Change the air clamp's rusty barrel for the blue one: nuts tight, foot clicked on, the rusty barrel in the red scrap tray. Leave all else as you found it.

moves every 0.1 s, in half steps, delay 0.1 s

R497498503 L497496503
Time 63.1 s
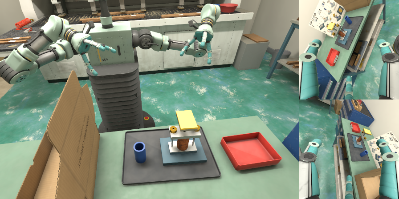C539 R445576417581550468463499407142t500418647i571541647m429541647e345582408 L554583436465559427419520555142t500582647i571459647m429459647e577608514

R497494503 L499492501
R497484503e500488500 L499482501e500484500
R499468501e500472500 L499468501e500470500
R499450501e500456500 L497450503e500452500
R497436503e500442500 L497436503e501438499
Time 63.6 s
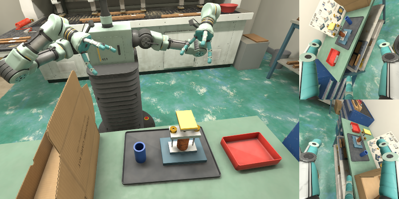C539 R445574418581550468463499407142t500418647i571541647m429541647e345580408 L554581436465559427419520555142t500582647i571459647m429459647e577606514

R497428503e501436499 L497428503e503432497
R496430502e500438500 L497430503e501434499
R497432500e500440500 L497432503e501434499
R499436501e500442500 L496436502e500438500
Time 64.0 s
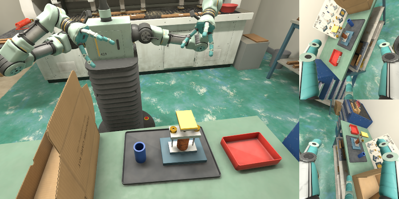C539 R445564418581550468463499407142t500418647i571541647m429541647e346571408 L554571436465559427419520555142t500582647i571459647m429459647e577596514

R497436503e500442500 L496436502e500438500
R497438503e500442500 L497436503e500438500
R497438503e500444500 L497438503e500440500
R497442503e500446500 L497442503e500444500
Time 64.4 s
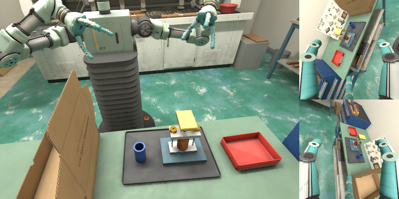C539 R445554417581550468463499407142t500418647i571541647m429541647e346561408 L554561436465559427419520555142t500582647i571459647m429459647e577587514

R497444503e500448500 L499444501e500446500
R497448503e500452500 L499448501e500450500
R497458503e497462500 L499456501e497458500
L497472503e497474500
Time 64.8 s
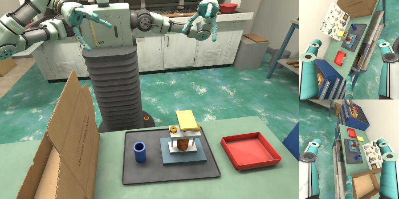C539 R445546418581550468463499407142t500418647i571541647m429541647e346553408 L554553436465559427419520555142t500582647i571459647m429459647e577578514

hold
hold
hold
hold
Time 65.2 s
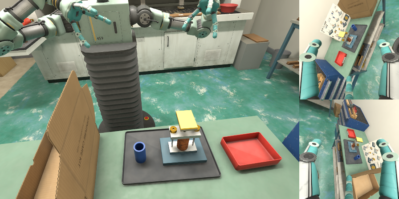C539 R445543418581550468463499407142t500418647i571541647m429541647e345550408 L554550436465559427419520555142t500582647i571459647m429459647e577575514

B502503500
B506510500
R500496500 B513522500
B520533501
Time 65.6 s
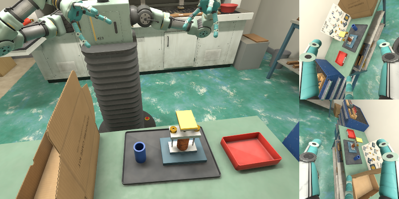C539 R447543417581549468463499407142t500418647i571541647m429541647e347550407 L555549435465559427419520555142t500582647i571459647m429459647e579575513

B527543501
L514504497 B531550501
B533554501
B534555502
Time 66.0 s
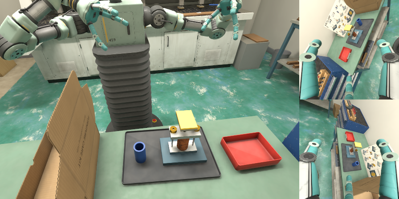C539 R468543407581550468464499407142t500418647i571541647m429541647e366550398 L577550425465559427419519555142t500582647i571459647m429459647e596575505

B534554502
B531551501
B527544501
B522535501
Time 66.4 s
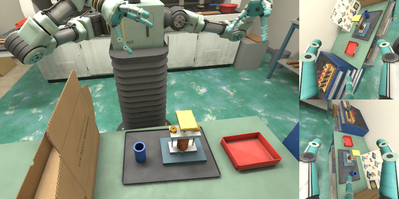C539 R492543396581550468464499407142t500418647i571541647m429541647e390549387 L601550415465559427418519554142t500582647i571459647m429459647e620575495

B515525501
B508514500
hold
hold
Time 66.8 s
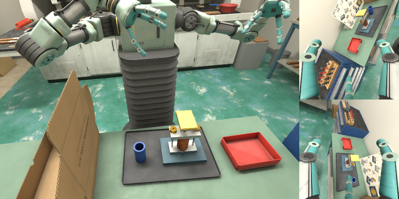C539 R503543392581550468464499407142t500418647i571541647m429541647e401550382 L611550411465559427418519554142t500582647i571459647m429459647e633575490

hold
hold
hold
hold
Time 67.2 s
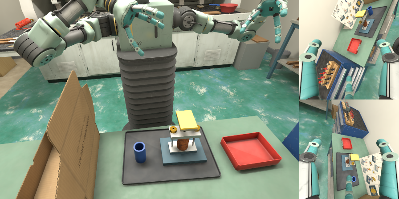C539 R501543392581549468464499407142t500418647i571541647m429541647e402550382 L609549412466559427418520554142t500582647i571459647m429459647e632575490

hold
hold
hold
hold
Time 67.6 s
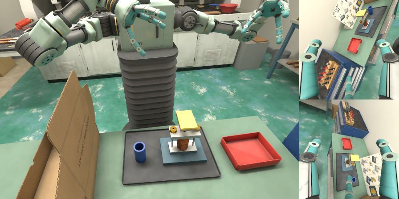C539 R502543392581550468464499407142t500418647i571541647m429541647e402549382 L610550411466559427418520554142t500582647i571459647m429459647e633575490

hold
hold
R491508483510510504500t500505500i496498500m504498500 L476508488507488501500t500495500i495503500m505503500
R482518467519522509500t500512500i490494500m510494500 L453518474514476500500t500488500i489506500m511506500
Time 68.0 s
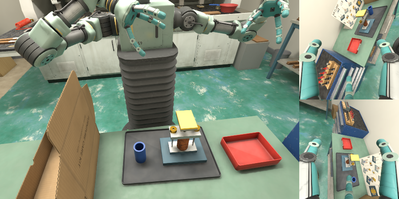C539 R502543392581550468464499407142t500418647i571541647m429541647e402549382 L610550411466559427418519554142t500582647i571459647m429459647e632575490

R475526454527532512500t500511500i490494500m510494500 L431526462521464501500t500488500i490506500m510506500
R472528454530536515500t500509499i491495499m509495499 L422528457524458501500t500491500i491505500m509505500
R472528457532536516500t500506500i491495500m509495500 L421530456526456502500t500494500i490506500m510506500
R471528461532536516500t500505500i490495500m510494500 L421532456526456502500t500495500i490506500m510506500
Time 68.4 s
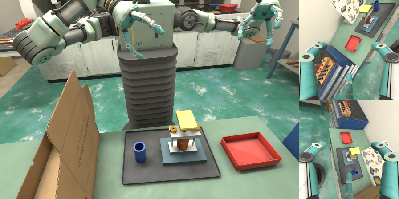C539 R498547385572559464450509414119t500432647i558534647m442534647e401548382 L601554405479567429410514540119t500568647i558466647m442466647e634569488

R471530464534538516500t500506500i496498500m504498500 L424534455526456502500t500495500i491505500m509505500
R468528467534538516500t500507500i496498500m504498500 L421534456526458502500t500493500i490506500m510506500
R467524471534536516500t500503500i500499500m501500500 L421534456526458502500t500492500i490506500m510506500
R470516474534536516500t500507501i484491499m516491499 L419534454526458502500t500492500i490506500m510506500
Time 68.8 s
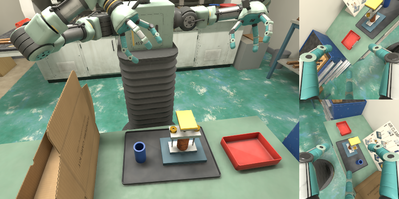C539 R494552379559572463433518428103t500440647i551530647m449530647e401545382 L590560398494577436402509520095t500560647i546473647m454473647e635546486

R477510478533538515500t500499500i498499500m502499500 L418536453526456502500t500492500i490506500m510506500e436308393
R485506483530538515500t500504500i495497500m505497500 L418536453526458502500t500491500i490506500m511506500e424340371
R490504488529540516500t500501499i506503500m494503500 L424534453523460502500t500491500i489506500m511506500
R494508489527540515500 L432530458520466502500t500489500i489506500m511506500
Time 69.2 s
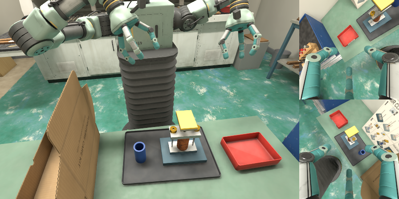C539 R490555376546582466419523446092t500443647i545526647m455526647e403540382 L579565391508585448400508498069t500550647i534480647m466481647e627514473

R512518484526540516500 L451520473514476502500t500488500i495503500m505503500
R533532476525538518500 Lt500488500i495503500m505503500
R563550463522536518500 Lt500487500
R585564451520532516500 Lt500490497i486508495m514508495
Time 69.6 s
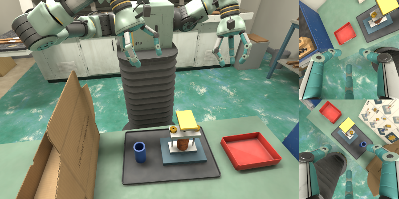C539 R492559373532590471408522468097t500444646i549528647m451528647e409535381 L572569387513589456401508486047t500535647i526485647m474485647e617503458

R600576441520532516500e625524472 Lt500497500i499501500m501501500
R603584435522530518500e631528478 Lt500499500
R598588428525526521500e635532485 Lt500500501m494497502
R591590424528518523500
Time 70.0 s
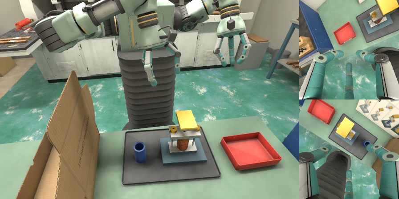C539 R507570364519596478402516486097t500444646i549528647m451528647e427537377 L572569387513589456401507485038t500529646i523487647m478487647e617502457

R577584421529510522500 Li501499500
R564578426527504520500
R551568435525502518500
R540556447520500514500
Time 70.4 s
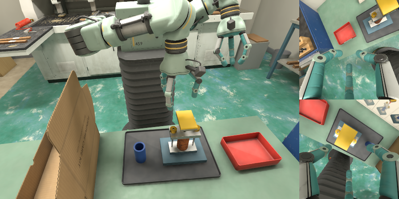C539 R519584352505600493400505494097t500444646i549528647m451528647e447540376 L572569387513589456401507485040t500528647i524486647m476486647e617502458

R523536464513500510500
R511518480
hold
hold
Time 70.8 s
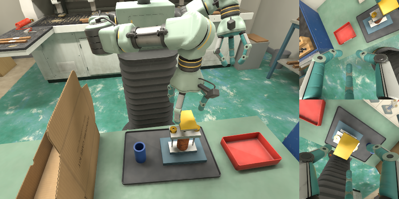C539 R523590346500600500400500494097t500444646i549528647m451528647e460541379 L572569387513589456401507485040t500528647i524486647m476486647e617502458

hold
hold
hold
hold
R497496506 L497496503
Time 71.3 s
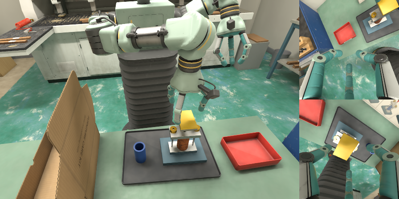C539 R523590346500600500400500494097t500444646i549528647m451528647e461541379 L572569387513589456401507485040t500528647i524486647m476486647e617502458

L496494504
R495494506
hold
hold
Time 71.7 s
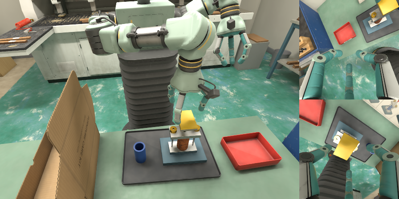C539 R523590346500600500400500494097t500444646i549528647m451528647e461541379 L572569387513589456401507485040t500528647i524486647m476486647e617502458

hold
R497498503
hold
R497514503
R499542501
R499564501
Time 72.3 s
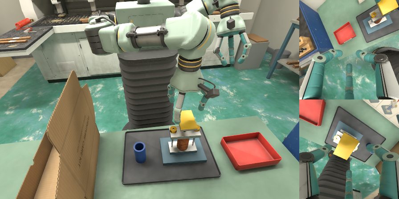C539 R523590347500600500400500494097t500444646i549528647m451528647e461541379 L572569387513589456401507485040t500528647i524486647m476486647e617502458

R499574501
R499562501499500499500
R497540503
R497518503
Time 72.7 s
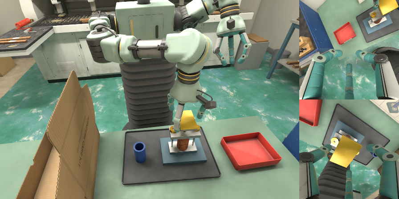C539 R523600346500600500400500494097t500444646i549528647m451528647e460548378 L572569387513589456401507485040t500528647i524486647m476486647e617502458

hold
hold
hold
hold
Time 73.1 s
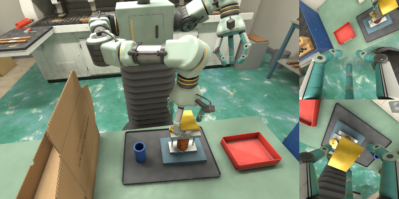C539 R523603346500600500400500494097t500444646i549528647m451528647e459550378 L572569387513589456401507485040t500528647i524486647m476486647e617502458

Rt500510500i493496500m507496500
Rt500513500i490494500m510494500
Rt500512500i490494500m510494500
Rt500507500i490494500m510494500
Rt500497500i500500499m510494500
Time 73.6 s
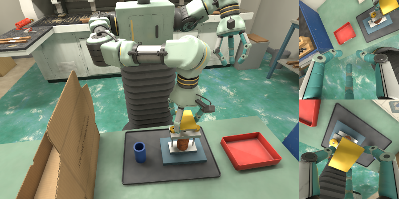C539 R523603346500600500400500494077t500454647i540523647m460524647e459550378 L572569387513589456401507485040t500528647i524486647m476486647e617502458

Ri502501500m510494500
Rm510493500
Rt500506499i493496499m506495498
Rt500520496i475485493m520487491
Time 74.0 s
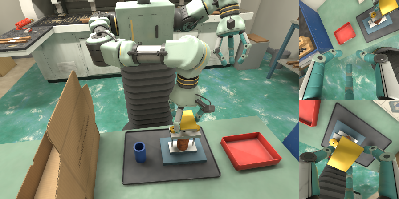C539 R523603346500600500400500494073t500451647i541524647m468520647e459550378 L572569387513589456401507485040t500528647i524486647m476486647e617502458

Rt500532491i462478484m533480481
R497486503t500536489i466478483m534477479
R497464503t500540486i476478486m527475482
R497442503t500542485i486477490m516474487
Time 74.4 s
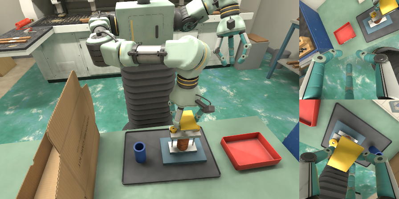C539 R523603346500600500400500494045t500453646i515519641m488518640e459550378 L572569387513589456401507485040t500528647i524486647m476486647e617502458

R499426501t500539487i493477493m508473491
R499420501i494476493m506472491e513454510
R499420504e516454509
R499418504i495475492m505471490e517454511
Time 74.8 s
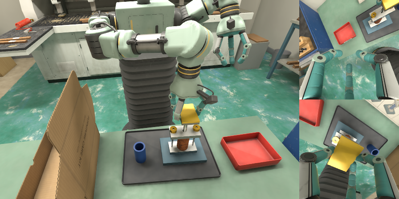C539 R523593346500600500400500494044t500453646i514518642m491518641e460544378 L572569387513589456401507485040t500528647i524486647m476486647e617502458

R499414504i496475492m503470490
R490404505
R476390508i497475492m501470490
R450394516494498500500t500541486i499475493m500469491
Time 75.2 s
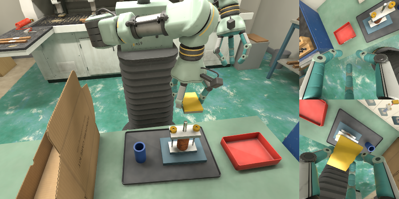C539 R523580346500600499400500494044t500452646i514517642m490517641e462536380 L572569387513589456401507485040t500528647i524486647m476486647e617502458

R414410524487498499500
R384434533483498500500i501475494m498469492
R362452538480498501500i502474493m498470492
R354462541477496501500e343488497
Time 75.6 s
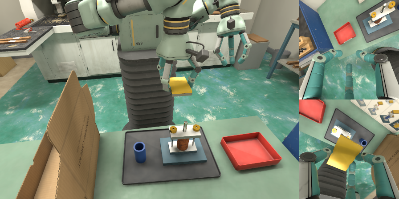C539 R511567349500600493400500493044t500451646i515516642m490516641e450526380 L572569387513589456401507485040t500528647i524486647m476486647e617502458

R351466544477496501500e345492507
R350468545476496502500e349494517 L487502493500502500500
R348468544477498503500 L467510474504510498500
R348470544477498503500 L439520451508518500500
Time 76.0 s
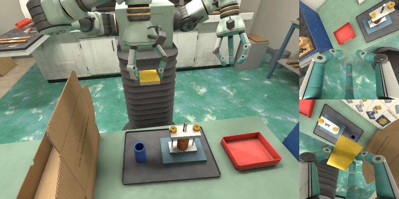C539 R488562355500598481400498491044t500451646i515515642m490516641e425524380 L571569387513589456401507486040t500528647i524486647m476486647e617502458

R347470543479498502500i502474494 L415528430511526500500
R348470541479498502500 L399534418513530498500e429494375
R348470541479496502500 L390538413514534500500
R357472541479496502500 L391538414514534500500
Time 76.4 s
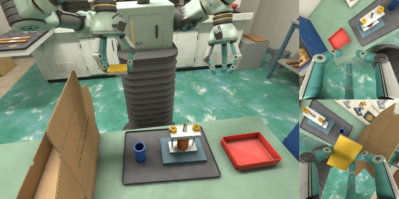C539 R465558361499595469401496490044t500451646i516515642m491516641e402523387 L559574376508591460400508499040t500528647i524486647m476486647e609499444

R370474539480498501500m497471493 L399534418513532501500e433540379
R384476536482498502500 L404532423511530500500e457590377
R406478530484498502500 L417528433510526501500e484642377
R427484522 L442522451507518501500e497646401
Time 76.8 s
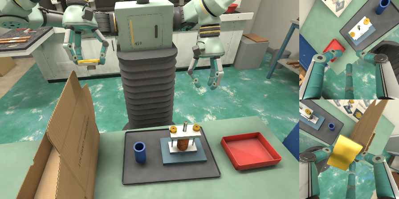C539 R445554366500591459401494489044t500451646i516515642m491516641e382523399 L543579363503594466402509517040t500528647i524486647m476486647e598503425

R444486519493500502500 L469514471e501606438
R457488517493500502500 L490506490501504501500e501558470
R471490514 L497500500
hold
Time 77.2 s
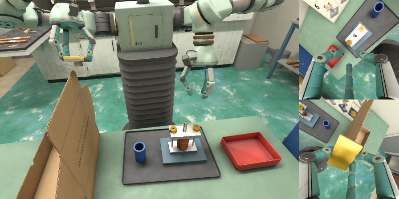C539 R436552368499589455401493489044t500451646i516515642m491516641e373524407 L537582358500595469403508523040t500528647i524486647m476486647e597521413

hold
hold
hold
hold
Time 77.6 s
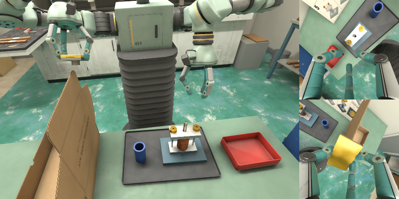C539 R434552368499589454401493489044t500451646i516515642m491516641e371525409 L537582358500595469403508523040t500528647i524486647m476486647e598522413

hold
hold
R503494506t500542485i503474494m496471493 L503496506
R504494504
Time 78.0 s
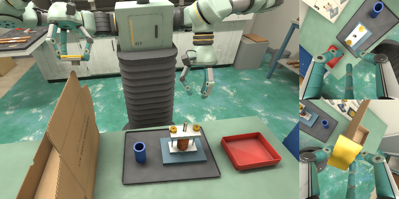C539 R434552368499589454401493489044t500451646i516515643m491516641e371525409 L537582358500595469403508523040t500528647i524486647m476486647e597522413

hold
hold
L503498503
hold
hold
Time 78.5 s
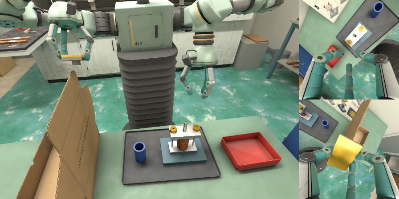C539 R435552368499589454401493489044t500450646i516515643m491515642e371524409 L537582358500595469403508523040t500528647i524486647m476486647e598522413

hold
L504498501
L510496501497504500500
L518496498494506497500
L527494495491510495500
L535494492488514492500e518492519
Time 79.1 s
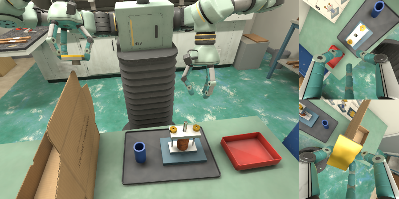C539 R435552368499589454401493489044t500450646i516515643m491515642e371524409 L539582358500595467404508525040t500528647i524486647m476486647e599522414

L544494492487518490500e523488528
L552494491486522489500e531486535
L561492491483526486500e535486541
L568490492480530484500e542488548
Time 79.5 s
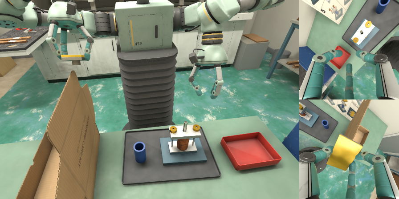C539 R435552368499589454401493489044t500450646i516515643m491515642e371524409 L545581356501592461407515533040t500528647i524486647m476486647e602520418

R502498504 L576492495478534482500e545488557
L581492499477538481500e550490564
L584492505477542478500e553492572
L584494510475546477500e556500578
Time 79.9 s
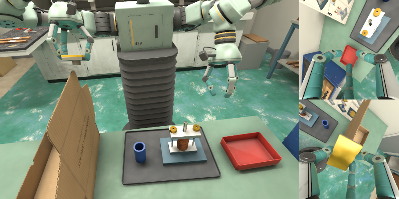C539 R435552369499589454401493489044t500450646i516515643m491515641e371524409 L557580354502587450416528547040t500528647i524486647m476486647e609518426

L581496519475548477500e555500585
L577500526474552475500e556508592
L569504535474556475500e557516597
L559508542472560474500e557526600
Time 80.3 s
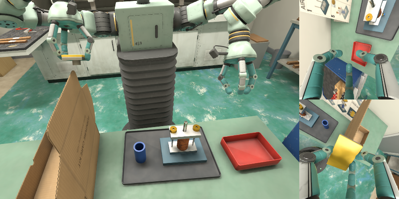C539 R435552369499589454401493489044t500450646i516515643m491515641e371525409 L569579356498579439435545561040t500528647i524486647m476486647e618518439

L547510552471562475500e555532607
L534510560468562478500e551542609
L519508567466560481500e547550610
L508500568466554487500e541558608
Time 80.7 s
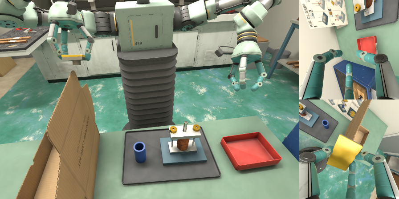C539 R435552369499589454401493489044t500450646i516515643m491515641e371525409 L576581363486570430464562570040t500528647i524486647m476486647e627522456

L500492564469544492500e533558600
L497482555473530499500e525556587
L500474544479518505500e518552572
Ri501475493m495471494 L504466534486506512500e513546559
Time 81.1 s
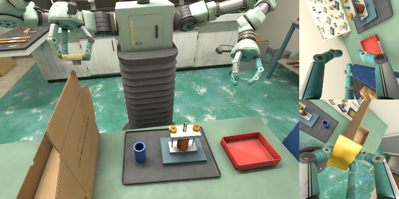C539 R435552369499589454401493489044t500450646i516515643m491515641e371525409 L577580373472559424482574564040t500528647i524486647m476486647e633531473

L506462528492500517500e508540549
L508458524496496521500e507538542
L503456523499494524500e505534535
L499456521502494527500e505540527
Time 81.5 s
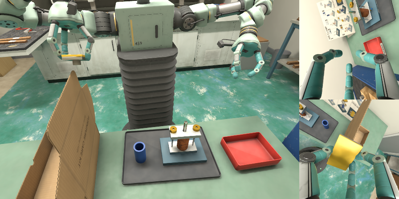C539 R435552369499589454401493489044t500450646i516515643m490515642e371525409 L578574376467552422476576561040t500528647i524486647m476486647e635539482

L495458520504496528500e505540521
L492462517505496532500e503546511
L490470513508496535500e504550501
L489482506511496538500e504566493
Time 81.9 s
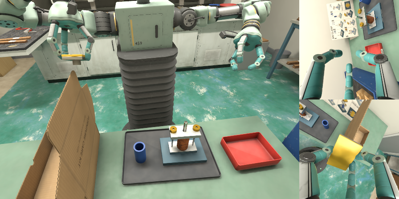C539 R435552369499589454401493489044t500450646i516515643m490515642e371525409 L577568379461548421463570561040t500528647i524486647m476486647e635546485

L487496496517494543500e504572476
L484512485521492548500e499584460
L479526472530492550500e495588441
L469540460537492551500e491592420
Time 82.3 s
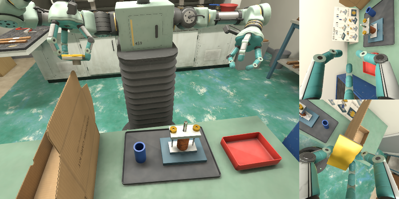C539 R435552369499589454401493489044t500450646i516515643m490515642e371525409 L575568378453545424446554565040t500528647i524486647m476486647e636555483

L456548447541492550500e485586403
L439554442547494547500e478576389
L423552438549496541500e471560376
L409550442550500534500e464542367
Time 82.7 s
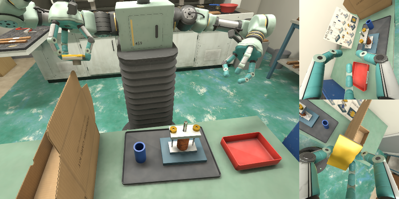C539 R435552369499589454401493489044t500450646i516515643m490515642e372525409 L569576370444547432433522571040t500528647i524486647m476486647e634568471

L399544443550502525500e459528365
L392540448550504517500e454510363
L390534454548504510500e448492363
L391528461548502501500e444476367
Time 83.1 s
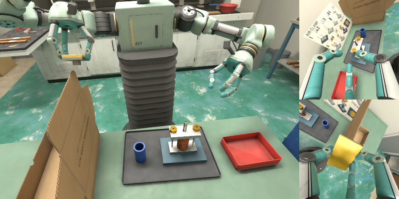C539 R435552369499589454401493489044t500450646i516515643m490515642e371524409 L553583361436555447433492574040t500528647i524486647m476486647e628574451

L394522466545502496500e440460372
L402518473544500489500e437450380
L409514477539498482500e436442390
R500496503 L419510481535496478500e432432397
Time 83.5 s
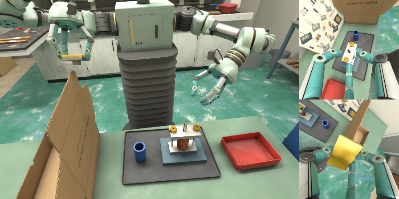C539 R435552369499589454401493489044t500450646i516515643m490515642e371525409 L537588356436567463433476570040t500528647i524486647m476486647e620569432

L430506484530492474500e429426406
Re504502496 L443504485527490471500e431420418
Re504502496 L456500486525488468500e431416427
L466498487520486467500e432414438
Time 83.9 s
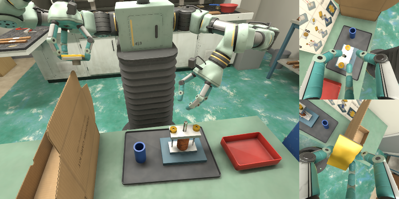C539 R435552368499589454401493489044t500450646i516515643m490515642e371524409 L527590353447581473427474564040t500528647i524486647m476486647e610559417

L474494487517484467500e435416447
L484492488512482467500e435418455
L491486486510482469500e438420464
L498486487506482470500e441428469
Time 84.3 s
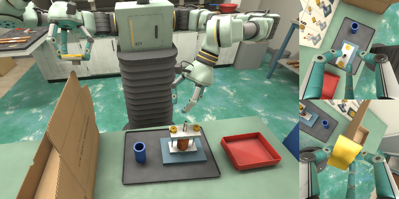C539 R435552368499589454401493489044t500450646i516515643m490515642e372525409 L523590351464591478419481555040t500528647i524486647m476486647e600546408

L503484489505482472500e444434475
L505480489502482474500
L507480490501484476500
L508480491499484477500
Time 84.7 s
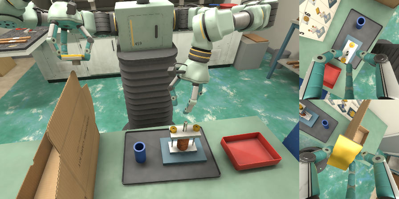C539 R435552368499589454401493489044t500450646i516515643m490515642e372525409 L524588349480595478412493547040t500528647i524486647m476486647e592535405

L508482494498486482500e464458491
L508484494498488484500
L508486497500490489500
L507490498500494492500
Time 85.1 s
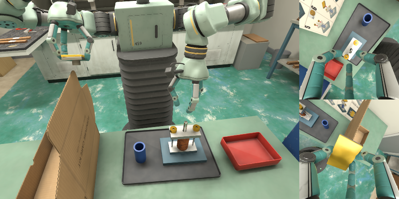C539 R435552368499589454401493489044t500450646i516515643m490515642e371525409 L525586347491597476408502540040t500528647i524486647m476486647e587528403

L506492500
hold
hold
hold
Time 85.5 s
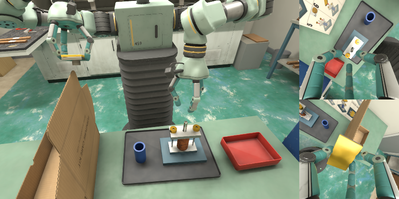C539 R435552368499589454401493489044t500450646i516515643m490515642e371525409 L526585346495597476408504538040t500528647i524486647m476486647e585526403

L487516502508500497500
L475536501517500497500
L460558498527500495500
L455566496531500493500
L455566496531500493500
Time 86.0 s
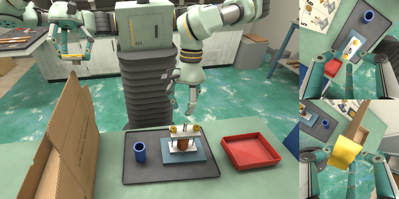C539 R435552369499589454401493489044t500450646i516515643m490515642e371525409 L523589346496598483408503538040t500528647i524486647m476486647e580528400

L462556497528500494500
L475538501
hold
hold
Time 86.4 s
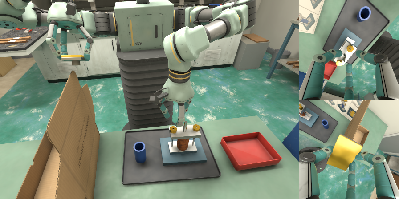C539 R434552368499589454401493489044t500450646i516515643m490515642e371524409 L516599346500600498408500539040t500528647i524486647m476486647e569532395

hold
hold
hold
hold
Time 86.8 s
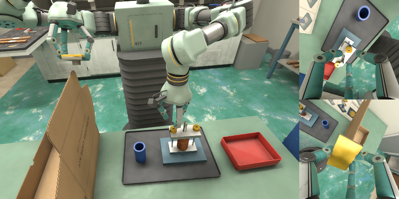C539 R435552369499589454401493489044t500450646i516515643m490515642e372524409 L516600346500600500408500539040t500528647i524486647m476486647e568533394

hold
L503498503
L504498501
hold
hold
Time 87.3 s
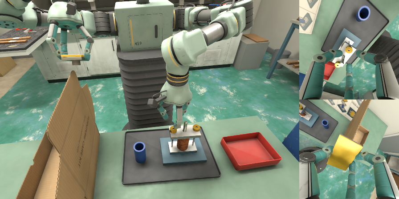C539 R435552368499589454401493489044t500450646i516515643m490515642e372524409 L516600346500600500408500539040t500528647i524486647m476486647e567533394

hold
hold
L500520503
L499540504
L499558504501500499500
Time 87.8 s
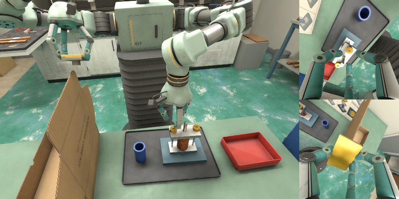C539 R435552369499589454401493489044t500450646i516515643m490515642e372524409 L516601346500600500408500539040t500528647i524486647m476486647e567533394

L502562504
L502554504
L502544504
L502528504
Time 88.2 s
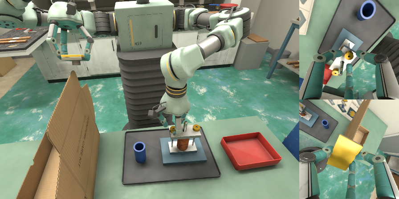C539 R435552368499589454401493489044t500450646i516515643m490515642e372524409 L516610346501600500408501539040t500528647i524486647m476486647e567539393

hold
hold
hold
hold
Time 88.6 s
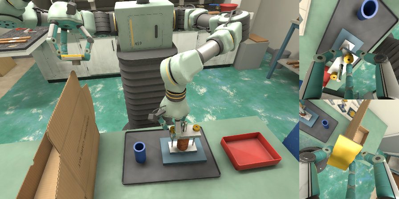C539 R435552369499589454401493489044t500450646i516515643m490515642e372524409 L516613346501600500408501539040t500528647i524486647m476486647e567541392

Lt500496500i496502500m504502500
L501496501t500488500i490506500m510506500
Lt500495500i496502499m503502499
Lt500498498i493504496m505503497
Lt500502498
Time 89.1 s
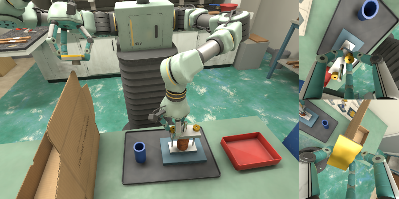C539 R435552368499589454401493489044t500450646i516515643m490515642e372524409 L516613345501600500408501539029t500520647i521488647m481490646e567541392

Lt500494498i490506497m509505497
Lt500493499i492505498m509505497
Lt500493499i491505498m509505497
Lt500494498i490505496m510506496
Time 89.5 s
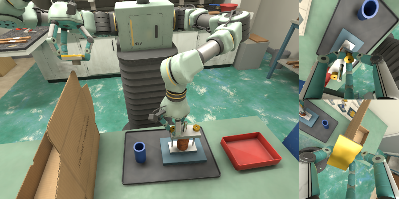C539 R435552368499589454401493489044t500450646i516515643m490515642e372524409 L516613346501600500408501539021t500518645i516491645m484491646e567541392

Lt500494497i489506495m511506495
L500498503500498500500t500493497i488506494m512507494
Lt500492496i488507493m513508493
Li487508493m515508492
Lt500491496i486508493m516509492
L502498504499498501500t500490496i485508492m516509491
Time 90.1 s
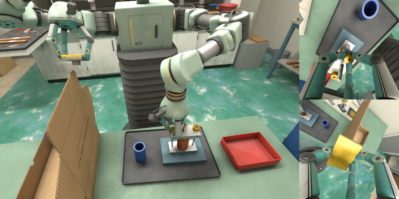C539 R435552368499589454401493489044t500450646i516515643m490515642e371524409 L516613346501600500407501538020t500517645i515491645m484491646e567541392

Lt500489495i484509491m517510490
Li483510490m518511489
L501498501500498500500t500488494i482510489m519511489
L500498503500494500500t500487493i481511488m520512488
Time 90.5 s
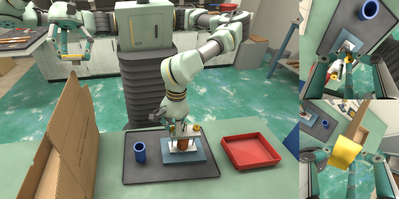C539 R435552368499589454401493489044t500450646i516515643m490515642e371524409 L516613346500600500407500537019t500517645i515491645m484491645e567541393

L500498503500478500500t500486493i480511488
L500498503500460500500i479511487m521513486
L500498503500444500500t500485492i478512486m522514485
L501498501500434500500
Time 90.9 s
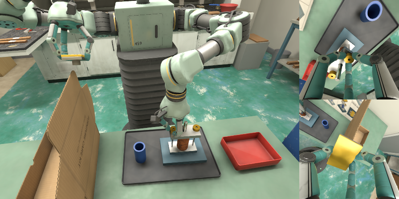C539 R435552369499589454401493489044t500450646i516515643m490515642e371524409 L516613346501600500403501526019t500517645i515492645m486489645e567542392

L501496501500430500500t500483491i475511485m522517485
L501496501500430500500i473510484m521520484
L501496501499428501500t500482490i471509483m520522484
L503496500499428501500t500481489i469508481m518524483
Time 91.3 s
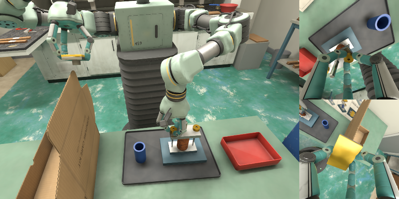C539 R435552369499589454401493489044t500450646i516515643m490515642e371525409 L516613346500600501400501491019t500517645i518496645m490486645e567543392

L503498500500428500500t500480489i468506481m519526482
L499496504500432500500t500479488i470504482m520529480
L500496506500450500500i470502482m520531478
Lt500478487i468501481m521532477
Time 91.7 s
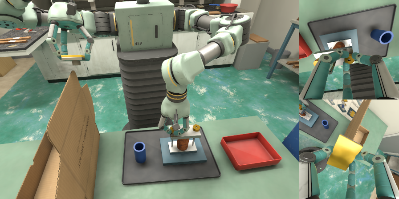C539 R435552368499589454401493489044t500450646i516515643m490515642e371524409 L516613345500600501410500456017t500516644i515500644m489485645e568544392

Li466499480m521533475
Lt501477486i465499479m522534474
Lt501477485i465498478m522536472
Lt501476485i464498478m523537471
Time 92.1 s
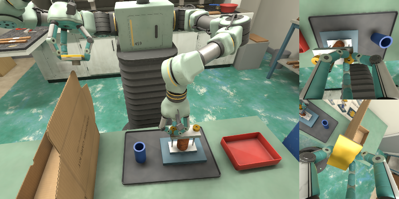C539 R435552368499589454401493489044t500450646i516515643m490515642e371524409 L516613345500600501414500449017t500516644i515501643m490485645e568544392

Lt501481489i470500483m521530477
Lt500493497i491501496m508509495
Lt500501500i501500500m499500500
Lt500502500i501498500m498499500
L502496504499504499500t500503500i501497500m496500500
L503496503500528500500t500504500i502497500m496499500
L502498504500558500500t500507501i505492501m492501501
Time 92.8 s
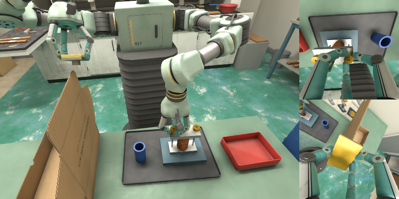C539 R435552369499589454401493489044t500450646i516515643m490515642e371524409 L516613346500600500414500449023t500519645i519500644m487483645e568544392

L503498503500582500500t500505501i506488502m492502501
L503498503500594500500t500504501i503490502m493503501
L501498501500598500500t500502501m496502501
L500498503500594500500
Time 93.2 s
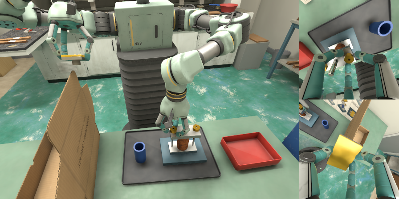C539 R435552368499589454401493489044t500450646i516515643m490515642e372524409 L516613346500600501401500488035t500525646i523488646m479485646e567543392

L502498504500570500500
L502496504m499501500
hold
hold
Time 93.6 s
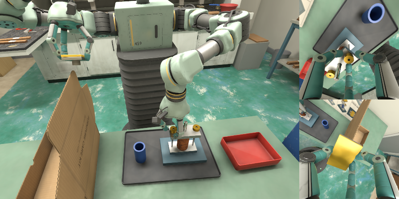C539 R435552368499589454401493489044t500450646i516515643m490515642e372524409 L516613346501600500403501523037t500526646i523487646m478486646e567541392

hold
hold
Lt500496500i497501500m503502500
Lt500489500i490505500m509505500
Lt500491497i488506495m512507495
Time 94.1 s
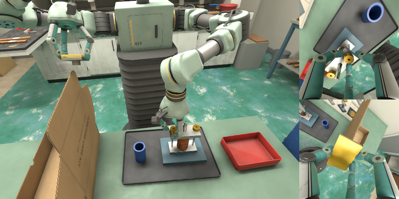C539 R435552368499589454401493489044t500450646i516515643m490515642e372524409 L516613346501600500403501525033t500524646i522488646m479488646e567541392

Lt500498500i499500500m502501500
Lt500496499i496502499m505503498
Lt500481492i478512488m523513487
Lt500469481i464521471m537521470
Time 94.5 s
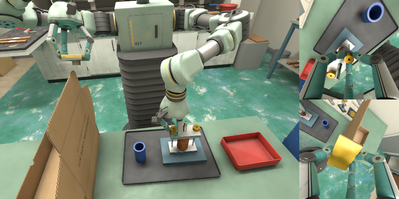C539 R435552368499589454401493489044t500450646i516515643m490515642e372524409 L516613346501600500403501525022t500518646i516491646m483490646e567541392

Lt500474484i469518476m532519475
Lt500477486i472517479m529518478
Lt500478487i474516481m526518480
Lt500479488i475516482m525518481
Lm525517482
Lt500480489i476515483
Lm524517483
L501496501499498501500
Lm523517483
Lt500479488i475516482m525518482
L501496501500498500500t500477486i472518479m528520479
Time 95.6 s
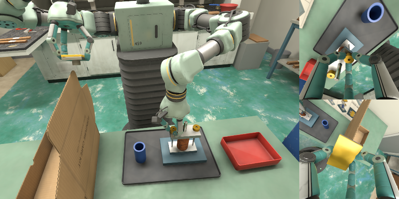C539 R435552368499589454401493489044t500450646i516515643m490515642e371524409 L516613346500600500403500524018t500516646i514491645m485490646e567541393

L501496501500496500500t500474483i470519475m531521475
L501496501500486500500t500473482i468520473m532522473
L501496501500474500500i469519474
L501496501500464500500i468519473
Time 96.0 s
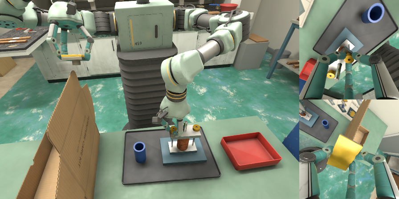C539 R435552368499589454401493489044t500450646i516515643m490515642e371524409 L516613346500600500403500522018t500516645i514491645m485490646e567541392

L501496501500460500500t500472482i467519472m532523472
L501496501500456500500t500471481i465519471m532524471
L501496501497456500500
L503496500497456500500i464517471m532520473
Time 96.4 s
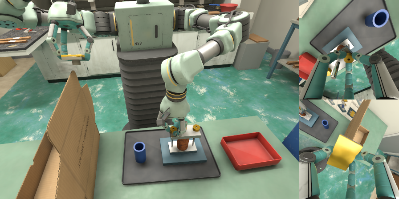C539 R435552369499589454401493489044t500450646i516515643m490515642e371524409 L516613346500600501400500504017t500516645i517493645m486493645e567542392

L501496499497456500500t500472482m531520474
L503496497500456500500i462515471m529520475
L503496497500454500500
L504496496500454500500t500473483i461512471m526523476e499516499
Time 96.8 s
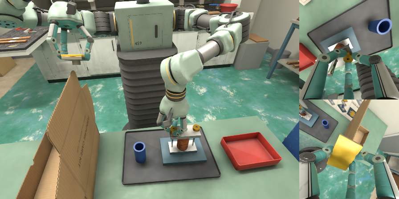C539 R435552369499589454401493489044t500450646i516515643m490515642e372525409 L515613346500600500402500482018t500516645i519496645m488490645e567542392

L504496498500454500500
L504496501500456500500i462510472m527526474
L503496503500458500500t501477486i466506477m525526477
L503496503499468499500t501475484i463506474m527528474
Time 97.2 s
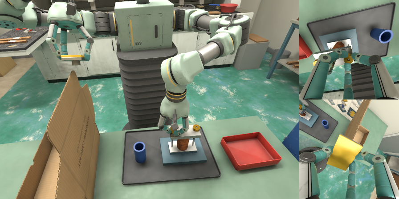C539 R435552368499589454401493489044t500450646i516515643m490515642e372524409 L516613346500600501409500459017t500515645i516498644m487488645e568544392

Lt501475484i463505475m526529474
Lt501475484i462504475m525531474
Lt501475484i462502475m524532474
hold
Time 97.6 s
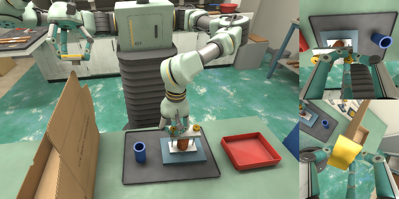C539 R434552368499589454401493489044t500450646i516515643m490515642e372524409 L516613345500600501415501448017t500515645i516499644m488486645e568545392

Lt501476484i462501475m523533474
Lt501481489i469502481m521526480
L503496506499500501500t500493497i490502496m508509496
Lt500501500i501500500m499500500
Lt500502500i501498500m498499500
L503498503500502500500t500502500i501497500m497499500
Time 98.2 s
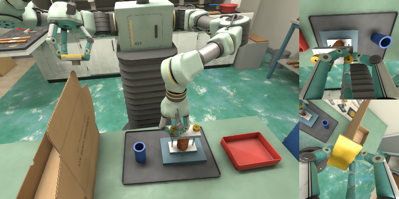C539 R435552368499589454401493489044t500450646i516515643m490515642e372524409 L516613346500600500415500448021t500517645i519500645m488485646e568545392

L501498501500526500500t500503500i502497500m496499500
L500498503500554500500t500507500i505493501m493500501
L500496503500578500500t500508501i504490502m493501501
L502496504500590500500t500505501m494501501
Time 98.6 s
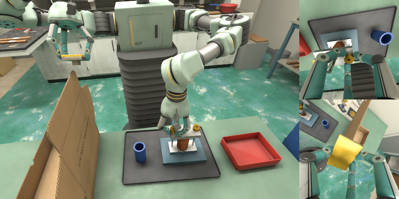C539 R435552368499589454401493489044t500450646i516515643m490515642e372524409 L516613346500600500408500461030t500523646i522495645m482485646e568544392

L503496503500596500500i501495501
L503498503500596500500m498501500
L501498501500596500500i500498500
L503498503500592500500i500499500
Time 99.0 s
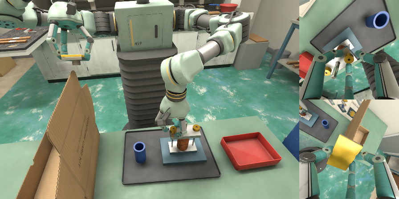C539 R435552368499589454401493489044t500450646i516515643m490515642e372524409 L516613346501600500401500510036t500526647i523488646m478486647e567542392

L502496504500568500500
hold
L502496504499518501500
hold
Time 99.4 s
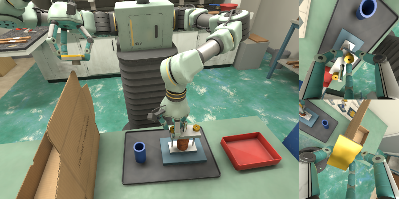C539 R435552368499589454401493489044t500450646i516515643m490515642e372524409 L516613346501600500410501544037t500526647i523487646m477487646e567541393

L503498503
hold
Lt500496500i497502500m503502500
Lt500489500i490505500m509506500
L502498504t500490496i488507495m512507495
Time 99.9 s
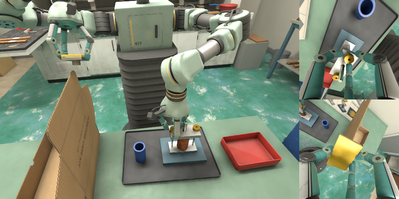C539 R435552368499589454401493489044t500450646i516515643m490515642e372524409 L516613346500600500411500545035t500526647i522487646m478487646e567541393

Lt500498500i498501500m502501500
Lt500496499i495503498m505503498
Lt500481492i477513487m523513487
Lt500468480i463521469m537522469
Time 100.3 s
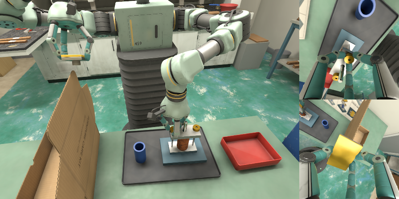C539 R435552368499589454401493489044t500450646i516515643m490515642e372524409 L516613346500600500411500545023t500519646i517491646m483490646e567541393

Lt500465474i459523459m541524459
Lt500467476i461521463m539524462
Lt500469478i462518466m538524464
Lt500470479i462517467m537524465
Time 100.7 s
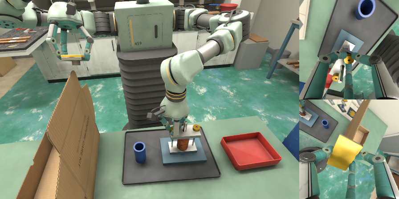C539 R434552368499589454401493489044t500450646i516515643m490515642e371524409 L516613346500600500411500545017t500515645i515494645m485490645e567541393

L503496503500498500500
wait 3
L503496503500498500500
Li462516468m537525465
hold
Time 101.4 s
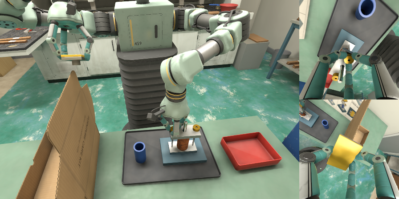C539 R434552368499589454401493489044t500450646i516515643m490515642e372524409 L516614346500600500410500544017t500515645i515494645m485490645e567541392

L503496503500496500500
L503496503500486500500i461515468
L503496503500474500500
L503496503500466500500
L503496503499460501500
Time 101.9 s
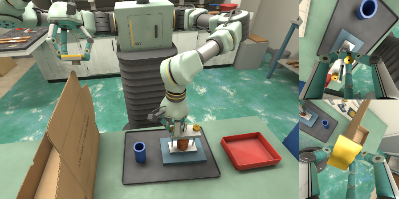C539 R434552368499589454401493489044t500450646i516515643m490515642e372524409 L516614346501600500408500539017t500515645i515494645m485490645e567541392

L503496503499458501500i460513468m535527465
L503496503499458501500
L503496503500456500500t500471480i458510468m533530465
L503494503500456500500
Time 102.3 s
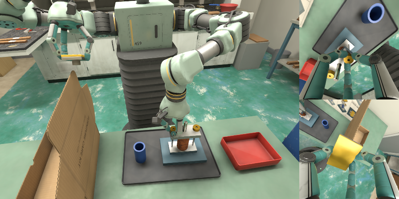C539 R435552369499589454401493489044t500450646i516515643m490515642e372524409 L516614346500600500402500520017t500515645i517497645m488487645e567542392

L504494501500456500500i457507468m531532464
L504494501500456500500
L503496503500456500500t501471480i457506468m531533464
L503496503499456499500
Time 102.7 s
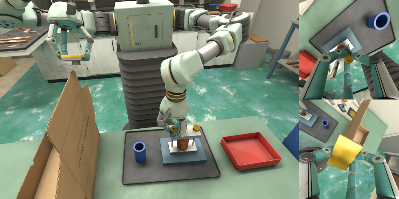C539 R435552368499589454401493489044t500450646i516515643m490515642e372524409 L516614346500600501400500498017t500515645i517498645m489487645e567542392

L503496503499456499500t501471480i457506468m530533465
L502496507500456500500t501470480i459510468m535529465
L500496511501458501500t500470479i465515470m541522464
L498494517501458501500t500473481i478521478m547510466
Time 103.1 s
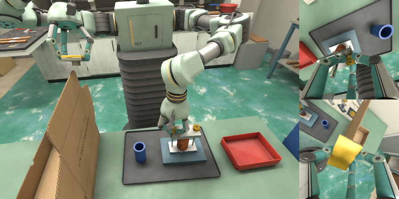C539 R435552368499589454401493489044t500450646i516515643m490515642e372524409 L516614344501600499403501475020t500513644i501485641m475505644e567543392

L498492520501458501500t500483489i489530482m530495484
L488492519501462501500t500501504i500523495m516493496
L496496507499470499500t500523516i530501518m486480514
Li531501518
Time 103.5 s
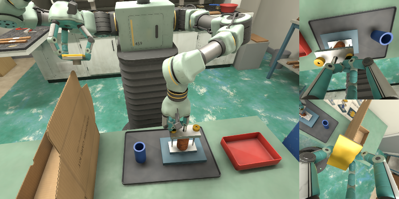C539 R435551369499589453401493489044t500450646i516515643m490515642e371524409 L516612346500600500411500454014t500490631i483489630m497514636e568543393

Li528501514
L504500498500500500500
Lt500512506i520499508m500492502
Lt500512506i520499508m502492502
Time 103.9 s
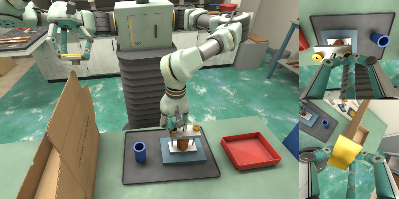C539 R434552369499589454401493489044t500450646i516515643m490515642e372524408 L515611346500600500415500447004t500506641i500492641m485499645e568542393

Lt500512505i519498507m502494501
Lt500512505i519499507m503494501
L501498501500500500500t500512505i518498507
Lt500503502i518498507m503497500
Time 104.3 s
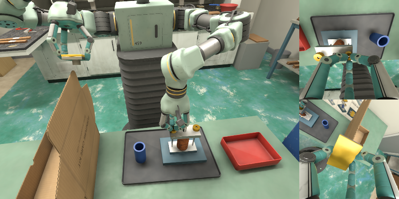C539 R435552369499589454401493489044t500450646i516515643m490515642e372525408 L515610346500600500415500448013t500516646i509493644m486491647e568542393

Lt500497500i519498507
R503496503 Lt500495499i518498506m500502500
Lt500496499m499504499
hold
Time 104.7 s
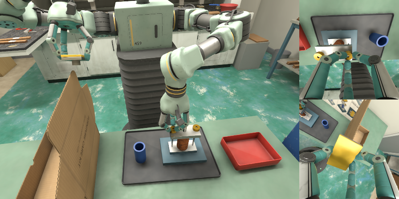C539 R434552368499589454401493489044t500450646i516515643m490515642e372525408 L515610346500600500415500447017t500517647i514494647m488489647e568541393

L503498503500500500500i514496504
hold
Li504497501
Li490501497
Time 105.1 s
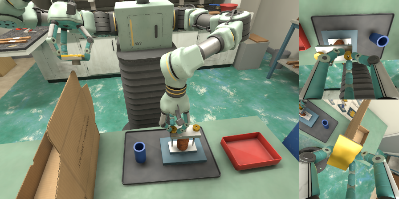C539 R435552368499589454401493489044t500450646i516515643m490515642e372524408 L515610346500600500415500447022t500515647i526491650m487492646e568541393

Li487502496
Lt500504500i493500497m497499500
Lt500512500i505495498m490494500
Lt500512500i509494499m489494500
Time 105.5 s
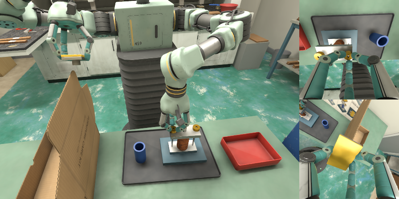C539 R435552369499589454401493489044t500450646i516515643m490515642e371524409 L515609346500600500415500447017t500516647i516492647m486492646e568541393

Lm492495500
hold
hold
L500498503500502500500
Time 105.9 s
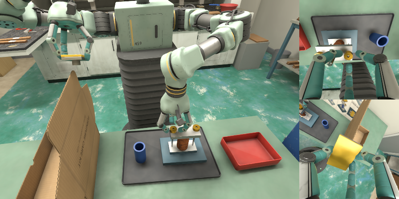C539 R435552368499589454401493489044t500450646i516515643m490515642e371524409 L515610346500600500415500447040t500528647i524486646m476486646e568541393

L503508503500518500500
L504518501500534500500
L504522501500546500500
L504516501500552500500
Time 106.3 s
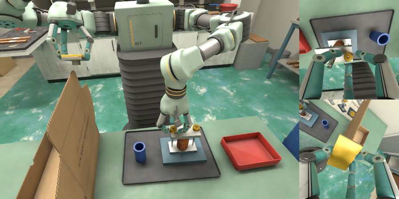C539 R434552369499589454401493489044t500450646i516515643m490515642e371524409 L515611346500600500410500456040t500528647i525486646m476486646e568542393

L503510503500554500500
L503506503499554501500
L503504503500554500500
L503504503500554500500
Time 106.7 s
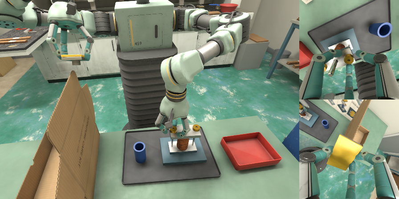C539 R435552369499589454401493489044t500450646i516515643m490515642e371524409 L516613345500600500401500483040t500528647i525486646m476486646e567542392

L503504503500554500500
L503506503500554500500
L503506503500540500500
Li501501501
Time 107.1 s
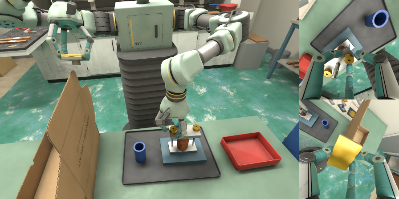C539 R434552369499589454401493489044t500450646i516515643m490515642e371524409 L516614346500600500401500511039t500528647i523485646m476487646e567542392

Lm499498501
L501504501500504500500m499497502
Li502501502
hold
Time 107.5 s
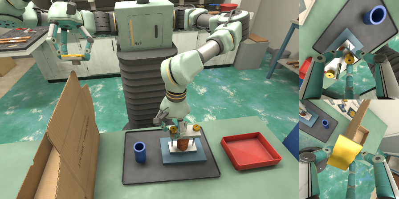C539 R435552369499589454401493489044t500450646i516515643m490515642e372524409 L516614345500600500402501518038t500528647i523486646m476487646e567541392

L503506503i503501502m499497502
L503504506m499496501
L503502506i504501501
L503502506
hold
Li504501501
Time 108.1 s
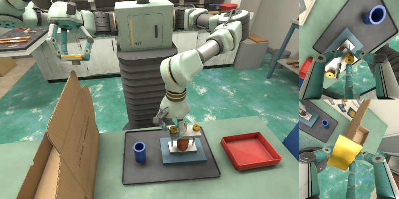C539 R435552369499589454401493489044t500450646i516515643m490515642e372525409 L516613346501600500402501519039t500528647i523486647m477485647e567541392

Lm498498501
Li504501500
hold
Lm497499501
Li499499500
Li498499500
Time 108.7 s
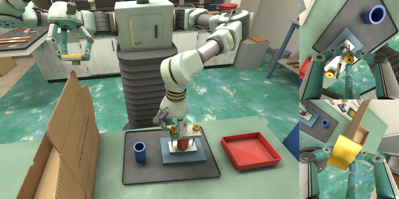C539 R434552369499589454401493489044t500450646i516515643m490515642e371524409 L516613346501600500402501519041t500528647i526487647m476485647e567541392

L503500506i497499500m497500501
L503498506
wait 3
L502496504
L502494504m497500501
Lm497500500
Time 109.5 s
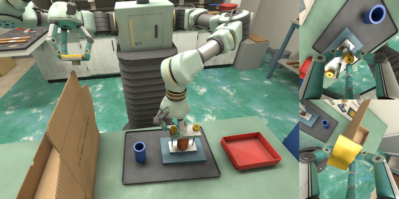C539 R435552369499589454401493489044t500450646i516515643m490515642e371524409 L516613346501600500402501519040t500528647i525486647m476485647e567541393

hold
Lm501500499
Lm502500500
hold
Lm502501500
hold
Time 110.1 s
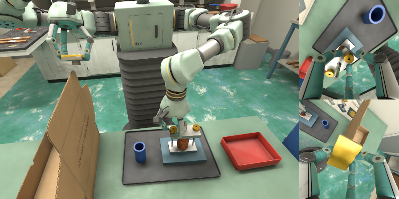C539 R435552369499589454401493489044t500450646i516515643m490515642e371524409 L516613346500600500402500518040t500528647i524486647m475486647e567541393

hold
L503496503t500491500i492505500m508504500
Lt500488500i489507500m511506500
Lt500496499i494504498m506503498
Lt500483492i478513487m522513487
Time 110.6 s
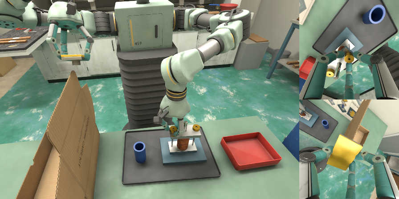C539 R435552369499589454401493489044t500450646i516515643m490515642e371524409 L516613346500600500402500518024t500519647i517490647m483490647e568541393

L502496504t500473483i467519474m532519475
L502496504500498500500t500470481i465520471m534520472
L502494504t500474485i469517477m530518478
Lm530518477
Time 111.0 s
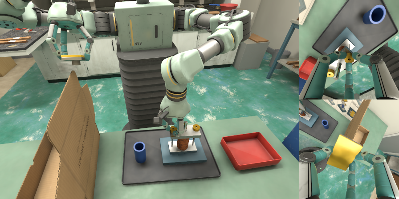C539 R434552368499589454401493489044t500450646i516515643m490515642e371524409 L516613346500600500402500518018t500517645i515493645m486491645e568541393

L502494504499498501500i468516476
Lt500472482i465518471m534521471
Lm533521472
L502494504500498500500t500475485i468515476m530519476
L502494504500492500500
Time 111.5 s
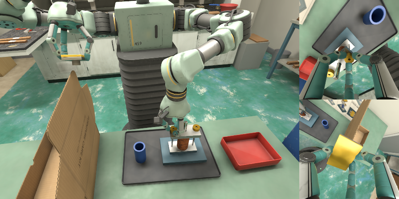C539 R435552368499589454401493489044t500450646i516515643m490515642e371524409 L516613346500600500401500517018t500517645i515493645m486491645e568541393

L502494504500484500500
L502494504500480500500
L502494504500478500500m530520476
L502494504500476500500
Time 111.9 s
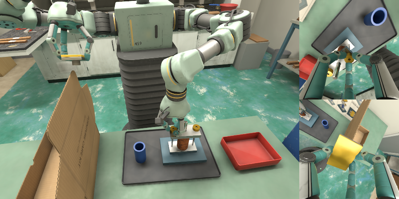C539 R435552368499589454401493489044t500450646i516515643m490515642e371524409 L516613346500600500401500511018t500517645i515493645m486491645e568541393

L502494504500476500500t500472482i464517471m534522471
L502494504500476500500t500469479i461519466m537523466
L502494504499476501500t500466475i459521460m540525460
L502494504499476501500
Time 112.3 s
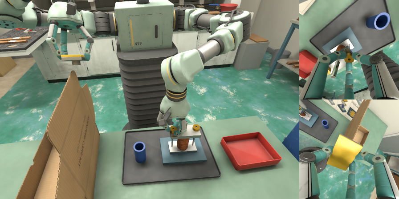C539 R435552368499589454401493489044t500450646i516515643m490515642e371524409 L516613346500600500400500499018t500517645i515493645m485491645e568541393

L503494506499476501500
L503494506500476500500i459520461
L502494504500476500500
L502494504500476500500
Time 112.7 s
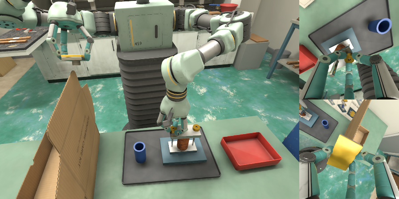C539 R435552368499589454401493489044t500450646i516515643m490515642e371524409 L516613346500600500401500486017t500516645i515493645m485491645e568542393

L502494504500476500500
L502494504500476500500t500468478i461519464m538524464
L502494504500476500500m538525463
L502494504500476500500t500467476i459520461m539525460
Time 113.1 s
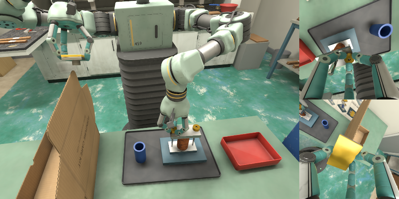C539 R435552368499589454401493489044t500450646i516515643m490515642e371524409 L516613346500600500404500474017t500516645i514493645m485491645e568542393

L502494504500476500500t500471481i463518469m536523468
L502494504500476500500t500474484i467516474m532521473
L502494504499476501500i467515475m532521474
L502494504499476501500t500475486i468514477m530520476
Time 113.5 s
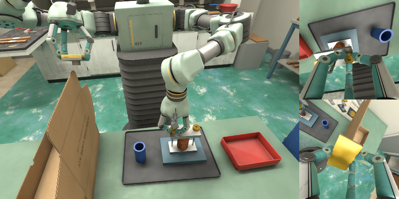C539 R435552368499589454401493489044t500450646i516515643m490515642e371524409 L516613346500600500408500462017t500517645i514492645m485491645e568542393

L502494504499478501500
L502494504500484500500t500472482i465517471m534522470
L502494504500490500500t500475485i469515477m531520476
Lt500472482i466517472m534521471
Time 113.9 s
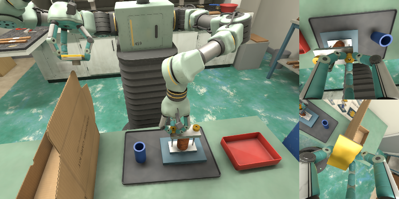C539 R435552368499589454401493489044t500450646i516515643m490515642e371524409 L516613346500600500413500451018t500517645i514492645m484492645e568543393

Li467516473m533521472
Lt500474484i468515476m532520474
Lt500475485i469515477m531519475
Lt500482490i477511485m524515484
Lt500493497i491504496m509506496
Lt500501500i501500500m499500500
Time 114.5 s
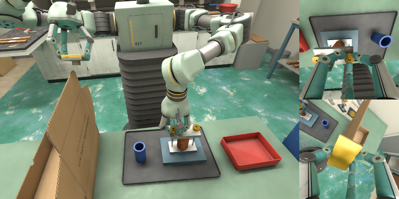C539 R435552368499589454401493489044t500450646i516515643m490515642e371524409 L516613346500600500414500449018t500517645i514492645m484492646e568543393

Lt500502500i501499500m499499500
L502496504500502500500t500503499i502499499m498499499
L507498504500514500500t500503499i502499499m497498499
L516502504500526500500t500513500i512493500m489494500
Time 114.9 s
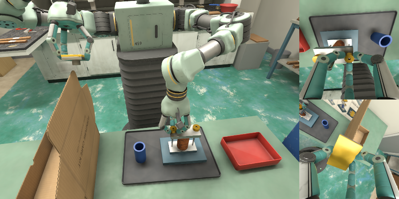C539 R434552369499589454401493489044t500450646i516515643m490515642e371524409 L516612346500600500414500450024t500521645i517490646m482491646e568542393

L524504504500536500500t500520501i520488500m483489501
L527504503500542500500t500526501i524486501m478487501
L527504503500544500500t500526501i524486501m476486501
L527504503500546500500m483490500
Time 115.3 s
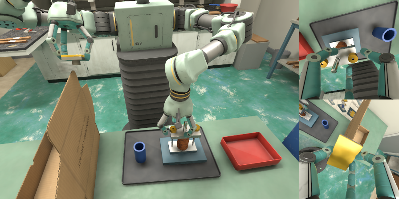C539 R435552369499589454401493489044t500450646i516515643m490515642e371524409 L519613346500600500406500466071t500545646i538478647m463479647e570542393

L526504502500546500500
L526502505500544500500
L526502519499532501500
L528500532
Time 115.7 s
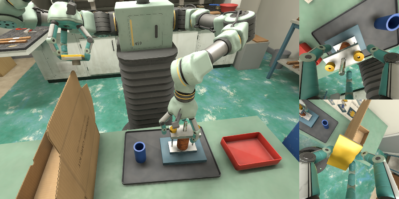C539 R435552369499589454401493489044t500450646i516515643m490515642e371524409 L522614346500600500401500490099t500558647i550471647m450472647e572542394

L526498522
L523496499
L518496478
L515498464
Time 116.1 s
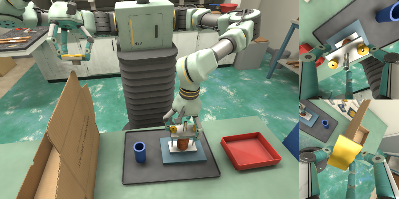C539 R435552369499589454401493489044t500450646i516515643m490515642e371524409 L526614348499600500400499495100t500559647i550471647m450471646e577541396

L520498464
L530498468t500496500
L545498482499500499500
L554498501t500495500
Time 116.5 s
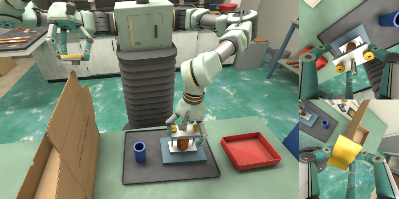C539 R434552368499589454401493489044t500450646i516515643m490515642e371524409 L528614343499600500400499495102t500561646i550471647m450471646e575542395

L552498527t500495500
L542498551t500490500
L515500569t500487501
L482502574
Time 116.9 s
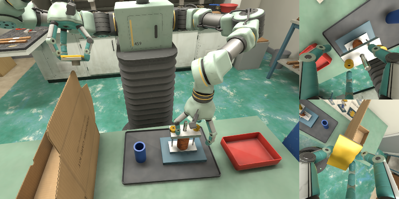C539 R435552368499589454401493489044t500450646i516515643m490515642e372524409 L535614345500600499400500494100t500558646i550471647m450471646e581541397

L459502546501502499500t500495501
L448502511t500498500
L453502483t500501500
L465502467t500504500
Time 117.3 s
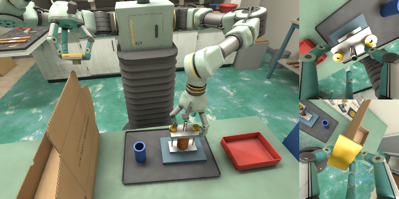C539 R435552369499589454401493489044t500450646i516515643m490515642e371524409 L531614352500600499400500495095t500550646i550471647m450471646e583540398

L482502458t500508501
L494502448t500513501
L508504445t500517501
L518508449t500520501
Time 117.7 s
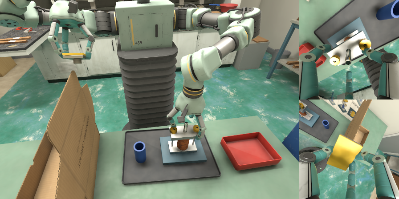C539 R435551370499588453401493489044t500450646i516515643m490515642e372525408 L528613348499600501400499498091t500544646i550471647m450471646e578541396

L534512461t500522500
L545516476t500523500
L545518504t500521500
L536518529t500516500e543506519
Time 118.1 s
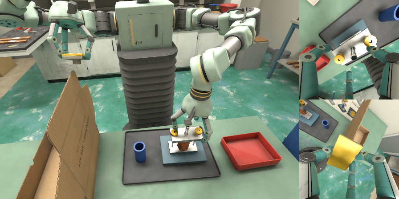C539 R435552369499589453401493489044t500450646i516515643m490515642e372525408 L533612345497600501400497499101t500559646i550471647m450471646e578541396

L510514548t500509500e533502515
L482508549t500503500e517504508
L458500527t500499500e483498492
L445498506t500497500e460502481
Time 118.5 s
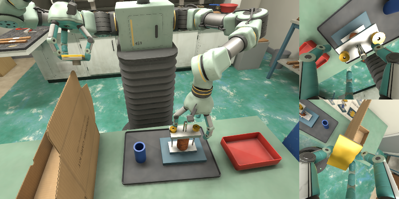C539 R435552368499589454401493489044t500450646i516515643m490515642e372525408 L535614351499600500400499498107t500569646i550471647m450471646e585542399

L452498487t500495500
L464498471t500497500
L482498461t500497500
L497498456t500496500
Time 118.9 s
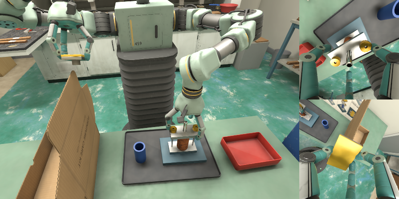C539 R434552369499589454401493489044t500450646i516515643m490515642e371525409 L527614349500600500400500496104t500564646i550471647m450471646e580542397

L514498461t500495501
L527498471t500494501
L542498485t500494501
L551498501t500494500
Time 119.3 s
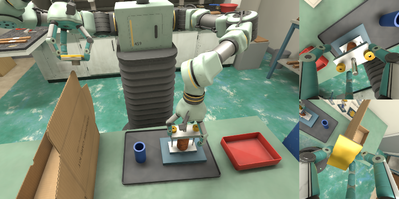C539 R434552368499589454401493489044t500450646i516515643m490515642e372525409 L529614343500600500400500495102t500562647i550471647m450471646e575542395

L552498527t500492500
L542498551
L516500570t500489500
L484500573t500494500
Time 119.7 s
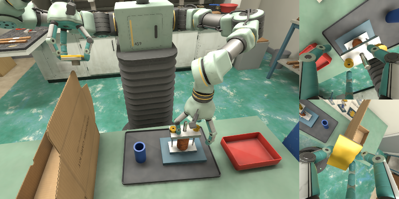C539 R435552368499589454401493489044t500450646i516515643m490515642e372524409 L535614345500600500400500494099t500557646i550471647m450471646e581542397

L459500544
L447500510t500499501
L453500483t500502501
L467500468t500503500
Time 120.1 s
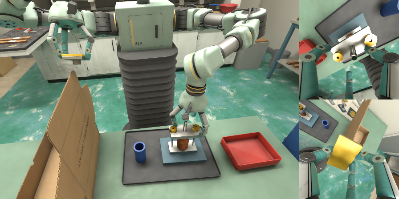C539 R435552369499589454401493489044t500450646i516515643m490515642e372525409 L530614351500600500400500495095t500551647i550471647m450471646e583541398

L485502461t500506500
L497502451t500510500
L513502446t500513500
L525504447t500512500
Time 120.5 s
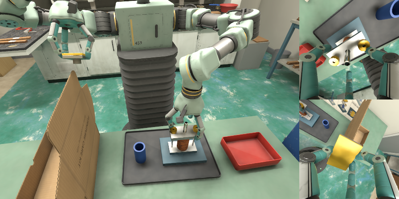C539 R435551370499588453401493489044t500450646i516515643m490515642e372525409 L527613348499600501400499498097t500554646i550471647m450471646e577542396

L543502466t500502500
L554498496t500497501
L553494531t500495501
L544496555t500493501
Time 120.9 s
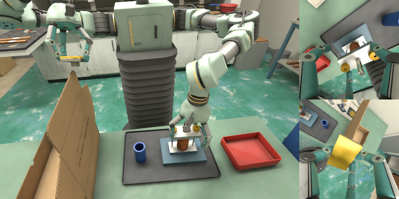C539 R434552368499589454401493489044t500450646i516515643m490515642e372525408 L532614342500600500400500496107t500568646i550471647m450471646e577542395

L515496572i499501500m502501500
L480500580t500489501i492505500m509505501
L448500555t500488500i486509499m515508500
L431500523t500500499i502499500m498498500
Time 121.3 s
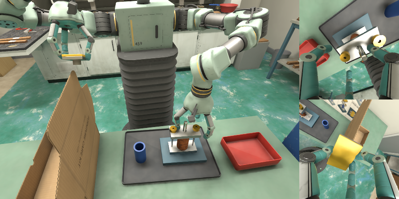C539 R435552369499589454401493489044t500450646i516515643m490515642e371524409 L534614351500600499400500494092t500556647i546473647m454474647e585541399

L434500482t500505500
L444500458t500509500i504500500
L468500456i502499500
Lt500501500
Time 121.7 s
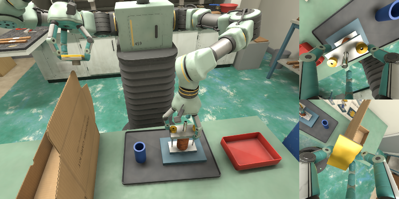C539 R434552368499589454401493489044t500450646i516515643m490515642e372525409 L525614349500600500400500495100t500559647i550471647m451471647e578541396

Lt500499500m499500500
hold
Lt500499500
hold
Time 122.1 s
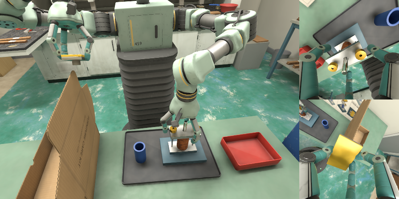C539 R435552369499589454401493489044t500450646i516515643m490515642e372524409 L524614346500600500400500495100t500559647i551471647m450471647e574542394

hold
hold
L508498521
L515498534
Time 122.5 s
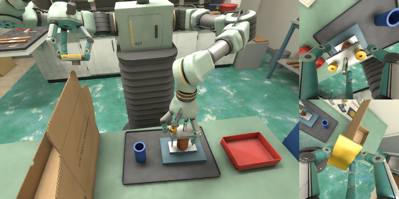C539 R434552368499589454401493489044t500450646i516515643m490515642e371525409 L523614346500600500400500495100t500558647i551471647m450471647e573542394

L521496525
L520496502
L518496478
L515498464
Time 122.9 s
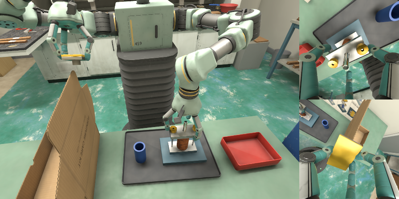C539 R435552369499589454401493489044t500450646i516515643m490515642e371525409 L526614348500600500400500495101t500559647i551471647m450471647e577541396

L522498463
L530498468t500497500
L545498482t500496500
L554498501t500495500
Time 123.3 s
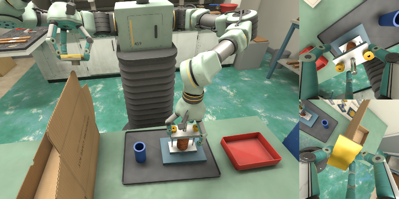C539 R434552368499589454401493489044t500450646i516515643m490515642e371525409 L528614343500600500400500496103t500562646i551471647m450471647e575542395

L553498528t500493501
L541498553t500492501
L512500569t500493501
L481500570t500496500
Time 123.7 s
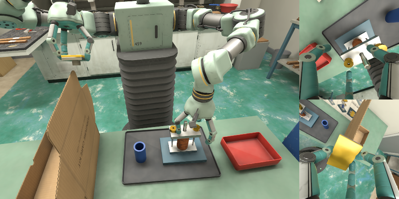C539 R435552368499589454401493489044t500450646i516515643m490515642e372524409 L535614346500600500400500494099t500556647i551471647m450471647e581541397

L457500542t500498500
L449500510
L454500481t500502500
L468500467t500503500
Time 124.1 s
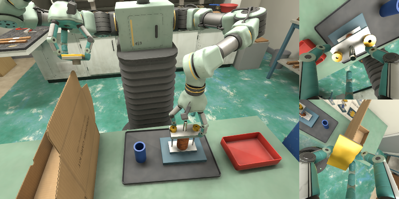C539 R435552369499589454401493489044t500450646i516515643m490515642e371525409 L530614352500600500400500495097t500553647i551471647m450471647e583540398

L485500458t500505500
L500500450t500507500
L517500453
L530498465
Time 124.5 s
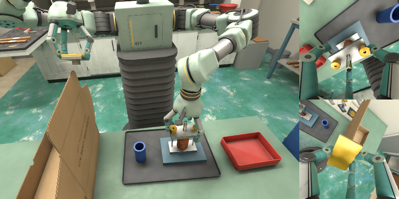C539 R434552369499589454401493489044t500450646i516515643m490515642e372525409 L526614346500600500400500496102t500561646i551471647m450471647e576541395

L543496483t500497500
L552496503t500497500
L550496528t500495500
L538498553
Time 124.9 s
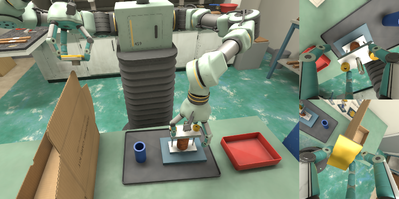C539 R435552368499589454401493489044t500450646i516515643m490515642e372524409 L532614342500600500400500495103t500562646i551471647m450471647e577541396

L510498568t500495500
L481500570t500498500
L457498542
L449498510
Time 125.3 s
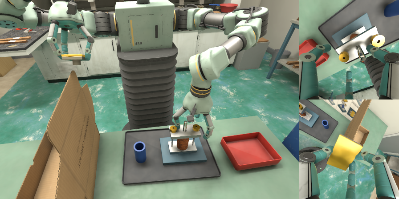C539 R435552369499589454401493489044t500450646i516515643m490515642e371525409 L534614351500600500400500495099t500556646i551471647m450471647e584540399

L454498481t500501501
L468498467
L486500459t500502501
L500500453t500503500
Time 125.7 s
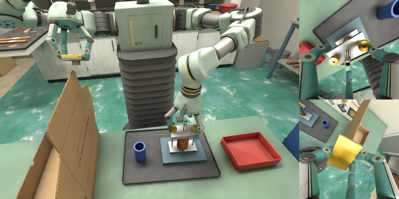C539 R434552369499589454401493489044t500450646i516515643m490515642e371525409 L527614350500600500400500496099t500557647i551471647m450471647e579540397

L519500457
L532498467
L545496482
L552496500t500496500
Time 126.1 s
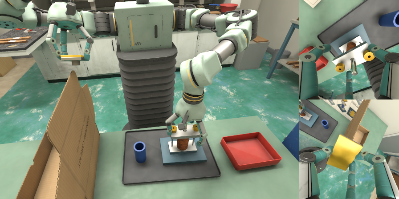C539 R434552368499589454401493489044t500450646i516515643m490515642e372525409 L528614343500600500400500496102t500561647i551471647m450471647e575541395

L552496527t500494500
L541498553t500493500
L512498569t500494500e549506521
L482498571e526508511
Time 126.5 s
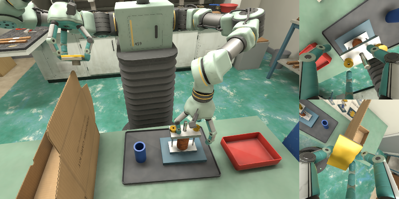C539 R435552368499589454401493489044t500450646i516515643m490515642e372524409 L535614346500600500400500494099t500556646i551471647m450471647e581541397

L459498544e491508495
L449498510t500501500e464506483
L454498481t500502500e450504477
L469498465t500503500
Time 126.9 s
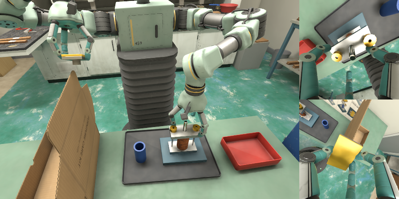C539 R435552369499589454401493489044t500450646i516515643m490515642e371525409 L530614352500600500400500495098t500555646i551471647m450471647e583541398

L486498459t500503500
L502498455
L517498458
L529498467
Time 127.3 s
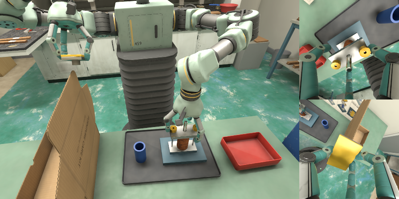C539 R434552369499589454401493489044t500450646i516515643m490515642e371525409 L527614346500600500400500496102t500561646i551471647m450471647e576542395

L545498482t500496501
L554496498
L555496527t500494501
L542496551t500492501
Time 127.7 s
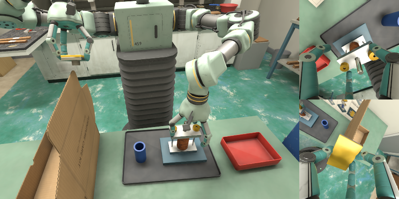C539 R434552368499589454401493489044t500450646i516515643m490515642e372524409 L532614342500600500400500495104t500563647i551471647m450471647e577542395

L513498570t500492500
L482500574
L459498544
L451498508
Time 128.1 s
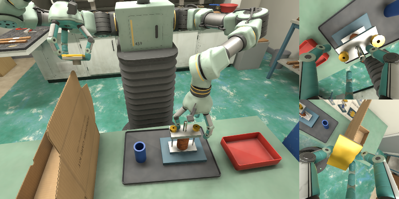C539 R435552369499589454401493489044t500450646i516515643m490515642e371524409 L534614351500600500400500495098t500554647i551471647m450471647e584541399

L456498480t500502500
L469498465t500503500
L486498459t500504500
L500498453t500504500
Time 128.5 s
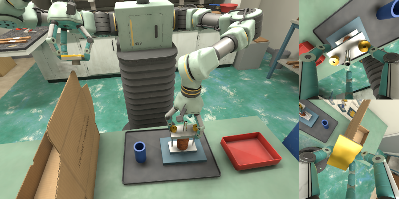C539 R434552369499589454401493489044t500450646i516515643m490515642e371525409 L527614350500600500400500496099t500557647i551471647m450471647e579541397

L517498458t500501500
L530498468
L543498483t500498500
L551496501t500497500
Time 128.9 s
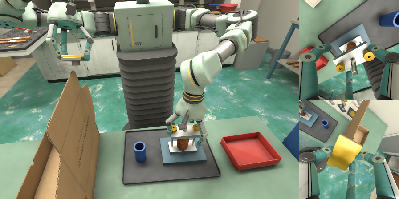C539 R434552368499589454401493489044t500450646i516515643m490515642e372525409 L529614343500600500400500495102t500561646i551471647m450471647e575542395

L550496528t500496500
L538496553t500496500
L510498568
L479498568500500500500
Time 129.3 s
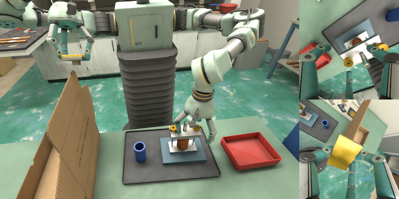C539 R435552369499589454401493489044t500450646i516515643m490515642e372524409 L536614346500600500400500495099t500557646i551471647m450471647e581541397

L450498547
L433498519t500501500
L436498481
L449498455
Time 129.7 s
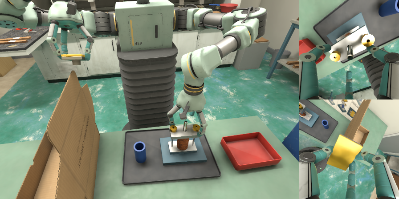C539 R435552369499589454401493489044t500450646i516515643m490515642e371525409 L529614353500600500400500495100t500557646i551471647m450471647e582541398

L469498457
hold
L497496492
hold
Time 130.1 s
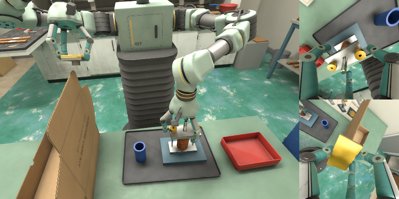C539 R434552368499589454401493489044t500450646i516515643m490515642e371525409 L523614346500600500400500495100t500558646i551471647m450471647e574541395

hold
hold
L508498518
L516498532500498500500
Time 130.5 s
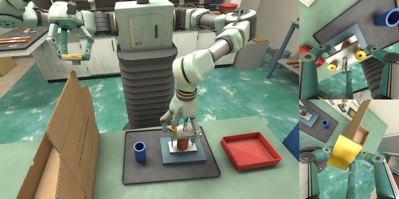C539 R435552369499589454401493489044t500450646i516515643m490515642e372524409 L523614346500600500400500495100t500558646i551471647m450471647e574541394

L522498523
L523496502
L519496477
L516498466
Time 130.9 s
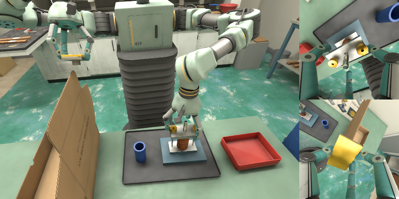C539 R435552369499589454401493489044t500450646i516515643m490515642e371525409 L526613349500600500400500494100t500558646i551471647m450471647e577541396

L520498464
L530498471
L543498486t500497501
L550498503t500496501
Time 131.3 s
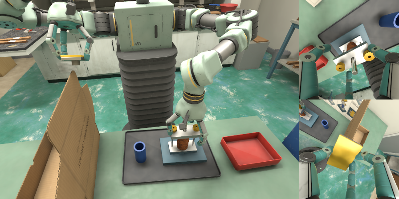C539 R434552368499589454401493489044t500450646i516515643m490515642e371525409 L529614343500600500400500494102t500560646i551471647m450471647e575541395

L549498530
L535498553t500497500
L509498566
L479498566
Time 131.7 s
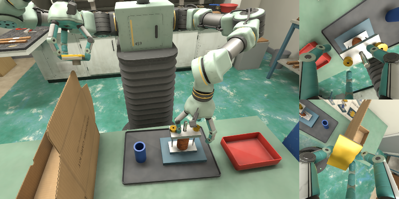C539 R435552369499589454401493489044t500450646i516515643m490515642e372524409 L535614347500600500400500494099t500556647i551471647m450471647e581541398

L449498545
L431498520t500501500
L428498495
L434498479t500502500
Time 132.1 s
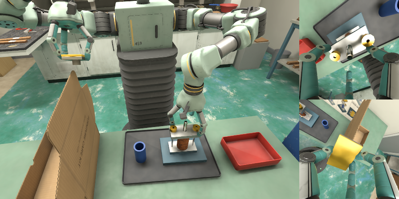C539 R435552369499589454401493489044t500450646i516515643m490515642e371525409 L528613353500600500400500494099t500556647i551471647m450471647e582540398

L444498472
L451498470
L461498474499498501500
L468498478
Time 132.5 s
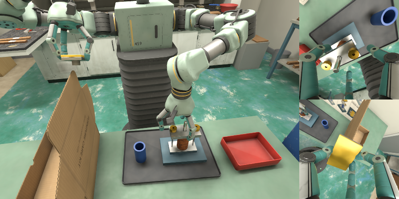C539 R434552368499589454401493489044t500450646i516515643m490515642e371525409 L519614348500600500400500494100t500558647i551471647m450471647e573541394

L480498486
hold
hold
hold
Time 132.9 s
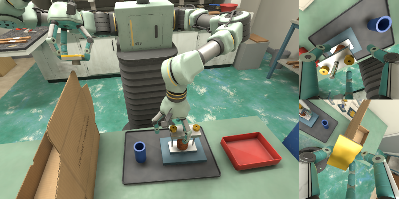C539 R434552369499589454401493489044t500450646i516515643m490515642e372524409 L516614346500600500400500493100t500558647i551471647m450471647e568542393

hold
L502490504
L502484504
hold
L503488503
hold
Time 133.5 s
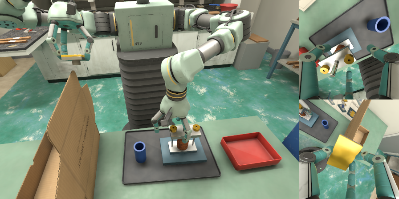C539 R435552369499589454401493489044t500450646i516515643m490515642e372525409 L516612346500600500400500493100t500558647i551471647m450471647e568541393

hold
hold
Lt500496500i497502500m503502500
Lt500488500i491505500m510506500
Li491505500m510506500
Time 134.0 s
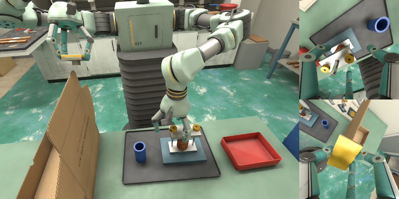C539 R435552369499589454401493489044t500450646i516515643m490515642e372525409 L516612346500600500400500493099t500557647i550471647m450471647e568540393

Li490506500m510506500
Lt500493500i490506500m510506500
Lt500489500i490506500m510506500
Lt500488500i489506500m511506500
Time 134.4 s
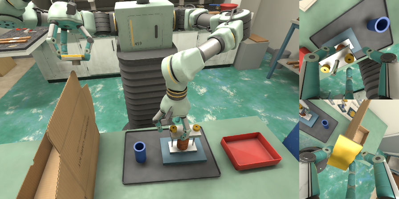C539 R435552369499589454401493489044t500450646i516515643m490515642e372525409 L516612346500600500400500493073t500545647i539478647m463479647e568540393

Lt500487500i489506500m511506500
Lt500487500i489507500m511506500
Lt500487500i489507500m511506500
Lt500487500i488507500m511506500
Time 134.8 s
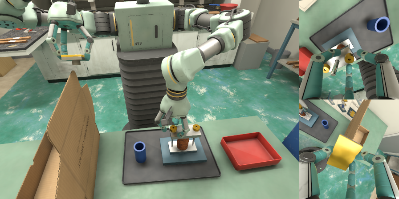C539 R435552369499589454401493489044t500450646i516515643m490515642e372525409 L516612346500600500400500493042t500529647i526485647m475486647e568540393

Lt500496499i496502499m503502499
Lt500494498i493504497m507504497
Lt500492496i491505495m510506495
L502496504t500490496i489506494m512507494
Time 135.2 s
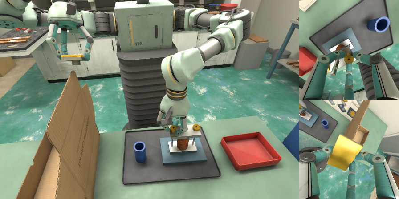C539 R434552369499589454401493489044t500450646i516515643m490515642e372525409 L516612346500600500400500493023t500519647i517490646m483490646e568540393

L502484504t500493497i492504496m509505496
L504466504
L510444507493498502500m508506496
L520428511486494503500
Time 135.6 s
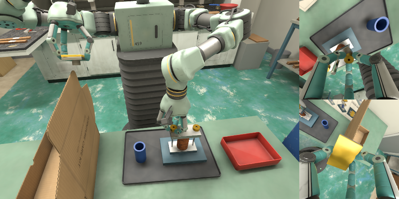C539 R435552368499589454401493489044t500450646i516515643m490515642e372525409 L516611346500600500400500493020t500518646i516491645m484490646e568539393

L549422524476486505500e582462536
L582426539466480507500e620468556
L612442551461478507500
L629458559459476505500
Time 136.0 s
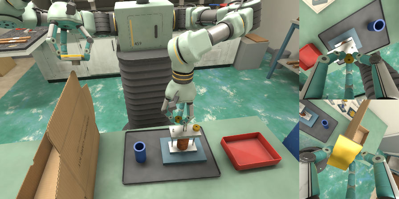C539 R434552368499589454401493489044t500450646i516515643m490515642e372524409 L521600348498599490401497488020t500518646i515491645m484491646e578533398

L638476561462476502500
L639488563467474500500
L639502560480474498500
L639514560493474499500
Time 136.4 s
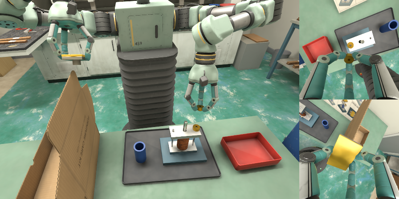C539 R435552369499589454401493489044t500450646i516515643m490515642e371525409 L542595356499595469403491476020t500518646i515491645m484491646e601532412

L639526557507474498500
L636536554520474499500
L630550552531474502500
L623564547538474506500
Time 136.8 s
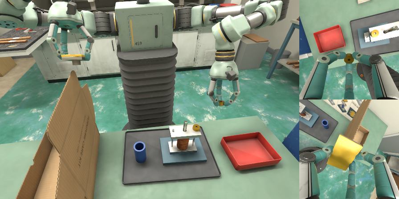C539 R435552369499589454401493489044t500450646i516515643m490515642e371525409 L563598364504595468407492463020t500518646i515491645m484491646e616535426

L606584539543474510500
L586600532543476513500
L556618522534480510500
L531630513523486508500
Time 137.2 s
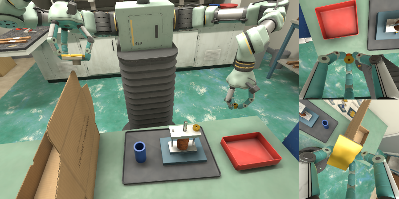C539 R435552369499589454401493489044t500450646i516515643m490515642e371525409 L580610371503599490414497450020t500518646i515491645m484491646e621541432

L513634507
L504630504
L502612504t500492497i491505496m510507495
L499594504t500491496i490506495m511507494
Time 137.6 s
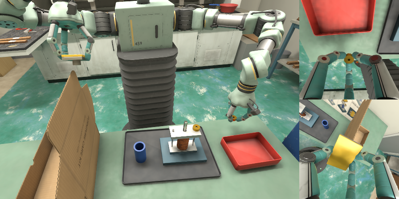C539 R435552368499589454401493489044t500450646i516515643m490515642e371525409 L584631372500600500417500444020t500518646i515491645m484491646e620551430

L499572504t500490495i488506494m513508493
L497554503t500492497i491505496m511507495
L499532501t500494497i493504497m508506496
hold
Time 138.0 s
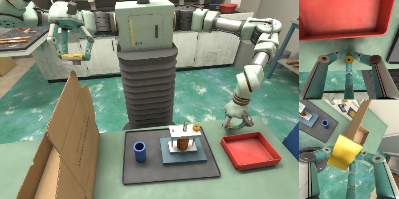C539 R435552369499589454401493489044t500450646i516515643m490515642e371525409 L584644373500600500417500444020t500517646i515492645m484490646e619558428

L500504503
hold
hold
Lt500495498i494503497m506504497
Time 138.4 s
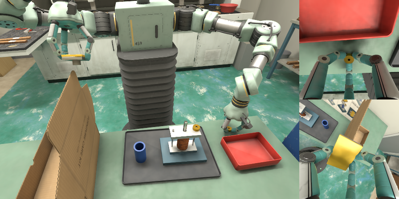C539 R435552369499589454401493489044t500450646i516515643m490515642e371525409 L584646372500600500417500444020t500518646i516492646m484491646e619560428

Lt500498499i498501499m502501499
Lt500501500i501500500m499500500
L500494503t500502500i502499500m498499500
L499472501t500503500i503498500m497499500
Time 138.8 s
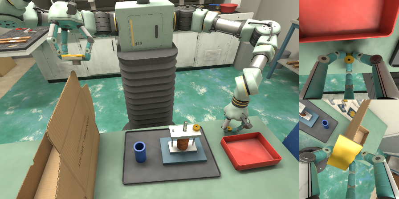C539 R435552369499589454401493489044t500450646i516515643m490515642e371525409 L584646373500600500417500444023t500519646i517491646m483490646e619560428

L499444501499500499500t500504500i504498500m496498500
L493414499489498495500t500507500i506496500m494497500
L484392496477498492500i505497501
L469382490466498490500i503497501m497498500e512442519
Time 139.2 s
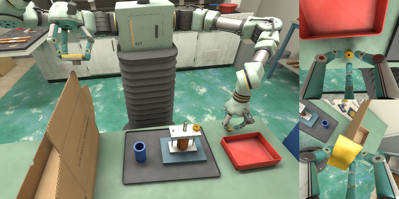C539 R435552368499589454401493489044t500450646i516515643m490515642e371525409 L584638372501600497417499444034t500525646i522488646m478488646e620556429

L453378483463498490500
L436384475462498491500i501499500
L426390468464496494500
L414398460472496501500
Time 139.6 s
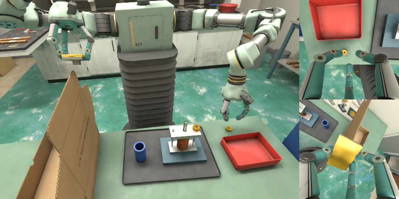C539 R435552369499589454401493489044t500450646i516515643m490515642e372525409 L577620369506597478418493444039t500527646i524486647m476486646e621548432

L408406454485498505500
L402414449500498508500
L398420445514498511500
L392428442526498511500
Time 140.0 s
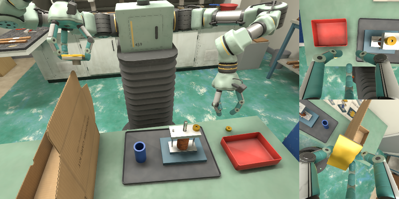C539 R435552369499589454401493489044t500450646i516515643m490515642e372525409 L563606361505595471419487443039t500527646i524486646m476486646e616541425

L389436442533498509500
L389448442538498506500
L397464446540498505500
L417490457531498502500
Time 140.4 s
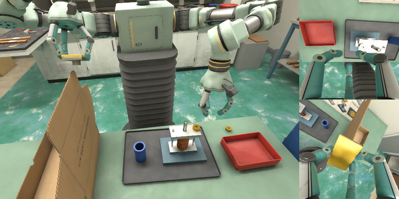C539 R435552368499589454401493489044t500450646i516515643m490515642e372525409 L547597352501599488420493441039t500527646i524486646m476486646e600535410

L441516472520498502500
L469524487510498501500
hold
hold
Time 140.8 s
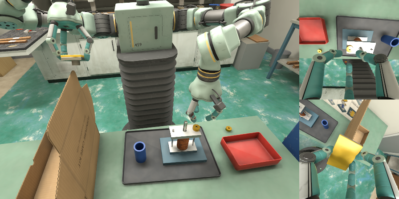C539 R434552368499589454401493489044t500450646i516515643m490515642e372525409 L537599347500600500421500439039t500527646i524486646m476486646e585534401

hold
hold
hold
hold
L500518503
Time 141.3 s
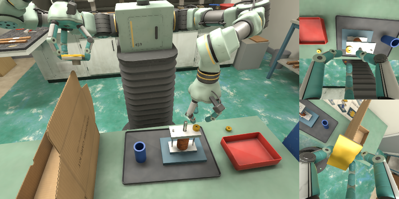C539 R435552369499589454401493489044t500450646i516515643m490515642e372525409 L537600347500600500421500439039t500527646i524486646m476486646e584535400

L500540503
L500556503
L500560503501500501500
L501554501
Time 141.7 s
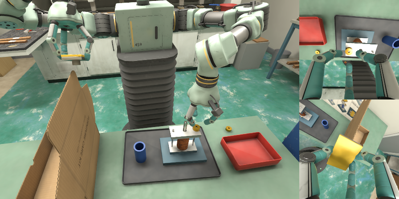C539 R435552369499589454401493489044t500450646i516515643m490515642e372525409 L537604347500600500421500439039t500527646i524486646m476486646e584538400

L500544503
L500528503
L502514504
hold
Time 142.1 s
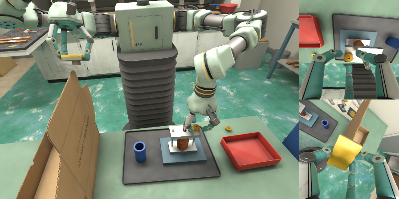C539 R435552368499589454401493489044t500450646i516515643m490515642e372525409 L537612347500600500421500439039t500527646i524486646m476486646e584543399

hold
hold
hold
Lt500492500i493504500m507504500
Lt500489500i490506500m510506500
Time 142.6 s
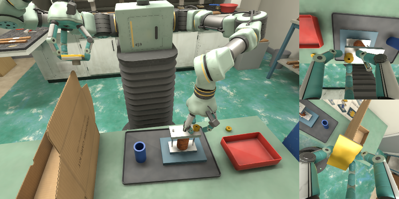C539 R435552369499589454401493489044t500450646i516515643m490515642e372525409 L537613347500600500421500439039t500527646i524486646m476486646e584543399

Lt500497499i495503498m505503498
Lt500485493i479512489m521512489
Lt500498499i496502498m504502498
Lt500486495i482510491m518510491
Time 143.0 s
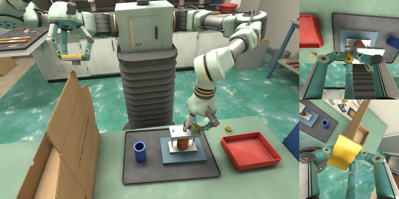C539 R435552369499589454401493489044t500450646i516515643m490515642e372525409 L537613347500600500421500439020t500518645i516491645m484492645e584543399

Lt500475486i469518477m531517477
Lt500468478i461522464m539521464
Lt500469479i462522466m538520466
Lt500471480i463522467m537519468
Lt500472481
hold
L501496501500498500500
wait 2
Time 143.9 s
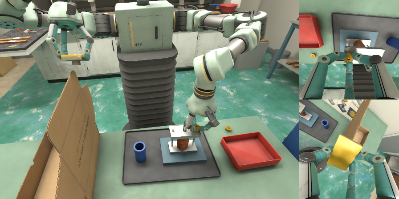C539 R435552369499589454401493489044t500450646i516515643m490515642e372525409 L537613347500600500421500439017t500516644i515491645m485493645e584543399

L503496503500498500500
hold
Lm537518468
L501496501500488500500
L503496503500468500500
L503496503500450500500
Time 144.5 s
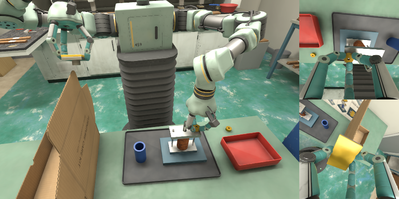C539 R434552369499589454401493489044t500450646i516515643m490515642e372525409 L537613347500600501422500438017t500516644i515491645m485492645e584543399

L503496503499438499500
L504496501499432499500
L504496501499428499500i460518467m533521470
L506496500499428501500
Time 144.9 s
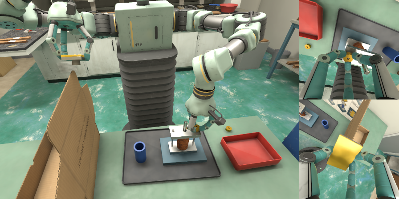C539 R434552369499589454401493489044t500450646i516515643m490515642e372525409 L536613347500600501442501419018t500516644i519495646m490489644e584544399

L506496503499428501500t500472482i458514467m529524471
L503496503500430500500
L502496504500430500500t501474484i460509470m528528472
L502496504500440500500t501475484i460507471m526530472
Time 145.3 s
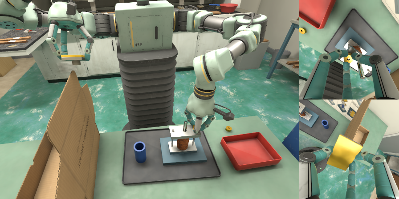C539 R435552368499589454401493489044t500450646i516515643m490515642e372525409 L537613347500600500476500403017t500515644i517499644m491485644e585545399

L502496504500460500500t501476485i460504472m524532473
Lt501476485i460502473m521533474
Lt501477486i460500474m519535475
Lt501478487i460498475m518536476
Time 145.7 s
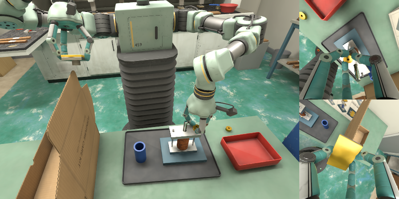C539 R435552368499589454401493489044t500450646i516515643m490515642e372525409 L537613347500600500500500400017t500515644i517501644m493483644e585546399

Lt501478487i460497476m517537476
Lt502478487i460496476m516538476
Lt501488494i477500489m512521489
L500496506t500499500i500501500m501500500
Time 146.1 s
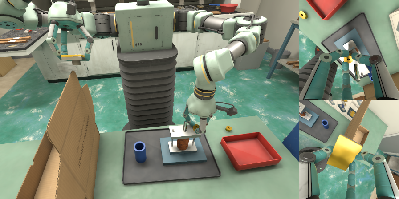C539 R435552368499589454401493489044t500450646i516515643m490515642e372525409 L537613347500600500501500400017t500515644i517501644m492484644e585546399

Lt500501500i501499500m500499500
Lt500502500i502498500m498498500
L502498504500514500500t500503499i501497499m497499499
L502498504500544500500t500506500i504493501m491499501
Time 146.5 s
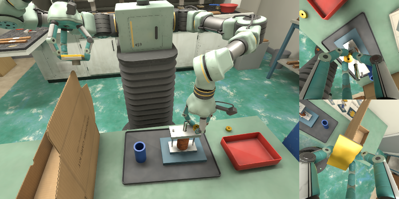C539 R434552369499589454401493489044t500450646i516515643m490515642e372525409 L537613347500600500502500400023t500518645i520501645m492482645e585546399

L502496504500572500500t500508501i504490502m489502502
L503496503500590500500t500506502i503488502m490503502
L501496501500596500500i501492501m493504501
L501498501500598500500
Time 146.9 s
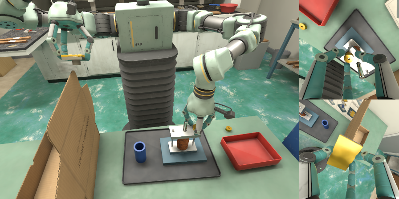C539 R435552369499589454401493489044t500450646i516515643m490515642e372525409 L537613347500600500473500404034t500526646i524491646m482484646e584545399

L501498501500584500500i499499500
L503498503499556501500m499501500
hold
hold
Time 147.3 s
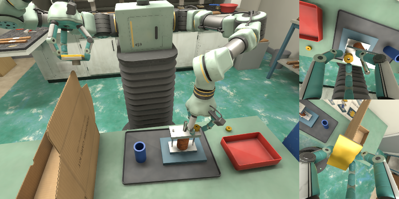C539 R435552369499589454401493489044t500450646i516515643m490515642e372525409 L537613347500600500433500425037t500527647i523487646m478486646e584543399

hold
hold
hold
Lt500491500i493504500m506504500
Lt500496499i495502499m504503499
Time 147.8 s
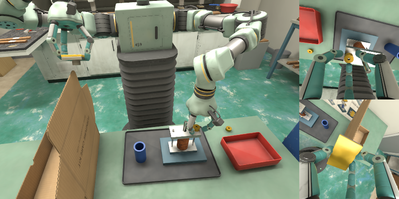C539 R435552369499589454401493489044t500450646i516515643m490515642e372525409 L537613347500600500430500429036t500526647i523487646m478487646e584543399

L502498504t500483493i480511490m520512490
Lt500495500i496502500m504502500
Lt500502501i501499501m499499501
Lt500488494i482510490m517509490
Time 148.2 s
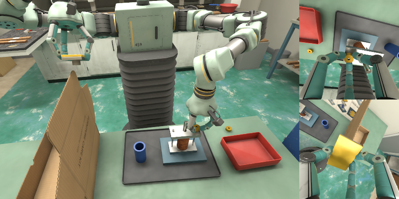C539 R435552369499589454401493489044t500450646i516515643m490515642e372525409 L537613347500600500430500429021t500518646i517491646m483491646e584543399

Lt500473482i466519472m534519472
L500498503t500466475i460523460m540522461
Lm539521463
Lt500469477m538520464
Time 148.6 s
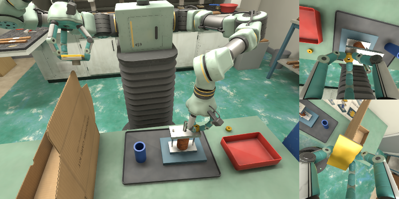C539 R435552368499589454401493489044t500450646i516515643m490515642e372525409 L537613347500600500430500429017t500516644i515492645m486493644e584543399

Lt500469478
L503496503500498500500
hold
hold
L503496503500498500500
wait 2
L503496503500498500500
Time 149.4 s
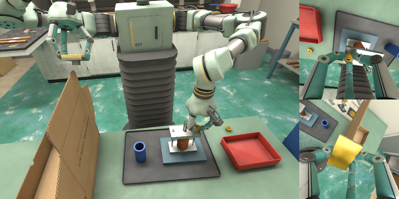C539 R434552369499589454401493489044t500450646i516515643m490515642e372525409 L537613347500600500431500428017t500516644i516492644m486493644e584543399

L503496503500490500500
L503496503500480500500
L503496503500468500500
L503496503499462501500
L503496503499458501500i458521461m537520465
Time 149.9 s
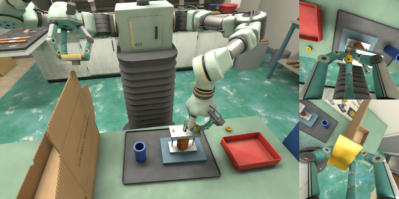C539 R434552369499589454401493489044t500450646i516515643m490515642e372525409 L536613347500600500436501423017t500516644i516493645m487492644e584543399

L504496501499456501500
L504496501500456500500i457518461m535522466
L503496503500456500500
L504496504500456500500t501470479i456517460m534525465
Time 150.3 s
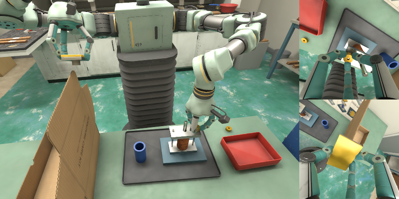C539 R434552368499589454401493489044t500450646i516515643m490515642e372525409 L536613347500600500454500411018t500516644i518495644m489488644e584544399

L502496504500456500500
L502494504500458500500t501470479i456514460m533528464
L502494504500458500500t501473482i458510466m529528469
L502494504500458500500t501470479i456510461m531530464
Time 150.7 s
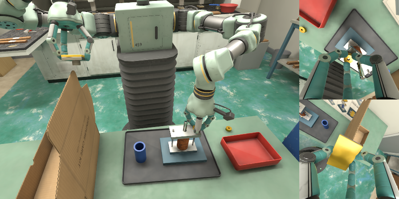C539 R435552368499589454401493489044t500450646i516515643m490515642e372525409 L537613347500600500476500403017t500515643i517498644m490486644e584545399

L502494504500456500500t501471479i455509461m531531464
L500494506500464500500t501471479m530533464
L502494507500476500500t501471480i454507461m529535464
L502494507t501471480i454505461m527536464
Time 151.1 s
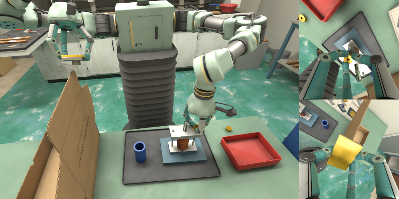C539 R435552368499589454401493489044t500450646i516515643m490515642e372525409 L537613347500600500498500400017t500515643i517500643m492484643e585546399

Lt501471480i453504461m527537463
Lt502471480m526538463
Lt502471480i453503461m526539462
Lt502471480i452502461
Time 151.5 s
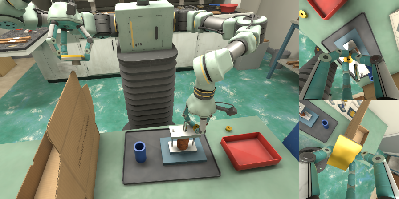C539 R435552368499589454401493489044t500450646i516515643m490515642e372525409 L537613347500600500502500400017t500515643i517501643m492485643e585546399

L502496504500500500500t502471480i452501461m526540461
Lt502471480m526541461
Lt502471480i452500461m525541461
Lt502471480m524542461
Lt503471480
Lt503471480i452500462
Lt503471480
Lt503471480
Lt502479487i459506468m526534467
Lt501493497i489503495m509509494
L500494506500498500500t500501500i501500500m500499500
Lt500502500i501498500m498499500
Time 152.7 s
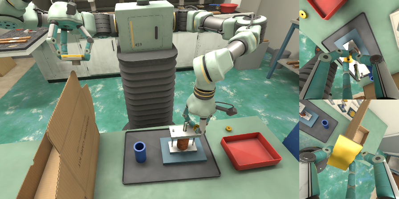C539 R435552369499589454401493489044t500450646i516515643m490515642e372525409 L537613347500600500502500400018t500516644i518501643m492485643e585546399

L502496504500504500500t500502499i501497500m497499500
L502496504500530500500t500502500i501497500m497499500
L502496504500558500500t500502500m497499500
L502496504500578500500t500501500i501498500
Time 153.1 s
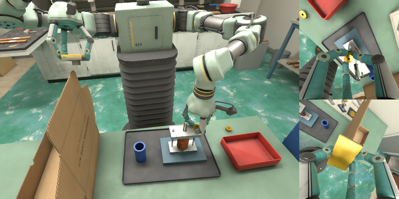C539 R435552368499589454401493489044t500450646i516515643m490515642e372525409 L537613347500600500499500400024t500519644i521499644m490483643e585546399

L502498504500590500500i501498500m498500500
L501498501500594500500t500502501i501494501m494502502
L501498501501596501500t500504502i501492502m492503502
L501498501500596503500t500505502i501492502m492503502
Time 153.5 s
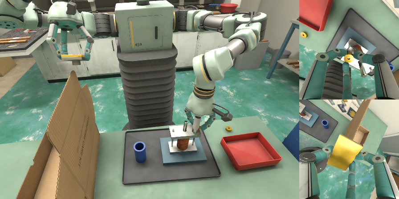C539 R435552369499589454401493489044t500450646i516515643m490515642e372525409 L537613347501600500457500410027t500521644i522496644m487483644e584544399

L503496503499588501500m494502502
L502498504499564501500i501497501
Lt500501501
L502498504500516500500t500501501
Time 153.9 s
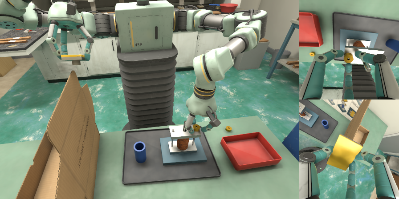C539 R435552368499589454401493489044t500450646i516515643m490515642e372525409 L537613347500600500421500439035t500525646i523488646m478486647e584542399

Li500499500
hold
hold
Lt500495500i496502500m504503500
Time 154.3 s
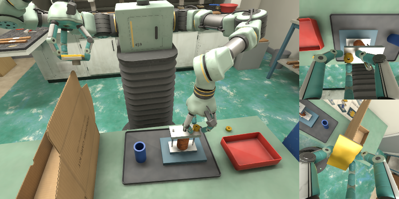C539 R435552369499589454401493489044t500450646i516515643m490515642e372525409 L537613347500600500417500445037t500526647i523487647m478486647e584542399

Lt500493500i495503500m505504500
Lt500488495i486508493m514509493
L503498503t500496500i497501500m503502500
Lt500497501i501499501m499499501
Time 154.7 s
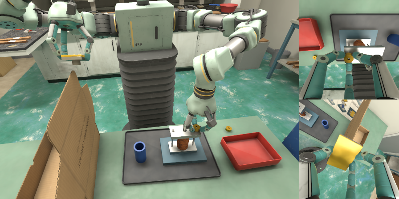C539 R435552369499589454401493489044t500450646i516515643m490515642e372525409 L537613347500600500417500445021t500518645i517490645m484491645e584542399

Lt500490496i485508493m515508493
Lt500475484i468519476m532519475
Lt500467474i460524461m541524459
Lt500469477i462522465m538523463
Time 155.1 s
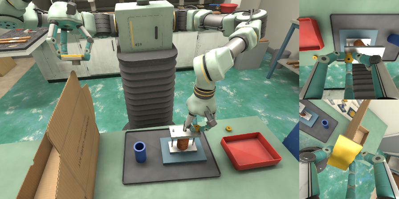C539 R435552369499589454401493489044t500450646i516515643m490515642e372525409 L537613347500600500417500445018t500516645i515491645m486491645e584542399

Lt500468477i462523464m538523463
Lt500468476i462523463m538524462
L501494501500498500500i462524463
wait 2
L503494503500498500500
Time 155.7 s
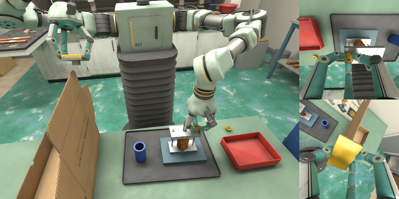C539 R435552369499589454401493489044t500450646i516515643m490515642e372525409 L537613347500600501417500444017t500516644i515490645m486490645e584542399

hold
L503494503500494500500m538525461
L503494503499484501500
L503494503499474501500
L503494503499464501500
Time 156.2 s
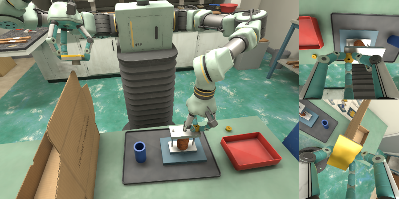C539 R434552368499589454401493489044t500450646i516515643m490515642e372525409 L537613347500600501420500441017t500516644i515491645m487490645e584542399

L501494501500460500500m536526461
L501494501500458500500
L503494500499458499500i459520463m534528462
L503494500499456499500
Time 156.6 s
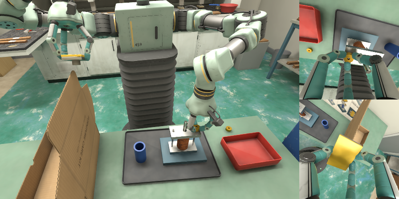C539 R434552369499589454401493489044t500450646i516515643m490515642e372525409 L536613348500600501433500426018t500516645i518494645m490488644e584543399

L503494500499456499500i457518463m532529463
L506494500500456500500
L507494498500456500500i455516461m532524465
L507494498500456500500
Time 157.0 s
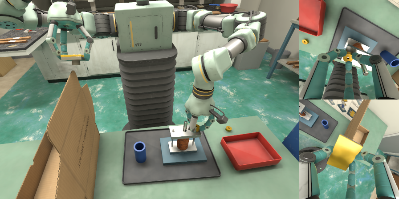C539 R434552369499589454401493489044t500450646i516515643m490515642e372525409 L536613348500600500450500413017t500515644i521496645m490493643e584544399

L508494500500454500500i453514461m531524467
L507494501499454501500
L507494501499454501500
L504496504499456501500t501468476m537517466
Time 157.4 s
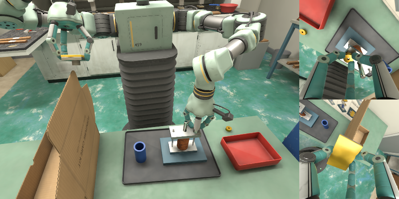C539 R435552368499589454401493489044t500450646i516515643m490515642e372525409 L537613347500600500471500404017t500515644i512487645m484503642e584544399

L496492510501458501500i470530466m540504470
L483490515501460501500t500475483i481534472m531500478
L481490512500462500500t500477485i489531481m528498482
L479490508500472500500t500478486i492529483m527497484
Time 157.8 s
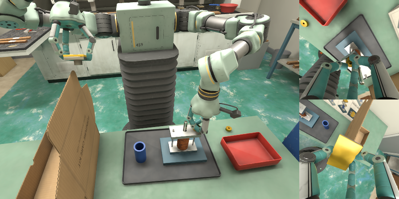C539 R436552368498589454401492489044t500450646i516515643m490515642e372525409 L540614347500600500494500400015t500509641i489482636m492514636e586545399

L479492508t500482488i495527487m524495487
Lt500487492i500524493m518492493
Lt500492495i506521498m513488498
Lt500497498i511518502m507485502
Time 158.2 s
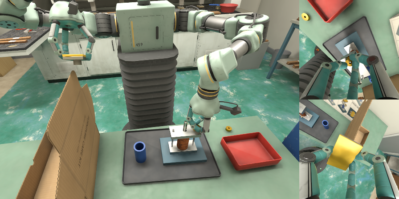C539 R436552369499589454401493489044t500450646i516515643m490515642e372525409 L540613347501600499504499400016t500510643i492481638m491514637e586545399

Lt500499499i513515503m504483504
L497498503500500500500t500501500i511513503m502482505
Li503510500m501484504
Lt500501500i501508500m499485505
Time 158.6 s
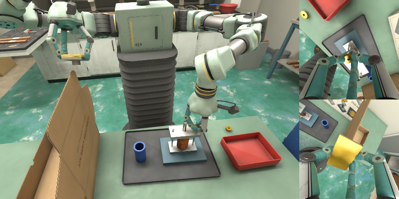C539 R434552369499589454401493489044t500450646i516515643m490515642e371525409 L538612346500600499504499400015t500514645i507483643m490510640e585545399

hold
Lt500499500i503511500m502486503
hold
hold
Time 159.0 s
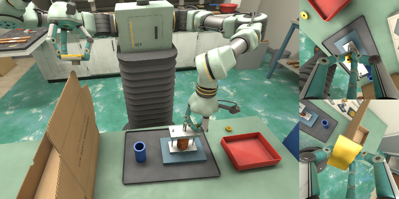C539 R434552369499589454401493489044t500450646i516515643m490515642e372525409 L538611346500600499504499400015t500514645i509486644m486507641e585545399

L503498503500500500500
hold
hold
Lt500499499i498505499m508491500
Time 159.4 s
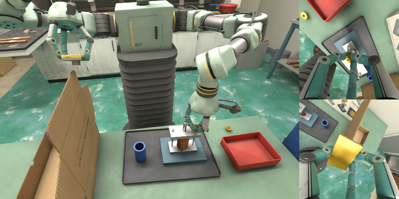C539 R434552368499589454401493489044t500450646i516515643m490515642e372525409 L538611346500600498504498400014t500513645i512490644m483504643e585544399

L502502507
Lt500499500i497504499
L502498504500500500500t500499500m509493499
Lt500498500i495504498m510493498
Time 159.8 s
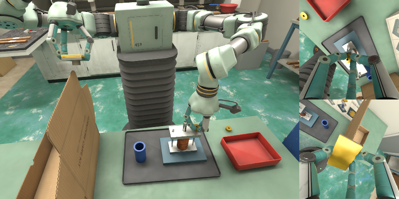C539 R434552369499589454401493489044t500450646i516515643m490515642e372525409 L538611346500600498504498400013t500512644i512492645m483503644e585544399

Lt500498499i495505497m511494498
hold
Lm509499497
L499504510503502500500t500506502i500501500m503496499
L493512516t500526505i518491503m486486503
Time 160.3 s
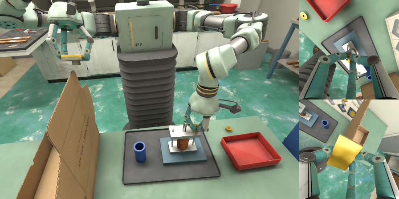C539 R435552369499589454401493489044t500450646i516515643m490515642e372525409 L538611345500600498505498400012t500510643i512492645m483502645e585544399

L492514517506502500500t500542504i534481503m469476503
Lt500539500i536479501m464473502
L498508514503510500500t500524498i524486499m470473499
L505500515500524500500m488486498
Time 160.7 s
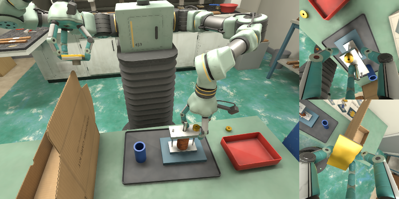C539 R435552369499589454401493489044t500450646i516515643m490515642e372525409 L537612347500600500504500400075t500548648i539478648m460484648e585545399

L509498520500536500500t500503500m498494500
L512496522500544500500
L513496524500546500500
L513498524500546500500
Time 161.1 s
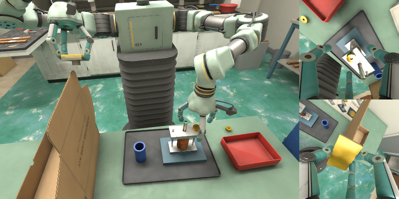C539 R434552369499589454401493489044t500450646i516515643m490515642e372525409 L538613349500600500489500401101t500558647i550471647m449470647e587545400

L512498525500546500500
L512498525500546500500
L504498531500538500500
L490496540
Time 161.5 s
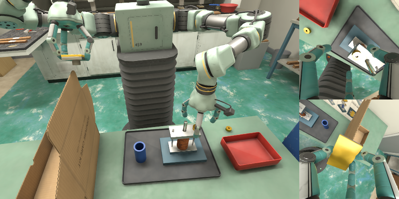C539 R435552369499589454401493489044t500450646i516515643m490515642e372525409 L539613353500600500465500406100t500558647i550471647m449471647e589543402

L491498536
L508496524
L527498506
L540498496
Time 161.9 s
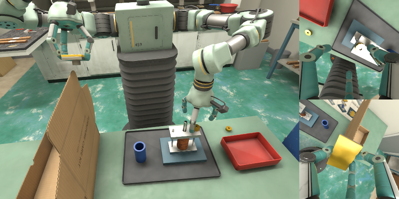C539 R435552369499589454401493489044t500450646i516515643m490515642e372525409 L539613357500600500455500411100t500558647i550471647m449471647e592543403

L544498497
L545498507
L543498524t500496500
L532498542t500495500
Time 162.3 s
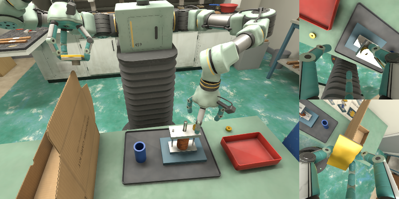C539 R434552368499589454401493489044t500450646i516515643m490515642e372525409 L544613356500600500455500411102t500561646i550471647m449471647e595543405

L511498555
L485496560t500495500
L456496547
L436496524t500499500
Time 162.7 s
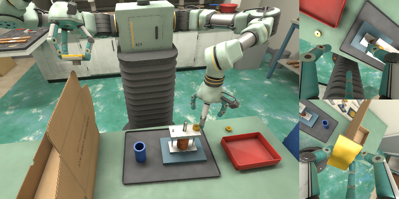C539 R435552369499589454401493489044t500450646i516515643m490515642e372525409 L548613363500600500456500410099t500557646i550471647m449471647e600542409

L440498493t500502500
L461498466
L489498454
L511498456499500501500
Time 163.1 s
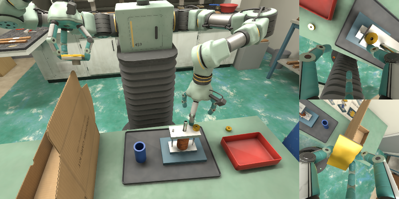C539 R434552369499589454401493489044t500450646i516515643m490515642e372525409 L539613364500600500455500411100t500557646i550471647m449471647e595542405

L527498465
L540498475
L548498487
L548498501
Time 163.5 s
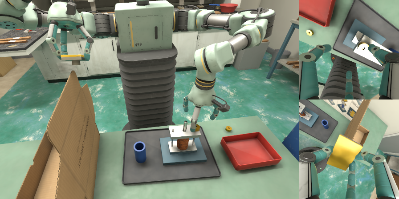C539 R434552369499589454401493489044t500450646i516515643m490515642e372525409 L541613358500600500454500411102t500560646i550471647m449471647e593543404

L543498521t500496501
L534498540t500494501
L514496555
L488496563t500493501
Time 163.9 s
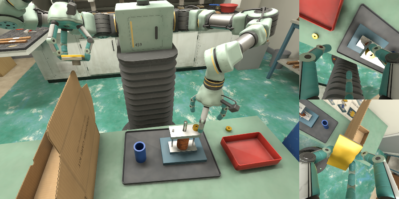C539 R435552368499589454401493489044t500450646i516515643m490515642e372525409 L547613358500600500455500411103t500562647i550471647m449471647e598543407

L458496551t500494500
L433496527
L439498495t500501500
L461498466t500503500
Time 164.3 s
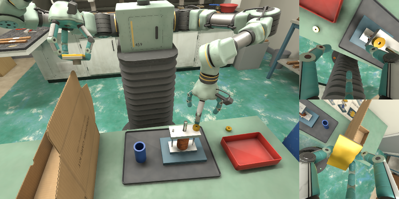C539 R435552369499589454401493489044t500450646i516515643m490515642e372525409 L544612366500600499455499410098t500554647i550471647m449471647e599542408

L489498454
L511498456
L527498465
L540498475t500501500
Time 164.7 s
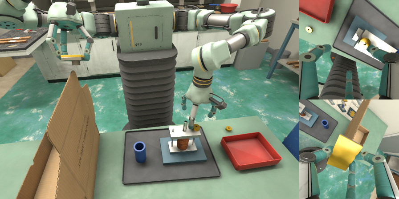C539 R434552368499589454401493489044t500450646i516515643m490515642e372525409 L539612360500600500455500411100t500557647i550471647m449471647e593543404

L546498489
L548498504t500498500
L543498521t500496500
L534498540t500495500
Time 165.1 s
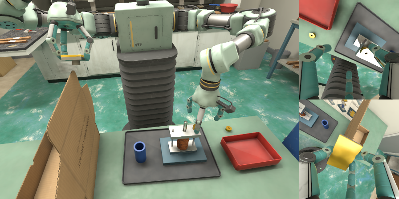C539 R434552368499589454401493489044t500450646i516515643m490515642e372525409 L544613357500600500455500411103t500562647i550471647m449471647e595543405

L514496555t500494500
L486496564t500493500
L458496551
L433496527t500497500
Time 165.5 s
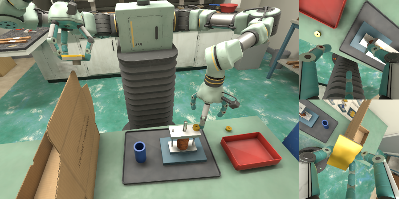C539 R435552368499589454401493489044t500450646i516515643m490515642e372525409 L548613363500600500456500410100t500557647i550471647m449471647e600542409

L440498493t500501500
L461498466t500503500
L489498454
L511498456
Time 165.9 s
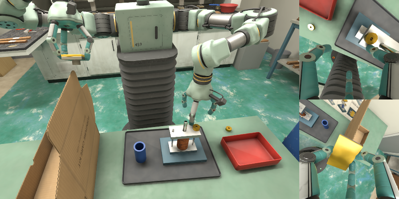C539 R434552369499589454401493489044t500450646i516515643m490515642e372525409 L539612364500600500455500411099t500556647i550471647m449471647e595543405

L529498467
L539498476
L546496489
L547498503t500497500
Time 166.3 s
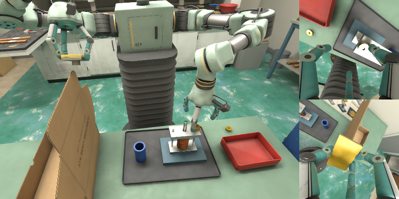C539 R434552369499589454401493489044t500450646i516515643m490515642e372525409 L541612358500600500454500411102t500561646i550471647m449471647e593543404

L543498521
L534498540t500494501
L514496555
L486496564t500493501
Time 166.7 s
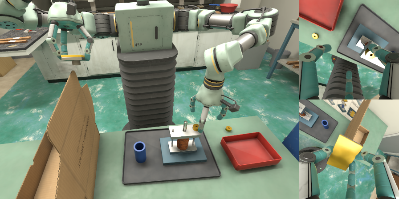C539 R435552368499589454401493489044t500450646i516515643m490515642e372525409 L547613358500600500455500411103t500562646i550471647m449471647e598542407

L458496551t500494500
L433496527
L432498491t500501500
L442498459t500503500
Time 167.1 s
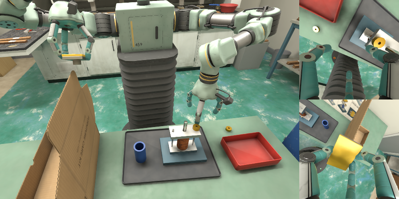C539 R435552369499589454401493489044t500450646i516515643m490515642e372525409 L544612366500600499455499410098t500554647i550471647m449471647e599542408

L476498441
L511498433
L527498448t500501500
L526498470
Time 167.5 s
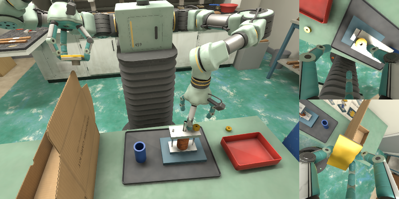C539 R434552368499589454401493489044t500450646i516515643m490515642e372525409 L537612358500600500455500411100t500557647i550471647m449471647e591543403

hold
hold
hold
L501496501
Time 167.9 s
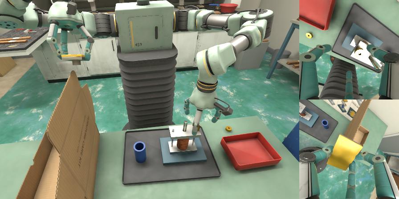C539 R435552369499589454401493489044t500450646i516515643m490515642e372525409 L540612354500600500455500411100t500558647i550471647m449471647e591543403

hold
L493496513
L482496527
L488498530
L505498521
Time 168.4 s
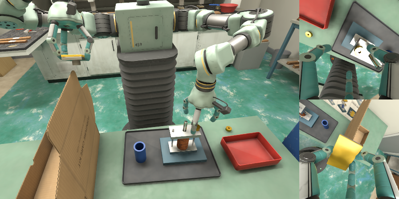C539 R435552368499589454401493489044t500450646i516515643m490515642e372525409 L539612356500600500455500411100t500558647i550471647m449471647e591543403

L527498506
L540498496
L544498497
L545498507
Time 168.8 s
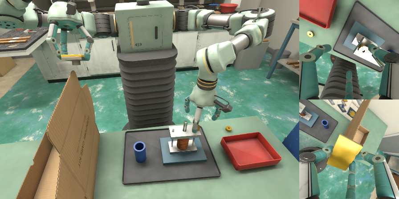C539 R434552369499589454401493489044t500450646i516515643m490515642e372525409 L542612357500600500455500411102t500560647i550471647m449471647e593543404

L540498524t500497500
L534498540t500496500
L513498553t500495500
L486498561t500493500
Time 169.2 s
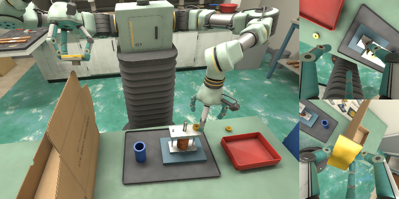C539 R435552368499589454401493489044t500450646i516515643m490515642e372525409 L548612359500600499455499410103t500562646i550471647m449471647e598542407

L456496549
L431496529t500496500
L439496495t500501500
L459498467t500502500
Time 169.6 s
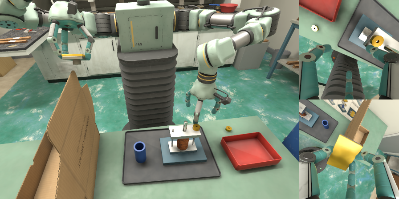C539 R435552369499589454401493489044t500450646i516515643m490515642e372525409 L542612366500600499455499411098t500555647i550471647m449471647e599542408

L489498454t500503500
L511498456
L527498465
L539498476
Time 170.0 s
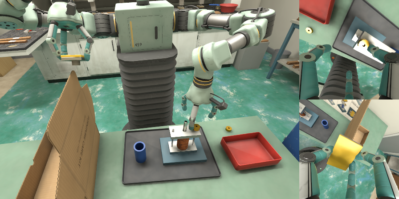C539 R434552368499589454401493489044t500450646i516515643m490515642e372525409 L539612359500600500455500411100t500558647i550471647m449471647e593542404

L545498487
L547498503
L543498521t500496501
L535496541
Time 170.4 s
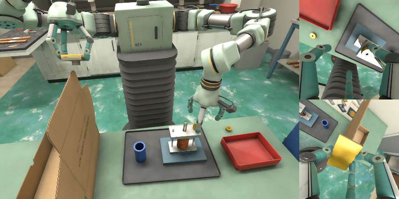C539 R434552368499589454401493489044t500450646i516515643m490515642e372525409 L545612357500600500455500411103t500562646i550471647m449471647e595542405

L514496555t500494501
L488496563t500493500
L456496549t500493500
L433496527
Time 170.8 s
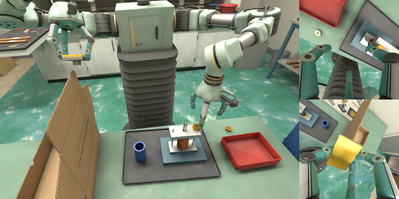C539 R435552369499589454401493489044t500450646i516515643m490515642e372525409 L547612364500600500456500410099t500556647i550471647m449471647e600542409

L439498495t500501500
L459498467t500503500
L489498454
L511498456
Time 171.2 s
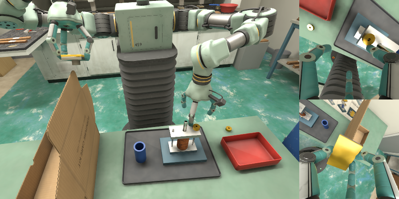C539 R434552369499589454401493489044t500450646i516515643m490515642e372525409 L538612363500600500455500411099t500557647i550471647m449471647e595542405

L529498467
L539498476
L546498489
L547498503
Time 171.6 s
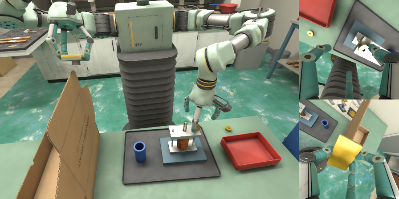C539 R434552369499589454401493489044t500450646i516515643m490515642e372525409 L541612357500600500455500411102t500561647i550471647m449471647e593542404

L543498521t500496500
L534498540
L514496555t500494500
L486496564
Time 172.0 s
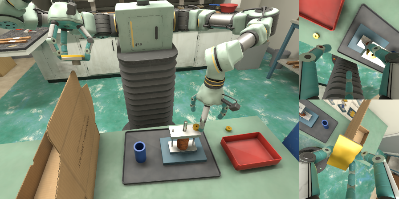C539 R435552368499589454401493489044t500450646i516515643m490515642e372525409 L548612359500600500455500411102t500561646i550471647m449471647e598542407

L458496551t500494500
L433496527
L439496495t500501500
L459498464t500503500
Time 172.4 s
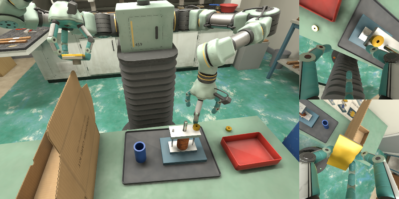C539 R435552369499589454401493489044t500450646i516515643m490515642e372525409 L542612366500600499455499411098t500555646i550471647m449471647e599542408

L489498454
L511498456
L529498467
L539498476
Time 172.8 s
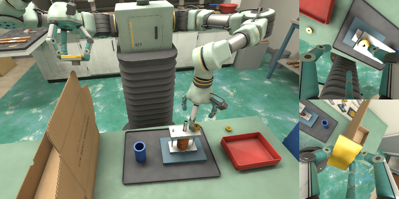C539 R434552368499589454401493489044t500450646i516515643m490515642e372525409 L539612359500600500455500411100t500558646i550471647m449471647e593542404

L545498490
L547498503
L543498521t500496501
L534498540t500495501
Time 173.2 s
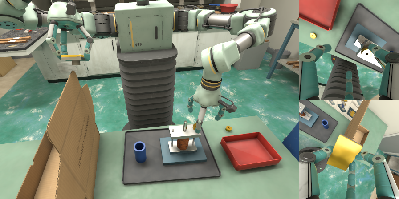C539 R434552368499589454401493489044t500450646i516515643m490515642e372525409 L545612357500600500455500411103t500562646i550471647m449471647e595542405

L514496555t500494501
L488496563t500493500
L458496551t500493500
L433496527
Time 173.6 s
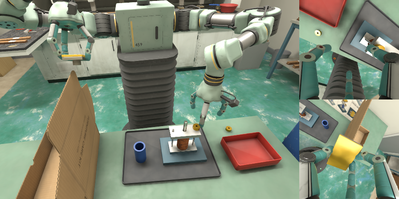C539 R435552369499589454401493489044t500450646i516515643m490515642e372525409 L547612364500600500456500410099t500556647i550471647m449471647e600542409

L439496495t500501500
L458498466t500503500
L489498454
L511498456
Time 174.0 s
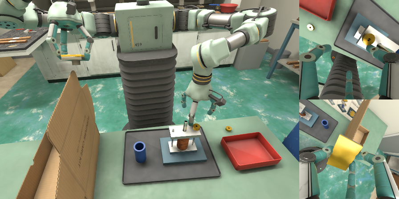C539 R434552369499589454401493489044t500450646i516515643m490515642e372525409 L538612363500600500455500411099t500557647i550471647m449471647e595542405

L529498467
L539498476
L545498490
L547498503
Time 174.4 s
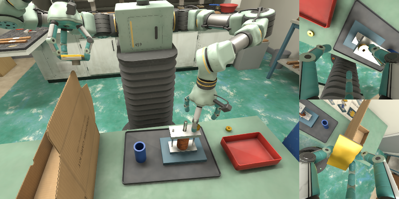C539 R434552369499589454401493489044t500450646i516515643m490515642e372525409 L541612357500600500455500411102t500560647i550471647m449471647e593542404

L543498521
L535498539t500495500
L514496555t500494500
L486496564t500493500
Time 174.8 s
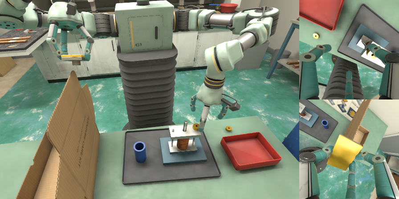C539 R435552368499589454401493489044t500450646i516515643m490515642e372525409 L548612359500600500455500411102t500561646i550471647m449471647e598542407

L456496552
L433496527
L432498491t500501500
L442498459t500502500
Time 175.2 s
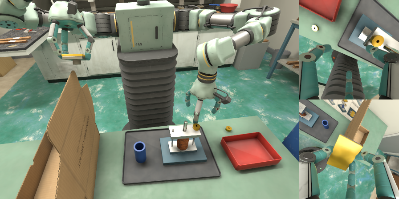C539 R435552369499589454401493489044t500450646i516515643m490515642e372525409 L542612366500600499455499411098t500555646i550471647m449471647e599542408

L476498441t500503500
L511498433t500502500
L528498447
hold
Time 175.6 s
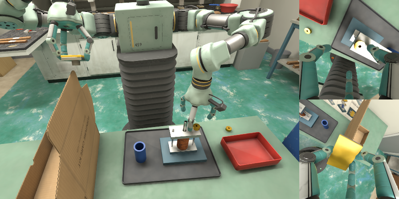C539 R434552368499589454401493489044t500450646i516515643m490515642e372525409 L538612357500600500455500411100t500558647i550471647m449471647e591542403

hold
hold
hold
hold
L492498517
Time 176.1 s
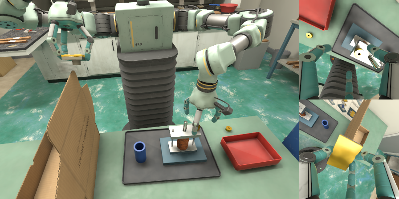C539 R435552369499589454401493489044t500450646i516515643m490515642e372525409 L540612354500600500455500411100t500558647i550471647m449471647e591542402

L485498530
L494498530
L513496518
L531496505
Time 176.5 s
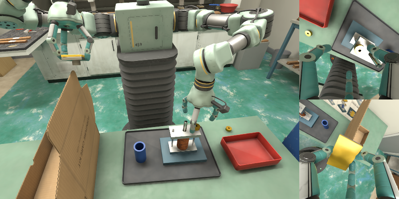C539 R435552368499589454401493489044t500450646i516515643m490515642e372525409 L538612357500600500455500411100t500558647i550471647m449471647e591542403

L542498496
L544498500
L543498510t500497500
L539498529
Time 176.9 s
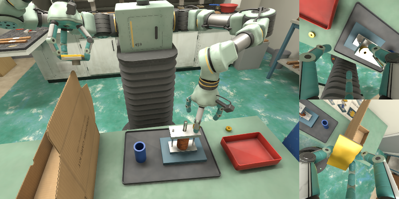C539 R434552368499589454401493489044t500450646i516515643m490515642e372525409 L543612357500600500455500411102t500561646i550471647m449471647e594542405

L527498545t500496501
L504498556
L475498559t500496500
L449496540t500499500
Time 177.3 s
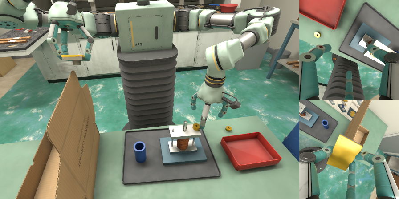C539 R435552369499589454401493489044t500450646i516515643m490515642e372525409 L548612361500600500456500410100t500557647i550471647m449471647e600542409

L435496513t500501500
L447498483t500502500
L469498460
L497498453
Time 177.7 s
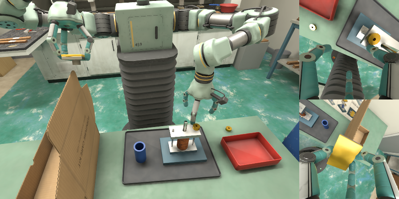C539 R435552369499589454401493489044t500450646i516515643m490515642e372525409 L540612365500600500455500411100t500557647i550471647m449471647e596542406

L517498458
L532498469
L540498480
L544498495
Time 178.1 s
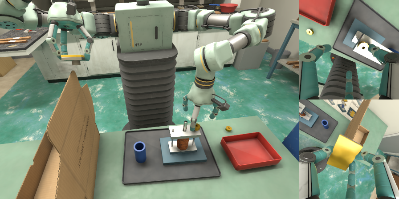C539 R434552368499589454401493489044t500450646i516515643m490515642e372525409 L540612358500600500455500411101t500560647i550471647m449471647e593542404

L544498509
L538496527t500496500
L527496545
L502496557t500495500
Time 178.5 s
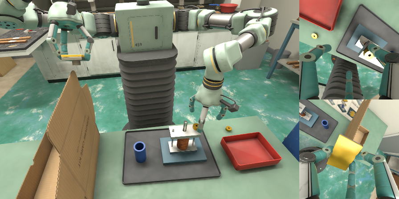C539 R435552368499589454401493489044t500450646i516515643m490515642e372525409 L546612357500600500455500410102t500561647i550471647m449471647e597542407

L475498559
L449498540
L437498515t500501500
L447498483t500502500
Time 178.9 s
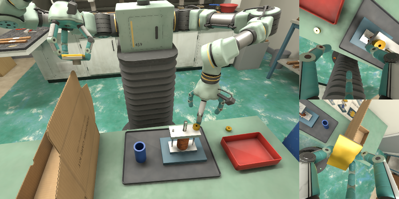C539 R435552369499589454401493489044t500450646i516515643m490515642e372525409 L545612365500600499455499411099t500556647i550471647m449471647e600542409

L469498460
L497498453
L517498458
L532498469
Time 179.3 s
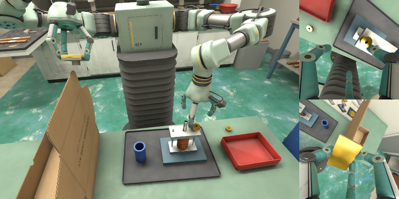C539 R434552368499589454401493489044t500450646i516515643m490515642e372525409 L538612361500600500455500411100t500557647i550471647m449471647e594542404

L540498480
L545498493
L544498509
L538496527t500496500
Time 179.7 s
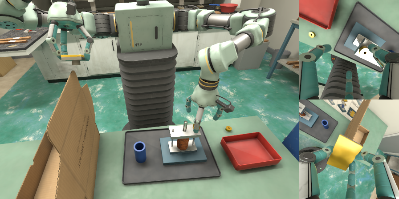C539 R434552368499589454401493489044t500450646i516515643m490515642e372525409 L543612357500600500455500411102t500561646i550471647m449471647e594542405

L527496545
L502496557t500496500
L475498559
L449496540
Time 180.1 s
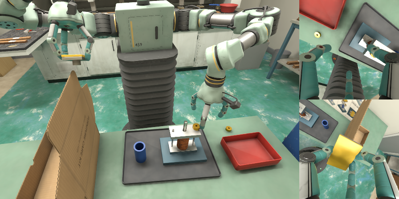C539 R435552369499589454401493489044t500450646i516515643m490515642e372525409 L548612361500600500456500410100t500557646i550471647m449471647e600542409

L434498515t500501500
L437498479
L451498453t500502500
L471498437t500501500
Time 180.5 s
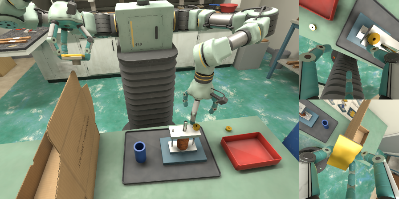C539 R435552369499589454401493489044t500450646i516515643m490515642e372525409 L540612365500600500455500411099t500557646i550471647m449471647e596542406

L490498435
L500498439500498500500
L506498445
L504498452
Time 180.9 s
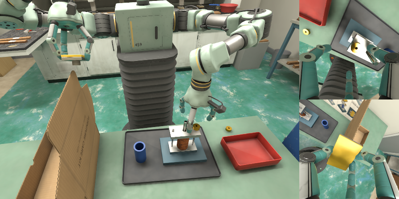C539 R435552368499589454401493489044t500450646i516515643m490515642e372525409 L536612355500600500455500411100t500558646i550471647m449471647e589542401

L505498460
L505498474
hold
hold
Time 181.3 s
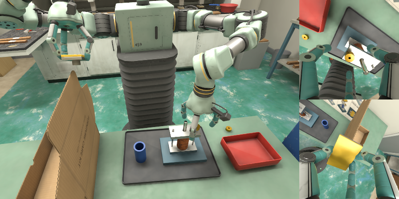C539 R435552369499589454401493489044t500450646i516515643m490515642e372525409 L537612348500600501456501410100t500558646i550471647m449471647e585543399

hold
hold
Lt500496500i496502500m503502500
Lt500488500i490506500m510506500
Li490506500
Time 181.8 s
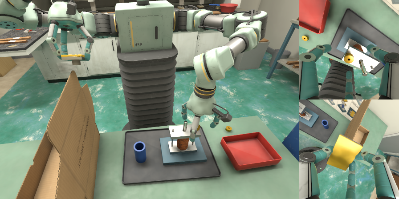C539 R435552369499589454401493489044t500450646i516515643m490515642e372525409 L537612347500600500456500410099t500557646i550471647m450471647e584543399

Lt500492500i490506500m510506500
Lt500492500i490506500m510506500
Lt500489500i490506500m511506500
Lt500488500i489506500m511506500
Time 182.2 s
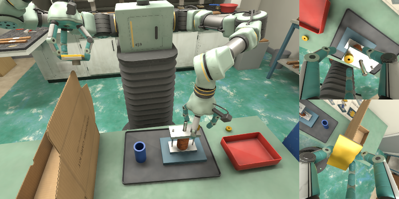C539 R435552369499589454401493489044t500450646i516515643m490515642e372525409 L537612347500600500456500410072t500544647i537479647m462478647e584543399

Lt500488500i489506500m511506500
Lt500488500i489506500m511506500
Lt500488500i489506500m511507500
Lt500488500i489506500m512507500
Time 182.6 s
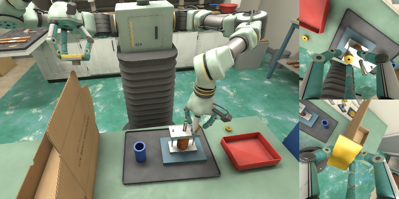C539 R435552369499589454401493489044t500450646i516515643m490515642e372525409 L537612347500600500456500410042t500529647i525486647m475485647e584543399

Lt500493500i495503499m506503499
Lt500496498i494504497m507504497
Lt500493496i489506494m511506494
L500494503t500489495i485508493m514508492
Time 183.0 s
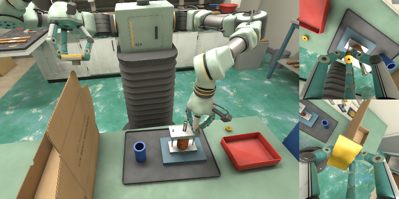C539 R435552369499589454401493489044t500450646i516515643m490515642e372525409 L537612347500600500456500410022t500519647i517490647m483490647e584543399

L501482501t500490496i486508493
L503470503
L516464512492500500500
L536468526486500500500
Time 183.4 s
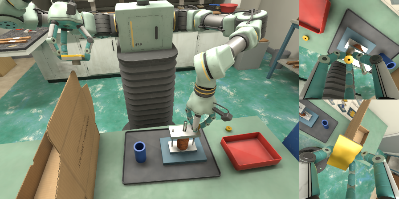C539 R435552368499589454401493489044t500450646i516515643m490515642e372525409 L537610347500600500456500410020t500518646i515491646m484491646e584542399

L565496545473500499500m513507494
L589524560466500498500
L601556571465500497500
L601578571470500497500
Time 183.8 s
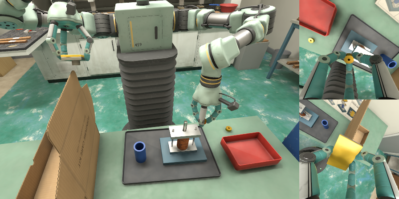C539 R434552369499589454401493489044t500450646i516515643m490515642e372525409 L544609352501599489456491411020t500518646i515491646m484491646e596541406

L594594564491502497500
L584606557513502498500
L568612542530500501500
L552614532537500505500
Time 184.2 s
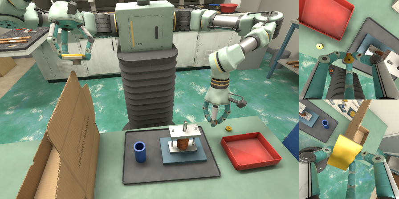C539 R435552369499589454401493489044t500450646i516515643m490515642e372525409 L559622361502598480455483412020t500518646i515491646m484491646e610549417

L533604520531500505500
L519590512523500505500
L509570508
L503554506506500500500
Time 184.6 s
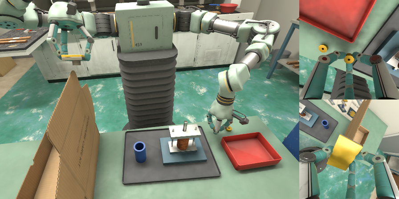C539 R435552368499589454401493489044t500450646i516515643m490515642e372525409 L566639365500600497456498410020t500518646i515491646m484491646e610557417

L500534503
hold
hold
hold
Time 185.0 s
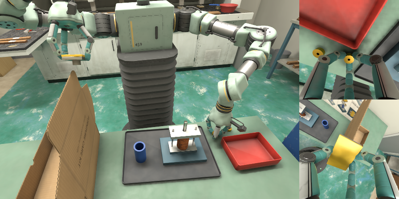C539 R435552369499589454401493489044t500450646i516515643m490515642e372525409 L566646366500600500456500410020t500518646i515491646m484491646e609561416

hold
Lt500495498i493504497m507503497
L500498503500502500500t500499500i499500500m501500500
Lt500502500i501499500m499499500
L500494503500500500500t500503500i502499500m498499500
L500470503t500504500i503498500m497498500
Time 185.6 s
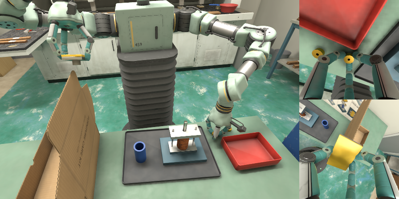C539 R435552369499589454401493489044t500450646i516515643m490515642e372525409 L566646365500600500455500411022t500519646i517490647m483491647e609562416

L499440501497496500500t500507500i507496500m493496500
L493410502487490499500
L486392500474482498500
L473382497466476498500t500502500
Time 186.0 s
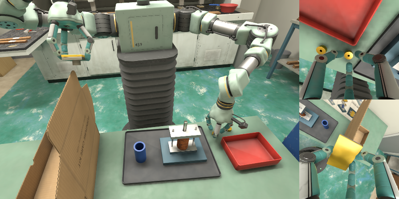C539 R435552368499589454401493489044t500450646i516515643m490515642e372525409 L566640365500600498457499410035t500526646i522487646m478488647e610558417

L457378490462472500500m499499500
L440378485462470502500
L424382478466468507500
L413388470482468510500
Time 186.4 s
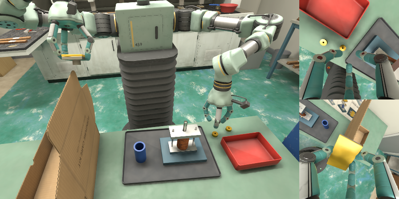C539 R435552369499589454401493489044t500450646i516515643m490515642e372525409 L561622363502598480469482407040t500528646i524486647m476486647e612550419

L404396465499468513500
L397406460517470514500
L391416458530470512500
L390430459537470507500
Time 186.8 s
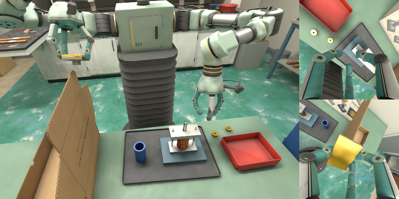C539 R435552369499589454401493489044t500450646i516515643m490515642e372525409 L547606358501597475487475404040t500528646i524486647m476486647e604543412

L394444461538472506500
L413476470531478502500
L436504478521484501500
L463516490511490500500
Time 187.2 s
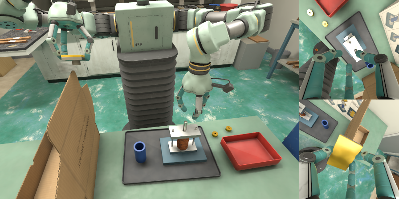C539 R434552368499589454401493489044t500450646i516515643m490515642e372525409 L531597352500600494502494400040t500528646i524486647m476486647e585537401

hold
hold
hold
hold
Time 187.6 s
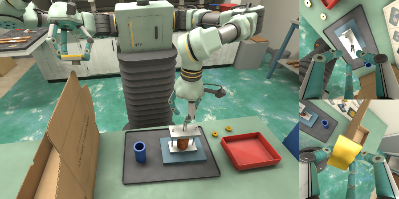C539 R435552369499589454401493489044t500450646i516515643m490515642e372525409 L526599350500600500506500400040t500528646i524486647m476486647e579538397

hold
L501524501501500501500t500505500i504498500m496498500
L501550501t500513500i511493500m489493500
L503572503t500521500i518490500m482490500
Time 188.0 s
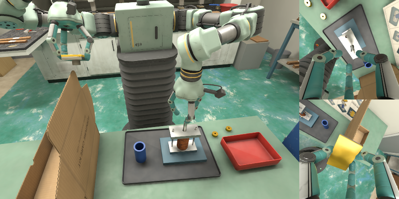C539 R434552369499589454401493489044t500450646i516515643m490515642e372525409 L526600350500600500506500400041t500529646i525486647m475486647e579538397

L503580503t500521500i519489500m481489500
L503576503
L503564503
L500542503
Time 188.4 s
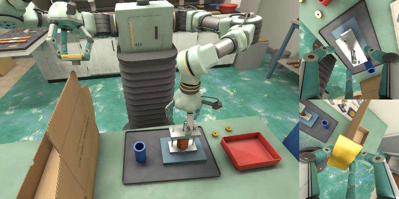C539 R435552368499589454401493489044t500450646i516515643m490515642e372525409 L526612350500600501507501400087t500552646i544475647m456474647e579546396

hold
hold
hold
hold
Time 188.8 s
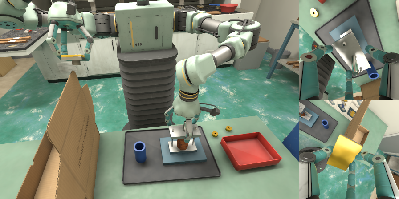C539 R435552369499589454401493489044t500450646i516515643m490515642e372525409 L526617350500600500507500400092t500554646i546473647m453473647e579549396

L503498503
Lt500495500i496502500m504502500
Lt500487500i490506500m510506500
Li490506500m510506500
Lt500488500i490506500m510506500
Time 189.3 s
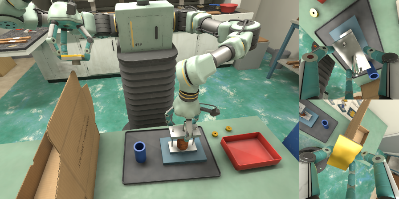C539 R435552369499589454401493489044t500450646i516515643m490515642e372525409 L526617350500600500507500400078t500546646i541476647m459476647e579550396

Lt500502500i490506500m510506500
Li490506500m503502500
Li490507500m498500500
Lt500496500i499502499m503502499
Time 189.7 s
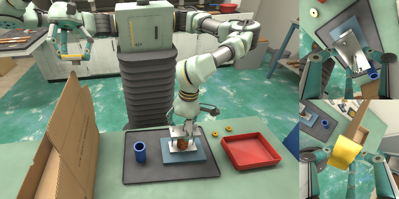C539 R435552369499589454401493489044t500450646i516515643m490515642e372525409 L526617350500600500507500400065t500547647i531481647m467480647e579550396

Lt500488498i494505497m512507497
Lt500482497i487509494m520511494
L500496503t500481496i484512493m517512494
L502484504t500480496i485514494m512513495
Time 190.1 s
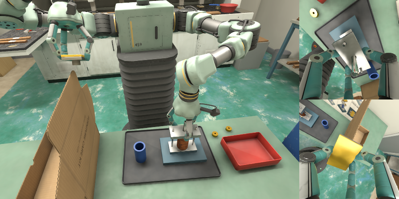C539 R435552368499589454401493489044t500450646i516515643m490515642e372525409 L526617350500600500507500400055t500544646i525482645m476481645e579550396

L502470504i490514495m507513496
L503458503t500481496i493514496m506514496
L501446501i494515496m505514496
L500428503
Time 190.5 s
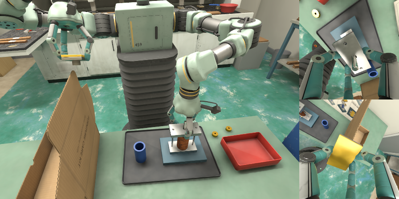C539 R435552368499589454401493489044t500450646i516515643m490515642e372525409 L526614350500600500506500400052t500545647i522483645m477483645e579548396

L499410504i489511495m512511495
L487394507492496500500
L472390512483490503500
L441404521473484508500
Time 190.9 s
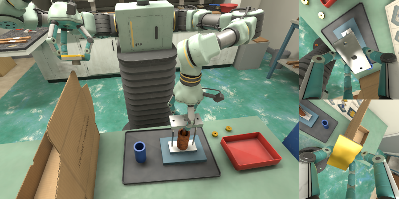C539 R435552368499589454401493489044t500450646i516515643m490515642e372525409 L525601350500600499507499400049t500545647i520483644m481483644e579540397

L412430532466478512500i492512495m507511496
L385462537466476515500
L370490539476474516500m506512496
L367518536495474511500
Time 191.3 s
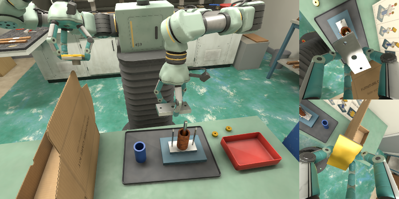C539 R435552369499589454401493489044t500450646i516515643m490515642e372525409 L512591354495598482519483403048t500545647i519483644m481483644e578535398

L372540533516474504500
L389564527531474496500i493513496m506513496
L412586524537474490500
L444608516531480491500
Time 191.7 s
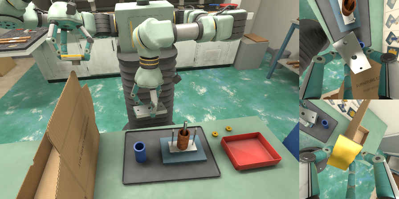C539 R434552368499589454401493489044t500450646i516515643m490515642e372525409 L492598358496599488533490406048t500545647i519483644m481483644e563539392

L471626511520486494500
L489636506i492511495m508511495
L499640504
L500634506
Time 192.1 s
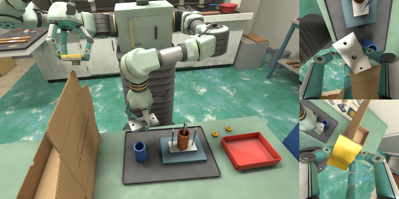C539 R434552368499589454401493489044t500450646i516515643m490515642e372525409 L487617360500600500539500408048t500545647i519483644m481483644e552550389

L502624504
L502606504
L502588504
L503568503
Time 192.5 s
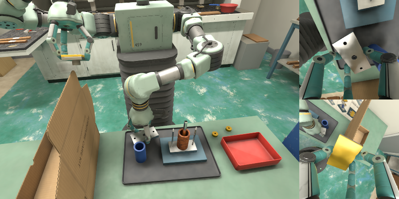C539 R434552369499589454401493489044t500450646i516515643m490515642e372525409 L487636360500600500540500408048t500545647i519483644m481483644e550563389

L503550503
L503530503
hold
hold
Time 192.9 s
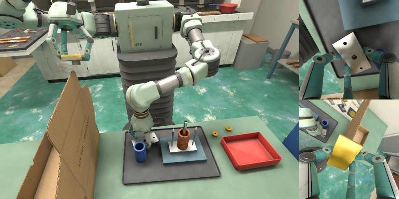C539 R435552369499589454401493489044t500450646i516515643m490515642e372525409 L487645360500600500540500408048t500545647i519483644m481483644e549570390

hold
L500500503t500485498i494508497m506507497
Lt500495499i498503499m502503499
Lt500501500i501500500m499500500
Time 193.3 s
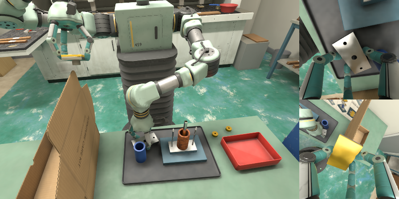C539 R435552369499589454401493489044t500450646i516515643m490515642e372525409 L487645360500600499540499408048t500545647i518483644m481482644e549570390

L501496501t500502500i502499500m498499500
L501472501t500503500i503499500m496499500e499494499
L503444503499502501500t500504500i504498500m495498500
L510412501489506506500t500510500i522491502m478492502
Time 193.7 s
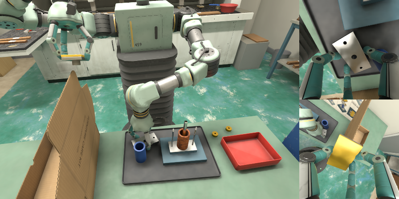C539 R434552368499589454401493489044t500450646i516515643m490515642e372525409 L487644360500600499540500408054t500549647i521481644m479481644e549570390

L518394501478512509500t500507500i522493502m479493502
L532382498468516511500t500502500m484495502
L548376493464518512500t500496500i507499500m493499500
L563378488463520510500t500494500
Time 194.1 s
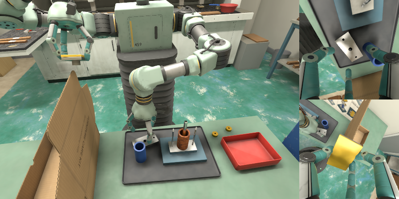C539 R434552369499589454401493489044t500450646i516515643m490515642e372525409 L489628359495599488534491407086t500555647i541474646m459474646e556562390

L576384481468520505500i501501500
L586392476483522498500m499500500
L595400472498520490500
L602408467517520485500
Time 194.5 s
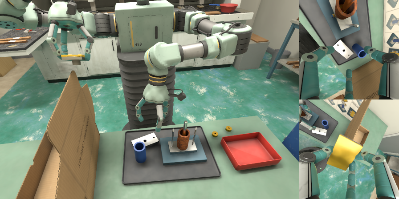C539 R435552369499589454401493489044t500450646i516515643m490515642e372525409 L501611355491596474524477406084t500550647i543475646m457475646e571551393

L608418464528520482500
L609430463535520483500
L602446465536518488500
L583478474529516492500
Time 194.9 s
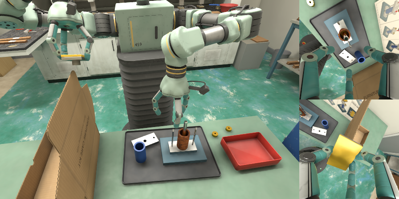C539 R434552369499589454401493489044t500450646i516515643m490515642e372525409 L517599350498599488513488401084t500550647i543475646m457475646e577539396

L559504481521512495500
L535516492
hold
hold
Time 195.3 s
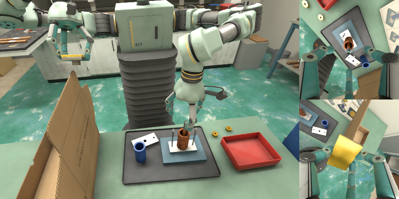C539 R435552368499589454401493489044t500450646i516515643m490515642e372525409 L526599347500600500506500400084t500550647i543475646m457475646e577536397

hold
L503498503
hold
L503504503t500496500i496502500m504502500
L503530503t500489500i491505500m509506500
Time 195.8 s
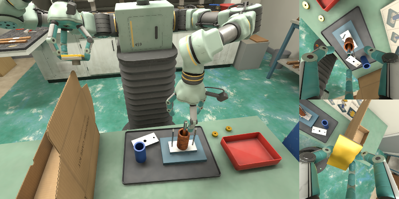C539 R434552369499589454401493489044t500450646i516515643m490515642e372525409 L526600347500600500506500400084t500550647i543475646m457475646e577537397

L503562503499498501500t500496500i494503500m506503500
L503590503t500498500i498501500m502501500
L503604503t500498500i498501500m502501500
L503600503t500490498i491506498m509506498
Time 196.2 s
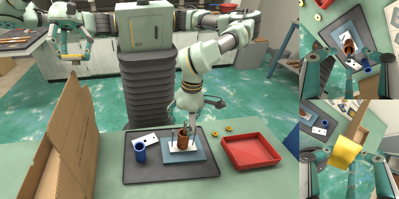C539 R434552369499589454401493489044t500450646i516515643m490515642e372525409 L527609347500600500507500400070t500544647i537479646m463478646e577541396

L503586503500500500500t500497500i498502500m502502500
L502556504t500495499i494504499m506503499
Lt500502501i502499501m498499501
L500510503
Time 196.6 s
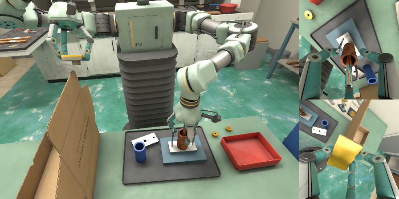C539 R435552368499589454401493489044t500450646i516515643m490515642e372525409 L527622347500600500507500400057t500537646i531482646m468482646e577550395

Li503498501
hold
hold
Lt500495500i496502500m503502500
Lt500488500i490506500m510506500
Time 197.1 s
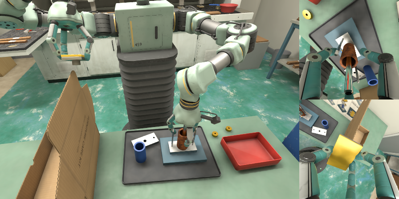C539 R435552369499589454401493489044t500450646i516515643m490515642e372525409 L527623347500600500507500400061t500539647i534481647m466481646e577551395

Lt500487500i490506500
Lt500487500i489506500m510506500
Lt500489500i489506500m507504500
Lt500494497i492504497m508504497
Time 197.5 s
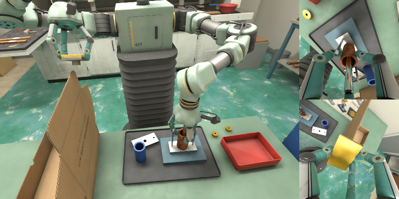C539 R435552369499589454401493489044t500450646i516515643m490515642e372525409 L527623346500600500507500400040t500526648i525486648m474486647e577551395

Lt500489494i484509492m517509492
Lt500483490i478513486m523513487
L502496504t500486493i482510490m519510490
L503484503i482509491m519510491
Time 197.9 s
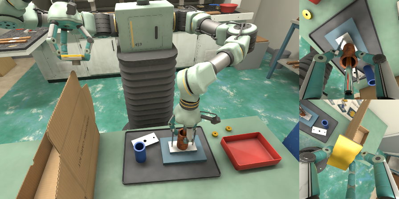C539 R435552368499589454401493489044t500450646i516515643m490515642e372525409 L527623347500600500507500400037t500525646i523487646m475487646e577552395

L503472503
L503462503t500486494i481509491
L500456503t500484493i479510489m521512489
L500446503
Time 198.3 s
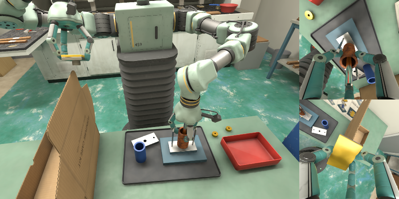C539 R435552368499589454401493489044t500450646i516515643m490515642e372525409 L527620347500600500507500400038t500525646i524487646m475486646e577550395

L500434503
L503410503
L502390504
L503368503
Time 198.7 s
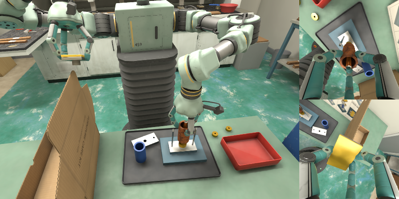C539 R435552368499589454401493489044t500450646i516515643m490515642e372525409 L527610347500600500507500400037t500525646i523487646m475487646e577545396

L504356504
L514362502496506502500
L530380503490514502500
L557418504480524501500
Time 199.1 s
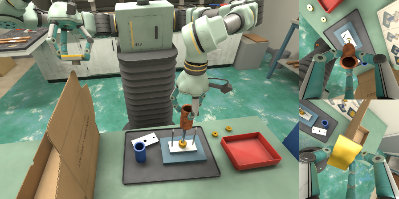C539 R434552369499589454401493489044t500450646i516515643m490515642e372525409 L527590346500600499506499400037t500525646i523487646m475487646e577532398

L581454502474532498500
L598486501469536495500
L606504501467538491500
L609514501469540490500i479509490m522511490
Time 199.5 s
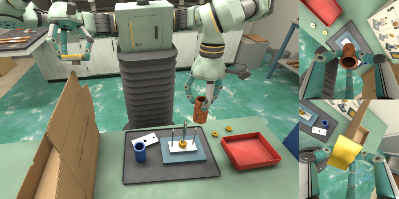C539 R435552369499589454401493489044t500450646i516515643m490515642e372525409 L539583346500599486489486402037t500525646i523487646m475487646e587526404

L609520501470540485500
L610526500474542481500
L613532500480542478500
L615538498491544478500
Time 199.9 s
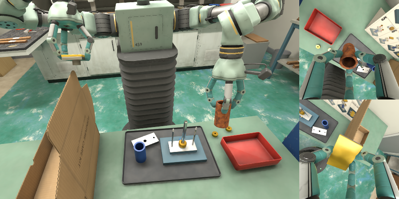C539 R435552369499589454401493489044t500450646i516515643m490515642e372525409 L556587345502595470467473410037t500525646i523487646m475486646e601529413

L614542495504544479500
L609548496516544483500
L605552494524542487500
L596556494528542491500t500485494m523511489
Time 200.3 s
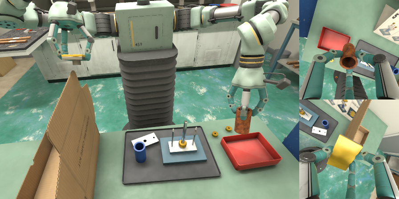C539 R435552369499589454401493489044t500450646i516515643m490515642e372525409 L573594344506596471444479420037t500525646i523487646m475486646e609533419

L588562495531542493500
L578568496532542498500
L565574495533540500500
L548578499530538503500
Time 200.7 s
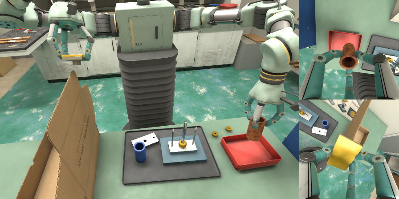C539 R435552369499589454401493489044t500450646i516515643m490515642e372525409 L587605343504599487427494431037t500525646i523487646m475486646e609537418

L530574498523532505500
L516552501516522504500
L506528503
hold
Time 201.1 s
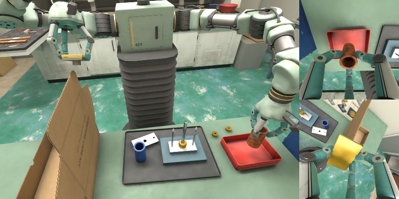C539 R435552368499589454401493489044t500450646i516515643m490515642e372525409 L592616342500600499418500443037t500525646i523487646m475486646e605544412

hold
hold
hold
hold
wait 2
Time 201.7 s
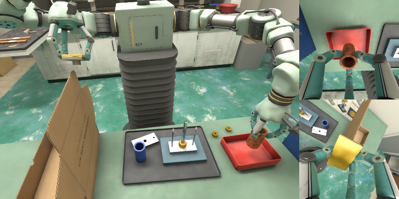C539 R435552369499589454401493489044t500450646i516515643m490515642e372525409 L592617342500600500417500445037t500525646i523487646m475486646e604545412

L497492503
hold
Lt500486494i478509489m523511488
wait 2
L499520504
L499546504
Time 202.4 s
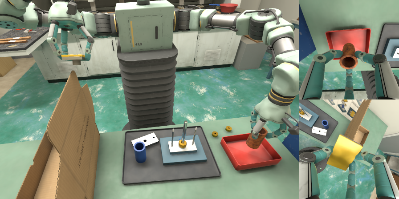C539 R435552369499589454401493489044t500450646i516515643m490515642e372525409 L592617342500600500417500445037t500525646i523486646m475486646e604544412

L499564504
L500562503
L500550503
L500538503
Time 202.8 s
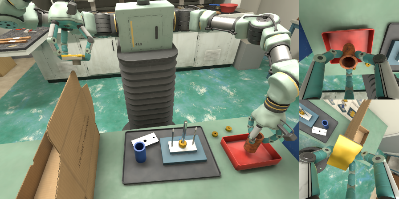C539 R435552369499589454401493489044t500450646i516515643m490515642e372525409 L592626342500600500417500444037t500525646i523486646m475486646e603549411

L499522504
hold
hold
hold
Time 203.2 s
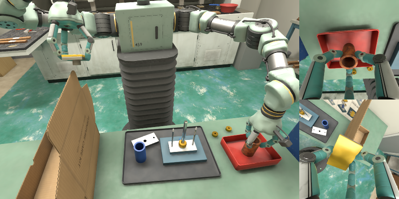C539 R435552369499589454401493489044t500450646i516515643m490515642e372525409 L592631342500600500417500445037t500525646i523486646m475486646e603553410

hold
L500496503t500493498i488504496m513506496
L500496503500502500500t500499500i499500500m501500500
Lt500501500i501499500m499499500
L499492504500500500500t500502500i502499500m498499500
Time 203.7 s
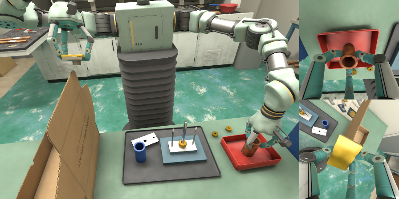C539 R435552369499589454401493489044t500450646i516515643m490515642e372525409 L592631342500600500417500445040t500526646i524486647m474485647e603553410

L499468504t500503499i503499499m497498499
L497438503497496500500t500509500i506496500m494496500
L487410505487490496500t500511500i508495500m494496500
L472394506476480494500i506496500
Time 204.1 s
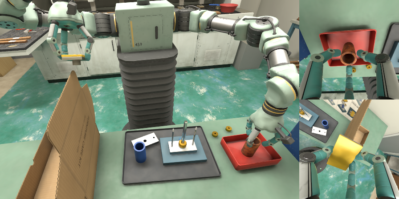C539 R435552368499589454401493489044t500450646i516515643m490515642e372525409 L592626342500600499417500444051t500533646i529483646m470483646e603551411

L446390507466474492500
L422394506460470495500
L397406504459468500500
L380418502459468505500
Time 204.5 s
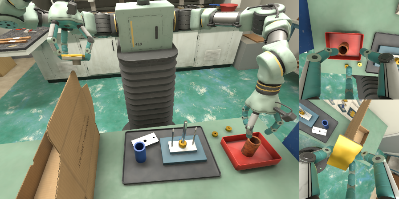C539 R435552369499589454401493489044t500450646i516515643m490515642e372525409 L584610342505598482425492434061t500539646i533480646m467481646e608542416

L367432501462468511500
L360442503465468517500
L354454503469468521500
L352462503477468525500
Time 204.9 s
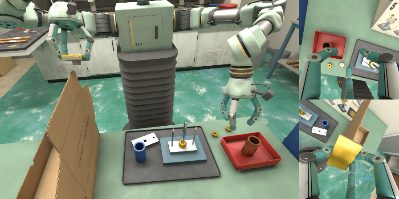C539 R435552369499589454401493489044t500450646i516515643m490515642e372525409 L564600342505593464438474426061t500539646i533480646m467481646e608537417

L350472501482470527500
L349480500491470530500
L349486500499470530500
L347492499509470528500
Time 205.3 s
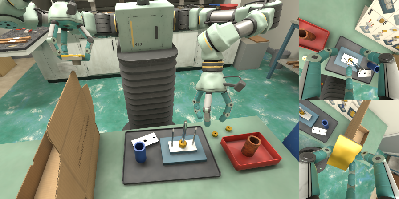C539 R435552369499589454401493489044t500450646i516515643m490515642e372525409 L541596341499590456455460420061t500539646i533480646m467481646e600537410

L349498497518470525500
L349506497523470522500
L349514497529468519500
L350522499533468515500
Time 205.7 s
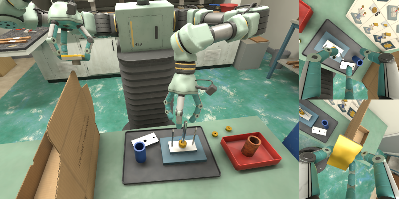C539 R435552369499589454401493489044t500450646i516515643m490515642e372525409 L517596340494593463474463411061t500539646i533480646m467481646e584538399

L356534498538466509500
L364544498540468505500
L381562498541468497500
L401574497539470493500
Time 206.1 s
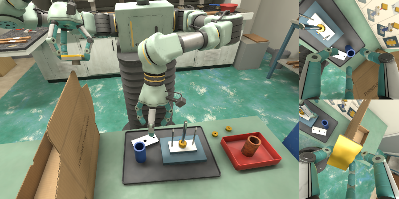C539 R434552369499589454401493489044t500450646i516515643m490515642e372525409 L495602340494598482492481402061t500539646i533480646m467481646e560542391

L431582501532476492500
L460578501522482494500
L483556503513488495500
L497532503
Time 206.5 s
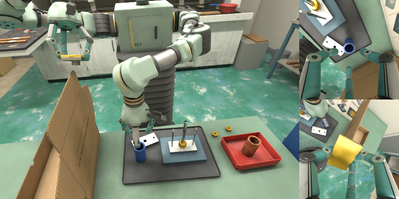C539 R434552368499589454401493489044t500450646i516515643m490515642e372525409 L484614340499600499504499400061t500539646i533480646m467481646e537549389

hold
hold
hold
hold
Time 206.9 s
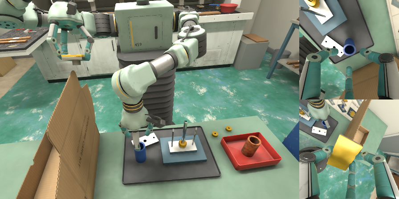C539 R435552369499589454401493489044t500450646i516515643m490515642e372525409 L484617340500600500506500400061t500539646i533480646m467481646e534552389

hold
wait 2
L504498504
hold
L504498504
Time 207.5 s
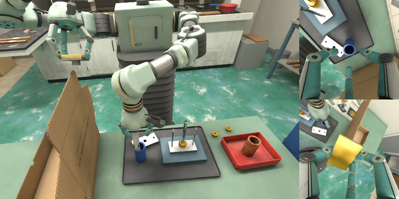C539 R435552369499589454401493489044t500450646i516515643m490515642e372525409 L484617340500600500506500400061t500539646i533480646m467481646e534552389

hold
hold
L506526503499500501500
L508556500
L508576500
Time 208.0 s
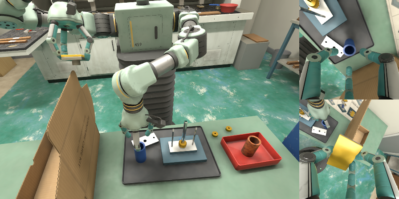C539 R434552369499589454401493489044t500450646i516515643m490515642e372525409 L484618339500600500506500400061t500539646i533480646m467481646e534552389

L506574500
L503552503
L502530504
L502510504
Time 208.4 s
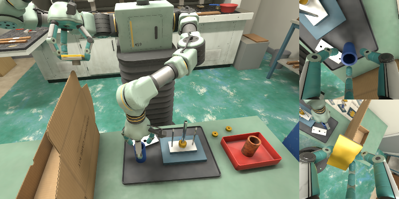C539 R435552368499589454401493489044t500450646i516515643m490515642e372525409 L485629339500600500506500400061t500539646i533480646m467481646e534559390

hold
hold
hold
Lt500492500i493504500m507504500
Lt500489500i490506500m510506500
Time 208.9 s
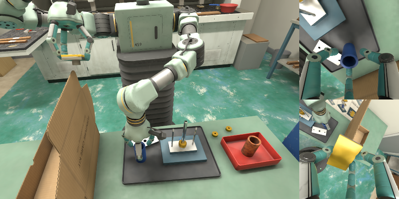C539 R435552369499589454401493489044t500450646i516515643m490515642e372525409 L485631339500600500506500400061t500539646i533480646m467481646e534561390

Lt500489500i490506500m510506500
Lt500489500i490506500m510506500
Lt500492500i490506500m500499500
Lt500495498i493504497m508505496
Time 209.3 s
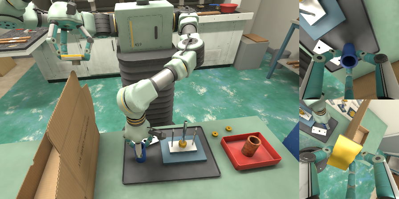C539 R434552369499589454401493489044t500450646i516515643m490515642e372525409 L485631339500600500506500400041t500528647i524486647m475486647e534561390

Lt500490495i486508492m516510492
Lt500488493i484510490m520512490
L502484504t500489495i486508493m517509493
L502462504
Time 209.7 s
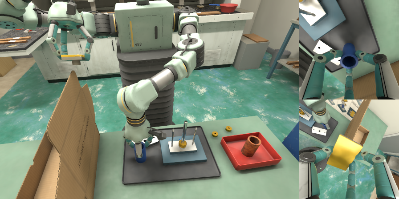C539 R435552368499589454401493489044t500450646i516515643m490515642e372525409 L485631339500600500506500400039t500527646i523487646m475486646e534561390

L507430504t500488495i484508493m518510492
L514402505t500486495i482509492m520511491
L526378508t500484493i480510490m522512489
L541370512
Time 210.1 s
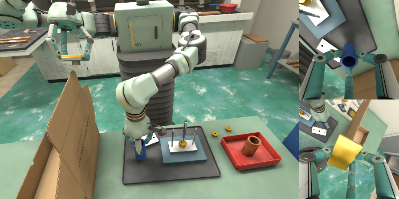C539 R434552368499589454401493489044t500450646i516515643m490515642e372525409 L485624339500600500506500400038t500527646i523487646m476486646e535556389

L558370514
L574378518t500485494m522513489
L587386522
L597394523e585440515
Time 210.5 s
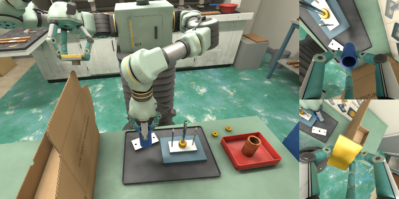C539 R434552369499589454401493489044t500450646i516515643m490515642e372525409 L492605340500600499506499400038t500526646i523487646m476486646e544543389

L605404522
L612412524
L612424524
L610436524
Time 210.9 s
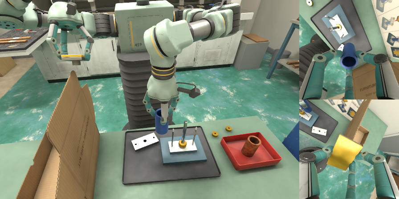C539 R435552368499589454401493489044t500450646i516515643m490515642e372525409 L507591343500600499506499400038t500526646i523487646m476486646e559534392

L595458521
L578480519501500499500i479509490
L556498514
hold
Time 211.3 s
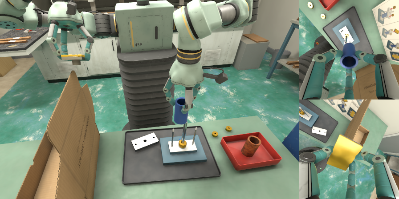C539 R435552369499589454401493489044t500450646i516515643m490515642e372525409 L523584346500600499506500400038t500526646i523487646m476486646e572529397

hold
hold
hold
hold
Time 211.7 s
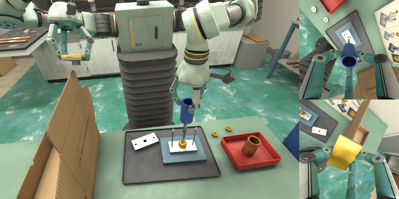C539 R434552368499589454401493489044t500450646i516515643m490515642e372525409 L526584346500600500506500400038t500526646i523486646m475486646e575529398

L504524504500500503500
L506554505
L506590505502500504500
L504608504
L503612503
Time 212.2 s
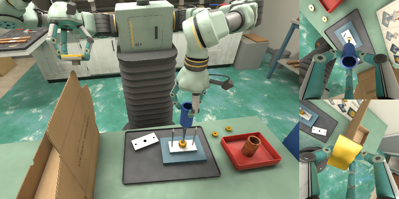C539 R434552369499589454401493489044t500450646i516515643m490515642e372525409 L527591347499600500506500400038t500526646i523486646m475486646e577534397

L502606504
L502590504
L503574506
L502554504
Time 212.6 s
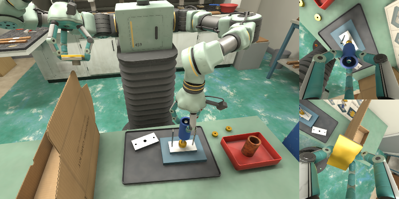C539 R435552368499589454401493489044t500450646i516515643m490515642e372525409 L527608346498600501506501400038t500526646i523486646m475486646e578545396

L502538504
L502526504
L502522504
L502520504
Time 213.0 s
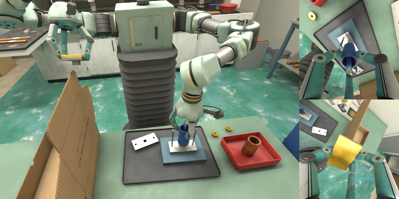C539 R435552368499589454401493489044t500450646i516515643m490515642e372525409 L527617347498600501506501400038t500526646i523486646m475486646e578550396

L501518501
L501518501
L503516503
L502510504
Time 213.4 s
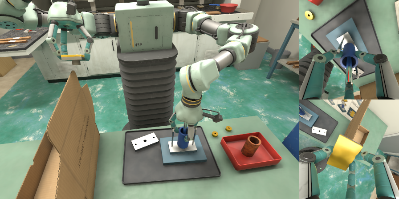C539 R435552368499589454401493489044t500450646i516515643m490515642e372525409 L527620347498600501506501400038t500526646i523486646m475486646e578552395

L502504504
hold
hold
hold
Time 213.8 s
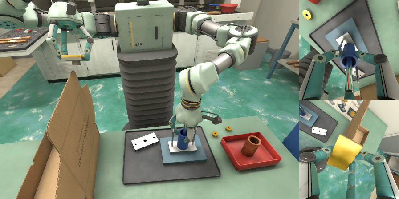C539 R435552368499589454401493489044t500450646i516515643m490515642e372525409 L527622347498600501506501400038t500526646i523486646m475486646e578553395

L503496503t500489496i484507493m517510493
Lt500496499i494502498m506503498
Lt500501500i501500500m499500500
L500490503t500502500i502499500m499499500
L502466504t500503500i503499500m498499500
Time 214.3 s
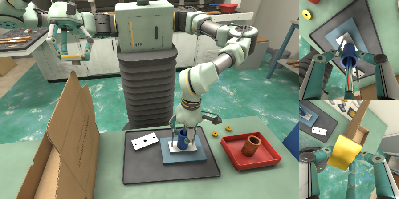C539 R435552368499589454401493489044t500450646i516515643m490515642e372525409 L527623347498600501506501400040t500527646i523486646m474486647e578554395

L500436503t500504500i503498500m497498500
L503398503t500508500i508495500m493495499
L499376504t500508500m494496500
L478380512493496502500i506497500
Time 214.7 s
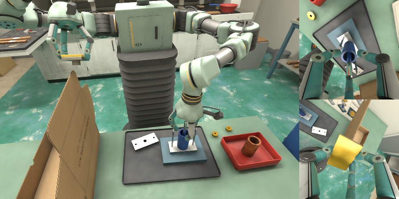C539 R435552369499589454401493489044t500450646i516515643m490515642e372525409 L527615347498600501506501400050t500533646i528484646m470483647e578549396

L451404523484490502500
L419452536475484506500
L395494544468478511500
L381532547466476515500
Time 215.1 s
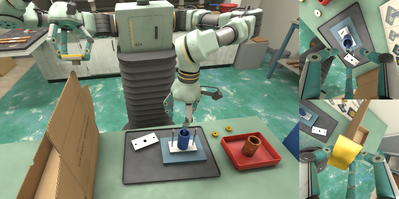C539 R435552369499589454401493489044t500450646i516515643m490515642e372525409 L521600349498600494510494401061t500538646i533481646m466481647e578539397

L375556550472474518500
L377574546492474512500
L384586541511474505500
L401598535528474496500
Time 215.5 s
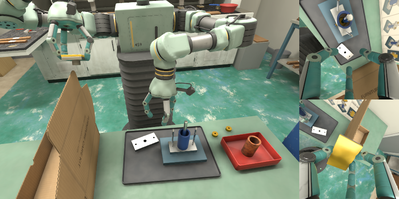C539 R435552369499589454401493489044t500450646i516515643m490515642e372525409 L503607355493597479524481405061t500538646i533481646m466481647e572547394

L422606528537474490500
L447604518532480489500
L471594514524484492500
L487564507
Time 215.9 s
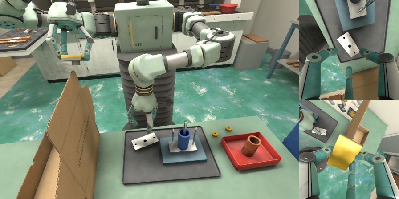C539 R434552368499589454401493489044t500450646i516515643m490515642e372525409 L489622359498600494536495407061t500538646i533481646m466481647e555557390

L497536506
hold
hold
hold
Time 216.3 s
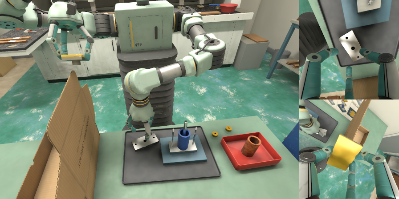C539 R435552369499589454401493489044t500450646i516515643m490515642e372525409 L487631360500600500540500408061t500538646i533481646m466481647e551562389

hold
hold
hold
L503528500501498499500t500509500i508496500m492495500
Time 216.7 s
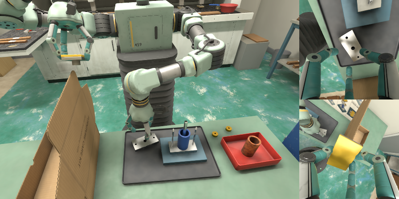C539 R434552369499589454401493489044t500450646i516515643m490515642e372525409 L487631360500600500540500408061t500538646i533481646m466481647e551562389

L503556500t500516500i513492500m487492500
L503578500i512493500
L501576501
L501554501
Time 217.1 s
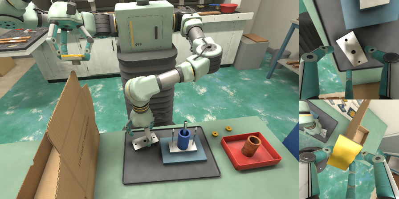C539 R435552369499589454401493489044t500450646i516515643m490515642e372525409 L487639360500600501541500409089t500553646i545474647m455474647e550566390

hold
hold
hold
hold
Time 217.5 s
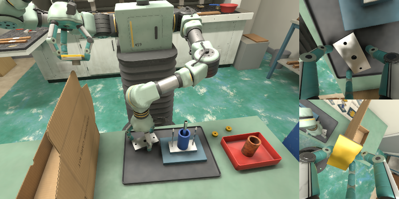C539 R435552369499589454401493489044t500450646i516515643m490515642e372525409 L487645360500600500541500409092t500554646i546473646m454473647e549571390

hold
Lt500491500i493504500m507504500
Lt500487500i489506500m510506500
Lt500488500i489506500m510506500
Lt500492501i490506500m510506500
Lt500503500i490506500m510506500
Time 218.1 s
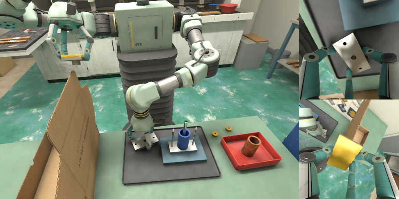C539 R435552368499589454401493489044t500450646i516515643m490515642e372525409 L487645360500600500541500409072t500544646i538478646m462478647e549571390

Li501500500m510507500
Lm511507500
Lt500499500i499502500m502502500
Lt500491499i489507498m504504498
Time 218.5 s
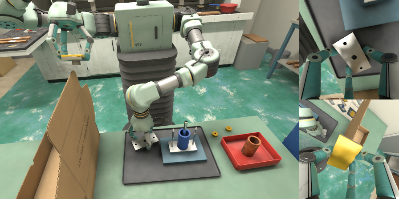C539 R434552369499589454401493489044t500450646i516515643m490515642e372525409 L487645360500600500541500409065t500548647i534480647m471482647e549571390

Lt500484498i481511495m510508495
Lt500481496i481513493m516512492
Li488512495
L503484503t500479495i492513496m512514494
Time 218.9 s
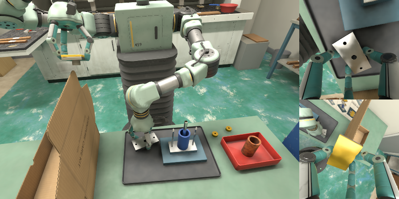C539 R435552368499589454401493489044t500450646i516515643m490515642e372525409 L487645360500600500541500409053t500545647i523482645m477483645e549571390

L503462503499500501500t500481496i495513497m508514495
L504432501492504503500m506515496
L509404503482508508500
L520384502471514511500i487511494m512511494
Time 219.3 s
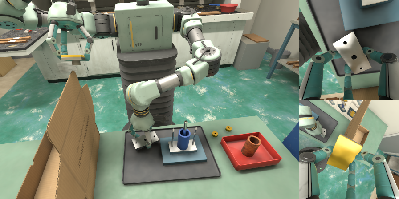C539 R435552368499589454401493489044t500450646i516515643m490515642e372525409 L487641360500600500540500408051t500546647i522483645m480483644e550568390

L533370500465518514500
L549368497462522511500
L562370493463522510500i492511496m508512495
L576378487473522502500
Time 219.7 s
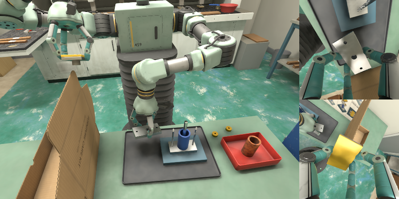C539 R435552369499589454401493489044t500450646i516515643m490515642e372525409 L491623359493598483533487407047t500545647i518483644m483483644e562558391

L587386481489522495500
L598398477507520487500i494512496m506513496
L607408474521522484500
L611424473529520484500
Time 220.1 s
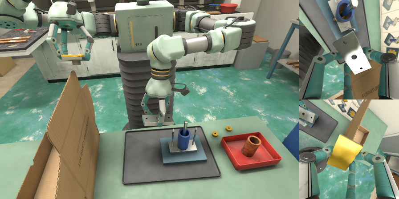C539 R435552369499589454401493489044t500450646i516515643m490515642e372525409 L503606356492596475522477405047t500546647i518483644m483483644e574545394

L611442473534520485500
L597468476532518489500
L577498482527514492500i495513496m506514496
L552514489518510495500
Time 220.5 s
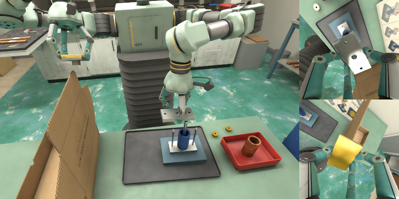C539 R435552368499589454401493489044t500450646i516515643m490515642e372525409 L520596352498600491510492401047t500546647i518483644m483483644e579536398

hold
hold
Li495513495m505514495
hold
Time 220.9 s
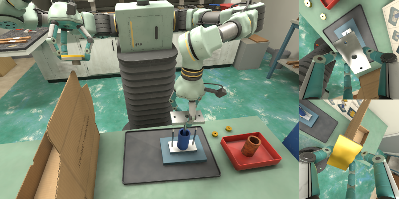C539 R435552368499589454401493489044t500450646i516515643m490515642e372525409 L526599350500600500506500400047t500546647i518484644m483484644e579536398

hold
hold
L500504506497498497500i496513496m504514496
L499510507493496496500
L499518507
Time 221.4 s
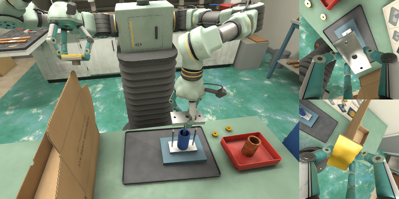C539 R435552369499589454401493489044t500450646i516515643m490515642e372525409 L526599350500600500506500400046t500547647i518485644m483484644e579536398

L500524506
L502530504
L503536503499500499500
L503540503i497513497m503514496
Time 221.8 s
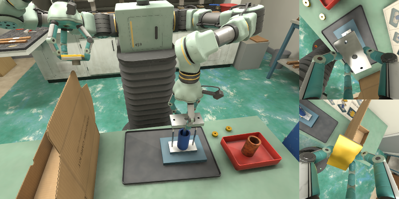C539 R434552369499589454401493489044t500450646i516515643m490515642e372525409 L526603350502600497507497400046t500547647i518485644m483485644e579538397

L502538504
L502526504
L502514504
hold
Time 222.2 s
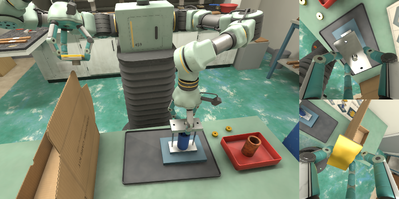C539 R435552368499589454401493489044t500450646i516515643m490515642e372525409 L526609350503600497507497400047t500547647i519485644m483485644e579542397

hold
hold
Lm502515496
hold
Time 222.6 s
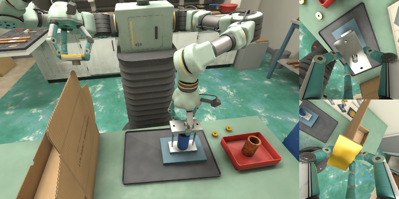C539 R435552369499589454401493489044t500450646i516515643m490515642e372525409 L526610351503600497507497400047t500547647i519485644m483485644e579542397

L500496503
L500498503
L500502503i498513497
L500506503
L502508504
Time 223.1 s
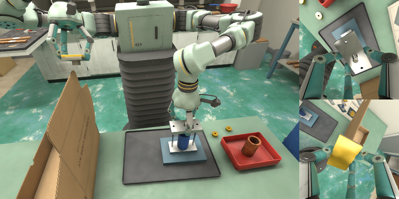C539 R435552369499589454401493489044t500450646i516515643m490515642e372525409 L526610351503600497507497400047t500547647i518485644m482485644e579543397

L502510504
L502510504i499513497m501515497
L503512503
L503512503
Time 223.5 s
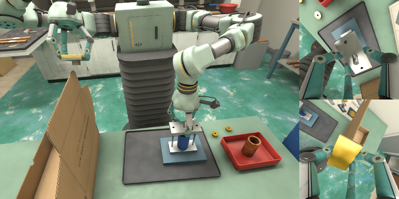C539 R435552369499589454401493489044t500450646i516515643m490515642e372525409 L526612351503600497507496400047t500547647i518485644m482485644e579544396

L501512501
L500510503
L500510503
L500512503
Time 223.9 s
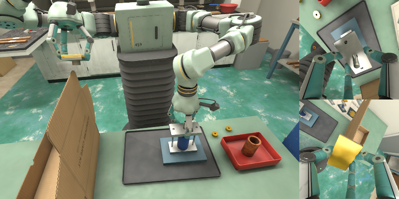C539 R435552369499589454401493489044t500450646i516515643m490515642e372525409 L526614351503600497507497400047t500547647i518485644m482485644e579545396

L501496501
hold
hold
hold
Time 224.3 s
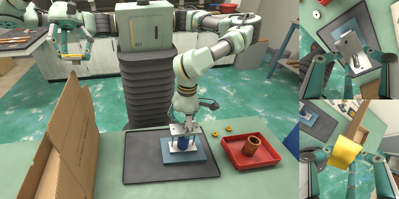C539 R435552369499589454401493489044t500450646i516515643m490515642e372525409 L526614351502600496508496400047t500548647i518486644m482486644e579545396

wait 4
L501498499
L503498500
L504498501
L504498504
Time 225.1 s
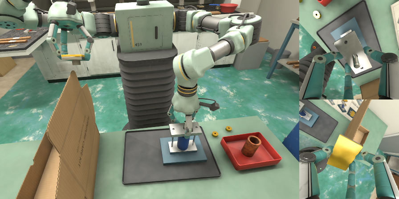C539 R435552369499589454401493489044t500450646i516515643m490515642e372525409 L526614351502600497507497400047t500548647i519486644m482486644e579545396

L503498506
L500498506i500513497
L499498504
L497498503
L497498500
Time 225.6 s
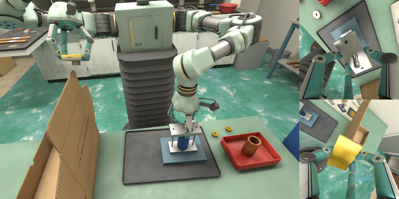C539 R435552368499589454401493489044t500450646i516515643m490515642e372525409 L526614351502600497507496400047t500548647i519486644m482486644e580545396

L500498497
L503496497
L503496500
L503498503
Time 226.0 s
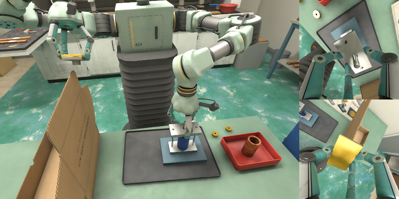C539 R435552369499589454401493489044t500450646i516515643m490515642e372525409 L526614351503600497507497400047t500548647i519486644m482486644e579545396

L503502503
L503508503
L503512503
L501514501
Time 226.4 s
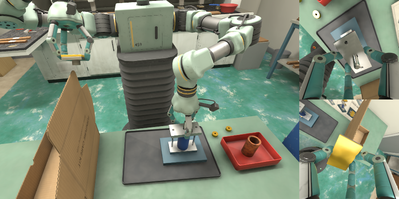C539 R435552369499589454401493489044t500450646i516515643m490515642e372525409 L526615351503600497507496400047t500548647i518486643m482486644e579545396

L501516501
L501518501
hold
hold
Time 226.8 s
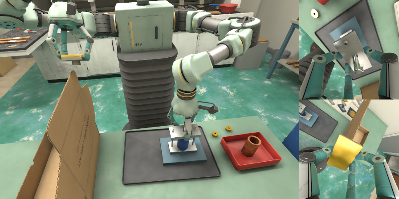C539 R435552368499589454401493489044t500450646i516515643m490515642e372525409 L526617351503600497507497400047t500548647i519486644m482486644e579547396

hold
hold
hold
L501496501
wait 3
L501500501t500483497i498505499m503507498
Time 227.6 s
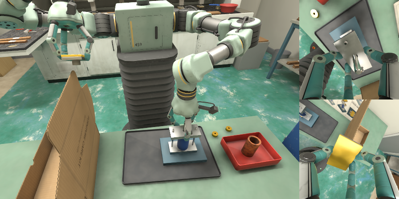C539 R435552369499589454401493489044t500450646i516515643m490515642e372525409 L526617351502600497507496400047t500548647i519486644m482486644e579547396

L501500501500502500500t500494499i500503499m500504499
Lt500501500i501500500m499500500
L502496504t500503500i502500500m498500500
L502472504500500500500t500503500i503499500m496499500
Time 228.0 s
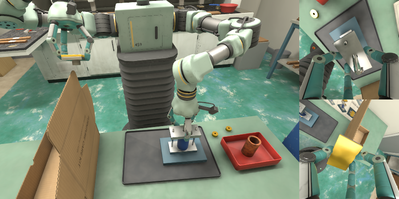C539 R435552369499589454401493489044t500450646i516515643m490515642e372525409 L526618351502600497507496400049t500549647i519484644m482484644e579547396

L503442503t500504500i504499500m495499500
L511412505500502500500t500510500i522491502m478491502
L524398512497508500500t500507500i522491502m475490502
L553424525489516500500t500501500i517493502m482493502
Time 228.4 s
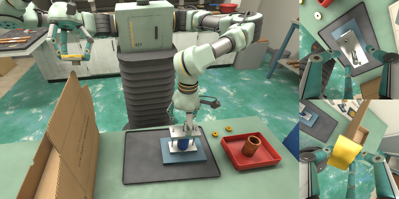C539 R434552368499589454401493489044t500450646i516515643m490515642e372525409 L526610351502600496506496400071t500557647i531480646m470480646e580543397

L583462534477524501500t500496500
L605502544470530499500t500494500
L613526546467534497500t500494500
L617542548477536492500
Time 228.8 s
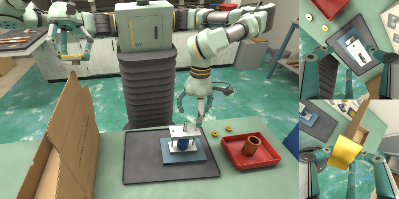C539 R434552369499589454401493489044t500450646i516515643m490515642e372525409 L538604355502599485494485401086t500554647i543475647m457475647e592538404

L615556548488536489500
L607566544507536490500
L599576538521536492500
L584584530532534498500
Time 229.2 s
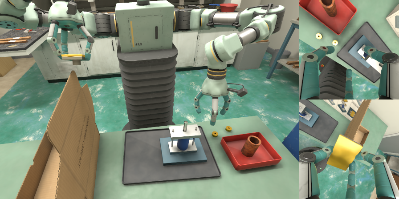C539 R435552369499589454401493489044t500450646i516515643m490515642e372525409 L556612361503598479475481405084t500551647i543475647m457475647e608542416

L567590522535532500500
L546590516531526502500
L526582511523518502500
L512558508513512501500
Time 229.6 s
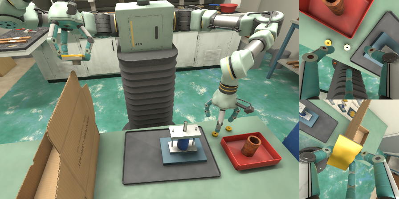C539 R435552368499589454401493489044t500450646i516515643m490515642e372525409 L566626365501600496459497409084t500550647i543475647m457475647e611548418

hold
L502512504
hold
hold
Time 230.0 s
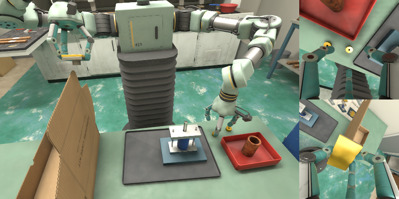C539 R435552369499589454401493489044t500450646i516515643m490515642e372525409 L567632365500600500456500410084t500550647i543475647m457475647e610552417

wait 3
L499496501
L496496502
hold
L499498501
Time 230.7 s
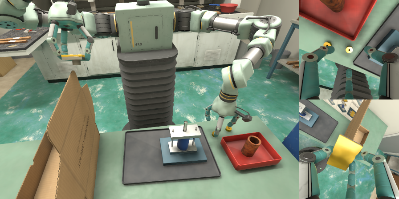C539 R435552369499589454401493489044t500450646i516515643m490515642e372525409 L566632365500600500456500410084t500550647i543475647m457475647e610552417

hold
hold
L503528503t500492500i493505500m507504500
L503558503500498503500t500488500i490506500m510506500
L502578504t500488500i490506500m510506500
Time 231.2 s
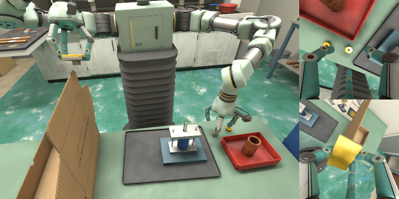C539 R435552369499589454401493489044t500450646i516515643m490515642e372525409 L566633365500600500456500410081t500549647i542476647m458475647e610552417

L500576503t500488500i489506500m511506500
L500554503t500488500i490506500m511506500
L500530503t500495499i494503499m506504499
Lt500497500i498501500
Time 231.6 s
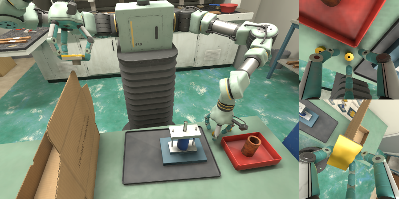C539 R435552368499589454401493489044t500450646i516515643m490515642e372525409 L567644365499600501457500410050t500532647i529483647m471483647e609559416

Lt500496499i495503498m505503498
Lt500490497i489507496m512507496
Lt500498500i498502500m502501500
Lt500500501i501500502m499499502
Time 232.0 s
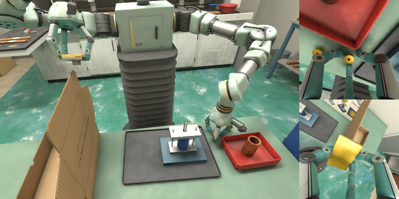C539 R435552369499589454401493489044t500450646i516515643m490515642e372525409 L566646365499600500457500410035t500526645i522487645m478487645e609560416

Lt500493502i496502503m503502503
Lt500490501i491505501m508505501
Lt500496500i497501500m503502500
Lt500497498i493504497m506504497
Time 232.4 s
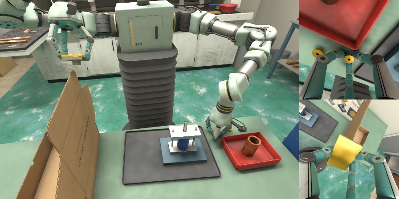C539 R435552369499589454401493489044t500450646i516515643m490515642e372525409 L566646365499600500457500410024t500519647i518490647m482490647e609560416

Lt500493496i489506494m511506494
L501494501t500490495i486508492m514508492
L501476501i487507493m513507493
L499452501497500500500
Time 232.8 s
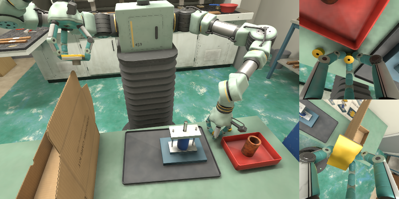C539 R435552369499589454401493489044t500450646i516515643m490515642e372525409 L566646365499600500457500410020t500518646i516492646m484491646e609561416

L493422499487500496500
L484402496477502495500
L470388488467502494500
L454386479463502495500
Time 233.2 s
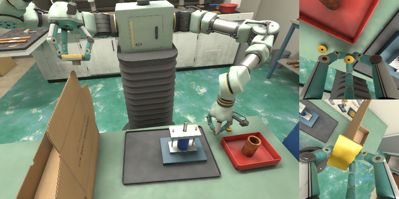C539 R435552368499589454401493489044t500450646i516515643m490515642e372525409 L566637365501600496456496410020t500518646i516492646m484492646e610555417

L437390468469502498500
L425398457
L416408449501500501500
L411418443518500504500
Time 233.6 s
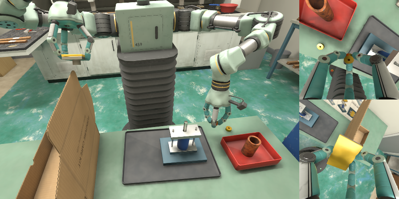C539 R435552369499589454401493489044t500450646i516515643m490515642e372525409 L558621360502598479455482412020t500518646i516492646m484492646e609547416

L409432445530500503500
L414446449533502503500
L427470458528502502500
L444490469520502502500
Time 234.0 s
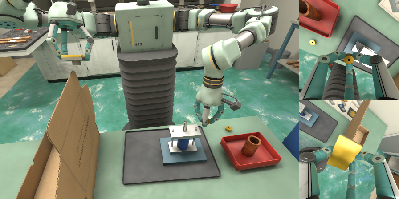C539 R435552368499589454401493489044t500450646i516515643m490515642e372525409 L544610351501600491455492411020t500518646i516492646m484492646e595540405

L464502483513500501500
hold
hold
hold
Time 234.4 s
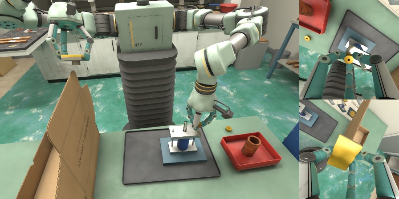C539 R434552368499589454401493489044t500450646i516515643m490515642e372525409 L537609347500600500455500411020t500518646i516492646m484492646e584540399

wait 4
L503498503
hold
hold
L503498503
L504498501500500503500m513505494
L504502501
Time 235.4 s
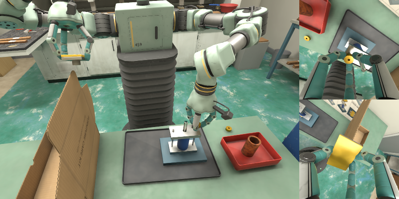C539 R435552369499589454401493489044t500450646i516515643m490515642e372525409 L537609347500600500455500411020t500518646i516492646m484492646e584540399

L504504501
L503508503
L502510504
L500510503
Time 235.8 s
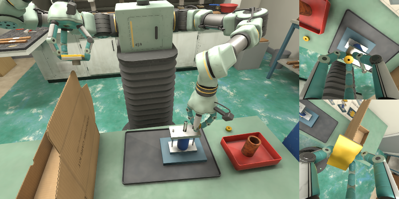C539 R435552369499589454401493489044t500450646i516515643m490515642e372525409 L537610347499600500455500411020t500517645i516492646m484491646e584541399

L500512503
L502496504
L502496504
Lm511507495
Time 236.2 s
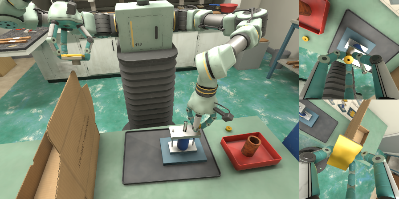C539 R435552369499589454401493489044t500450646i516515643m490515642e372525409 L537611347499600500455500411019t500517645i516492646m485491645e584542399

hold
hold
hold
L501498501
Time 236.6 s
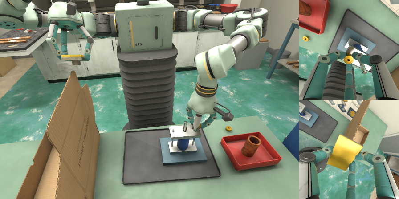C539 R435552368499589454401493489044t500450646i516515643m490515642e372525409 L537611347499600500455500411020t500517645i516491646m484491646e584541399

hold
L501498499
L503500500
L504500504
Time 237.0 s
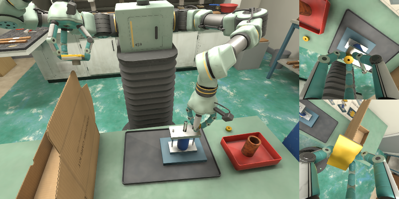C539 R435552369499589454401493489044t500450646i516515643m490515642e372525409 L537611347499600500455500411020t500517645i516491646m484491646e584541399

hold
L502500507
L499500507
L497498506t500492497m513506494
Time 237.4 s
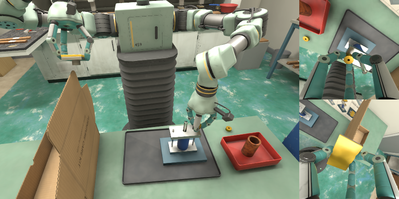C539 R434552369499589454401493489044t500450646i516515643m490515642e372525409 L537611347499600500455500411020t500517645i516491646m484492646e585541399

L497498503
L497500500
L501500499
hold
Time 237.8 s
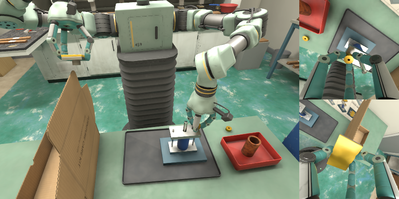C539 R435552369499589454401493489044t500450646i516515643m490515642e372525409 L537611347499600500455500411020t500518646i516492646m484491646e584541399

L504496501
L504498504
L504500504
L503504503
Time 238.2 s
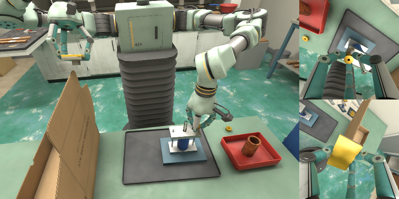C539 R434552369499589454401493489044t500450646i516515643m490515642e372525409 L537611347499600501455500411020t500517646i516491646m484491646e584542399

L503508503
L503508503
L503506503
hold
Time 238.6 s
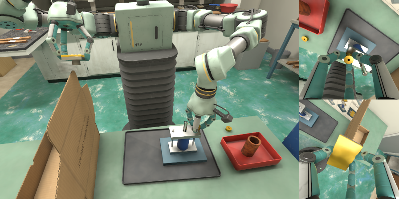C539 R434552369499589454401493489044t500450646i516515643m490515642e372525409 L537612347499600500455500411020t500517646i516492646m484491646e584542399

hold
Lt500493497i489506494m512506494
L503500503500502500500t500497499i495503498m506503498
Lt500501500i501500500m499500500
L504498504500500500500t500502500i502499500m499499500
L506498511t500503500i503498500m498498500
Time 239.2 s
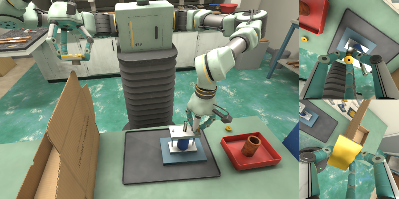C539 R434552369499589454401493489044t500450646i516515643m490515642e372525409 L537612347499600500454500411022t500519646i516491646m483491647e584542399

L510496521t500504500i503498500m497498500
L514494529t500510500i508495500m492494500
L515494536499500499500t500519500i515491501m485491500
L515494536t500528498i521488500m480488500
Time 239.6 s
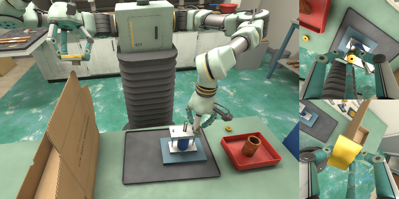C539 R435552368499589454401493489044t500450646i516515643m490515642e372525409 L538612349499600500455500411038t500529647i522488646m477487647e586542400

L516494532t500534496i524486500m477487500
L529496522t500522499i519489500m481489500
L539498514t500506501i512493500
L527498515t500497502
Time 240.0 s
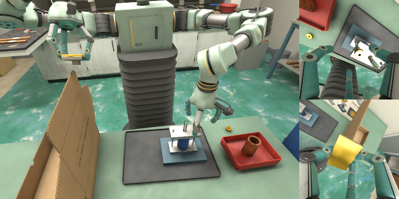C539 R435552369499589454401493489044t500450646i516515643m490515642e372525409 L541612354500600500455500411098t500563645i547473647m453473647e591541403

L506498522
L482496527t500498501
L471496531
L473496535
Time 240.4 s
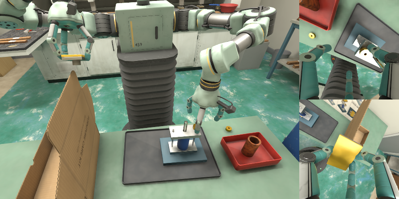C539 R435552368499589454401493489044t500450646i516515643m490515642e372525409 L543612356500600500455500411101t500560647i550471647m450471647e593541404

L480498542t500497500
L499498548t500495500
L518498550
L544498538t500494500
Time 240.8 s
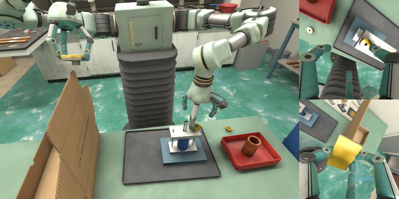C539 R434552368499589454401493489044t500450646i516515643m490515642e372525409 L539612362500600500455500411102t500562647i550471647m450471647e594541405

L561498519t500493500
L566500485
L557500457
L520500447t500502500
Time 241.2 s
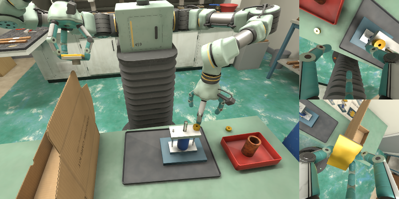C539 R435552369499589454401493489044t500450646i516515643m490515642e372525409 L547612364500600500455500411098t500555647i550471647m450471647e600541409

L485498452t500503500
L462496470
L453496489
L455496507t500501500
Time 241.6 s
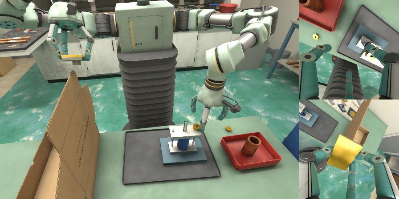C539 R435552368499589454401493489044t500450646i516515643m490515642e372525409 L546612356500600500455500411099t500557647i550471647m450471647e596541406

L458498521
L466498534
L480498542
L497498550t500495500
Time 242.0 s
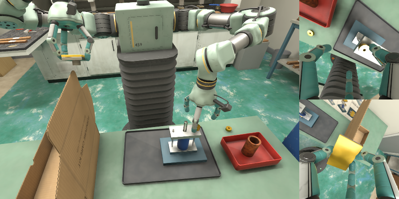C539 R435552368499589454401493489044t500450646i516515643m490515642e372525409 L540612358500600500455500411102t500562646i550471647m450471647e593541404

L518498550
L544498538t500494500
L563498518t500493501
L568498487
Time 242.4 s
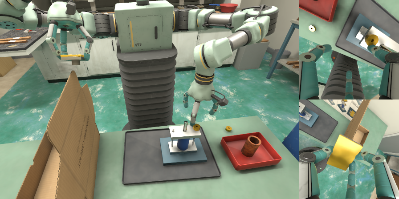C539 R434552369499589454401493489044t500450646i516515643m490515642e372525409 L542612365500600500454500411100t500559646i550471647m450471647e597541407

L557498457t500498500
L520500450t500502500
L486498454t500503500
L462498470t500503500
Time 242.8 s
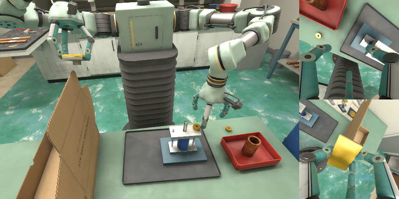C539 R435552368499589454401493489044t500450646i516515643m490515642e372525409 L549612359499600500455500411098t500555647i550471647m450471647e600541409

L454496487
L453496506
L455496521
L466496534
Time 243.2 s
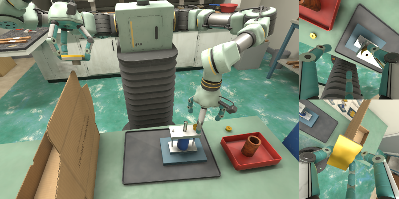C539 R435552368499589454401493489044t500450646i516515643m490515642e372525409 L543612356500600500456500410101t500560647i550471647m450471647e594541405

L479496543
L497498550t500496500
L518498550t500495500
L544498538t500494500
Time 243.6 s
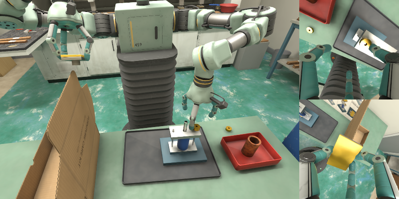C539 R434552369499589454401493489044t500450646i516515643m490515642e372525409 L539612362500600500455500411102t500561647i550471647m450471647e594541405

L563498518
L568498487t500495500
L558498459
L520500450t500501500
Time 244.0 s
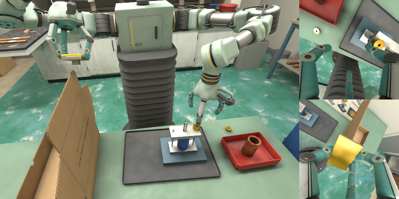C539 R435552369499589454401493489044t500450646i516515643m490515642e372525409 L547612364500600500455500411098t500555646i550471647m450471647e600541409

L486498454t500503500
L462498470
L454496487
L453496506
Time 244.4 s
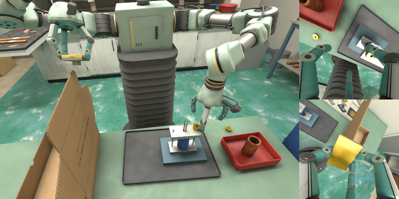C539 R435552368499589454401493489044t500450646i516515643m490515642e372525409 L546612356500600500455500411099t500557647i550471647m450471647e597541406

L457496520t500501500
L466496534
L479498543
L497498550t500496501
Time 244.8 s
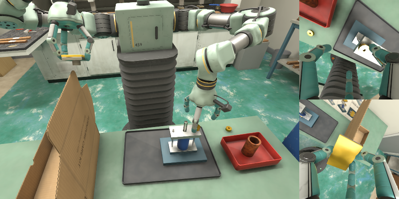C539 R435552368499589454401493489044t500450646i516515643m490515642e372525409 L540612358500600500455500411102t500562646i550471647m450471647e593541404

L518498550t500495501
L544498538t500493501
L563498518t500495500
L568500487t500496500
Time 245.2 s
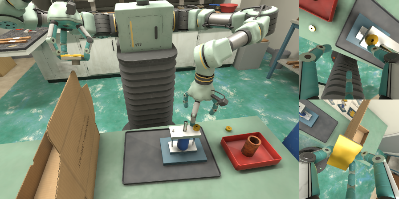C539 R434552369499589454401493489044t500450646i516515643m490515642e372525409 L542612365500600500454500411100t500558647i550471647m450471647e597541407

L558500456t500499499
L522500439t500502500
L490498435t500503500
L455496452
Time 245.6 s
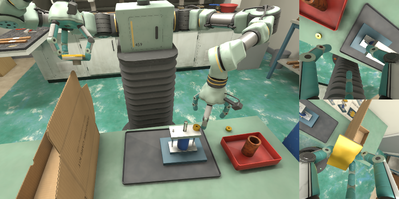C539 R435552368499589454401493489044t500450646i516515643m490515642e372525409 L550613358499600500455500411099t500556647i550471647m450471647e600541409

L436496475
L445496494
L465496502
hold
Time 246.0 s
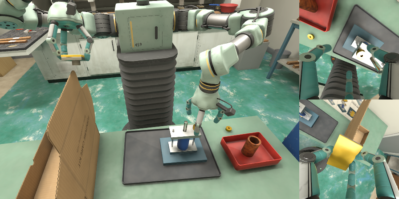C539 R434552368499589454401493489044t500450646i516515643m490515642e372525409 L541612354500600500455500411100t500558647i550471647m450471647e592542403

hold
hold
hold
L520498502
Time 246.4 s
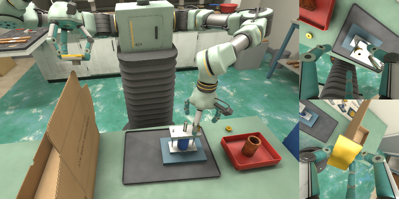C539 R435552369499589454401493489044t500450646i516515643m490515642e372525409 L540612354500600500455500411100t500558647i550471647m450471647e590542402

L534498505
L529498513
L509498522
L485498527
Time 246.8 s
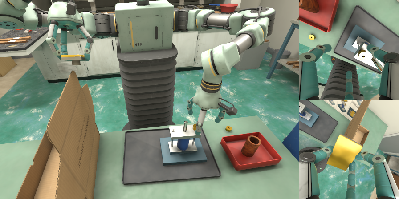C539 R435552369499589454401493489044t500450646i516515643m490515642e372525409 L544612354500600500455500411100t500558647i550471647m450471647e593542404

L473496529
L471498536
L480498542t500497500
L499498548t500496500
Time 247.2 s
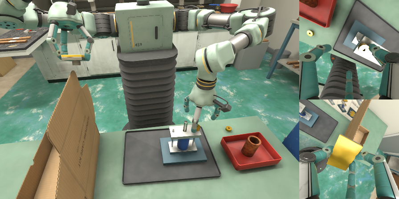C539 R435552368499589454401493489044t500450646i516515643m490515642e372525409 L540612358500600500455500411102t500561647i550471647m450471647e593542404

L518498550t500495500
L544498538500498500500t500494500
L563498518
L566498485t500496500
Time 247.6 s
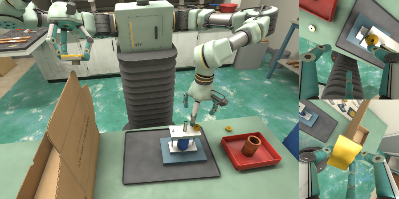C539 R434552369499589454401493489044t500450646i516515643m490515642e372525409 L542612365500600500454500411100t500558647i550471647m450471647e597541407

L557498457
L520498447t500501500
L485498452t500502500
L462498470t500502500
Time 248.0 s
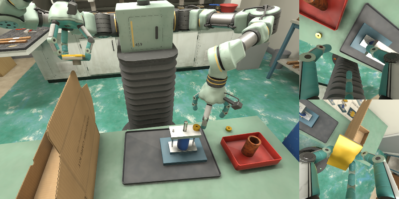C539 R435552368499589454401493489044t500450646i516515643m490515642e372525409 L549613359500600500456500410098t500556647i550471647m450471647e600541409

L454496487t500502500
L456496505
L457496520
L466498534
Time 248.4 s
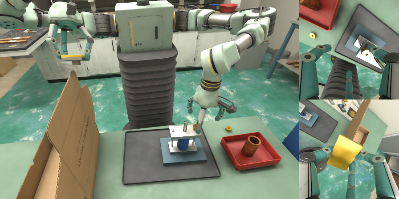C539 R435552368499589454401493489044t500450646i516515643m490515642e372525409 L543612356500600500456500410101t500560646i550471647m450471647e594542405

L479498543
L497498550t500496501
L518498550t500495501
L544498538t500494501
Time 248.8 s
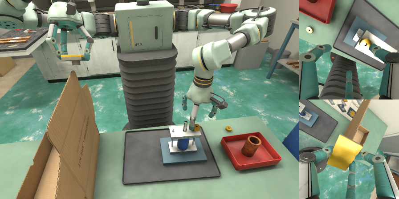C539 R434552369499589454401493489044t500450646i516515643m490515642e372525409 L539612362500600499455500410103t500562647i550471647m450471647e594541405

L563498518t500493500
L568500487t500494500
L560500457
L521500448t500501500
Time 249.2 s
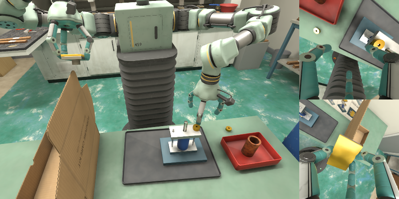C539 R435552369499589454401493489044t500450646i516515643m490515642e372525409 L547612364500600500455500411098t500555647i550471647m450471647e600541409

L486498454t500503500
L461496471
L453496489
L455496507
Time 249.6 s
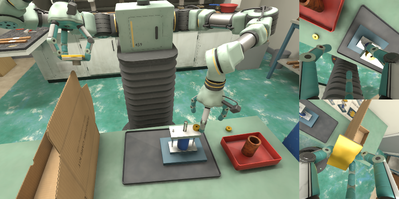C539 R435552368499589454401493489044t500450646i516515643m490515642e372525409 L546613356500600500456500410099t500557647i550471647m450471647e597542406

L457496520
L467498532
L480498542t500497500
L499498548t500496500
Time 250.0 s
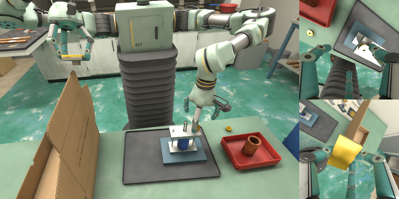C539 R435552368499589454401493489044t500450646i516515643m490515642e372525409 L540613358500600500456500410102t500561647i550471647m450471647e593542404

L518498550t500495500
L544498538t500494500
L563498521t500493500
L568498487
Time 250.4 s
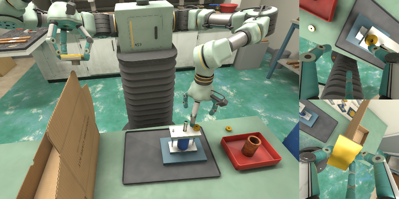C539 R434552369499589454401493489044t500450646i516515643m490515642e372525409 L541612365500600500454500411100t500559647i550471647m450471647e597542406

L560500457
L521500448t500502500
L486498454t500503500
L461496471
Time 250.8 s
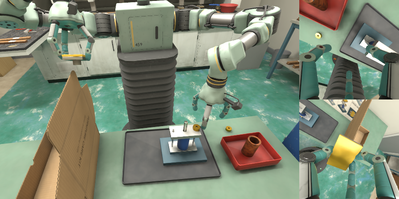C539 R435552368499589454401493489044t500450646i516515643m490515642e372525409 L550613359500600500456500410098t500556647i550471647m450471647e600542409

L453496489
L455496507
L460498520
L467498532
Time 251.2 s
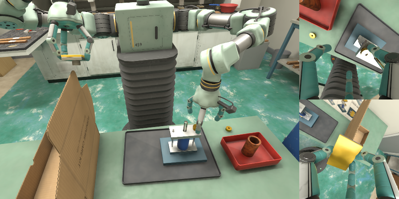C539 R435552368499589454401493489044t500450646i516515643m490515642e372525409 L543613356500600500456500410101t500560646i550471647m450471647e594542405

L480498542
L497498550t500496501
L517498552t500495501
L544498538t500493501
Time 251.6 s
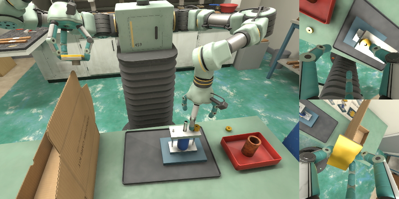C539 R434552368499589454401493489044t500450646i516515643m490515642e372525409 L539613362500600499455500410103t500562647i550471647m450471647e594542405

L563498521t500492500
L568500487
L560500457
L521500448t500502500
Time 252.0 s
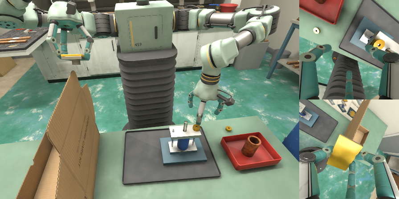C539 R435552369499589454401493489044t500450646i516515643m490515642e372525409 L547613364500600500455500411097t500554647i550471647m450471647e600542409

L486498454t500503500
L461496471t500503500
L453496489
L453496506
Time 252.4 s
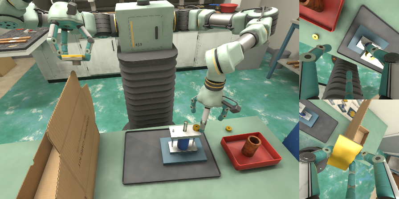C539 R435552368499589454401493489044t500450646i516515643m490515642e372525409 L546613357500600500456500410099t500557647i550471647m450471647e597542406

L458498521
L467498532t500499500
L480498542
L497498550t500496500
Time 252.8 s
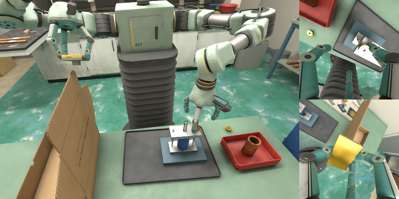C539 R435552368499589454401493489044t500450646i516515643m490515642e372525409 L540613358500600499456500410102t500562647i550471647m450471647e593542404

L517498552t500495500
L544498538t500494500
L564498519t500494500
L569498485
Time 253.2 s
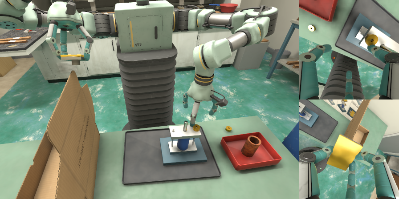C539 R434552369499589454401493489044t500450646i516515643m490515642e372525409 L542613365500600500455500411100t500558646i550471647m450471647e597542407

L560498454t500498500
L525500438t500501500
L490498435t500502500
L453498453t500503500
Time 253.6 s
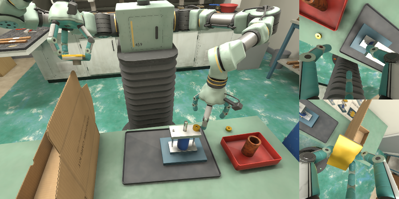C539 R435552368499589454401493489044t500450646i516515643m490515642e372525409 L550613358500600500456500410098t500556646i550471647m450471647e600542409

L436496475
L445496494
hold
L486498503
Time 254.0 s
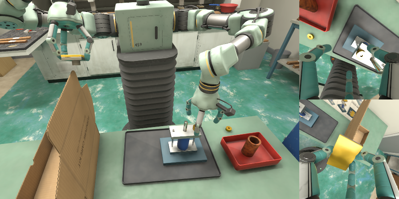C539 R434552369499589454401493489044t500450646i516515643m490515642e372525409 L541613354500600500456500410100t500558646i550471647m450471647e592542403

L497498503
hold
hold
L500468503t500495500i496502500m503502500
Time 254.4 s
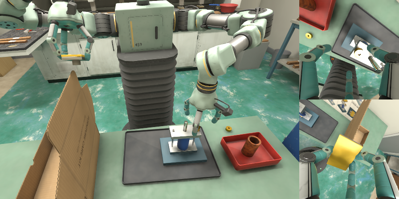C539 R435552369499589454401493489044t500450646i516515643m490515642e372525409 L540613354500600500456500410100t500558646i550471647m450471647e591542402

L504440504t500487500i490506500m510505500
L516418509494504500500i490506500m510505500
L534416519487510499500i490506500m510506500
L565444534477518498500t500491500i489506500m510506500
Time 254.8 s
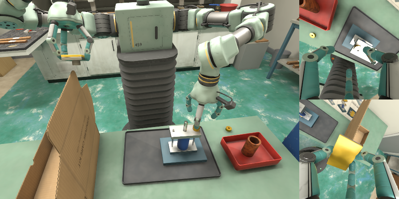C539 R434552368499589454401493489044t500450646i516515643m490515642e372525409 L541605354500600499455499411079t500546646i541476647m458476647e591538403

L592478546467526494500t500489500i489506500m510506500
L612512553464530491500t500489500i489506500m511506500
L619532557466532487500t500488500i491505500m511506500
L622550557477532487500t500497500i495503499m505503499
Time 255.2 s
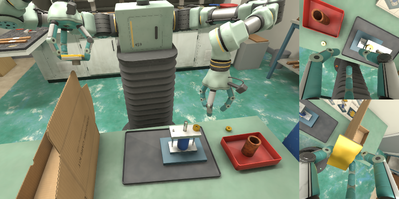C539 R435552369499589454401493489044t500450646i516515643m490515642e372525409 L555601360502598482444487419052t500534647i529483647m470483647e604535414

L619560555491534486500t500498500i497501500m503502500e577526584
L612574551511534488500t500498499i496502499m504502499e558526566
L603582545525534494500t500492498i492505497m509505497e538526544
L589592537535532500500t500499500i498501500m502501500e519538518
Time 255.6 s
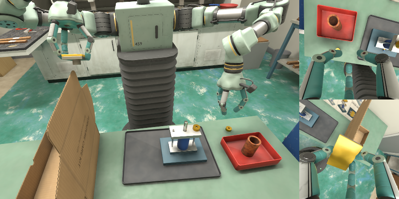C539 R435552369499589454401493489044t500450646i516515643m490515642e372525409 L573611367505597478429488431041t500530646i524486646m476486646e618539428

L572598529538530506500t500496499i495503498m505503498
L547596520533524506500t500502502i504498502m496498502
L527588512523518505500t500501501
L510562507513512504500
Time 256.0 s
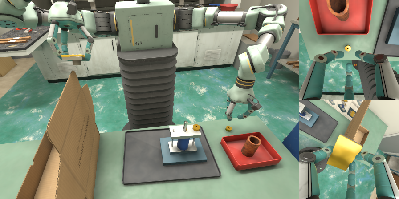C539 R435552368499589454401493489044t500450646i516515643m490515642e371525409 L583626372501600496419498441035t500527646i521488646m479487646e621545431

hold
hold
hold
L500498503
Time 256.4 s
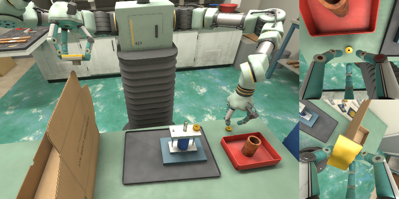C539 R435552369499589454401493489044t500450646i516515643m490515642e371524409 L584632372499600500417500444040t500528647i524486647m476486647e620549429

hold
L501502501
L500528503
L500556503500498497500
L499574504
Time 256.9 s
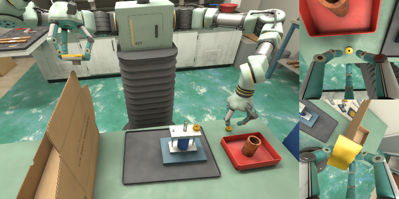C539 R435552369499589454401493489044t500450646i516515643m490515642e371524409 L584634372500600500417499444040t500528647i524486647m476486647e620549429

L499574504
L500552503
hold
L499510501
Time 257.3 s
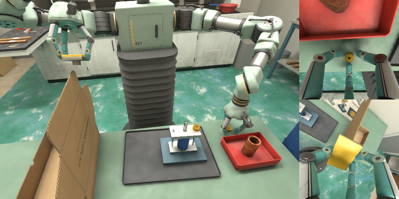C539 R435552368499589454401493489044t500450646i516515643m490515642e371525409 L584645373501600500418501443040t500528647i524486647m476486647e618555427

hold
hold
hold
hold
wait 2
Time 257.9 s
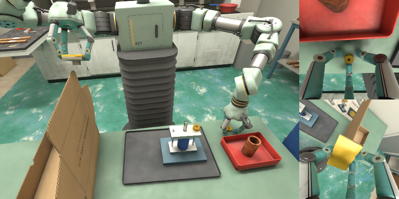C539 R435552369499589454401493489044t500450646i516515643m490515642e371524409 L584646372501600500418501443040t500528647i524486647m476486647e618556426

L499496501
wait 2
Lt500491500i492504500m508505500
Lt500488500i489506500m511506500
Lt500488500i489506500m511506500
Lt500496499i494503498m506503498
Lt500494496i491505494m510506494
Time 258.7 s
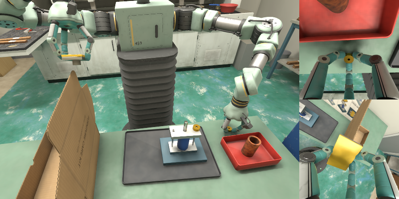C539 R435552369499589454401493489044t500450646i516515643m490515642e371524409 L584646372501600500418501443022t500518647i516490648m483490648e618556426

Lt500490494i486508491m515509491
L500484503
L500460503i487506494
L500426503
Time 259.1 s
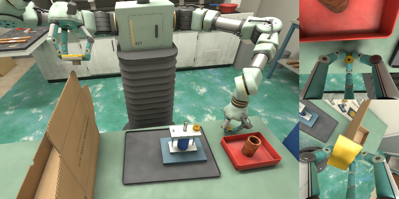C539 R435552369499589454401493489044t500450646i516515643m490515642e371525409 L584646372501600500418501443019t500518646i515492646m484491647e618556426

L499396504
L499372501
L500358503
L496354502496504499500
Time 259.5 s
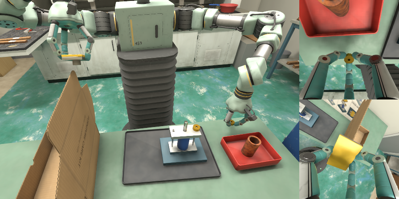C539 R435552369499589454401493489044t500450646i516515643m490515642e371524409 L584633372501600500418500443019t500517646i515492646m484491647e620549429

L486356500487508496500
L467364494477514492500e498426517
L443378485469518490500
L416396475464522488500
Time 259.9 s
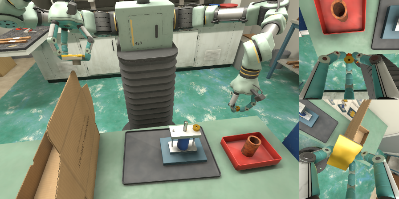C539 R435552369499589454401493489044t500450646i516515643m490515642e371524409 L583611372502600494416499446019t500517646i515492646m484491647e621538432

L394414466462524491500
L379432460463526493500
L371448456467526497500
L366464453476526499500
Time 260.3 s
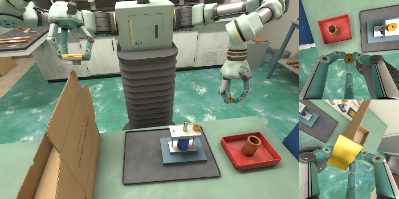C539 R435552369499589454401493489044t500450646i516515643m490515642e371525409 L569597366506597475410494457019t500517646i515492646m484491647e616530429

L363476450487526502500
L361488449503526503500
L360498447514526502500
L363512447526526502500
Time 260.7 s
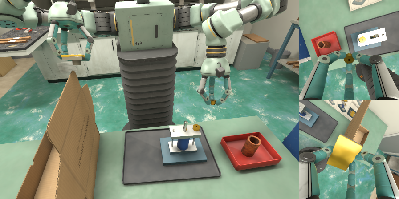C539 R435552369499589454401493489044t500450646i516515643m490515642e371524409 L548592358502594466405491471019t500517646i515492646m484491647e605527417

L366524447533526500500
L376542451537526499500
L391556458540524496500
L416566470535520495500
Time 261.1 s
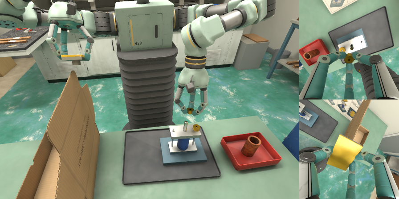C539 R435552368499589454401493489044t500450646i516515643m490515642e371524409 L527596350498598481402495483019t500517646i515492646m484491647e585528402

L444568480528516496500
L470558491518512498500
hold
hold
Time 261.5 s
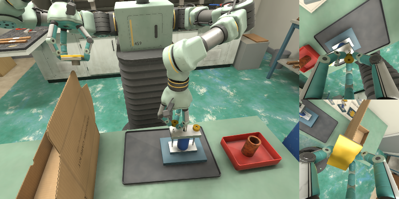C539 R434552368499589454401493489044t500450646i516515643m490515642e371524409 L516606346500600498400500492019t500517646i515492646m484491647e568535394

Li487505494m514509492
hold
hold
L501498501
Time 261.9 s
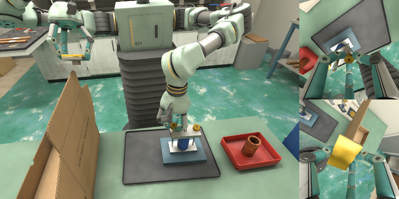C539 R435552369499589454401493489044t500450646i516515643m490515642e371524409 L516609346500600500400500494019t500517646i515491646m484491647e567536393

hold
hold
L503498503500500497500
L503502503
L501506501
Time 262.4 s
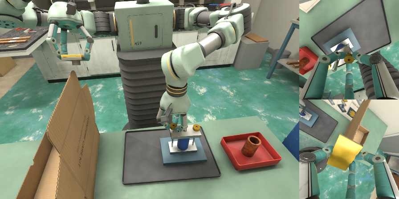C539 R435552369499589454401493489044t500450646i516515643m490515642e371524409 L516609346500600500400500494019t500517646i515491646m484491647e567536393

L501510501
L501512501
L503514503
L503514503
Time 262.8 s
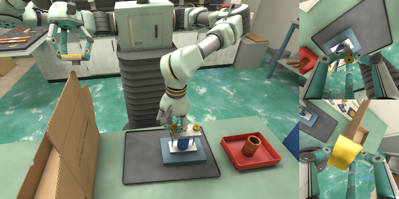C539 R434552369499589454401493489044t500450646i516515643m490515642e371524409 L516610345501600500400501494019t500517646i515491646m484491647e566537393

L502496504
hold
hold
hold
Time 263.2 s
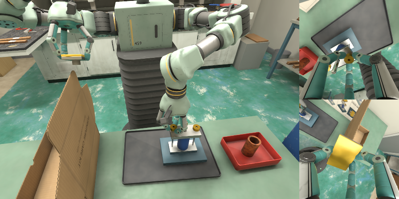C539 R434552369499589454401493489044t500450646i516515643m490515642e372524409 L516610345501600500400501494019t500517646i515491646m484491646e566537393

hold
hold
L503498503
L503498500
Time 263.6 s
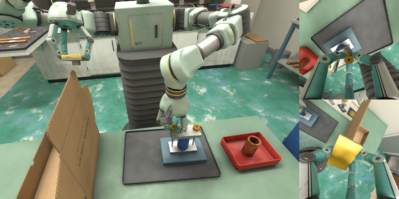C539 R435552369499589454401493489044t500450646i516515643m490515642e371524409 L516610345501600500400501494019t500517646i515491646m484491646e566537393

hold
L504498501
L504498504
L504498507
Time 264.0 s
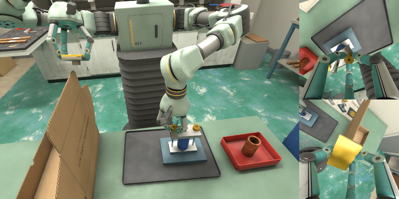C539 R435552369499589454401493489044t500450646i516515643m490515642e371524409 L516610345501600500400501494019t500517646i515491646m484491646e566537393

L502498507
L499498507
L497498503
hold
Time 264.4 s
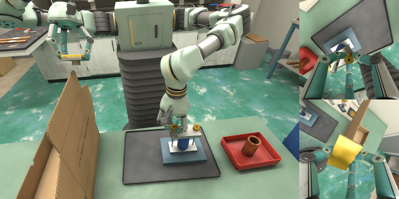C539 R434552368499589454401493489044t500450646i516515643m490515642e371524409 L516611346501600500400501494019t500517646i515491646m484491646e567537393

L499498499
L501498499
L504496498
L504496501
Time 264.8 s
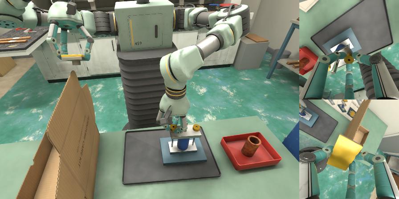C539 R435552369499589454401493489044t500450646i516515643m490515642e371524409 L516611345501600500400501493019t500517646i515491646m484491646e566537393

L503498503
L503502503
L502506504
L502510504
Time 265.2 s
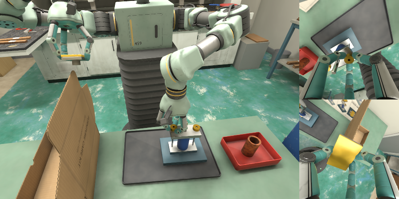C539 R434552369499589454401493489044t500450646i516515643m490515642e371524409 L516611345501600500400501494019t500517646i515491646m484491646e566537393

L502510504
hold
hold
hold
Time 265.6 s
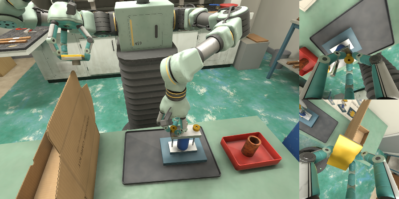C539 R435552369499589454401493489044t500450646i516515643m490515642e371524409 L516612346501600500400501494019t500517646i515491646m484491646e566538393

Lt500494498i493504497m510505496
L501500501500502500500t500499500i499501500m502501500
Lt500501500i501499500m499500500
L503500503500500500500t500502500i502499500m498499500
L513498504t500504499i503498499m497498499
L523496505t500507500i506497500m495497500
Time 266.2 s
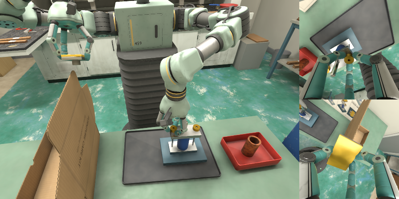C539 R434552369499589454401493489044t500450646i516515643m490515642e371524409 L516612345501600500400501494023t500519646i516490646m482490647e566538393

L533494506499500501500t500515500i513493500m488492499
L538494509t500524500i519489501m482489500
L538494509500500503500t500533499i523487501m478487500
L534494505t500527499i522487500m479487500
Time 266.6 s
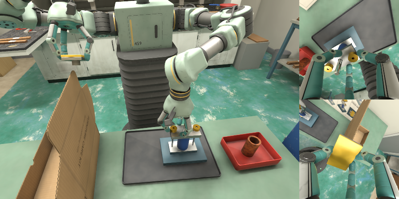C539 R434552368499589454401493489044t500450646i516515643m490515642e371524409 L519612346501600500400501494051t500535646i528484646m471484646e570538394

L532496489t500513500
L530496477t500502501
L527498487t500498501
L521498509
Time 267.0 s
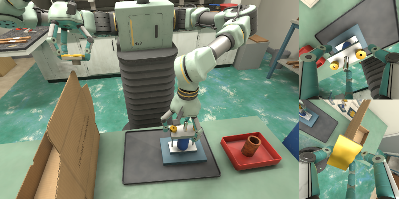C539 R435552369499589454401493489044t500450646i516515643m490515642e371524409 L524612345500600500400500494099t500559646i549472647m451471647e573538395

L515498531i501500500m499500500
L513496542
L517496543
L525498540
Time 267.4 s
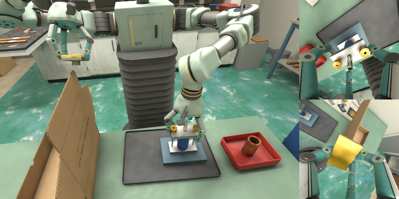C539 R434552368499589454401493489044t500450646i516515643m490515642e371524409 L527612346500600500400500494102t500561647i550471647m450471647e576538396

L540498527t500495500
L551498513t500494500
L553498484t500493500
L547498459t500493500
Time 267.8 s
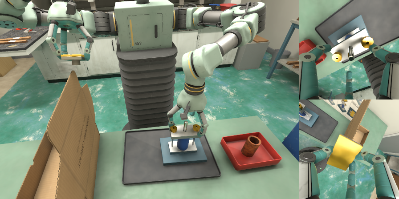C539 R434552369499589454401493489044t500450646i516515643m490515642e371524409 L531612351500600500400500494102t500561646i550471647m450471647e582537398

L519498439
L490498435t500499500
L461498460t500502500
L447496492t500503500
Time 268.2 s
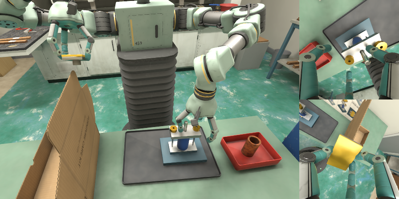C539 R435552368499589454401493489044t500450646i516515643m490515642e371525409 L536612344500600500400500494097t500555646i550471647m450471647e579538397

L454496520
L467496535
L483498544
L494498550
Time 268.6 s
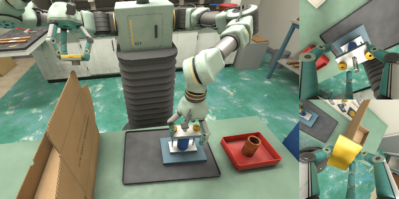C539 R434552368499589454401493489044t500450646i516515643m490515642e371524409 L528612343500600500400500494100t500558646i550471647m450471647e575538395

L510498551
L525498543t500496501
L542498529t500495501
L553498511500500500500t500494501
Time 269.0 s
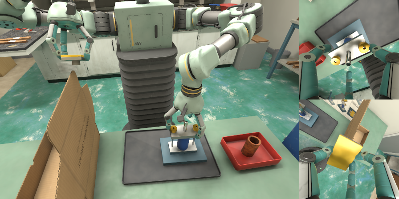C539 R434552369499589454401493489044t500450646i516515643m490515642e371524409 L528612350500600500400500494102t500562646i550471647m450471647e579537397

L555498483t500494500
L545498458
L519498439t500497500
L490498435
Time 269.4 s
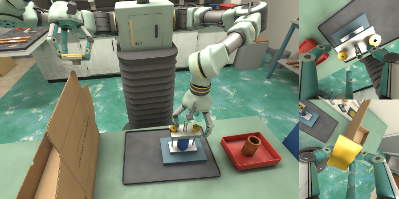C539 R435552369499589454401493489044t500450646i516515643m490515642e372524409 L535612349500600500400500494098t500556647i550471647m450471647e583537399

L464498460t500502500
L450498491
L454496520
L466496536t500501500
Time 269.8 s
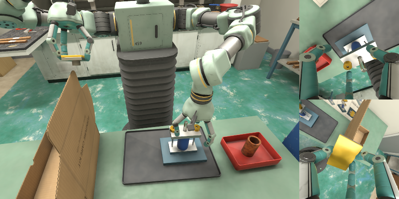C539 R434552368499589454401493489044t500450646i516515643m490515642e371524409 L532612341500600500400500494099t500557647i550471647m450471647e575538395

L483496544t500501500
L494498553
L511498549
L525498543
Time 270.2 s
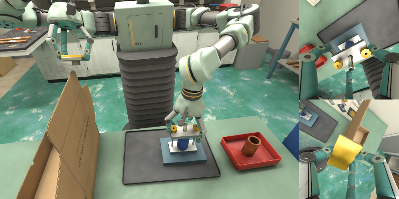C539 R434552368499589454401493489044t500450646i516515643m490515642e371524409 L527612346500600500400500493102t500561646i550471647m450471647e576537396

L542498529t500495500
L553498511t500494500
L555498483t500494500
L545498458t500495500
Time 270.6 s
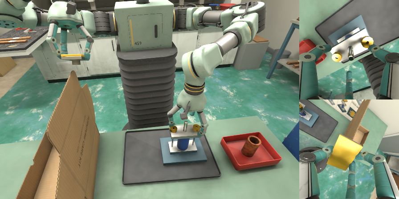C539 R434552369499589454401493489044t500450646i516515643m490515642e371524409 L531612351500600500400500494101t500560646i550471647m450471647e582537398

L519498439
L490498435
L464498460t500502500
L450498491
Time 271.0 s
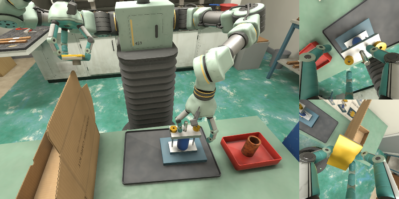C539 R435552368499589454401493489044t500450646i516515643m490515642e371525409 L535612344500600500400500494098t500555646i550471647m450471647e579538397

L454496520t500502500
L467496535
L483496544
L494498550t500501500
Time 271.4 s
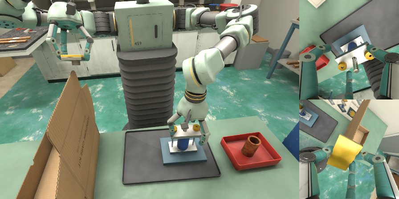C539 R434552368499589454401493489044t500450646i516515643m490515642e371524409 L528612343500600500400500493099t500557646i550471647m450471647e574538395

L510498551
L525498543t500497501
L542498529t500495501
L553498511t500494501
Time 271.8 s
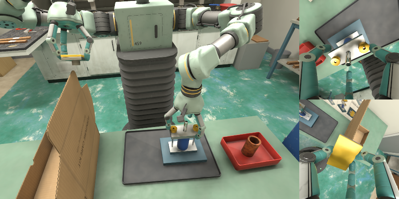C539 R434552369499589454401493489044t500450646i516515643m490515642e371524409 L528612350500600500400500494102t500562646i550471647m450471647e578537397

L555498483t500495500
L548498458t500494500
L522498439
L490498432
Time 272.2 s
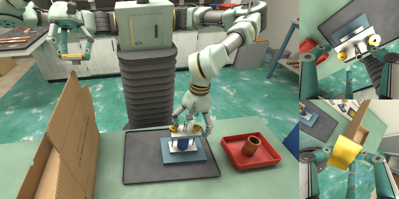C539 R435552369499589454401493489044t500450646i516515643m490515642e372524409 L535612349500600500400500494098t500556647i550471647m450471647e583537399

L456498453t500502500
L434496479
L434496517
L446496545t500501500
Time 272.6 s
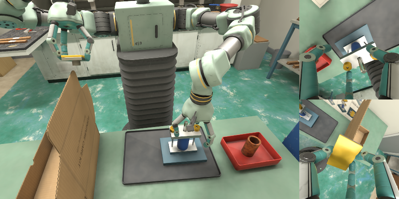C539 R435552368499589454401493489044t500450646i516515643m490515642e371524409 L531612340500600500400500494099t500557647i550471647m450471647e574538395

L467498546t500501500
hold
L496498516
hold
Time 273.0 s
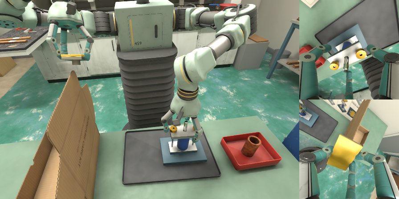C539 R435552369499589454401493489044t500450646i516515643m490515642e371524409 L524612346500600500400500494099t500558647i550471647m450471647e573537395

hold
hold
hold
hold
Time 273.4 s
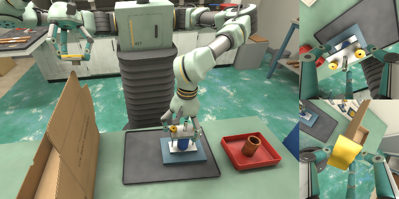C539 R434552368499589454401493489044t500450646i516515643m490515642e371524409 L524612346500600500400500494099t500558647i550471647m450471647e573537395

hold
L504498504
hold
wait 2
L510498487
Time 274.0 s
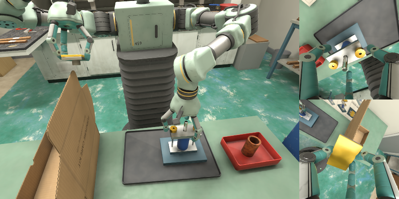C539 R435552369499589454401493489044t500450646i516515643m490515642e371524409 L524612346500600500400500494099t500558647i550471647m450471647e573537395

L518498475
L519498485
L519498507
L515498531
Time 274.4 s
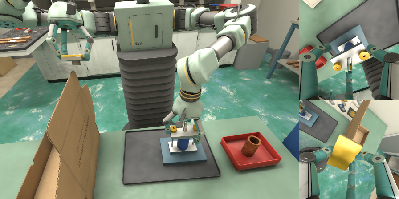C539 R434552368499589454401493489044t500450646i516515643m490515642e371524409 L526612344500600500400500494099t500558647i550471647m450471647e573538395

L513496542
L517498546
L525498540
L540498527t500495500
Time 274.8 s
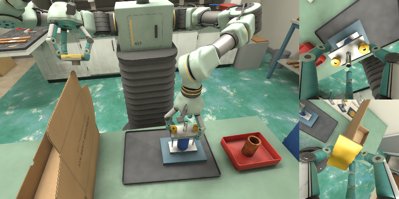C539 R434552369499589454401493489044t500450646i516515643m490515642e371524409 L527612349500600500400500494102t500562647i550471647m450471647e577537396

L551498510t500494500
L552496483t500494500
L545496458
L518496440
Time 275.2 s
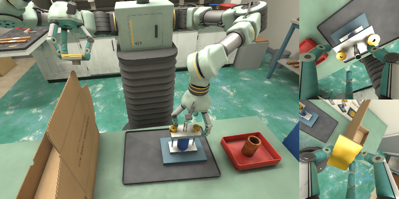C539 R435552369499589454401493489044t500450646i516515643m490515642e372524409 L534612350500600500400500494099t500557647i550471647m450471647e583537399

L488498437t500501500
L462498461t500502500
L450498491
L454496520
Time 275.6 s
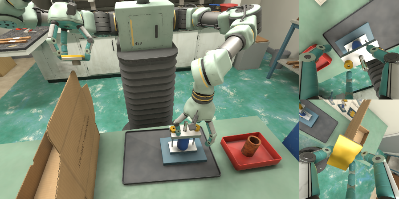C539 R435552368499589454401493489044t500450646i516515643m490515642e371524409 L533613341500600500400500494099t500557647i550471647m450471647e577538396

L466496536t500501500
L480496544
L493498551t500501500
L510498551
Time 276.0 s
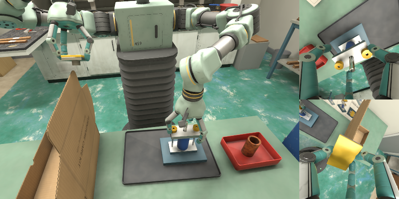C539 R434552368499589454401493489044t500450646i516515643m490515642e371524409 L527612345500600500400500493101t500561646i550471647m450471647e575537395

L525498543t500496500
L540498527
L551498510t500495500
L552498483t500495500
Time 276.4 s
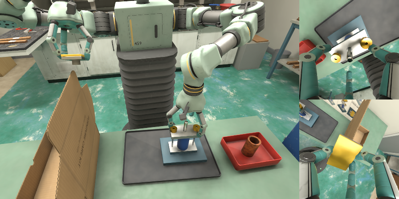C539 R434552369499589454401493489044t500450646i516515643m490515642e371524409 L530612351500600500400500494101t500560646i550471647m450471647e580537398

L545498458
L518496440t500497501
L490496435
L464498460t500502500
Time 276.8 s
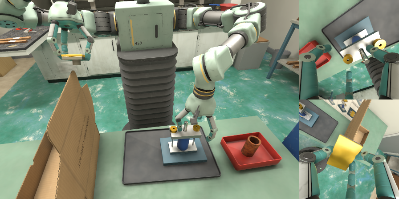C539 R435552369499589454401493489044t500450646i516515643m490515642e371525409 L536612345500600500400500494098t500555647i550471647m450471647e581537398

L450498491
L454498520
L466496536t500501500
L481496546
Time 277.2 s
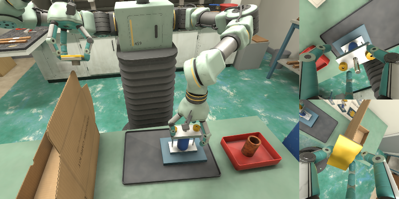C539 R434552368499589454401493489044t500450646i516515643m490515642e371524409 L529613342500600500400500493099t500557647i550471647m450471647e574538395

L494498553t500501500
L511498549
L524498542t500497500
L540498527t500496500
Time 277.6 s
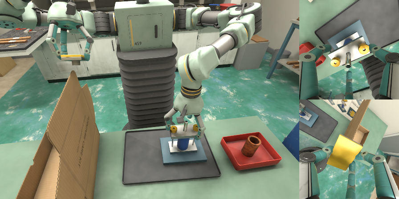C539 R434552369499589454401493489044t500450646i516515643m490515642e371524409 L527613349500600500400500493102t500562646i550471647m450471647e577537396

L553498511t500495500
L555498483t500495500
L548496458t500494500
L521496437
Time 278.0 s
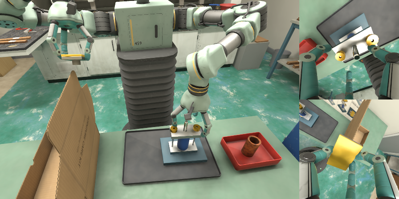C539 R435552369499589454401493489044t500450646i516515643m490515642e372524409 L534613351500600500400500495100t500558646i550471647m450471647e582537399

L491496434t500499501
L464498460t500502500
L450498491
L454496520t500502500
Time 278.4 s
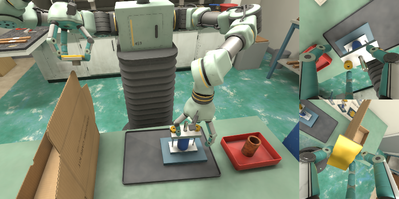C539 R435552368499589454401493489044t500450646i516515643m490515642e371525409 L533613341500600500400500494098t500556647i550471647m450471647e577538396

L466496536
L481496546t500501500
L494498550
L510498548
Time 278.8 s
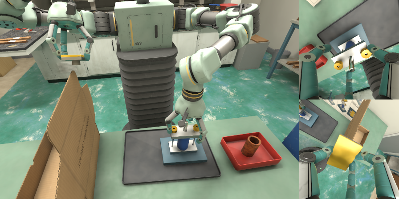C539 R434552368499589454401493489044t500450646i516515643m490515642e371524409 L527613345500600500400500493101t500560646i550471647m450471647e575537395

L525498540
L540498527t500496500
L553498511
L553498484t500495501
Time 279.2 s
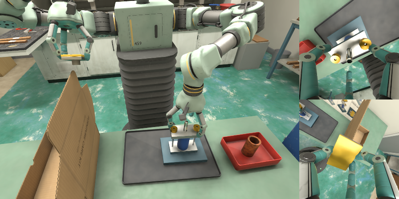C539 R434552369499589454401493489044t500450646i516515643m490515642e371524409 L530613351500600500400500494101t500561646i550471647m450471647e580536398

L548498458
L522498439t500495501
L492498429t500498500
L462498459t500501500
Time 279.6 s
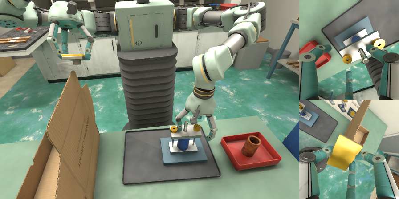C539 R435552369499589454401493489044t500450646i516515643m490515642e372525409 L536613345500600500400500494098t500555647i550471647m450471647e581537398

L450496491t500502499
L454496523t500503500
L467496538t500502500
L483496544
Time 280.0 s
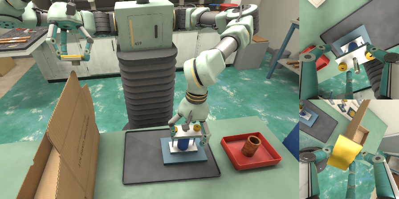C539 R434552368499589454401493489044t500450646i516515643m490515642e371524409 L529613342500600500400500494099t500557647i550471647m450471647e574538395

L494498550
L510498548
L524498542t500497500
L540498527t500496500
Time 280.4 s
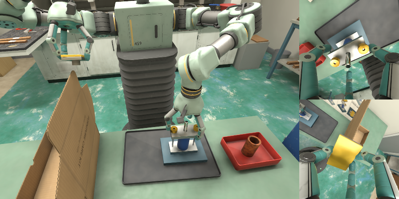C539 R434552369499589454401493489044t500450646i516515643m490515642e371524409 L527613349500600500400500493102t500561647i550471647m450471647e577537396

L551498510t500496500
L552498483
L544498459t500496500
L518498440
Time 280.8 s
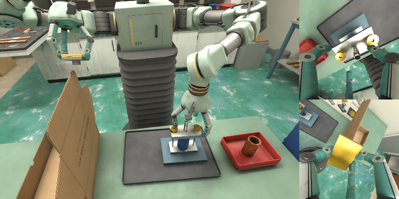C539 R435552369499589454401493489044t500450646i516515643m490515642e371524409 L534613351500600500400500494100t500558647i550471647m450471647e583536399

L490498430
L456498450t500501500
L436496478t500502500
L433496519
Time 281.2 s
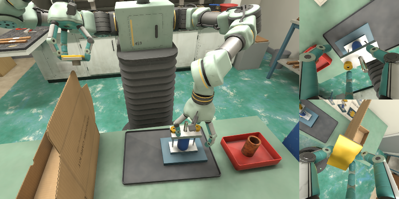C539 R435552368499589454401493489044t500450646i516515643m490515642e371525409 L532613341500600500400500494098t500556647i550471647m450471647e576538396

L445496547
L466498548
hold
hold
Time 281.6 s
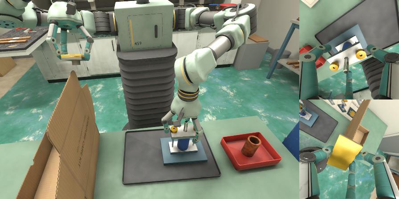C539 R434552369499589454401493489044t500450646i516515643m490515642e371524409 L524613346500600500400500494099t500557647i550471647m450471647e573537395

hold
hold
hold
L502496504
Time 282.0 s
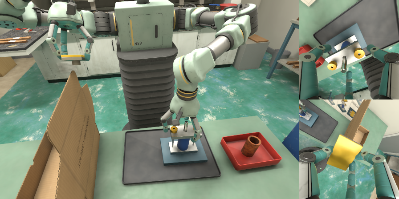C539 R435552368499589454401493489044t500450646i516515643m490515642e371524409 L524613346500600500400500494099t500557647i550471647m450471647e573537395

hold
L508496494
L518496478
L523498478
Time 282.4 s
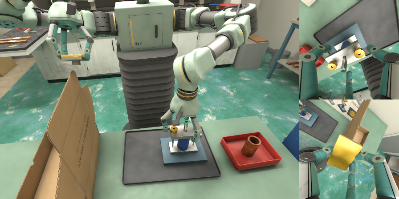C539 R435552369499589454401493489044t500450646i516515643m490515642e371524409 L524613346500600500400500494099t500557647i550471647m450471647e573537395

L523498497
L518498522
L512498539
L514496543
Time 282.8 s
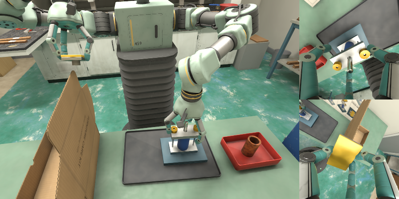C539 R434552368499589454401493489044t500450646i516515643m490515642e371524409 L527613345500600500400500494100t500559647i550471647m450471647e574537395

L521498542
L533498532
L547498520t500496500
L552498497t500495500
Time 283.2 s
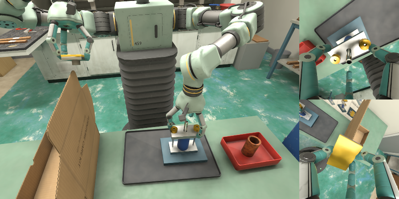C539 R434552369499589454401493489044t500450646i516515643m490515642e371524409 L529613351500600500400500494102t500561646i550471647m450471647e579536397

L552498472
L532498448t500496500
L504498432
L473498447t500501500
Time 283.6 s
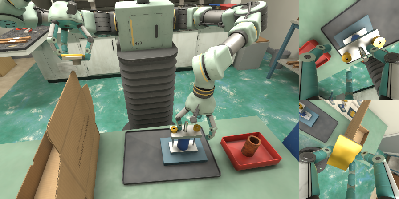C539 R435552369499589454401493489044t500450646i516515643m490515642e371524409 L536613347500600500400500494098t500556646i550471647m450471647e582537399

L453496474
L449496507t500502500
L458496529
L474496542
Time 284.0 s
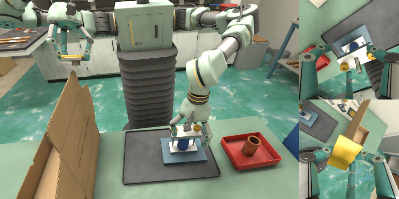C539 R434552368499589454401493489044t500450646i516515643m490515642e371524409 L530613342500600500400500494099t500557646i550471647m450471647e575538395

L487498548t500501500
L503498549
L517498546
L534496534t500496501
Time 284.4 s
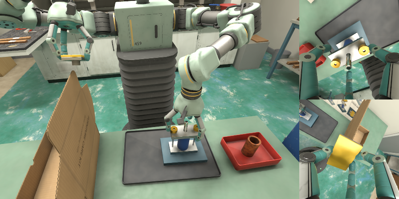C539 R434552368499589454401493489044t500450646i516515643m490515642e371524409 L527613348500600500400500493102t500561646i550471647m450471647e576537396

L546498521t500495501
L552498497t500495501
L551500469t500495500
L534498447
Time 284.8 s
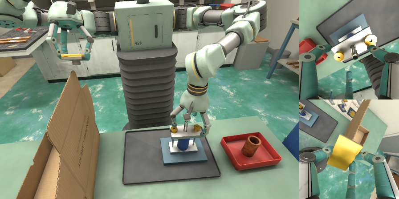C539 R435552369499589454401493489044t500450646i516515643m490515642e371524409 L533613351500600500400500494099t500558647i550471647m450471647e582536399

L505498433
L480496434
L461502457
L453508486
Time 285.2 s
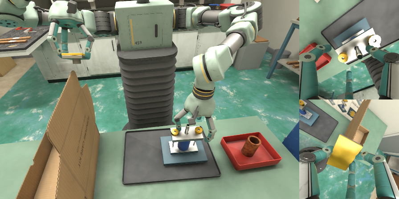C539 R435551370499588453401493489044t500450646i516515643m490515642e372525409 L534611345498600501400498497096t500552646i550471647m450471647e579537397

L458510510t500508501
L467510524t500515501
L475508532t500523501
L485504533t500528501
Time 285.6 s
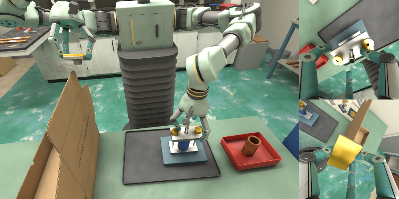C539 R436552369499589454401492489044t500450646i516515643m490515642e372525408 L530612347498600501400498496087t500539645i550471647m450471647e576537396

L498500528t500531500
L512494519t500533499
L530496512t500530497
L544496497
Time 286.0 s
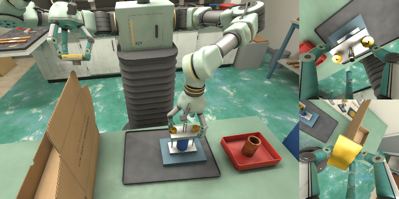C539 R435552368499589454401493489044t500450646i516515643m490515642e371525409 L530613350499600500400499495107t500568646i550471647m450471647e580536397

L549496475t500492501
L533496454t500484502
L509496435t500478503
L485496434t500478502
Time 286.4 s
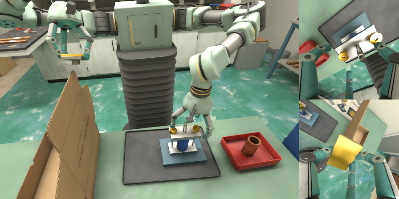C539 R434551370499588453401493489044t500450646i516515643m490515642e371524409 L535613349499600501400500497109t500572645i550471647m450471647e582537398

L465502456t500480501
L457506484t500486500
L461508510t500495501
L471508525t500503501
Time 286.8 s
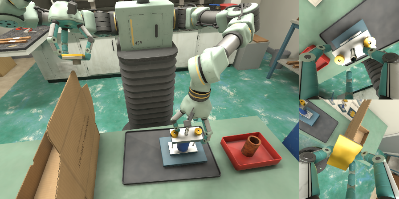C539 R435552369499589454401493489044t500450646i516515643m490515642e372525408 L530612344498600501400498497090t500544645i550471647m450471647e576537396

L483504533t500511502
L497502533t500517502
L506496528t500521502
L520494522t500523500
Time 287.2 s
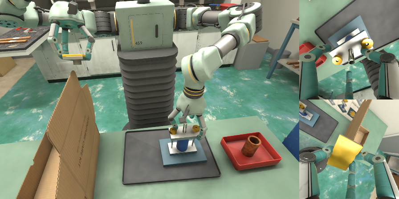C539 R435552369499589454401493489044t500450646i516515643m490515642e372525408 L529613349500600500400500495090t500544647i550471647m450471647e577537397

L534496516t500520499
L545496499t500514498
L547496476t500505499
L531496452t500495500
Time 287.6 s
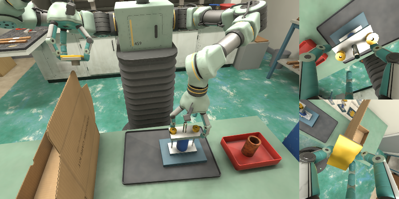C539 R434552368499589454401493489044t500450646i516515643m490515642e371524409 L533613350500600500400500494105t500567646i550471647m450471647e582536399

L504498435t500492501
L478496430t500487502
L449500446t500491501
L437504468497486497500t500496501
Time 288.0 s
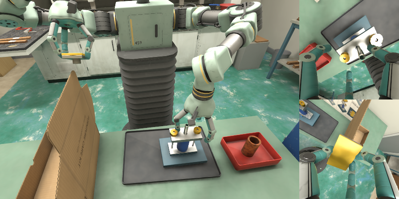C539 R435551370499588453401493489044t500450646i516515643m490515642e371525409 L534612344499600501400499497098t500555646i550471647m450471647e578537397

L437508488497474497500
L443510499498462496500t500513501
L445512506498454496500t500523502
L444510510498452496500t500532502
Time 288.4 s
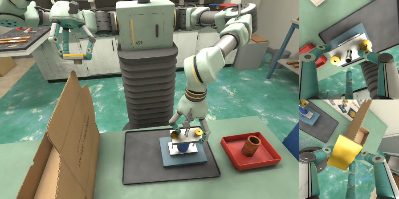C539 R436551369499589454401492489044t500450646i516515643m490515642e372525408 L528611343498600500401498486082t500532643i550471647m450471647e573538395

L441510510500452497500t500541502
L438510510500454497500t500549501
L444510507501456496500t500551498
L464506512503462497500t500512498
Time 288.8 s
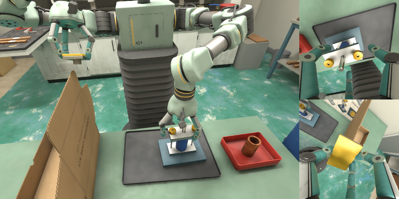C539 R435552369499589454401493489044t500450646i516515643m490515642e371525409 L519613344499600499407499463107t500569646i550471647m450471647e569538394

Lt500488502
Lt500481503
Lt500486502
hold
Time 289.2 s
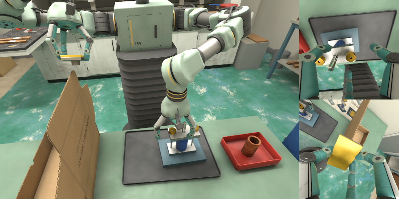C539 R434552369499589454401493489044t500450646i516515643m490515642e371524409 L516613346500600500413500451102t500562646i550471647m450471647e567538393

hold
hold
hold
hold
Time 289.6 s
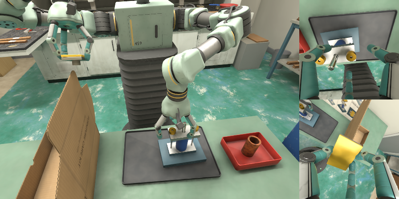C539 R434552368499589454401493489044t500450646i516515643m490515642e371524409 L516613346500600500413500451100t500558647i550471647m450471647e567538393

hold
hold
hold
hold
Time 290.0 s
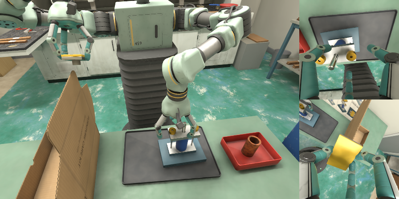C539 R435552369499589454401493489044t500450646i516515643m490515642e371524409 L516613346500600500413500451100t500558647i550471647m450471647e567538393

hold
L494498495
L490498490
L490498490
hold
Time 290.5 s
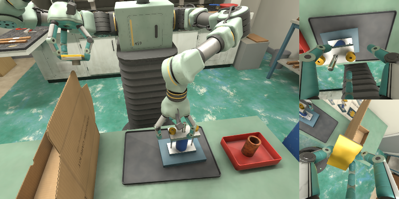C539 R435552369499589454401493489044t500450646i516515643m490515642e371524409 L516613345500600500413500450100t500558647i550471647m450471647e566538393

hold
hold
hold
Lt500495500i493504500m507504500
L503496503t500492500i490506500m510506500
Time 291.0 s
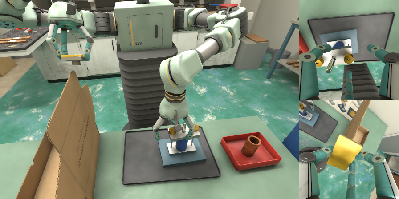C539 R435552369499589454401493489044t500450646i516515643m490515642e371524409 L515613344500600500413500451100t500558647i550471647m450471647e565539392

Lt500492500i490506500m510506500
Lt500492500i490506500m510506500
Lt500494500i490506500m510506500
Lt500490500i490506500m510506500
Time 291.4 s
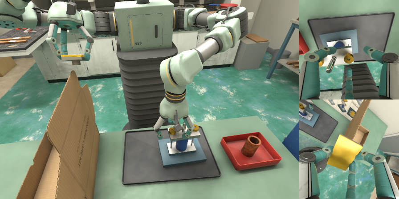C539 R435552369499589454401493489044t500450646i516515643m490515642e371524409 L515613344500600500413500451074t500548647i538478647m462478647e565539392

Lt500488500i489506500m511506500
L503498503t500488500i489506500m511506500
Lt500488500i489506500m511506500
Lt500488500i489506500m511506500
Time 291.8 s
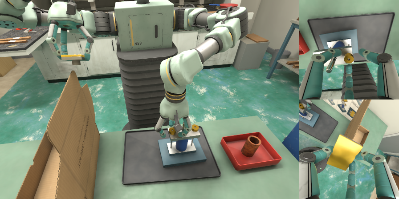C539 R435552369499589454401493489044t500450646i516515643m490515642e371524409 L515613344500600500413500451046t500534647i525486647m475485647e565539392

Lt500488500i490506500m510506500
Lt500488500i495503500m505503500
Lt500497499i495503498m505503498
Lt500488493i482510488m519511488
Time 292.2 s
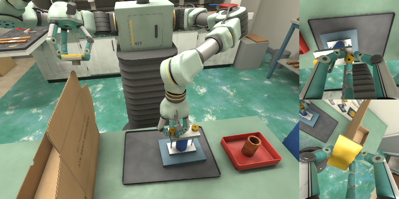C539 R435552369499589454401493489044t500450646i516515643m490515642e371524409 L515613344500600500413500451023t500520647i517491647m483490648e565539392

Lt500486491i477513484m523513484
Lt500482489i472515479m529516479
Lt500474483i463520467m538521466
Lt500471480i460521462m541523460
Lt500471479i460521461m541523459
hold
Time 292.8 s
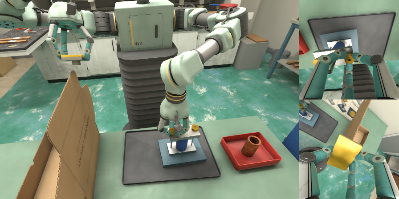C539 R435552368499589454401493489044t500450646i516515643m490515642e371524409 L515613344500600500413500451017t500516643i514494645m485491645e565539392

Lt500471480i460520461
Lm541524458
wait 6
Lt500472481i459519461
hold
hold
hold
hold
hold
L500492503499502501500
hold
hold
Li459518461
hold
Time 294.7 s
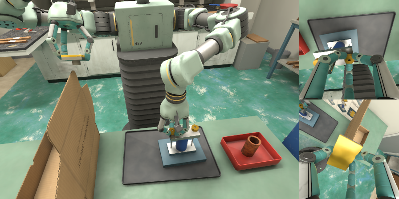C539 R435552368499589454401493489044t500450646i516515643m490515642e371524409 L515613344500600500413500451017t500516643i514493645m484491645e565539392

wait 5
Li459518461m542524457
L500494503499502499500
hold
hold
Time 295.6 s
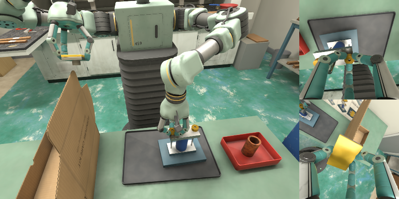C539 R435552368499589454401493489044t500450646i516515643m490515642e371524409 L515613344500600500413500452017t500516643i514493645m484492645e565539392

hold
hold
L500492503499508501500
L500492503499526501500t500473482m542524456
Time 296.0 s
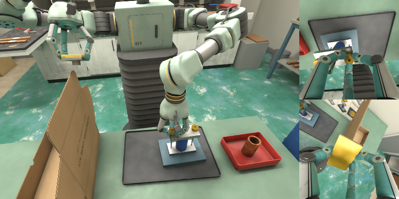C539 R435552368499589454401493489044t500450646i516515643m490515642e371524409 L515613344500600500412500452017t500516643i514493645m484492645e564539392

L500492503499542501500
L502492504499552501500
L500494506500556500500m543522457
L500492506500558500500
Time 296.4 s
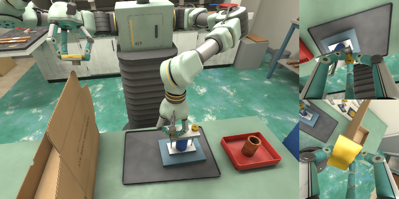C539 R435552368499589454401493489044t500450646i516515643m490515642e371524409 L515613344500600500404500471017t500516643i511491644m482494646e564538392

L500492506500558500500
L500492506500558500500i462521462m545520456
L500492506499558501500
L502492507499558501500
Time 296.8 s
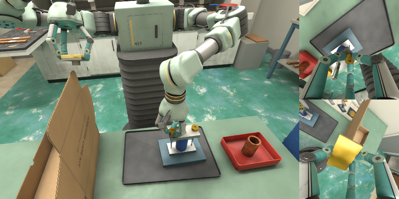C539 R434552368499589454401493489044t500450646i516515643m490515642e371524409 L515613344500600500400500501017t500516643i511491644m482494646e564538392

L502492507499560501500t499473482i463522462m546519456
L503494506500560500500
L503494506500550500500
hold
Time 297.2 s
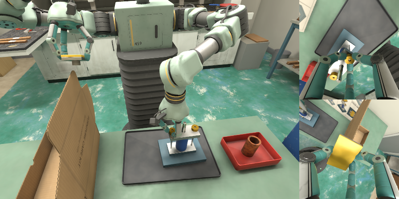C539 R434552368499589454401493489044t500450646i516515643m490515642e371524409 L515613344500600500405500531017t500517643i512492644m483493646e564537392

L503492506500516500500
hold
hold
hold
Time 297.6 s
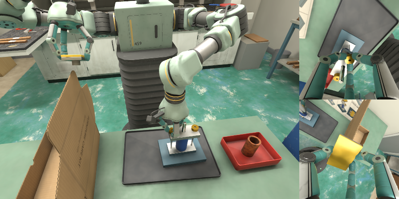C539 R434552368499589454401493489044t500450646i516515643m490515642e371524409 L515613344500600500409500541017t500517643i512492644m483493646e564537392

Lt499473482m545519455
Lt499486492i477512484m528512482
L503492506499502501500t500501500i499500500m500501500
Lt500501500i501499500m499500500
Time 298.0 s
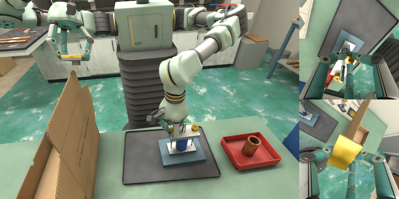C539 R435552368499589454401493489044t500450646i516515643m490515642e371524409 L515613344500600500409500541018t500517643i513492645m483493646e564537392

Lt500502500i501499500m498499500
L502496504500486500500t500502499i502499499m498498499
L503498503500460500500t500502500i501499499
L503500503500436500500
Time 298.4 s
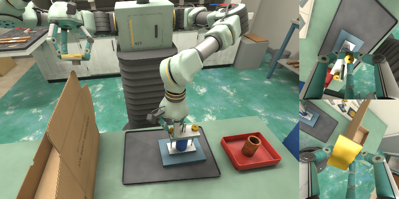C539 R435552369499589454401493489044t500450646i516515643m490515642e371524409 L515613344500600500408500539025t500521644i516490645m480492646e564537393

L503500503500420500500t500499500
L503498503500414500500t500498500
L503498503500412500500
L502498504500412500500t500500501i504498501m498498501
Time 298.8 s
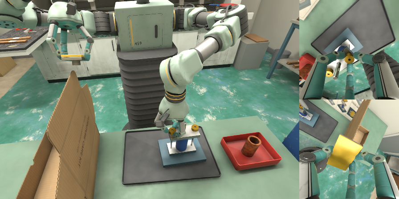C539 R435552368499589454401493489044t500450646i516515643m490515642e371524409 L515613344500600500400500499025t500520644i516490645m479491645e564537392

L502498504500412500500t500502501
L502498504500426500500e501518499
L503498503500450500500i502499500
L503498503t500503501i502499500m499498500
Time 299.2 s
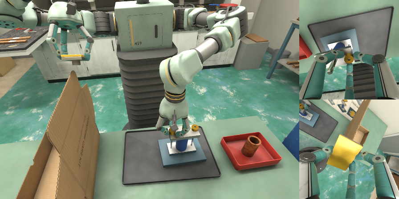C539 R434552369499589454401493489044t500450646i516515643m490515642e371524409 L515613344500600500410500457030t500521645i520488646m478489646e564538392

Lt500504501i502499500
Lt500504501i502499501
hold
Lt500501501
Lt500493501i494504500m507503500
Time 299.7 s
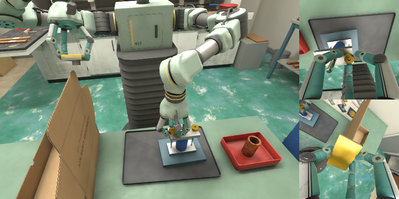C539 R435552369499589454401493489044t500450646i516515643m490515642e371524409 L515613344500600500413500450036t500526646i522487646m477487646e565539392

L502496504t500498499i495503498m505502498
Lt500484493i479513489m521511490
Lt500496500i497502500m503502500
L502496504499502501500t500502502i504498502m496498502
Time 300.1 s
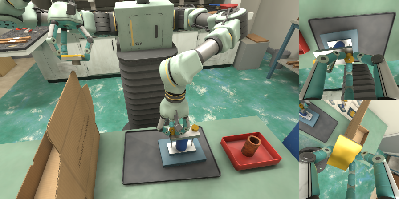C539 R435552369499589454401493489044t500450646i516515643m490515642e371524409 L515613344500600500413500450020t500518644i515491644m484491644e565539392

Lt500491496i485508492m515508492
Lt500476485i467518474m532518475
L500498503500502500500t500467476i460523461m540523462
Li461521463m538522464
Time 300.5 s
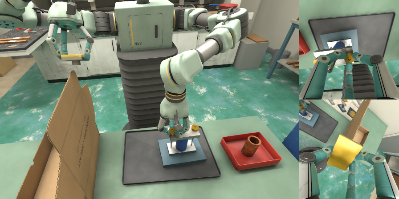C539 R435552368499589454401493489044t500450646i516515643m490515642e371524409 L515613344500600500413500451018t500517644i515493644m485491644e565539392

L499496504500502500500t500470478i462520464
Lt500471479
hold
L502494504500510500500m538523464
L502494504500526500500
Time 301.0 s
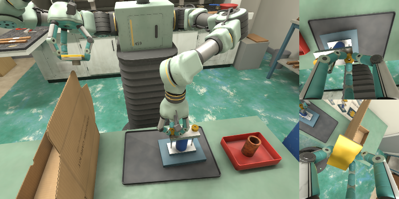C539 R435552368499589454401493489044t500450646i516515643m490515642e371524409 L515613344500600500412500452017t500516643i514493644m485491644e565539392

L502494504500542500500
L500494506499552501500
L500494506499556501500
L500494506499558501500
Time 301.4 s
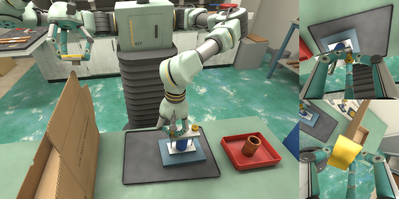C539 R434552368499589454401493489044t500450646i516515643m490515642e371524409 L515613344500600500406500467017t500516643i514493644m484491644e565539392

L502494504500558500500
L500494506500560500500
L500494506500560500500
L502494507500560500500i466522466m541518463
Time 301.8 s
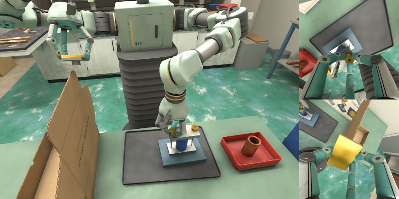C539 R435552368499589454401493489044t500450646i516515643m490515642e371524409 L515613344500600500400500497017t500516643i511491644m482494644e565538392

L502494510500552500500
L502494510500542500500t500471480i470525468m545515463
L503494511500532500500i472527468m546514461
L503494508500524500500
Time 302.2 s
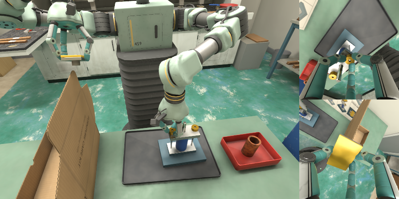C539 R434552368499589454401493489044t500450646i516515643m490515642e371524409 L514613343500600500403500525018t500516643i508487643m480497644e564538392

L503494503499520501500t499471480i471531465m543510464
L503494503500520500500
L503494503500516500500t499471480i471533464m543508464
Lt499476484i476532471m540504471
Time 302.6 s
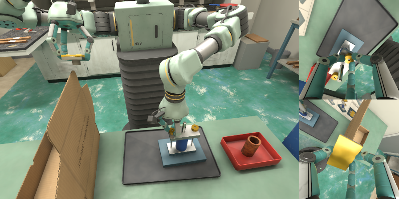C539 R435552369499589454401493489044t500450646i516515643m490515642e371524409 L515613344500600500407500537017t500516643i509486644m483499643e564538392

Lt499478486i478531474m539502474
Lt499474483i475533469m542504469
Lt499471480i471535463m544506464
Lt499471480i471535462
Lt499471480i471536462m545505464
Lt499484492i481523483m528507482
L501494501500504500500t500501500i499500500m501500500
Lt500501500i501499500m499499500
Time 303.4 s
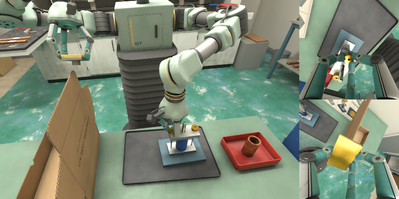C539 R435552369499589454401493489044t500450646i516515643m490515642e371524409 L515613344500600500408500540017t500516643i510487644m483499643e564538392

L502496504500502500500t500502500i503499500m499498500
L502498504500486500500t500502500i503499500m499497500
L502498504500460500500
L503498503500436500500m500498499
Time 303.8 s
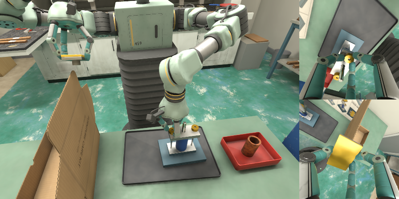C539 R435552369499589454401493489044t500450646i516515643m490515642e371524409 L515613344500600500408500540024t500519644i512485644m480498644e564537392

L503498503500422500500t500499499i501500500
L502498504499416501500
L502498504499412501500
L502498504499412501500m500501500
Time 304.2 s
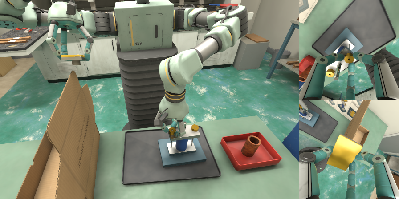C539 R435552368499589454401493489044t500450646i516515643m490515642e371524409 L515613344500600500400500505025t500520644i513484644m480496644e564538392

L503498503500412500500
L503498503500426500500
L503496503500450500500
hold
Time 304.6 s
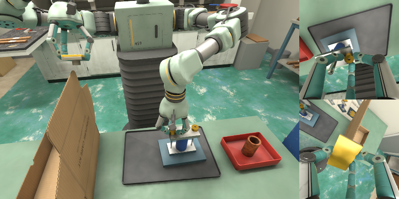C539 R435552369499589454401493489044t500450646i516515643m490515642e371524409 L515613344500600500408500461025t500519643i514484645m479497644e565539392

hold
hold
hold
hold
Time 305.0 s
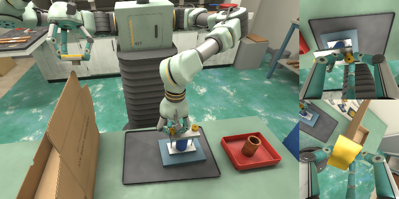C539 R435552369499589454401493489044t500450646i516515643m490515642e371524409 L515613344500600500413500451025t500519643i514484645m479497643e565539392

L500498503t500498503i503506502m503493503
Lt500497503
Lt500503502i501505501m503495502
Lt500506501i497504501m504500501
Lt500494497i492505496m508504496
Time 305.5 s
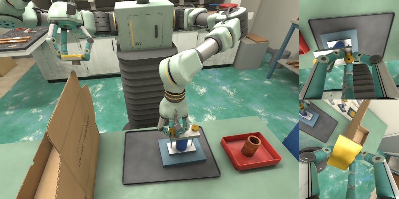C539 R434552369499589454401493489044t500450646i516515643m490515642e371524409 L515613344500600500413500451024t500520646i517489647m482490647e565539392

Lt500477489i475515483m525514484
Lt500465479i463522466m538521467
Lt500467478i462523463m539521464
Lt500470480i464523466m538519467
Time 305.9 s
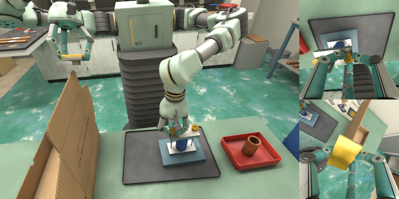C539 R435552368499589454401493489044t500450646i516515643m490515642e371524409 L514613344500600500413500451017t500515645i514490646m484494645e565539392

Lt500473482i466523469m536514471
L504496504500502500500t500474483i468523471m535512473
Lt500475484i469523473m535511475
Lt500475485i470523474m534510476
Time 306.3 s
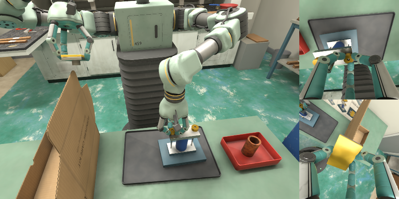C539 R434552369499589454401493489044t500450646i516515643m490515642e371524409 L514613344500600500413500451017t500515645i514489646m484496645e565539392

Lt500476485
L504496504500502500500m534509477
Li471522475
L504496504500512500500
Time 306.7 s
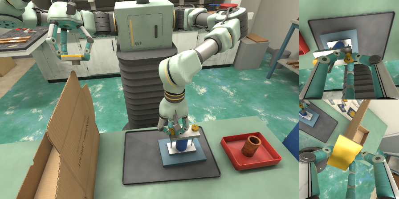C539 R434552369499589454401493489044t500450646i516515643m490515642e372524409 L514613344500600500412500452017t500515645i514489646m484495645e565539392

L504496504500526500500m534508477
L504496504500542500500
L504496504500552500500t500477486i471523475m535507478
L504496504500558500500i471525474m535505478
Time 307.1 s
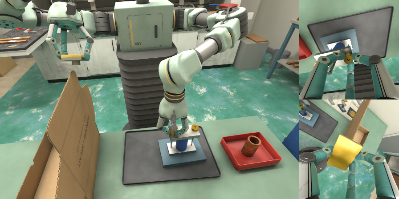C539 R434552368499589454401493489044t500450646i516515643m490515642e372524409 L514613344500600500407500464017t500515645i513488646m483496645e565539392

L504496504500560500500
L504496504500554500500i473528474m537502478
L504496504500544500500i476529474m537500478
L506496505500534500500i478531476m538498479
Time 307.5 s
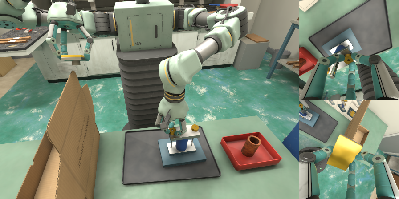C539 R434552368499589454401493489044t500450646i516515643m490515642e372524409 L514613344500600500400500491018t500515645i510485645m482499644e565538392

L502496504500492500500i480532476m538496479
Lt499478486i481534476m538494479
hold
Lt499478487i481535476m539493479
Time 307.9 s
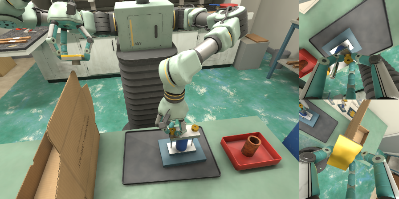C539 R435552369499589454401493489044t500450646i516515643m490515642e372524409 L514613344500600500400500491018t500515644i510484645m482499644e564538392

hold
Lt499486493i486524487m527499488
Lt500498499i497504499m505499499
Lt500501500i500499500m499500500
Lt500502500i502499500m498499500
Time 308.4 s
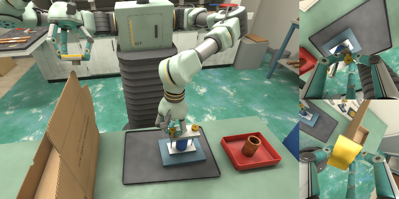C539 R435552369499589454401493489044t500450646i516515643m490515642e372524409 L514613344500600500401500489019t500515645i511484646m481499645e564538392

L503488506t500503499i503499499m498498499
L503460503t500506500i507499500m496494500
L507432504500504500500t500509501i510499500m495490501
L517416505500514500500i509502501m497491502
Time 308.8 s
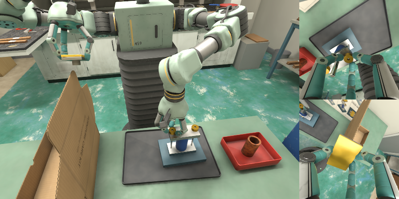C539 R435552368499589454401493489044t500450646i516515643m490515642e372524409 L514612344500600500400500490027t500520645i514482645m478497645e564537392

L533420509500526500500t500505501i506503501m499493501
L553440511500540500500i503503501m500496501
L568464512500548500500
L578482513500552500500i501501500
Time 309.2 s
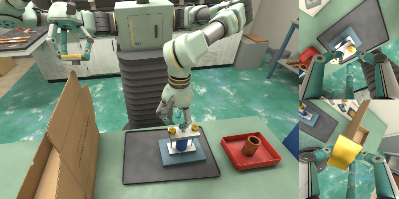C539 R434552369499589454401493489044t500450646i516515643m490515642e371524409 L518600345500600499400500501039t500527646i523485646m476487646e567530395

L581496513501554501500
L578508513500554500500
L568526512500550500500
L548552510500536500500
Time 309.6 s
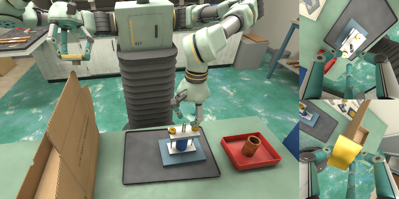C539 R435552368499589454401493489044t500450646i516515643m490515642e371524409 L530599346500600500404500529039t500527646i524486647m476487647e577528398

L529570508500522500500
L513572504
L506560503
L503538503500502500500
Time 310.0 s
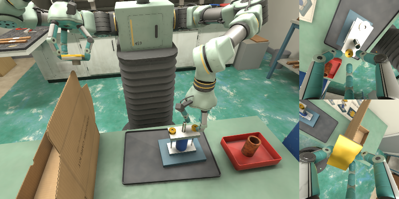C539 R435552369499589454401493489044t500450646i516515643m490515642e371525409 L536608347500600500410500544039t500527646i524486646m476487647e581533399

hold
hold
hold
hold
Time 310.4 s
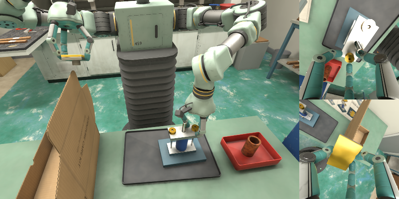C539 R435552369499589454401493489044t500450646i516515643m490515642e371524409 L536613347500600500410500545039t500527646i524486646m476487647e581536399

hold
Lt500494500i495503500m506503500
L500498503t500489500i490506500m510505500
Lt500493500i494504499m507503499
Lt500488495i483510491m517510491
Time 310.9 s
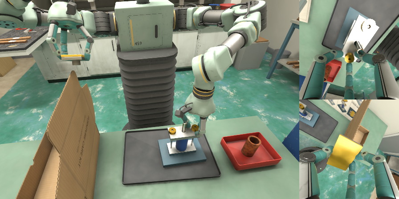C539 R435552368499589454401493489044t500450646i516515643m490515642e371524409 L536613347500600500410500545030t500522646i520488647m480489647e582536398

Lt500477486i470517478m530517478
Lt500473482i467519473m534520472
Lt500471481i466520471m535521470
Lt500475485i471519477m530519476
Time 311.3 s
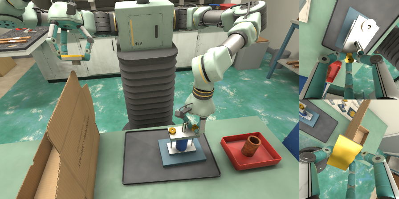C539 R435552368499589454401493489044t500450646i516515643m490515642e371525409 L536613347500600500410500544018t500517645i513491644m486491645e581536398

Lt500476486i473518479m529519477
L502494504500502500500
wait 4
L502494504500502500500
Li473519478
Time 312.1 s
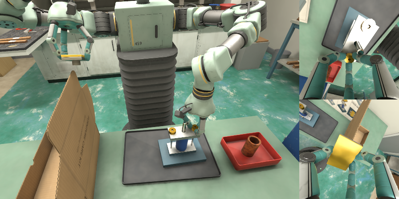C539 R435552368499589454401493489044t500450646i516515643m490515642e371524409 L536613347500600500411500545018t500517645i513491644m486491645e581536398

L502494504500508500500
L502494504500524500500t500474484i471520476m531520475
L502494504500540500500t500471481i468522471m534522470
L502494504500550500500t500468477i465524466m537523464
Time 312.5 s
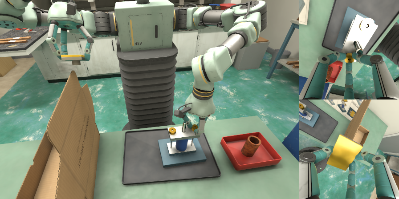C539 R435552368499589454401493489044t500450646i516515643m490515642e371524409 L536613347500600500414500551018t500517645i513491644m485492645e581536398

L502494504500556500500t500467476i464525464m539523462
L500494506499558501500
L502494504499558501500i465526464
L502494504499558501500
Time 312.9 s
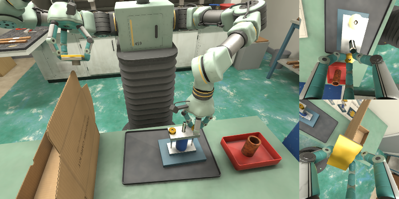C539 R434552368499589454401493489044t500450646i516515643m490515642e371524409 L536613347500600500432500573017t500517645i512490644m485492645e581535398

L502494504500558500500
L502494504499560499500
L502494504499560499500i466527465
L503494506500560500500
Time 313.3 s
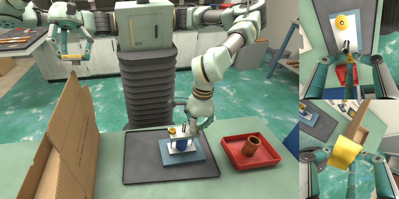C539 R434552368499589454401493489044t500450646i516515643m490515642e371524409 L535613347500600500457500590017t500517645i511490644m484493645e581535398

L503494506500552500500i468528465m541521461
L503494506500536500500
hold
hold
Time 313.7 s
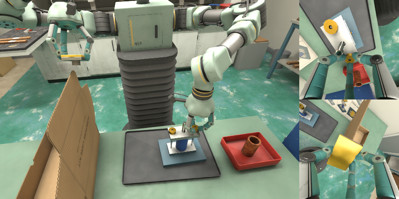C539 R434552368499589454401493489044t500450646i516515643m490515642e371524409 L535613347500600500480500598017t500517645i511489644m484493645e581535398

Li469530465
hold
hold
L502496504500500500500
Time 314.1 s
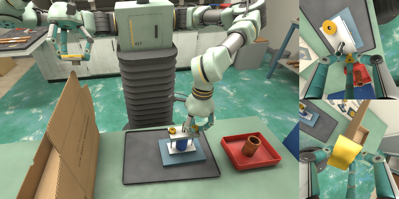C539 R435552368499589454401493489044t500450646i516515643m490515642e371524409 L535613347500600500482500598017t500517645i511490644m484493645e581534398

Lt499467476i469530465m541520462
hold
hold
L502498504500500500500
Lt499467476i470531465m541519462
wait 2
L502496504499504501500t499472482i472527472m535517472
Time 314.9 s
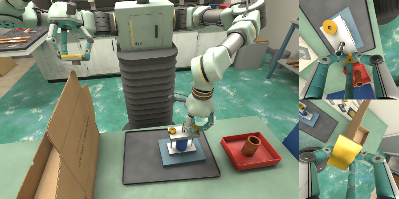C539 R435552369499589454401493489044t500450646i516515643m490515642e371524409 L535613347500600500481500598017t500517645i512490644m485493645e580535398

L503494506499506501500t500488494i488511492m516507492
Lt500501500i500500501m500500501
L503494506500498500500t500502500i501499500m499499500
L504496504500476500500t500503500i502500499m498499499
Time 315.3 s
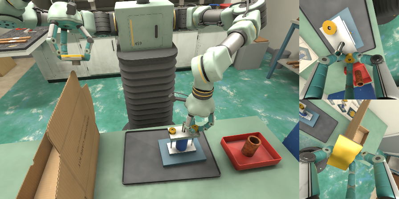C539 R434552368499589454401493489044t500450646i516515643m490515642e371524409 L535613347500600500483500599021t500519645i513488645m482492646e581534398

L503496503500450500500t500503500i503500499m498498499
L503498503500428500500
L503496503500418500500t500501500
L502498504500414500500t500501500i503499500m498499500
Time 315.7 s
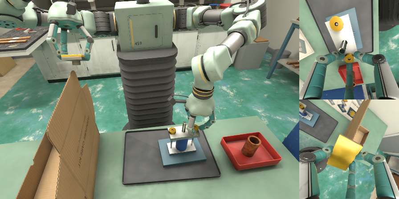C539 R435552369499589454401493489044t500450646i516515643m490515642e371524409 L536613347500600500459500591027t500522645i516488644m481490645e581535398

L500498503500412500500t500502501i505499501m498498501
L500498503500412500500t500503501i505499502m498498501
L501498501499416499500t500503501i504499502m498498501
L503498503499438499500
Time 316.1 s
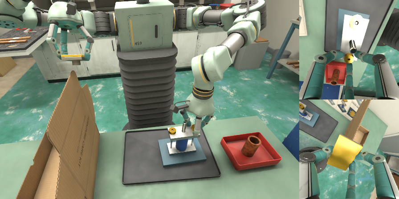C539 R435552369499589454401493489044t500450646i516515643m490515642e371525409 L535613347500600500422500563033t500524646i520487646m479488646e581535398

Li502500501m499499501
hold
Lt500501500i501500500
hold
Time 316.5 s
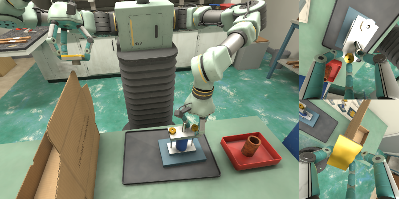C539 R435552369499589454401493489044t500450646i516515643m490515642e371524409 L536613347501600500411500545036t500526646i522487647m477487647e581536398

hold
Lt500497501i496502500m504502500
Lt500490501i495503500m505503500
Lt500490500m505503500
L500496503t500494500i495503500m505503500
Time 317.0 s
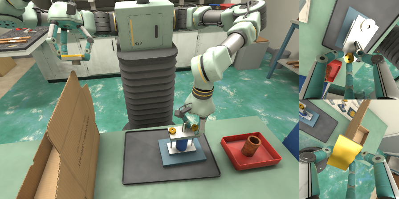C539 R435552369499589454401493489044t500450646i516515643m490515642e371524409 L536613347501600500411500545027t500520647i519489647m481489647e581536398

Lt500499500i495503500m505502500
Lt500494497i495503497m506503497
Lt500486493i486508492m515508491
Lt500482491i481511488m520512487
Lt500484492i482511489m519511488
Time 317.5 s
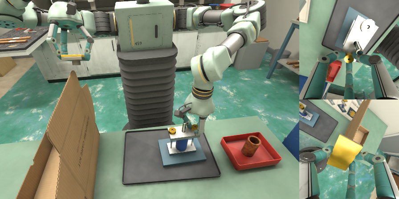C539 R435552369499589454401493489044t500450646i516515643m490515642e371525409 L535613347501600500411500545020t500517647i516491646m484491647e581536398

L503496503499500501500t500482490i480512487m521513486
hold
Lt500481490i480513487
L503494503500502500500t500480490i478513486m522514485
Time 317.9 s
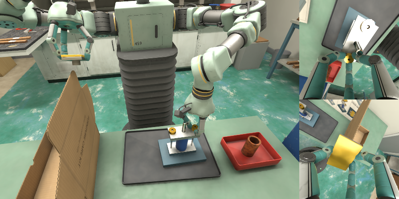C539 R435552369499589454401493489044t500450646i516515643m490515642e371524409 L535613347500600500411500545019t500516646i515491646m485491646e581536398

Lt500480489i478514485m523515484
hold
L503494503500502500500
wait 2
L502494504500504500500
L502494504500518500500
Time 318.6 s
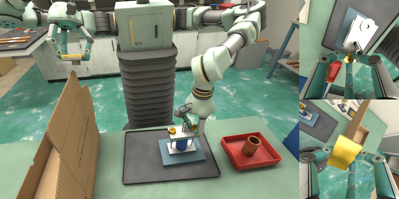C539 R434552368499589454401493489044t500450646i516515643m490515642e371524409 L536613347500600500411500547019t500516646i515491646m485491646e581536398

L502494504500534500500
L502496504499548501500
L502494504499554501500
L503494503500558500500i480515487m524512485
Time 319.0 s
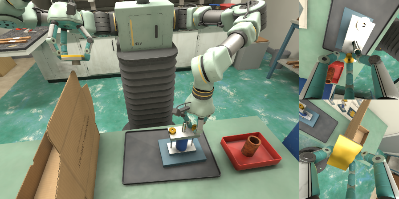C539 R434552368499589454401493489044t500450646i516515643m490515642e371524409 L535613347500600500418500558019t500516646i514490645m483493646e581536398

L504494504500558500500
L504496504499558499500i483516488m526510485
L506496505499558499500t500481490i485516488m527508485
L506496505500548500500i487516489m528506485
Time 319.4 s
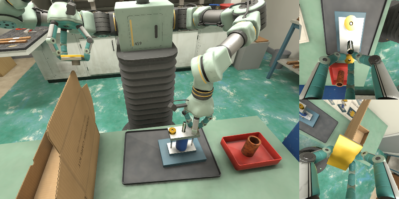C539 R434552368499589454401493489044t500450646i516515643m490515642e371524409 L535613347500600500439500579018t500516646i511490645m480495646e581535398

L506496505500538500500t500482491i488516490
L507496504500528500500i489516490m527505486
L506496503500524500500
L506496503500522500500t499483491i490516490m527503486
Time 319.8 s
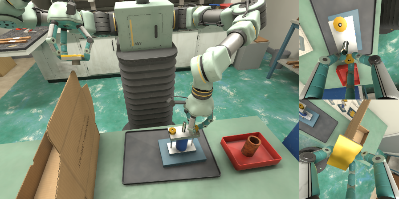C539 R434552369499589454401493489044t500450646i516515643m490515642e372524409 L535613347500600500458500591019t500516646i511490645m480495646e581535398

L506496503500520500500
L504496501500520500500t499482490i487519489m527503486
L501494501499520499500t499480489i483521486m527503485
L500494500499520499500t499479489i481522485m528503485
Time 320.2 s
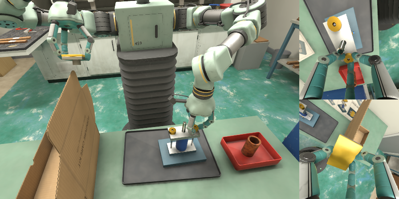C539 R435552369499589454401493489044t500450646i516515643m490515642e372524409 L536613348500600500468500595018t500516646i514489645m484496645e581535399

L500494500499520499500t499479488i481523484m528503484
L500494500500522500500t499479488i482524484m529502484
L500494500500520500500t499480489m529501485
L500494500500516500500t499480489i484525485m529500485
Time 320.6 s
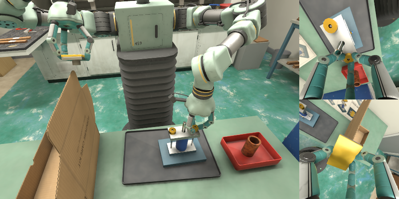C539 R435552369499589454401493489044t500450646i516515643m490515642e371525409 L536613348500600500477500597017t500516646i514488645m484497645e581535399

hold
Lt499480489m529498485
Lt499481489i485526485m529497485
Lt499481489
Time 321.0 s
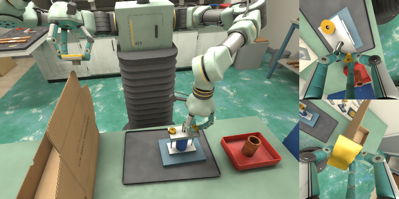C539 R435552369499589454401493489044t500450646i516515643m490515642e371525409 L536613348500600501483499598017t500516646i514488645m484497645e581534398

Lt499481489i486527485m529496485
L500498503500500500500t499481489
Lt499481489m529495485
Lt499481489
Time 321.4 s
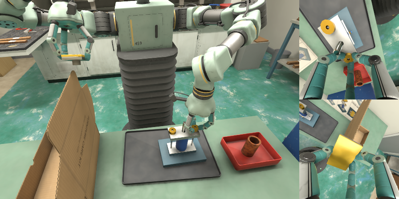C539 R435552369499589454401493489044t500450646i516515643m490515642e371525409 L536613347500600501483499598018t500516646i516491646m485495645e581534398

Lt499481490
Lt499484492i483520487m524502488
L499496501499504499500t500493497i492508496m511500496
L497494500497506500500t500501500i500499500m499500500
Lt500502500i502499500m499499500
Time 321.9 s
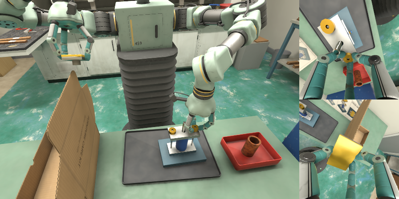C539 R435552369499589454401493489044t500450646i516515643m490515642e371525409 L536613348500600501482499598018t500516646i518492646m485495645e581534398

L497494500t500502500i503499500m499497500
L500474500t500503499i504499500m499497499
R503496503 L500446503500500500500t500509500i506496500m494493500
R525502496503500500500 L502416504499494501500t500510500i504497500m493492500
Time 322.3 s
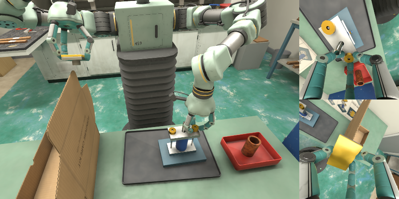C539 R435552369499589454401493489044t500450646i516515643m490515642e371525409 L536612347500600500484500599026t500519646i520490646m481493646e581534399

R553510490508500500500 L503398506496488502500t500507500i502497500m495494501
R589520479514500500500 L507398510493476504500t500502500
R615526471517502500500 L513408515489466506500
R631530467520502499500 L522420523487456507500
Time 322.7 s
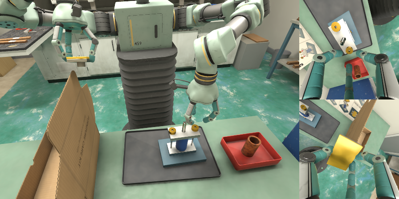C539 R440553367499590457401493489044t500450646i516515643m490515642e376523404 L535599347499600498479502598040t500529646i524487646m476486646e582526401

R636532466520502499500 L526428530486452509500
R638532468521500498500 L531434537485450508500m500501500
R638532468521500498500 L534438543485452508500
R638532468521500498500e638518435 L538444547485452508500
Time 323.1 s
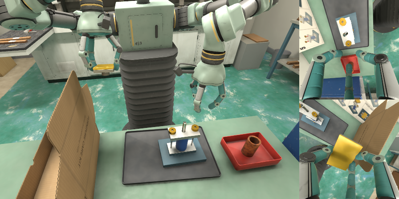C539 R460559361499594467401495489044t500450646i516515643m490515642e395522391 L539588351497599490457507590040t500528646i524486646m476486646e589520408

R636532466520502499500e641522444 L541450550486452509500
R636534466520502499500 L542454551485450510500
R638534465520502499500 L544456553483450509500
R638534465521500498500 L543460554485450508500
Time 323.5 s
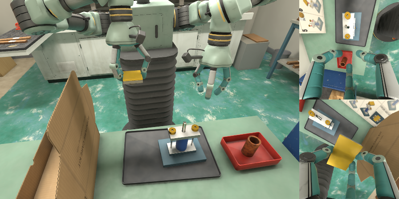C539 R481564356499598478401496489044t500450646i516515643m490515642e416525382 L545580357496598481435512575040t500528646i524486646m476486646e599516417

R636532466521500498500 L544462555485450508500
R633534467520500497500 L544464555486450509500
R631540467518502498500 L545466557486450509500
R615558471517502497500 L545468557485450508500
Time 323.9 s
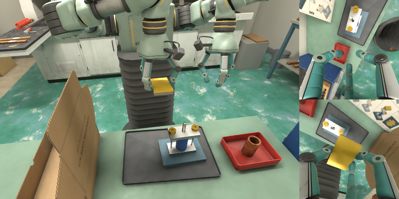C539 R503570351499600490401498489044t500450646i516515643m490515642e438527378 L552574365498596472417514554040t500528646i524486646m476486646e607514427

R595580475513502498500 L545472557485452508500
R562598484510500498500e583576499 L544476558485452508500
R532606492504500498500 L544478558485450508500
R510600498 L546480560485450508500
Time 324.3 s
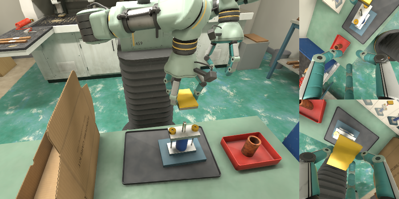C539 R519581346499600499401499490044t500450646i516515643m490515642e458534379 L560570373502593464405513529040t500528646i524486646m476486646e615514437

R501586501 L546484560485450508500
R497558503 L544494558485452508500
R499532504 L543504554485452508500
L532508542489464506500
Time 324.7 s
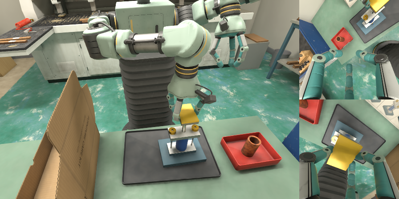C539 R521595346499600500400499490044t500450646i516515643m490515642e458544378 L567568381508590458401510502040t500528646i524486646m476486646e620516446

hold
L506502511499490501500
hold
L497498503
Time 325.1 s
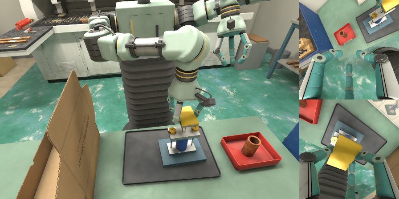C539 R521597346499600499401499490044t500450646i516515643m490515642e458546378 L572569386512588455401507487040t500528646i524486646m476486646e623518451

hold
hold
hold
R497496503
R494496503 L494496503
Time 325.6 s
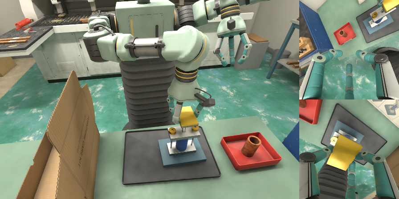C539 R521597346500600499401500490044t500450646i516515643m490515642e458546378 L572569386513589456401507486040t500528646i524486646m476486646e623518451

R493496502
hold
hold
hold
hold
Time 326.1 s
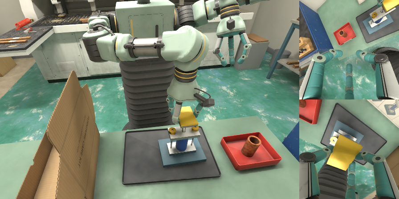C539 R521597346500600499401500490044t500450646i516515643m490515642e458546377 L572569387513589456401507486040t500528646i524486646m476486646e623518450

hold
R497498503496498499500
R497500503493498499500
R496504504
R496508504496498499500
R497510503
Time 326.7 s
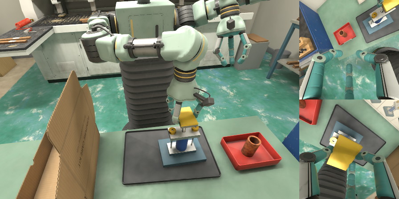C539 R521598346500600497401500489044t500450646i516515643m490515642e457546377 L572569386513589456401507486040t500528646i524486646m476486646e623518450

R497512503
R497510503
R497510503
R496512502
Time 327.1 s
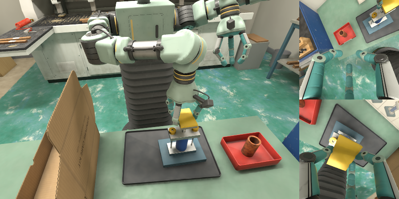C539 R521600346500600496401500488044t500450646i516515643m490515642e456548377 L572569387513589456401507486040t500528646i524486646m476486646e623518450

R496512502
R496512502
R497512503
R497512503
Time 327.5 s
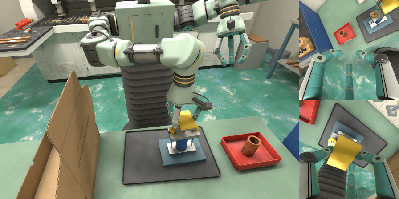C539 R521602346500600496401500488044t500450646i516515643m490515642e456549377 L572569387513589456401507486040t500528646i524486646m476486646e623518450

R497514503
R497518503
R499522501
R499526501
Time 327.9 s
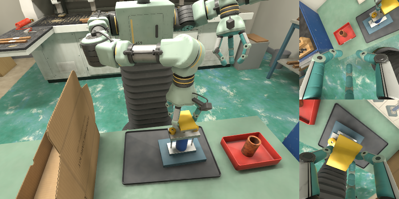C539 R520603346501600496401500489044t500450646i516515642m491515641e456550377 L572569387513589455401507486040t500528646i524486646m476486646e623518450

R499530501
R497532500t500542488i480483486m516481485
R499498499500500500500
R497496500501500501500
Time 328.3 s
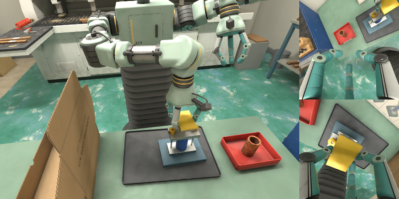C539 R521603346502600495401501488042t500450646i514515641m493516639e456551377 L572569387513589455401507486040t500528646i524486646m476486646e623518450

hold
hold
hold
R494496503
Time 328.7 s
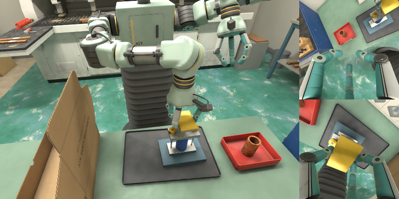C539 R521603346502600496401501488042t500452646i511517641m494517639e455550377 L572569386513589456401507486040t500528646i524486646m476486646e623518450

hold
R494494503
hold
R494492503
R494490503
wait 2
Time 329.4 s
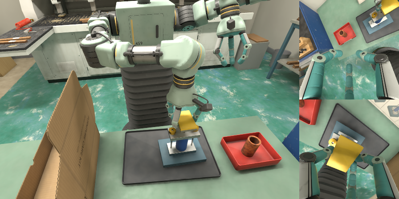C539 R521603346502600496401501488042t500452646i511517641m494517639e455550377 L572569386513589456401507486040t500528646i524486646m476486646e623518450

R494490500
hold
hold
Ri486480487m512479488
R497496503500500500500
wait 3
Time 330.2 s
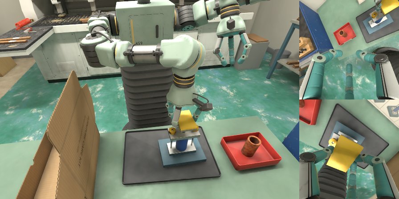C539 R521603346502600496401501488041t500452646i511517641m494517639e455550377 L572569387513589456401507486040t500528646i524486646m476486646e623518450

hold
R497496503500500500500
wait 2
Ri487479487
Rt500527494i489488492m510487492
R497496503t500507500i498496499m502496499
Rt500499500i501500500m499500500
Rt500498500i502501500m498501500
Rt500497500i503501500m497501500
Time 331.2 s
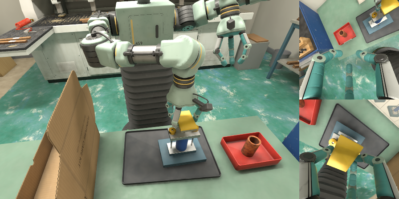C539 R521603346502600497401501488045t500449646i512518641m494518640e455550377 L572569386513589456401507486040t500528646i524486646m476486646e623518450

R497496503t500496500i508502502m492502502
Rt500487500i529510504m470513505
Rt500490500i528508505m467509506
Rt500496500i522506503m473505504
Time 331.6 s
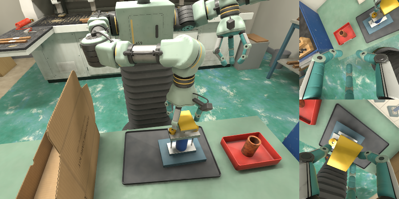C539 R521603346502600497401501488071t500440646i528523645m476525644e456550377 L572569387513589456401507486040t500528646i524486646m476486646e623518450

Rt500503500i511502501m485500501
Rt500506500
Rt500507500i503500500
R497490503t500506500m498500500
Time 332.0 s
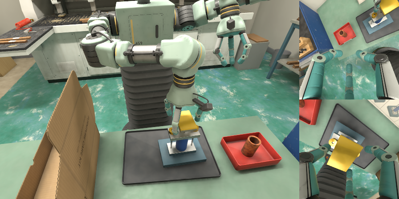C539 R521603346502600497401501488091t500442646i544527646m456527646e456550377 L572569386513589456401507486040t500528646i524486646m476486646e623518450

R494464503499500501500
R492434506i501500500
R490406510
R486390517496500499500
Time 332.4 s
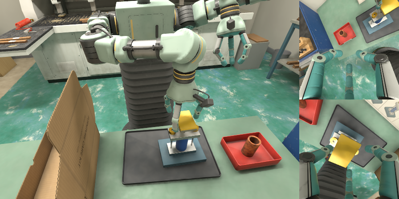C539 R521597346501600496401501488089t500447646i545526646m455527646e456547377 L572569386513589456401507486040t500528646i524486646m476486646e623518450

R484382526493500496500
R478380532491500495500
R476386535491500495500
R476396535491500495500e471446508
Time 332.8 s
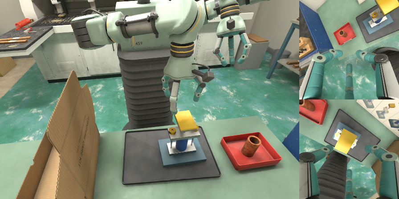C539 R519580349503600493401502488090t500447646i546526646m455527646e452536378 L572569387513589456401507486040t500528646i524486646m476486646e623518450

R478410532491500495500
R482428527
R488452519497500497500
R492474512
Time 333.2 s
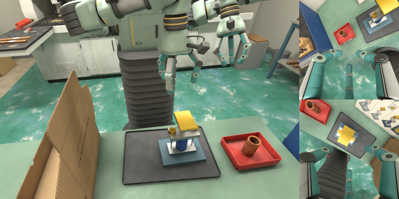C539 R516567353506599488401504488090t500447646i546526646m455527646e447527379 L572569387513589456401507486040t500528646i524486646m476486646e623518450

hold
hold
hold
hold
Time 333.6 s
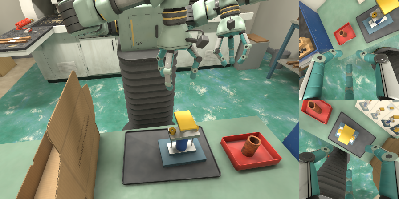C539 R515565354506599488401505488090t500447646i546526646m455527646e446526379 L572569386513589456401507486040t500528646i524486646m476486646e623518450

hold
hold
R496498502
hold
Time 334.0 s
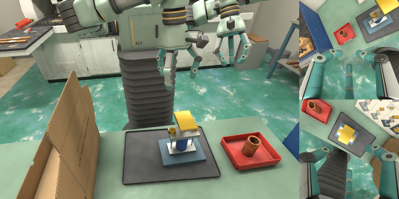C539 R515565354506599488401505488090t500447646i546526646m455527646e446526379 L572569387513589456401507486040t500528646i524486646m476486646e623518450

hold
hold
hold
hold
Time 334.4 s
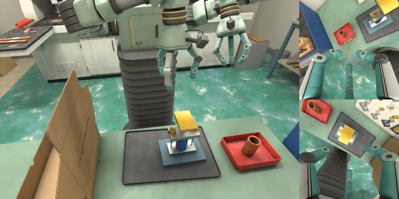C539 R515565354506599488401505488090t500447646i546526646m455527646e446526379 L572569387513589456401507486040t500528646i524486646m476486646e623518450

done
